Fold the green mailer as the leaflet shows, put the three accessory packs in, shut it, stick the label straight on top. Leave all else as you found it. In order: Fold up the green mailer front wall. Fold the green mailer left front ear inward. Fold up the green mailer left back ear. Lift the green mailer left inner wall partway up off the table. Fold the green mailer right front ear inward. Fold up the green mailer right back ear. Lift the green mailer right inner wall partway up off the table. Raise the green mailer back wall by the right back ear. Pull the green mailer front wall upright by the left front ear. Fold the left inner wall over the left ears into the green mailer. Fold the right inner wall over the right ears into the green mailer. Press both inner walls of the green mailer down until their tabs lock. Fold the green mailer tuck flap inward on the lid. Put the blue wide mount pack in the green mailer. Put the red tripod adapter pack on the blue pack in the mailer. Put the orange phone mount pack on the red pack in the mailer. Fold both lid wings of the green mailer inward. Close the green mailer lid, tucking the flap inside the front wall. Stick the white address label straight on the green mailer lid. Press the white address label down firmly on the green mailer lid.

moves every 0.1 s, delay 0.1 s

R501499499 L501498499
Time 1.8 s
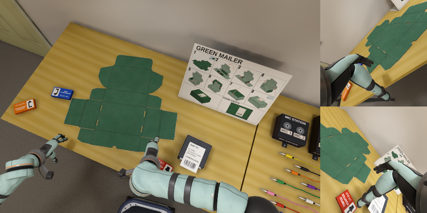C569 R492695278500600500523500597081t513490603i518589604m503590605e555631231 L394720285500600499476499403080t513510603i518411604m503411605e340693209

B502503501
B509511503
B517521506
R497500503 B524531508
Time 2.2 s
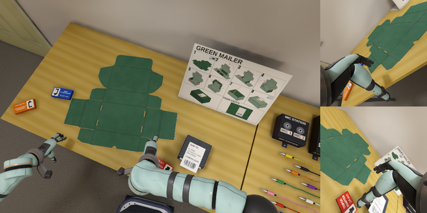C569 R488695282500600500523500597081t513490603i518589604m503590605e550631237 L391719288499600500477500403080t513510603i518411604m503411605e336693213

B530539511
B535544512
B538548513
B538548514
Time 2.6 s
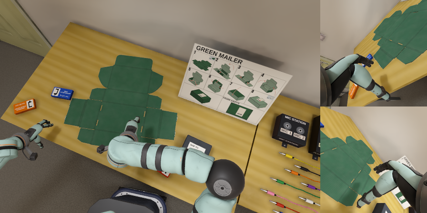C569 R471696300500600500520500598081t513490603i518589604m503590605e538631253 L373720303500600499480499402080t513510603i518411604m503411605e324693223

B536546513
B532542511
B527535510
B521526508
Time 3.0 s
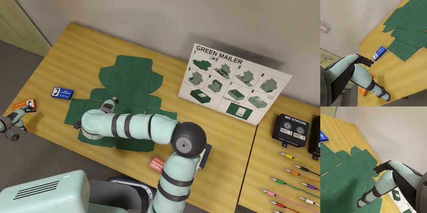C569 R447696321501600499515500599081t513490603i518589604m503590605e515631279 L350720320500600499484499401080t513510603i518411604m503411605e303693240

L503496496 B513516504
hold
hold
hold
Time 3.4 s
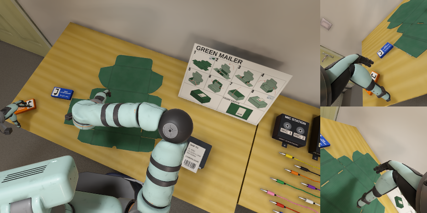C569 R443696325500600499515500599081t513490603i518589604m503590605e511631283 L346720323500600499485499401080t513510603i518411604m503411605e299693243

hold
hold
hold
hold
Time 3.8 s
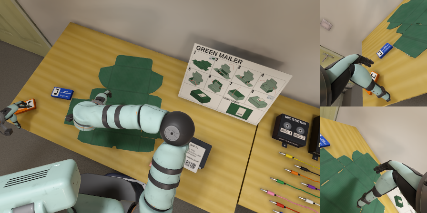C569 R444695324500600500515500599081t513490603i518589604m503590605e511631284 L346720323500600499485499401080t513510603i518411604m503411605e299693243

hold
hold
hold
R500498499 L500498499
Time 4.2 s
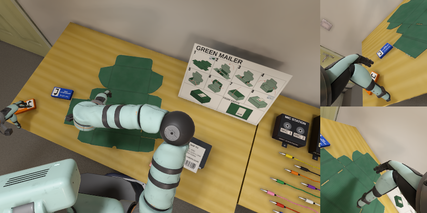C569 R444695324500600500515500599081t513490603i518589604m503590605e511631284 L347720323500600499485499401080t513510603i518411604m503411605e299693243

R500492498e498492497 L500492499e498483498
R501482497501500500500e497481493 L501482498501500500500e497465496
R501475497e496473490 L501474497e497455496
R501472497e495473490 L501471496e498454498
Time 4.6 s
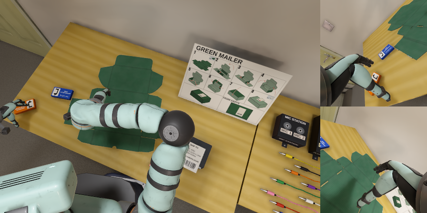C569 R444690324501600500515499599081t513490603i518589604m503590605e511626282 L346715323500600500485500401080t513510603i518411604m503411605e298686242

R501473498e496476491 L501473498e499459500
R501479500e497480494 L501479500e500467501
R501482502e496480495 L501481501e500468501
R501482501e496480495 L501481501e500466500
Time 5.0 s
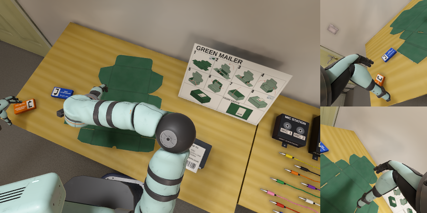C569 R444679324501600500515500599081t513490603i518589604m503590605e508613277 L347703323500600500485500401080t513510603i518411604m503411605e298664241

R501487499e496483497 L501486499500500500500e500469501
R501495499500500500500e497491500 Le500480501
Re498498501 L500498499500500500500
hold
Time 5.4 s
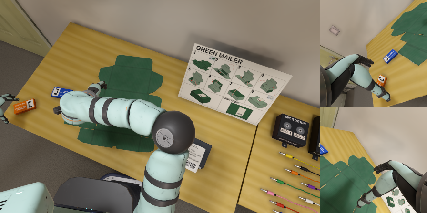C569 R444676324501600500515500599081t513490603i518589604m503590605e507608276 L346700322500600500485500401080t513510603i518411604m503411605e298655241

hold
hold
hold
R500498497499500502500
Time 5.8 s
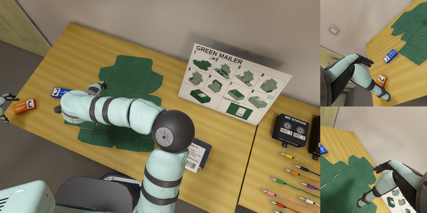C569 R444676324501600500515500599081t513490603i518589604m503590605e507608276 L346700323500600499485499401080t513510603i518411604m503411605e298656241

R497501495497501504500
R493504492494503508500e500504503
R487506489490505513500e501505504
R482507486487507517500e503509506 L501498499
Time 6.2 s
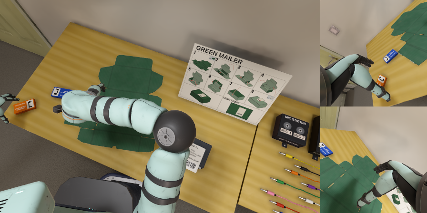C569 R441678322491599493518508598081t513490603i518589604m503590605e508609276 L346700323500600500485500401080t513510603i518411604m503411605e298656241

R478507482484509520500e504512507
R474504479481511524500e507516508
R469498478477514529500e509518508
R466492479473518532500e509519508
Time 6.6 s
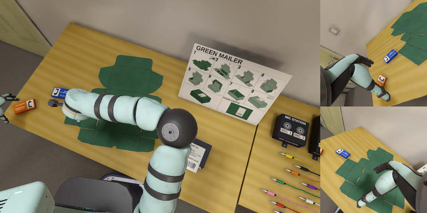C569 R426680312452582469524546585081t513490603i518589604m503590605e511616280 L346700323500600500485500401080t513510603i518411604m503411605e298656241

R464484481468522534500e509522509
R464474486464525536500e509524509
R467465494460527537500e511526508
R473457505456530538500e512530508
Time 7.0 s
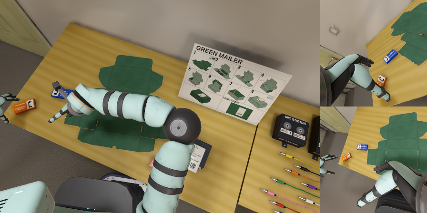C569 R411671306413534465515587548081t513490603i518589604m503590605e514622283 L346700323500600500485500401080t513510603i518411604m503411605e298656241

R483452518451533539500e514533507
R495451531446534539500e515534505
R508456544442534538500e513534504
R519466554440534538500e512536503
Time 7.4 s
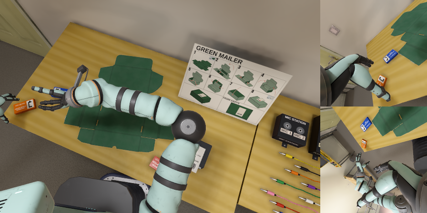C569 R404649318406469514466591477081t513490603i518589604m503590605e519634285 L346700323500600500485500401080t513510603i518411604m503411605e298655241

R522483558445533537500e508545504
R516507554459533531500e495554508
R510532546469533521500e485560508
R510553536470532510500e481563504
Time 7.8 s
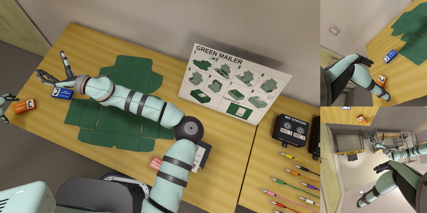C569 R413646345449466579415534460081t513490603i518589604m503590605e521652287 L347700323500600500485500401080t513510603i518411604m503411605e298656241

R513567524466529502500e480562498
R526574517460526498500e485556493
R549570518454526501500e495545488
R567566514450527505500e504536485
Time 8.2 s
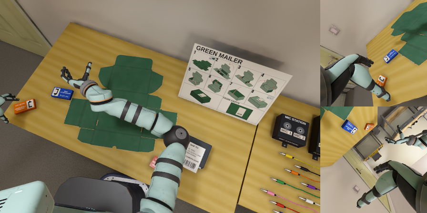C569 R423677357489516598402516486081t513490603i518589604m503590605e514677287 L346700323500600500485500401080t513510603i518411604m503411605e298656241

R570562501450524506500e507530484
R563557487453519506500e507527484
R554549477457514506500e507523485
R546540471462509506500e506520485
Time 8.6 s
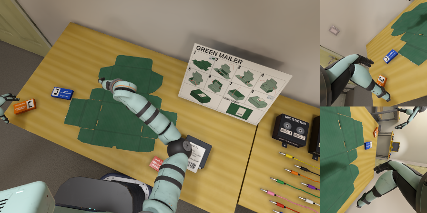C569 R452706355512578561401506511081t513490603i518589604m503590605e517692279 L347700323500600500485500401080t513510603i518411604m503411605e298655241

R539531470467506506500e505517486
R533524471472503506500e504515488
R528518473477501506500e504513489
R523513477482500505500e503510491
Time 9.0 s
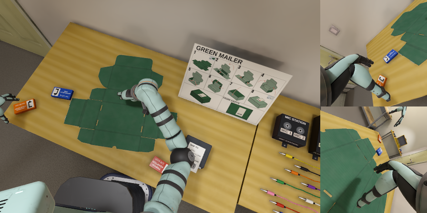C569 R468720341506598519401503516081t513490603i518589604m503590605e520700273 L346700323500600500485500401080t513510603i518411604m503411605e298656241

R518508482487500504500e502507493
R513505487491500502500e501504495
R508502492495500501500e500502498
R503500496
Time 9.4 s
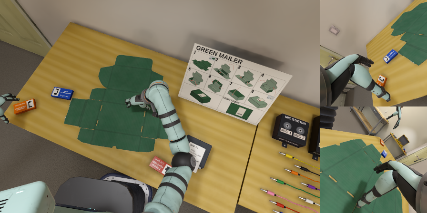C569 R474724334500600501401500516081t513490603i518589604m503590605e522704269 L346700323500600500485500401080t513510603i518411604m503411605e298656241

hold
hold
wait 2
R501498498
R501497498
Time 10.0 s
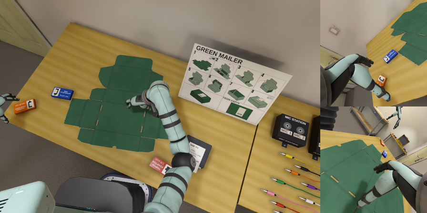C569 R475725334500600500401500516081t513490603i518589604m503590605e522704268 L346700323500600500485500401080t513510603i518411604m503411605e298656241

hold
hold
hold
L499500499
L496505499500498501500e499510500
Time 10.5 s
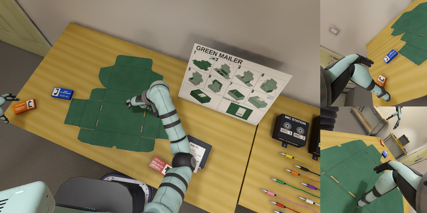C569 R475724334500600500401500516081t513490603i518589604m503590605e522704268 L346700323500600500485500401080t513510603i518411604m503411605e298656241

L492513499501496501500e500524497
L490522500502495501500e500534495
L493532501502494501500e504548497
R501498499 L501539502502494501500e510560499
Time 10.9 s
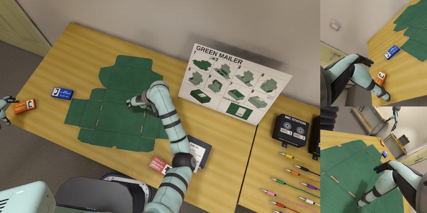C569 R475724333500600500401500516081t513490603i518589604m503590605e522704268 L342709323499600501491501400080t513510603i518411604m503411605e298665239

L515544503503496500500e520568504
L533544506503498500500e529571510
L552540508504499500500e541572517
L568530510505502499500e551567522
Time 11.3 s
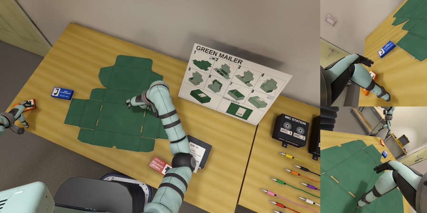C569 R475724333501600500401500516081t513490603i518589604m503590605e522704268 L355731327499600506497506400080t513510603i518411604m503410605e311702243

L580517509507504499500e559558525
L586504506509505499500e563547526
L584491503509505498500e562535525
L575483499509505498500e556524522
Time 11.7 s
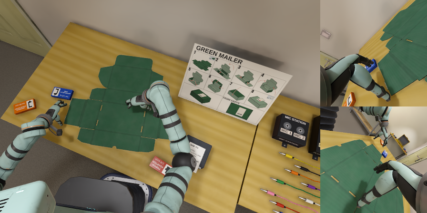C569 R475724334500600500401500516081t513490603i518589604m503590605e522704268 L387735330500599516491516402080t513510603i518411604m503410605e331720251

L561480496509505498500e546515517
L544482496507504498500e534508512
L525488497504502499500
L509494498
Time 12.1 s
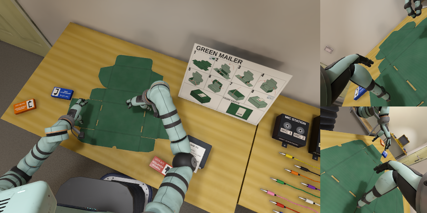C569 R475724333500600500401500516081t513490603i518589604m503590605e522704268 L412727330503596527486527405080t513510603i518411604m503410605e352728259

hold
L500499499500501499500
hold
hold
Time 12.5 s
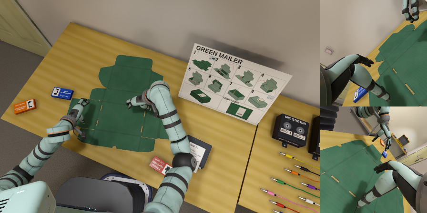C569 R475724333500600500401500516081t513490603i518589604m503590605e522704268 L413727330504596527485527405080t513510603i518411604m503410605e354728259

Li499500500m500504500
Li498500500m500524497
Li496500500m501545480
Li496500500m501544466
Lm501526463
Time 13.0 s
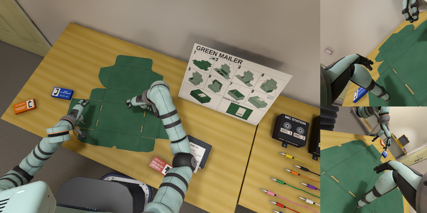C569 R475724333500600500401500516081t513490603i518589604m503590605e522704268 L413727330504596527485527405073t513510603i516411604m504437600e354728259

Lm500509480
Lm501502493
Lm500501496
hold
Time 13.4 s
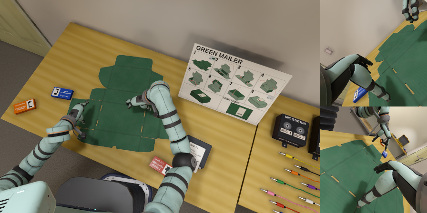C569 R475724333500600500401500516081t513490603i518589604m503590605e522704268 L413727330504596527485527405060t513511603i513412604m505463566e354728259

Ri499500500m500496500 Lm500500497
Ri498500500m500476497
Ri496500500m501455480
Ri496500500m501456466
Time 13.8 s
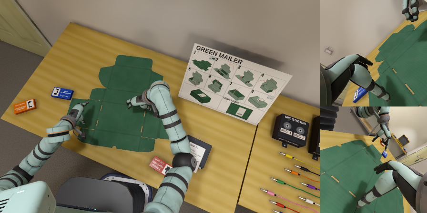C569 R475724333500600500401500516081t513490603i517589604m503581605e522704268 L413727330504596527485527405060t513511603i513412604m505463563e354728259

Rm501474463
Rm500492478
Rm501498490
Rm500499496
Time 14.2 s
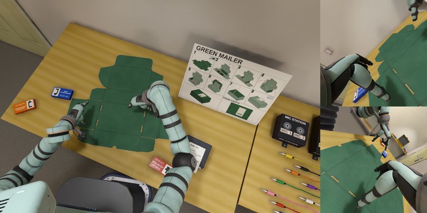C569 R475724333500600500401500516061t513489603i513588604m505538566e522704268 L413727330504596527485527405060t513511603i513412604m505463562e354728259

R499500499 L501499497t500498501i500502501
R493511499 L513505486t500493501i500507499
R486524500 L528512474t500490499i500512494
R484530500500500500500 L535515468t500488494i500513488e522510484
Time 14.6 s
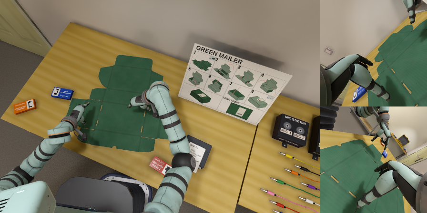C569 R474727334500600500401500516060t513489603i513588604m505537562e521705268 L415728327504596527485527405056t513509604i513416605m505463562e355729258

R483531500 L537516466i500511488e521508484
R483532500500500500500 L536516466i500503494e522507485
R484530500 L536516467t497502492i500502497e522506485
R489523500 L536517467e522505485
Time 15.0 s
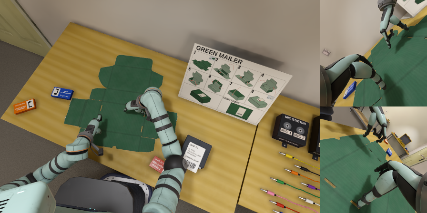C569 R467741334500600499401500515060t513489603i513588604m505537562e513711266 L431736313504596527485528405031t513491606i513431593m505463562e365733250

R495515500 L536516467t499501488e522503485
R499510499 L536516467t499498493e523502485
R500507499 L534515468t500496495e522501486
R500506499500500500500 L522509479t500498500i500502500e514501492
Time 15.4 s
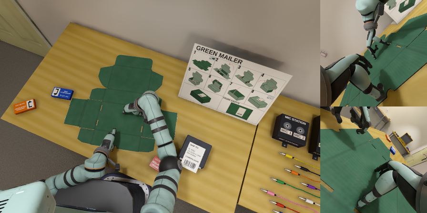C569 R463749334500600500401500515061t513489603i513588604m505537562e509713265 L447743299504596528485528405032t513492593i513432591m505463562e375734243

L507503494t500497501i501505499m500500499
Ri501501500 L500500501t499500500i500501500m501500500
Rt501502501 Lt500499498i500498500m501500500
Lm500500501
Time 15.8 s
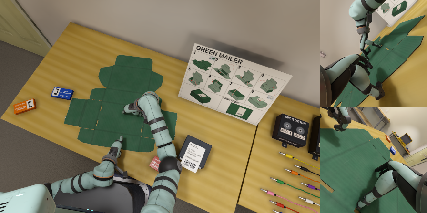C569 R463749334499600500401499515062t512488603i513588604m505537562e509713265 L453746293504596527485528405027t513489592i514435591m505463562e379734241

Ri501502500 Lm499500500
L499498500
Rt501503501
L499498500
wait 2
R500508498t501504501 L500505502498500500500
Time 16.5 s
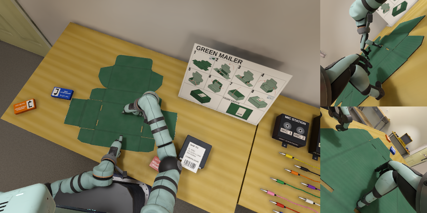C569 R463749334499600500401499515062t513488603i513588604m505537562e509713266 L453746293504596527485528405028t513489590i513432591m505463562e379735241

R500510499 L500511503497500500500
R500512499i501502499 L500511503498499500500
R500514499t501505502 L500508504
Rt501506502i501503499 L501503509
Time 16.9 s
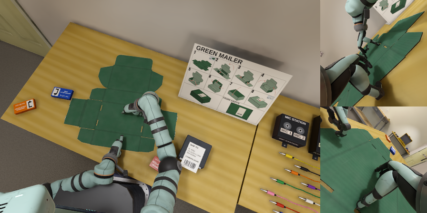C569 R463749334499600501401499515063t512487602i513588604m505537562e509713266 L453750294504597525485525404028t513489590i513432591m505463562e379734241

R501514499 L502500513
Rt502507502 L501499510
hold
Rt503508503i502503499 L500500505
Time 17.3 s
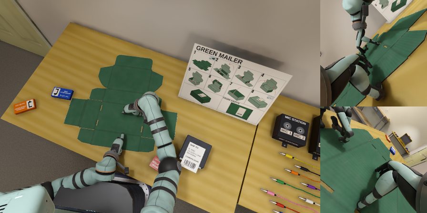C569 R463749334499600501401499516063t512487602i512589604m505537562e509713265 L453751297504597524486525404030t513490591i513432591m505463562e379734243

hold
Ri503503499 Lt500497499
Rt504508502 Le497499509
L500500504t499496499e491495528
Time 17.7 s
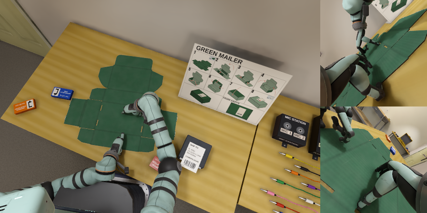C569 R463749334500600501401499516062t511488603i512589604m505537562e509713266 L453751297504597524486525404030t513491591i513432591m505463562e380734243

Rt504509503 L500500504e488490544
Le489485551
Rt504510503i503503499 L500500504499500500500e492481552
Ri504503499 Lt500496499e496476551
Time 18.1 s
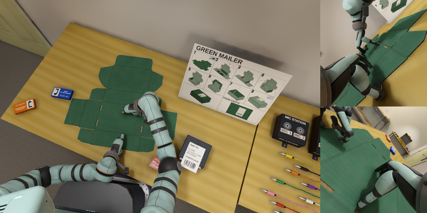C569 R463749334500600501401499516062t512488603i512589604m505537562e509713266 L454751297504597524485525404029t512490591i513432591m505463562e375728265

Rt505510503 Le500472549
L499499505e502472542
Rt504511503 L499496507497500501500e502482525
L499492509494500501500t500496498e501492510
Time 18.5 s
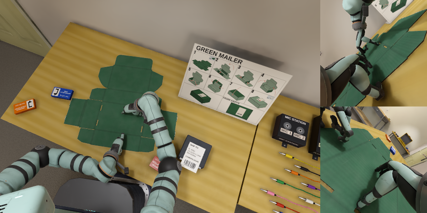C569 R463749334500600501401500516062t512488603i513589604m505537562e509713266 L453750297504597524485524404029t513490591i513432591m505463562e375720279

L499488510492500501500e501496505
Rt505512503 L500486511490500502500
L501484514488500502500t499494497
Rt505511503 L502483518486501503500t498494496
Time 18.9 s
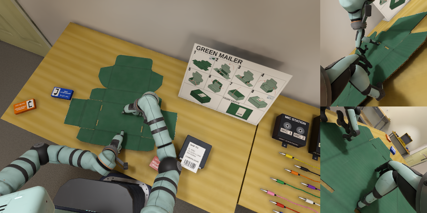C569 R463749334500600501401500516062t512488603i513589604m505537562e509713266 L453744299502600507484508402031t514491592i513432591m505463562e376718282

Rt505510503 L503485520485503503500t498493496
L503489520488504502500e505487514
Rt506509502 L501494515494503501500t498493495
Rt506508502 L500500510498501501500
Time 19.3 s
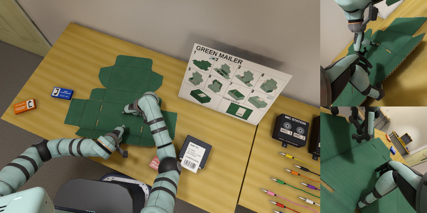C569 R463749334500600501401500516062t512488603i513589604m505537562e509713266 L455739303499600491480491403029t513490591i513432591m505463562e379715285

hold
Rt506507501i504503498
Ri504504498 L499504507
Ri504504498 L498505503503499500500t498497497
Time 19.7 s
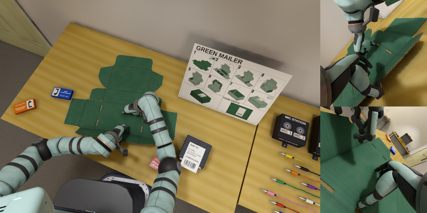C569 R463749334500600501401500516062t512488602i513589604m505537562e509713266 L455738303498599489479489403027t513487590i513432591m505463562e379714286

R500513500t508506501 L496509494510496498500
Rt508505501 L494511487515495497500t498498498
Ri503503498 L492510486518496497500
Rt506505501i503503498 L484510488517499497500t499500499e481505495
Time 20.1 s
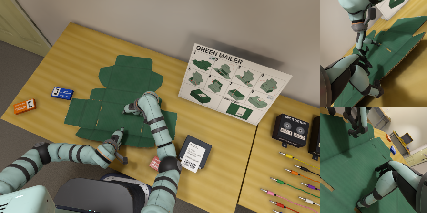C569 R464749335501600501401501515063t514488602i514590603m505537562e509713266 L453741299501600506484506401024t512484589i513432591m505463562e378717282

Ri502504498 L468513493511500498500t501504501e464498502
Rt504505501i501504498 L456515501506500499500e453491505
Ri501504498 L454516506503500500500t501504501e451486506
Rt503505501i500504498 L462513510501500500500e460483507
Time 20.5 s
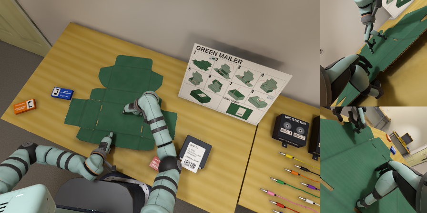C569 R464749335501600501401500515063t514488602i514590604m505537562e509713266 L439747298504598521485522404026t512487590i513432591m505463562e363717281

L479506517498500500500e478483511
Ri500505497 L494496520496500501500e493485513
Rt503506501i501505497 L501485516496501501500e499489511
Ri501505497 L502478514496502501500e500488511
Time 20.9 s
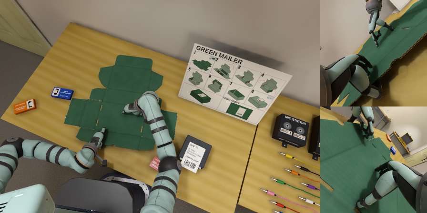C569 R464749335501600500401500515063t514488602i513590603m505537562e509713266 L431747305504598518484518403028t513489590i513432591m505463562e352708287

Ri501505497 L503477516497505501500e499482515
L505479519497508501500e498476518
Rt502505501 L506482522498509501500e496474518
Ri500505497 L506486525499511500500e495474516
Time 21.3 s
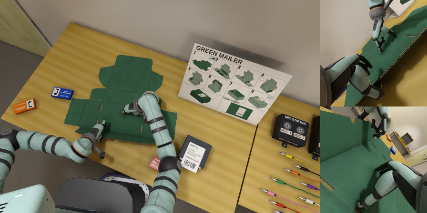C569 R464749335501600500401501515063t514488602i513590603m505537562e509713266 L433739311503599514476514404029t513490591i513432591m505463562e351702292

Ri500505497 L507491527500512500500e493475513
L507496528500512500500e495477511
L507501528500512499500
Ri501505497 L506506527500511499500t500498499
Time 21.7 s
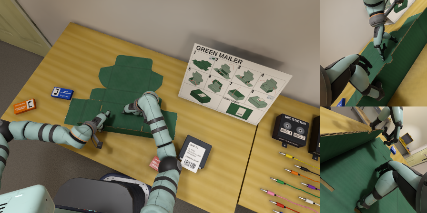C569 R464749334501600500401501515063t513488602i513590603m505537562e509713266 L435737321506599513459514410030t513490591i513432591m505463562e349691298

Ri501505497 L505509523500509500500
Ri501505497 L503506514t499498499
Rt502506501i501505497 L499498500500499500500t499498499
Ri501505497 L496493488500495500500
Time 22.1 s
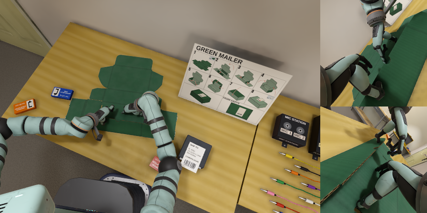C569 R464749334501600500401501515063t513488602i513590603m505537562e509713266 L437738328507599512451514414028t514489590i513432591m505463562e349688299

Ri501505497 L495493483500492500500t499499499
Ri501505497 L495496481500491500500
Ri501505497 L494499480499490500500t499500500e503511496
Rt501506501i501505497 L495500484499491500500
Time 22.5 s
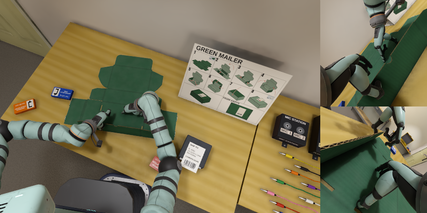C569 R464749334501600500401501515063t513488602i513591603m505537562e509713266 L435736320506599513461514409027t513488590i513432591m505463562e349691298

Ri501505497 L498501492t499501500
Ri501505497
hold
hold
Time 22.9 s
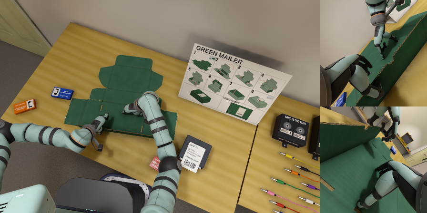C569 R464749334501600500401501515063t513488602i513591603m505537562e509713266 L434736317505599513467514407028t512489590i513432591m505463562e350694297

hold
Lt500501500
L499501502
hold
Rt500506501
L500500502
Ri500504497
Ri500504497
hold
Ri501504497
Rt501507501i501504497 Lt501499500
Rt500507501i501504497
Ri501504497
Ri501504497
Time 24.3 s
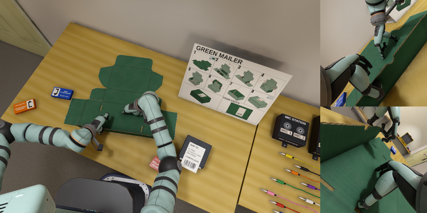C569 R464749334501600500401501515063t513488602i513591603m505537562e509713266 L434736317505599513467514407028t513489591i513432591m505463562e350694297

hold
hold
Rt500508502 Lt499500500
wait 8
Rt501509502
hold
Lt500499499
hold
Ri502505497
Ri502505497
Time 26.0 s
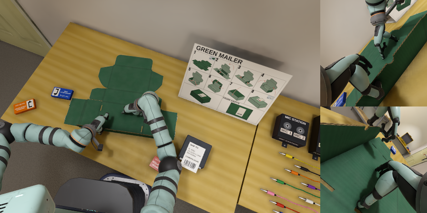C569 R464749334501600500401501515063t513488602i513590603m505537562e509713266 L434736317505599513467514407028t513488590i513432591m505463562e350694297

Ri502505497 Lt499500500
hold
Ri501505497
Rt501508501i501505497
Ri501505497 Lt500501500
Ri501504497
Ri501504497
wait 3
Ri501504498
hold
Rt501508502 Lt500499500
hold
Rt501509502
Ri501504498
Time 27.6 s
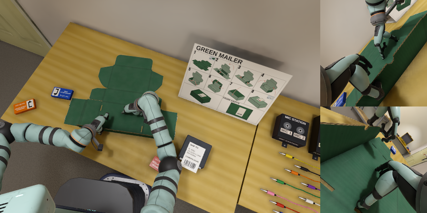C569 R464749334501600500401501515063t513488602i513590603m505537562e509713266 L434736317505599513467514407028t513489591i513432591m505463562e350694297

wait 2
Le500505497
L500500501e500524484
L500500501e501542470
L500500501501500500500e506548463
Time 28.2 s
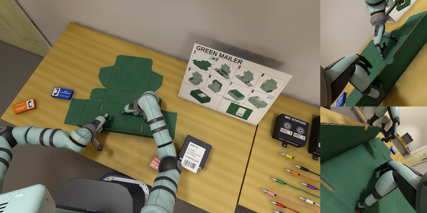C569 R464749334501600500401501515063t513488602i513590603m505537562e509713266 L435736317505599512466513407028t513489591i513432591m505463562e350703290

Rt500510502 Le511547459
Le517543456
L499500502e522539455
Ri500504497 Le527534455
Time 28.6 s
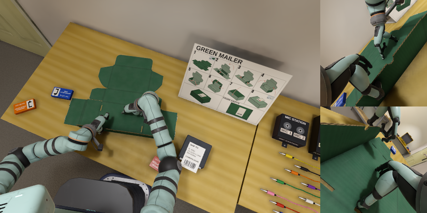C569 R464749334501600500401501515063t513488602i513591603m505537562e509713266 L435736317505599513466514407028t513489591i513432591m505463562e354718277

Lt501500499e527526461
hold
Ri501504498
Ri501504498 L499500502
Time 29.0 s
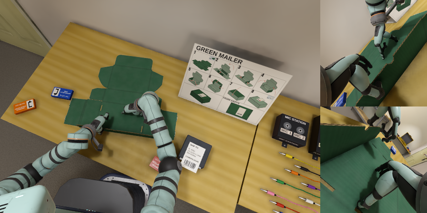C569 R464749334501600500401501515063t512489602i512591603m505537562e509713266 L434736317505599513466514407028t514489590i513432591m505463562e364729262

Rt501510503 Lt499501499
hold
L498501501t499501500
L484505500498503501500t499501500
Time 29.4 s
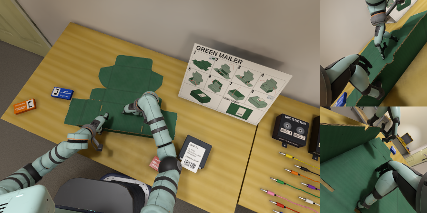C569 R464749334501600500401500515063t513488602i512590603m505537562e509713266 L434736317505599514466515407028t514489590i513432591m505463562e363729262

Rt502511502i502505497 L468510499496506501500
Ri502505497 L460511502497506501500
Rt502510502 L460509506499506501500
Rt501509501 L462507509499506500500
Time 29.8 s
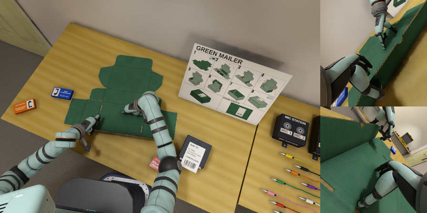C569 R464749334501600500401501515062t513489603i513591603m505537562e509713266 L420740317504599510459511409029t513490591i513432591m505463562e351727259

Rt501508501 L465506511499507500500
Rt501507501 L479504513500511500500t499499499
Ri501504498 L494502515500516500500
Rt501506501 L503500516500518500500
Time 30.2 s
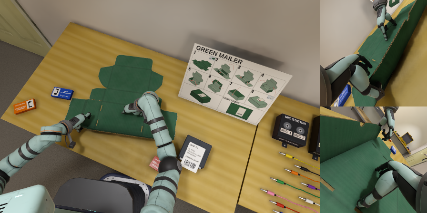C569 R464749334501600500401501515062t513489602i513591603m505537562e509713266 L409743321506599509446511417028t513489590i513432591m505463562e334719259

L508499515499518500500
L512498512499518500500t499500500
L514498510500518500500
L516499508500519500500
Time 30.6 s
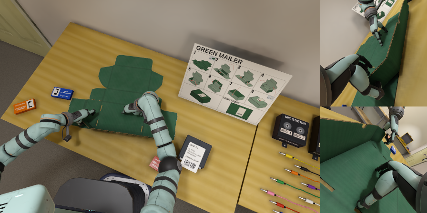C569 R464749334501600500401501515063t513488602i513590603m505537562e509713266 L413742326508599507425510434028t513489590i513432591m505463562e331712268

L517499506500519500500
Rt502506501 L518499503500518499500
L519498500499518499500
L520498496499519500500t501500500
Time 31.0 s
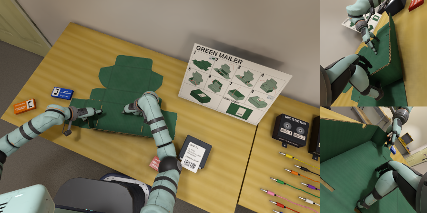C569 R464749334501600500401501515063t513488602i513590603m505537562e509713266 L420742328510599505410511458028t512489590i513432591m505463562e334708277

L520499493500519500500
L518500491498518500500
Rt501506501i500504497 L517500489496517500500t501500500
Ri500504497 L516502488494517500500e517500510
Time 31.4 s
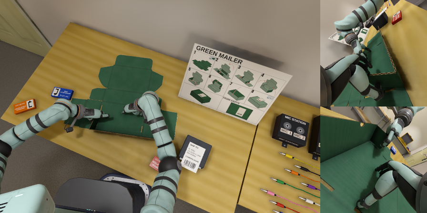C569 R464749335501600500401501515063t513488602i513590603m505537562e509713266 L428741324510600500402510485030t510490591i513432591m505463563e339705283

Ri500504497 L516503486492516499500t505499499m501501499
L515506484489513499500t507497499m501502499
Rt501507501i500505497 L515509482488509500500t509496499
L512512481489504500500t511495499m500503499
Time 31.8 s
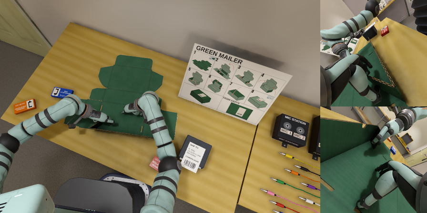C569 R464749335501600500401501515063t514488602i513590603m505537562e509713266 L435743317507598483401509508033t507492591i513432591m505461564e349704289

Ri500505497 L508514482491500500500t511494498m500504498
L504508490494499500500m500501499
Ri501504497 L500502498498499500500
L495494509504500499500t501500499
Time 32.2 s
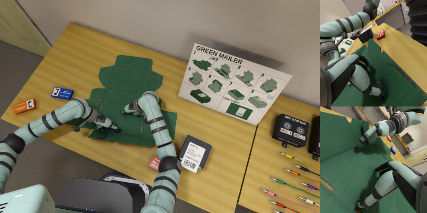C569 R464749334501600500401501515063t513488602i513591603m505537562e509713266 L437747312506597475401509508025t517486590i513432591m506464562e351706289

L490487518509501498500t500501500
Rt501507502 L485487521512501497500t499502500
L480491520514501498500t499503500
Rt501508502 L476494515511500499500t498503500
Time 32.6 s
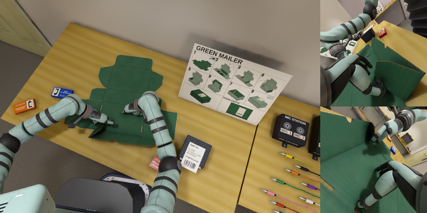C569 R464749334501600500401501515063t513488602i513591603m505537562e509713266 L433742319509599489401511511026t517487590i513432591m506464562e347704288

L473495511507500498500t497502500
L475495518503501496500t497501500
Ri500504497 L479496530500502495500
L482499540500502494500
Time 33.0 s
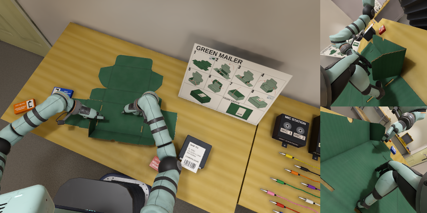C569 R464749334501600500401501515063t513488602i513590603m505537562e509713266 L421740329515599498402515513028t514489590i513432591m506464562e340702286

Ri501504497 L485502545501502493500
Ri501504497 L486506545504501494500
Ri501504497 L486511544506500496500
Ri501504497 L486513544507500498500
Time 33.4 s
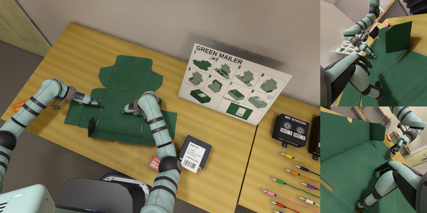C569 R464749334501600500401501515063t513488602i513590603m505537562e509713266 L414742348524597502404524516028t513489590i513432591m506464562e348701291

Ri501505497 L487513542508500498500
Ri501505497 L492509526
L497503509
Ri500505497 L500500502
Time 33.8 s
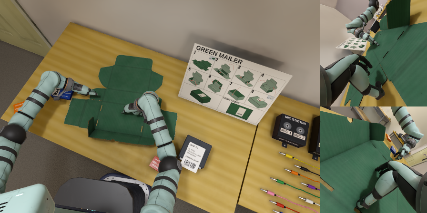C569 R464749335501600500401501515063t514488602i513590603m505537562e509713266 L411746360527596508405525518028t513489590i513432591m506464562e355699296

Ri500505497
Ri500505497
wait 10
Ri501505497
Ri501505497
Ri501505497
Ri501505497
L501505501501500500500
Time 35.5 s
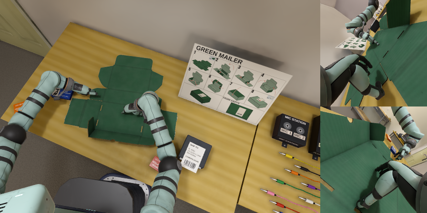C569 R464749334501600500401501515063t513488602i513590603m505537562e509713266 L411746360526596509405524518028t513489590i513432591m506464562e355699296

L501511500
L502512500
L503509501
L506505500
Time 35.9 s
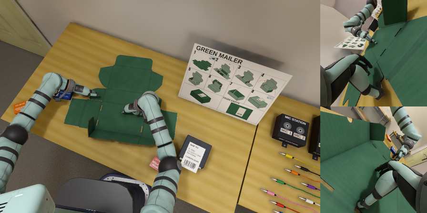C569 R464749334501600500401501515063t513488602i513590603m505537562e509713266 L411750360526596510405524518028t513489590i513432591m506464562e357700295

Rt500508501 L510501499
Ri500505497 L508501499
L506501500500500500500
L505502500
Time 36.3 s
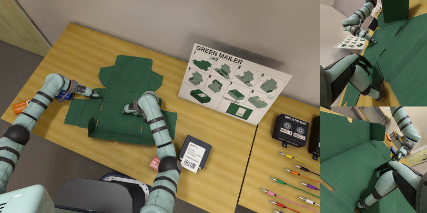C569 R464749334501600500401501515063t513488602i513590603m505537562e509713266 L413751359525596510404523518030t513491591i513432591m506464562e358700296

Rt501509502i501505497 Lt500497499
Ri501505497 Lt500496499
Ri501505497
Ri501505497 L505499500500500501500t500495499
Rt501510502i501505497 L506494500500499504500
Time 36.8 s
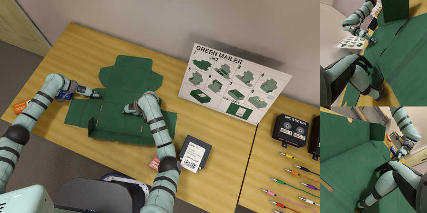C569 R463749334501600500401500515063t513488602i513590603m505537562e509713266 L413751359525596511404523518030t513491591i513432591m506464562e358700295

Ri501505497 L508489499501499507500
Ri501505497 L510485499502499510500t499494498
Ri501505497 L515483498502498513500
Ri501506497 L519482498502498516500t498493497
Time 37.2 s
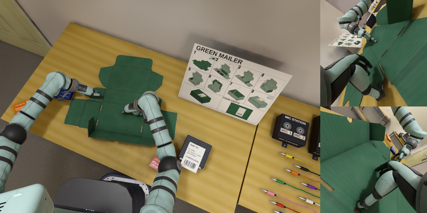C569 R464749334500600500401500515063t513488602i513590603m505537562e509713266 L414746360511598513402509516030t514491592i513432591m506464562e355697297

Rt500511503 L524484497502498516500
L527487497502498515500
Ri501506497 L528491496501499511500t499492496
L528496497t499493497
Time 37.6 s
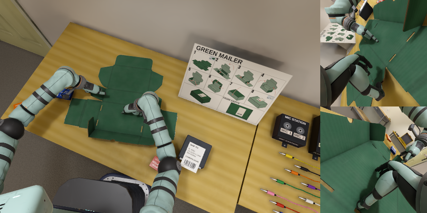C569 R463749334500600500401500515063t512487602i512590603m505537562e509713266 L420738359489598517402487513029t513490591i513432591m506464562e358691301

Ri502506497 L527500497499500499500
Rt502511502i502506497 L525504497498501495500t500499499
Ri502506497 L523505498498501490500t501502500
L521507498498502486500t501504501
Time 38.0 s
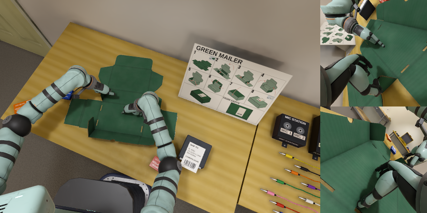C569 R464749334501600500401501516063t512489602i513591603m505537562e509713266 L432736357488598517402485513021t512482588i513432591m506464562e365689303

Rt501509502 L519510498497502483500t501505501
Ri501505497 L516513498497502482500t501506502
Rt501508501i501504497 L513517498498502487500t501506501
Rt501508501i501504497 L510520499t501507501
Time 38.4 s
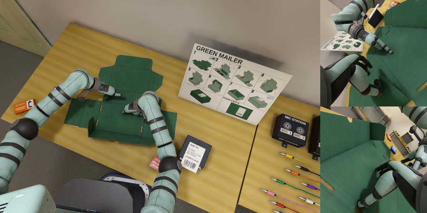C569 R464749334501600500401501516062t513489602i513591603m505537562e509713266 L442739355511599513402509516023t513484589i513432591m506464562e369696300

Rt501507501 L508520499t500508501
L509518499
L506512500
Rt501507501i501504497 L502504500
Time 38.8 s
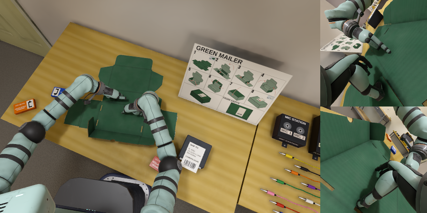C569 R464749335501600500401501515063t513489602i513591603m505537562e509713266 L446748355515598512402513517030t513491591i513432591m506464562e375699298

Rt501506501 L495493501
Ri501504497 L488482503t501499499
L482477504
Ri500504497 L477479504t501499499
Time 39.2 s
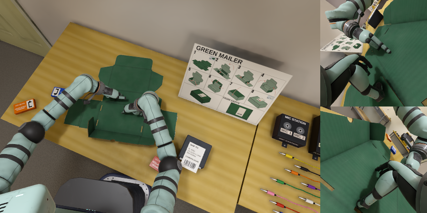C569 R464749335501600500401501515063t514488602i513591603m505537562e509713266 L444745355515598512402513517030t513491591i513432591m506464562e372698299

Rt500507501 L473486504t500499499
Ri500504497 L470492505t500499500
L469490503498500500500
L468484500496500500500
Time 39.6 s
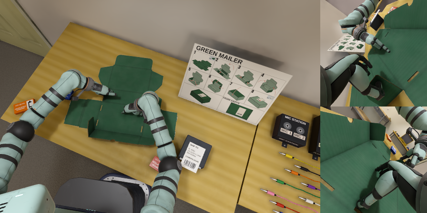C569 R464749334501600500401501515063t513488602i513591603m505537562e509713266 L433738356516598513402513517028t513489591i513432591m506464562e363697299

L464485493495500500500
L459489486494500499500
Ri500504498 L456497480493501498500
L455505477493501497500
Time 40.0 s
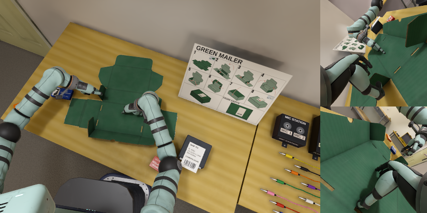C569 R464749334501600500401501515063t513488602i513591603m505537562e509713266 L417732353516598506402515516028t513489591i513432591m506464562e349695296

L455513478494500496500
L454521482495500497500
Ri501504498 L456527486497500497500
Rt501508502 L458530489498501497500
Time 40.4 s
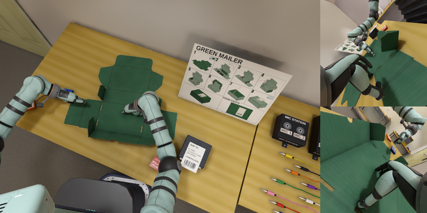C569 R464749334501600500401501515063t513488602i513591603m505537562e509713266 L397737343521598499403521515028t513489591i513432591m506464562e335698286

L471523493
L489510498
hold
Rt501509502 L501499501
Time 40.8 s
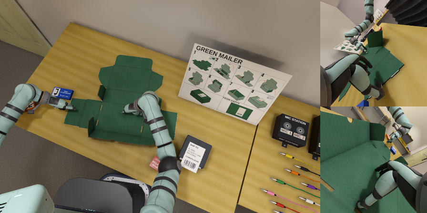C569 R464749334500600500401500515063t513488602i513590603m505537562e509713266 L385746339524597497404524515028t513489591i513432591m506464562e330701280

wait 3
Ri501504497
Ri501504497 L501500501
Ri501504497
Ri501505497
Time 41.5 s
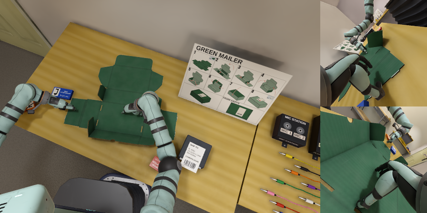C569 R464749334501600500401501515063t513488602i513590603m505537562e509713266 L385746339523597497404524515028t513489591i513432591m506464562e331701280

Ri501505497
Ri501505497
Ri501505497
Ri501505497
Ri501505497
Rt500509502i501505497
Ri501505497
Ri501505497
Ri501505497
Ri501505497
Ri501505497
Ri501505497
Ri501505497
Ri501505497
Ri501505497
Ri501505497
Ri501505497 L500506501
Ri501505497 L500512501
Ri501505497 L502511501499500499500
Ri501505497 L504508501
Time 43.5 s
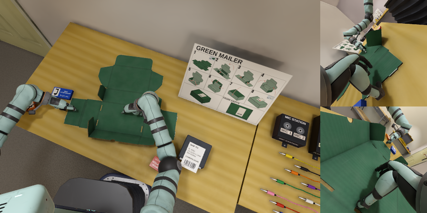C569 R464749334501600500401501515063t513488602i513590603m505537562e509713266 L385749339524597497404524515028t513489591i513432591m506464562e332702280

Ri501505497 L508504500
Ri501505497 L511501499
Ri501505497 L508501499
Ri501505497 L506501500500500500500t499497499
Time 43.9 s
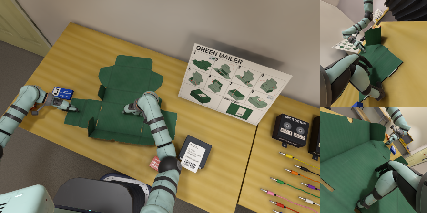C569 R464749334501600500401501515063t513488602i513590603m505537562e509713266 L387750339524597496404524515030t513491591i513432591m506464562e333703280

hold
Rt501509502 Lt499496499
Lt499495499
Ri502506497
L506500500t499494498
Ri502506497 L507497499500500501500
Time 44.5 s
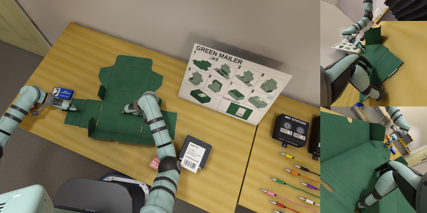C569 R463749334501600500401500515063t513488602i513590603m505537562e509713266 L387750339523597497404523515030t514491591i513432591m506464562e333703280

L507492499500500504500
Ri501506497 L509487499501500506500t499493497e494490504
Ri501506497 L511484499501500507500
Ri501506497 L515482498501500510500t498492497
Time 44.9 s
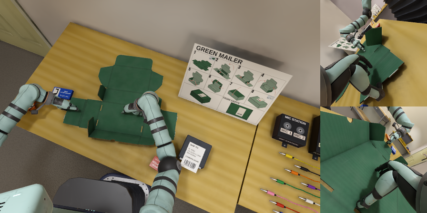C569 R463749335500600500401500515063t513488602i513590603m505537562e509713266 L388747339516599498402516515030t513491592i513432591m506464562e331701281

Ri501506496 L520481497501500512500
Rt500508501i501506496 L524483497501501511500t498492496
L526486496501501508500
Ri502506496 L527490496t498492496
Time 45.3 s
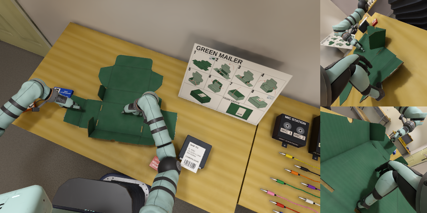C569 R464749334501600500401501515063t512488602i512590603m505537562e509713266 L394737338497600502401497515027t513488590i513432591m506464562e331693286

Ri502506497 L520497498
Rt502508502i502506497 L498506502498500498500
L479512505498500496500t499501500
Ri502505497 L475516506498500491500t499503501
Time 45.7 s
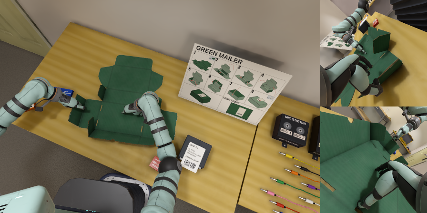C569 R464749334501600500401501516063t512489602i513591603m505537562e509713266 L396736338498600501401497515021t513482588i513432591m506464562e331692287

Ri502505497 L478518505498501487500t499504501
Ri502505497 L483518504497501486500t499504501
Ri502505497 L487518503497500487500t500504501
Ri501505497 L493520501499500492500t501503501
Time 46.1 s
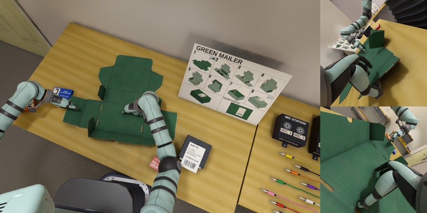C569 R464749334501600500401501516063t513488602i513591603m505537562e509713266 L388743339516599497403516515025t512486590i513432591m506464562e329697282

Ri501505497 L502519500500500498500
Ri501505497 L515510498500500502500
Ri501505497 L523500497500500504500
Ri501505497 L524491497
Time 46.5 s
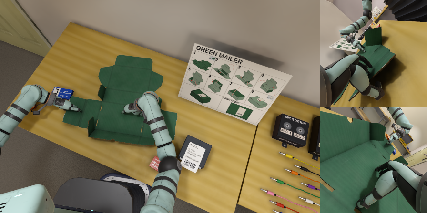C569 R464749335501600500401501515063t513488602i513591603m505537562e509713266 L391749338519598497403519515028t513489590i513432591m506464562e332701281

Ri501505497 L520484498
Ri501505497 L519480498500500500500
Ri501505497 L519478498
Ri501505497 L518475498
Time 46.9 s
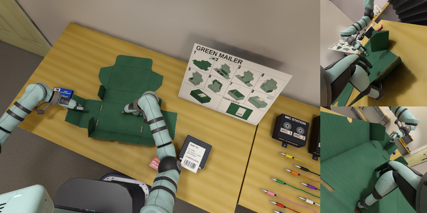C569 R464749334501600500401501515063t513488602i513590603m505537562e509713266 L399742337517599498403517515028t513489591i513432591m506464562e333700283

Ri501505497 L518474498
Ri501505497 L519475498
Ri501505497 L521477497
Ri501505497 L524479497
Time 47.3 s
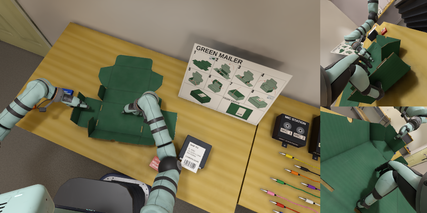C569 R464749334501600500401501515063t513488602i513590603m505537562e509713266 L408730336517599498403517515028t513489591i513432591m506464562e334695287

Ri501505497 L526482497
Ri501505497 L527485497
Ri501505497 L528488497
Rt501508501i501505497 L529491496
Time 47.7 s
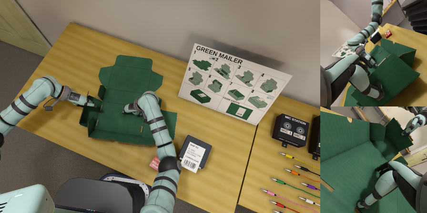C569 R464749334501600500401501515063t513488602i513590603m505537562e509713266 L418723334517599498403517515028t513489591i513432591m506464562e338694291

Ri501505497 L528494496
Ri501505497 L526498497
Ri500505497 L516499499
L492495502
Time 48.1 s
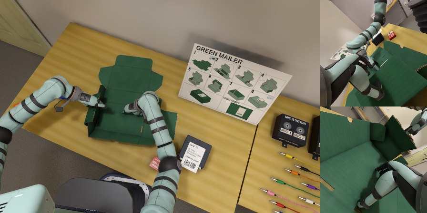C569 R464749334501600500401501515063t513489602i513591603m505537562e509713266 L430722333517599497403517515028t513489591i513432591m506464562e345694295

L473494505
Ri500504497 L465496506
L463499506
L464502507t501499499
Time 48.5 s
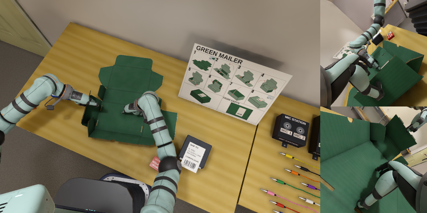C569 R464749334501600500401501515063t513488602i513591603m505537562e509713266 L417720334517598498403518515028t513489591i513432591m506464562e337691292

L465504507t501499500
L465505506t501500500
Ri501504497 L469503505t500501500
Rt501508502 L483501504t499501500
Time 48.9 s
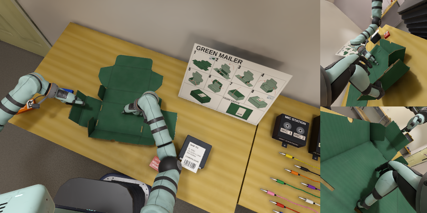C569 R464749334501600500401501515063t513488602i513591603m505537562e509713266 L403721336518598498403518515027t514488590i513432591m506464562e331690288

hold
Rt501509502i501504497 L500500501
Ri501504497
Rt500510502
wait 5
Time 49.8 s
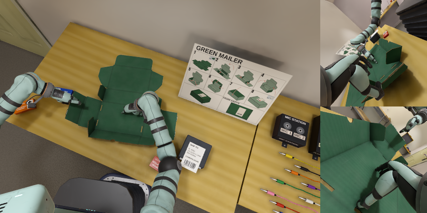C569 R464749334501600500401501515063t513488602i513590603m505537562e509713266 L400721337517598498403517515028t513489590i513432591m506464562e329690287

hold
Ri501504498
hold
Rt501511503
Rt500511503
hold
hold
Ri501505497
Ri501505497
Rt501510502i501505497
Ri501505497
Ri501505497
Rt501509501
Rt500508501
hold
Rt500507501
hold
Rt500507501
hold
Ri500504497
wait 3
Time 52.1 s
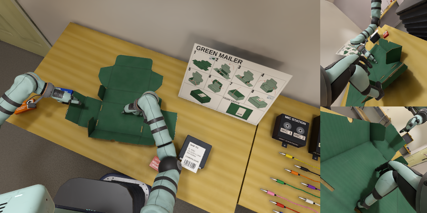C569 R464749334501600500401501515063t513488602i513590603m505537562e509713266 L400721337517598498403517515028t513489590i513432591m506464562e329690287

Ri501504497
Ri501504498
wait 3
Ri501503498
Rt500508502i501503498
Ri501503498
Ri501504498
hold
Rt500509502 Lt501503504i499494503m499499505
Lt501514509i500481505m498489521
Lt501526508i503467501m498460534
Lt500534498i505469496m498434524
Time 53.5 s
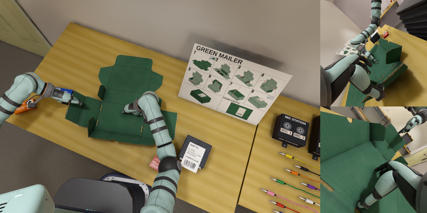C569 R464749334501600500401501515063t513488602i513590603m505537562e509713266 L400721337517598498403517515057t514503599i513412596m504452585e329690287

Lt499528490i504480494m500437505
Ri501504497 Li502489495m501462493
Ri501505497 Li501495498
Ri501505497 Lt500502497m500496498
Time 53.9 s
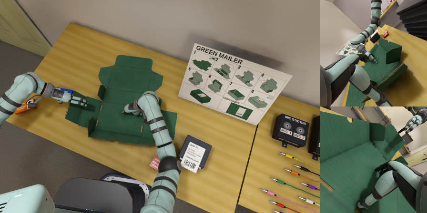C569 R464749334501600500401501515063t513488602i513590603m505537562e509713266 L400721337517598498403517515080t513530590i517391590m503392592e329690287

Ri501505497 Lt500501499
Rt500509504i500501500 L502498501t500498502i500502502m500502502
Rt500512501i500492502 L510486500500500503500t500492507i500508506m500508506
R500511499t500518494i500488497 L519472498501500507500t500489509i500512509m500512509
R501500499t500520491i500487497 L529471497501500509500t500490507i500512508m500512508
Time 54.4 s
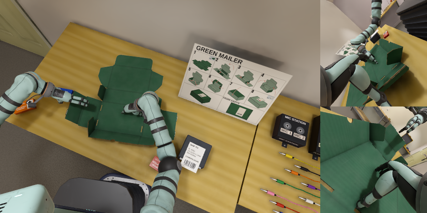C569 R463749334500600500401500515063t513488602i512590603m505537562e509713266 L402719337516599498402516515080t513528592i518393592m503393593e329688288

R503487498t500520489i500482491 L536477496501500508500t500494504i500506504m500505503
R513474494500502501500t500507493i501484490 L543489495501500505500t500496502i500504503m500505503
R524468488501504501500t500504496i500495494 L548501493t500496502i500503502
R530478482501509502500i500497497 L550508493500500501500t500498501i500504502m500502501
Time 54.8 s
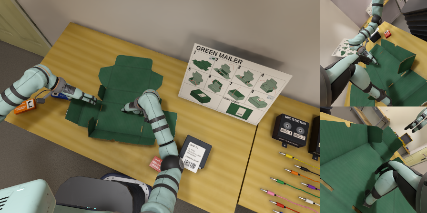C569 R466744334500600499401500517033t513508592i513571595m505537562e513712265 L417710336504600499401504515080t513518599i517403600m504403601e338681297

R533490481501514503500t500506500i500495500m501500499e523511472 L550511494t500505497i500502501m500501501
R532498482501517504500t500499500i500499499m501500500 L547517496501500501500t500499500
R530501483501518504500t500502500i500497499 L541524497t500493502i500505502m500503501
R528502483501518503500t500499499i500501499 L527533498t500501499i501500500m500501500
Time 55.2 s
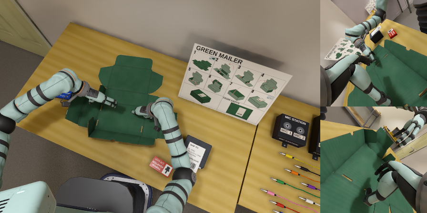C569 R479738327496600502407495535027t513512592i513567592m505537562e524716253 L438716334502600499401502515080t513518599i517406602m504405602e354684303

R527502482501518503500 L512542498t500500501i501500500
R522501483501518502500e505511468 L502546498t500494502i500505502m500503501
R517501484500518501500e500510471 L499546499t500483504i499512503m500507501
R513502484500517501500e498509473 L499542500t500502499i500497499m500498500
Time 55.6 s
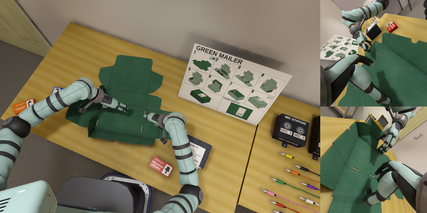C569 R491739320492600506420490560029t513511591i513567591m506537562e529721238 L446733334502600499401502515080t513514601i518409603m504407603e362694301

R509503485500518501500 L499536499t500507498
R507503485500518500500 L499525499m500495499
R505502485500518500500 L499514499
R503502484500518500500 L499509499
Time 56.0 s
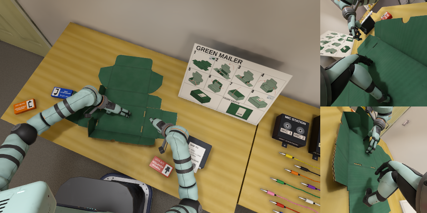C569 R496741313493599508440489579029t513511591i513568591m506537562e528725226 L446749334502600499401502515080t513514601i518407602m504406603e365701296

R502502482500518499500e483511476 L498511499500500501500
R500504478500518499500 L498512500
R497505475499518500500
R491505476499516500500 Lm500498502
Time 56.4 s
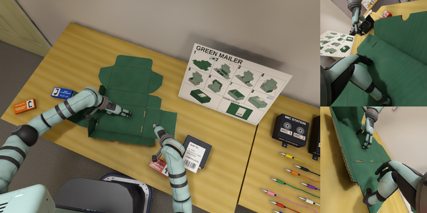C569 R497742304496599510464489593029t513511591i513568591m506537562e521729214 L446750334502600500401502515080t513516600i518406602m503407601e366701296

R485503480500514500500
R478501492500509500500
R475500504 Lt500498501
R482500507 Lm500497502
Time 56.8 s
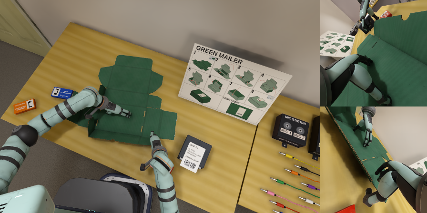C569 R489744296498599511485489598029t513511591i513568591m506537562e507733205 L446750334503600500401502515080t513516600i518406602m503406602e366701296

hold
hold
R501499501 Lm499497501
R501499503
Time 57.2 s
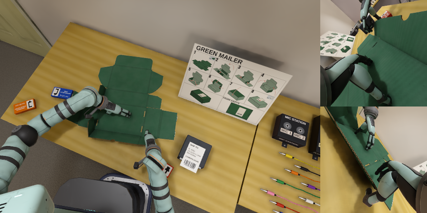C569 R486744298498599510484489598029t513511591i513568591m506537562e506734206 L446749334503600500401503515080t513516601i518406602m504406603e366702296

R501498514
R501497527499498499500
R501497531500492499500 Lm499496500
R500498527500486500500 Lt500498500
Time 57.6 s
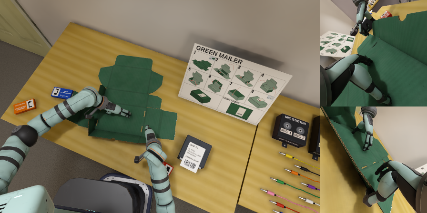C569 R487743306498599510479490597029t513511591i513568591m506537562e508733216 L446749334503600500401503515080t513516601i518406602m504406603e366702296

R499498521500483500500
R498497517500482500500e516493522
R495498516500481501500t500501500 Lt500498501
R492498515500481501500 Lm499496500
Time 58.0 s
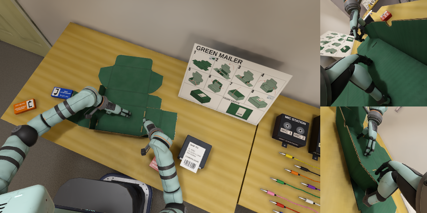C569 R485742313496600509456490590029t513511591i513568591m506537562e514731224 L446749334503600500401503515080t513515600i518406602m504406603e366702296

R489498513500482500500
R486499512500482500500
R484499509500481500500
R482498506500481501500e500494519 Lm499499501
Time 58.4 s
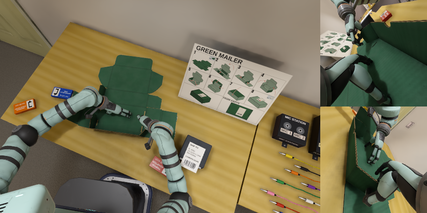C569 R480742318494600508433490574029t513511591i513568591m506537562e519727234 L446750334502600500401502515080t513516600i518406602m503403602e366701296

R480498502500481501500e497495517 Lt500497501m499500501
R479499499499481500500t500500499 Lm499501502
R479500497498482500500
R479500495497482501500 Lt500496502m499502502
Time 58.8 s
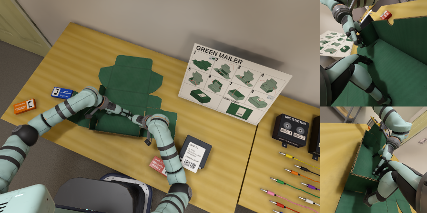C569 R471741319492600505414490551028t512511590i513568591m506537562e519724242 L446750334502600500401502515080t513516600i518406602m503403602e366701296

R481501493494483502500
R481503492492484503500t503501499 Lm499503502
R480506490490487504500t505502499 Lt499495502
R480509487488491504500t508503499m499498499 Lt499495501m499503502
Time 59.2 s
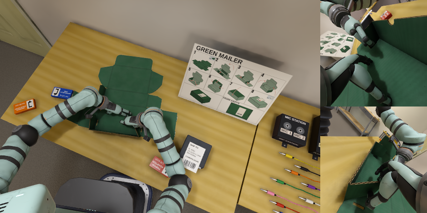C569 R463742315490599493404492528033t506509591i513568591m505540564e519721250 L447750334502600500401502515080t513517600i518406602m504403602e366701296

R482512485489495504500t510504499m500496498 Lt499494501
R485513485491499504500t513506499m500494497e490509493 Lm499504502
R491510489494502504500t517506499m500494497
Rt520507499 Lt499494502m499506503
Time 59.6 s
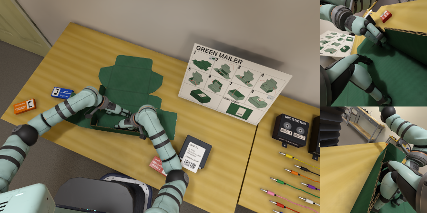C569 R458744310490598481402494519033t497508590i513568591m506540563e516720254 L446750334502600500401502515080t513516600i518406602m504403602e366701296

R503503501501503503500t525508498
R511497508507502502500t525509497 Lm499507503
R518493511510503502500t527509495m499494498 Lt499493502
R524490510511504501500t525508494 Lm498508503
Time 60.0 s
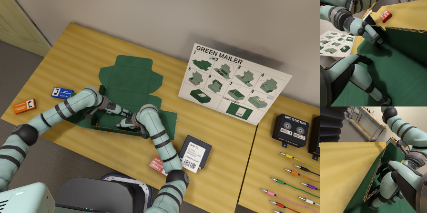C569 R461744313490599488402492517030t502511592i513568591m505539563e517720254 L446750334502600500401502515080t513517600i518406602m504403602e366702296

R527490504509503501500t524507493m499494498
R528493499506503502500t520506492m499494499 Lt498492503m498509503
R527495508503502504500
R528496522501500506500t505501495m499496500e503493508 Lm499510503
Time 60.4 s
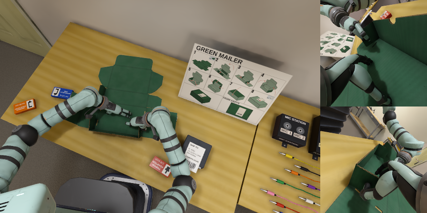C569 R473740316489599502402489517021t525517588i513568591m504534561e523719249 L447750333503600500401502515080t513517600i518406602m503403602e365702296

R529498533502499507500t499498498m499499501 Lt499491503
R528502538503499506500t491494503m501503501
R528507539505500504500t488492504 Lm499510503
R528511538507501502500t489493503m501504501 Lm499511503
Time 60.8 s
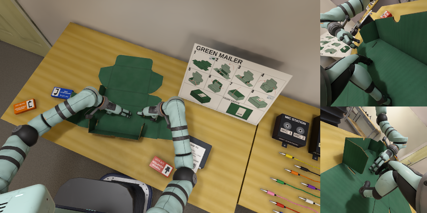C569 R485740330480598505403479514021t523517588i513568591m504534562e523715256 L447750334503600500401503515080t513517600i518406602m503404602e366702296

R527512537508501500500t493496502
R526512536508501499500t496498501
R517508523505500499500 Lm499512504
R506503508
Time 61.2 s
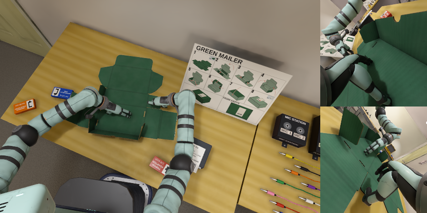C569 R496745346477596515404476511028t514512591i513568591m505537563e520707267 L447750334503600500401503515080t513517600i518406602m503404602e366702296

R501500502501501499500
Lt499491502m499513503
R500501500
R499507500 Lt500492502
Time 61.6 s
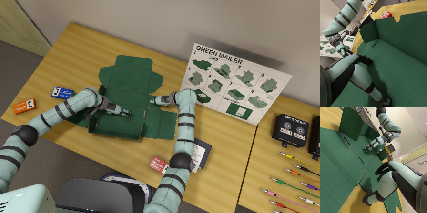C569 R496746346478596517404476511028t513511591i513568591m505537563e520706269 L447750334503600500401503515080t513517600i518406602m503404602e366702296

R499512501501501500500
R498512501 Lm499515504
R497509501 Lt500493503
R494504501 Lm499516504
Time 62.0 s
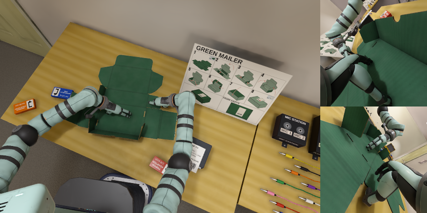C569 R496751347478596518404476512028t513511591i513568591m505537563e518707268 L447750334503600500401502516080t513517600i518406602m503403602e366701296

R489501502t499500500 Lt501494503
R491501502
Rt499500500 Lt502493502m500516503
hold
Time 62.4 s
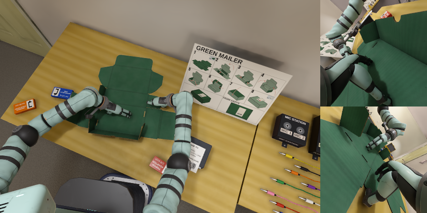C569 R494751347479596518404476512029t513510591i513568591m505537563e517707268 L447750333503600500401503516080t513518600i518406602m503405602e366702296

hold
R496497501499500497500t499501499
R495493501499501494500
R493488502499501491500t499502499 Lm499516504
R490484502498501489500 Lt501496502i500501500m499510503
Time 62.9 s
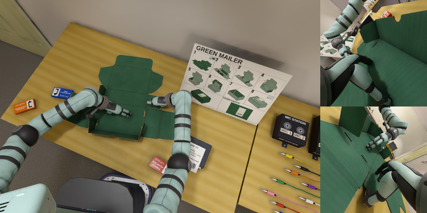C569 R493749347484597517403481513030t513509591i513568591m505537563e518707268 L447750334503600500401503516080t514518599i518406602m504405602e366702296

R486482503497502486500t499503499 Lt499494502i500503501m499505501
R482482504497502484500t499504498 Lt499491503i500505502m500504501
R478484505497502484500 Lt499490503i500505502
R475487505497502485500t499505498 Lt500488504i500506502
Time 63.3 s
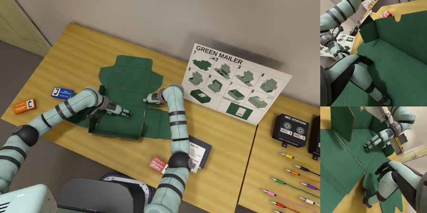C569 R489741348508599514402505517031t513509591i513568591m505537563e517704271 L447750334502600500401502515080t513518600i518408603m503404601e366702296

R472490505498501491500t500506498 Lm500505502
R472495505499500497500
R473500505500500503500
R475504505500499507500e485505502 Lt500490503i500504501
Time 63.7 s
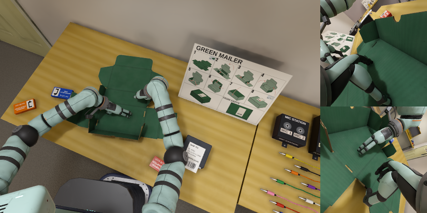C569 R480736349520597512403518518028t512512590i513568591m505537563e513701275 L447750333502600500401502515080t512517600i518409603m503404601e366701296

R477508505501498511500 Lt500491503i500503501m500505502
R479510504502498515500t501498500 Lt500492502
R482513503503498517500t501496501 L497511500m500505502
R485517502503498517500t501494501 Lt500493502i500503501
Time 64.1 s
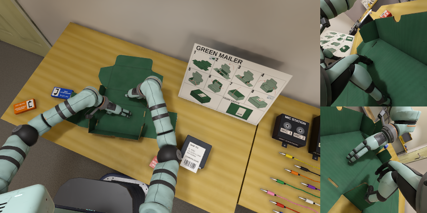C569 R469737351505599514401503516023t513517589i513568591m505537563e508703275 L446750334501600500401501515080t512516600i518408602m503403601e366701296

R488517502502498511500t501495501
R490517502 Lt500491503i500505502
R490517502500500501500t500497500 Lt500490503m500507502
R491516501t500498500 Lt500489503i499506501
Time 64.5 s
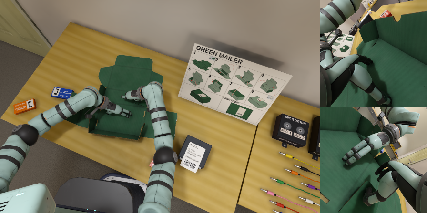C569 R463744352489598516402487514029t513511590i513568591m505537563e504706274 L446750334501600500401501515080t513516600i518408602m504403601e366701296

R495510501 Li499506501
R499501500 Lt500490503
R505490499t499500500 Lt500487504i500507503m500507503
R511480499 Lt500485504i500508503m500508503
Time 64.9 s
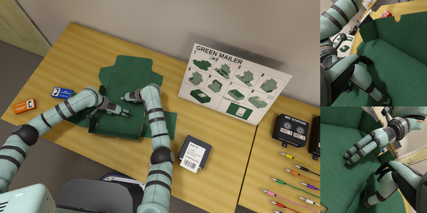C569 R461748352489598516402487514030t513510591i513568591m505537563e502707274 L446750334501600500401501515080t513516600i518409602m503403601e366701296

R517478498t500501500 Lt500484504
R521482497t500501500 Lt500486504i500507502
R524487497 Lt500489503i500505501m500507502
R526490496 Lt500491503i500504501m500506502
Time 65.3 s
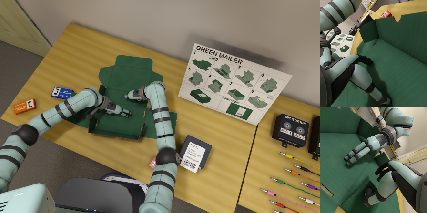C569 R469740351489598516402487514029t513510591i513568591m505537563e509706272 L446750334502600500401501515080t513516600i518409603m504403601e366701296

R527491494499500500500 Lt500492503i500503501
R527490492498500500500
R527486487496500501500 Lm500505502
R528483481494500502500 Lt500492502
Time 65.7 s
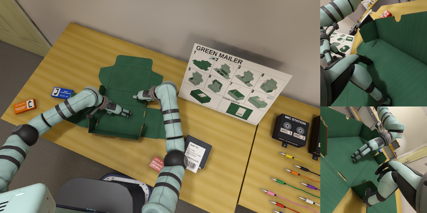C569 R480736348489598515402487514029t513511591i513568591m505537563e515706270 L447750334502600500401502515080t513517600i518409603m504403601e366701296

R530491474494500503500 Li500502501
R532501468495499505500 Lt500493502
R533507466494498505500 Lm500505502
R533511467493497505500
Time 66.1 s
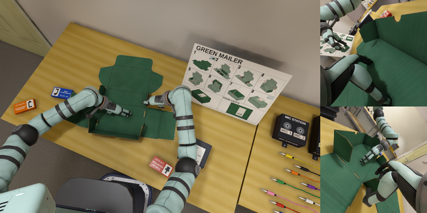C569 R493732337484598508403483515029t513511591i513568591m505537563e527707262 L446750334501600500401501515080t513516600i518408603m504403601e366701296

R531517471492494505500 Lt500494502
R531522476490490505500
R530524479489488505500
R527523481490488505500 Lt500494502m500504502
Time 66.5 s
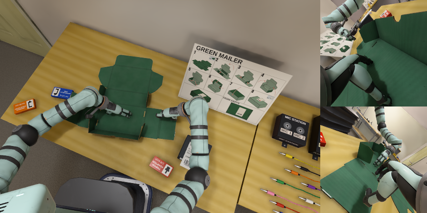C569 R509741322476597493403476507029t513511591i513568591m505537563e535706256 L447750334502600500401501515080t513516600i518408603m504403601e366701296

R516514489493492503500 Li500502500
hold
R499500500
R499499500 Lt500492502i500503501m500505502
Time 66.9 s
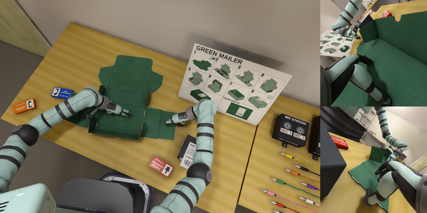C569 R515746317473595483404473499029t513511591i513568591m505537563e535704258 L447750334502600500401501515080t513517600i518409602m504403601e366701296

R499500500 Lt500489503i499505502m500506502
R498506501
R498512501 Lt500489503
R498511501 Lt500488504i500506502
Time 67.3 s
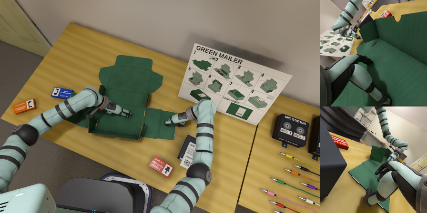C569 R514748317473595483404473500029t513511591i513568591m505537563e534704259 L446750334501600500401501515080t513516600i518409602m504403601e366701296

R496507501 Lt500489503
R492503502 Li500505501
R488502502 Lt500490503i500504501
R491502502 Lt500491503
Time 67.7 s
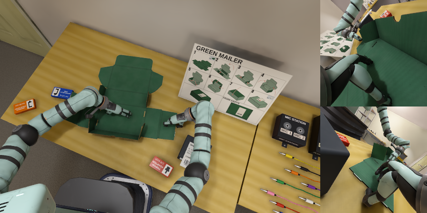C569 R513750318473595483404473500029t513511591i513568591m505537563e533705259 L447750334501600500401501515080t513516600i518409602m504403601e366701296

R495502501499500500500 Lt500490503
R496502500t499502499 Lt500489503i500505502
Rt498503499
R496501500
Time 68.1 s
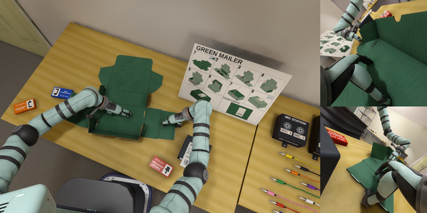C569 R511750318475595482403474500030t514509591i513568591m505537563e533705259 L447750334502600500401502515080t513517600i518409603m504403601e366701296

R496497500500499499500 Lt500490503i500504501
R495493500500499497500t498503499 Lt500491503
R494488501500499495500t498504499 Lm500505502
R492485501500499493500
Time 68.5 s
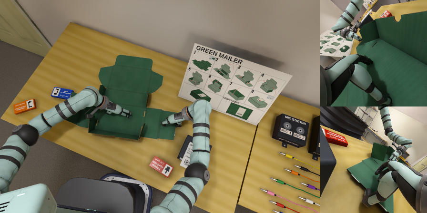C569 R511749318478596482403478499030t514509591i513568591m505537563e533705258 L447750334502600500401502515080t513517600i518409602m504403601e366701296

R488482501500498490500 Lm500505502
R484481502500498488500t498504498
R480482503501498489500t498505498
R477484503500498491500
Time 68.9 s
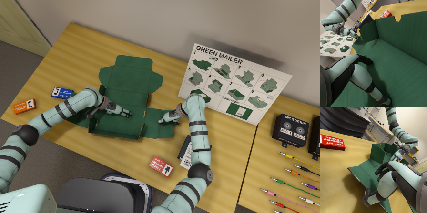C569 R508741318495598483400494496030t514510591i513568591m505537563e536703258 L447750334502600500401502515080t513517600i518409602m504404601e366701296

R476487503500499495500t497504498
R479491503
R497499500499499502500t497503499
R517508497499500504500t497502499
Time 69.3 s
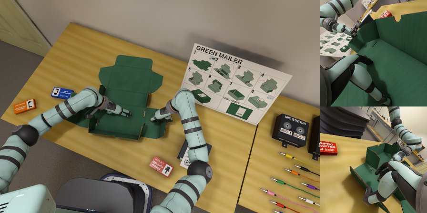C569 R501735319502599484400501495027t513513590i513568591m505537563e536701261 L447750334502600500401502515080t513517600i518409602m503403601e366701296

R524512497499501508500
R522513498499502512500t498500500e499507494
R518515498499502513500t499499500
R514516498499502513500t501498500
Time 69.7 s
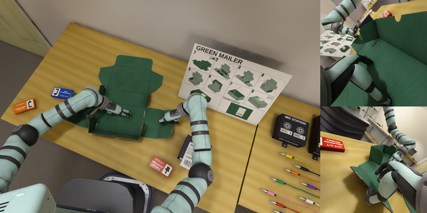C569 R510741318487598482401487497026t511514589i513568591m505537563e537703258 L447750334502600500401502515080t513517600i518409602m504403601e366701296

R508518499499502508500t502497501
R500519501500501502500
R488512503500500498500
R477502504500499497500
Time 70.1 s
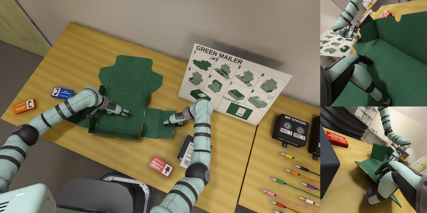C569 R511749318478596482403477499029t512511590i513568591m505537563e533705259 L447750334502600500401502515080t513517600i518409602m504403601e366701296

R475492504500499497500
R478485503
R480481503
R480478503
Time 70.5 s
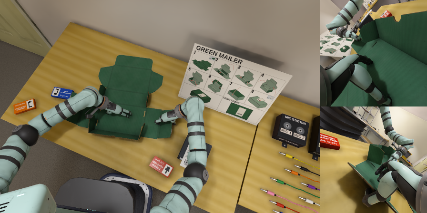C569 R503744319481597482402480498030t513510591i513568591m505537563e533706259 L447750334502600500401502515080t513517600i518409602m504404601e366701296

R480476503
R483476503t500501500
R489484502
hold
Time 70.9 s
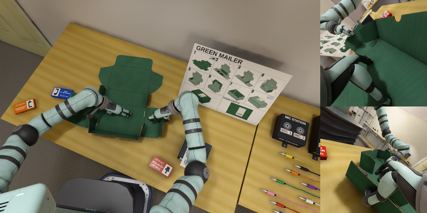C569 R496735320481597482402480498029t513510591i513568591m505537563e533704260 L447750334502600500401502515080t513517600i518409602m504403601e366701296

hold
Rt499501499
R498498501
R490490502t499501499
R481481504
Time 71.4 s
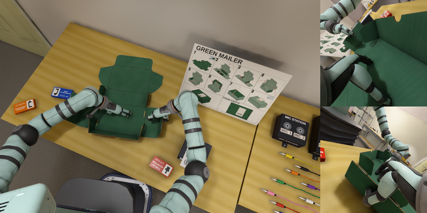C569 R495734320480596482402480498029t513511590i513568591m505537563e533704260 L447750334502600500401502515080t513517600i518409602m504403601e366701296

R476480505
R473482505
R472484505e488500510
R472487505
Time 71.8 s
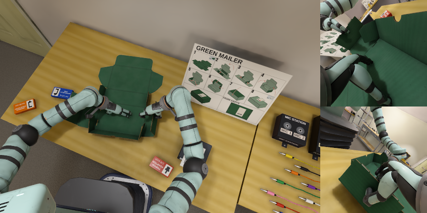C569 R486726322481596482402480498028t513511590i513568591m505537563e532701264 L447750334502600500401502515080t513517600i518409602m504403601e366701296

R471491505
R471495505
R473498505t500501500
R479499504m501499499
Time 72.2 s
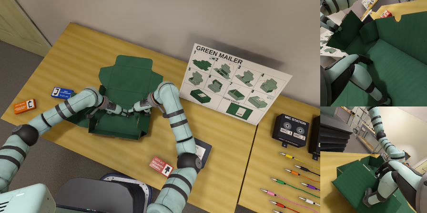C569 R474722324481596482402480498030t513511590i513568591m505538564e526701269 L447750334502600500401502515080t513517600i518409602m504403601e366701296

R502497500
R526495496
R537496494m500498498
R539498494m500499499
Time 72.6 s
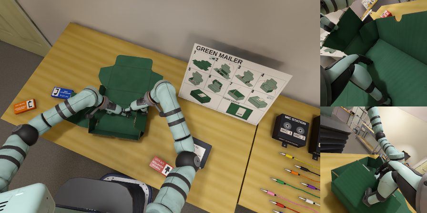C569 R474720324481596482402480498028t513511591i513568591m506537563e527701269 L447750334502600500401502515080t513517600i518409602m504403601e366701296

R538501494500500500500e517498488
R537503495m500501501
R532502501501502499500t500499500
R526500508503504497500
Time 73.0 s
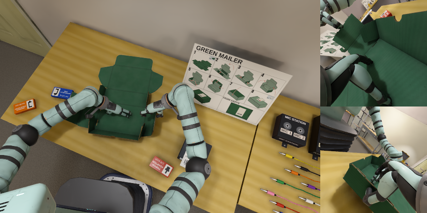C569 R491721321480596483402480498028t513512590i513568591m506536562e535699263 L447750334502600500401502515080t513517600i518409602m504403601e366701296

R515496520506508494500
R502494532509511492500
R492496539510510491500
R485502541510509491500
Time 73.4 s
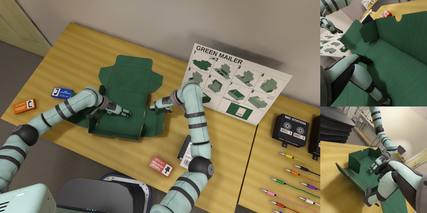C569 R499720329486599493401487508029t513511591i513568591m506537563e536697265 L447750334502600500401502515080t513517600i518409602m504403601e366701296

R478510539508506492500
R473516536506503494500
R470518534505501494500
R471517531504500494500
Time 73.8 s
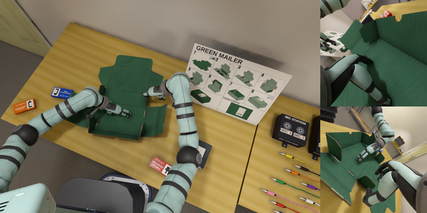C569 R489725348498600505401497516029t513511591i513568591m506537563e520695276 L447750334502600500401502515080t513517600i518409602m504403601e366701296

R482510519503500496500
R493503507
hold
hold
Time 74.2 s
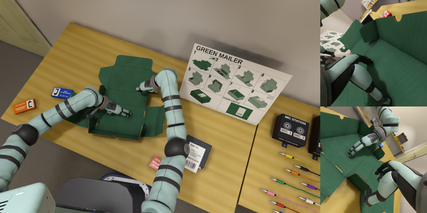C569 R484729355502600508401501516029t513511591i513568591m506537563e515693280 L447750334502600500401502515080t513517600i518409602m504403601e366701296

hold
hold
R499500501
R498501502
hold
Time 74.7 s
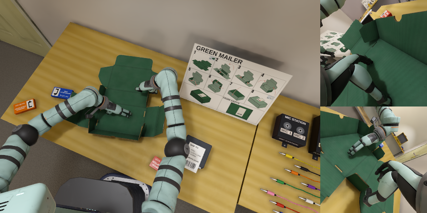C569 R483729355502600508401501516029t513511591i513568591m506537563e515693280 L447750334502600500401502515080t513517600i518409602m504403601e366701296

R499500501
hold
hold
R500506500t500503500i500497500 L497512499500500502500
R501513500500500501500t501505500i501495500 L497513499500500503500
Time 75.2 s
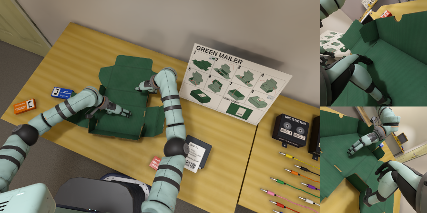C569 R483729356502600509401501516029t513511591i513568591m506537563e514693280 L447750334501600500401501515080t513517600i518409602m504403601e366701296

R502516500 L498514499500500505500
R502516500t500504500i500495500 L498515499500501506500
R502516500t500502500i500495500 Lt500491503m500507503
R503515500i500495500 L499515499500500505500t500490502i500507502
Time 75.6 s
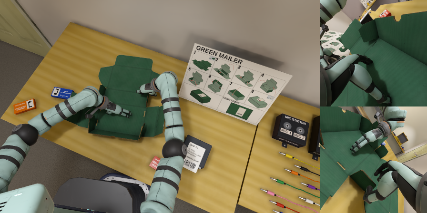C569 R483736355501600509401500516021t513516591i514561591m506537563e513695279 L446750334500600501401500516080t513515601i518407602m503402600e366701297

R503509500t500501500i500495500 Lt500489503i500507503
Rt500503500i500495500 Lm500508503
Rt501504500i501495500 Lt500488503i500508503
R501500500t501504500i501495500
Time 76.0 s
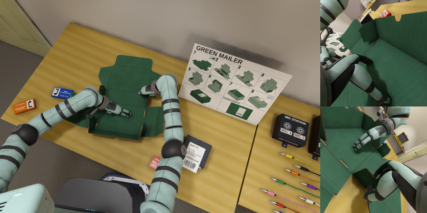C569 R484740355501600509401500516015t514519591i514555591m506537563e513696279 L446750334500600501401500515080t513515601i518407602m504402600e366701297

Rt501504500i501495500 Lt500490503i500507502
Rt500504500i500495500 Li500506502
Rt500504500i500495500 Lt500491503m500507503
Rt500504500i500495500
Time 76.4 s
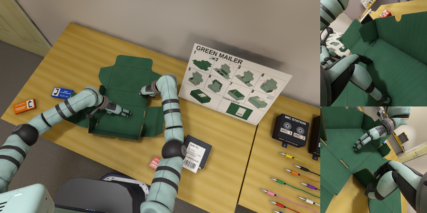C569 R484740355501600509401500516007t514523591i515549592m506537563e513696279 L446750334500600500401500515080t513515601i518408602m504402600e366701297

Rt500504500i500495500
Rt500504500i501495500 Lt500492502i500505502
R501500501t500504500
Rt500504500 Lt500493502
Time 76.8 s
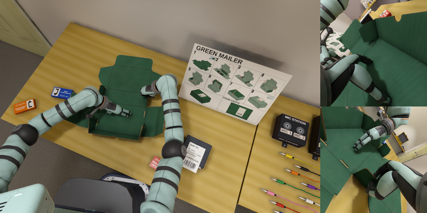C569 R484740355501600509401500516000t515528591i516543592m506537563e513696279 L446750334500600500401500515080t513515601i518408602m504402600e366701297

Rt500501499i500499499 Li500504501
Rt501507496i501492495m500500498 Lt500494502m500506503
Rt502514491i503486489m500500497
R502500501t503518488i504484486 Lt500493502i500505502m500507503
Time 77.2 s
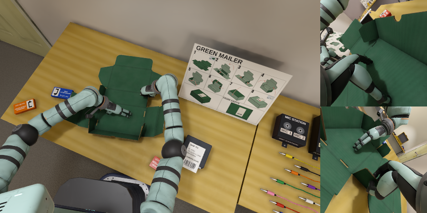C569 R484740355501600509401500516000t515530590i517542591m506537561e513696279 L446750334500600501401500515080t513515601i518408602m504402600e366701297

R503500500t502517489i503484487m500500497 Lt500491503i500506502
Rt503518489i504483486
R502500501m500500497
hold
R502500501500500500500 Lt500492502i500505502
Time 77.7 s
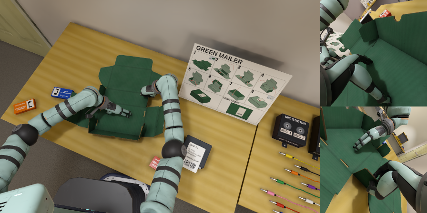C569 R484740355501600509401500516000t515530590i516542591m506537557e513696279 L446750334500600501401500515080t513515601i518408602m504402600e366701297

R501500501m500500498
R501499500501500500500
R500497498503500499500
R500493493506500499500m500500498
R499491488508500499500
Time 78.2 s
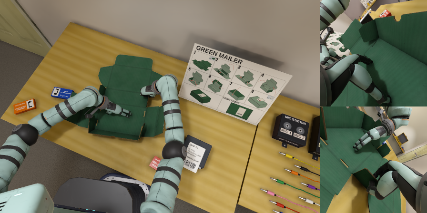C569 R484739355502599511401500515000t515530590i516542592m506538556e514697278 L446750334500600501401500515080t513515601i518408602m504402600e366701297

R499492485509500499500
R499494483509500499500m500500498e510521477
R499496481509500498500
R498499480509500498500
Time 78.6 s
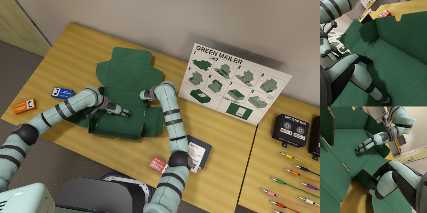C569 R483736348504596526401500515000t515531591i516542592m506538553e520708266 L446750334500600500401500515080t513515601i518408602m504402600e366701297

R498501479510500499500
R498504480510500499500
R498506481509500498500
R498509481509500498500
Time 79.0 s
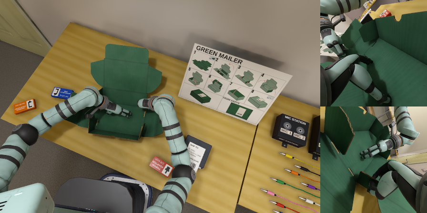C569 R482736342506592540401500515000t513530591i516541592m506538551e523714257 L446750334500600501401500515080t513515601i518407602m504402600e366701297

R498511481509500499500t505519486
R499513483509500499500
R499515484509500499500
R499512489506500499500
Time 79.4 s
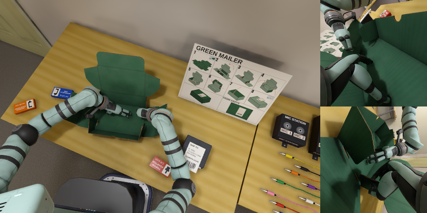C569 R481739335508584554401500515000t509529591i516540591m506538550e523722245 L446750334500600501401500515080t513515601i518407602m504402600e366701297

R500507496502500500500t510521486i504485487
hold
hold
R501498506491500501500e500494515
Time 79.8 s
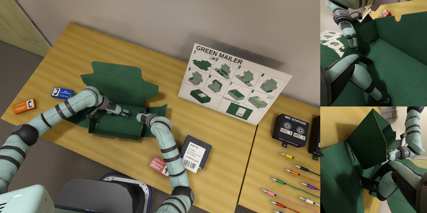C569 R481741332509580560401500515000t508529592i516540591m506538550e522724239 L446750334500600501401500515080t513515601i518407602m503402600e366701297

R502492512485500502500t511521485i504486488
R503491516485500503500
R504492518487500502500
R504494518488500502500
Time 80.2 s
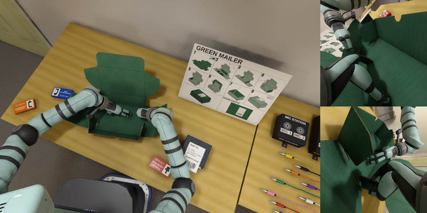C569 R481738336506589545401499515000t509529592i517540591m506538551e523717252 L446750334500600501401500515080t513515601i518407602m503402600e366701297

R504495519489500502500i503487490
R504497519489500501500
R504499518490500501500
R503500512t510522484
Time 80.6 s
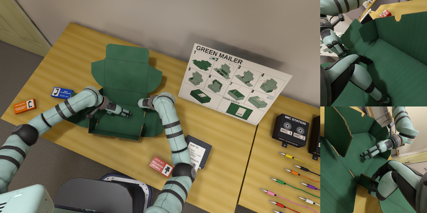C569 R482736343504595531401500515000t510529592i517540590m506538552e522711261 L446750334500600501401500515080t513515601i518407602m503402600e366701297

hold
R501500501500500500500
hold
hold
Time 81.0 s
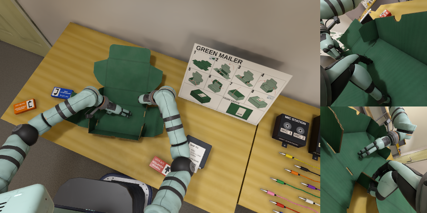C569 R482736345503597526401499515000t512529592i517540590m506538552e521708265 L446750334500600501401500515080t513515601i518407602m504402600e366701297

hold
Rt506515491i502491494
Rt501504498i500498499
Rt500499500i500501500
Rt500498500
Rt501498500i500502501
Rt501498500i500502501
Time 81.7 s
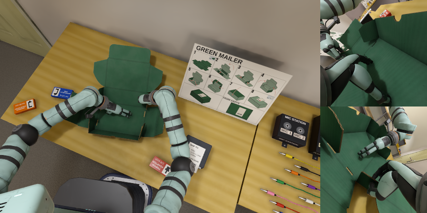C569 R482736345504596526401500515000t512527592i516541590m506538552e521708265 L446750334500600501401500515080t513515601i518407602m504402600e366701297

Rt501495499i499509501m500499502
Rt501494500i498511500m500499505
Rt501498499
Rt501502499i499505500m500500505
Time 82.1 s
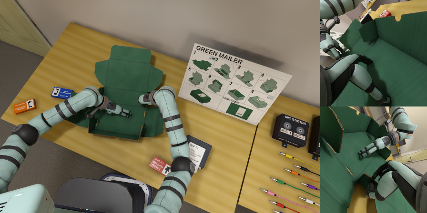C569 R482736345504596526401500515009t513522591i515551591m506537556e521708265 L446750334500600501401500515080t513515601i518407602m504402600e366701297

Rm499500505
hold
Rm500500503
hold
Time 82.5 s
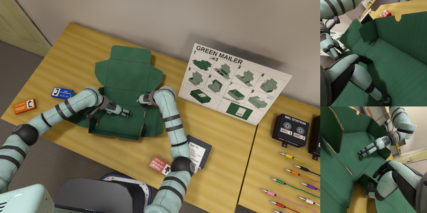C569 R482736345504596526401500515008t514524590i515554591m505537561e521708265 L446750334500600501401500515080t513515601i518407602m504402600e366701297

R502500502m500500501
R504501505
R504501507
hold
R501500502
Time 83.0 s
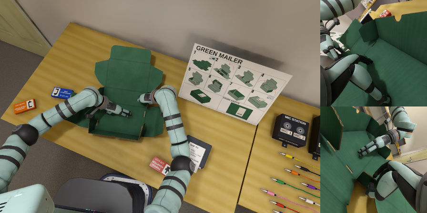C569 R483736347504597526401500515008t514525590i515554591m505536562e521707266 L446750334500600501401500515080t513515601i518407602m504402600e366701297

hold
hold
R501500503498501500500
R500500504497501500500
R500500503
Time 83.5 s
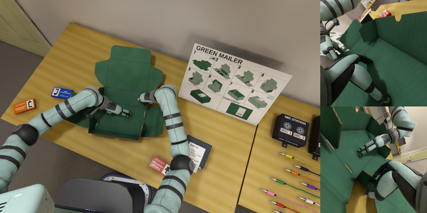C569 R483736348504597525401500516008t514525590i515554591m505536562e520707267 L446750334500600501401500515080t513515601i518407602m504402600e366701297

hold
R501500501
hold
Rt500502500i500497500
Rt501504500i501495500
hold
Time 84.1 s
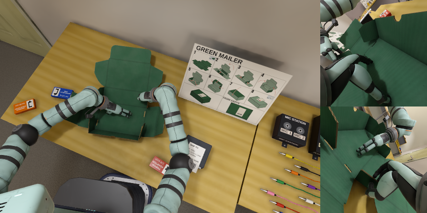C569 R483736348504597524401500516005t514526590i515552592m505536562e520706268 L446750334500600501401500515080t513515601i518407602m504402600e366701297

Rt500503500i500495500
Rt500500501i500495500
Rt500497500i501495500
Ri501495500
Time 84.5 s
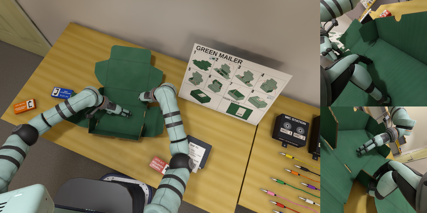C569 R483736348504597524401500516002t515527591i516546592m505536562e520706268 L446750334500600501401500515080t513515601i518407602m504402600e366701297

Rt500503499i500498499
Rt501510496i501494495m500500498
Rt500502500i500498500m500500501
Rt500502499i500498500m500500501
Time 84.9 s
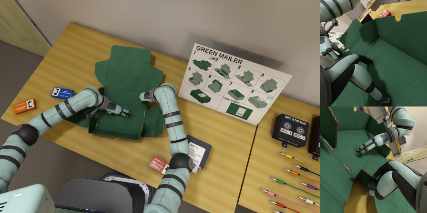C569 R483736348504597524401500516000t515528590i516542591m505537562e520706268 L446750334500600501401500515080t513515601i518407602m504402600e366701297

Rt501509495i501492496m500500498
Rt502516491i503487490
Rt502517490i503486488m500500497
Rt502518489i503484487m500500497
hold
Rm500500497
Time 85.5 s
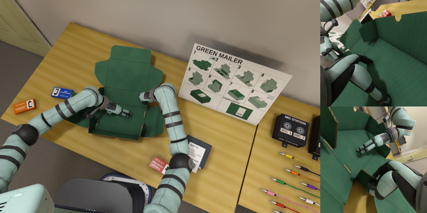C569 R483736348504597524401500516000t515530590i516542591m505537559e520706268 L446750334500600501401500515080t513515601i518407602m504402600e366701297

Rt503518489
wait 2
R499499501m500500497
R498499500501501500500
R498498494504501499500
R498497488507500499500
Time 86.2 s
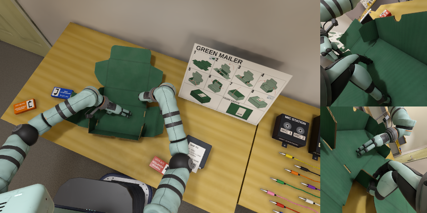C569 R482736348504597524401500516000t515530590i516541591m505538557e520706268 L446750334500600501401500515080t513515601i518407602m504402600e366701297

R497499485508500499500m500500498
R497501483509500499500e503518477
R498504482509500499500e501519474
R498506482510500499500
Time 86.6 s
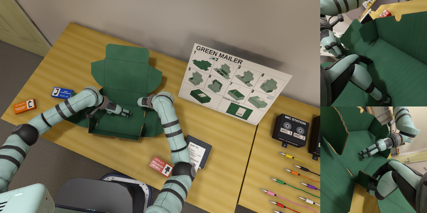C569 R481736343507593536401500516000t515529591i516541591m505540555e522713259 L446750334500600501401500515080t513515601i518407602m504402600e366701297

R497509483510500498500
R497511483510500498500
R498513484509500499500
R499513486509500499500
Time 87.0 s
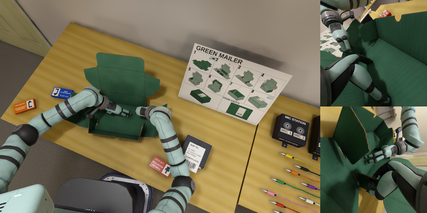C569 R480738335509585551401501517000t514529591i516541591m505540554e522720247 L446750334500600501401500515080t513515601i518407602m504402600e367701297

R500509492m500499499
R500505497501500500500
hold
hold
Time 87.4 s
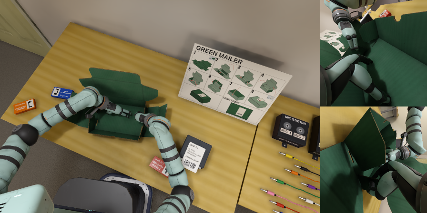C569 R479741332510580559401501517000t514529591i517540591m505540553e521724240 L446750334500600501401500515080t513515601i518407602m504402600e367701297

L498499499500500502500t500490503i500509503m500508503
L497482498500501500500t500479504i499516504m500512503
L494462495502501498500t501469503i499522504m500514503
L488450489506500498500t501471501i499520503m500512503
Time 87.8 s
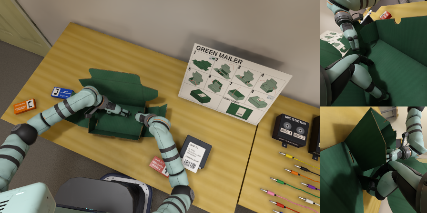C569 R480741332510580559401500517000t514529591i517540590m505540552e521725239 L446747334501600500401501516080t513505603i518416605m504409603e364700297

L482451484508500498500t501477501i500516502m500512503e468487499
L482463486507500498500t500525498i501495498m500505500
L490482493t499526499i501494497m500507499
Rt504520487i503486488m500498500 L497495498t499517498i501500497m500510499
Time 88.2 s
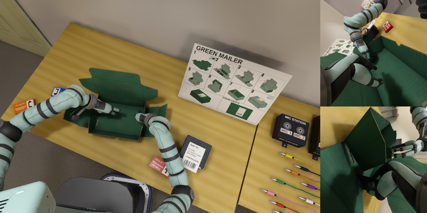C569 R479741332510580559401500517000t514529591i517540590m505540552e521724239 L440728329505599511401503516042t513483606i517434608m504423606e352695297

Lt500496499i500505499m500512500
R500499499500500500500 L500499499500500500500t500489499i500510500m500512500
Lt500489499i500505500m500510500
Lt500489500i500505500m500505500
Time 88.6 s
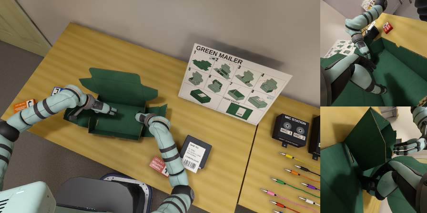C569 R480741332510580559401500517000t514529591i517540591m505539552e521724239 L439727329505599511401503516047t513495605i518435605m504436605e351694297

Lt500488500i500504500m500504500
Lt500490499i500507499m500503499
Lt501479495i499515496m500508498
L499498498t503471490i499521493m500511497
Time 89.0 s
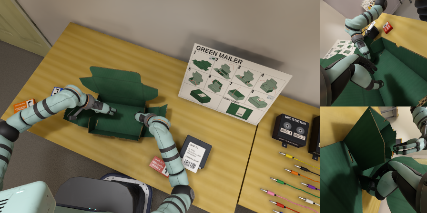C569 R479740332510580559401500517000t514529591i517540591m505539552e521724239 L439727329505599511401503516027t513482604i518442605m504442605e350694297

L489496495502500499500t500502501i500496501m500498501
L478493491505500499500i501488504
R500500499 L472492488505501498500
L470493487505501498500
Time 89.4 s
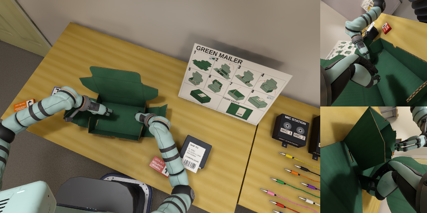C569 R480740332510580559401500517000t514529591i517540591m505539552e521724239 L434725327506599515401503516014t513472603i517447604m504445604e345694295

L466500488506500498500
L464509488506500499500
L476518492
L492523497501500500500
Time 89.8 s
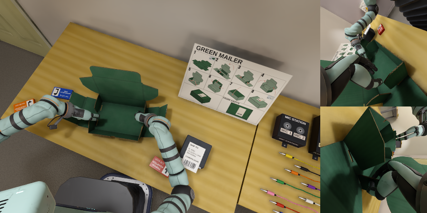C569 R479740332510580559401500517000t514529591i517540591m505539552e522724239 L419726322509597524402505517023t513478604i518443605m504443605e330694285

L500515499
L501505499
hold
hold
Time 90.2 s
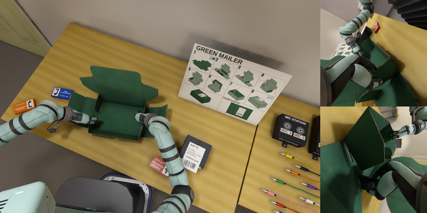C569 R479740332510580559401500517000t514529591i517540591m505539552e522724239 L417732321509596525402505517023t513479604i518443605m504443605e328697281

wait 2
L501498498
hold
L500498498
hold
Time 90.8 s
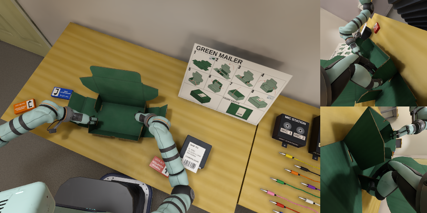C569 R479740332510580559401500517000t514529591i517540591m505539552e522724239 L417732321509596525402505517023t513479604i518443605m504443605e328697281

Rt505520486i503486489
hold
Lt500496500i500505500m500504500
hold
Li500506500m500505500
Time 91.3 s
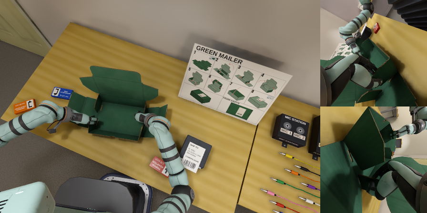C569 R479740332510580559401501517000t514529591i517540591m505539552e522724239 L417732321509596525402505517017t513476604i518446606m504445605e328697281

Lt500497500i500506500m500505500
Li500506499m500505500
Lt499497500i500506499m500505500
Lt499497500i500505500m500505500
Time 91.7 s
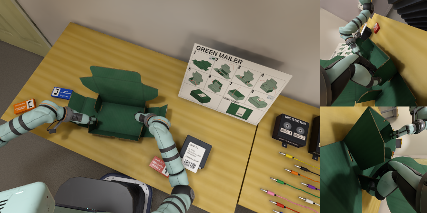C569 R479740332510580559401501517000t514529591i517540591m505538552e522724239 L417732321509596525402505517009t513473604i518452605m504450605e328697281

Lt500497500m500505500
Lt500497500i500504500m500505500
Lt500497501m500504500
Li500501500
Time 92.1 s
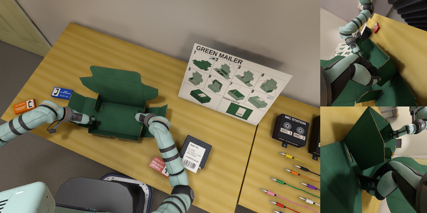C569 R479740332510580559401501517000t514529591i517540591m505538552e522724239 L417732321509596525402505517001t513470605i518456606m504457605e328697281

Lt501490496i499507497m500503498
Lt503478490i498515493m500506496
Lt504470483i498521488m501510494
Lm501509494
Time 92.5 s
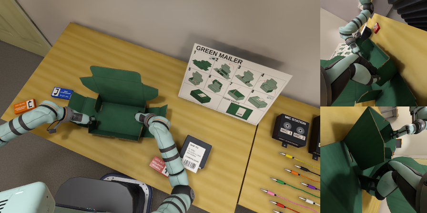C569 R479740332510580559401501517000t514529591i517540591m505538552e522724239 L417732321509597525402505517000t513468604i518457605m503458605e328697281

Lt504471484i497522488m502510494
hold
Lt504471484m502510495
hold
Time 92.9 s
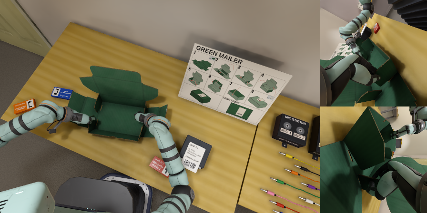C569 R479740332510580559401501517000t514529591i517540591m505538552e522724239 L417732321509597525402505517000t513468604i518458605m503458604e328697281

L501499500
L501500502499500500500
R500501499503501498500 L502502505496500500500
R500501499509504495500 L504505511491500501500
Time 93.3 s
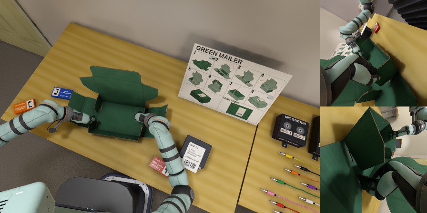C569 R479740332511580559401501517000t514529591i517540591m505538552e522724239 L418732322509597523402505517000t513468604i518458605m506459605e329697281

R501500499514506492500 L504508515488501502500
R501500499515506491500 L504510515487501503500
R501500498515505492500 L503509511490500502500
R501501498513504494500 L501505505495500501500
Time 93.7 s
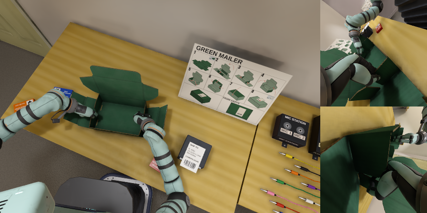C569 R480740332524565572403508525000t514529591i517541591m505538552e517728233 L419736327507600506402506517000t513468604i518458605m506458605e335696288

R501500499512503496500 L500502500
R501500499512503496500
R501501498510502497500
hold
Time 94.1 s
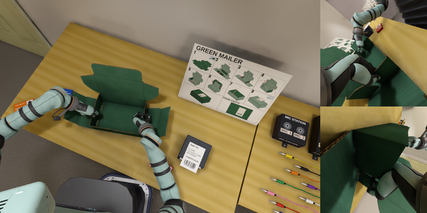C569 R480740332530550581405509530000t514529591i516541591m505538552e514731226 L419736328506600503402506517000t513468604i518458605m506458605e337696289

R501500499502501499500
hold
hold
R502500500
R502501500499501500500
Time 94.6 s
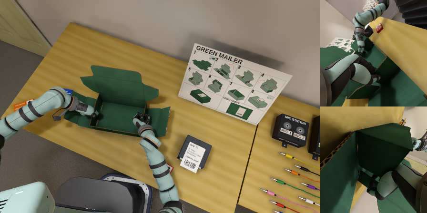C569 R480740332531548582405509531000t514529591i516541591m505538552e513731224 L419736328506600503402506517000t513468604i518458605m506458605e337696289

R501502500498501500500
R501502500497500501500 Lm498511493
R502502501496500501500
R502503501496501500500e496501504
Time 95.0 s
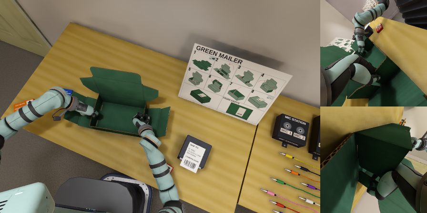C569 R480740332531550581405509530000t514529591i517541591m505538552e513731225 L419736328506600503402506517000t513468604i518458605m506458605e337696289

R502504501497501500500
Rt506520486i503486491
hold
hold
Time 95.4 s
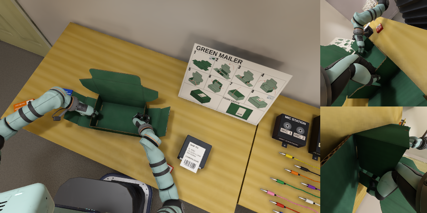C569 R479741332531554579405510530000t514529591i516541590m505538552e512731226 L419736328506600503402506517000t513468604i518458605m505458605e337696289

L501499500
hold
hold
hold
L501499500
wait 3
R503504502499501500500 Lt503478490i498515493m499509495
R503505502498501500500 Lt501493498i500504498m499502499
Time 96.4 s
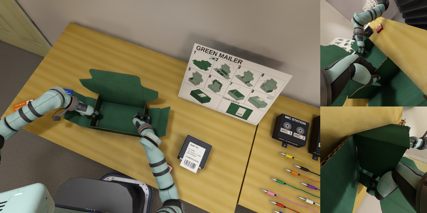C569 R479741332531554579405510530000t514529591i516541590m505538552e512731226 L419736328506600503402506517000t513468604i518458605m505458605e337695289

Lt500501500i500499500m500499500
Lt500501500i500499500m500499500
Lt500501500i500498500m500498500
L501497500t500502500i500498500m500498500
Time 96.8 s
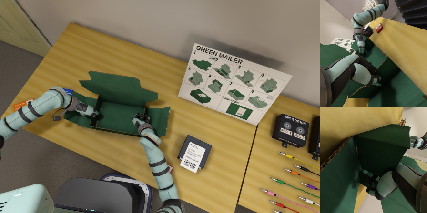C569 R479741331531555578405510530000t515529591i517541590m505538552e512731226 L419736328506600503402506517001t514470604i518456606m506457606e337695289

L501485500t499506500i500491500m500492500
L500472500t499512500i499486500m500488500
L494467502499500499500t499515500i499483500m499484500
L486467506497501497500t500517500i500482500m498483500
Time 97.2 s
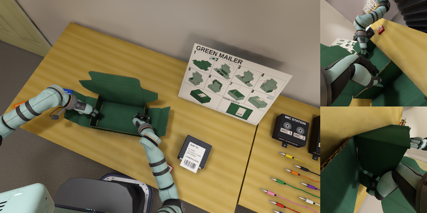C569 R479741332531555578405510530000t515529591i517541590m505538552e512731226 L419730328506600503402506517014t513476604i518448605m506449605e336692291

L472473511496501494500t500513500i500486500m498485500
R503503502500500500500 L460482515496501493500t500507500m499490500
Ri503487492 L454493516496501493500
L452502515497501494500
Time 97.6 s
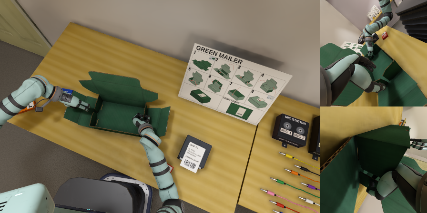C569 R479741332530555578405510530000t515529591i517541590m505538552e512731226 L407719332514599499403514517049t513492605i518430606m504431606e329686289

L452505513499500495500
L453506513499500495500
L455509513499500496500
L459515511499500497500
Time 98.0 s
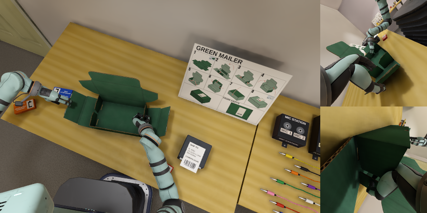C569 R479741332530555578405510530000t515529591i516541590m505538552e513731227 L386720339524597495405524517051t512493605i518429606m504429606e322685283

L474528507500500498500
L490540503
L500544500
L506540499500500501500
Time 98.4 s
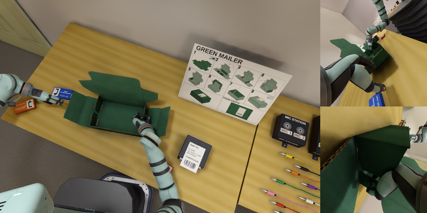C569 R479741332530555578405510530000t515529591i516541590m505538552e513731226 L374732342528596495406529517051t512493605i518429606m504429606e324690282

L519526497500500500500
L531511494500500499500
L536503493499500498500
L535499493499500495500
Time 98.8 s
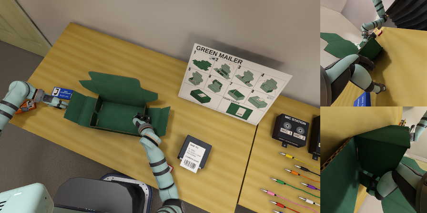C569 R479741332530555578405510530000t515529591i516541590m505538552e513731226 L381745341529596495406529517051t512493605i518429606m504429606e329697282

L529491495498500490500
L523483496497500485500
L521477496498500484500
L522474496498499486500
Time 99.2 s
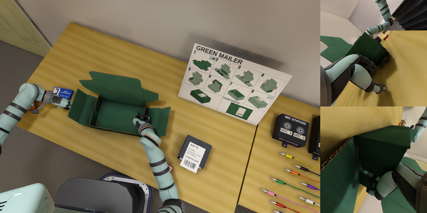C569 R479741332530555578405510530000t515529591i516541590m505538552e512731226 L394741338542590492411543516051t512493605i518429606m504429606e333701281

L523474496497500488500
L525475495498500489500
Rt505521485 L528478495499500491500m499499499
L528481495499500494500
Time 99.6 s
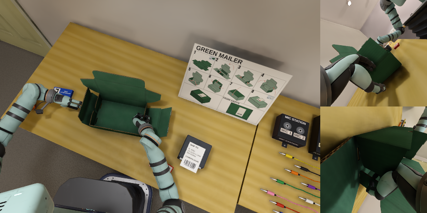C569 R480741332530555578405510530000t515529591i516541590m505538552e513731226 L406729336560579489422561514050t512493605i518430606m504429605e336705281

L518488497499500497500m500499500
L506495499
Li500498500
Li500498500
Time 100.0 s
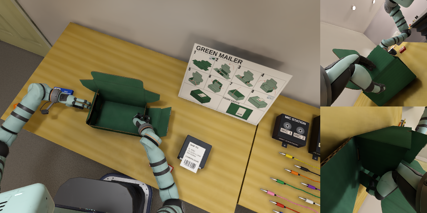C569 R480741332530555578405510530000t516529590i516541590m505538552e513731227 L412725335563577488425564514051t512493605i518430606m503428605e337705281

hold
L504499499i500498500
L514497500500501500500e505498505
L524496500i500498499
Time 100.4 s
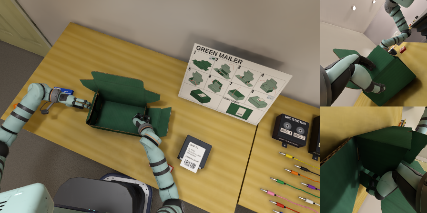C569 R479741332530555578405510530000t516529590i516541590m505538552e513731227 L412725335563577488425564514051t512493605i518429606m504428605e337705281

L528500498
R503502502 L526506496500500501500
L519511497501500504500i500500501
L511513498502500509500i500501501
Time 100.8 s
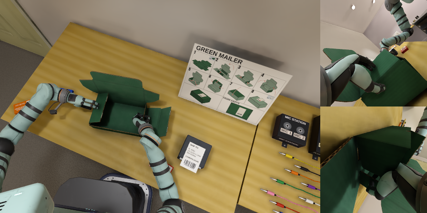C569 R479741332530555578405510530000t515529590i516541590m505538552e512731227 L423727334562577488424564514052t512493605i518428605m504429605e343707284

L507509499503500513500
L505506500503500515500
L505505500503500517500
L505506499503500517500t500499500m499501500
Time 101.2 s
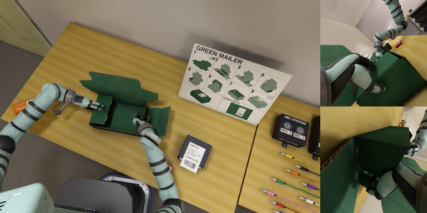C569 R479741332530555578405510530000t515529590i516541590m505538552e512731227 L425731334546588491413547517052t513493604i518428606m504428605e343702288

L505506499503500517500
L504508499503500516500
L504512499503500513500t500498500
L504514499502500509500
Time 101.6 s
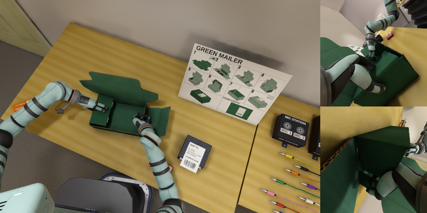C569 R479741332530555578405510530000t515529590i516541590m505538552e512731227 L426734334525597495405526518052t513493604i518429606m503429605e343698291

L502509500501500505500t500499500m501501501
hold
hold
hold
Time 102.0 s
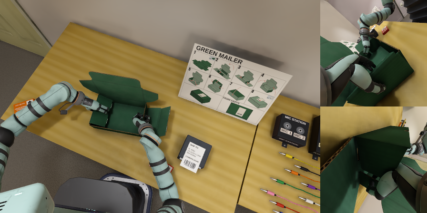C569 R479741332530555578405510530000t515529590i516541590m505538552e512731227 L426738334517598497403517519051t513493604i518429606m503429606e345697293

hold
L499504500500500499500i500505500
L496509500499500498500i500511500
L495510501499500497500i500501500m500501500
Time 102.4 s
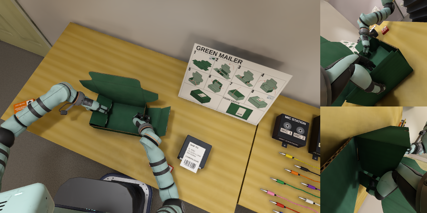C569 R480741332530555578405510530000t515529590i516541590m505538552e512731227 L425740334518598496404519518048t513493604i518433606m504430606e345699292

L494510501499500496500t500492500i500500499m500503499
L495509501499500495500
L496510501500500496500t500492500i500503500m500504500
L497511500500500498500t500494499i500505500m500505499
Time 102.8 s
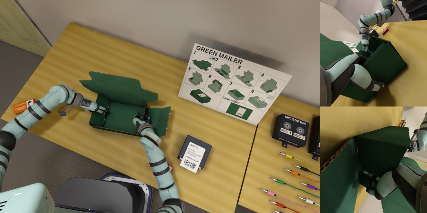C569 R480741332530555578405510530000t515529590i516541590m505538552e512731227 L423744335525597495405525518041t513486604i518432605m504432605e345701290

L499511500t500494499i500506500m500505500
L500510500t501493499i500507500m500506500
L499511500t501493499i500507499m500505500
L497511500501500504500t501492498i500507499m500506499
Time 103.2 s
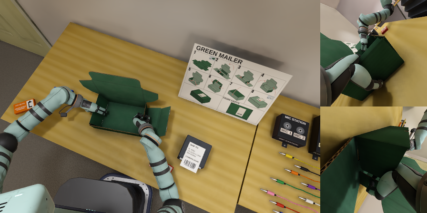C569 R480741332530555578405510530000t515529590i516541591m505538552e512731227 L423747335526596495405526518031t513481604i518437605m504437605e345703288

L495511501501500508500t501490498i500507499m500505499
L494511501501500510500t501490498i500507499m500505499
L493510501502500511500t501490498i500508499m500505499
L493509501502500510500t501490498i499509499m500506500
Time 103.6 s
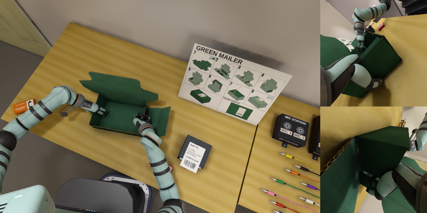C569 R480741332530555578405510530000t515529590i516541591m505538552e513731227 L422748335514599498403514519022t513475603i518440605m504440604e345701290

R501502502499501500500 L493509501501500509500t501491498i499510498m500507499
R501501502495500502500 L493509501501500508500t501492498
R502501503491498505500 L494508501t501492497i500511497
R502501503489498506500 L497505501499500498500i500512497m500507498
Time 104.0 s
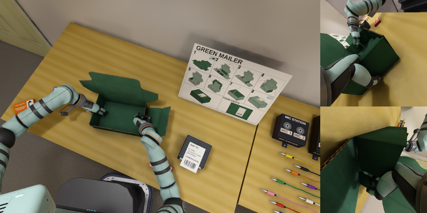C569 R480741331528560575405509528000t515530590i516541591m505538552e513731228 L421748335503600500402503519016t514469602i517441605m504440605e346698292

R501501503490498505500 L500503500498500492500t501492497m500508498
R501501503494499503500 L500503500498500493500t501493497m500507498
R501501502497500501500 L499503500t501493497i500507498m500504499
L498503500500499499500t501494498i500504499m500501500
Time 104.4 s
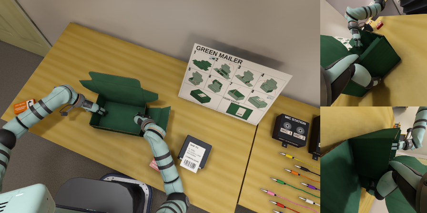C569 R480742332522570568403506525000t516530590i516541591m505538551e517728233 L422748335511599497403512519016t513472603i518443604m504443604e345700291

Lt500495499i500503500
Lt500492498i500505499m500504499
L498502500t501490497i500507498m500505499
L497500500500500500500t502482493i499513496m500508498
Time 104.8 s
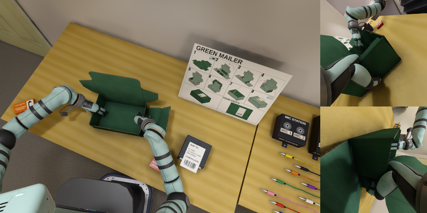C569 R480742332522570568403506525000t516530590i516541591m505538551e517728233 L422748335511599498402511518017t513472603i518443605m503442605e345700291

L497497500t502482493
L499496500499500495500t502482493
L502496499498500490500t502483494i500511497m500507498
L502501498498500491500t502485495i500509498m500505499
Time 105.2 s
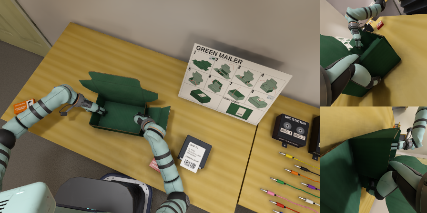C569 R480742332522570568403506525000t516530590i516541591m505538551e517728233 L422747335514599497403514519014t513472603i517445604m503445605e345700291

L501506499t502486495i500506498m500503499
L499508499500500500500t501488496i500503499m500502499e501501500
R501502501 L497510499501500504500t501490498i500502500m500501500
L496509500501501506500t501492498i500503499m500502499
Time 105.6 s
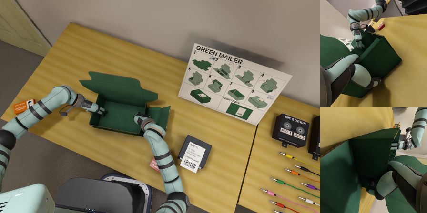C569 R480742332522570568403506525000t516530591i516541591m505538552e517728233 L422748335514599497403515518015t513474603i518446604m503446605e345700290

L495509500501501507500
Rt503520486i503486490m500500501 L495508500501500506500t500495499
L494508500501500506500i500504499m500503499
Lt500495499i500506499m501504499
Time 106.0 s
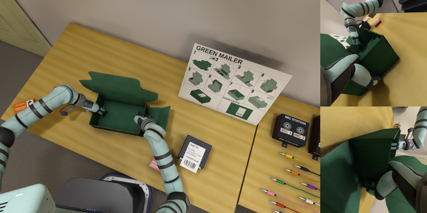C569 R480742332522570568403506525000t515530591i516541591m505538552e517728233 L420748335503600500402503519011t513469602i518446604m503445605e345697293

hold
Lt500498499i500505499
Lt500499500i500503499m500503500
L497507499t500502501i500502500m500502500
L499505499499500495500t500503501i500501500
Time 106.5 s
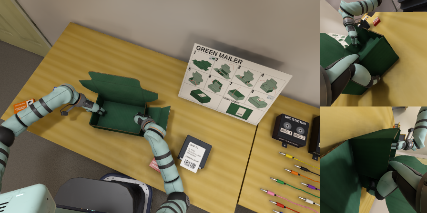C569 R480742332522570568403506525000t515530591i516541591m505538552e517728233 L420748335502600500402502519010t513469602i518446605m504446605e345697293

L502502499498500490500t500503501i500501500m500501500
L501502499498500493500t500503501i499500500
Lt500502500i500499500
L499503499500500499500t500501500m499500500
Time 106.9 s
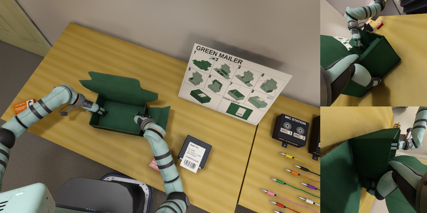C569 R480742332522570568403506525000t515530591i516541591m505538552e517728233 L422748335511599497403512519015t513474604i517446605m504446605e345699292

Li500499500
L498502500t500497500i500501500
L498499500500500500500t501494499i500503500m501501500
L497496500i500503499
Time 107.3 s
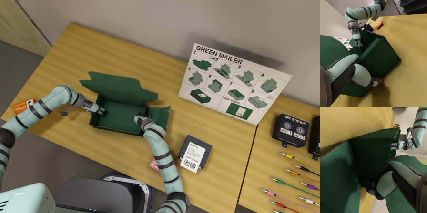C569 R480742332522570568403506525000t515530591i516541591m505538552e517728233 L422748335512599498403512519016t513474604i518445605m503445605e345699291

L499496499499500496500i500503499m501503499
L502497499499500492500t500497499
L502501499499500492500t500498500i500501500m500502500
L500507499t500497499
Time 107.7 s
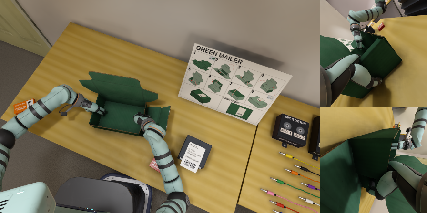C569 R480742332522570568403506525000t515530591i516541591m505538552e517728233 L422747335518598496404518519018t513477605i518446605m504446605e345701290

L498509499500500501500m500501500
L497511500501500506500t500496499
L495511500501500507500t500497500
L493510500501500508500t500497500m500501499
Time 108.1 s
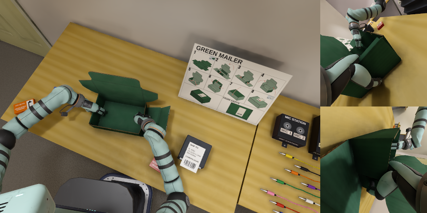C569 R480742332522570568403506525000t515530591i516541591m505538552e517728233 L422748335513599498403513519016t513475604i518446605m504446606e345700291

L492509501501500508500
L492509501501500506500t500502501i500499501m500499500
L494509500501500503500t500503500
L495509500500500501500t500502500
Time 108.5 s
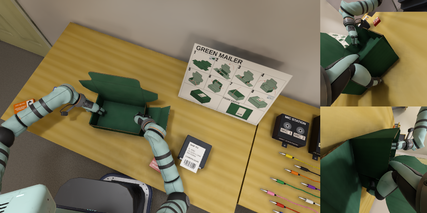C569 R480742332522570568403506525000t515530591i516542591m505538552e517728233 L420748335502600500402502519016t513475605i518445606m504445605e345697293

Lm499500500
Li500501499
R499499501500500500500 L499499501
hold
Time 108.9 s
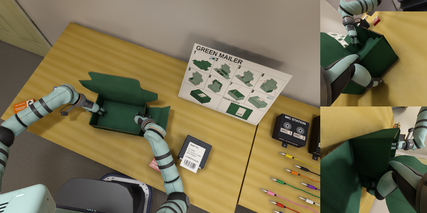C569 R480742332522570568403506525000t515530591i516541591m505538552e517728233 L420748335501600500402501519018t513476604i518445605m503445606e345697293

L499501500
hold
Lm501501499
L498503500
L495508499
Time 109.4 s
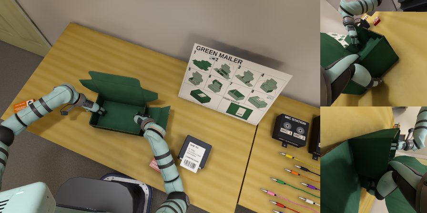C569 R480741332522570568403506524000t515530591i516541591m505538552e517728233 L420748336502600500402502519018t513476604i518445605m503445605e345696293

L493511499
L493511499
Ri503485489 Li500502500m500501500
hold
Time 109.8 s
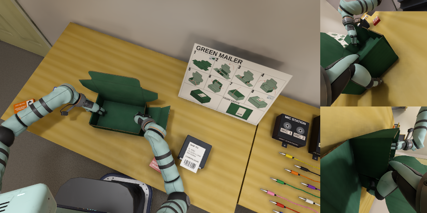C569 R480741332521570569403506524000t515530591i516542591m505538552e517728233 L420748336501600500402501519018t513476604i518445605m504445605e345697293

R499500500
Lm500501500
L495509499500500497500
L499506499499500492500m500501500
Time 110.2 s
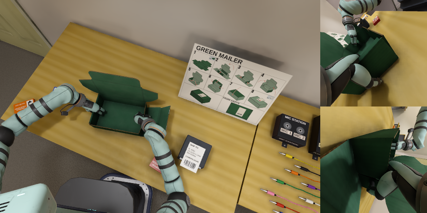C569 R480741332521570569403506524000t515530591i516542591m505538552e517728233 L420748336501600500402501519017t513476604i518446605m504445605e345696293

L501503498498500489500
L499503498499500492500
hold
Li499500500
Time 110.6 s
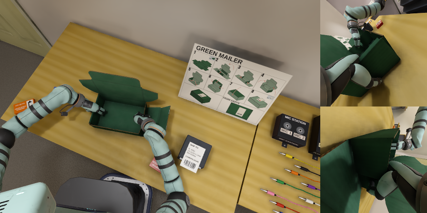C569 R480741332521570568403506524000t515530591i516541591m505538552e517728233 L421748335511599498402511518017t513476604i518446605m504445605e345699291

hold
Li500501500
L497502499t500496500
L496501499500501500500i501501500
L496500499501501501500t500498500
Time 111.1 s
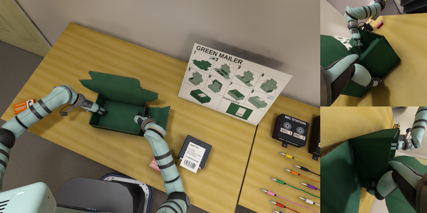C569 R480741332521570568403506524000t515530591i516541591m505538552e517728233 L421748335511599498402511519016t513475604i518445606m504445605e345699291

L497500499501500502500t501489496i500510497m500505498
L497501499t503478490i499518493m500509496
L498501499501500501500t504471485i499521490m500511495
L498502499i499515493m500507497
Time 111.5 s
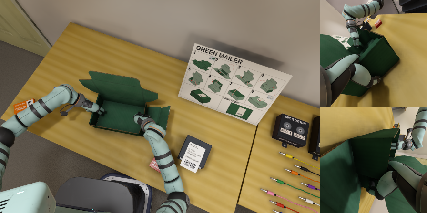C569 R480741332521570568403506524000t515530591i516541591m505538552e517728233 L421748335507600498402507519005t513470603i517453603m504451603e345698292

L498505499500500499500t504473486
L498507499
L498508499
L497509499i498515493m500506498
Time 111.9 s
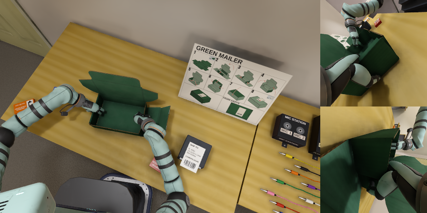C569 R480741332521570568403506524000t515530591i516541591m505538552e517728233 L421748335506600499402506519003t513469603i518453603m503452603e345698292

L497509499500500500500
L497509499500500501500
hold
hold
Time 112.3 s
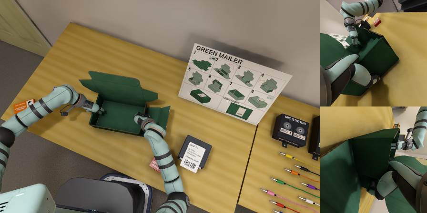C569 R480741332521570569403506524000t515530591i516542591m505538552e517728233 L420748335504600499402504519003t512468603i514453603m503452603e345697293

hold
Rt504519487i504485488 L498509500500500497500t504477489i502514494m501505498
L498510500500500495500t503481492i503511496m501503499
L498511500499500496500t502484494i503508497m501502500
L498512499499500496500t502486495i502506498m500501500
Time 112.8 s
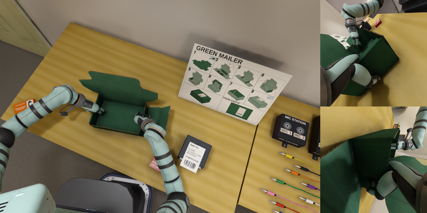C569 R480741332521570569403506524000t515530591i516542591m505538552e517728233 L421748335507600499402507519004t513470603i515454603m503453603e345698292

L497513499t501487495i500505498m500499500
L497514499t501488496i500504498
Lt501489496
Li500503499
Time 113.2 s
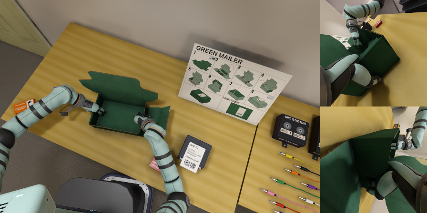C569 R480741332521570569403506524000t515530591i516542591m505538552e517728234 L421748335509600499402509519005t513471603i517454603m504452603e345699292

Lt501489497
Lt501490497i500502499
R500500501501501499500 L497513499
R499500500506502497500 L496510499499501499500
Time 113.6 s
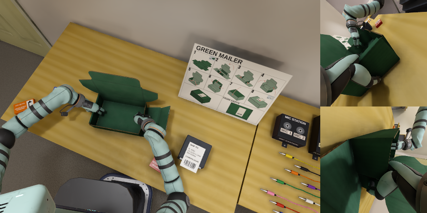C569 R480741332521570569403506524000t515530591i516542591m505538552e517728233 L421748335509600499402509519006t513471603i518454603m504452603e345699292

R499501500511504495500 L496506499500501500500
R500500500513504495500 L496506499500500500500m500499501
R500500499512504495500 L496506499500500500500
R500500499509504496500
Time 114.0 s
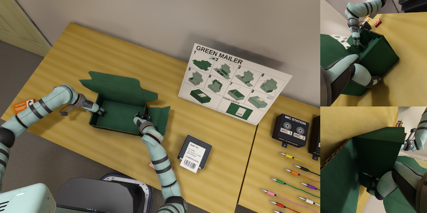C569 R480741332528559576405507529000t515530591i516542591m505538552e514731228 L421748335507600499402507519006t513470603i518452604m504451603e345698292

R499500500507503497500 Lm500501500
R500500500506502497500 L497507499i500505499
R500501500505501498500 L497508499
L497510499
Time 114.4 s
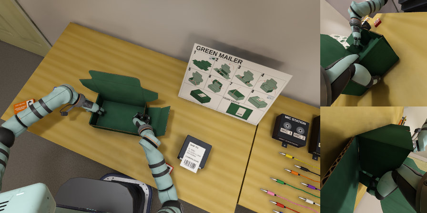C569 R480741332533551580406509533000t515530591i516542591m505538553e511732225 L421748335506600499402506519005t513470603i518452604m504451604e345698292

L497511499
L497511499
hold
hold
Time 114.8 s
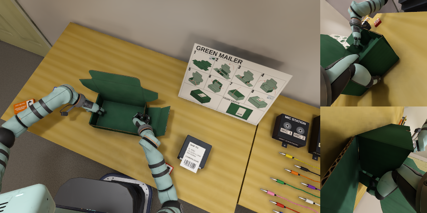C569 R480741332533551580406508533000t515530591i516542591m505538553e511732225 L421748335506600499402506519005t513470603i518453604m504451604e345698292

L496505499499500495500
L496500499498500491500
L496498499497500488500
L495498500497500485500i499503499
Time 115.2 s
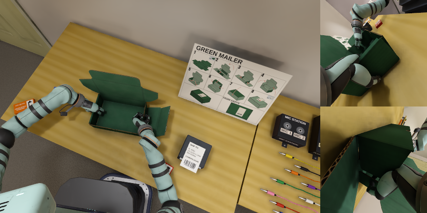C569 R480741332533551580406508533000t515530591i516542591m505538553e511732225 L421748335510599498402511519006t513471603i518453604m504451604e344699291

L494500500498500487500t501488497
L495505499499500491500t501487496i499504499m500501500
L497507499499500494500t501489497
L497510499i500505498
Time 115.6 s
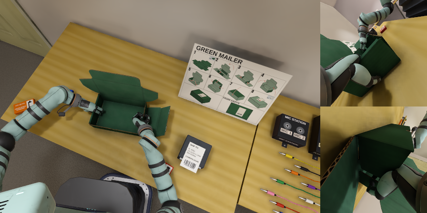C569 R480741332533550580406508533000t515530591i516542591m505538553e511732225 L421747335524597496405525518006t513471604i517453604m504451604e343702288

L496511499
L496512499
hold
L496512499
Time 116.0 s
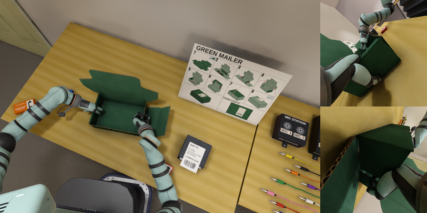C569 R480741332533550580406508533000t515530591i516542591m505538553e511732225 L421747335525597495405526518006t513471604i517453604m504452604e344702288

hold
hold
L496512500500501499500t502481492i499509496m500504498
Lt504471485i499516492m500507496
L496513499500501499500t504470485i499517492
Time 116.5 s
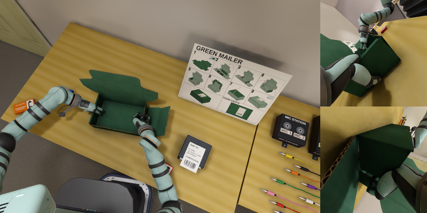C569 R480741332533550580406508533000t515530591i516542591m505538553e511732225 L421747335524597496405524518005t513471604i517453604m504452604e344702289

L496513499500501500500m500508497
Lt504471485
L496514499499500500500
hold
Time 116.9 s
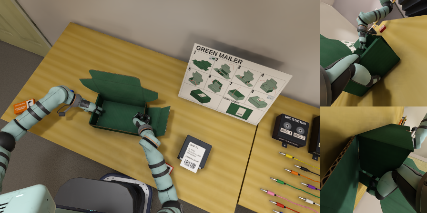C569 R480741332533550580406508533000t515530591i516542591m505538553e511732225 L420747335522597496404522519003t513469603i519453604m503452604e344702289

L496514499500501499500
hold
hold
L497511499500500501500t502485494i498509496m501504498
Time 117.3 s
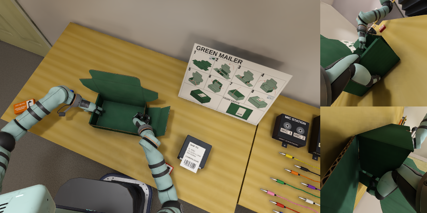C569 R480741332533550580406508533000t515530591i516542591m505538553e511732225 L420747335522598497404522519003t513469603i519453604m503452604e344702289

L498509499500500503500t500499500i500501500m500501500
L499506498500501505500t500501500i500499500m500499500
L500503498501501506500t500502500i501499500m500499500
L500500499501500506500t500502499i500499499m500499499
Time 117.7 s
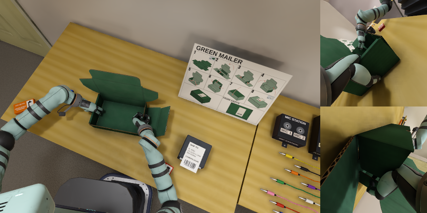C569 R480741332533550580406509533000t515530591i516542591m505538553e511732225 L420747335517598497403517519006t513470604i519451605m503450605e344700290

L501497498501500505500t500503500i500499499m500498499
L502496498501500504500t500508501i500493500m500493500
L502495498501500503500t500508501i499492500m500492500
L502496499m501494500
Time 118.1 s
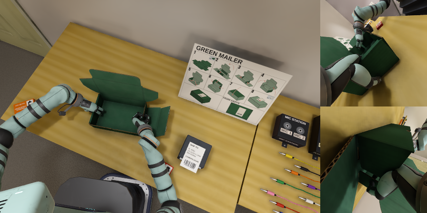C569 R479741332533550580406509533000t515530591i516541591m505538552e511732224 L420747335511599498402511519014t513473604i519446605m503446605e344698291

Li499498500m501498500
Lm501501500
L500499499
Rt503515491i503488491 Lt500498500i499502500m500502500
R501502499499499501500t501505497i501496497 L501502499499501499500t500496500i499504500m500504500
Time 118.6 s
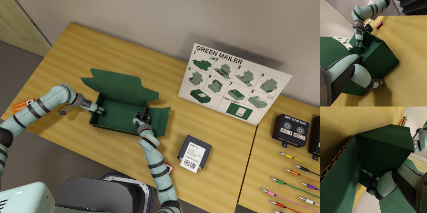C569 R480741332533550580406509534000t515530591i516541591m505538552e511732224 L420746335509600499402509519025t513479604i518441605m504442605e343698292

R501502499494499503500t500499500i500501500 L502504499499502498500i500504500m500504500
R501501499492499504500t500499500 L501506499499502497500t500497500i500504500m500499500
R501500500491498504500t500499500i499502501e504497512 L500506499t500497500i500504500m500498500
R501499501490497504500t501498500i499503501 L499506500500500499500i500499500
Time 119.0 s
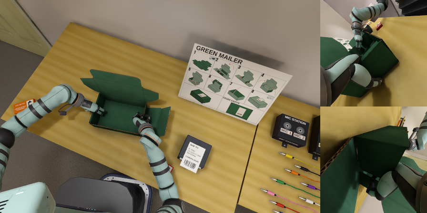C569 R480741332530558576405508532000t514528591i516542591m505538552e513731227 L421747335512599497403513521018t513475604i518445605m504444605e345699291

R500496499489497505500t501495499i499507500m500500502 L498507500t500497500
R499483493488497506500t500490499i498514500m500498504 Lt500501500i500501500
R499470486486497507500t499486499i498517500m500499507 Lt501490497i500510498m500504499
R498464482484497508500t498486502i498518500 Lt502478491i499517494m500508497
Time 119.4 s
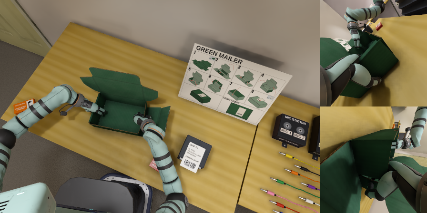C569 R480739330522572566404506526009t515522590i515550591m505538554e516729233 L421748335513599497403513521017t513474604i518444605m504442605e345700291

R500463482484497507500t498489504i498515501m500500505 Lt503471486i499522491m500510496
R507468485484497508500t500494502i499509501m500500503e521480521
R513474489484497509500t500499500m500500502 Lt503472486i498521491m500507498
R521479493485498509500
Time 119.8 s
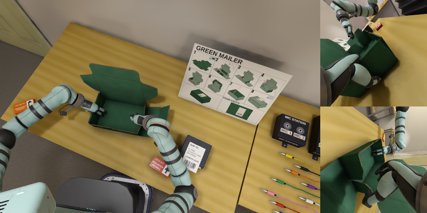C569 R481723322509589546402499520034t513507593i513570592m505537561e528719244 L421748335513599497403513521006t513470603i520451604m504449603e345700291

R526484495485498510500 Lt503472485m500504499
R529486496485498510500t500500499
R527487497487498509500 Lt504472485
R516491498492498506500
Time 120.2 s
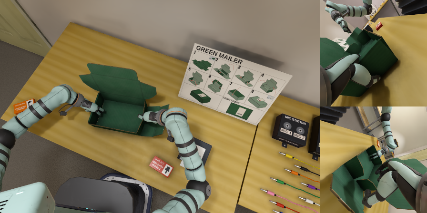C569 R490718319496596527402490519033t513508592i513570593m505537562e537711246 L421748335513599497403513521004t513469603i522453604m503451603e345700291

R505496499 Li495516492
hold
hold
hold
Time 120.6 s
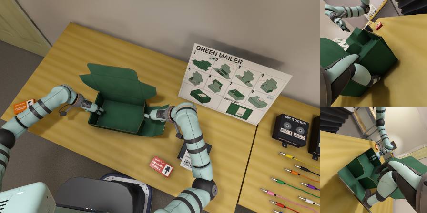C569 R495716319490597520403487518033t513508592i513570593m505537562e541708246 L420748335513599497403513521004t513469603i518453604m503451603e345700291

hold
hold
R499499499
hold
hold
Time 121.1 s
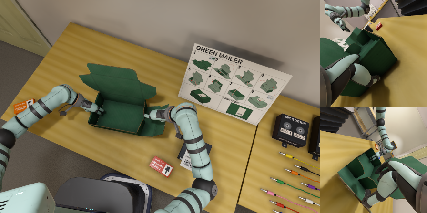C569 R494716318490597521403487518033t513508592i513570593m505537562e540708246 L420748335513599497403513521004t513468603i517453604m503451603e345699291

hold
Rt500499501i500502501m500500501
Rt500492506i500512503m499503511
Rt500481508i502522502m498521529
Rt500471503i504530498m498555532
Rt500470492i505525495m499567516
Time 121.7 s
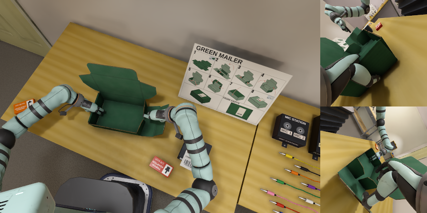C569 R494716318490597521403487518050t513499598i513582596m504541576e540708246 L420748335513599497403513521004t513468603i517453604m503451603e345699291

Rt499480490m500549500
Rt500490492i502508496m501523494
Rm500510496
Rt500498497
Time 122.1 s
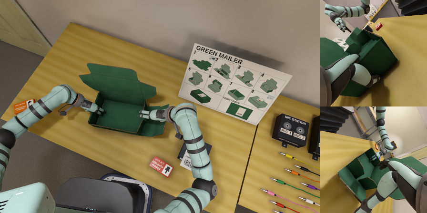C569 R494716318490597521403487518081t513471592i518608591m503605593e540708246 L420748335513599497403513521004t513468603i517453604m503451603e345699291

Ri500501500m500503498 L501503499501500501500t502485494i500509497m500501500
L501500499501500503500t500501500i500501500m500501500
L500498499501500503500i500499500m500499500
R500498499 L500497500501500503500t500501500i500498500m500498500
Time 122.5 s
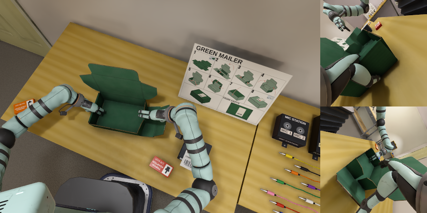C569 R494716319490597520403487518081t513469589i518610590m503611591e541708246 L421748335510600497403510521006t513471603i517452604m503451603e345698292

Re497503501 L499497499501500504500t500501500m500497500
L499497498501500503500t500501499i500497500m500497500
Lt500502499i500497500
Lm500500499
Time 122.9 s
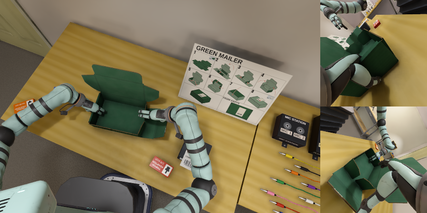C569 R494716318490597520403487518081t513469589i518610590m503611591e540708246 L420747335505600498402505521011t513472603i517450604m503448603e345697293

Lt500504501i500498500m500498501
Li500497501m500497502
Lt500503501i500497501m500497502
R511500499498497500500t500505505i500494505m500494505 L499499500500500498500m500498501
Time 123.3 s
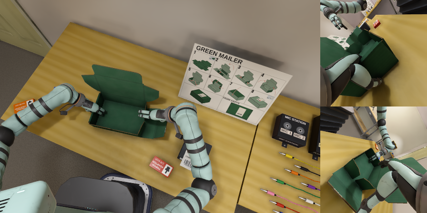C569 R494715318490597520403487518081t513469589i518610590m503611591e540708246 L420747335505600498402505521018t513476604i517446605m503445604e345697293

R532503499495490501500t500510509i500488509m500489509 L496499500499501495500i500498500
R546504499492486501500t500511509i500487509m500488509 L496501500499501493500
R550504499491484501500i500487508m500487508 L497504500499500494500
R547509499492485501500t500505503i500488507m500487507e508477514 L498504500499500496500
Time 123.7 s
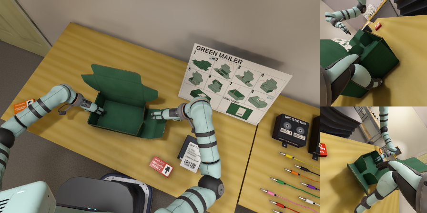C569 R509717318487599510401486503081t513479598i518598599m504600600e545702247 L420748335512599497403513522021t512477604i518443605m503444605e344699291

R541516499493487500500t500504502i500490506m500488505 Lm500500501
R529527499495491500500t500505502i500488503m500488502
R515538500t500507503i500488501m500489500
R501541500t500508503i500489500m500488500
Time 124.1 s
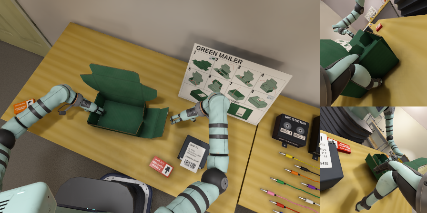C569 R525727317483599499402483488081t513485601i518583606m504584605e547695252 L420748335515599497404515522021t512477604i518443605m503443606e344700291

R491538500500502500500t500510503i500490500m500489500 Lm501500499
R481528501500505501500t500510502i500494500m500495500
R471515502500508503500i500496500m500496500
R466504502500509506500t500509500e485521492
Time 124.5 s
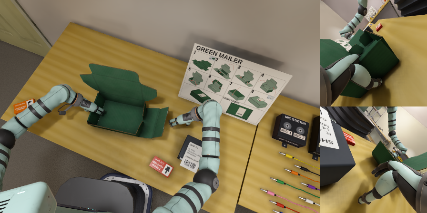C569 R520742318482598499402482493064t513496604i518572605m504573605e541703252 L420748335515599497404515522022t512477604i518443605m504443605e344700291

R467499501500511509500t500506500 Lm500501500
R472494500501511512500t500505500 Li500501500
R478488499502508515500t500501500
R481482499502507517500t500506500i500496500m500498500
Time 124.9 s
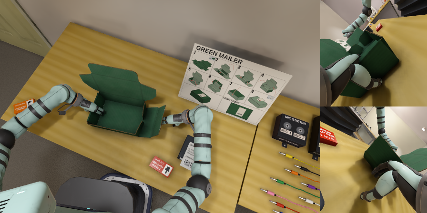C569 R505741319464593505407464508055t513504604i518571605m504571605e535713246 L420748335515599497404515522021t512477604i518443605m504443605e344700291

R481477500502507517500t500511500i500493500m500497500 Lm499501499
R478475500502507516500t500514500i500492500m500496500
R476476500502507514500t500499500i500504500m500503500 Lm499501500
R473477502503505512500i500506500
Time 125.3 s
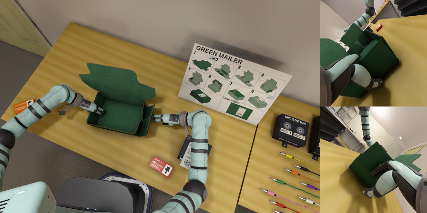C569 R497731319446583511418445516039t513514605i518564605m504567605e533716243 L420748336515599497404516522021t512477604i518444605m503443605e344700291

R471479504502502508500m500506500
R477485505501500505500
R489492502
R497497500i500502500 Lm501501500
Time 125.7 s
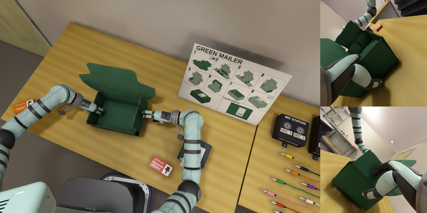C569 R487724321438577515425436517051t513508604i518570605m504572605e528720243 L420748336515599497404516522021t512477604i518444605m503444605e344700291

hold
Ri500501500m499501500
Rm499500500
R493498501m500499500
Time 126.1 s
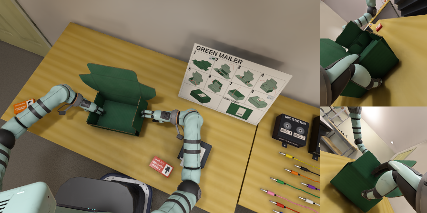C569 R486724321437577515425436517052t513507604i518571605m503573605e527720243 L420748336515599497404516522021t512477604i518444605m504444605e344700291

R482496503500501500500
R475497504i500501500e484506506 L498502499
R474502505
R478508505500500498500
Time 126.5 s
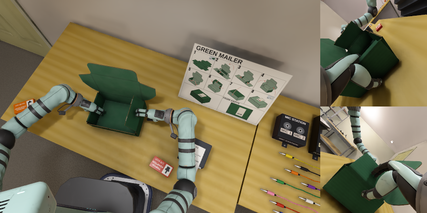C569 R479723323437577515425436517051t513507604i518571605m503572605e524721244 L420748335515599497404515522021t512477604i518444605m504444605e344700291

R485513504499500494500
R491512502498500489500
R494507502497501486500
R496504501496501484500
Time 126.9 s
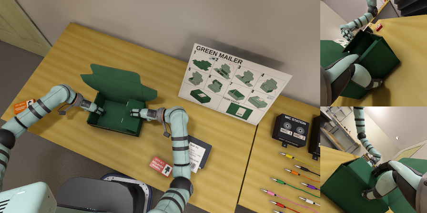C569 R473729324447583513419445519052t513507604i518571605m504571605e520722246 L420748335515599497404515522021t512478604i518444605m504444605e344700291

R497504501496500483500
R497505501496500483500m500500501 Lm499500499
R497507501496500483500 Lt501500501
R496510500496500486500e498494510 L498502499
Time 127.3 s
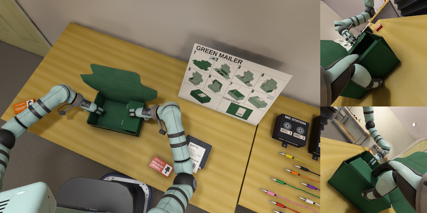C569 R473731325469595508408468522052t513507604i518572605m504572605e524718250 L420748335515599497404515522021t512478604i518444605m503443605e344700291

R496513500497500489500
R497512500498500493500m500499500
Lt500500499m501500500
R499500499500500499500i500499500
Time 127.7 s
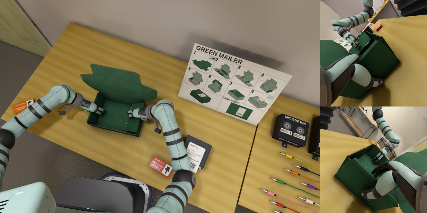C569 R472737325483598504404482523052t513507604i518572605m504572605e523717253 L420748335515599497404515522022t513478605i518444605m503443605e344700291

Rm499499500
hold
R501502499t500506500i500501500
R503507499501500501500t500511500i500501500 Lt500498500i500502500
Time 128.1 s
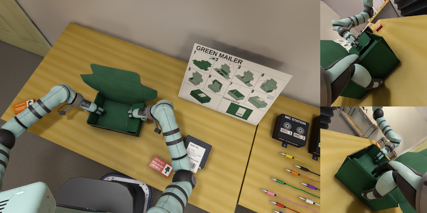C569 R473737325483598505404482523050t513508604i518571605m503571605e523717253 L420748335515599497404515522022t513478604i518444605m504443605e344700291

R505510498501500502500t500512500m501500500 L498502499500501500500t500493499i500504499m500501500
R505510498501500503500t500501500i500497500m501498500 Lt500492499i500506499m500502500
R504509499501500504500t500501500i500494500m501497500 L497503499500500501500t500494499i500504499
R504509499500500503500t500502499i500492500m500494500 Lt500495499
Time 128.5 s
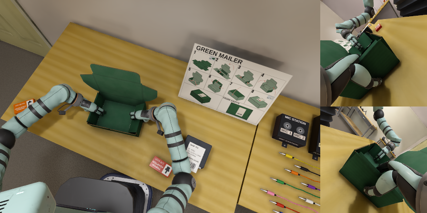C569 R474741324479598506405478522042t513516605i518571605m504570605e522718251 L420748335514599497404514523018t513476604i518446605m504444605e345699291

R503509499t500504499 Lt500497499i500501500
R502510499500500499500t500505499i500493499m500495499 L497503500t500499500m500499500
R501510499500500497500t500505499 Li500499500
R501510500499500495500t500505499i500493499 L497504500t501500500
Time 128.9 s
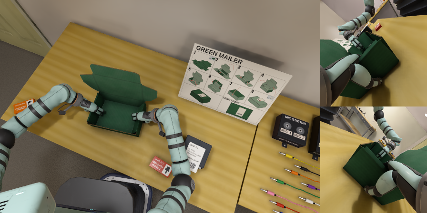C569 R475745324477597506405476522033t513520604i518566605m504566605e522720249 L419748335513599497404513523018t513476604i518446605m504444605e345699291

R501508500t500504499m500496500 Li500501500
R501505499499500497500t500504499i500493500
Rt500504500i500492500m500496500
Rt500504500 Li500501500
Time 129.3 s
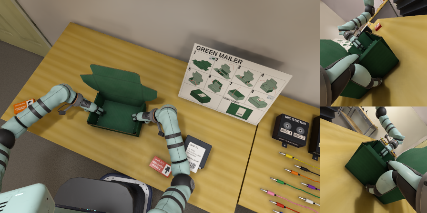C569 R475746324480598506405480522027t513526603i518565605m504565604e521719250 L419748335513599497404513523019t513476604i518445605m504444605e345699291

Rt501504499i500492499m500496500
Rt501504499i500491499
Rt501505498m500496499 L496504500500500500500t500492498i500506498m500503499
R502505500499500497500t500506498i499490498m500495499 L496504500501500501500t501481494i500514495m500507498
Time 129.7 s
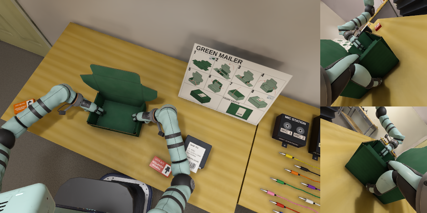C569 R475746324481598505405480522025t513527603i518564605m504564604e521719250 L419748335512599497403513523018t513476604i518445606m504444605e345699291

R502505499499500496500t501511497i499486498m500491499 L496504500501500501500t503472488i499520492m500510497
R503505499499500496500t501511496i500485497 L496504500500500501500t503472486m500508497
R503506499t501512496m500492499 L496505500t504472486i499514494m500506498
R503508499t501512496i500486497m500492499 L497506500t504472486i500514494
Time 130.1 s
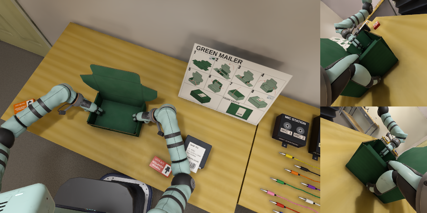C569 R476746324484599505404483522020t513529602i518561605m503562604e522719250 L419748336508600498403508523005t513470603i516453603m504452602e345698292

R502508499t501513495i499485496m500492498 L497507500m500505498
Li500514493
Rt502514494i499485496
Rt502515494i500484496m501492498
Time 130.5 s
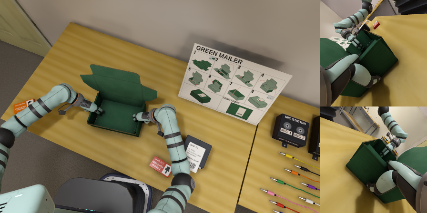C569 R476746324484599505404483522018t513530602i517560604m503560604e522719250 L419748336508600498403508523004t513470603i514454603m503453602e345698292

Lt504474487
R502503500500500500500t501507498i500493499m500496500 Lt502487495i502507497m500502499
R500495500500500502500t500499500i499500500m499500500 L498507500t501500500i499500500m500499500
R500492500501500505500i499501500m499501500 Lt500501500i499499500
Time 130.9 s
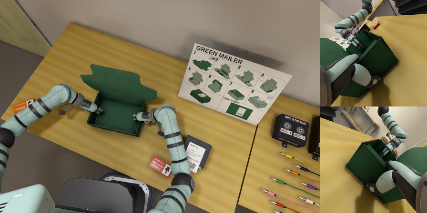C569 R476746324483598505404483522019t513529602i518561605m503561605e522719250 L419748336508600498403508523005t513471603i515454603m503453602e345698292

R501492500503500509500e497505494 L498508499t500501500i499498500m500498500
R501498500502500508500 Lt500501500i500498500m500498500
R500505500 Lm500499500
R499508500
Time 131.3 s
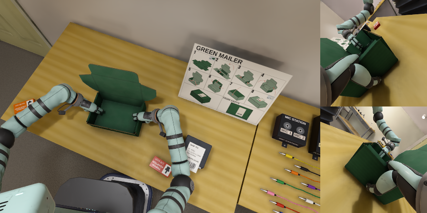C569 R475745324474596507406473522024t513527603i517563605m503563605e521720249 L419748336510600498403510523009t513473604i514451603m503450603e345699292

R498508500i500497499m501498499 Lt500500499i500501500
R498507500m501497499
Rt500502499
Rt500503499
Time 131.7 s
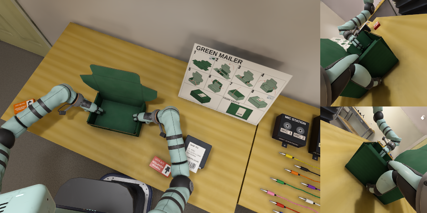C569 R475746324473596507406472522023t513527602i517562604m503562604e520721248 L419748335510600498403510523010t513474603i514452603m503450603e345699292

Ri501498499 Lt500498499
Rt500495502i501500501m500500501
R499507500500500499500t500498502i501498501 L497507500
R499508500500500498500t500502500i500496500m500498500 L497505500
R500509500499500497500t500503500i500497500m500498500 L497504500t499498500
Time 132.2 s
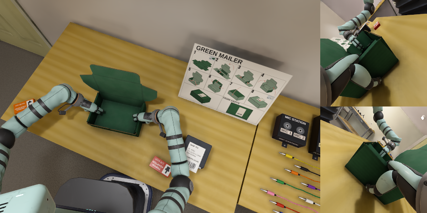C569 R475746324473596507406472522026t513524604i518562605m504562605e520721248 L419748335509600498403510523010t513474603i514452603m503450603e345699292

R500510500499500497500t500493501i500499500 L497503500t500497500
R499510500499500497500t500491501
Ri500500501 Lt500497499
Rt500497500 Lt500496499
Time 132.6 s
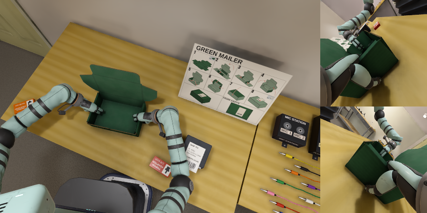C569 R475747324476597507406475522028t513520604i518560605m504561605e520721249 L419748335509600498403509523009t513473603i514452603m503450603e345698292

hold
hold
Ri500500499 Lt501496499
Lt501496498
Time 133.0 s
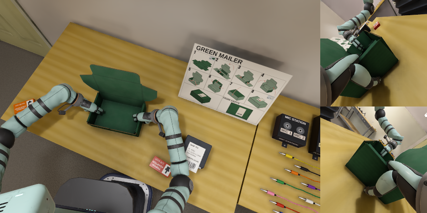C569 R475747324476597507406475522031t513518604i518561606m504561605e520721249 L419748335509600498403509523009t513473603i514452603m503450603e345698292

R501508499t500504500i500494500m500496500 Lt501495498
R502509499499500497500t500505500i500495500m500495500
R502510499499500495500i500498500m500495500
R502511499498500495500t500504500i500502500m500495500 Lt501495498
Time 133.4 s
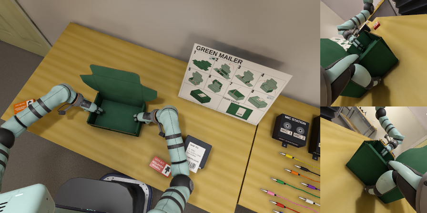C569 R476747324479598506405478522023t513522604i518558606m504557605e521720249 L419748335509600498403509523008t513472602i514452603m503450603e345698292

R502512499498500495500t500504500m500500499
R502513499499500495500t499500500i500498499m500498499
R502514499499500496500t501508498i500491498m500494498 Li500501499
Rt502518493i499484495m500490497 Lt501494498
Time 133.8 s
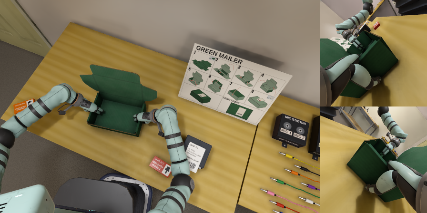C569 R476747324483598505404482522023t513524604i518559605m503559606e521719250 L419748335509600498403509523008t513472602i514452603m503450603e345698292

R502514499499500497500t503528487i499477492m500486495
Rt503522489
Rt502520490
Rt502519491i498480493m501488496
Rt502517492i498481494 Lt501494499
R502515499t502515493i499482494m501489496 Li500502500
R502516499t502514494i500483495m500490497
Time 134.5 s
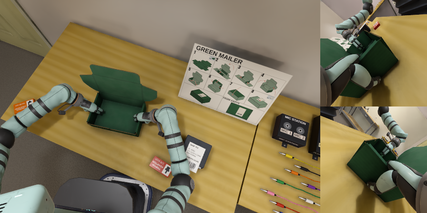C569 R476747324483598505404483522014t513532602i517558605m504558606e521719250 L419748335509600498403509523008t513472603i514452603m503450603e345698292

R502517499t502513495i500484495
Rt501512495
Ri499485495 Lt502494498
Rt501511496m501491497
hold
R502515499t502517493i500482494m501489496
R502511499t503521489i500478492m500487495
R502507499t503522489i499478492
R502505499499500497500 Lt501493497
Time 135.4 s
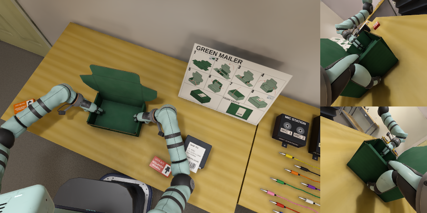C569 R476747324483598505404483522013t513532602i519557605m504558606e521719250 L419748335509600498403509523008t513472603i514452603m503450603e345698292

R502505499499500497500 Li499502499
Rt503523488i499480492m501489496
R501507500
R501510500
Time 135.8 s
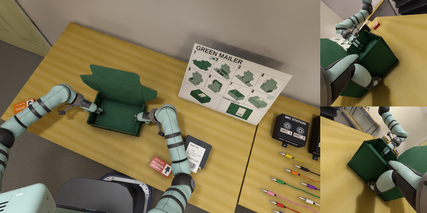C569 R477747324485599504404484522006t513534602i516551604m503552604e522719250 L419748335509600498403509523008t514472602i514453603m503450603e345698292

R501512500t503523488i502481492m500489496
R501514500 Li499501499
R501516500 Lt501493498
hold
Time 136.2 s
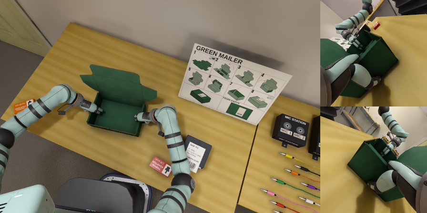C569 R476747324484599505404484522005t513533602i517550604m503551605e522719250 L419748335509600498403509523008t513472602i514452603m503450603e345698292

hold
R502512500 Lt500500501i503494502m500495502
R502508499 L498505501t500496500i504497501m500497502
R501505499 L498508501500500498500t501489498i503503500m500501501
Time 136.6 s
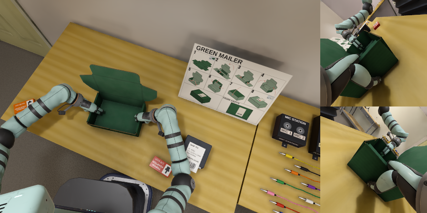C569 R476747324485599504404484522004t513534602i517550604m503550605e522719250 L419748335509600498403509523011t513473603i515449604m503448604e345698292

R501502500e497502499 L497510500500500497500t502485495i501508498m501504499
R501501500 L497511500t501487496i500505498
Lt501489496i500502499
R499499501500500500500 L499499501500500500500t500491497
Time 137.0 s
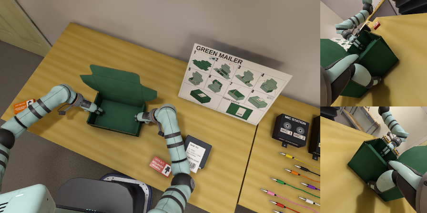C569 R477747324485599504404485522004t513534602i517550605m503550605e521719250 L419748336510600499403510523007t513472603i517453603m504451603e345699291

Li500501500
L500501500m500500501
hold
Lt500491497
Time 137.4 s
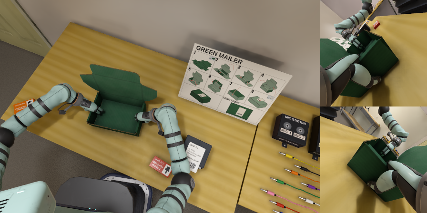C569 R476747324485599504404484522004t513534602i517549604m503550605e522719250 L419748336509600499403509523007t513472603i517453603m504451604e344698292

Lt500492498
R501503498500500499500 L499506498499500497500t500495499i500499500m499499500
R503507497499501498500 L498513497498500496500t500497500i501498501
R503508497 L497515496498501497500t500498500i501497502m500498501
L497515497499501498500t500501501i501496502m500497501
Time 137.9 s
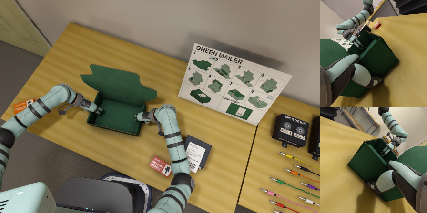C569 R477747324486599504404485523003t513534602i517550605m503551605e522719250 L419748336512599498403512523010t512474604i518451604m503450604e345699291

Li500497501
Lt501500500
hold
hold
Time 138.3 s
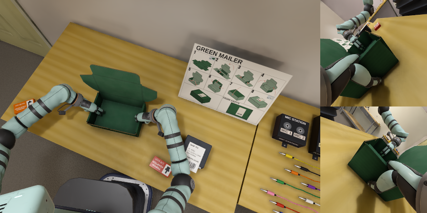C569 R477747323486599504404485523003t513535602i517550605m503551605e522719250 L419748335511599497403512523014t512474604i518448605m503447605e345699291

R500500501500500500500 L500500501500500500500
hold
Lt501499500
L499501499
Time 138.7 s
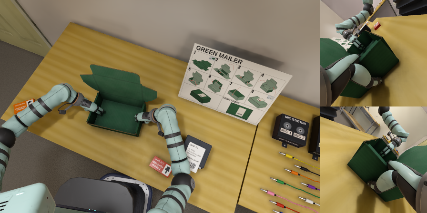C569 R476747324485599504404485523003t513534602i517550605m503550605e522719250 L419748336510599497403511523015t513475605i518448605m503447605e345699292

hold
L499502500t500498500
R502504500499500499500 L497508499
R503508501 L496514498499500498500
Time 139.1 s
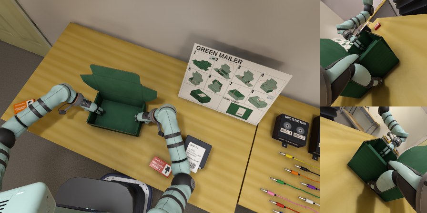C569 R476747324485599504404485523003t513534602i517550605m503550605e522719250 L419748336511599497403511523015t513475605i518448605m503447605e345699292

R503509501 L496515499t500497500
R503508501499501498500 L496516499
hold
R503508501499500499500
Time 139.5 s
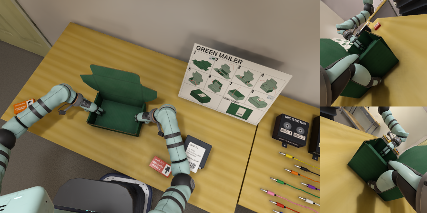C569 R477747323486599504404486523003t513535602i517550605m503551605e521719251 L419748336511599497403511523014t512474605i518448605m503447605e346699292

hold
hold
L496517499
L496518499t502498499
hold
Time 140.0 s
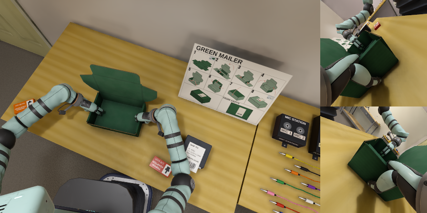C569 R477747323486599504404485523003t513535602i517550605m503551605e522719251 L419748336510599497403511523013t512474605i518448605m503447605e346699292

hold
hold
L496519499
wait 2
R500501502500500500500 Li500499500
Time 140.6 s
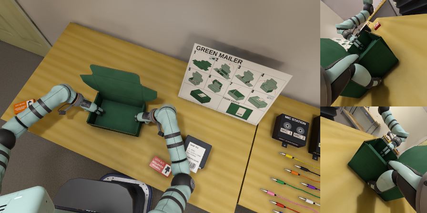C569 R477747323486599504404485523003t513535602i517550605m503551605e522719251 L419749336511599497403511523014t512474604i518448605m503447605e346699292

hold
R500501502 L496519499t502497500
R500501502
R499500502
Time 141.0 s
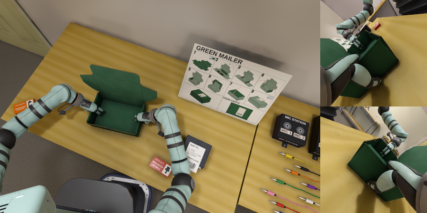C569 R477747323486599504404485523003t513534602i517550605m503551605e522719251 L419749336511599497403511523014t513474604i518447605m503447605e345699292

hold
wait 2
R499500502 Lt502497501
hold
hold
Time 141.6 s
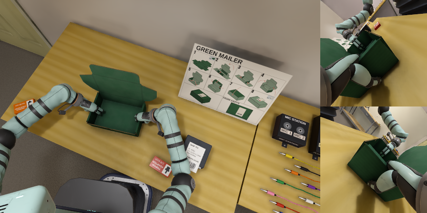C569 R476747324486599504404485523004t513534602i517550605m503550605e522719251 L419748336511599498403511523013t513474605i518447605m503447605e345699292

L497520499
Rt503519491i500485494m501492497 Lt501498500i500502500m500502500
R501505502t501508497i500494498m500497499 L497518499499500498500t500499500i500505500m500505500
R502510501499501499500t500499500i500501500m500501500 L496516499499501498500i500505500
R502509501t500499500i500501500 L495515499499501498500i500505500m500505500
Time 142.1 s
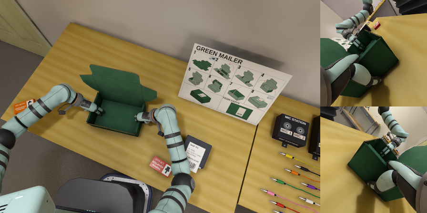C569 R477747324485599504404485523005t513534603i517551605m503551606e522719250 L419748336510600498403510523010t513473605i518449606m503450605e345699292

Rt500498500i500501500m500501500 Li500507500m500505500
Rt500498500i500501500m500502500 L495516500499500499500i500507499m500505500
Rt500498500m500501499 L495518500t500494498i500507498m500502499
Ri500501499m500501499 Lt502481493i499513494m500505497
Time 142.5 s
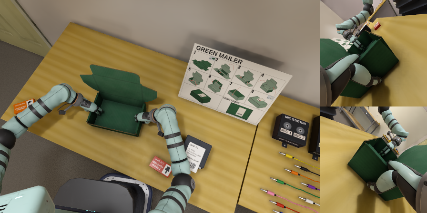C569 R477747323486599504404486524010t513531603i517553605m503554606e522719251 L419748336511599497403511523009t513474605i518452607m503454606e346699292

L494519500t503469487i499520490m501509495
Lt504465482i499524487m501510494
L495518500t505467483i499520489
Ri499499500m500499500 Lm500509495
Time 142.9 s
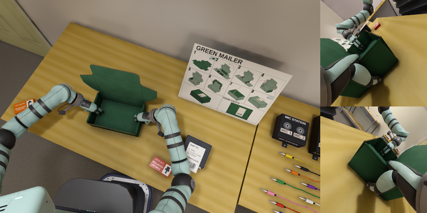C569 R477747323487599504404486524012t513531602i517555604m503555605e522719251 L419749336510599497403510523003t512472605i516456604m504455604e346699292

hold
hold
R502512501i500498500 L495514499t503476490i499513494m500506497
R502515501 L496510499t501493498i500504498m500502499
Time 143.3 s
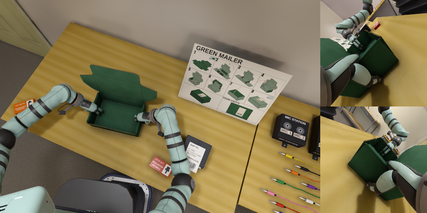C569 R477747323487599504404486524011t513531602i516554605m503555605e522719251 L419749336510599498403510523003t513472604i518456604m504455604e346699292

R502517501 L496507500t500501500i500499500m501500500
R502520501 L497505500t500501500m500499500
R502522500i501500500 L497505500t500502500i499499500m500498500
R502522500 Lt501502500i499498500
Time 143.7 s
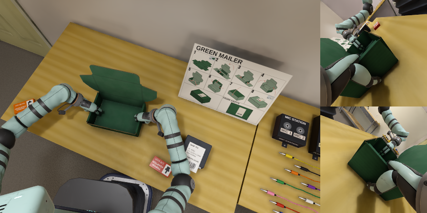C569 R477748324486599505404485524010t513531602i516553605m503554605e522719250 L419748335509600497403510523007t512474605i518454605m504453605e346699292

R500501502500500500500i500501500 L500501502500500500500t501505500i500493500m500493500
Rt500496501i500501500 Li500490500m500492500
R500503502 Lt500503500i500492500m500493500
Rt500496501i501500500 Lt500501500i500496500
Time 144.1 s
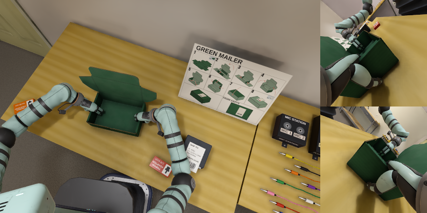C569 R476747325486599505404485523013t513529603i517554605m503554605e522719250 L419748336509600497403509523019t513478605i518446605m504446605e345698292

R500502499499500500500t500497501 L499501500
Rm500501500 Lt500497500i500501500m500501500
Rt500498501 L498500500499500497500t500495499m500501500
L496499499498500494500t500498500i500500501
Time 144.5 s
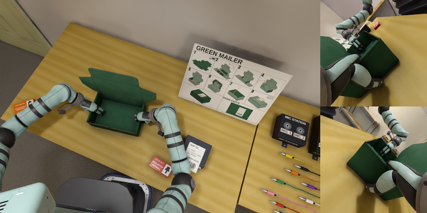C569 R477747324486599505404485524016t513525604i518554605m503554605e522719250 L419748336510599497403510523020t513477605i518444605m504445605e345699292

L496498499497500491500i500501500
L496499500497500489500
L497504500498500492500
L498509499
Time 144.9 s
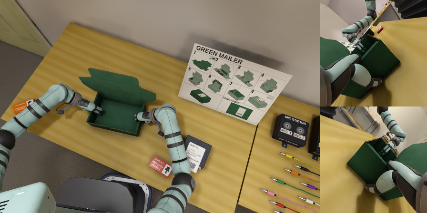C569 R477747324486599505404485524018t513524605i518554605m503555605e522719250 L419747336521598494405521523018t513476605i517445605m504445605e344701290

L499512499
L498515499
Ri500500501 L498515499
L498515499
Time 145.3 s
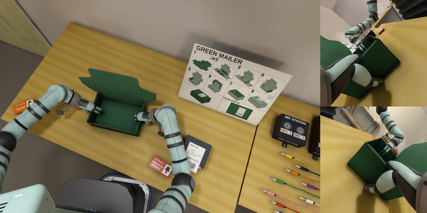C569 R477747324486599505404485524018t513524605i518554605m503555605e522719250 L419748336524597494406525523018t513476605i517445605m504445605e345702289

hold
hold
R500504501 L496514500500500504500t500505500i500495500m500496500
R500505501 L493513500501500508500t500506500i500494500m500494500
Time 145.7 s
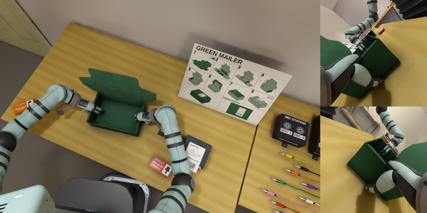C569 R477747324486599504404485524018t513524605i518554606m503555605e522719250 L419748336523597494406524523018t513476605i517445605m504445605e345701290

R500505501 L493513501502500510500
L493512501502500511500
L492512501502500511500
L493511501503501511500
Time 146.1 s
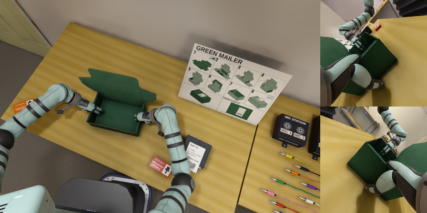C569 R477747324486599505404485524018t513524605i518554606m503555605e522719251 L417748336511599497403511523029t513482605i517440605m504439605e344698291

L494511500502501508500
L495512500500500505500
L496512500500500503500
Lm500501500
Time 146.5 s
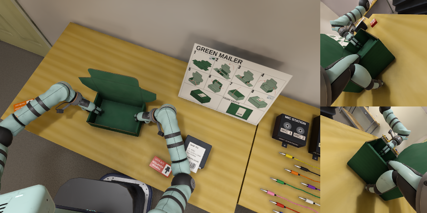C569 R477747324486599505404485524018t513524605i518554606m503555605e522719250 L415747337500600499403500523030t513482605i517439605m504439605e344696293

hold
hold
L500504499500500499500t500506500i500495500m500495500
L503494498499500497500t500509500i501490500m500490500
L504481498499499496500i500491500
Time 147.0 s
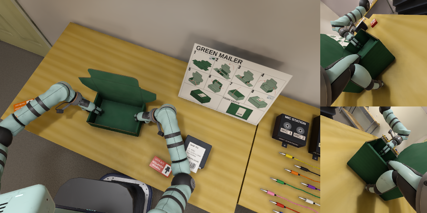C569 R476747324485599505404485524018t513524605i518554606m503555605e522719250 L416747336502600499403502523036t513485605i518436605m504436605e344696293

L505467497500498497500i500496500m500496500
L504458497500497499500
L502454498500495500500
L502453498499493500500
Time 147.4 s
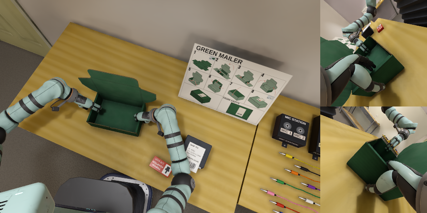C569 R476747324485599505404485523018t513524605i518554606m503555605e522719250 L417732336505600499402505519048t513491605i518430605m503430605e340691294

L503453498499491499500
L506457497500487499500
L508462497500484499500
L508465498499483499500
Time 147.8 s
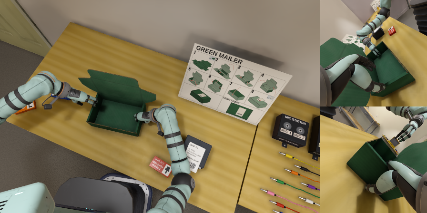C569 R476747324485599505404485523018t513524605i518554606m503555605e522719250 L419711334506600500400506499048t513491605i518430605m503430605e335678296

L508466498499482499500
L509466498500482499500
L509467498500483499500
L509467498500483499500
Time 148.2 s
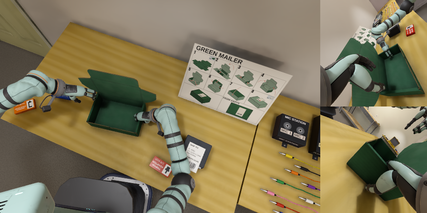C569 R476747324485599505404485523018t513524605i518554606m503555605e522719250 L423698334507600502403507475048t513491605i518430605m503430605e333671297

L509467498500482499500
L509470500499482498500
L510475504499482497500
L511480507499483495500
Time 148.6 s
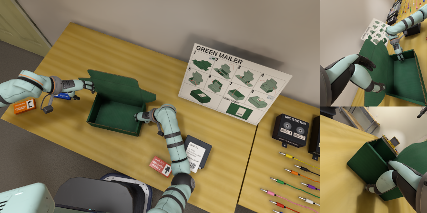C569 R476747324485599505404485523018t513524605i518554606m503555605e522719250 L427683334509600504416510447048t513491605i518430605m503430605e335659300

L512485509499483494500
L512488511499483494500
L513489512499483494500
L513490512499484494500
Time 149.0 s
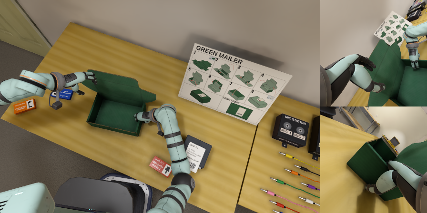C569 R476747325485599505404485524018t513524605i518554606m503555605e522719250 L432677339517598505433515427048t513491605i518430605m503430605e340656303

L513490512499484494500
L513490512498483493500
L513490512499483493500
L513491513499483494500
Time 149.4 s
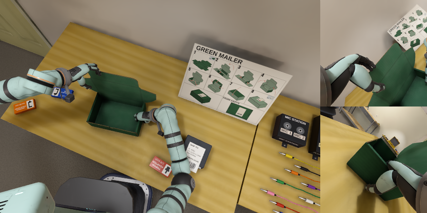C569 R476747325485599505404485524018t513524605i518554606m503555605e522719250 L438673345525596508456519412048t513491605i518430605m503430605e346653306

L513494512499484494500
L514504511499487495500
L513513509499491496500
L510519506500495498500
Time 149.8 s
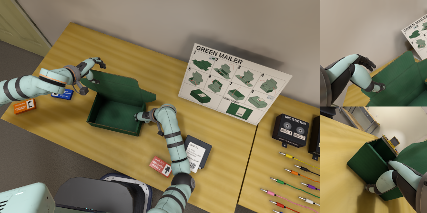C569 R477747325485599505404485524018t513524605i518554606m503555605e522719250 L444675350530595512475520405048t513491605i518430605m503430605e354654308

L507519503
L504512501
hold
hold
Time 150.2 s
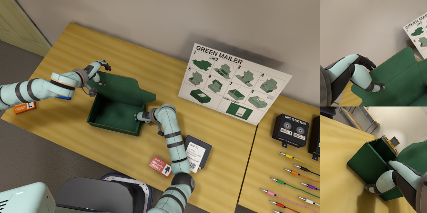C569 R477747325485599505404485524018t513524605i518554606m503555605e522719250 L446680351530594513477520405048t513491605i518430605m503430605e355658309

hold
R501502499498500496500t500506500i500493500m500495500 L502501500t500494500i500505500m500505500
R502499499496500493500 L503503500
R499500500497500494500t500505500i500498499m500495500 L503504500i500505500m500505500
R497503501498501495500t500505500m500500499 L503504499t500496500i500505500m500505500
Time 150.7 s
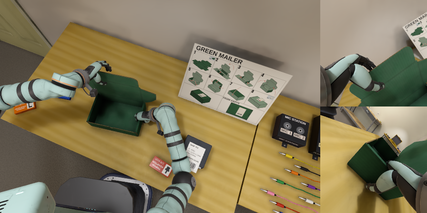C569 R477747324490599502403490524012t513528605i518553607m503553606e523718252 L447681351530594513477520405041t513487605i518434605m504433605e356658309

R498506500t500505500 L504504498501501500500t500496500i500505500m500505500
R499509499t500505500 L503504499t500496500i500505500m500505500
R499509499t500506498i500495499m500497500 Lt500495500i500505500m500505500
Rt502518492i499488496m501493498 L500501501t500495500i500505500m500505500
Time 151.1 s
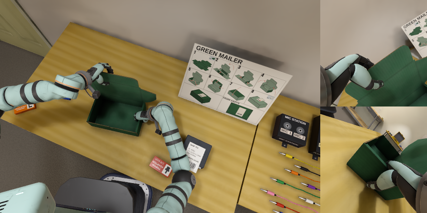C569 R476748325494600501403494525008t512532605i518551605m503553605e522717253 L448683351530594513476521405029t513482605i518440605m504440605e357660309

Rt504529484i499481492m501490496 Lt500495500i500505500m500505500
Rt505532482i499481491m501491496 Lt500495500i500505500m500505500
Rt505532482i499481491m500491496 Lt500495500i500505500m500505500
Lt500495500i500505500m500505500
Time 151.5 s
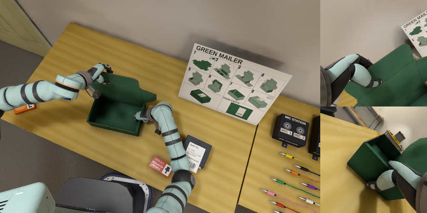C569 R476748325495600501403495525004t513533604i518548605m504549604e522717253 L448684351530594513476521405019t513477605i518445605m504446605e357660309

Lt500494500i500505500m500505500
L500499499501500500500t500494500i500505500m500505500
L499500496508500499500t500494500i500506500m500505500
L498501493515500497500t500494500i500506500m500505500
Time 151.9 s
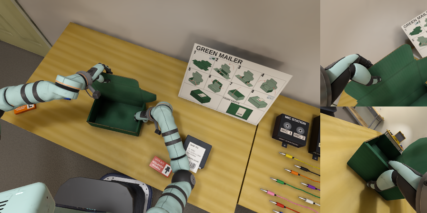C569 R476748325495600501403495525004t513533604i518548605m503549604e522717253 L448684351530594514476521405006t513470605i518451606m504452605e357660309

L498500491518500495500
L498501490518500495500t501487495i499508496m500503498
L498502490518500495500t503475487i499516491m500506495
L498501490519500495500t504467480i498520488m501509494
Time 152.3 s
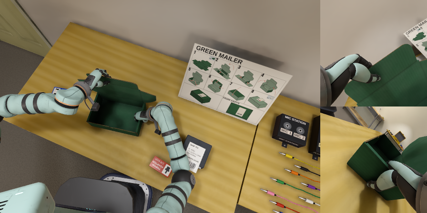C569 R476748325495600501403495525004t513533604i518548605m503549604e522717253 L447684348536586536478545414000t513468606i518455606m504456605e353667307

L498501490519500495500t504469482m501509495e494520493
L497501490519500495500t504471483e494519493
L497502489519500495500e495521492
L497503489519500495500e496522492
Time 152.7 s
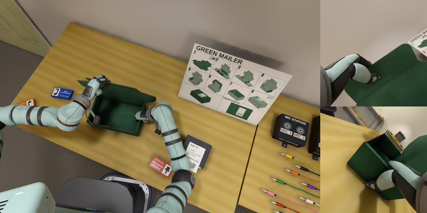C569 R476748325495600501403495525003t513533604i518548605m503549604e522717253 L447685345541570558482569430000t514466604i518455605m505456604e350676304

L498503490519500495500e497520491
L498504492519500495500e498519492
L498504492520500495500e499517492
L498505492520500495500e500516493
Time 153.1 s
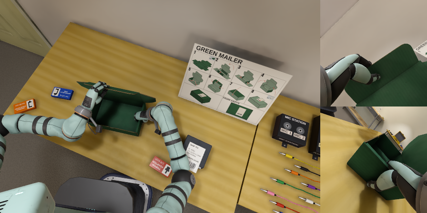C569 R476748325495600501403495525003t513533604i518548605m503549604e522717253 L446686341545549574488586451000t514466604i518455605m505457604e348685301

L498505493520500495500e502515493
L498506494520500495500e503514494
L499508495520500495500e505514494
L499510495519500495500e507514494
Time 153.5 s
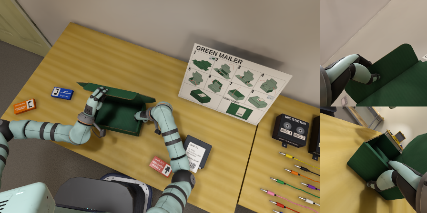C569 R476748325495600501403495525003t513533604i518548605m503549604e522717253 L445689338548523585494597477000t514466604i518455605m505456604e349692298

L499515494518500495500e509516494
L500520495516500496500
L501523500512500497500
L503521504507500498500t503474485i498521489m499511494
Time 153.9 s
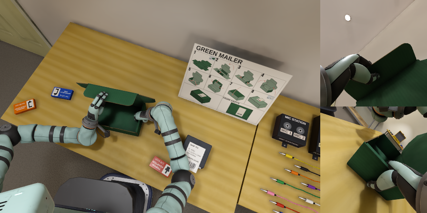C569 R476748325495600501403495525003t513533604i518548605m503549604e522717253 L444694335548496587501600504000t514464603i518454605m505455605e352699295

L503509505497500501500
L502496505487500504500
L502489504482500505500e489486506
L502488503481500505500e490485506
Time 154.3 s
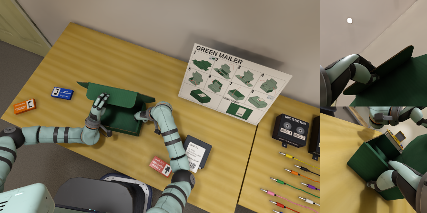C569 R476748325495600500403495525003t513533604i518548605m503549604e522717253 L445697337549497587501600502000t512465604i517456605m503454605e353701294

L502488504482500505500e491486505
L502487505482500505500t505471484i499519490e493486506
L502487505482500505500e495486507
L502488504483500504500e497487506
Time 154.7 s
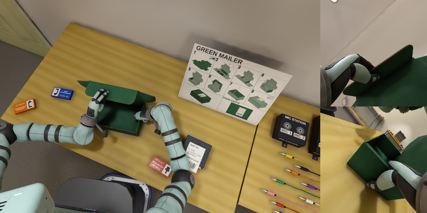C569 R476748325495600500403495525003t513533604i518548605m503549604e522717253 L445693339548524584494597476000t512465604i517456604m503455604e349694296

L502492502490500503500
L501496500497500501500
hold
hold
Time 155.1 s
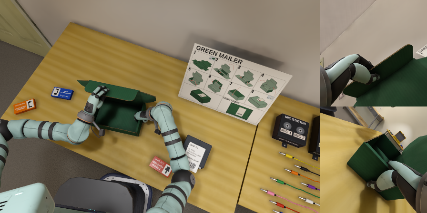C569 R476748325495600501403495525003t513533604i518548605m503549604e522717253 L445690340546539579490591461000t512466604i517456604m503456604e348691298

R500499500500500500500
hold
hold
hold
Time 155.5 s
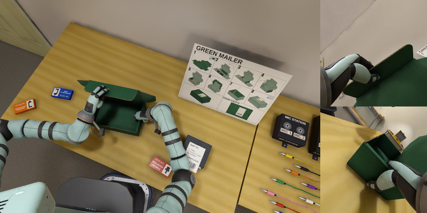C569 R476748325496600501403496525004t513533604i518548605m503549605e522717253 L445690340546539579490591461000t513466604i518456605m503456604e348691298

R500498499500500500500
hold
hold
hold
Rt504530484 Lt504472485i499517491m501508496
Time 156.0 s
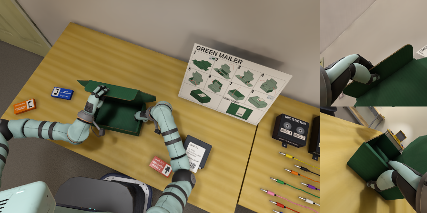C569 R476748325496600500403496525004t513533604i518548605m503549605e522717253 L445690340546539579490591461000t512466604i517456605m503456604e348691298

Rt502515494i499491497m500496498 Lt502486494i499509496m501504498
Rt500499500i500501500m500501500 Lt500501500i501500500m500501500
Li501499500m500499500
Rt500499500i500502500m500502500 Lt500501500i500499500m499498500
Rt500499500i500502500m500502500 Lt500501500i500498500m500498500
Rt500498500i500503500m500503500 Lt500503500i500497500m500497500
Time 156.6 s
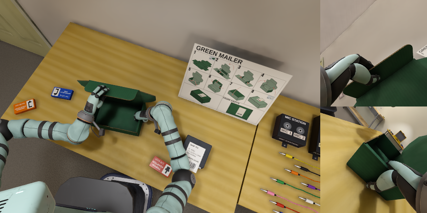C569 R476748325496600500403496525009t512530605i518551605m503551605e522717253 L445690340546539579490591461001t512468604i517454605m503454605e348691298

Rt500489499i500509500m500509500 Lt500509500i500490500m500490500
Rt500484499i500514500m500514500 Lt500514500i500483499m500483500
Rt500482499i500517500m500516500 L500499499t500517500i500477499m500482500
Rt500482500i500518500m500518500 Lt500519500i500481500m501483500
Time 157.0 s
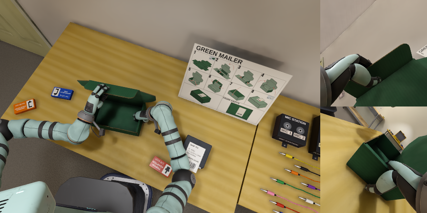C569 R476748325496600500403496525032t512518604i518562605m503563605e522717253 L446691340546539579490591461025t512478604i518440605m503440605e348691298

Rt500483500i500517500m500518500 Lt501519500i500484500m501484500
Rt500483500i500518499m500518500 Lt501518500i500486500m500483500
Rt500483497i500517496m500518497 Lt500518499i500485499m500482500
Rt500486496i499513495m500514496 Lt500516496i500485496m500483497
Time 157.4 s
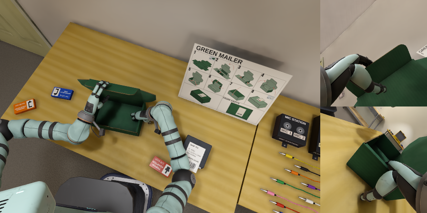C569 R476748325496600500403496525071t512499605i518583605m503583605e522717253 L445691340546539579490591461064t513498605i518420605m503422605e348691298

Ri499506497m500507497 Lt500511496i500491497
Ri500502499m500501500 Lm500495498
hold
hold
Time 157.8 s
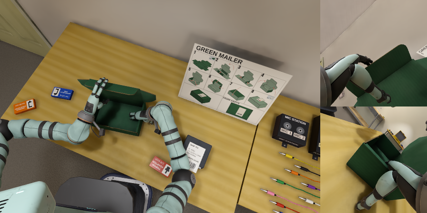C569 R476748325496600500403496525081t512485601i518594601m503595603e522717253 L445691340546539579490591461080t513515601i518406602m503406602e348691298

Lt500501500
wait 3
R500496499 L496493494496500501500
R500491498500499501500 L491485485491500502500
R500478498500499500500 L489481483487501503500
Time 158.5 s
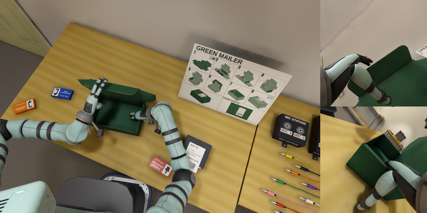C569 R476747325495600500403495524081t512485601i518594601m503594603e523716253 L444688337546545577489588455080t513515601i518406602m503405602e346690298

R499464497500501499500 L490483486485502505500e489482504
R499457496499503498500 L491485491484503505500e490477506
R500455496499504497500 L493487495483504505500e491476505
R503463495499508498500 L495489497483505504500e492475504
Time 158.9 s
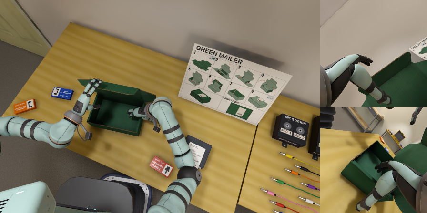C569 R476732324498600500404498527081t512485601i518594601m503594603e527712256 L440683333545563564482576438080t513515601i518406602m503405602e343684299

R508476492499513499500 L496489499483505504500e492472504
R512488491499517499500 L495490500484504503500e491472503
R513494491500518500500 L493490500485503501500
R512497491500518500500 L489491502485503500500
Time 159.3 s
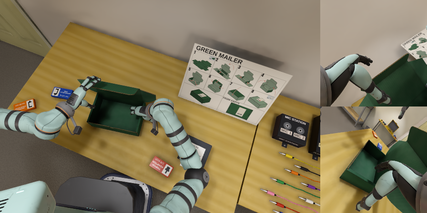C569 R480723321500600499412501547081t512485601i518594601m503594603e534707255 L438680332545578543474558422080t513515601i518406602m503405602e339672300

R512499491500517500500 L484492505486503500500
R512499492500517500500e505506484 L477495509486502500500
R512499492500518500500 L469497512485502500500
R512499491500518499500 L463498515484502500500
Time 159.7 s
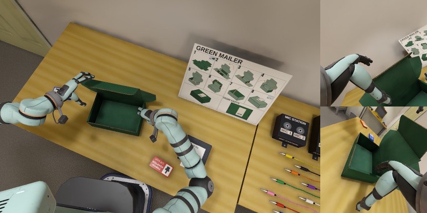C569 R486723317499600499430500571081t512485601i518594601m503594603e538710246 L428678335547586520470536412080t513515601i518406602m503405602e327660295

R512499491500518499500 L459500517483501500500
R512499491500517500500 L458504516484501501500
R512499492500517500500 L460510515486500502500
R512499492500518500500 L467522511490499504500
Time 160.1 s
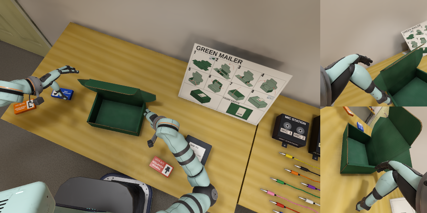C569 R491723314500600499449500586081t512485601i518594601m503594603e541710241 L412679341546589500469517406080t513515601i518406602m503405602e319653287

R513499491500518500500e501504489 L474534507494497507500
R513499492500517499500 L480541504497496509500
R512499492499517499500 L483544502499496509500
R512500491498518500500 L484543505501496509500
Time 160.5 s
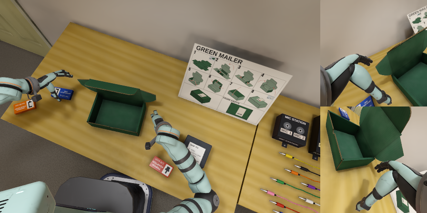C569 R497723310500600499477501597081t512485601i518594601m503594603e543711235 L399698345536593495473505404080t513515601i518406602m503405602e315657283

R512500491497518500500 L483541510501496510500
R512500493496518499500 L482535519501496510500
R512501493496518499500e500499501 L480527528501496510500
R512501492499518499500e498503496 L479520536501495509500
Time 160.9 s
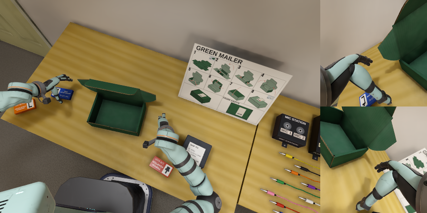C569 R503724307499600494505506600081t512485601i518594601m503594603e544711234 L391714353522597497478502403080t513515601i518406602m503405602e318663285

R512502491504517499500 L479515540501495509500
R512503491505517498500 L479512541501496509500
R511504492503517499500 L479511540501496509500
R510505492501517500500 L479513541502496509500
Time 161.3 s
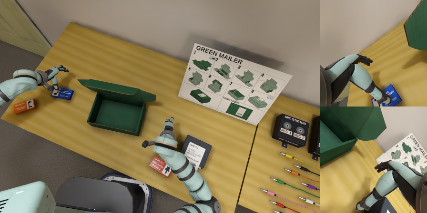C569 R507725304500600499528501596081t512485601i518594601m503594603e543713230 L382721369511599498483500401080t513515601i518406602m503405602e323667290

R511506492500517499500 L480516540502496509500
R508504494500513499500 L486512529501497507500
R503500497 L494504512
R501498498500501500500
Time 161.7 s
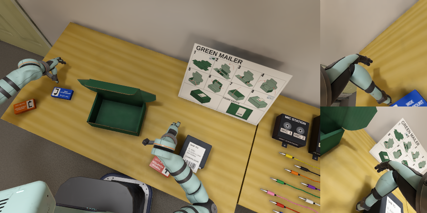C569 R511728302500600499548501588081t512485601i518594601m503594603e540716227 L374727384500600499487499401080t513515601i518406602m503405602e334671298

hold
hold
hold
B499501499
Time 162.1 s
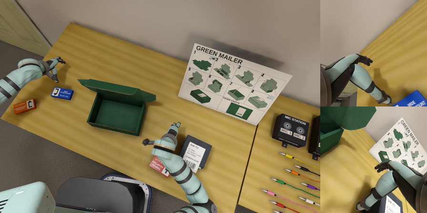C569 R511727302500600499548501588081t512485601i518594601m503594603e540716227 L374727384500600500488500401080t513515601i518406602m503405602e334671298

B491505496
B477511490
B464517485
B456521481
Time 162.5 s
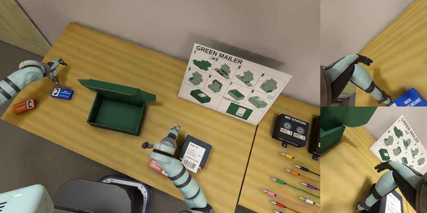C569 R510729295499600498550502587081t512485601i518594601m503594603e538716221 L375728380500600499485499401080t513515601i518406602m503405602e332671295

R496496495 B455523480
B460520483
B470514488
B485507493
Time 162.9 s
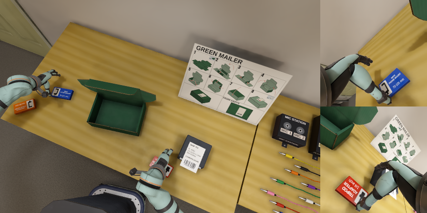C569 R500727271500600500555500584081t512485601i518594601m503594603e526716198 L370726363501600500480500402080t513515601i518406602m503405602e325671283

hold
hold
hold
hold
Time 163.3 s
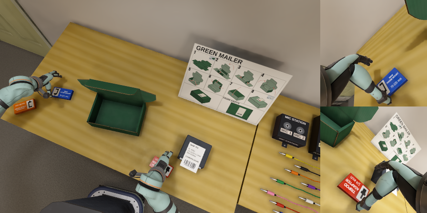C569 R501728271499600499555501583081t512485601i518594601m503594603e523716194 L372728365500600499479499402080t513515601i518406602m503405602e324671281

hold
hold
hold
hold
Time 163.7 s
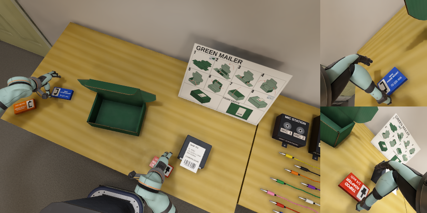C569 R500727270500600499555501583081t512485601i518594601m503594603e523716193 L371727363500600500479500402080t513515601i518406602m503405602e323671281

hold
R500514498500499500500t501501501m500499501 L500514499t500498501i500503501m500501501
R499529497501498500500t501505502i500496502m500495502 L498530498t500495503i500507503m500505503
R498534498501498500500t500505503i500496503m500494502 L499535498
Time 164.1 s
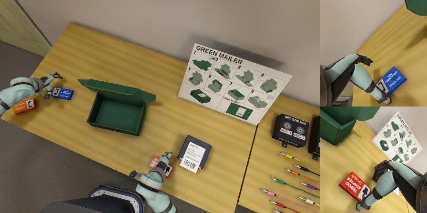C569 R501732270500600499555501584081t513485601i518594601m503594604e523716192 L371732364500600499479500402080t513515601i518407602m503406603e324672281

R499533499501498500500t500505502i500496502m500494501 L499533499t500494502m500506501
R500527499t500504502i500496502m500496501 L499529499t500495502i500503501m500506500
R500519499t500504501i500496501m500494500 L500521499i500503501m500505500
R500510499i500497501m500495500 L500511499i500507501m500506501
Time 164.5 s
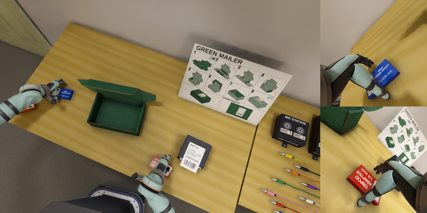C569 R500746270500600500553500585081t513491604i518589604m503587605e523717185 L370746364500600499479499402080t513508604i518413605m503414605e328680281

Ri500497501m500495500 Lt500497500m500506500
Rt500506500i500493500m500495500 Lt500494500i500504500m500505500
Rt500506500i500494500m500495500 Li500503500m500505500
Rt500506500i500496500m500495500 Lt500495500i500503500m500505500
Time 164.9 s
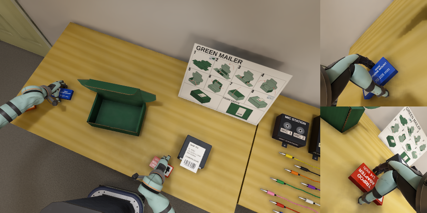C569 R500748270500600500553500585072t513496604i518581606m503580605e523717184 L371748364500600500479500402070t513503604i518420606m504420605e329682280

Rt500506500i500495500m500495500 Lt500495500i500503500m500505500
Rt500506500i500495500m500495500 Lt500494500i500503500m500505500
Rt500506500i500495500m500495500 Lt500495500i500503500m500505500
Rt500506500i500495500m500495500 Lt500495500i500503500m500505500
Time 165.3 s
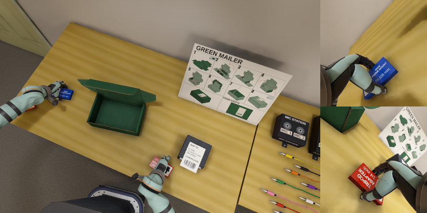C569 R500748270500600500553500585059t513504604i518576605m503574605e523717184 L371748364500600500479500402059t513497604i518424606m504427605e329682280

Rt500506500i500495500m500495500 Lt500495500i500503500m500505500
Rt500505500i500495500m500495500 Lt500495500i500503500m500505500
Rt499500500i500495500m500501500 Lt499500500i500503500m499500500
Rt500503500i500499500m500499500 Lt500501500i500503500m500499500
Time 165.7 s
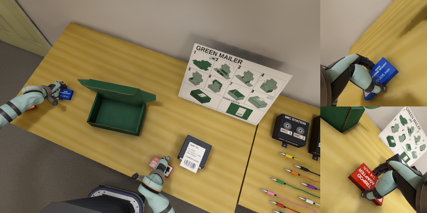C569 R500748270500600500553500585051t513507604i518571605m503570605e523717184 L371748364500600500479500402052t513494604i518428606m503430605e329682280

Rt500510500i500496500m500497500 Li500504500
Rt501517498i500492499m500495499
R499498498t501518498i500490499m500494499 L499498498t500498500i500499500m500501500
Rt501518498i500488499m500492499 Lt500491500i500502500m500503500
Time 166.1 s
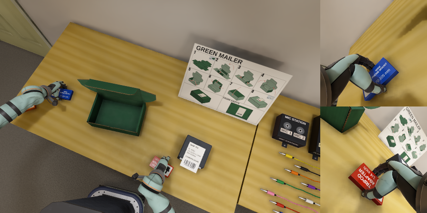C569 R500748270500600500553500585049t513509604i518570605m503570605e523717184 L370748364500600500479500402052t513495604i518430606m503429605e328682280

Lt501485499i500507499m500505499
Lt501482499i500511499m500506499
Ri499489499 L500498499t501484499
R500492499 L500491499t501483498i500512499m500508499
R500481499e504497507 L500478498
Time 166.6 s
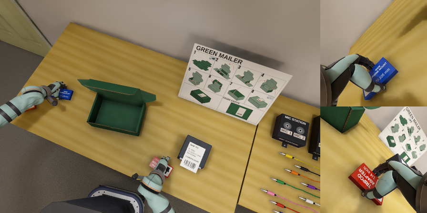C569 R500747270500600500553500585048t513509604i518569605m503570605e523717184 L370748363500600500479500402048t513492605i518431605m503430605e328681280

R502470505500498500500 L506467494
R504463515500495499500 L515461487
R506461525500493500500 L523459481500500500500
R508462531500492500500 L528459477e496479503
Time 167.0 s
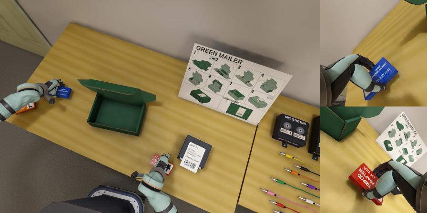C569 R501736273500600500550500587048t513509604i517569605m503570605e525715190 L373736361500600500480500402048t513492605i518431606m503431605e324676280

R509467536500492500500 L533466473
R511474542500491500500 L539477469
R512483546501491500500 L544487469
R512491548501491500500 L548493473500501500500
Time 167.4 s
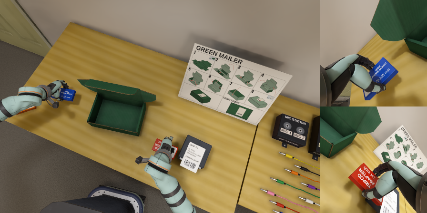C569 R505723289500600499538501592048t513509604i517569605m503570605e528708207 L388722350500600500480500402048t513492605i518431606m503431605e324669282

R512496549501491500500 L551496478
R512497549501491500500 L552497482
R509497537501493500500 L553498484499501500500
R504498516 L553498485
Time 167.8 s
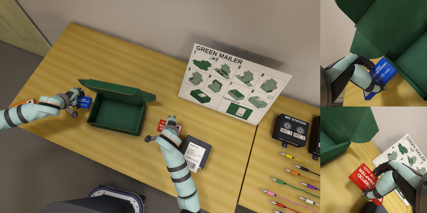C569 R511720314500600499524501597048t513509604i517569605m503570605e525700224 L413720340500600500479500402048t513492605i518431606m503431605e341672288

L552497484e546501507
R500498498 L552497484e547500504
L549502486e546503500
L544512488500501499500e543508497
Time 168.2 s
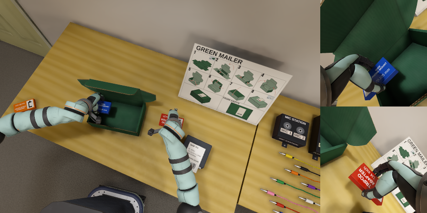C569 R512720316500600500522500597048t513509604i517569605m503570605e524700225 L433720334499600500478500402048t513492605i518431606m503431605e356672290

L531523491
L514535495
L502542498
L498542499
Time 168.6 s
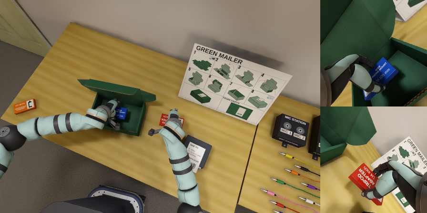C569 R512720316500600500522500597048t513509604i517569605m503570605e524700225 L448733331500600499478499403048t513492605i518431606m503431605e371680286

L497535499
L498522499
L499510499
L499502499
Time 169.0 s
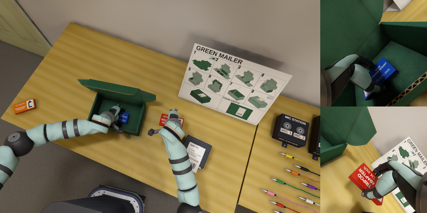C569 R512720316500600500522500597048t513509604i517569605m503570605e524700225 L448747330500600500477500403048t513492605i518431606m503431605e373686284

hold
hold
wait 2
R498498499 L497499500t500482498
hold
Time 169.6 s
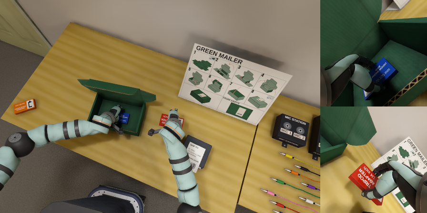C569 R512720316500600500522500597048t513509604i517569605m503570605e524700225 L448747331500600500477500403048t513492605i518431606m503431605e373686284

hold
R498498500
hold
Lt500487499i499508499m500505499
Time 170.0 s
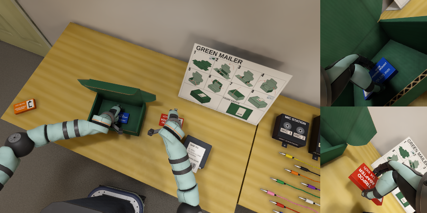C569 R511720316500600500522500597048t513509604i517569605m503570605e524700225 L447747331500600500477500403049t513493605i518431606m503431606e372686284

Lt500495500i500503500m500502500
Lt500501500i500499500m500499500
Lt500501500i500499500m500499500
Lt500501500i500498500m500498500
Lt500502500i500498500m500498500
Lt500505500i500494500m500494500
Lt500510500i500489500m500489500
Lt500514499i500485499m500485500
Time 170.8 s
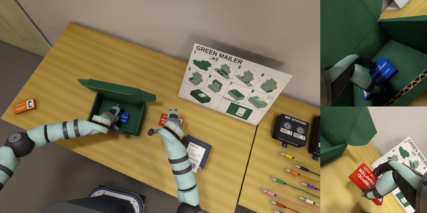C569 R511720316500600500522500597048t513509604i517569605m503570605e524700225 L447747331500600500477500403059t513497605i518425606m503426606e372686284

Lt500516496i500484497m500483498
Li500489496m500487497
Lt500507497
hold
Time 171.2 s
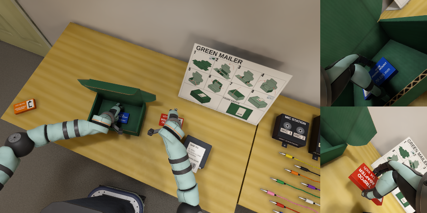C569 R511720316500600500522500597048t513509604i517569605m503570605e524700225 L447747331500600500477500403080t513515601i518408603m503407604e372686284

Li500497498
hold
Lt500499500i500496498
hold
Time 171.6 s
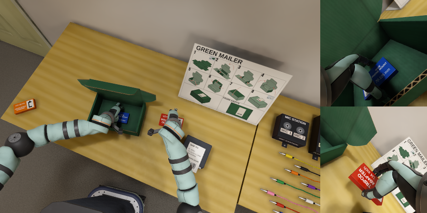C569 R511720316500600500522500597048t513509604i517569605m503570605e524700225 L447747331500600500477500403080t513515601i518409603m503405603e372686284

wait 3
L499496499
Rt499518498i500489499 L499485498
R496498499 L498471497e496485507
R478498503 L497458495e493478509
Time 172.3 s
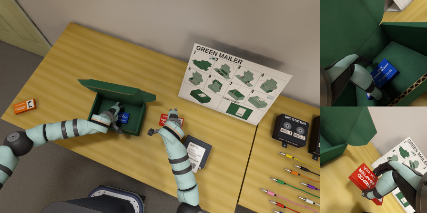C569 R511720316500600500522500597048t512509604i518569605m503570605e524700225 L447743330500600500477500403080t513515601i518409603m503405603e372685284

R459498508 L494451494
R450497511 L483455496500498500500
R449498511t502518498 L469465499500496500500
R449498510 L457480502500494500500
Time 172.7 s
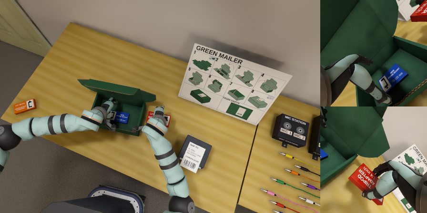C569 R494720320500600500523500597048t511509604i518569605m503570605e518701231 L442725329500600500479500402080t513515601i518408603m503405603e366676288

R449498510 L449493505499493501500
R450498510 L446499507499493501500
R451498510 L446500507500493500500e458495495
R451498510 L446499507500493500500
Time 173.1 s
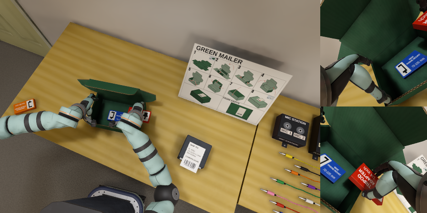C569 R472720325500600500523500597048t512509605i518569605m503570605e505702240 L420722332500600500489500401080t513515601i518408603m503405603e348673288

R451499510 L446499507500493500500
R454504509 L447499506500493501500
R460512507e476492513 L448498506499493501500
R475524504e490493507 L448498507499493500500
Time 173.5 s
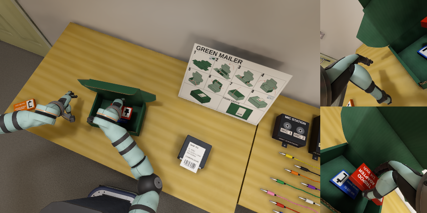C569 R449723330500600499522500597048t512509605i518569605m503570605e488699249 L394722335500600500501500400080t513515601i518408603m503405603e325670282

R490534501e498501499 L448499507500493500500
R499537499 L449499506500492501500
R501535498 L449498506500492501500
R501524498 L448498507500493501500
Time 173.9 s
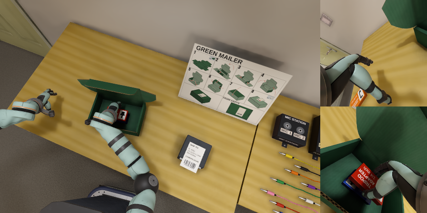C569 R446739331500600500522500597048t512509605i518569605m503570605e487701248 L370722339500600500513500401080t513515601i518408603m503405603e311666274

R501513499 L447499506500493500500
R501505499 L448499506501493500500
Rt503518498 L449499507501493501500
L449502507500493501500e487491486
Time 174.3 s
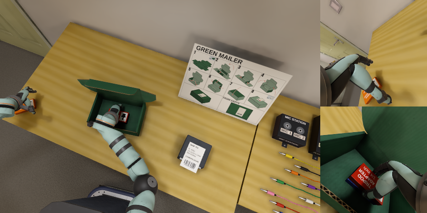C569 R446743331500600500522500597048t512509605i518569605m503570605e486702247 L350722342500600500522500402080t513515601i518408603m503405603e304663267

L450507507500493500500e490494489
L455519506500493500500
L463527504500493501500
L479518502500495501500i500498499
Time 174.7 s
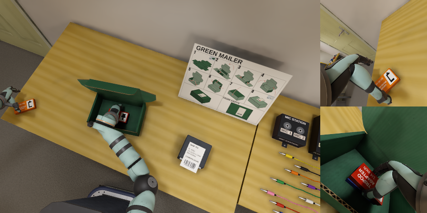C569 R446743331500600500522500597048t513509605i518569605m503569605e486702247 L328729345501600500532500405080t513515601i518407603m503405603e299661262

hold
hold
L502498498
Rt500514499i500492500m500495499 L501500499t500497502i500506502m500504502
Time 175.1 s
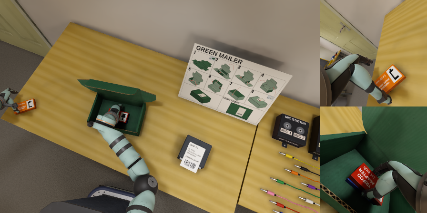C569 R446743331500600500522500597048t514509605i518569605m503569605e486702247 L325732345500600500535500406080t513515601i518408603m503405603e299663262

Rt500505500i500497500m500498500 L500511500t500495503i500508503m500506503
Rt500499500i500501500m500501500 L500522501t500494503m500506502
Rt500499500i500501500m500501500 L500526500501501500500t500494502i500503500m500506501
R501497498t500498500i500502500m500502500 L500524499t500495502m500505500
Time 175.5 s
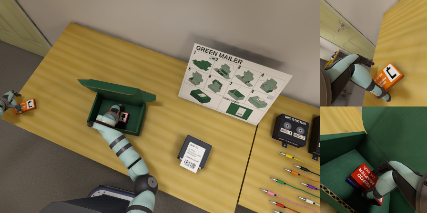C569 R446743331500600500522500597052t514506605i518571605m503571606e486702247 L325741346500600500534500406080t513510604i517416606m503412605e300668263

R501487498t500498500i500502500m500502500 L501519499t500495501i500502499m500505500
R501474497t500495500i500505500m500506500 L501513499t500495501i500503500m500505500
R501462494i500505500e504491505 L501505498t500496500i500505500m500505500
R503454491t499497500e506490505 L501500498t500497500i500505500m500505500
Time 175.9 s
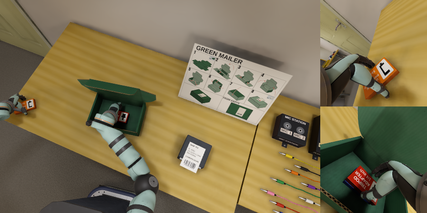C569 R446733330500600500522500597061t514502605i518576605m503576606e488701248 L325748346500600500534500406072t513504605i517421606m503418605e301672263

R514457490501500504500e515494499 Li500504500m500505500
R529465490502500509500 Li500504500m500505500
R541474491502500512500 L501498499t499499499i500505500m500505500
R548480491503500513500 Lt500497500m500505500
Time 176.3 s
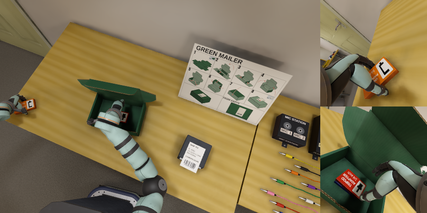C569 R454719326491600502522500598063t513501605i518577605m503577606e495700247 L325748346500600500534500406064t513502605i517426605m503424605e301672263

R550483491503500513500 Lt500496500i500504500m500505500
R549484491503500513500 Lt500496500i500505500m500505500
R548483492503500514500 Lt500497500m500505500
R549483492503500514500 Lt500497500i500505500m500505500
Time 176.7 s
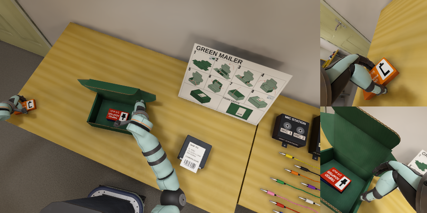C569 R478711323468595507522500598063t513501605i518577605m503577606e514701234 L325748346500600500534500406053t513497605i517432605m503431605e302672263

R549483492503500514500 Lt500496500i500505500m500505500
R549483495503500513500 Lt500501500i501500500m500502500
R548483501503501514500 Lt500494500i500503499
R546482508503501514500 Lt500487500i500507499m500503499
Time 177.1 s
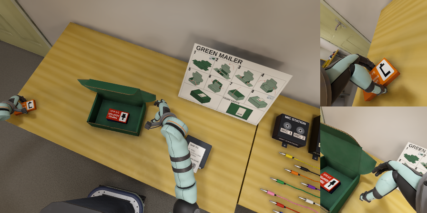C569 R496704321452587511522500598063t513501605i518577605m503577606e522700228 L325748346500600500534500406052t513498605i518433605m503433606e301672263

R543480515503500514500 Lt500482499i500510498m500505498
R537480518504500513500 Li500510499m500505499
R522488512 Lt501482499i500511499m500507499
R507495503501501502500 Lt501483499
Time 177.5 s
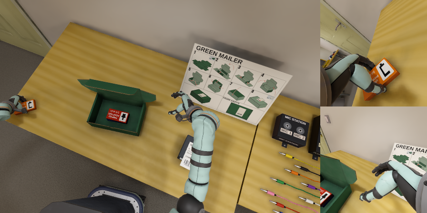C569 R513696328435574515522500598063t513501605i518577605m503577606e524693231 L325748346500600500534500406048t513495605i518434605m503433605e302672263

hold
hold
hold
hold
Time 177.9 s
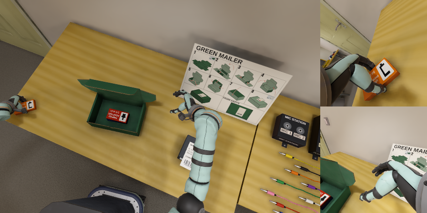C569 R514696328435574516523500597063t513501605i518577605m503577606e524692232 L325748346500600501534500406048t513495605i518434605m503434605e301672263

R501500499 L501498499
L502498499
R501499499
hold
hold
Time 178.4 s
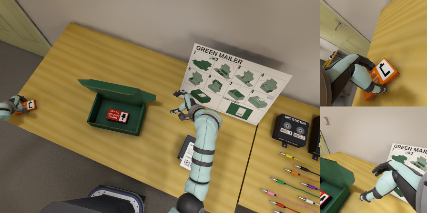C569 R514696329435574515523500597063t513501605i518577605m503577606e524692232 L325748346500600500534500406048t513495605i518434605m503434605e302672263

L500485499
L502472498
L512465497500502500500t502483499i499511498
L523461496500504500500
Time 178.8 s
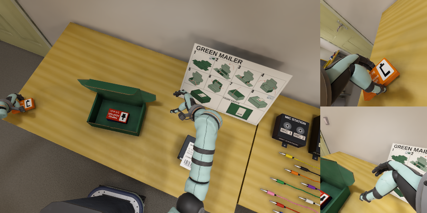C569 R514696329435574515523500597063t513501605i518577605m503577606e524692232 L326741346500600501534501406048t513495605i518435605m503434605e300669263

L531460495500506500500
L536462494500507500500e505485508
L542471494500507500500
L548481493499507500500
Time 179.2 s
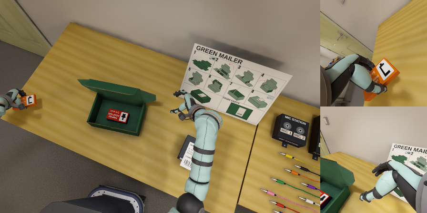C569 R514696329435574515523500597063t513501605i518577605m503577606e524692232 L340725344500600501525501403048t514495605i517435605m503434605e300661264

L551490493499507500500
L552496492500507500500
L552498492500507500500
L552497492500507499500
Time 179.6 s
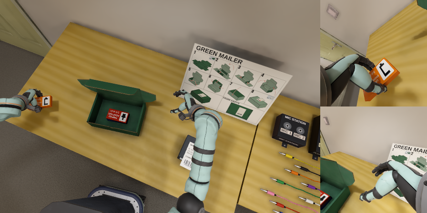C569 R514697329435574515523500597063t513501605i518577605m503577606e524692232 L363722341499600500515500401048t514495605i517435605m503434605e307664270

L552497492500507499500
L552498492500506500500
L552498492500506500500t499482499e534507520
L552498492500507499500e535505518
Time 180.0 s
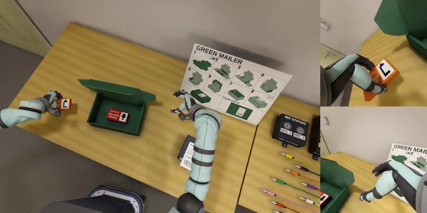C569 R514697329435574515523500597063t513501605i518577605m503577606e524692232 L389721338500600500504500400048t514495605i517435605m503434605e323669281

L551497492500507499500
L551497492500507500500
L551498492500507500500
L551498492501507499500
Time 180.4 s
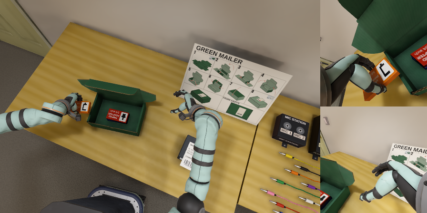C569 R514696329435574515523500597063t513501605i518577605m503577606e525692232 L409721335500600500494500400048t513495605i517435605m503434605e335671286

L551497492501507499500
L551497492500507500500
L551498492500506500500
L549501492501506499500
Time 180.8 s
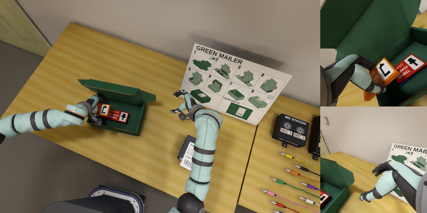C569 R514697329435574516523500597063t513501605i518577605m503577606e524692232 L432721332499600500484500401048t513495605i517435605m503434605e353673289

L540512494501506499500
L527525495500504499500
L513533497e518515493
L502535499e509515494
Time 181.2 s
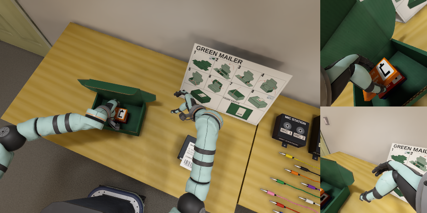C569 R515697329435574516523500597063t513501605i518577605m503577606e525692232 L449729330500600500477500403048t513495605i517435605m503434605e370677288

L498527500
L498515499
L498506499
hold
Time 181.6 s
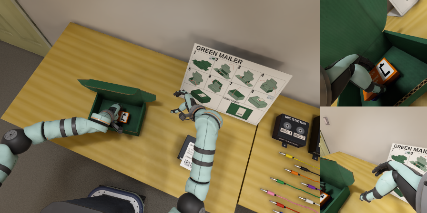C569 R514697329435574515523500597063t513501605i518577605m503577606e524692232 L449739330500600500477500403048t513495605i517435605m503434605e372682286

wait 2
L499499500
Lt502483499
hold
L498499499
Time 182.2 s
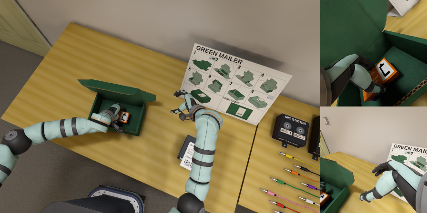C569 R515697329435574515523500597063t513501605i518577605m503577606e524692232 L449739330500600500477500403048t513496605i517435605m503434605e372682286

Lt501485499i500509499m500505499
Lt500494500i500504500m500502500
Lt500501500i500499500m500499500
Lt500501500i500499500m500499500
Lt500501500i500498500m500498500
Lt500502500i500498500m500498500
Lt500504500i500495500m500495500
Lt500506500i500490500m500490500
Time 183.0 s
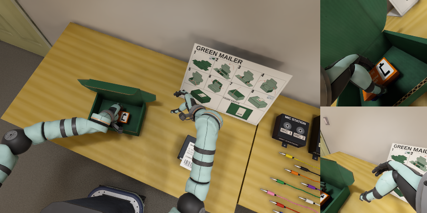C569 R515697329435574515523500597063t513501605i518577605m503577606e524692232 L449739330500600500477500403053t513498605i517432605m503432605e372682286

Lt500503500
Lt500499500
Lt500496500
hold
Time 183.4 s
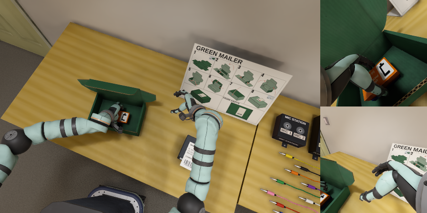C569 R515697329435574516523500597063t513501605i518577605m503577606e524692232 L449739330500600500477500403065t513500605i518422605m503422605e372682286

L499497499
L498487498
L497475497
L492463495500500499500
L485455494499500497500
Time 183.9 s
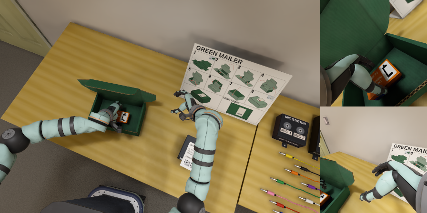C569 R515697329435574515523500597063t513501605i518577605m503577606e524692232 L448734330501600500477500403064t513499605i518422605m503422605e371680287

L471460501498500493500
L457472510497500489500e447490503
L449480514496500486500
L447482515496500485500
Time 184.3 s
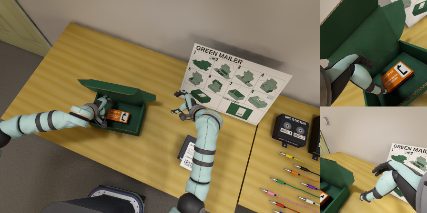C569 R515697329435574516523500597063t513501605i518577605m503577606e524692232 L437718331511599498477501403064t513499605i518422605m503422605e354674289

L447482515496500485500
L448482516497500485500
L449482516497500485500
L450482516496500486500
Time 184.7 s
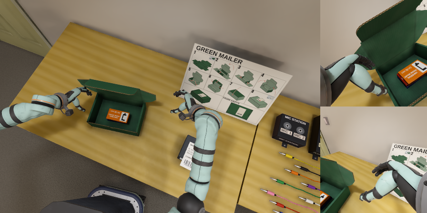C569 R514696329435574515523500597063t513501605i518577605m503577606e525692232 L415711338533594493477501403064t513499605i518422605m503422605e328672283

L453481521496500485500
L457480527497500485500
L463479534497500485500
L470479537497500485500
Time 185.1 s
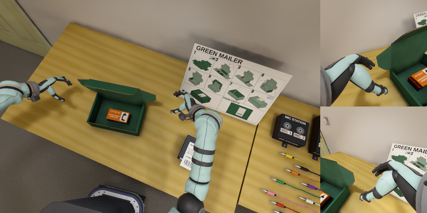C569 R514696329435574516523500597063t513501605i518577605m503577606e525692232 L393701349556582487477500403064t513499605i518422605m503422605e315671276

L482486525498500490500
hold
L500498499
hold
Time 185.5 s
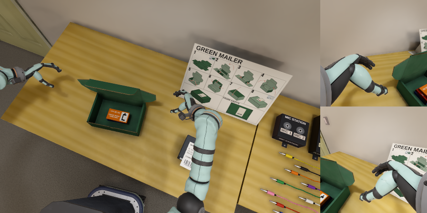C569 R514697329435574515523500597063t513501605i518577605m503577606e525692232 L387696358565574485477500403064t513499605i518422605m503422605e317672277

hold
hold
R500499498 L502499499
R503498495 L504498499500501500500 B501500503
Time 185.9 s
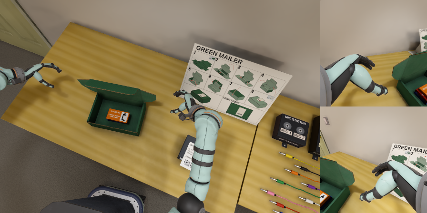C569 R514696329435574516523500597063t513501605i518577605m503577606e525692232 L387696358565574485477501403064t513499605i518422605m503422605e317672277

R506498491500501500500 L507498498500502500500 B502500507
R509499488500502500500 L511498497500502500500 B504499510
R511499484500503500500 L515498497500503500500 B505499513
R514499481500503500500 L518498497500503500500 B506499516
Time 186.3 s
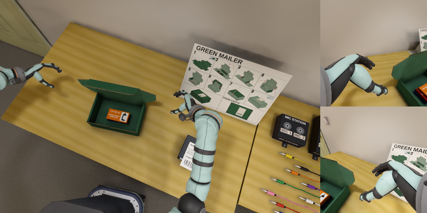C569 R514696328435574515523500597063t513501605i518577605m503577606e526693232 L387696358565574485477501403064t513499605i518422605m503422605e318672277

R515499479500504500500 L520499496500503500500 B507499519
R516498477500504500500 L521499495500504500500 B507498520
R516498477500504500500 L521498495500505500500 B507498521
R517498476500504500500 L521498495500504500500 B508499521
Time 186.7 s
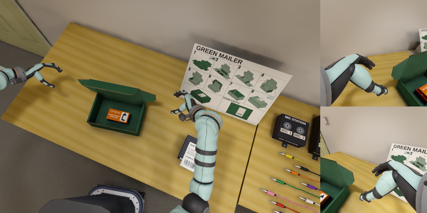C569 R515697328435574516523500597063t513501605i518577605m503577606e530696232 L388697358565574485477500403064t513499605i518422605m503422605e318673277

R516498477500504500500 L521498495500504500500 B508499521
R514498479499503500500 L519498496500504500500 B507499520
R513499481499503500500 L518499496500503500500 B506499518
R511498483500503500500 L515499496501503500500 B505499514
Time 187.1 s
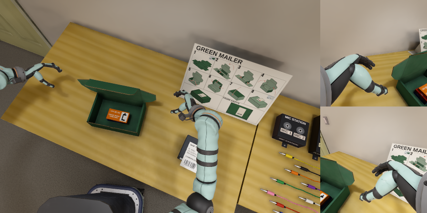C569 R515696328435575515523500597063t513501605i518577605m503577606e534697232 L387696358565574484477500403064t513499605i518422605m503422605e318673277

R509498486 L512498496 B504499511
R506499490500501500500e500503495 L508497497500502500500 B503499508
R503498494 L504498498 B502500505
hold
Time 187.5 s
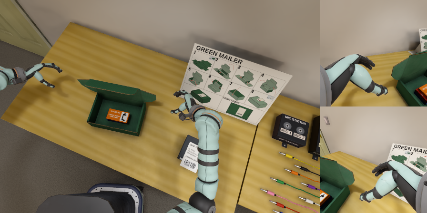C569 R515696328435574515523500597063t513501605i518577605m503577606e535698233 L387696358565575485477500403064t513499605i518422605m503422605e319674277

hold
hold
hold
hold
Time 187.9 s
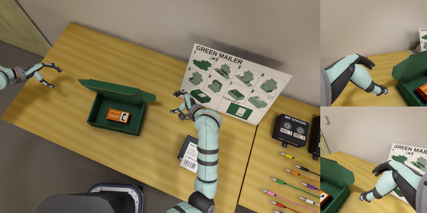C569 R514696328435575515522500597063t513501605i518577605m503577606e535698233 L387696358565575485477500403064t513499605i518422605m503422605e319674277

hold
hold
R486499507501501502500t500504500i500495500m501495500 L518500501499498497500t500495500i500504500m500505500
R473501515501502505500t500510500i500490500m501490500 L537502503499497494500t500490500i500510500m500510500
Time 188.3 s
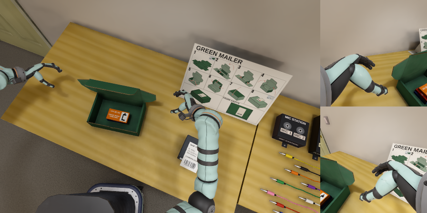C569 R512696330434574516523500597062t513502605i518576605m503576606e534698234 L391697358566573485478500402062t513498605i518423605m503423605e320674278

R469502518501503506500t500511500i500488500m500488500 L543504503499497494500t500488500i500511500m500512500
R469502518502503505500t500511500i500488500m500488500 L541506502499497494500t499489500i500511500m500512500
R471504515502503504500t500510500i500488500m500487500 L535510499499497496500t499490500i500512500m500512500
R473508511501502503500t500510500i500488500m500488500 L527515496500499498500t500490500i500512500m500513500
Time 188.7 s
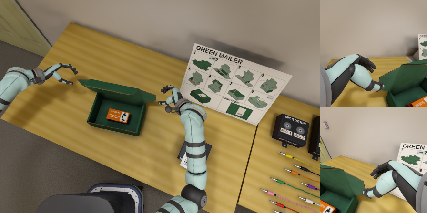C569 R500698337430569519526500596037t513513605i518562606m503563606e529701239 L407699360572568486481500402037t513486605i517436606m503436606e328677281

R476510507t500510500i500494500m500494500e483512509 L519514495t500490500i500506500m500506500
R480512505t500502499i500497499m500498499 L513511496t500496500i500506500m500505500
R486511503t501512497i499490497m500494498 L506505498t500496500
R490508502t500504500i500499500m500498500 L502500498t500497499i500504499m500503499
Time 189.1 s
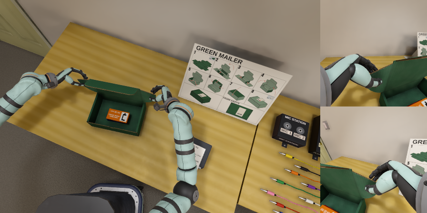C569 R490704341429567520528500596016t513524604i518552604m504553605e522707242 L415706359573567487482500402018t513477605i517446606m503446606e334681282

R494503500t500506498i500497499m500498499 Lt501490497i500507498m500504498
Rt499497501i500504501m500502501 Lt500498500i501500500m500500499
Rt499498501 Li500498501m500499501
Lm500498501
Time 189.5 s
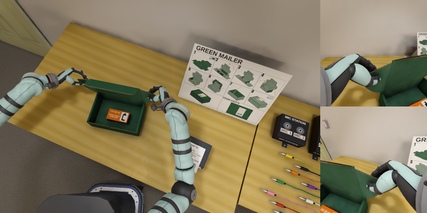C569 R489705341429567520528500596012t513527604i517551605m503552605e521707243 L415706359573567487482500402010t513472604i518450605m503448604e334681282

hold
hold
hold
R499498499 L498498498
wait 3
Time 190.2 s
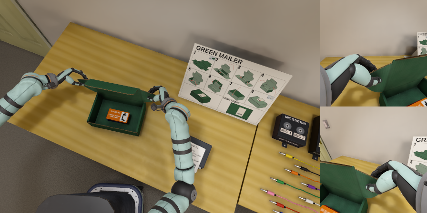C569 R489705342429567520528500596015t512526605i517553605m503553606e521707243 L415705359573567487482500402013t513474605i517448606m503447605e334681282

Rt500506500i500496500m500494500 Lt500494500i500506500m500505500
hold
Rt500506500i500496500m500494500 Lt500494500i500507500m500505500
Rt500505500i500496500m500494500 Lt500495500i500507500m500505500
Rt500505500i500496500m500494499 Lm500505500
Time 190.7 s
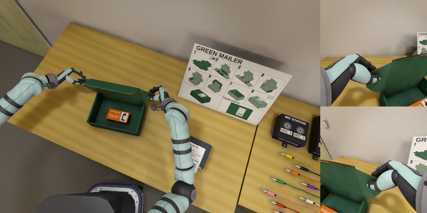C569 R489705342429567520528500596004t513532605i517549605m503547606e521707243 L415705359573567487482500402002t513468605i518454606m503452605e334681282

Rt500502500i500495500m500499499 Lt500498500
Rt500500499i500495500 Lt501492497i500506498m500501499
Rt501506498i500499499m500496498 Lt502485494i499508497m501502498
Rt501513496i500496498m500494498 Lt502480491i499511495m501503497
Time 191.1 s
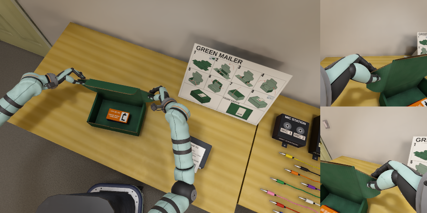C569 R489705342429567520528500596001t512532605i517545606m503546606e521707243 L415705359573567487482500402000t513468605i518457606m503455605e334681282

Rt502519493i499492496m501492497 Lt502482492
Ri499491496
Lt502483493
Rm500492496
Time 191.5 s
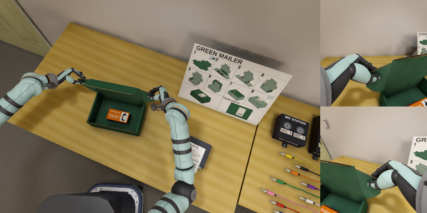C569 R489705342429567520528500596000t513534605i517544605m504545606e521707243 L415706359573567487482500402000t513466604i519457606m504455605e334681282

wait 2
R498498495501508500500 L499498496500491500500
R497499492502516500500 L499498492501484500500
R496499490502518500500 L499498488502482499500
R495499490502518500500 L500499488502482498500
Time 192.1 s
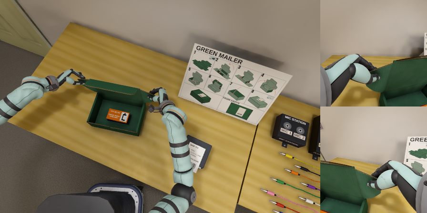C569 R489705340432567530539499592000t512534605i517544605m504545606e520710240 L415706358574567496494501400000t513466604i519457606m504454605e330680281

R494500490503519500500e480520492 L501500488502482498500
R493500489503519501500e475521493 L502500487502482499500
R492500488503518501500 L503500486503481498500t504484494i497511495m500507498
R490501488504518500500m500489495 L504500485503481497500
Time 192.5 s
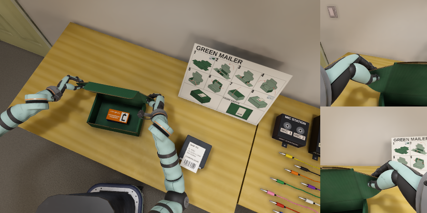C569 R487705337443565550563496577000t511535604i517544605m504547606e513718235 L414706354573566519522504402000t512466604i519457606m504453605e328687278

R487502487505518501500 L506501483504482497500
R484502487505518501500 L508503481504482497500t506485494m500508496
R482503488506518501500 L511504480504482497500
R480505489507517501500e464513491 L514505481505483496500
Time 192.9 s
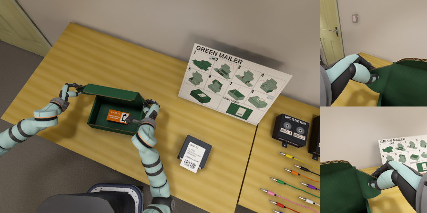C569 R484706332459561568582491557000t512535604i517545605m502545606e500726231 L415706348567561543548508413000t511464604i516455606m504452606e334700273

R479506491507515501500i500489495m502493497e473509492 L517506482506484496500t505486495i500515494
R479507492508513501500e478507492 L518507483507487496500e537530480
R480510491508507501500e488506487 L515510483507493497500t503485494i500515494m500504498e527528476
R482513489506500500500t498515494i500488495e499505482 L509512483506498498500e513521477
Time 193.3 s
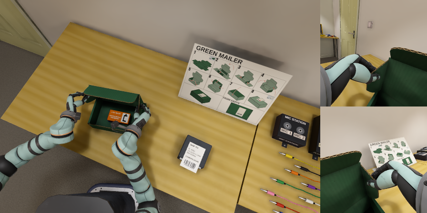C569 R476708327479550584594487532000t516535604i517549606m503545606e486732224 L421708340557550565569513429000t515466605i518453607m504456604e350715263

R485516488504496499500 L505515483505502499500e502517478
R488519487503493499500t499516493 L503518483504505500500t497485494i494517494e494514480
R491522488502492499500 L503520485503507501500e489510484
R493524490502492499500 L503521486503507501500e488509485
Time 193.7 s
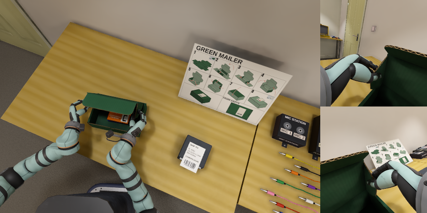C569 R473714321479544587593481532002t516537604i517554607m504549608e490733214 L420714334558544569569518430000t518465604i524450607m504456604e348722253

R494526491502492499500 L503524489502507501500e490509484
R494527493501492499500 L502526491501508502500e491508483
R495528496500492499500 L502527494501508502500e492507484
R495525498500493499500 L502525496501507502500e495506486
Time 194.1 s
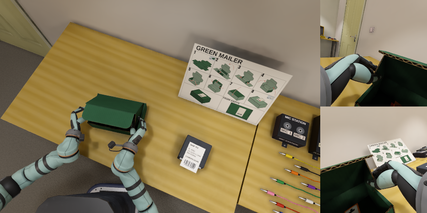C569 R472721317476540588590476536003t516537603i518555607m504550608e495733208 L419721329561540568566523428003t517468605i524448608m504455604e345725247

R496511502498496500500 L502511500498505502500e501505491
R497495505496498502500 L503495505495502501500t498481492m500502499
R498487507495499503500 L504488507494501501500
R498484507496500503500 L504485505494501501500
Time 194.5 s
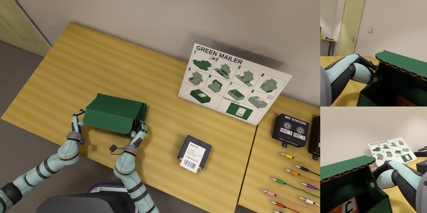C569 R472725316474540588590475537003t516537603i518555607m503550608e496733206 L419725329562539568565524428004t517468605i525448608m504456604e347728242

R497483506497500503500 L503484503495501501500
R497484505497499502500 L503484502496501500500e503494513
R497489503498499501500 L503491501e499493512
R497496501499498501500 Le498496507
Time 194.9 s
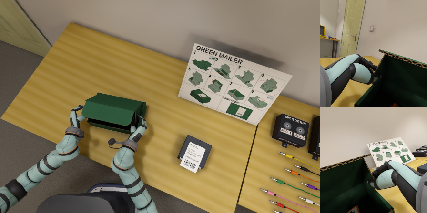C569 R473719319476543587591480535001t517537603i517553607m503549608e492733211 L419718332559543568567519429001t517466604i524449608m504456604e351727245

hold
hold
Rt498510496i500487496m501492496 Lt499488496i494516495
Rt499504499i500496499m500497499 Lt500496499i497505499m500501500
R497500500t500499500i500501500m500501500 L503502498t500501500i501499500m500499500
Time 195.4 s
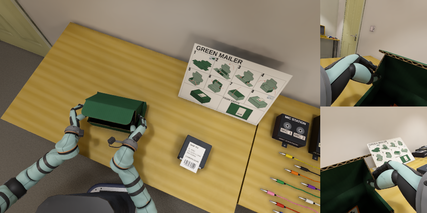C569 R473718319477544587592481535001t517537603i517553607m503549608e492733212 L419717332559543568567519429001t517466604i523449608m504455604e351727246

Rt500499500i500501500m500501500 Lt500501500i502499500m500499500
R498501500t499498500i500500499m500502500 L502502498t500502500i501500500m500498500
R498501499501498500500t499497500i500500499m500502500 Lt500502500i500499500m500498500
Rt499493500i500502499m501506499 L501502498500501501500t499506500i499498499m500495500
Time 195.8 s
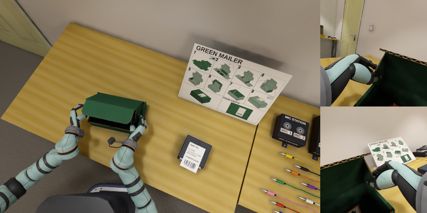C569 R472718319475544586591481536006t517536604i517557607m503551608e492733212 L420718332560543567566519428006t518468604i524444608m503453604e350726246

R499500497t498487501i500506499m501513499 L500502496t497512500i496491497m500489500
R498500487t497482501i500511498m501514497e503500491 L497501487t496517500i494488495m500484501
R497500477501499500500t497480501i500516498m500515497e505500481 L492500478t497519500i496486496m500482501
R500499474502497499500t498480500i500515499m500514498e513497475 L487499476499503501500t498520500i497487499m500482501
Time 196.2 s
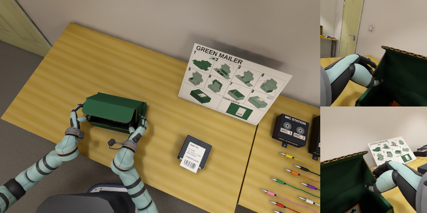C569 R472719317474543586591481537027t515524605i517564606m504563607e493733209 L419719329561544566566520427026t515479604i520437606m503442605e349727244

R505499475503493499500t499480500i500514500m500515500e525492474 L483498480498507502500i499491501m500487500
R513498482502489498500t500482499i500511500m500515500e540485478 L480498490496511503500t499507500i499496501
R519497489501486497500t500484498i500511499m500514500e550478485 L478497500494514505500
R522497495498484497500i500506499e556470492 L478494505494516506500
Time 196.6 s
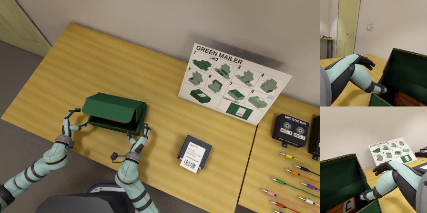C569 R474719307466541585586478545071t513499605i518584605m504581605e504730198 L412719321566548559558519420061t513497605i518423605m503424605e337727240

R522497498496483498500m500504500e556463498 L479492506495516507500
R518498503494484499500e551459506 L484490505496515509500
R514502508492484500500e545458515 L490488504497514511500
R512504513492484502500e538457521 L494487504498512513500
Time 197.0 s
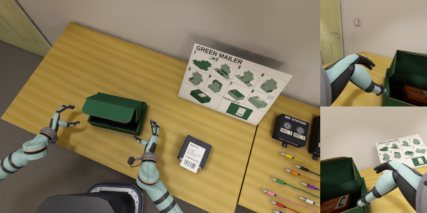C569 R483719306446548569570480569081t513489603i518589604m504590605e532710199 L404716323571561536532518407061t513498605i517423605m503424605e316710251

R510506517492485504500e532458526 L498486505499511514500
R509507520493485505500 L500485504500511515500
R509509521495484505500 L500486504500511515500
R508508521497484505500 L501485504500510515500
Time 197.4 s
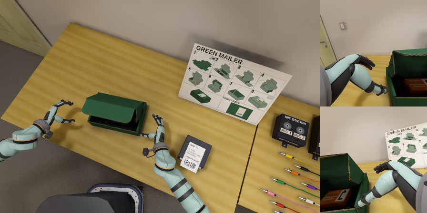C569 R487722313430550551554491583081t513489603i518590604m504590605e542696208 L403712325562574525514521403061t513498605i517423605m503424605e313699259

R507508521499484506500 L501486503500510515500
R507508521499484506500 L501486503500511515500
R506508521499484506500 L501485503500511515500
R504508520500484506500 L501485503500510514500
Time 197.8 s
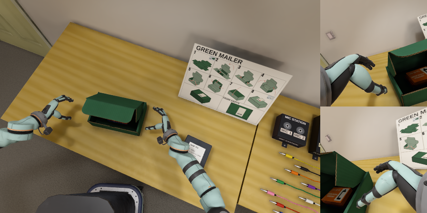C569 R489726322416544531533497594081t513489603i518590604m504590605e546682224 L403706326547587516494522403061t513498605i517423605m503424605e313687268

R501509518500483506500 L502485503500510514500
R496509517499483506500 L503485503500510515500
R492509516499483506500 L504485503501510515500
R490509514499484506500 L507484502501510515500
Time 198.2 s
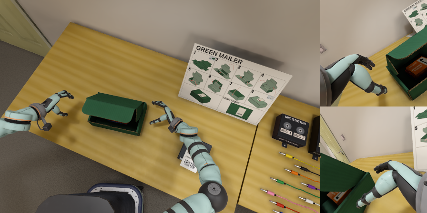C569 R490731331407536508508499600081t513489603i518590604m504590605e539678243 L404701328528595511474518405061t513498605i517423605m503424605e316675275

R487508513499485505500 L512482501502509515500
R482508511499487505500 L525480500504505511500
R479508507500490504500 L537479498506501506500
R481505500500494502500 L545479495508497502500
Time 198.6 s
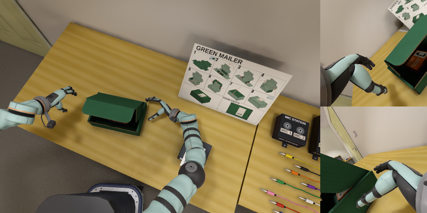C569 R484735336405527485484500599081t513489603i518590604m504590605e524686258 L410694329509599512459514410061t513498605i517423605m503424605e325666282

R484501494 L548481492509494498500
R491499494 L549484490509493496500e547493511
L550489488509494496500e549495508
L549495487509494497500
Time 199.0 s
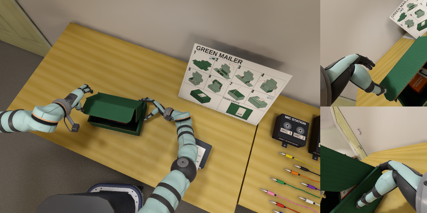C569 R478737336405526480479500598081t513489603i518590604m504590605e520688260 L430686327508597524466525409061t513498605i517423605m503424605e345662289

L548500485509493496500
L549502484509493496500
L545503483509495497500
L527501488506497498500
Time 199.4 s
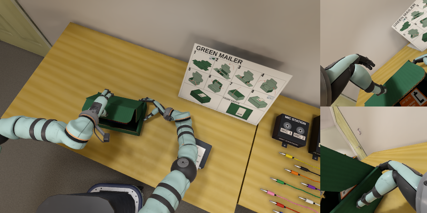C569 R478737336405526480479500598081t513489603i518590604m504590605e520688260 L455686321509591539478540411061t513498605i517423605m503424605e374664288

hold
hold
hold
hold
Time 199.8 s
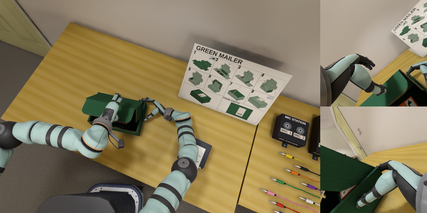C569 R478737336405526480479500598081t513489603i518590604m504590605e520688260 L460686320509590543480544412061t513498605i517423605m503424605e376664288

hold
R501498497500501500500 L501512499501501499500
R502498496 L501524498502502499500e498510499
R501498497 L498527492e498512499
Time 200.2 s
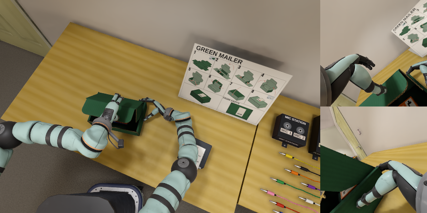C569 R479737335405526481480500598081t513489603i518590604m504590605e521688260 L460691320511589543479545413061t513498605i517423605m503424605e376667287

L496526487e498516498
L496528488501500500500e499518497
L497529491e500516496
L499528497501500499500e500514496
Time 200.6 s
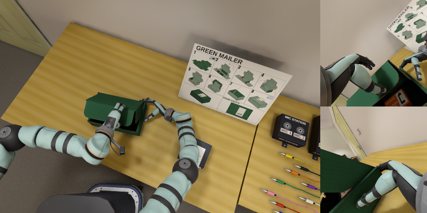C569 R479737335405526481480500598081t513489603i518590604m504590605e521688260 L460701316511589545479546414060t513497605i517423605m503424605e375672287

L500526503e501510497
L501521509499500500500
L502517513498500501500t500501500
L502513514497500501500i500501500m500501500
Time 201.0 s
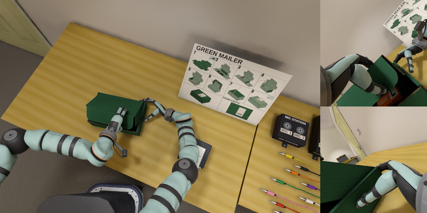C569 R479737335405526481480500598081t513489603i518590604m504590605e521688260 L460713317511589545479546414062t512498604i517423605m503423605e376676285

L502511514495500501500
L502512512493500501500t500499500
L502513509490500502500
L500513505487500503500t501498500
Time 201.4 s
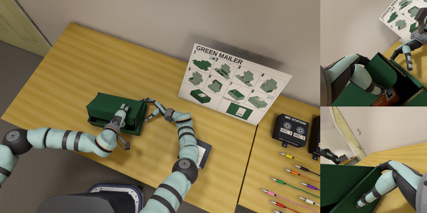C569 R479737335405526481480500598081t513489603i518590604m504590605e521688260 L461719323509592537478539410063t512500604i517424605m503424605e378676285

L499513500486500503500t501496500e506496499
L499510499490500502500
Lt500494501
Lt500494501i501501501
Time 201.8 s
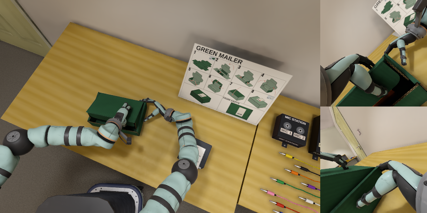C569 R479737335405526481480500598081t513489603i517590604m504590605e520688260 L462723323506597522477523405065t513501604i517423605m503422605e380675284

Lt500493500m501504501
Ri500499500 Lt500492500
Lt500494501i500504501m500502501
R499499501 Lt500491501i500507500m500503500
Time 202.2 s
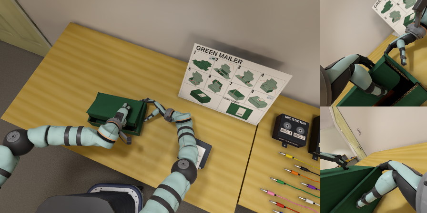C569 R479737335405526481480500598081t513489603i517590604m504590605e520688260 L462723323506597522477523405065t513500604i518424605m503422605e380675284

Li500506500
hold
hold
hold
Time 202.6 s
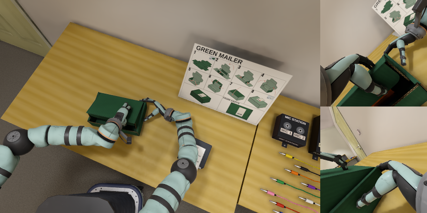C569 R479737335405526481480500598081t513489603i517589604m504590605e520688260 L462724324506597522477523405062t513499605i517425605m503423604e380675284

L499505499492500502500t500496500i500503500m500501500
L498507499487500504500t500499500i500501500
L498508497487501503500t500501500i500499500m500500501
L497508496489500503500t500500501m500500501
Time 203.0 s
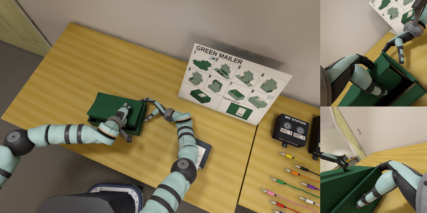C569 R479737335405526481480500598081t513489603i517589604m504590605e520688260 L461724322503599512476512404069t513503604i517423604m503420604e380674284

L497508494489500503500t500499501i500499501m500500501
L497508493488500503500t500498501i500500501m500500501
L497507493487500503500t500501500i500493500m500496501
L497505492488500503500t500508497i500487498m500491500
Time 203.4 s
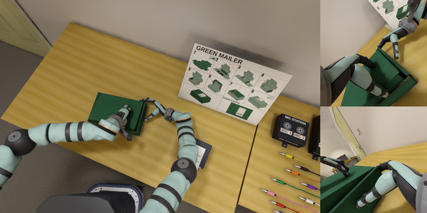C569 R479737335405525481480500598081t513489603i517589604m504590605e520688260 L461727320500600500476500403076t513506604i517419605m503416604e381674284

L497504492489500503500t500511496i501484496m500488499
R499498498 L497504493490500502500t500507497i500493497m500489498
Li500500499
L498499499497500501500m500495499
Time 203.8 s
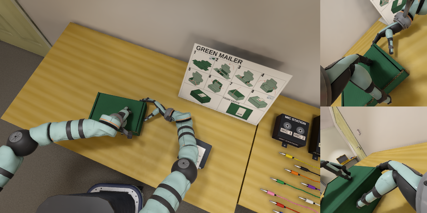C569 R479737335405526481480500598081t513489603i517589604m504590605e520688260 L460728317497599487477486404080t513515601i518406602m503405603e383675283

L498487499
L499477499m500498500
L499481498m500503501
Lm500505501
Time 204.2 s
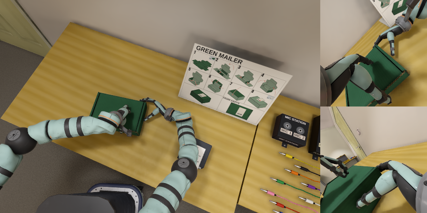C569 R479737336405525481480500598081t513489603i517589604m504590605e520688260 L460722318496599485477484404080t513515601i517410604m503402602e383672284

hold
L499498499
hold
Le502515496
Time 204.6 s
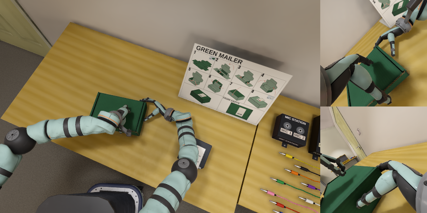C569 R479737335405526481480500598081t513489603i517589604m504590605e520688260 L460722317496599485477484404080t513515601i517410604m504406603e383671284

Le504531490
Le507537485
Le511536481
Le514533478
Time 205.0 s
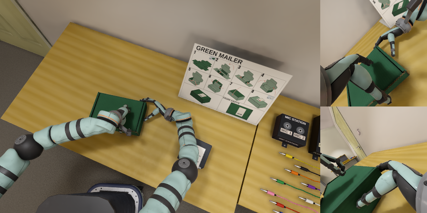C569 R479737335405526481480500598081t513489603i517589604m504590605e520688260 L460722317496599484476484404080t513515601i517410604m504406603e384682281

L499499499e517528476
Le518523476
Le513514483
hold
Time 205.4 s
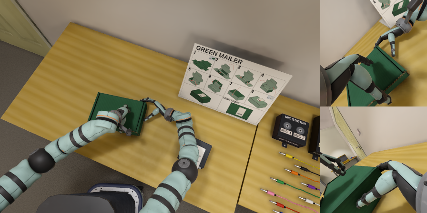C569 R479737335405526481480500598081t513489603i517589604m504590605e520688260 L460722317496599484476484404080t513515601i517410604m504406603e391695271

hold
R512495500500501499500t500501500i500502500m500499500 L479490510504506497500i500499500m500501501e473500515
R525491500501501499500t500506501i500496501m500493500 L460483521507512494500t500496502i500506501m500505502e444498527
R524486499504504495500t500511501i500490502m500488500 L452486523508514493500i500506502m500506502e432494528
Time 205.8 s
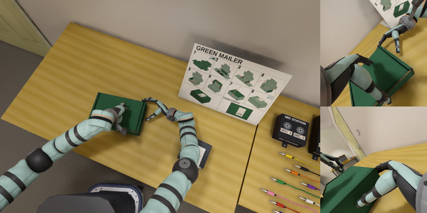C569 R483736336405526482481500598081t513490603i517590604m504589605e520688260 L455719321498599489470489405080t513515601i517410604m504406604e387697271

R519483497508507491500t500513501i500490501m500488500 L449493522508514494500t500496502i500503501m500506501e432495519
R516482494510509490500t499514500i500491500m500488500 L448496521507514494500t500497502i500504501m500504501e438501507
R513482493510509489500t499513500i500489500m500488500 L449496521507514494500t500497501i500505500m500506500
R509483493510509488500t500506500i500487500m500493500 L449496522508513494500t500496501i500505500m500505500
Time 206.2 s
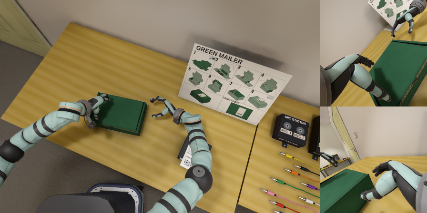C569 R493730335409542498492488599053t512508604i517575605m504572605e534679250 L430717333508600501448505415080t513511603i517418606m504414605e352697279

R507484493510510488500t500505500i500494500m500495500 L448497523508513493500t500495501i500503500m500505500
R506486492510510489500t500503500i500495500m500497500 L448497523508514494500t500495501i500504500m500505500
R504487490510509489500t500506500 L449497523508514494500t500496501i500504500m500505500
R502489487510509489500t500501500 L449497522508513494500i500504500m500505500
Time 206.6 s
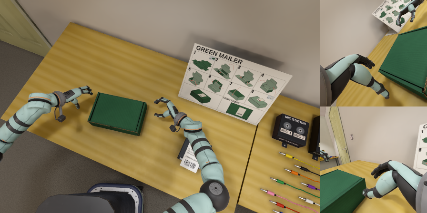C569 R496725333418555516503476597043t513512604i517567605m504567605e541675241 L411716342517598510435519427072t513506604i517422606m504420605e337698275

R501491485510509489500t500505500i500496500m500497500 L449498522508513494500t500497500i500504500m500505500
R499492484510509488500t500499500i500499500m500499500 L449498523508514494500t500498499i500504500m500505500
R497494483510509488500 L449497523508514494500t500497500i500504500m500505500
R495495482510509489500m500501500 L449498523508514495500t500497500i501504500m500505500
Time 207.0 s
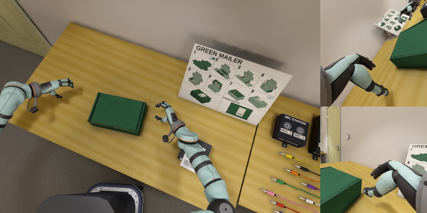C569 R496722327432565536510460591037t513515604i517564605m504565605e546677228 L389715353529594516424533444062t513501605i517427606m504426605e325696271

R495495481511509489500 L453498521508513495500t500496500i501504500m500505500
R496495481511509489500 L472498512506508496500i500504500m500505500
R496496481511510489500 Lt500497500i500505500m500505500
R496496480511510489500 L500498499t500497500i500505500m500505500
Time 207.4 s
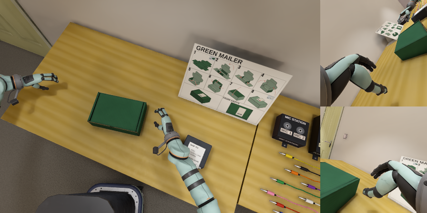C569 R495721320451568554514445582040t512513604i517565605m504566605e544692212 L373715360539590519419543460052t513497605i518432606m504433605e326693273

R496496480510509489500 Lt500496500i500505500m500505500
R495496481510509489500 Li500506500m500505500
R494496482511509489500e471532475 Lt500496500i500506500m500505500
R494496482511510489500 Lt500496500i500506500m500505500
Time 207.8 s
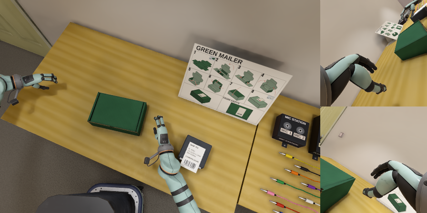C569 R494719312471565570514430570040t512513604i517565605m504566605e534708198 L374715360538590519419543460042t513494605i518439606m504439605e326693273

R495496481510510489500 Lt500496500i500506500m500505500
R495497481510509488500 Lt500495500i500506500m500505500
R495497481510509488500 Lt500495500i500506500m500505500
R495497482510509489500 Lt500494500i500506500m500505500
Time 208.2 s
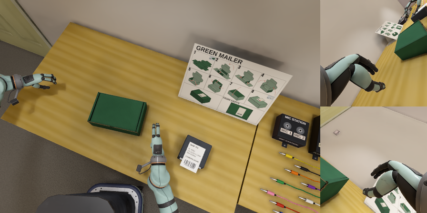C569 R493718304494556582510418557040t512513604i517565605m504566605e518720186 L374715360538590519419543460030t513488605i518446606m504445605e326693274

R495497483510508489500 Lt500494500i500506500m500505500
R497498489506505493500 Lt500493500i500507500m500505500
R499499496502502498500 Lt500493500i500507500m500505500
Lt500493500m500505500
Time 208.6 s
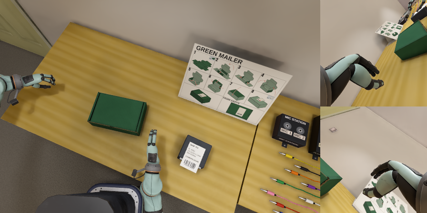C569 R492717299509547588504412547040t512513604i517565605m504566605e496728177 L373715360538590519419543460014t513480605i518455606m504452605e326693274

Lt500493500i500504499m500505500
Lt500493500m500505500
Lt499493500
Lt499493500
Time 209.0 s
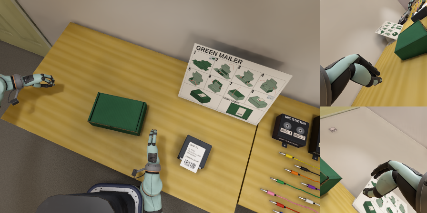C569 R492717299509547588505412547040t512513604i517565605m504566605e496728177 L374715360538590519419543460002t513473605i518459605m504457606e326693274

R500498498 Lt500493499
Lt500493499
Lt501491497i499505498m500503498
Lt502482492i498513494m500506496
Lt502489496i499508497m500504498
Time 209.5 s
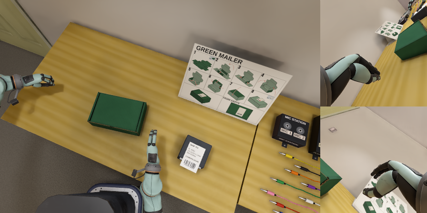C569 R492717298509547588505412547040t512513604i517565605m504566605e496728177 L374715360538590519419543460000t512465604i518458605m504459605e326693274

Lt501498499i499502499m500501500 B498500496
Lm500500501 B494500484
Lt501499499 B488500467
R501498497 Li500502499m500500499 B482500452
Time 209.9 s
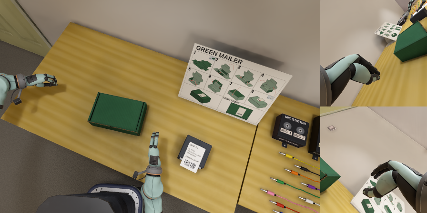C569 R495717295512547587506412547040t512513604i517565605m504566605e496728174 L379715360539590518418543462000t512466604i518458605m503459605e328693274

B477500441
B475500436
B476500436
Lm500501500 B478501441
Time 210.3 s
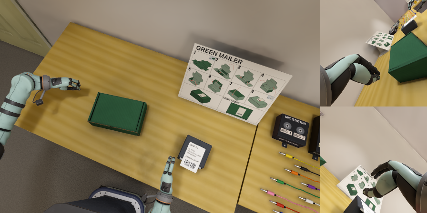C569 R511717267527547584514412544040t512513604i517565605m504566605e490728151 L409714353541590511412543478000t512466604i518458605m503459604e341693278

B482501451
B487500466
B494500483
hold
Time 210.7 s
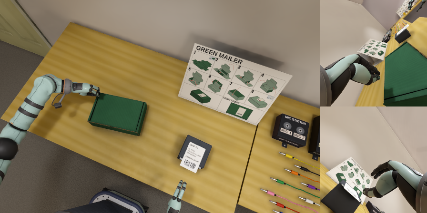C569 R519717247538547580520412542040t512513604i517565605m504566605e482728133 L429715346543590505410543490000t512466604i518458605m503459605e354693281

hold
L499499500
hold
hold
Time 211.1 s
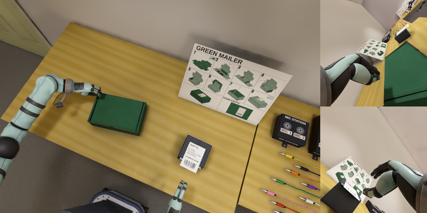C569 R519717248538547580520412542040t512513604i517565605m504566605e482728132 L429715347543590505410543490000t512466604i518458605m503459605e355693281

hold
hold
Lt501497499i499503499
hold
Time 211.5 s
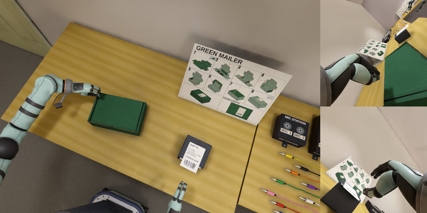C569 R519717248538547580520412542040t512513604i517565605m504566605e482728132 L429715346543590505410543490000t512466604i518458605m503459605e355693281

R500499499 Lt501497500
R503508505 Li500502499
R508521515 Lt501497499
R511529520
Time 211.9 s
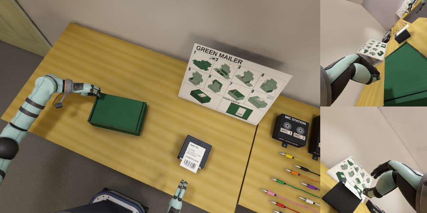C569 R521722251538547580520412542040t512513604i517565605m504566605e478730137 L429715346543590505410543490000t512466604i518458605m503459605e355693281

R511531521
R507521514
R502507505
R501500499
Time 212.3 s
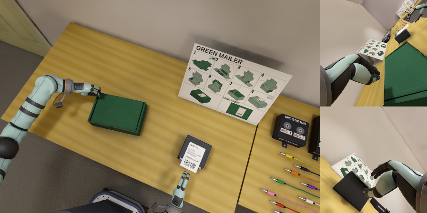C569 R524731258538547580520412542040t512513604i517565605m504566605e470734148 L429715347543590505410543490000t512466604i518458605m503459605e355693281

hold
hold
hold
R503501507t500504500i500496500m500496500
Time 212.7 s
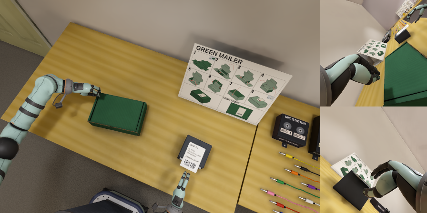C569 R524731257538547580520412542040t512513604i517565605m504566605e470734148 L429715346543590505410543490000t512466604i518458605m503459605e354693281

R506504514t500510500i500491500m500490500
R507503515t500512500i500488500m500488500
R507500513t501508499i500495499m500498499
R507498512t500499500i500499500m500499500
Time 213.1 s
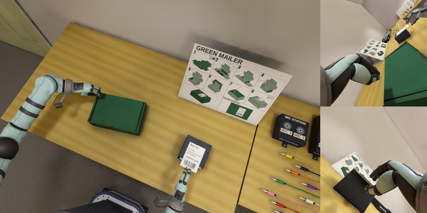C569 R527733263538547580520412542020t513523605i517555605m504556605e471735153 L429715346543590505410543490000t512466604i518458605m503459605e355693281

R505498510t500502500i500498500m500497500
R503498505t501510497i500492498m500495499
Rt500501500i500499500m500498500
Rt500502500i500499500m500499500
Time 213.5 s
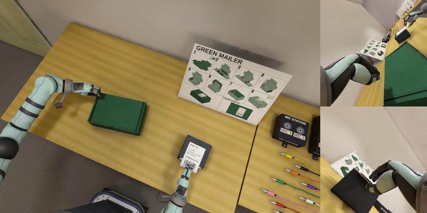C569 R529732267538547580520412542011t513529603i517551604m504553605e475735157 L429715346543590505410543490000t512466604i518458605m503459605e354693281

R499499499t501510497i500494498m500496499
Rt500501501i500498501m500497501
R500499499t499500501i500499501m500496500
Rt499498502i500499502m500496501
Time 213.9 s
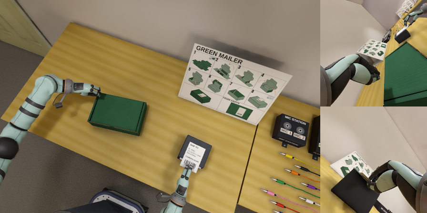C569 R529733267538547580520412542007t513530604i517549605m504550605e474735157 L429715346543590505410543490000t512466604i518458605m503459605e354693281

Rt499502501i500496500m500495500
Rt500504500i500494500m500495500
Rt500505500i500494500m500495500
Rt500505500i500499500m500500499
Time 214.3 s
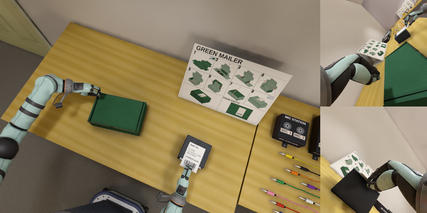C569 R529732267538547580520412542002t513532605i517546606m504546606e475735157 L429715346543590505410543490000t512466604i518458605m503459605e354693281

Rt501507497i500494497m500497498
Rt501513495i499491496m500495497
Rt502517492i499489494m500493497
Rt502517493i499490495m500495498
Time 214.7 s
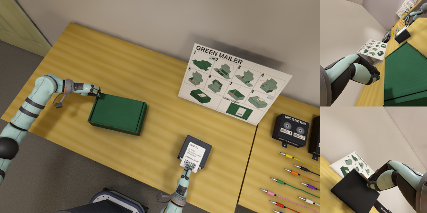C569 R529732267538547580520411542000t512533604i517544606m503545605e474735157 L429715346543590505410543490000t512466604i518458605m503459605e355693281

R500499499499500501500
R500494499t502514494m500494497
R501488499
R500483498i500489495
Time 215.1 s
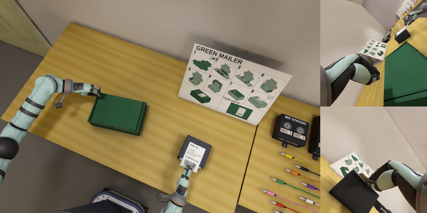C569 R529731267538548579521412543000t512535604i517544605m503544605e477735156 L429715346543590505410543490000t512466604i518458605m503459605e355693281

R500479497
R499474496
R499470497
R498469499e533489496
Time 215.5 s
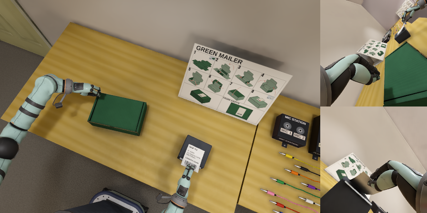C569 R529720266538548579521412543000t512536603i517544605m503544605e493731150 L429715346543590505410543490000t512466604i518458605m503459605e354693281

R493470503e528490502
R481477512501499500500e515496513
R469485520501498500500e501503523
R462492526500497500500t501511495e490508529
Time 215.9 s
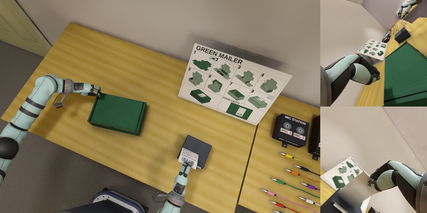C569 R523711270537547580521412543000t512536603i517544605m503544605e500728152 L429715346543590505410543490000t512466604i518458605m503459605e355693281

R459496529500496500500e484508532
R459498529500496499500e482507532
R459498528500497500500e480505532
R459498528500497500500e481503532
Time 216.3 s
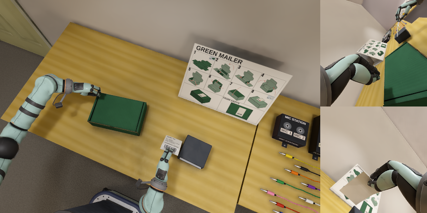C569 R505710283534547581518412544000t512536603i517543605m503544605e494732165 L429715346543590505410543490000t512466604i518458605m503459605e354693281

R459498529500496500500e491499532
R459498529500496500500e502494534
R460498528500497500500e507490536
R460499528500497501500e507488538
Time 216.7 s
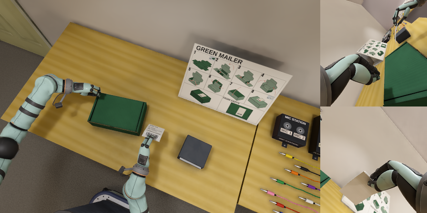C569 R484709298530547583516412545000t512536603i517543605m503544605e490731183 L429715346543590505410543490000t512466604i518458605m503459605e354693281

R459499528500496501500e506486540
R459498528500496500500e502484541
R460497528500496500500e490485538
R460498528500496500500e479487534
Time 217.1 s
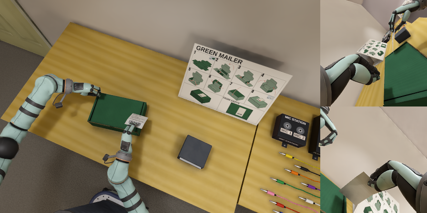C569 R468709310526547584514412545000t512536603i517543605m503544605e490726197 L429715346543590505410543490000t512466604i518458605m503459605e354693281

R460498528500497500500e473486532
R460498528500497501500e473483532
R462498526499496501500e479479532
R477498515e490484521
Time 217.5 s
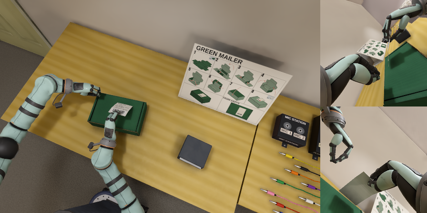C569 R450709323522547585512412545000t512536603i517543605m503544605e480720211 L429715346543590505410543490000t512466604i518458605m503459605e354693281

R494498504
hold
hold
hold
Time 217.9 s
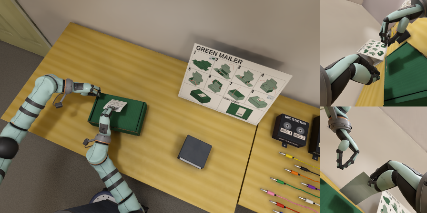C569 R446709326521548585512412546000t512536603i517543605m503544605e477716216 L429715346543590505410543490000t512466604i518458605m503459605e354693281

R500499499
R500503499 L502500498
R500511499e504497504 L506503497
R500516497e506497503 L509505497
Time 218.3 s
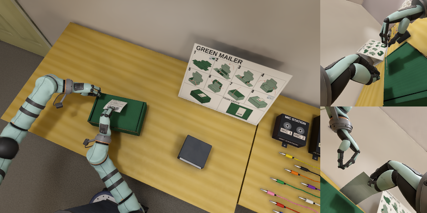C569 R446712326521548585512412546000t512536603i517543605m503544605e478715216 L430716346543590505410543490000t512466604i518458605m503459605e355693281

R500516494t501511496m501494497 L510505497
R499515491 L510505497
R498514490 L510505496
R498514491 L509505496500501501500
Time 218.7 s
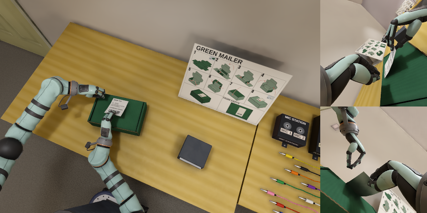C569 R446718324521548585512412546000t512536603i517543605m503544605e478716215 L434719346543590505410543490000t512466604i518458605m503459605e357694280

R499514493 L509505497
R500513494 L515506496
R499513493 L523506493
R499510494 L529506491
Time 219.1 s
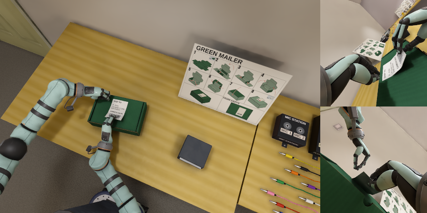C569 R445725321521548585512412546000t512535603i517543605m503544605e477719213 L439722344542591504410542490000t512466604i518458605m503459605e362695280

R500503497 L530507490
L523507492
R500498498 L511502495
hold
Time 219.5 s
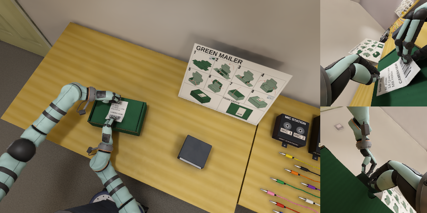C569 R445728321521548585512412546000t512535603i517543605m503544605e477719212 L450726342542591504410542490000t512466604i518458605m503459605e369695280

hold
hold
hold
R501498498
hold
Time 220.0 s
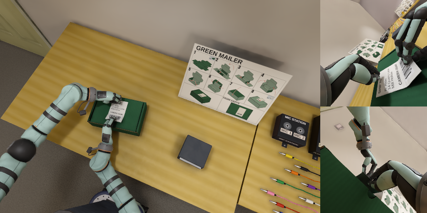C569 R445728320521548585512412546000t512535603i517543605m503544605e477719212 L450726341542591504410542490000t512466604i518458605m503459605e370696280

R501498498 L501498498
hold
hold
hold
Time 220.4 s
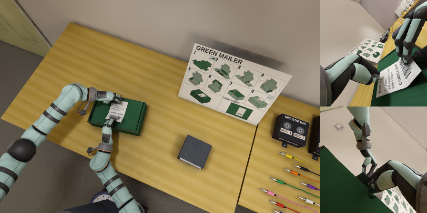C569 R445727320521548585512412546000t512535603i517543605m503544605e477719211 L450726341542591504410542490000t512466604i518458605m503459605e370696279

R501498498 L500504497
L499510497
L499512497
L500512497
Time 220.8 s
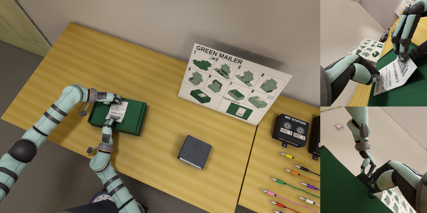C569 R445727320521548585512412546000t512535603i517543605m503544605e477719211 L450728341542591505410542490000t512466604i518458605m503459605e370697279

L501510497t502488495i499510496m501504498
L502509497t503480489i498519491m501509495
Lt504475485i497522488m501511494
hold
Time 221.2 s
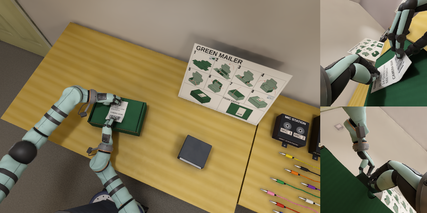C569 R445727320521548585512412546000t512535603i517543605m503544605e477719212 L450729341543590505410543490000t512461602i518459605m504459604e371697278

L500506498t506476486i498519489
L500501498
L500495498
R501498498 L500489498
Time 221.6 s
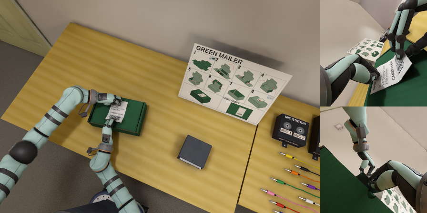C569 R445728320521548585512412546000t512535603i517543605m503544605e477719212 L450729341542590505410543491000t511459601i517462604m503460604e371697278

R501498498501500500500 L500485496
L497489484500499500500
R501497499 L494496474t505479489i498516492m502508496
R501497501 L495504477t503487493i500510495m501505497
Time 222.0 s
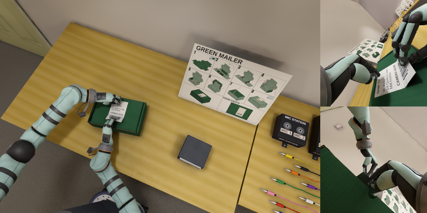C569 R445728320521547586512412546000t512535603i517543605m503544605e477719211 L449726338542591505410542490000t511459601i517462604m503460604e366698278

L497510487t502494497i500505498m501503499
R501499501 L500513495t502502500i502499501m501500501
R501499500 L501513498t502503500i504498501m501499501
L500508498t500503500i502498501
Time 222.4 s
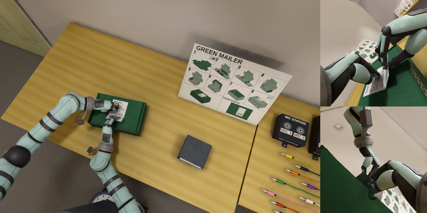C569 R445727321521547586512412546000t512535603i517543605m503544605e477719212 L448730332542590505410543489000t511462602i518461605m503460604e362704275

Lt501497498i500502499m500501500
Lt502485493i497511494m501506497
Lt504475486i497518490m501510495
L501507499i498517490
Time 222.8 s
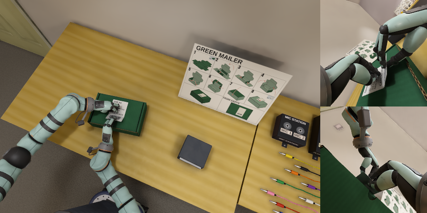C569 R445727321521547586512412546000t512535603i517543605m503544605e477719212 L448730332543590506410543490000t511461601i518461604m502459604e362704274

Lt506477487i500516491
R501500500 Lt505476486
R501500501 Lt506476487i498516491m497511495
L502507497499501501500i498516490
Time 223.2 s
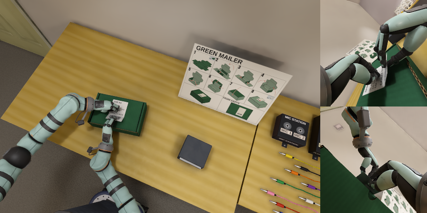C569 R445727321521547586512412546000t512535603i517543605m503544605e477719212 L447730332543590506410543490000t511460601i517463603m507458604e362704274

Lt505479488i499514492m498510495
Lt503487493i500509496m498507498
Lt502495497i501503499m499504499
R501499502t500506498i500495498m500497499 Lt502503500i503498501m501501501
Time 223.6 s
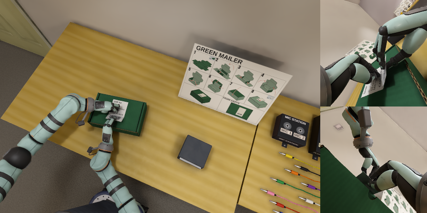C569 R445727321521547586512412546000t512535603i517543605m503544605e477719212 L448730331543590505410543490000t509459601i516463604m501458604e362704274

R502497503t499500500i500499500m500499500 Lt502505500i504497501m501500501
R502496503t500499500i500501500m500501500 Li502497501
R502497503t500498500i500501500m500502500
R502497502t500497500i500502499m500502499
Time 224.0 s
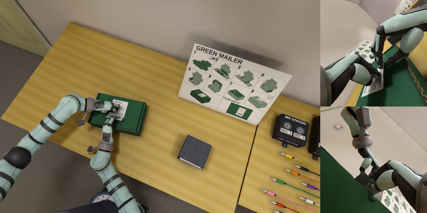C569 R445726322521547586512412546000t512535603i517544605m503545605e477718213 L448730332543590505410543490000t510462600i519462604m502457604e362704274

R501498501t500496500i500503499m500503499
Rt500489501i500509500m500509500
Rt500487501i500509501
Rt500486502
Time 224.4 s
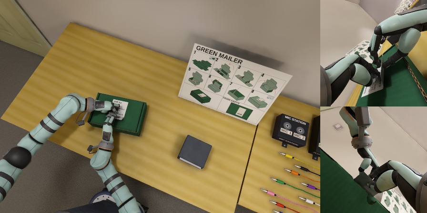C569 R446726322521547586512412546005t513532603i517549605m503549604e477718213 L448730332543590505410543490000t510462600i519462604m502458604e362704274

Rt500487501 Li501497501
R500498498t500489501
R499495493
R498493486
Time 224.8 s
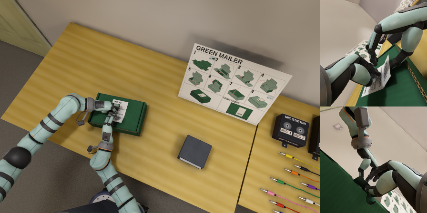C569 R445725321521547586512412546026t513517604i517555605m503555605e477719212 L448730332543590505410543490000t510462600i519462604m502458604e362704274

R497493478t500500501e509509486 Lt500502501i501496501
R503491470t499502500 L499506499t502490496i500505498m501504500
R514488467t499504499 Lt503480490i498513494m501508498
R515489474t497506499 Lt504476487i497514492m501509496
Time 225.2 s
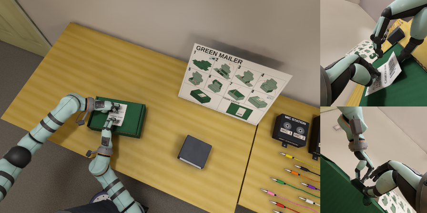C569 R447723313521547586512412545028t516514606i517555605m503555605e483723204 L448730332543590505410543490000t511461600i520464603m503459603e361704274

R508493487t497507499 Li498513492
Rt499507499 Lt505478488i500514492m501510496
Lt506477487i500514491
hold
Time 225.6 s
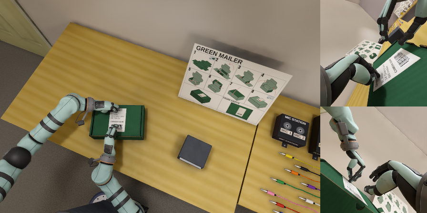C569 R450721308521547586512412546021t513522604i517555605m503555605e485724202 L448730332543590505410543490000t510459600i516465603m506457605e362704275

R501500500 Lm498512494
Lt506481489i500512493m498511495
R501500501 Lt505489494i501507497m498508497
Lt504496498i502501500m498505499
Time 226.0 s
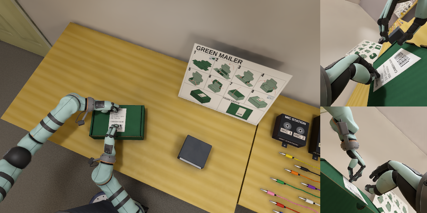C569 R450721308521547586512412546019t513523604i517555605m503555605e485724202 L448730332543590505410543490000t510458601i517465602m505456605e362704275

R500500500 Lt504504501i504496502m499502501
Lt504505501i504495502m500502501
Li502496502
R504498499499499500500t500496500i500504500m501504500 L500507500
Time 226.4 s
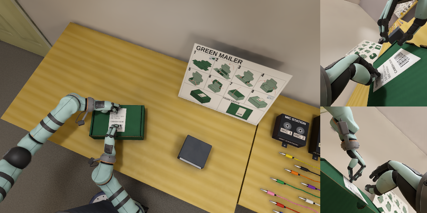C569 R450721308521547586512412546019t513523604i517555605m503555605e485724202 L448730332543590505410543490000t510461601i519463604m503456606e362704275

R519493492496495500500t500491500i500510500m501510500 L500501500i502497501m500502500
R532487484494492500500t500486500i500515500m500515500e545495483 L500495500t501503501
R537484480494490501500t500483500i500517500m500517500e553489481 L501490500
R538483478494490501500t500485500i500514500m500514500e553483480 L501486495500499500500t501503501i501498501
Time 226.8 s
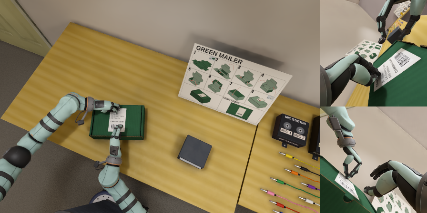C569 R457719305515552584508414551037t513515604i517564606m504564605e496724198 L448729332542591505410542490000t511462600i520461604m503456606e362703275

R537483477494490500500e553476480 L500489482500496500500m500501500
R536483478494490500500e552469481 L499495471500492500500
R537484480493490501500e551463481 L500498466500491500500t502489495i498508496m501505497
R534486482494491501500e543462482 L500499466500491500500t504478489i497515493m501509495
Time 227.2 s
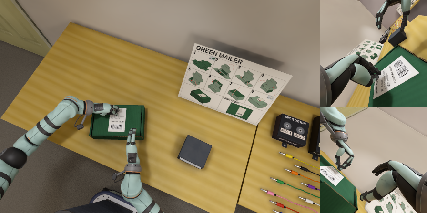C569 R473713295502560580500420560064t513501604i517578606m504578605e519714189 L448726326541591508411542484000t511464601i521459605m503458606e355705273

R520491490496495500500e524476489 L501500467500491500500t504478488m501509494
R506496497e506492498 L501501470500492499500t502489494i498509496m501506497
Re500500501 L500506481t503498498i505504498m502503498
L499511492499499500500t503506501i506498501m502502499
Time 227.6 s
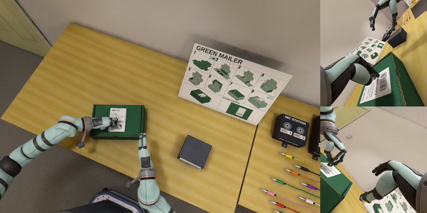C569 R483709290495565576495424565065t513500604i517578606m504578605e531703183 L449726312540591514414542472000t509457599i515462604m501457606e349712265

L500514498t501507502i505497502
L500513500
L499508499t499505501i501497501m501500500
hold
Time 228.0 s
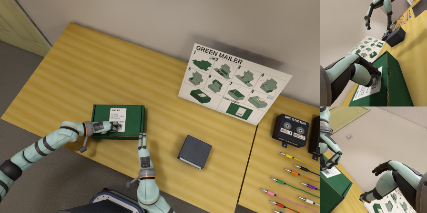C569 R482709291495565576496424565065t513500604i517578606m504578605e531703183 L449730310541590514414543471000t512460599i521461604m503459604e349714263

L500507500
Lt499502501
Lt500495499i499504499m500504500
Lt501484493i496513495m501508498
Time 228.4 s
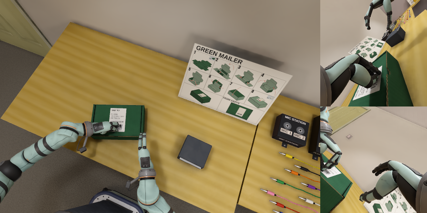C569 R482709290495565576496424565065t513500604i517578606m504578605e531703183 L449731310541590514414543471000t511464600i521459605m504458604e349714263

Lt501483492i497513494m501508497
R499498500 Lt500491496i501506497m500505499
Lt502499499i505498501m498503500
Lt502504500i505495502m498502500
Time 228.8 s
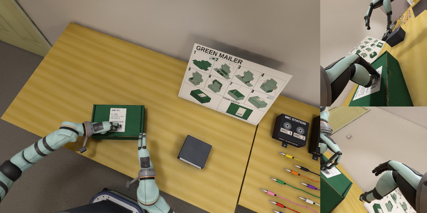C569 R482709290495565576496424565065t513500604i517578606m504578605e531703184 L449730310541590514414543472000t509461599i518464603m505457605e349714263

hold
Lt501501500
L499499502t500503501i500496502m500498502
L498486501t499516503i500483503m500483503
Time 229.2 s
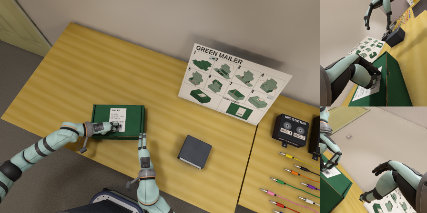C569 R482709290495565576496424565065t513500604i517578606m504578605e531703184 L449730310541590514414543472000t510464599i521459605m504457605e349715263

L491475503499499501500t500531503i500469502m500473502
L479471504499498502500t501530502i499470500m500473499
L467474505499498503500t501523501i499478499
L460478507499498504500t501511500i498485497m500488498
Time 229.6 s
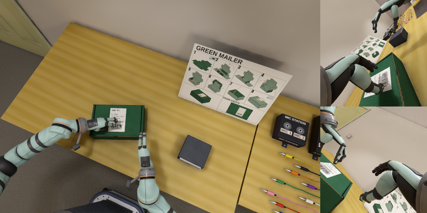C569 R482709291495565576496424565065t513500604i517578606m504578605e531703184 L443721312538592513414540469049t511493603i520432609m503430607e345711266

L457480509498498504500i499489497
L456481510498498504500t501501501i499491498
L456482511498498505500i500494498m500499500
L457482510498498505500i500496498
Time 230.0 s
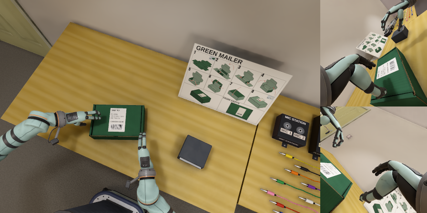C569 R482709291495565576496424565065t513500604i517578606m504578605e531703183 L423713316532594513413534465065t512500604i518423608m503422605e330701268

L457481509498498505500t501499501i500496498
L457481509498498505500i500496498
L469486507499498503500i500496498e484485496
L487494503i500496498e496496498
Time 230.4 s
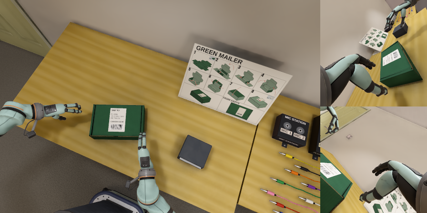C569 R482709291495565576496424565065t513500604i517578606m504578605e531703183 L404705320525596511412527462065t512500605i518423607m503422605e317689266

L498498500i500497498e501500500
L501499499500500501500i500497498e502500501
Li500497498
Li500496498
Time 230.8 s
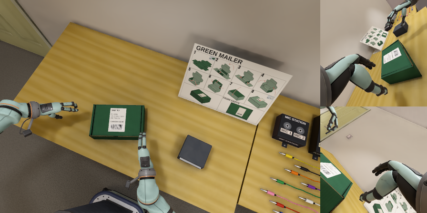C569 R482709291495565576496424565065t513500604i517578606m504578605e531703183 L403705321524597511412526461064t513499605i518423607m503422605e316688265

Li500496498
Li500496498
L500499499i500496498
Li500496498
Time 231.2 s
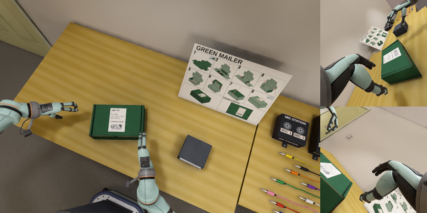C569 R482709291495565576496424565065t513500604i517578606m504578605e531703183 L403705321524597511412526461064t513499605i517423607m503422605e316688265

Li500496498
Li500497498
Li500497498
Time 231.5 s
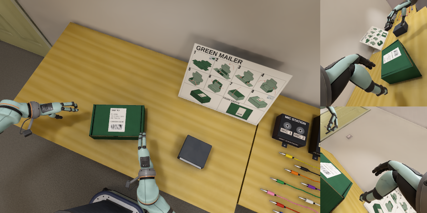C569 R482709291495565576496424565065t513500604i517578606m504578605e531703183 L403705321524597511412526461064t513499605i517422607m503422605e316688265

Li500497498
Li501496498
Li501496498
Li500496498
Li500496498
Li500496498
Li500497498
Li500497498
Li500497498
Li500496498
Li501496498
Li501496498
Li500496498
Li500496498
Li500497498
Li500497498
Li500497498
Li500496498
Li500496498
Li501496498
Li501496498
Li500496498
Li500497498
Li500497498
Li500497498
Li500496498
Li500496498
Li500496498
Li501496498
Li501496498
done
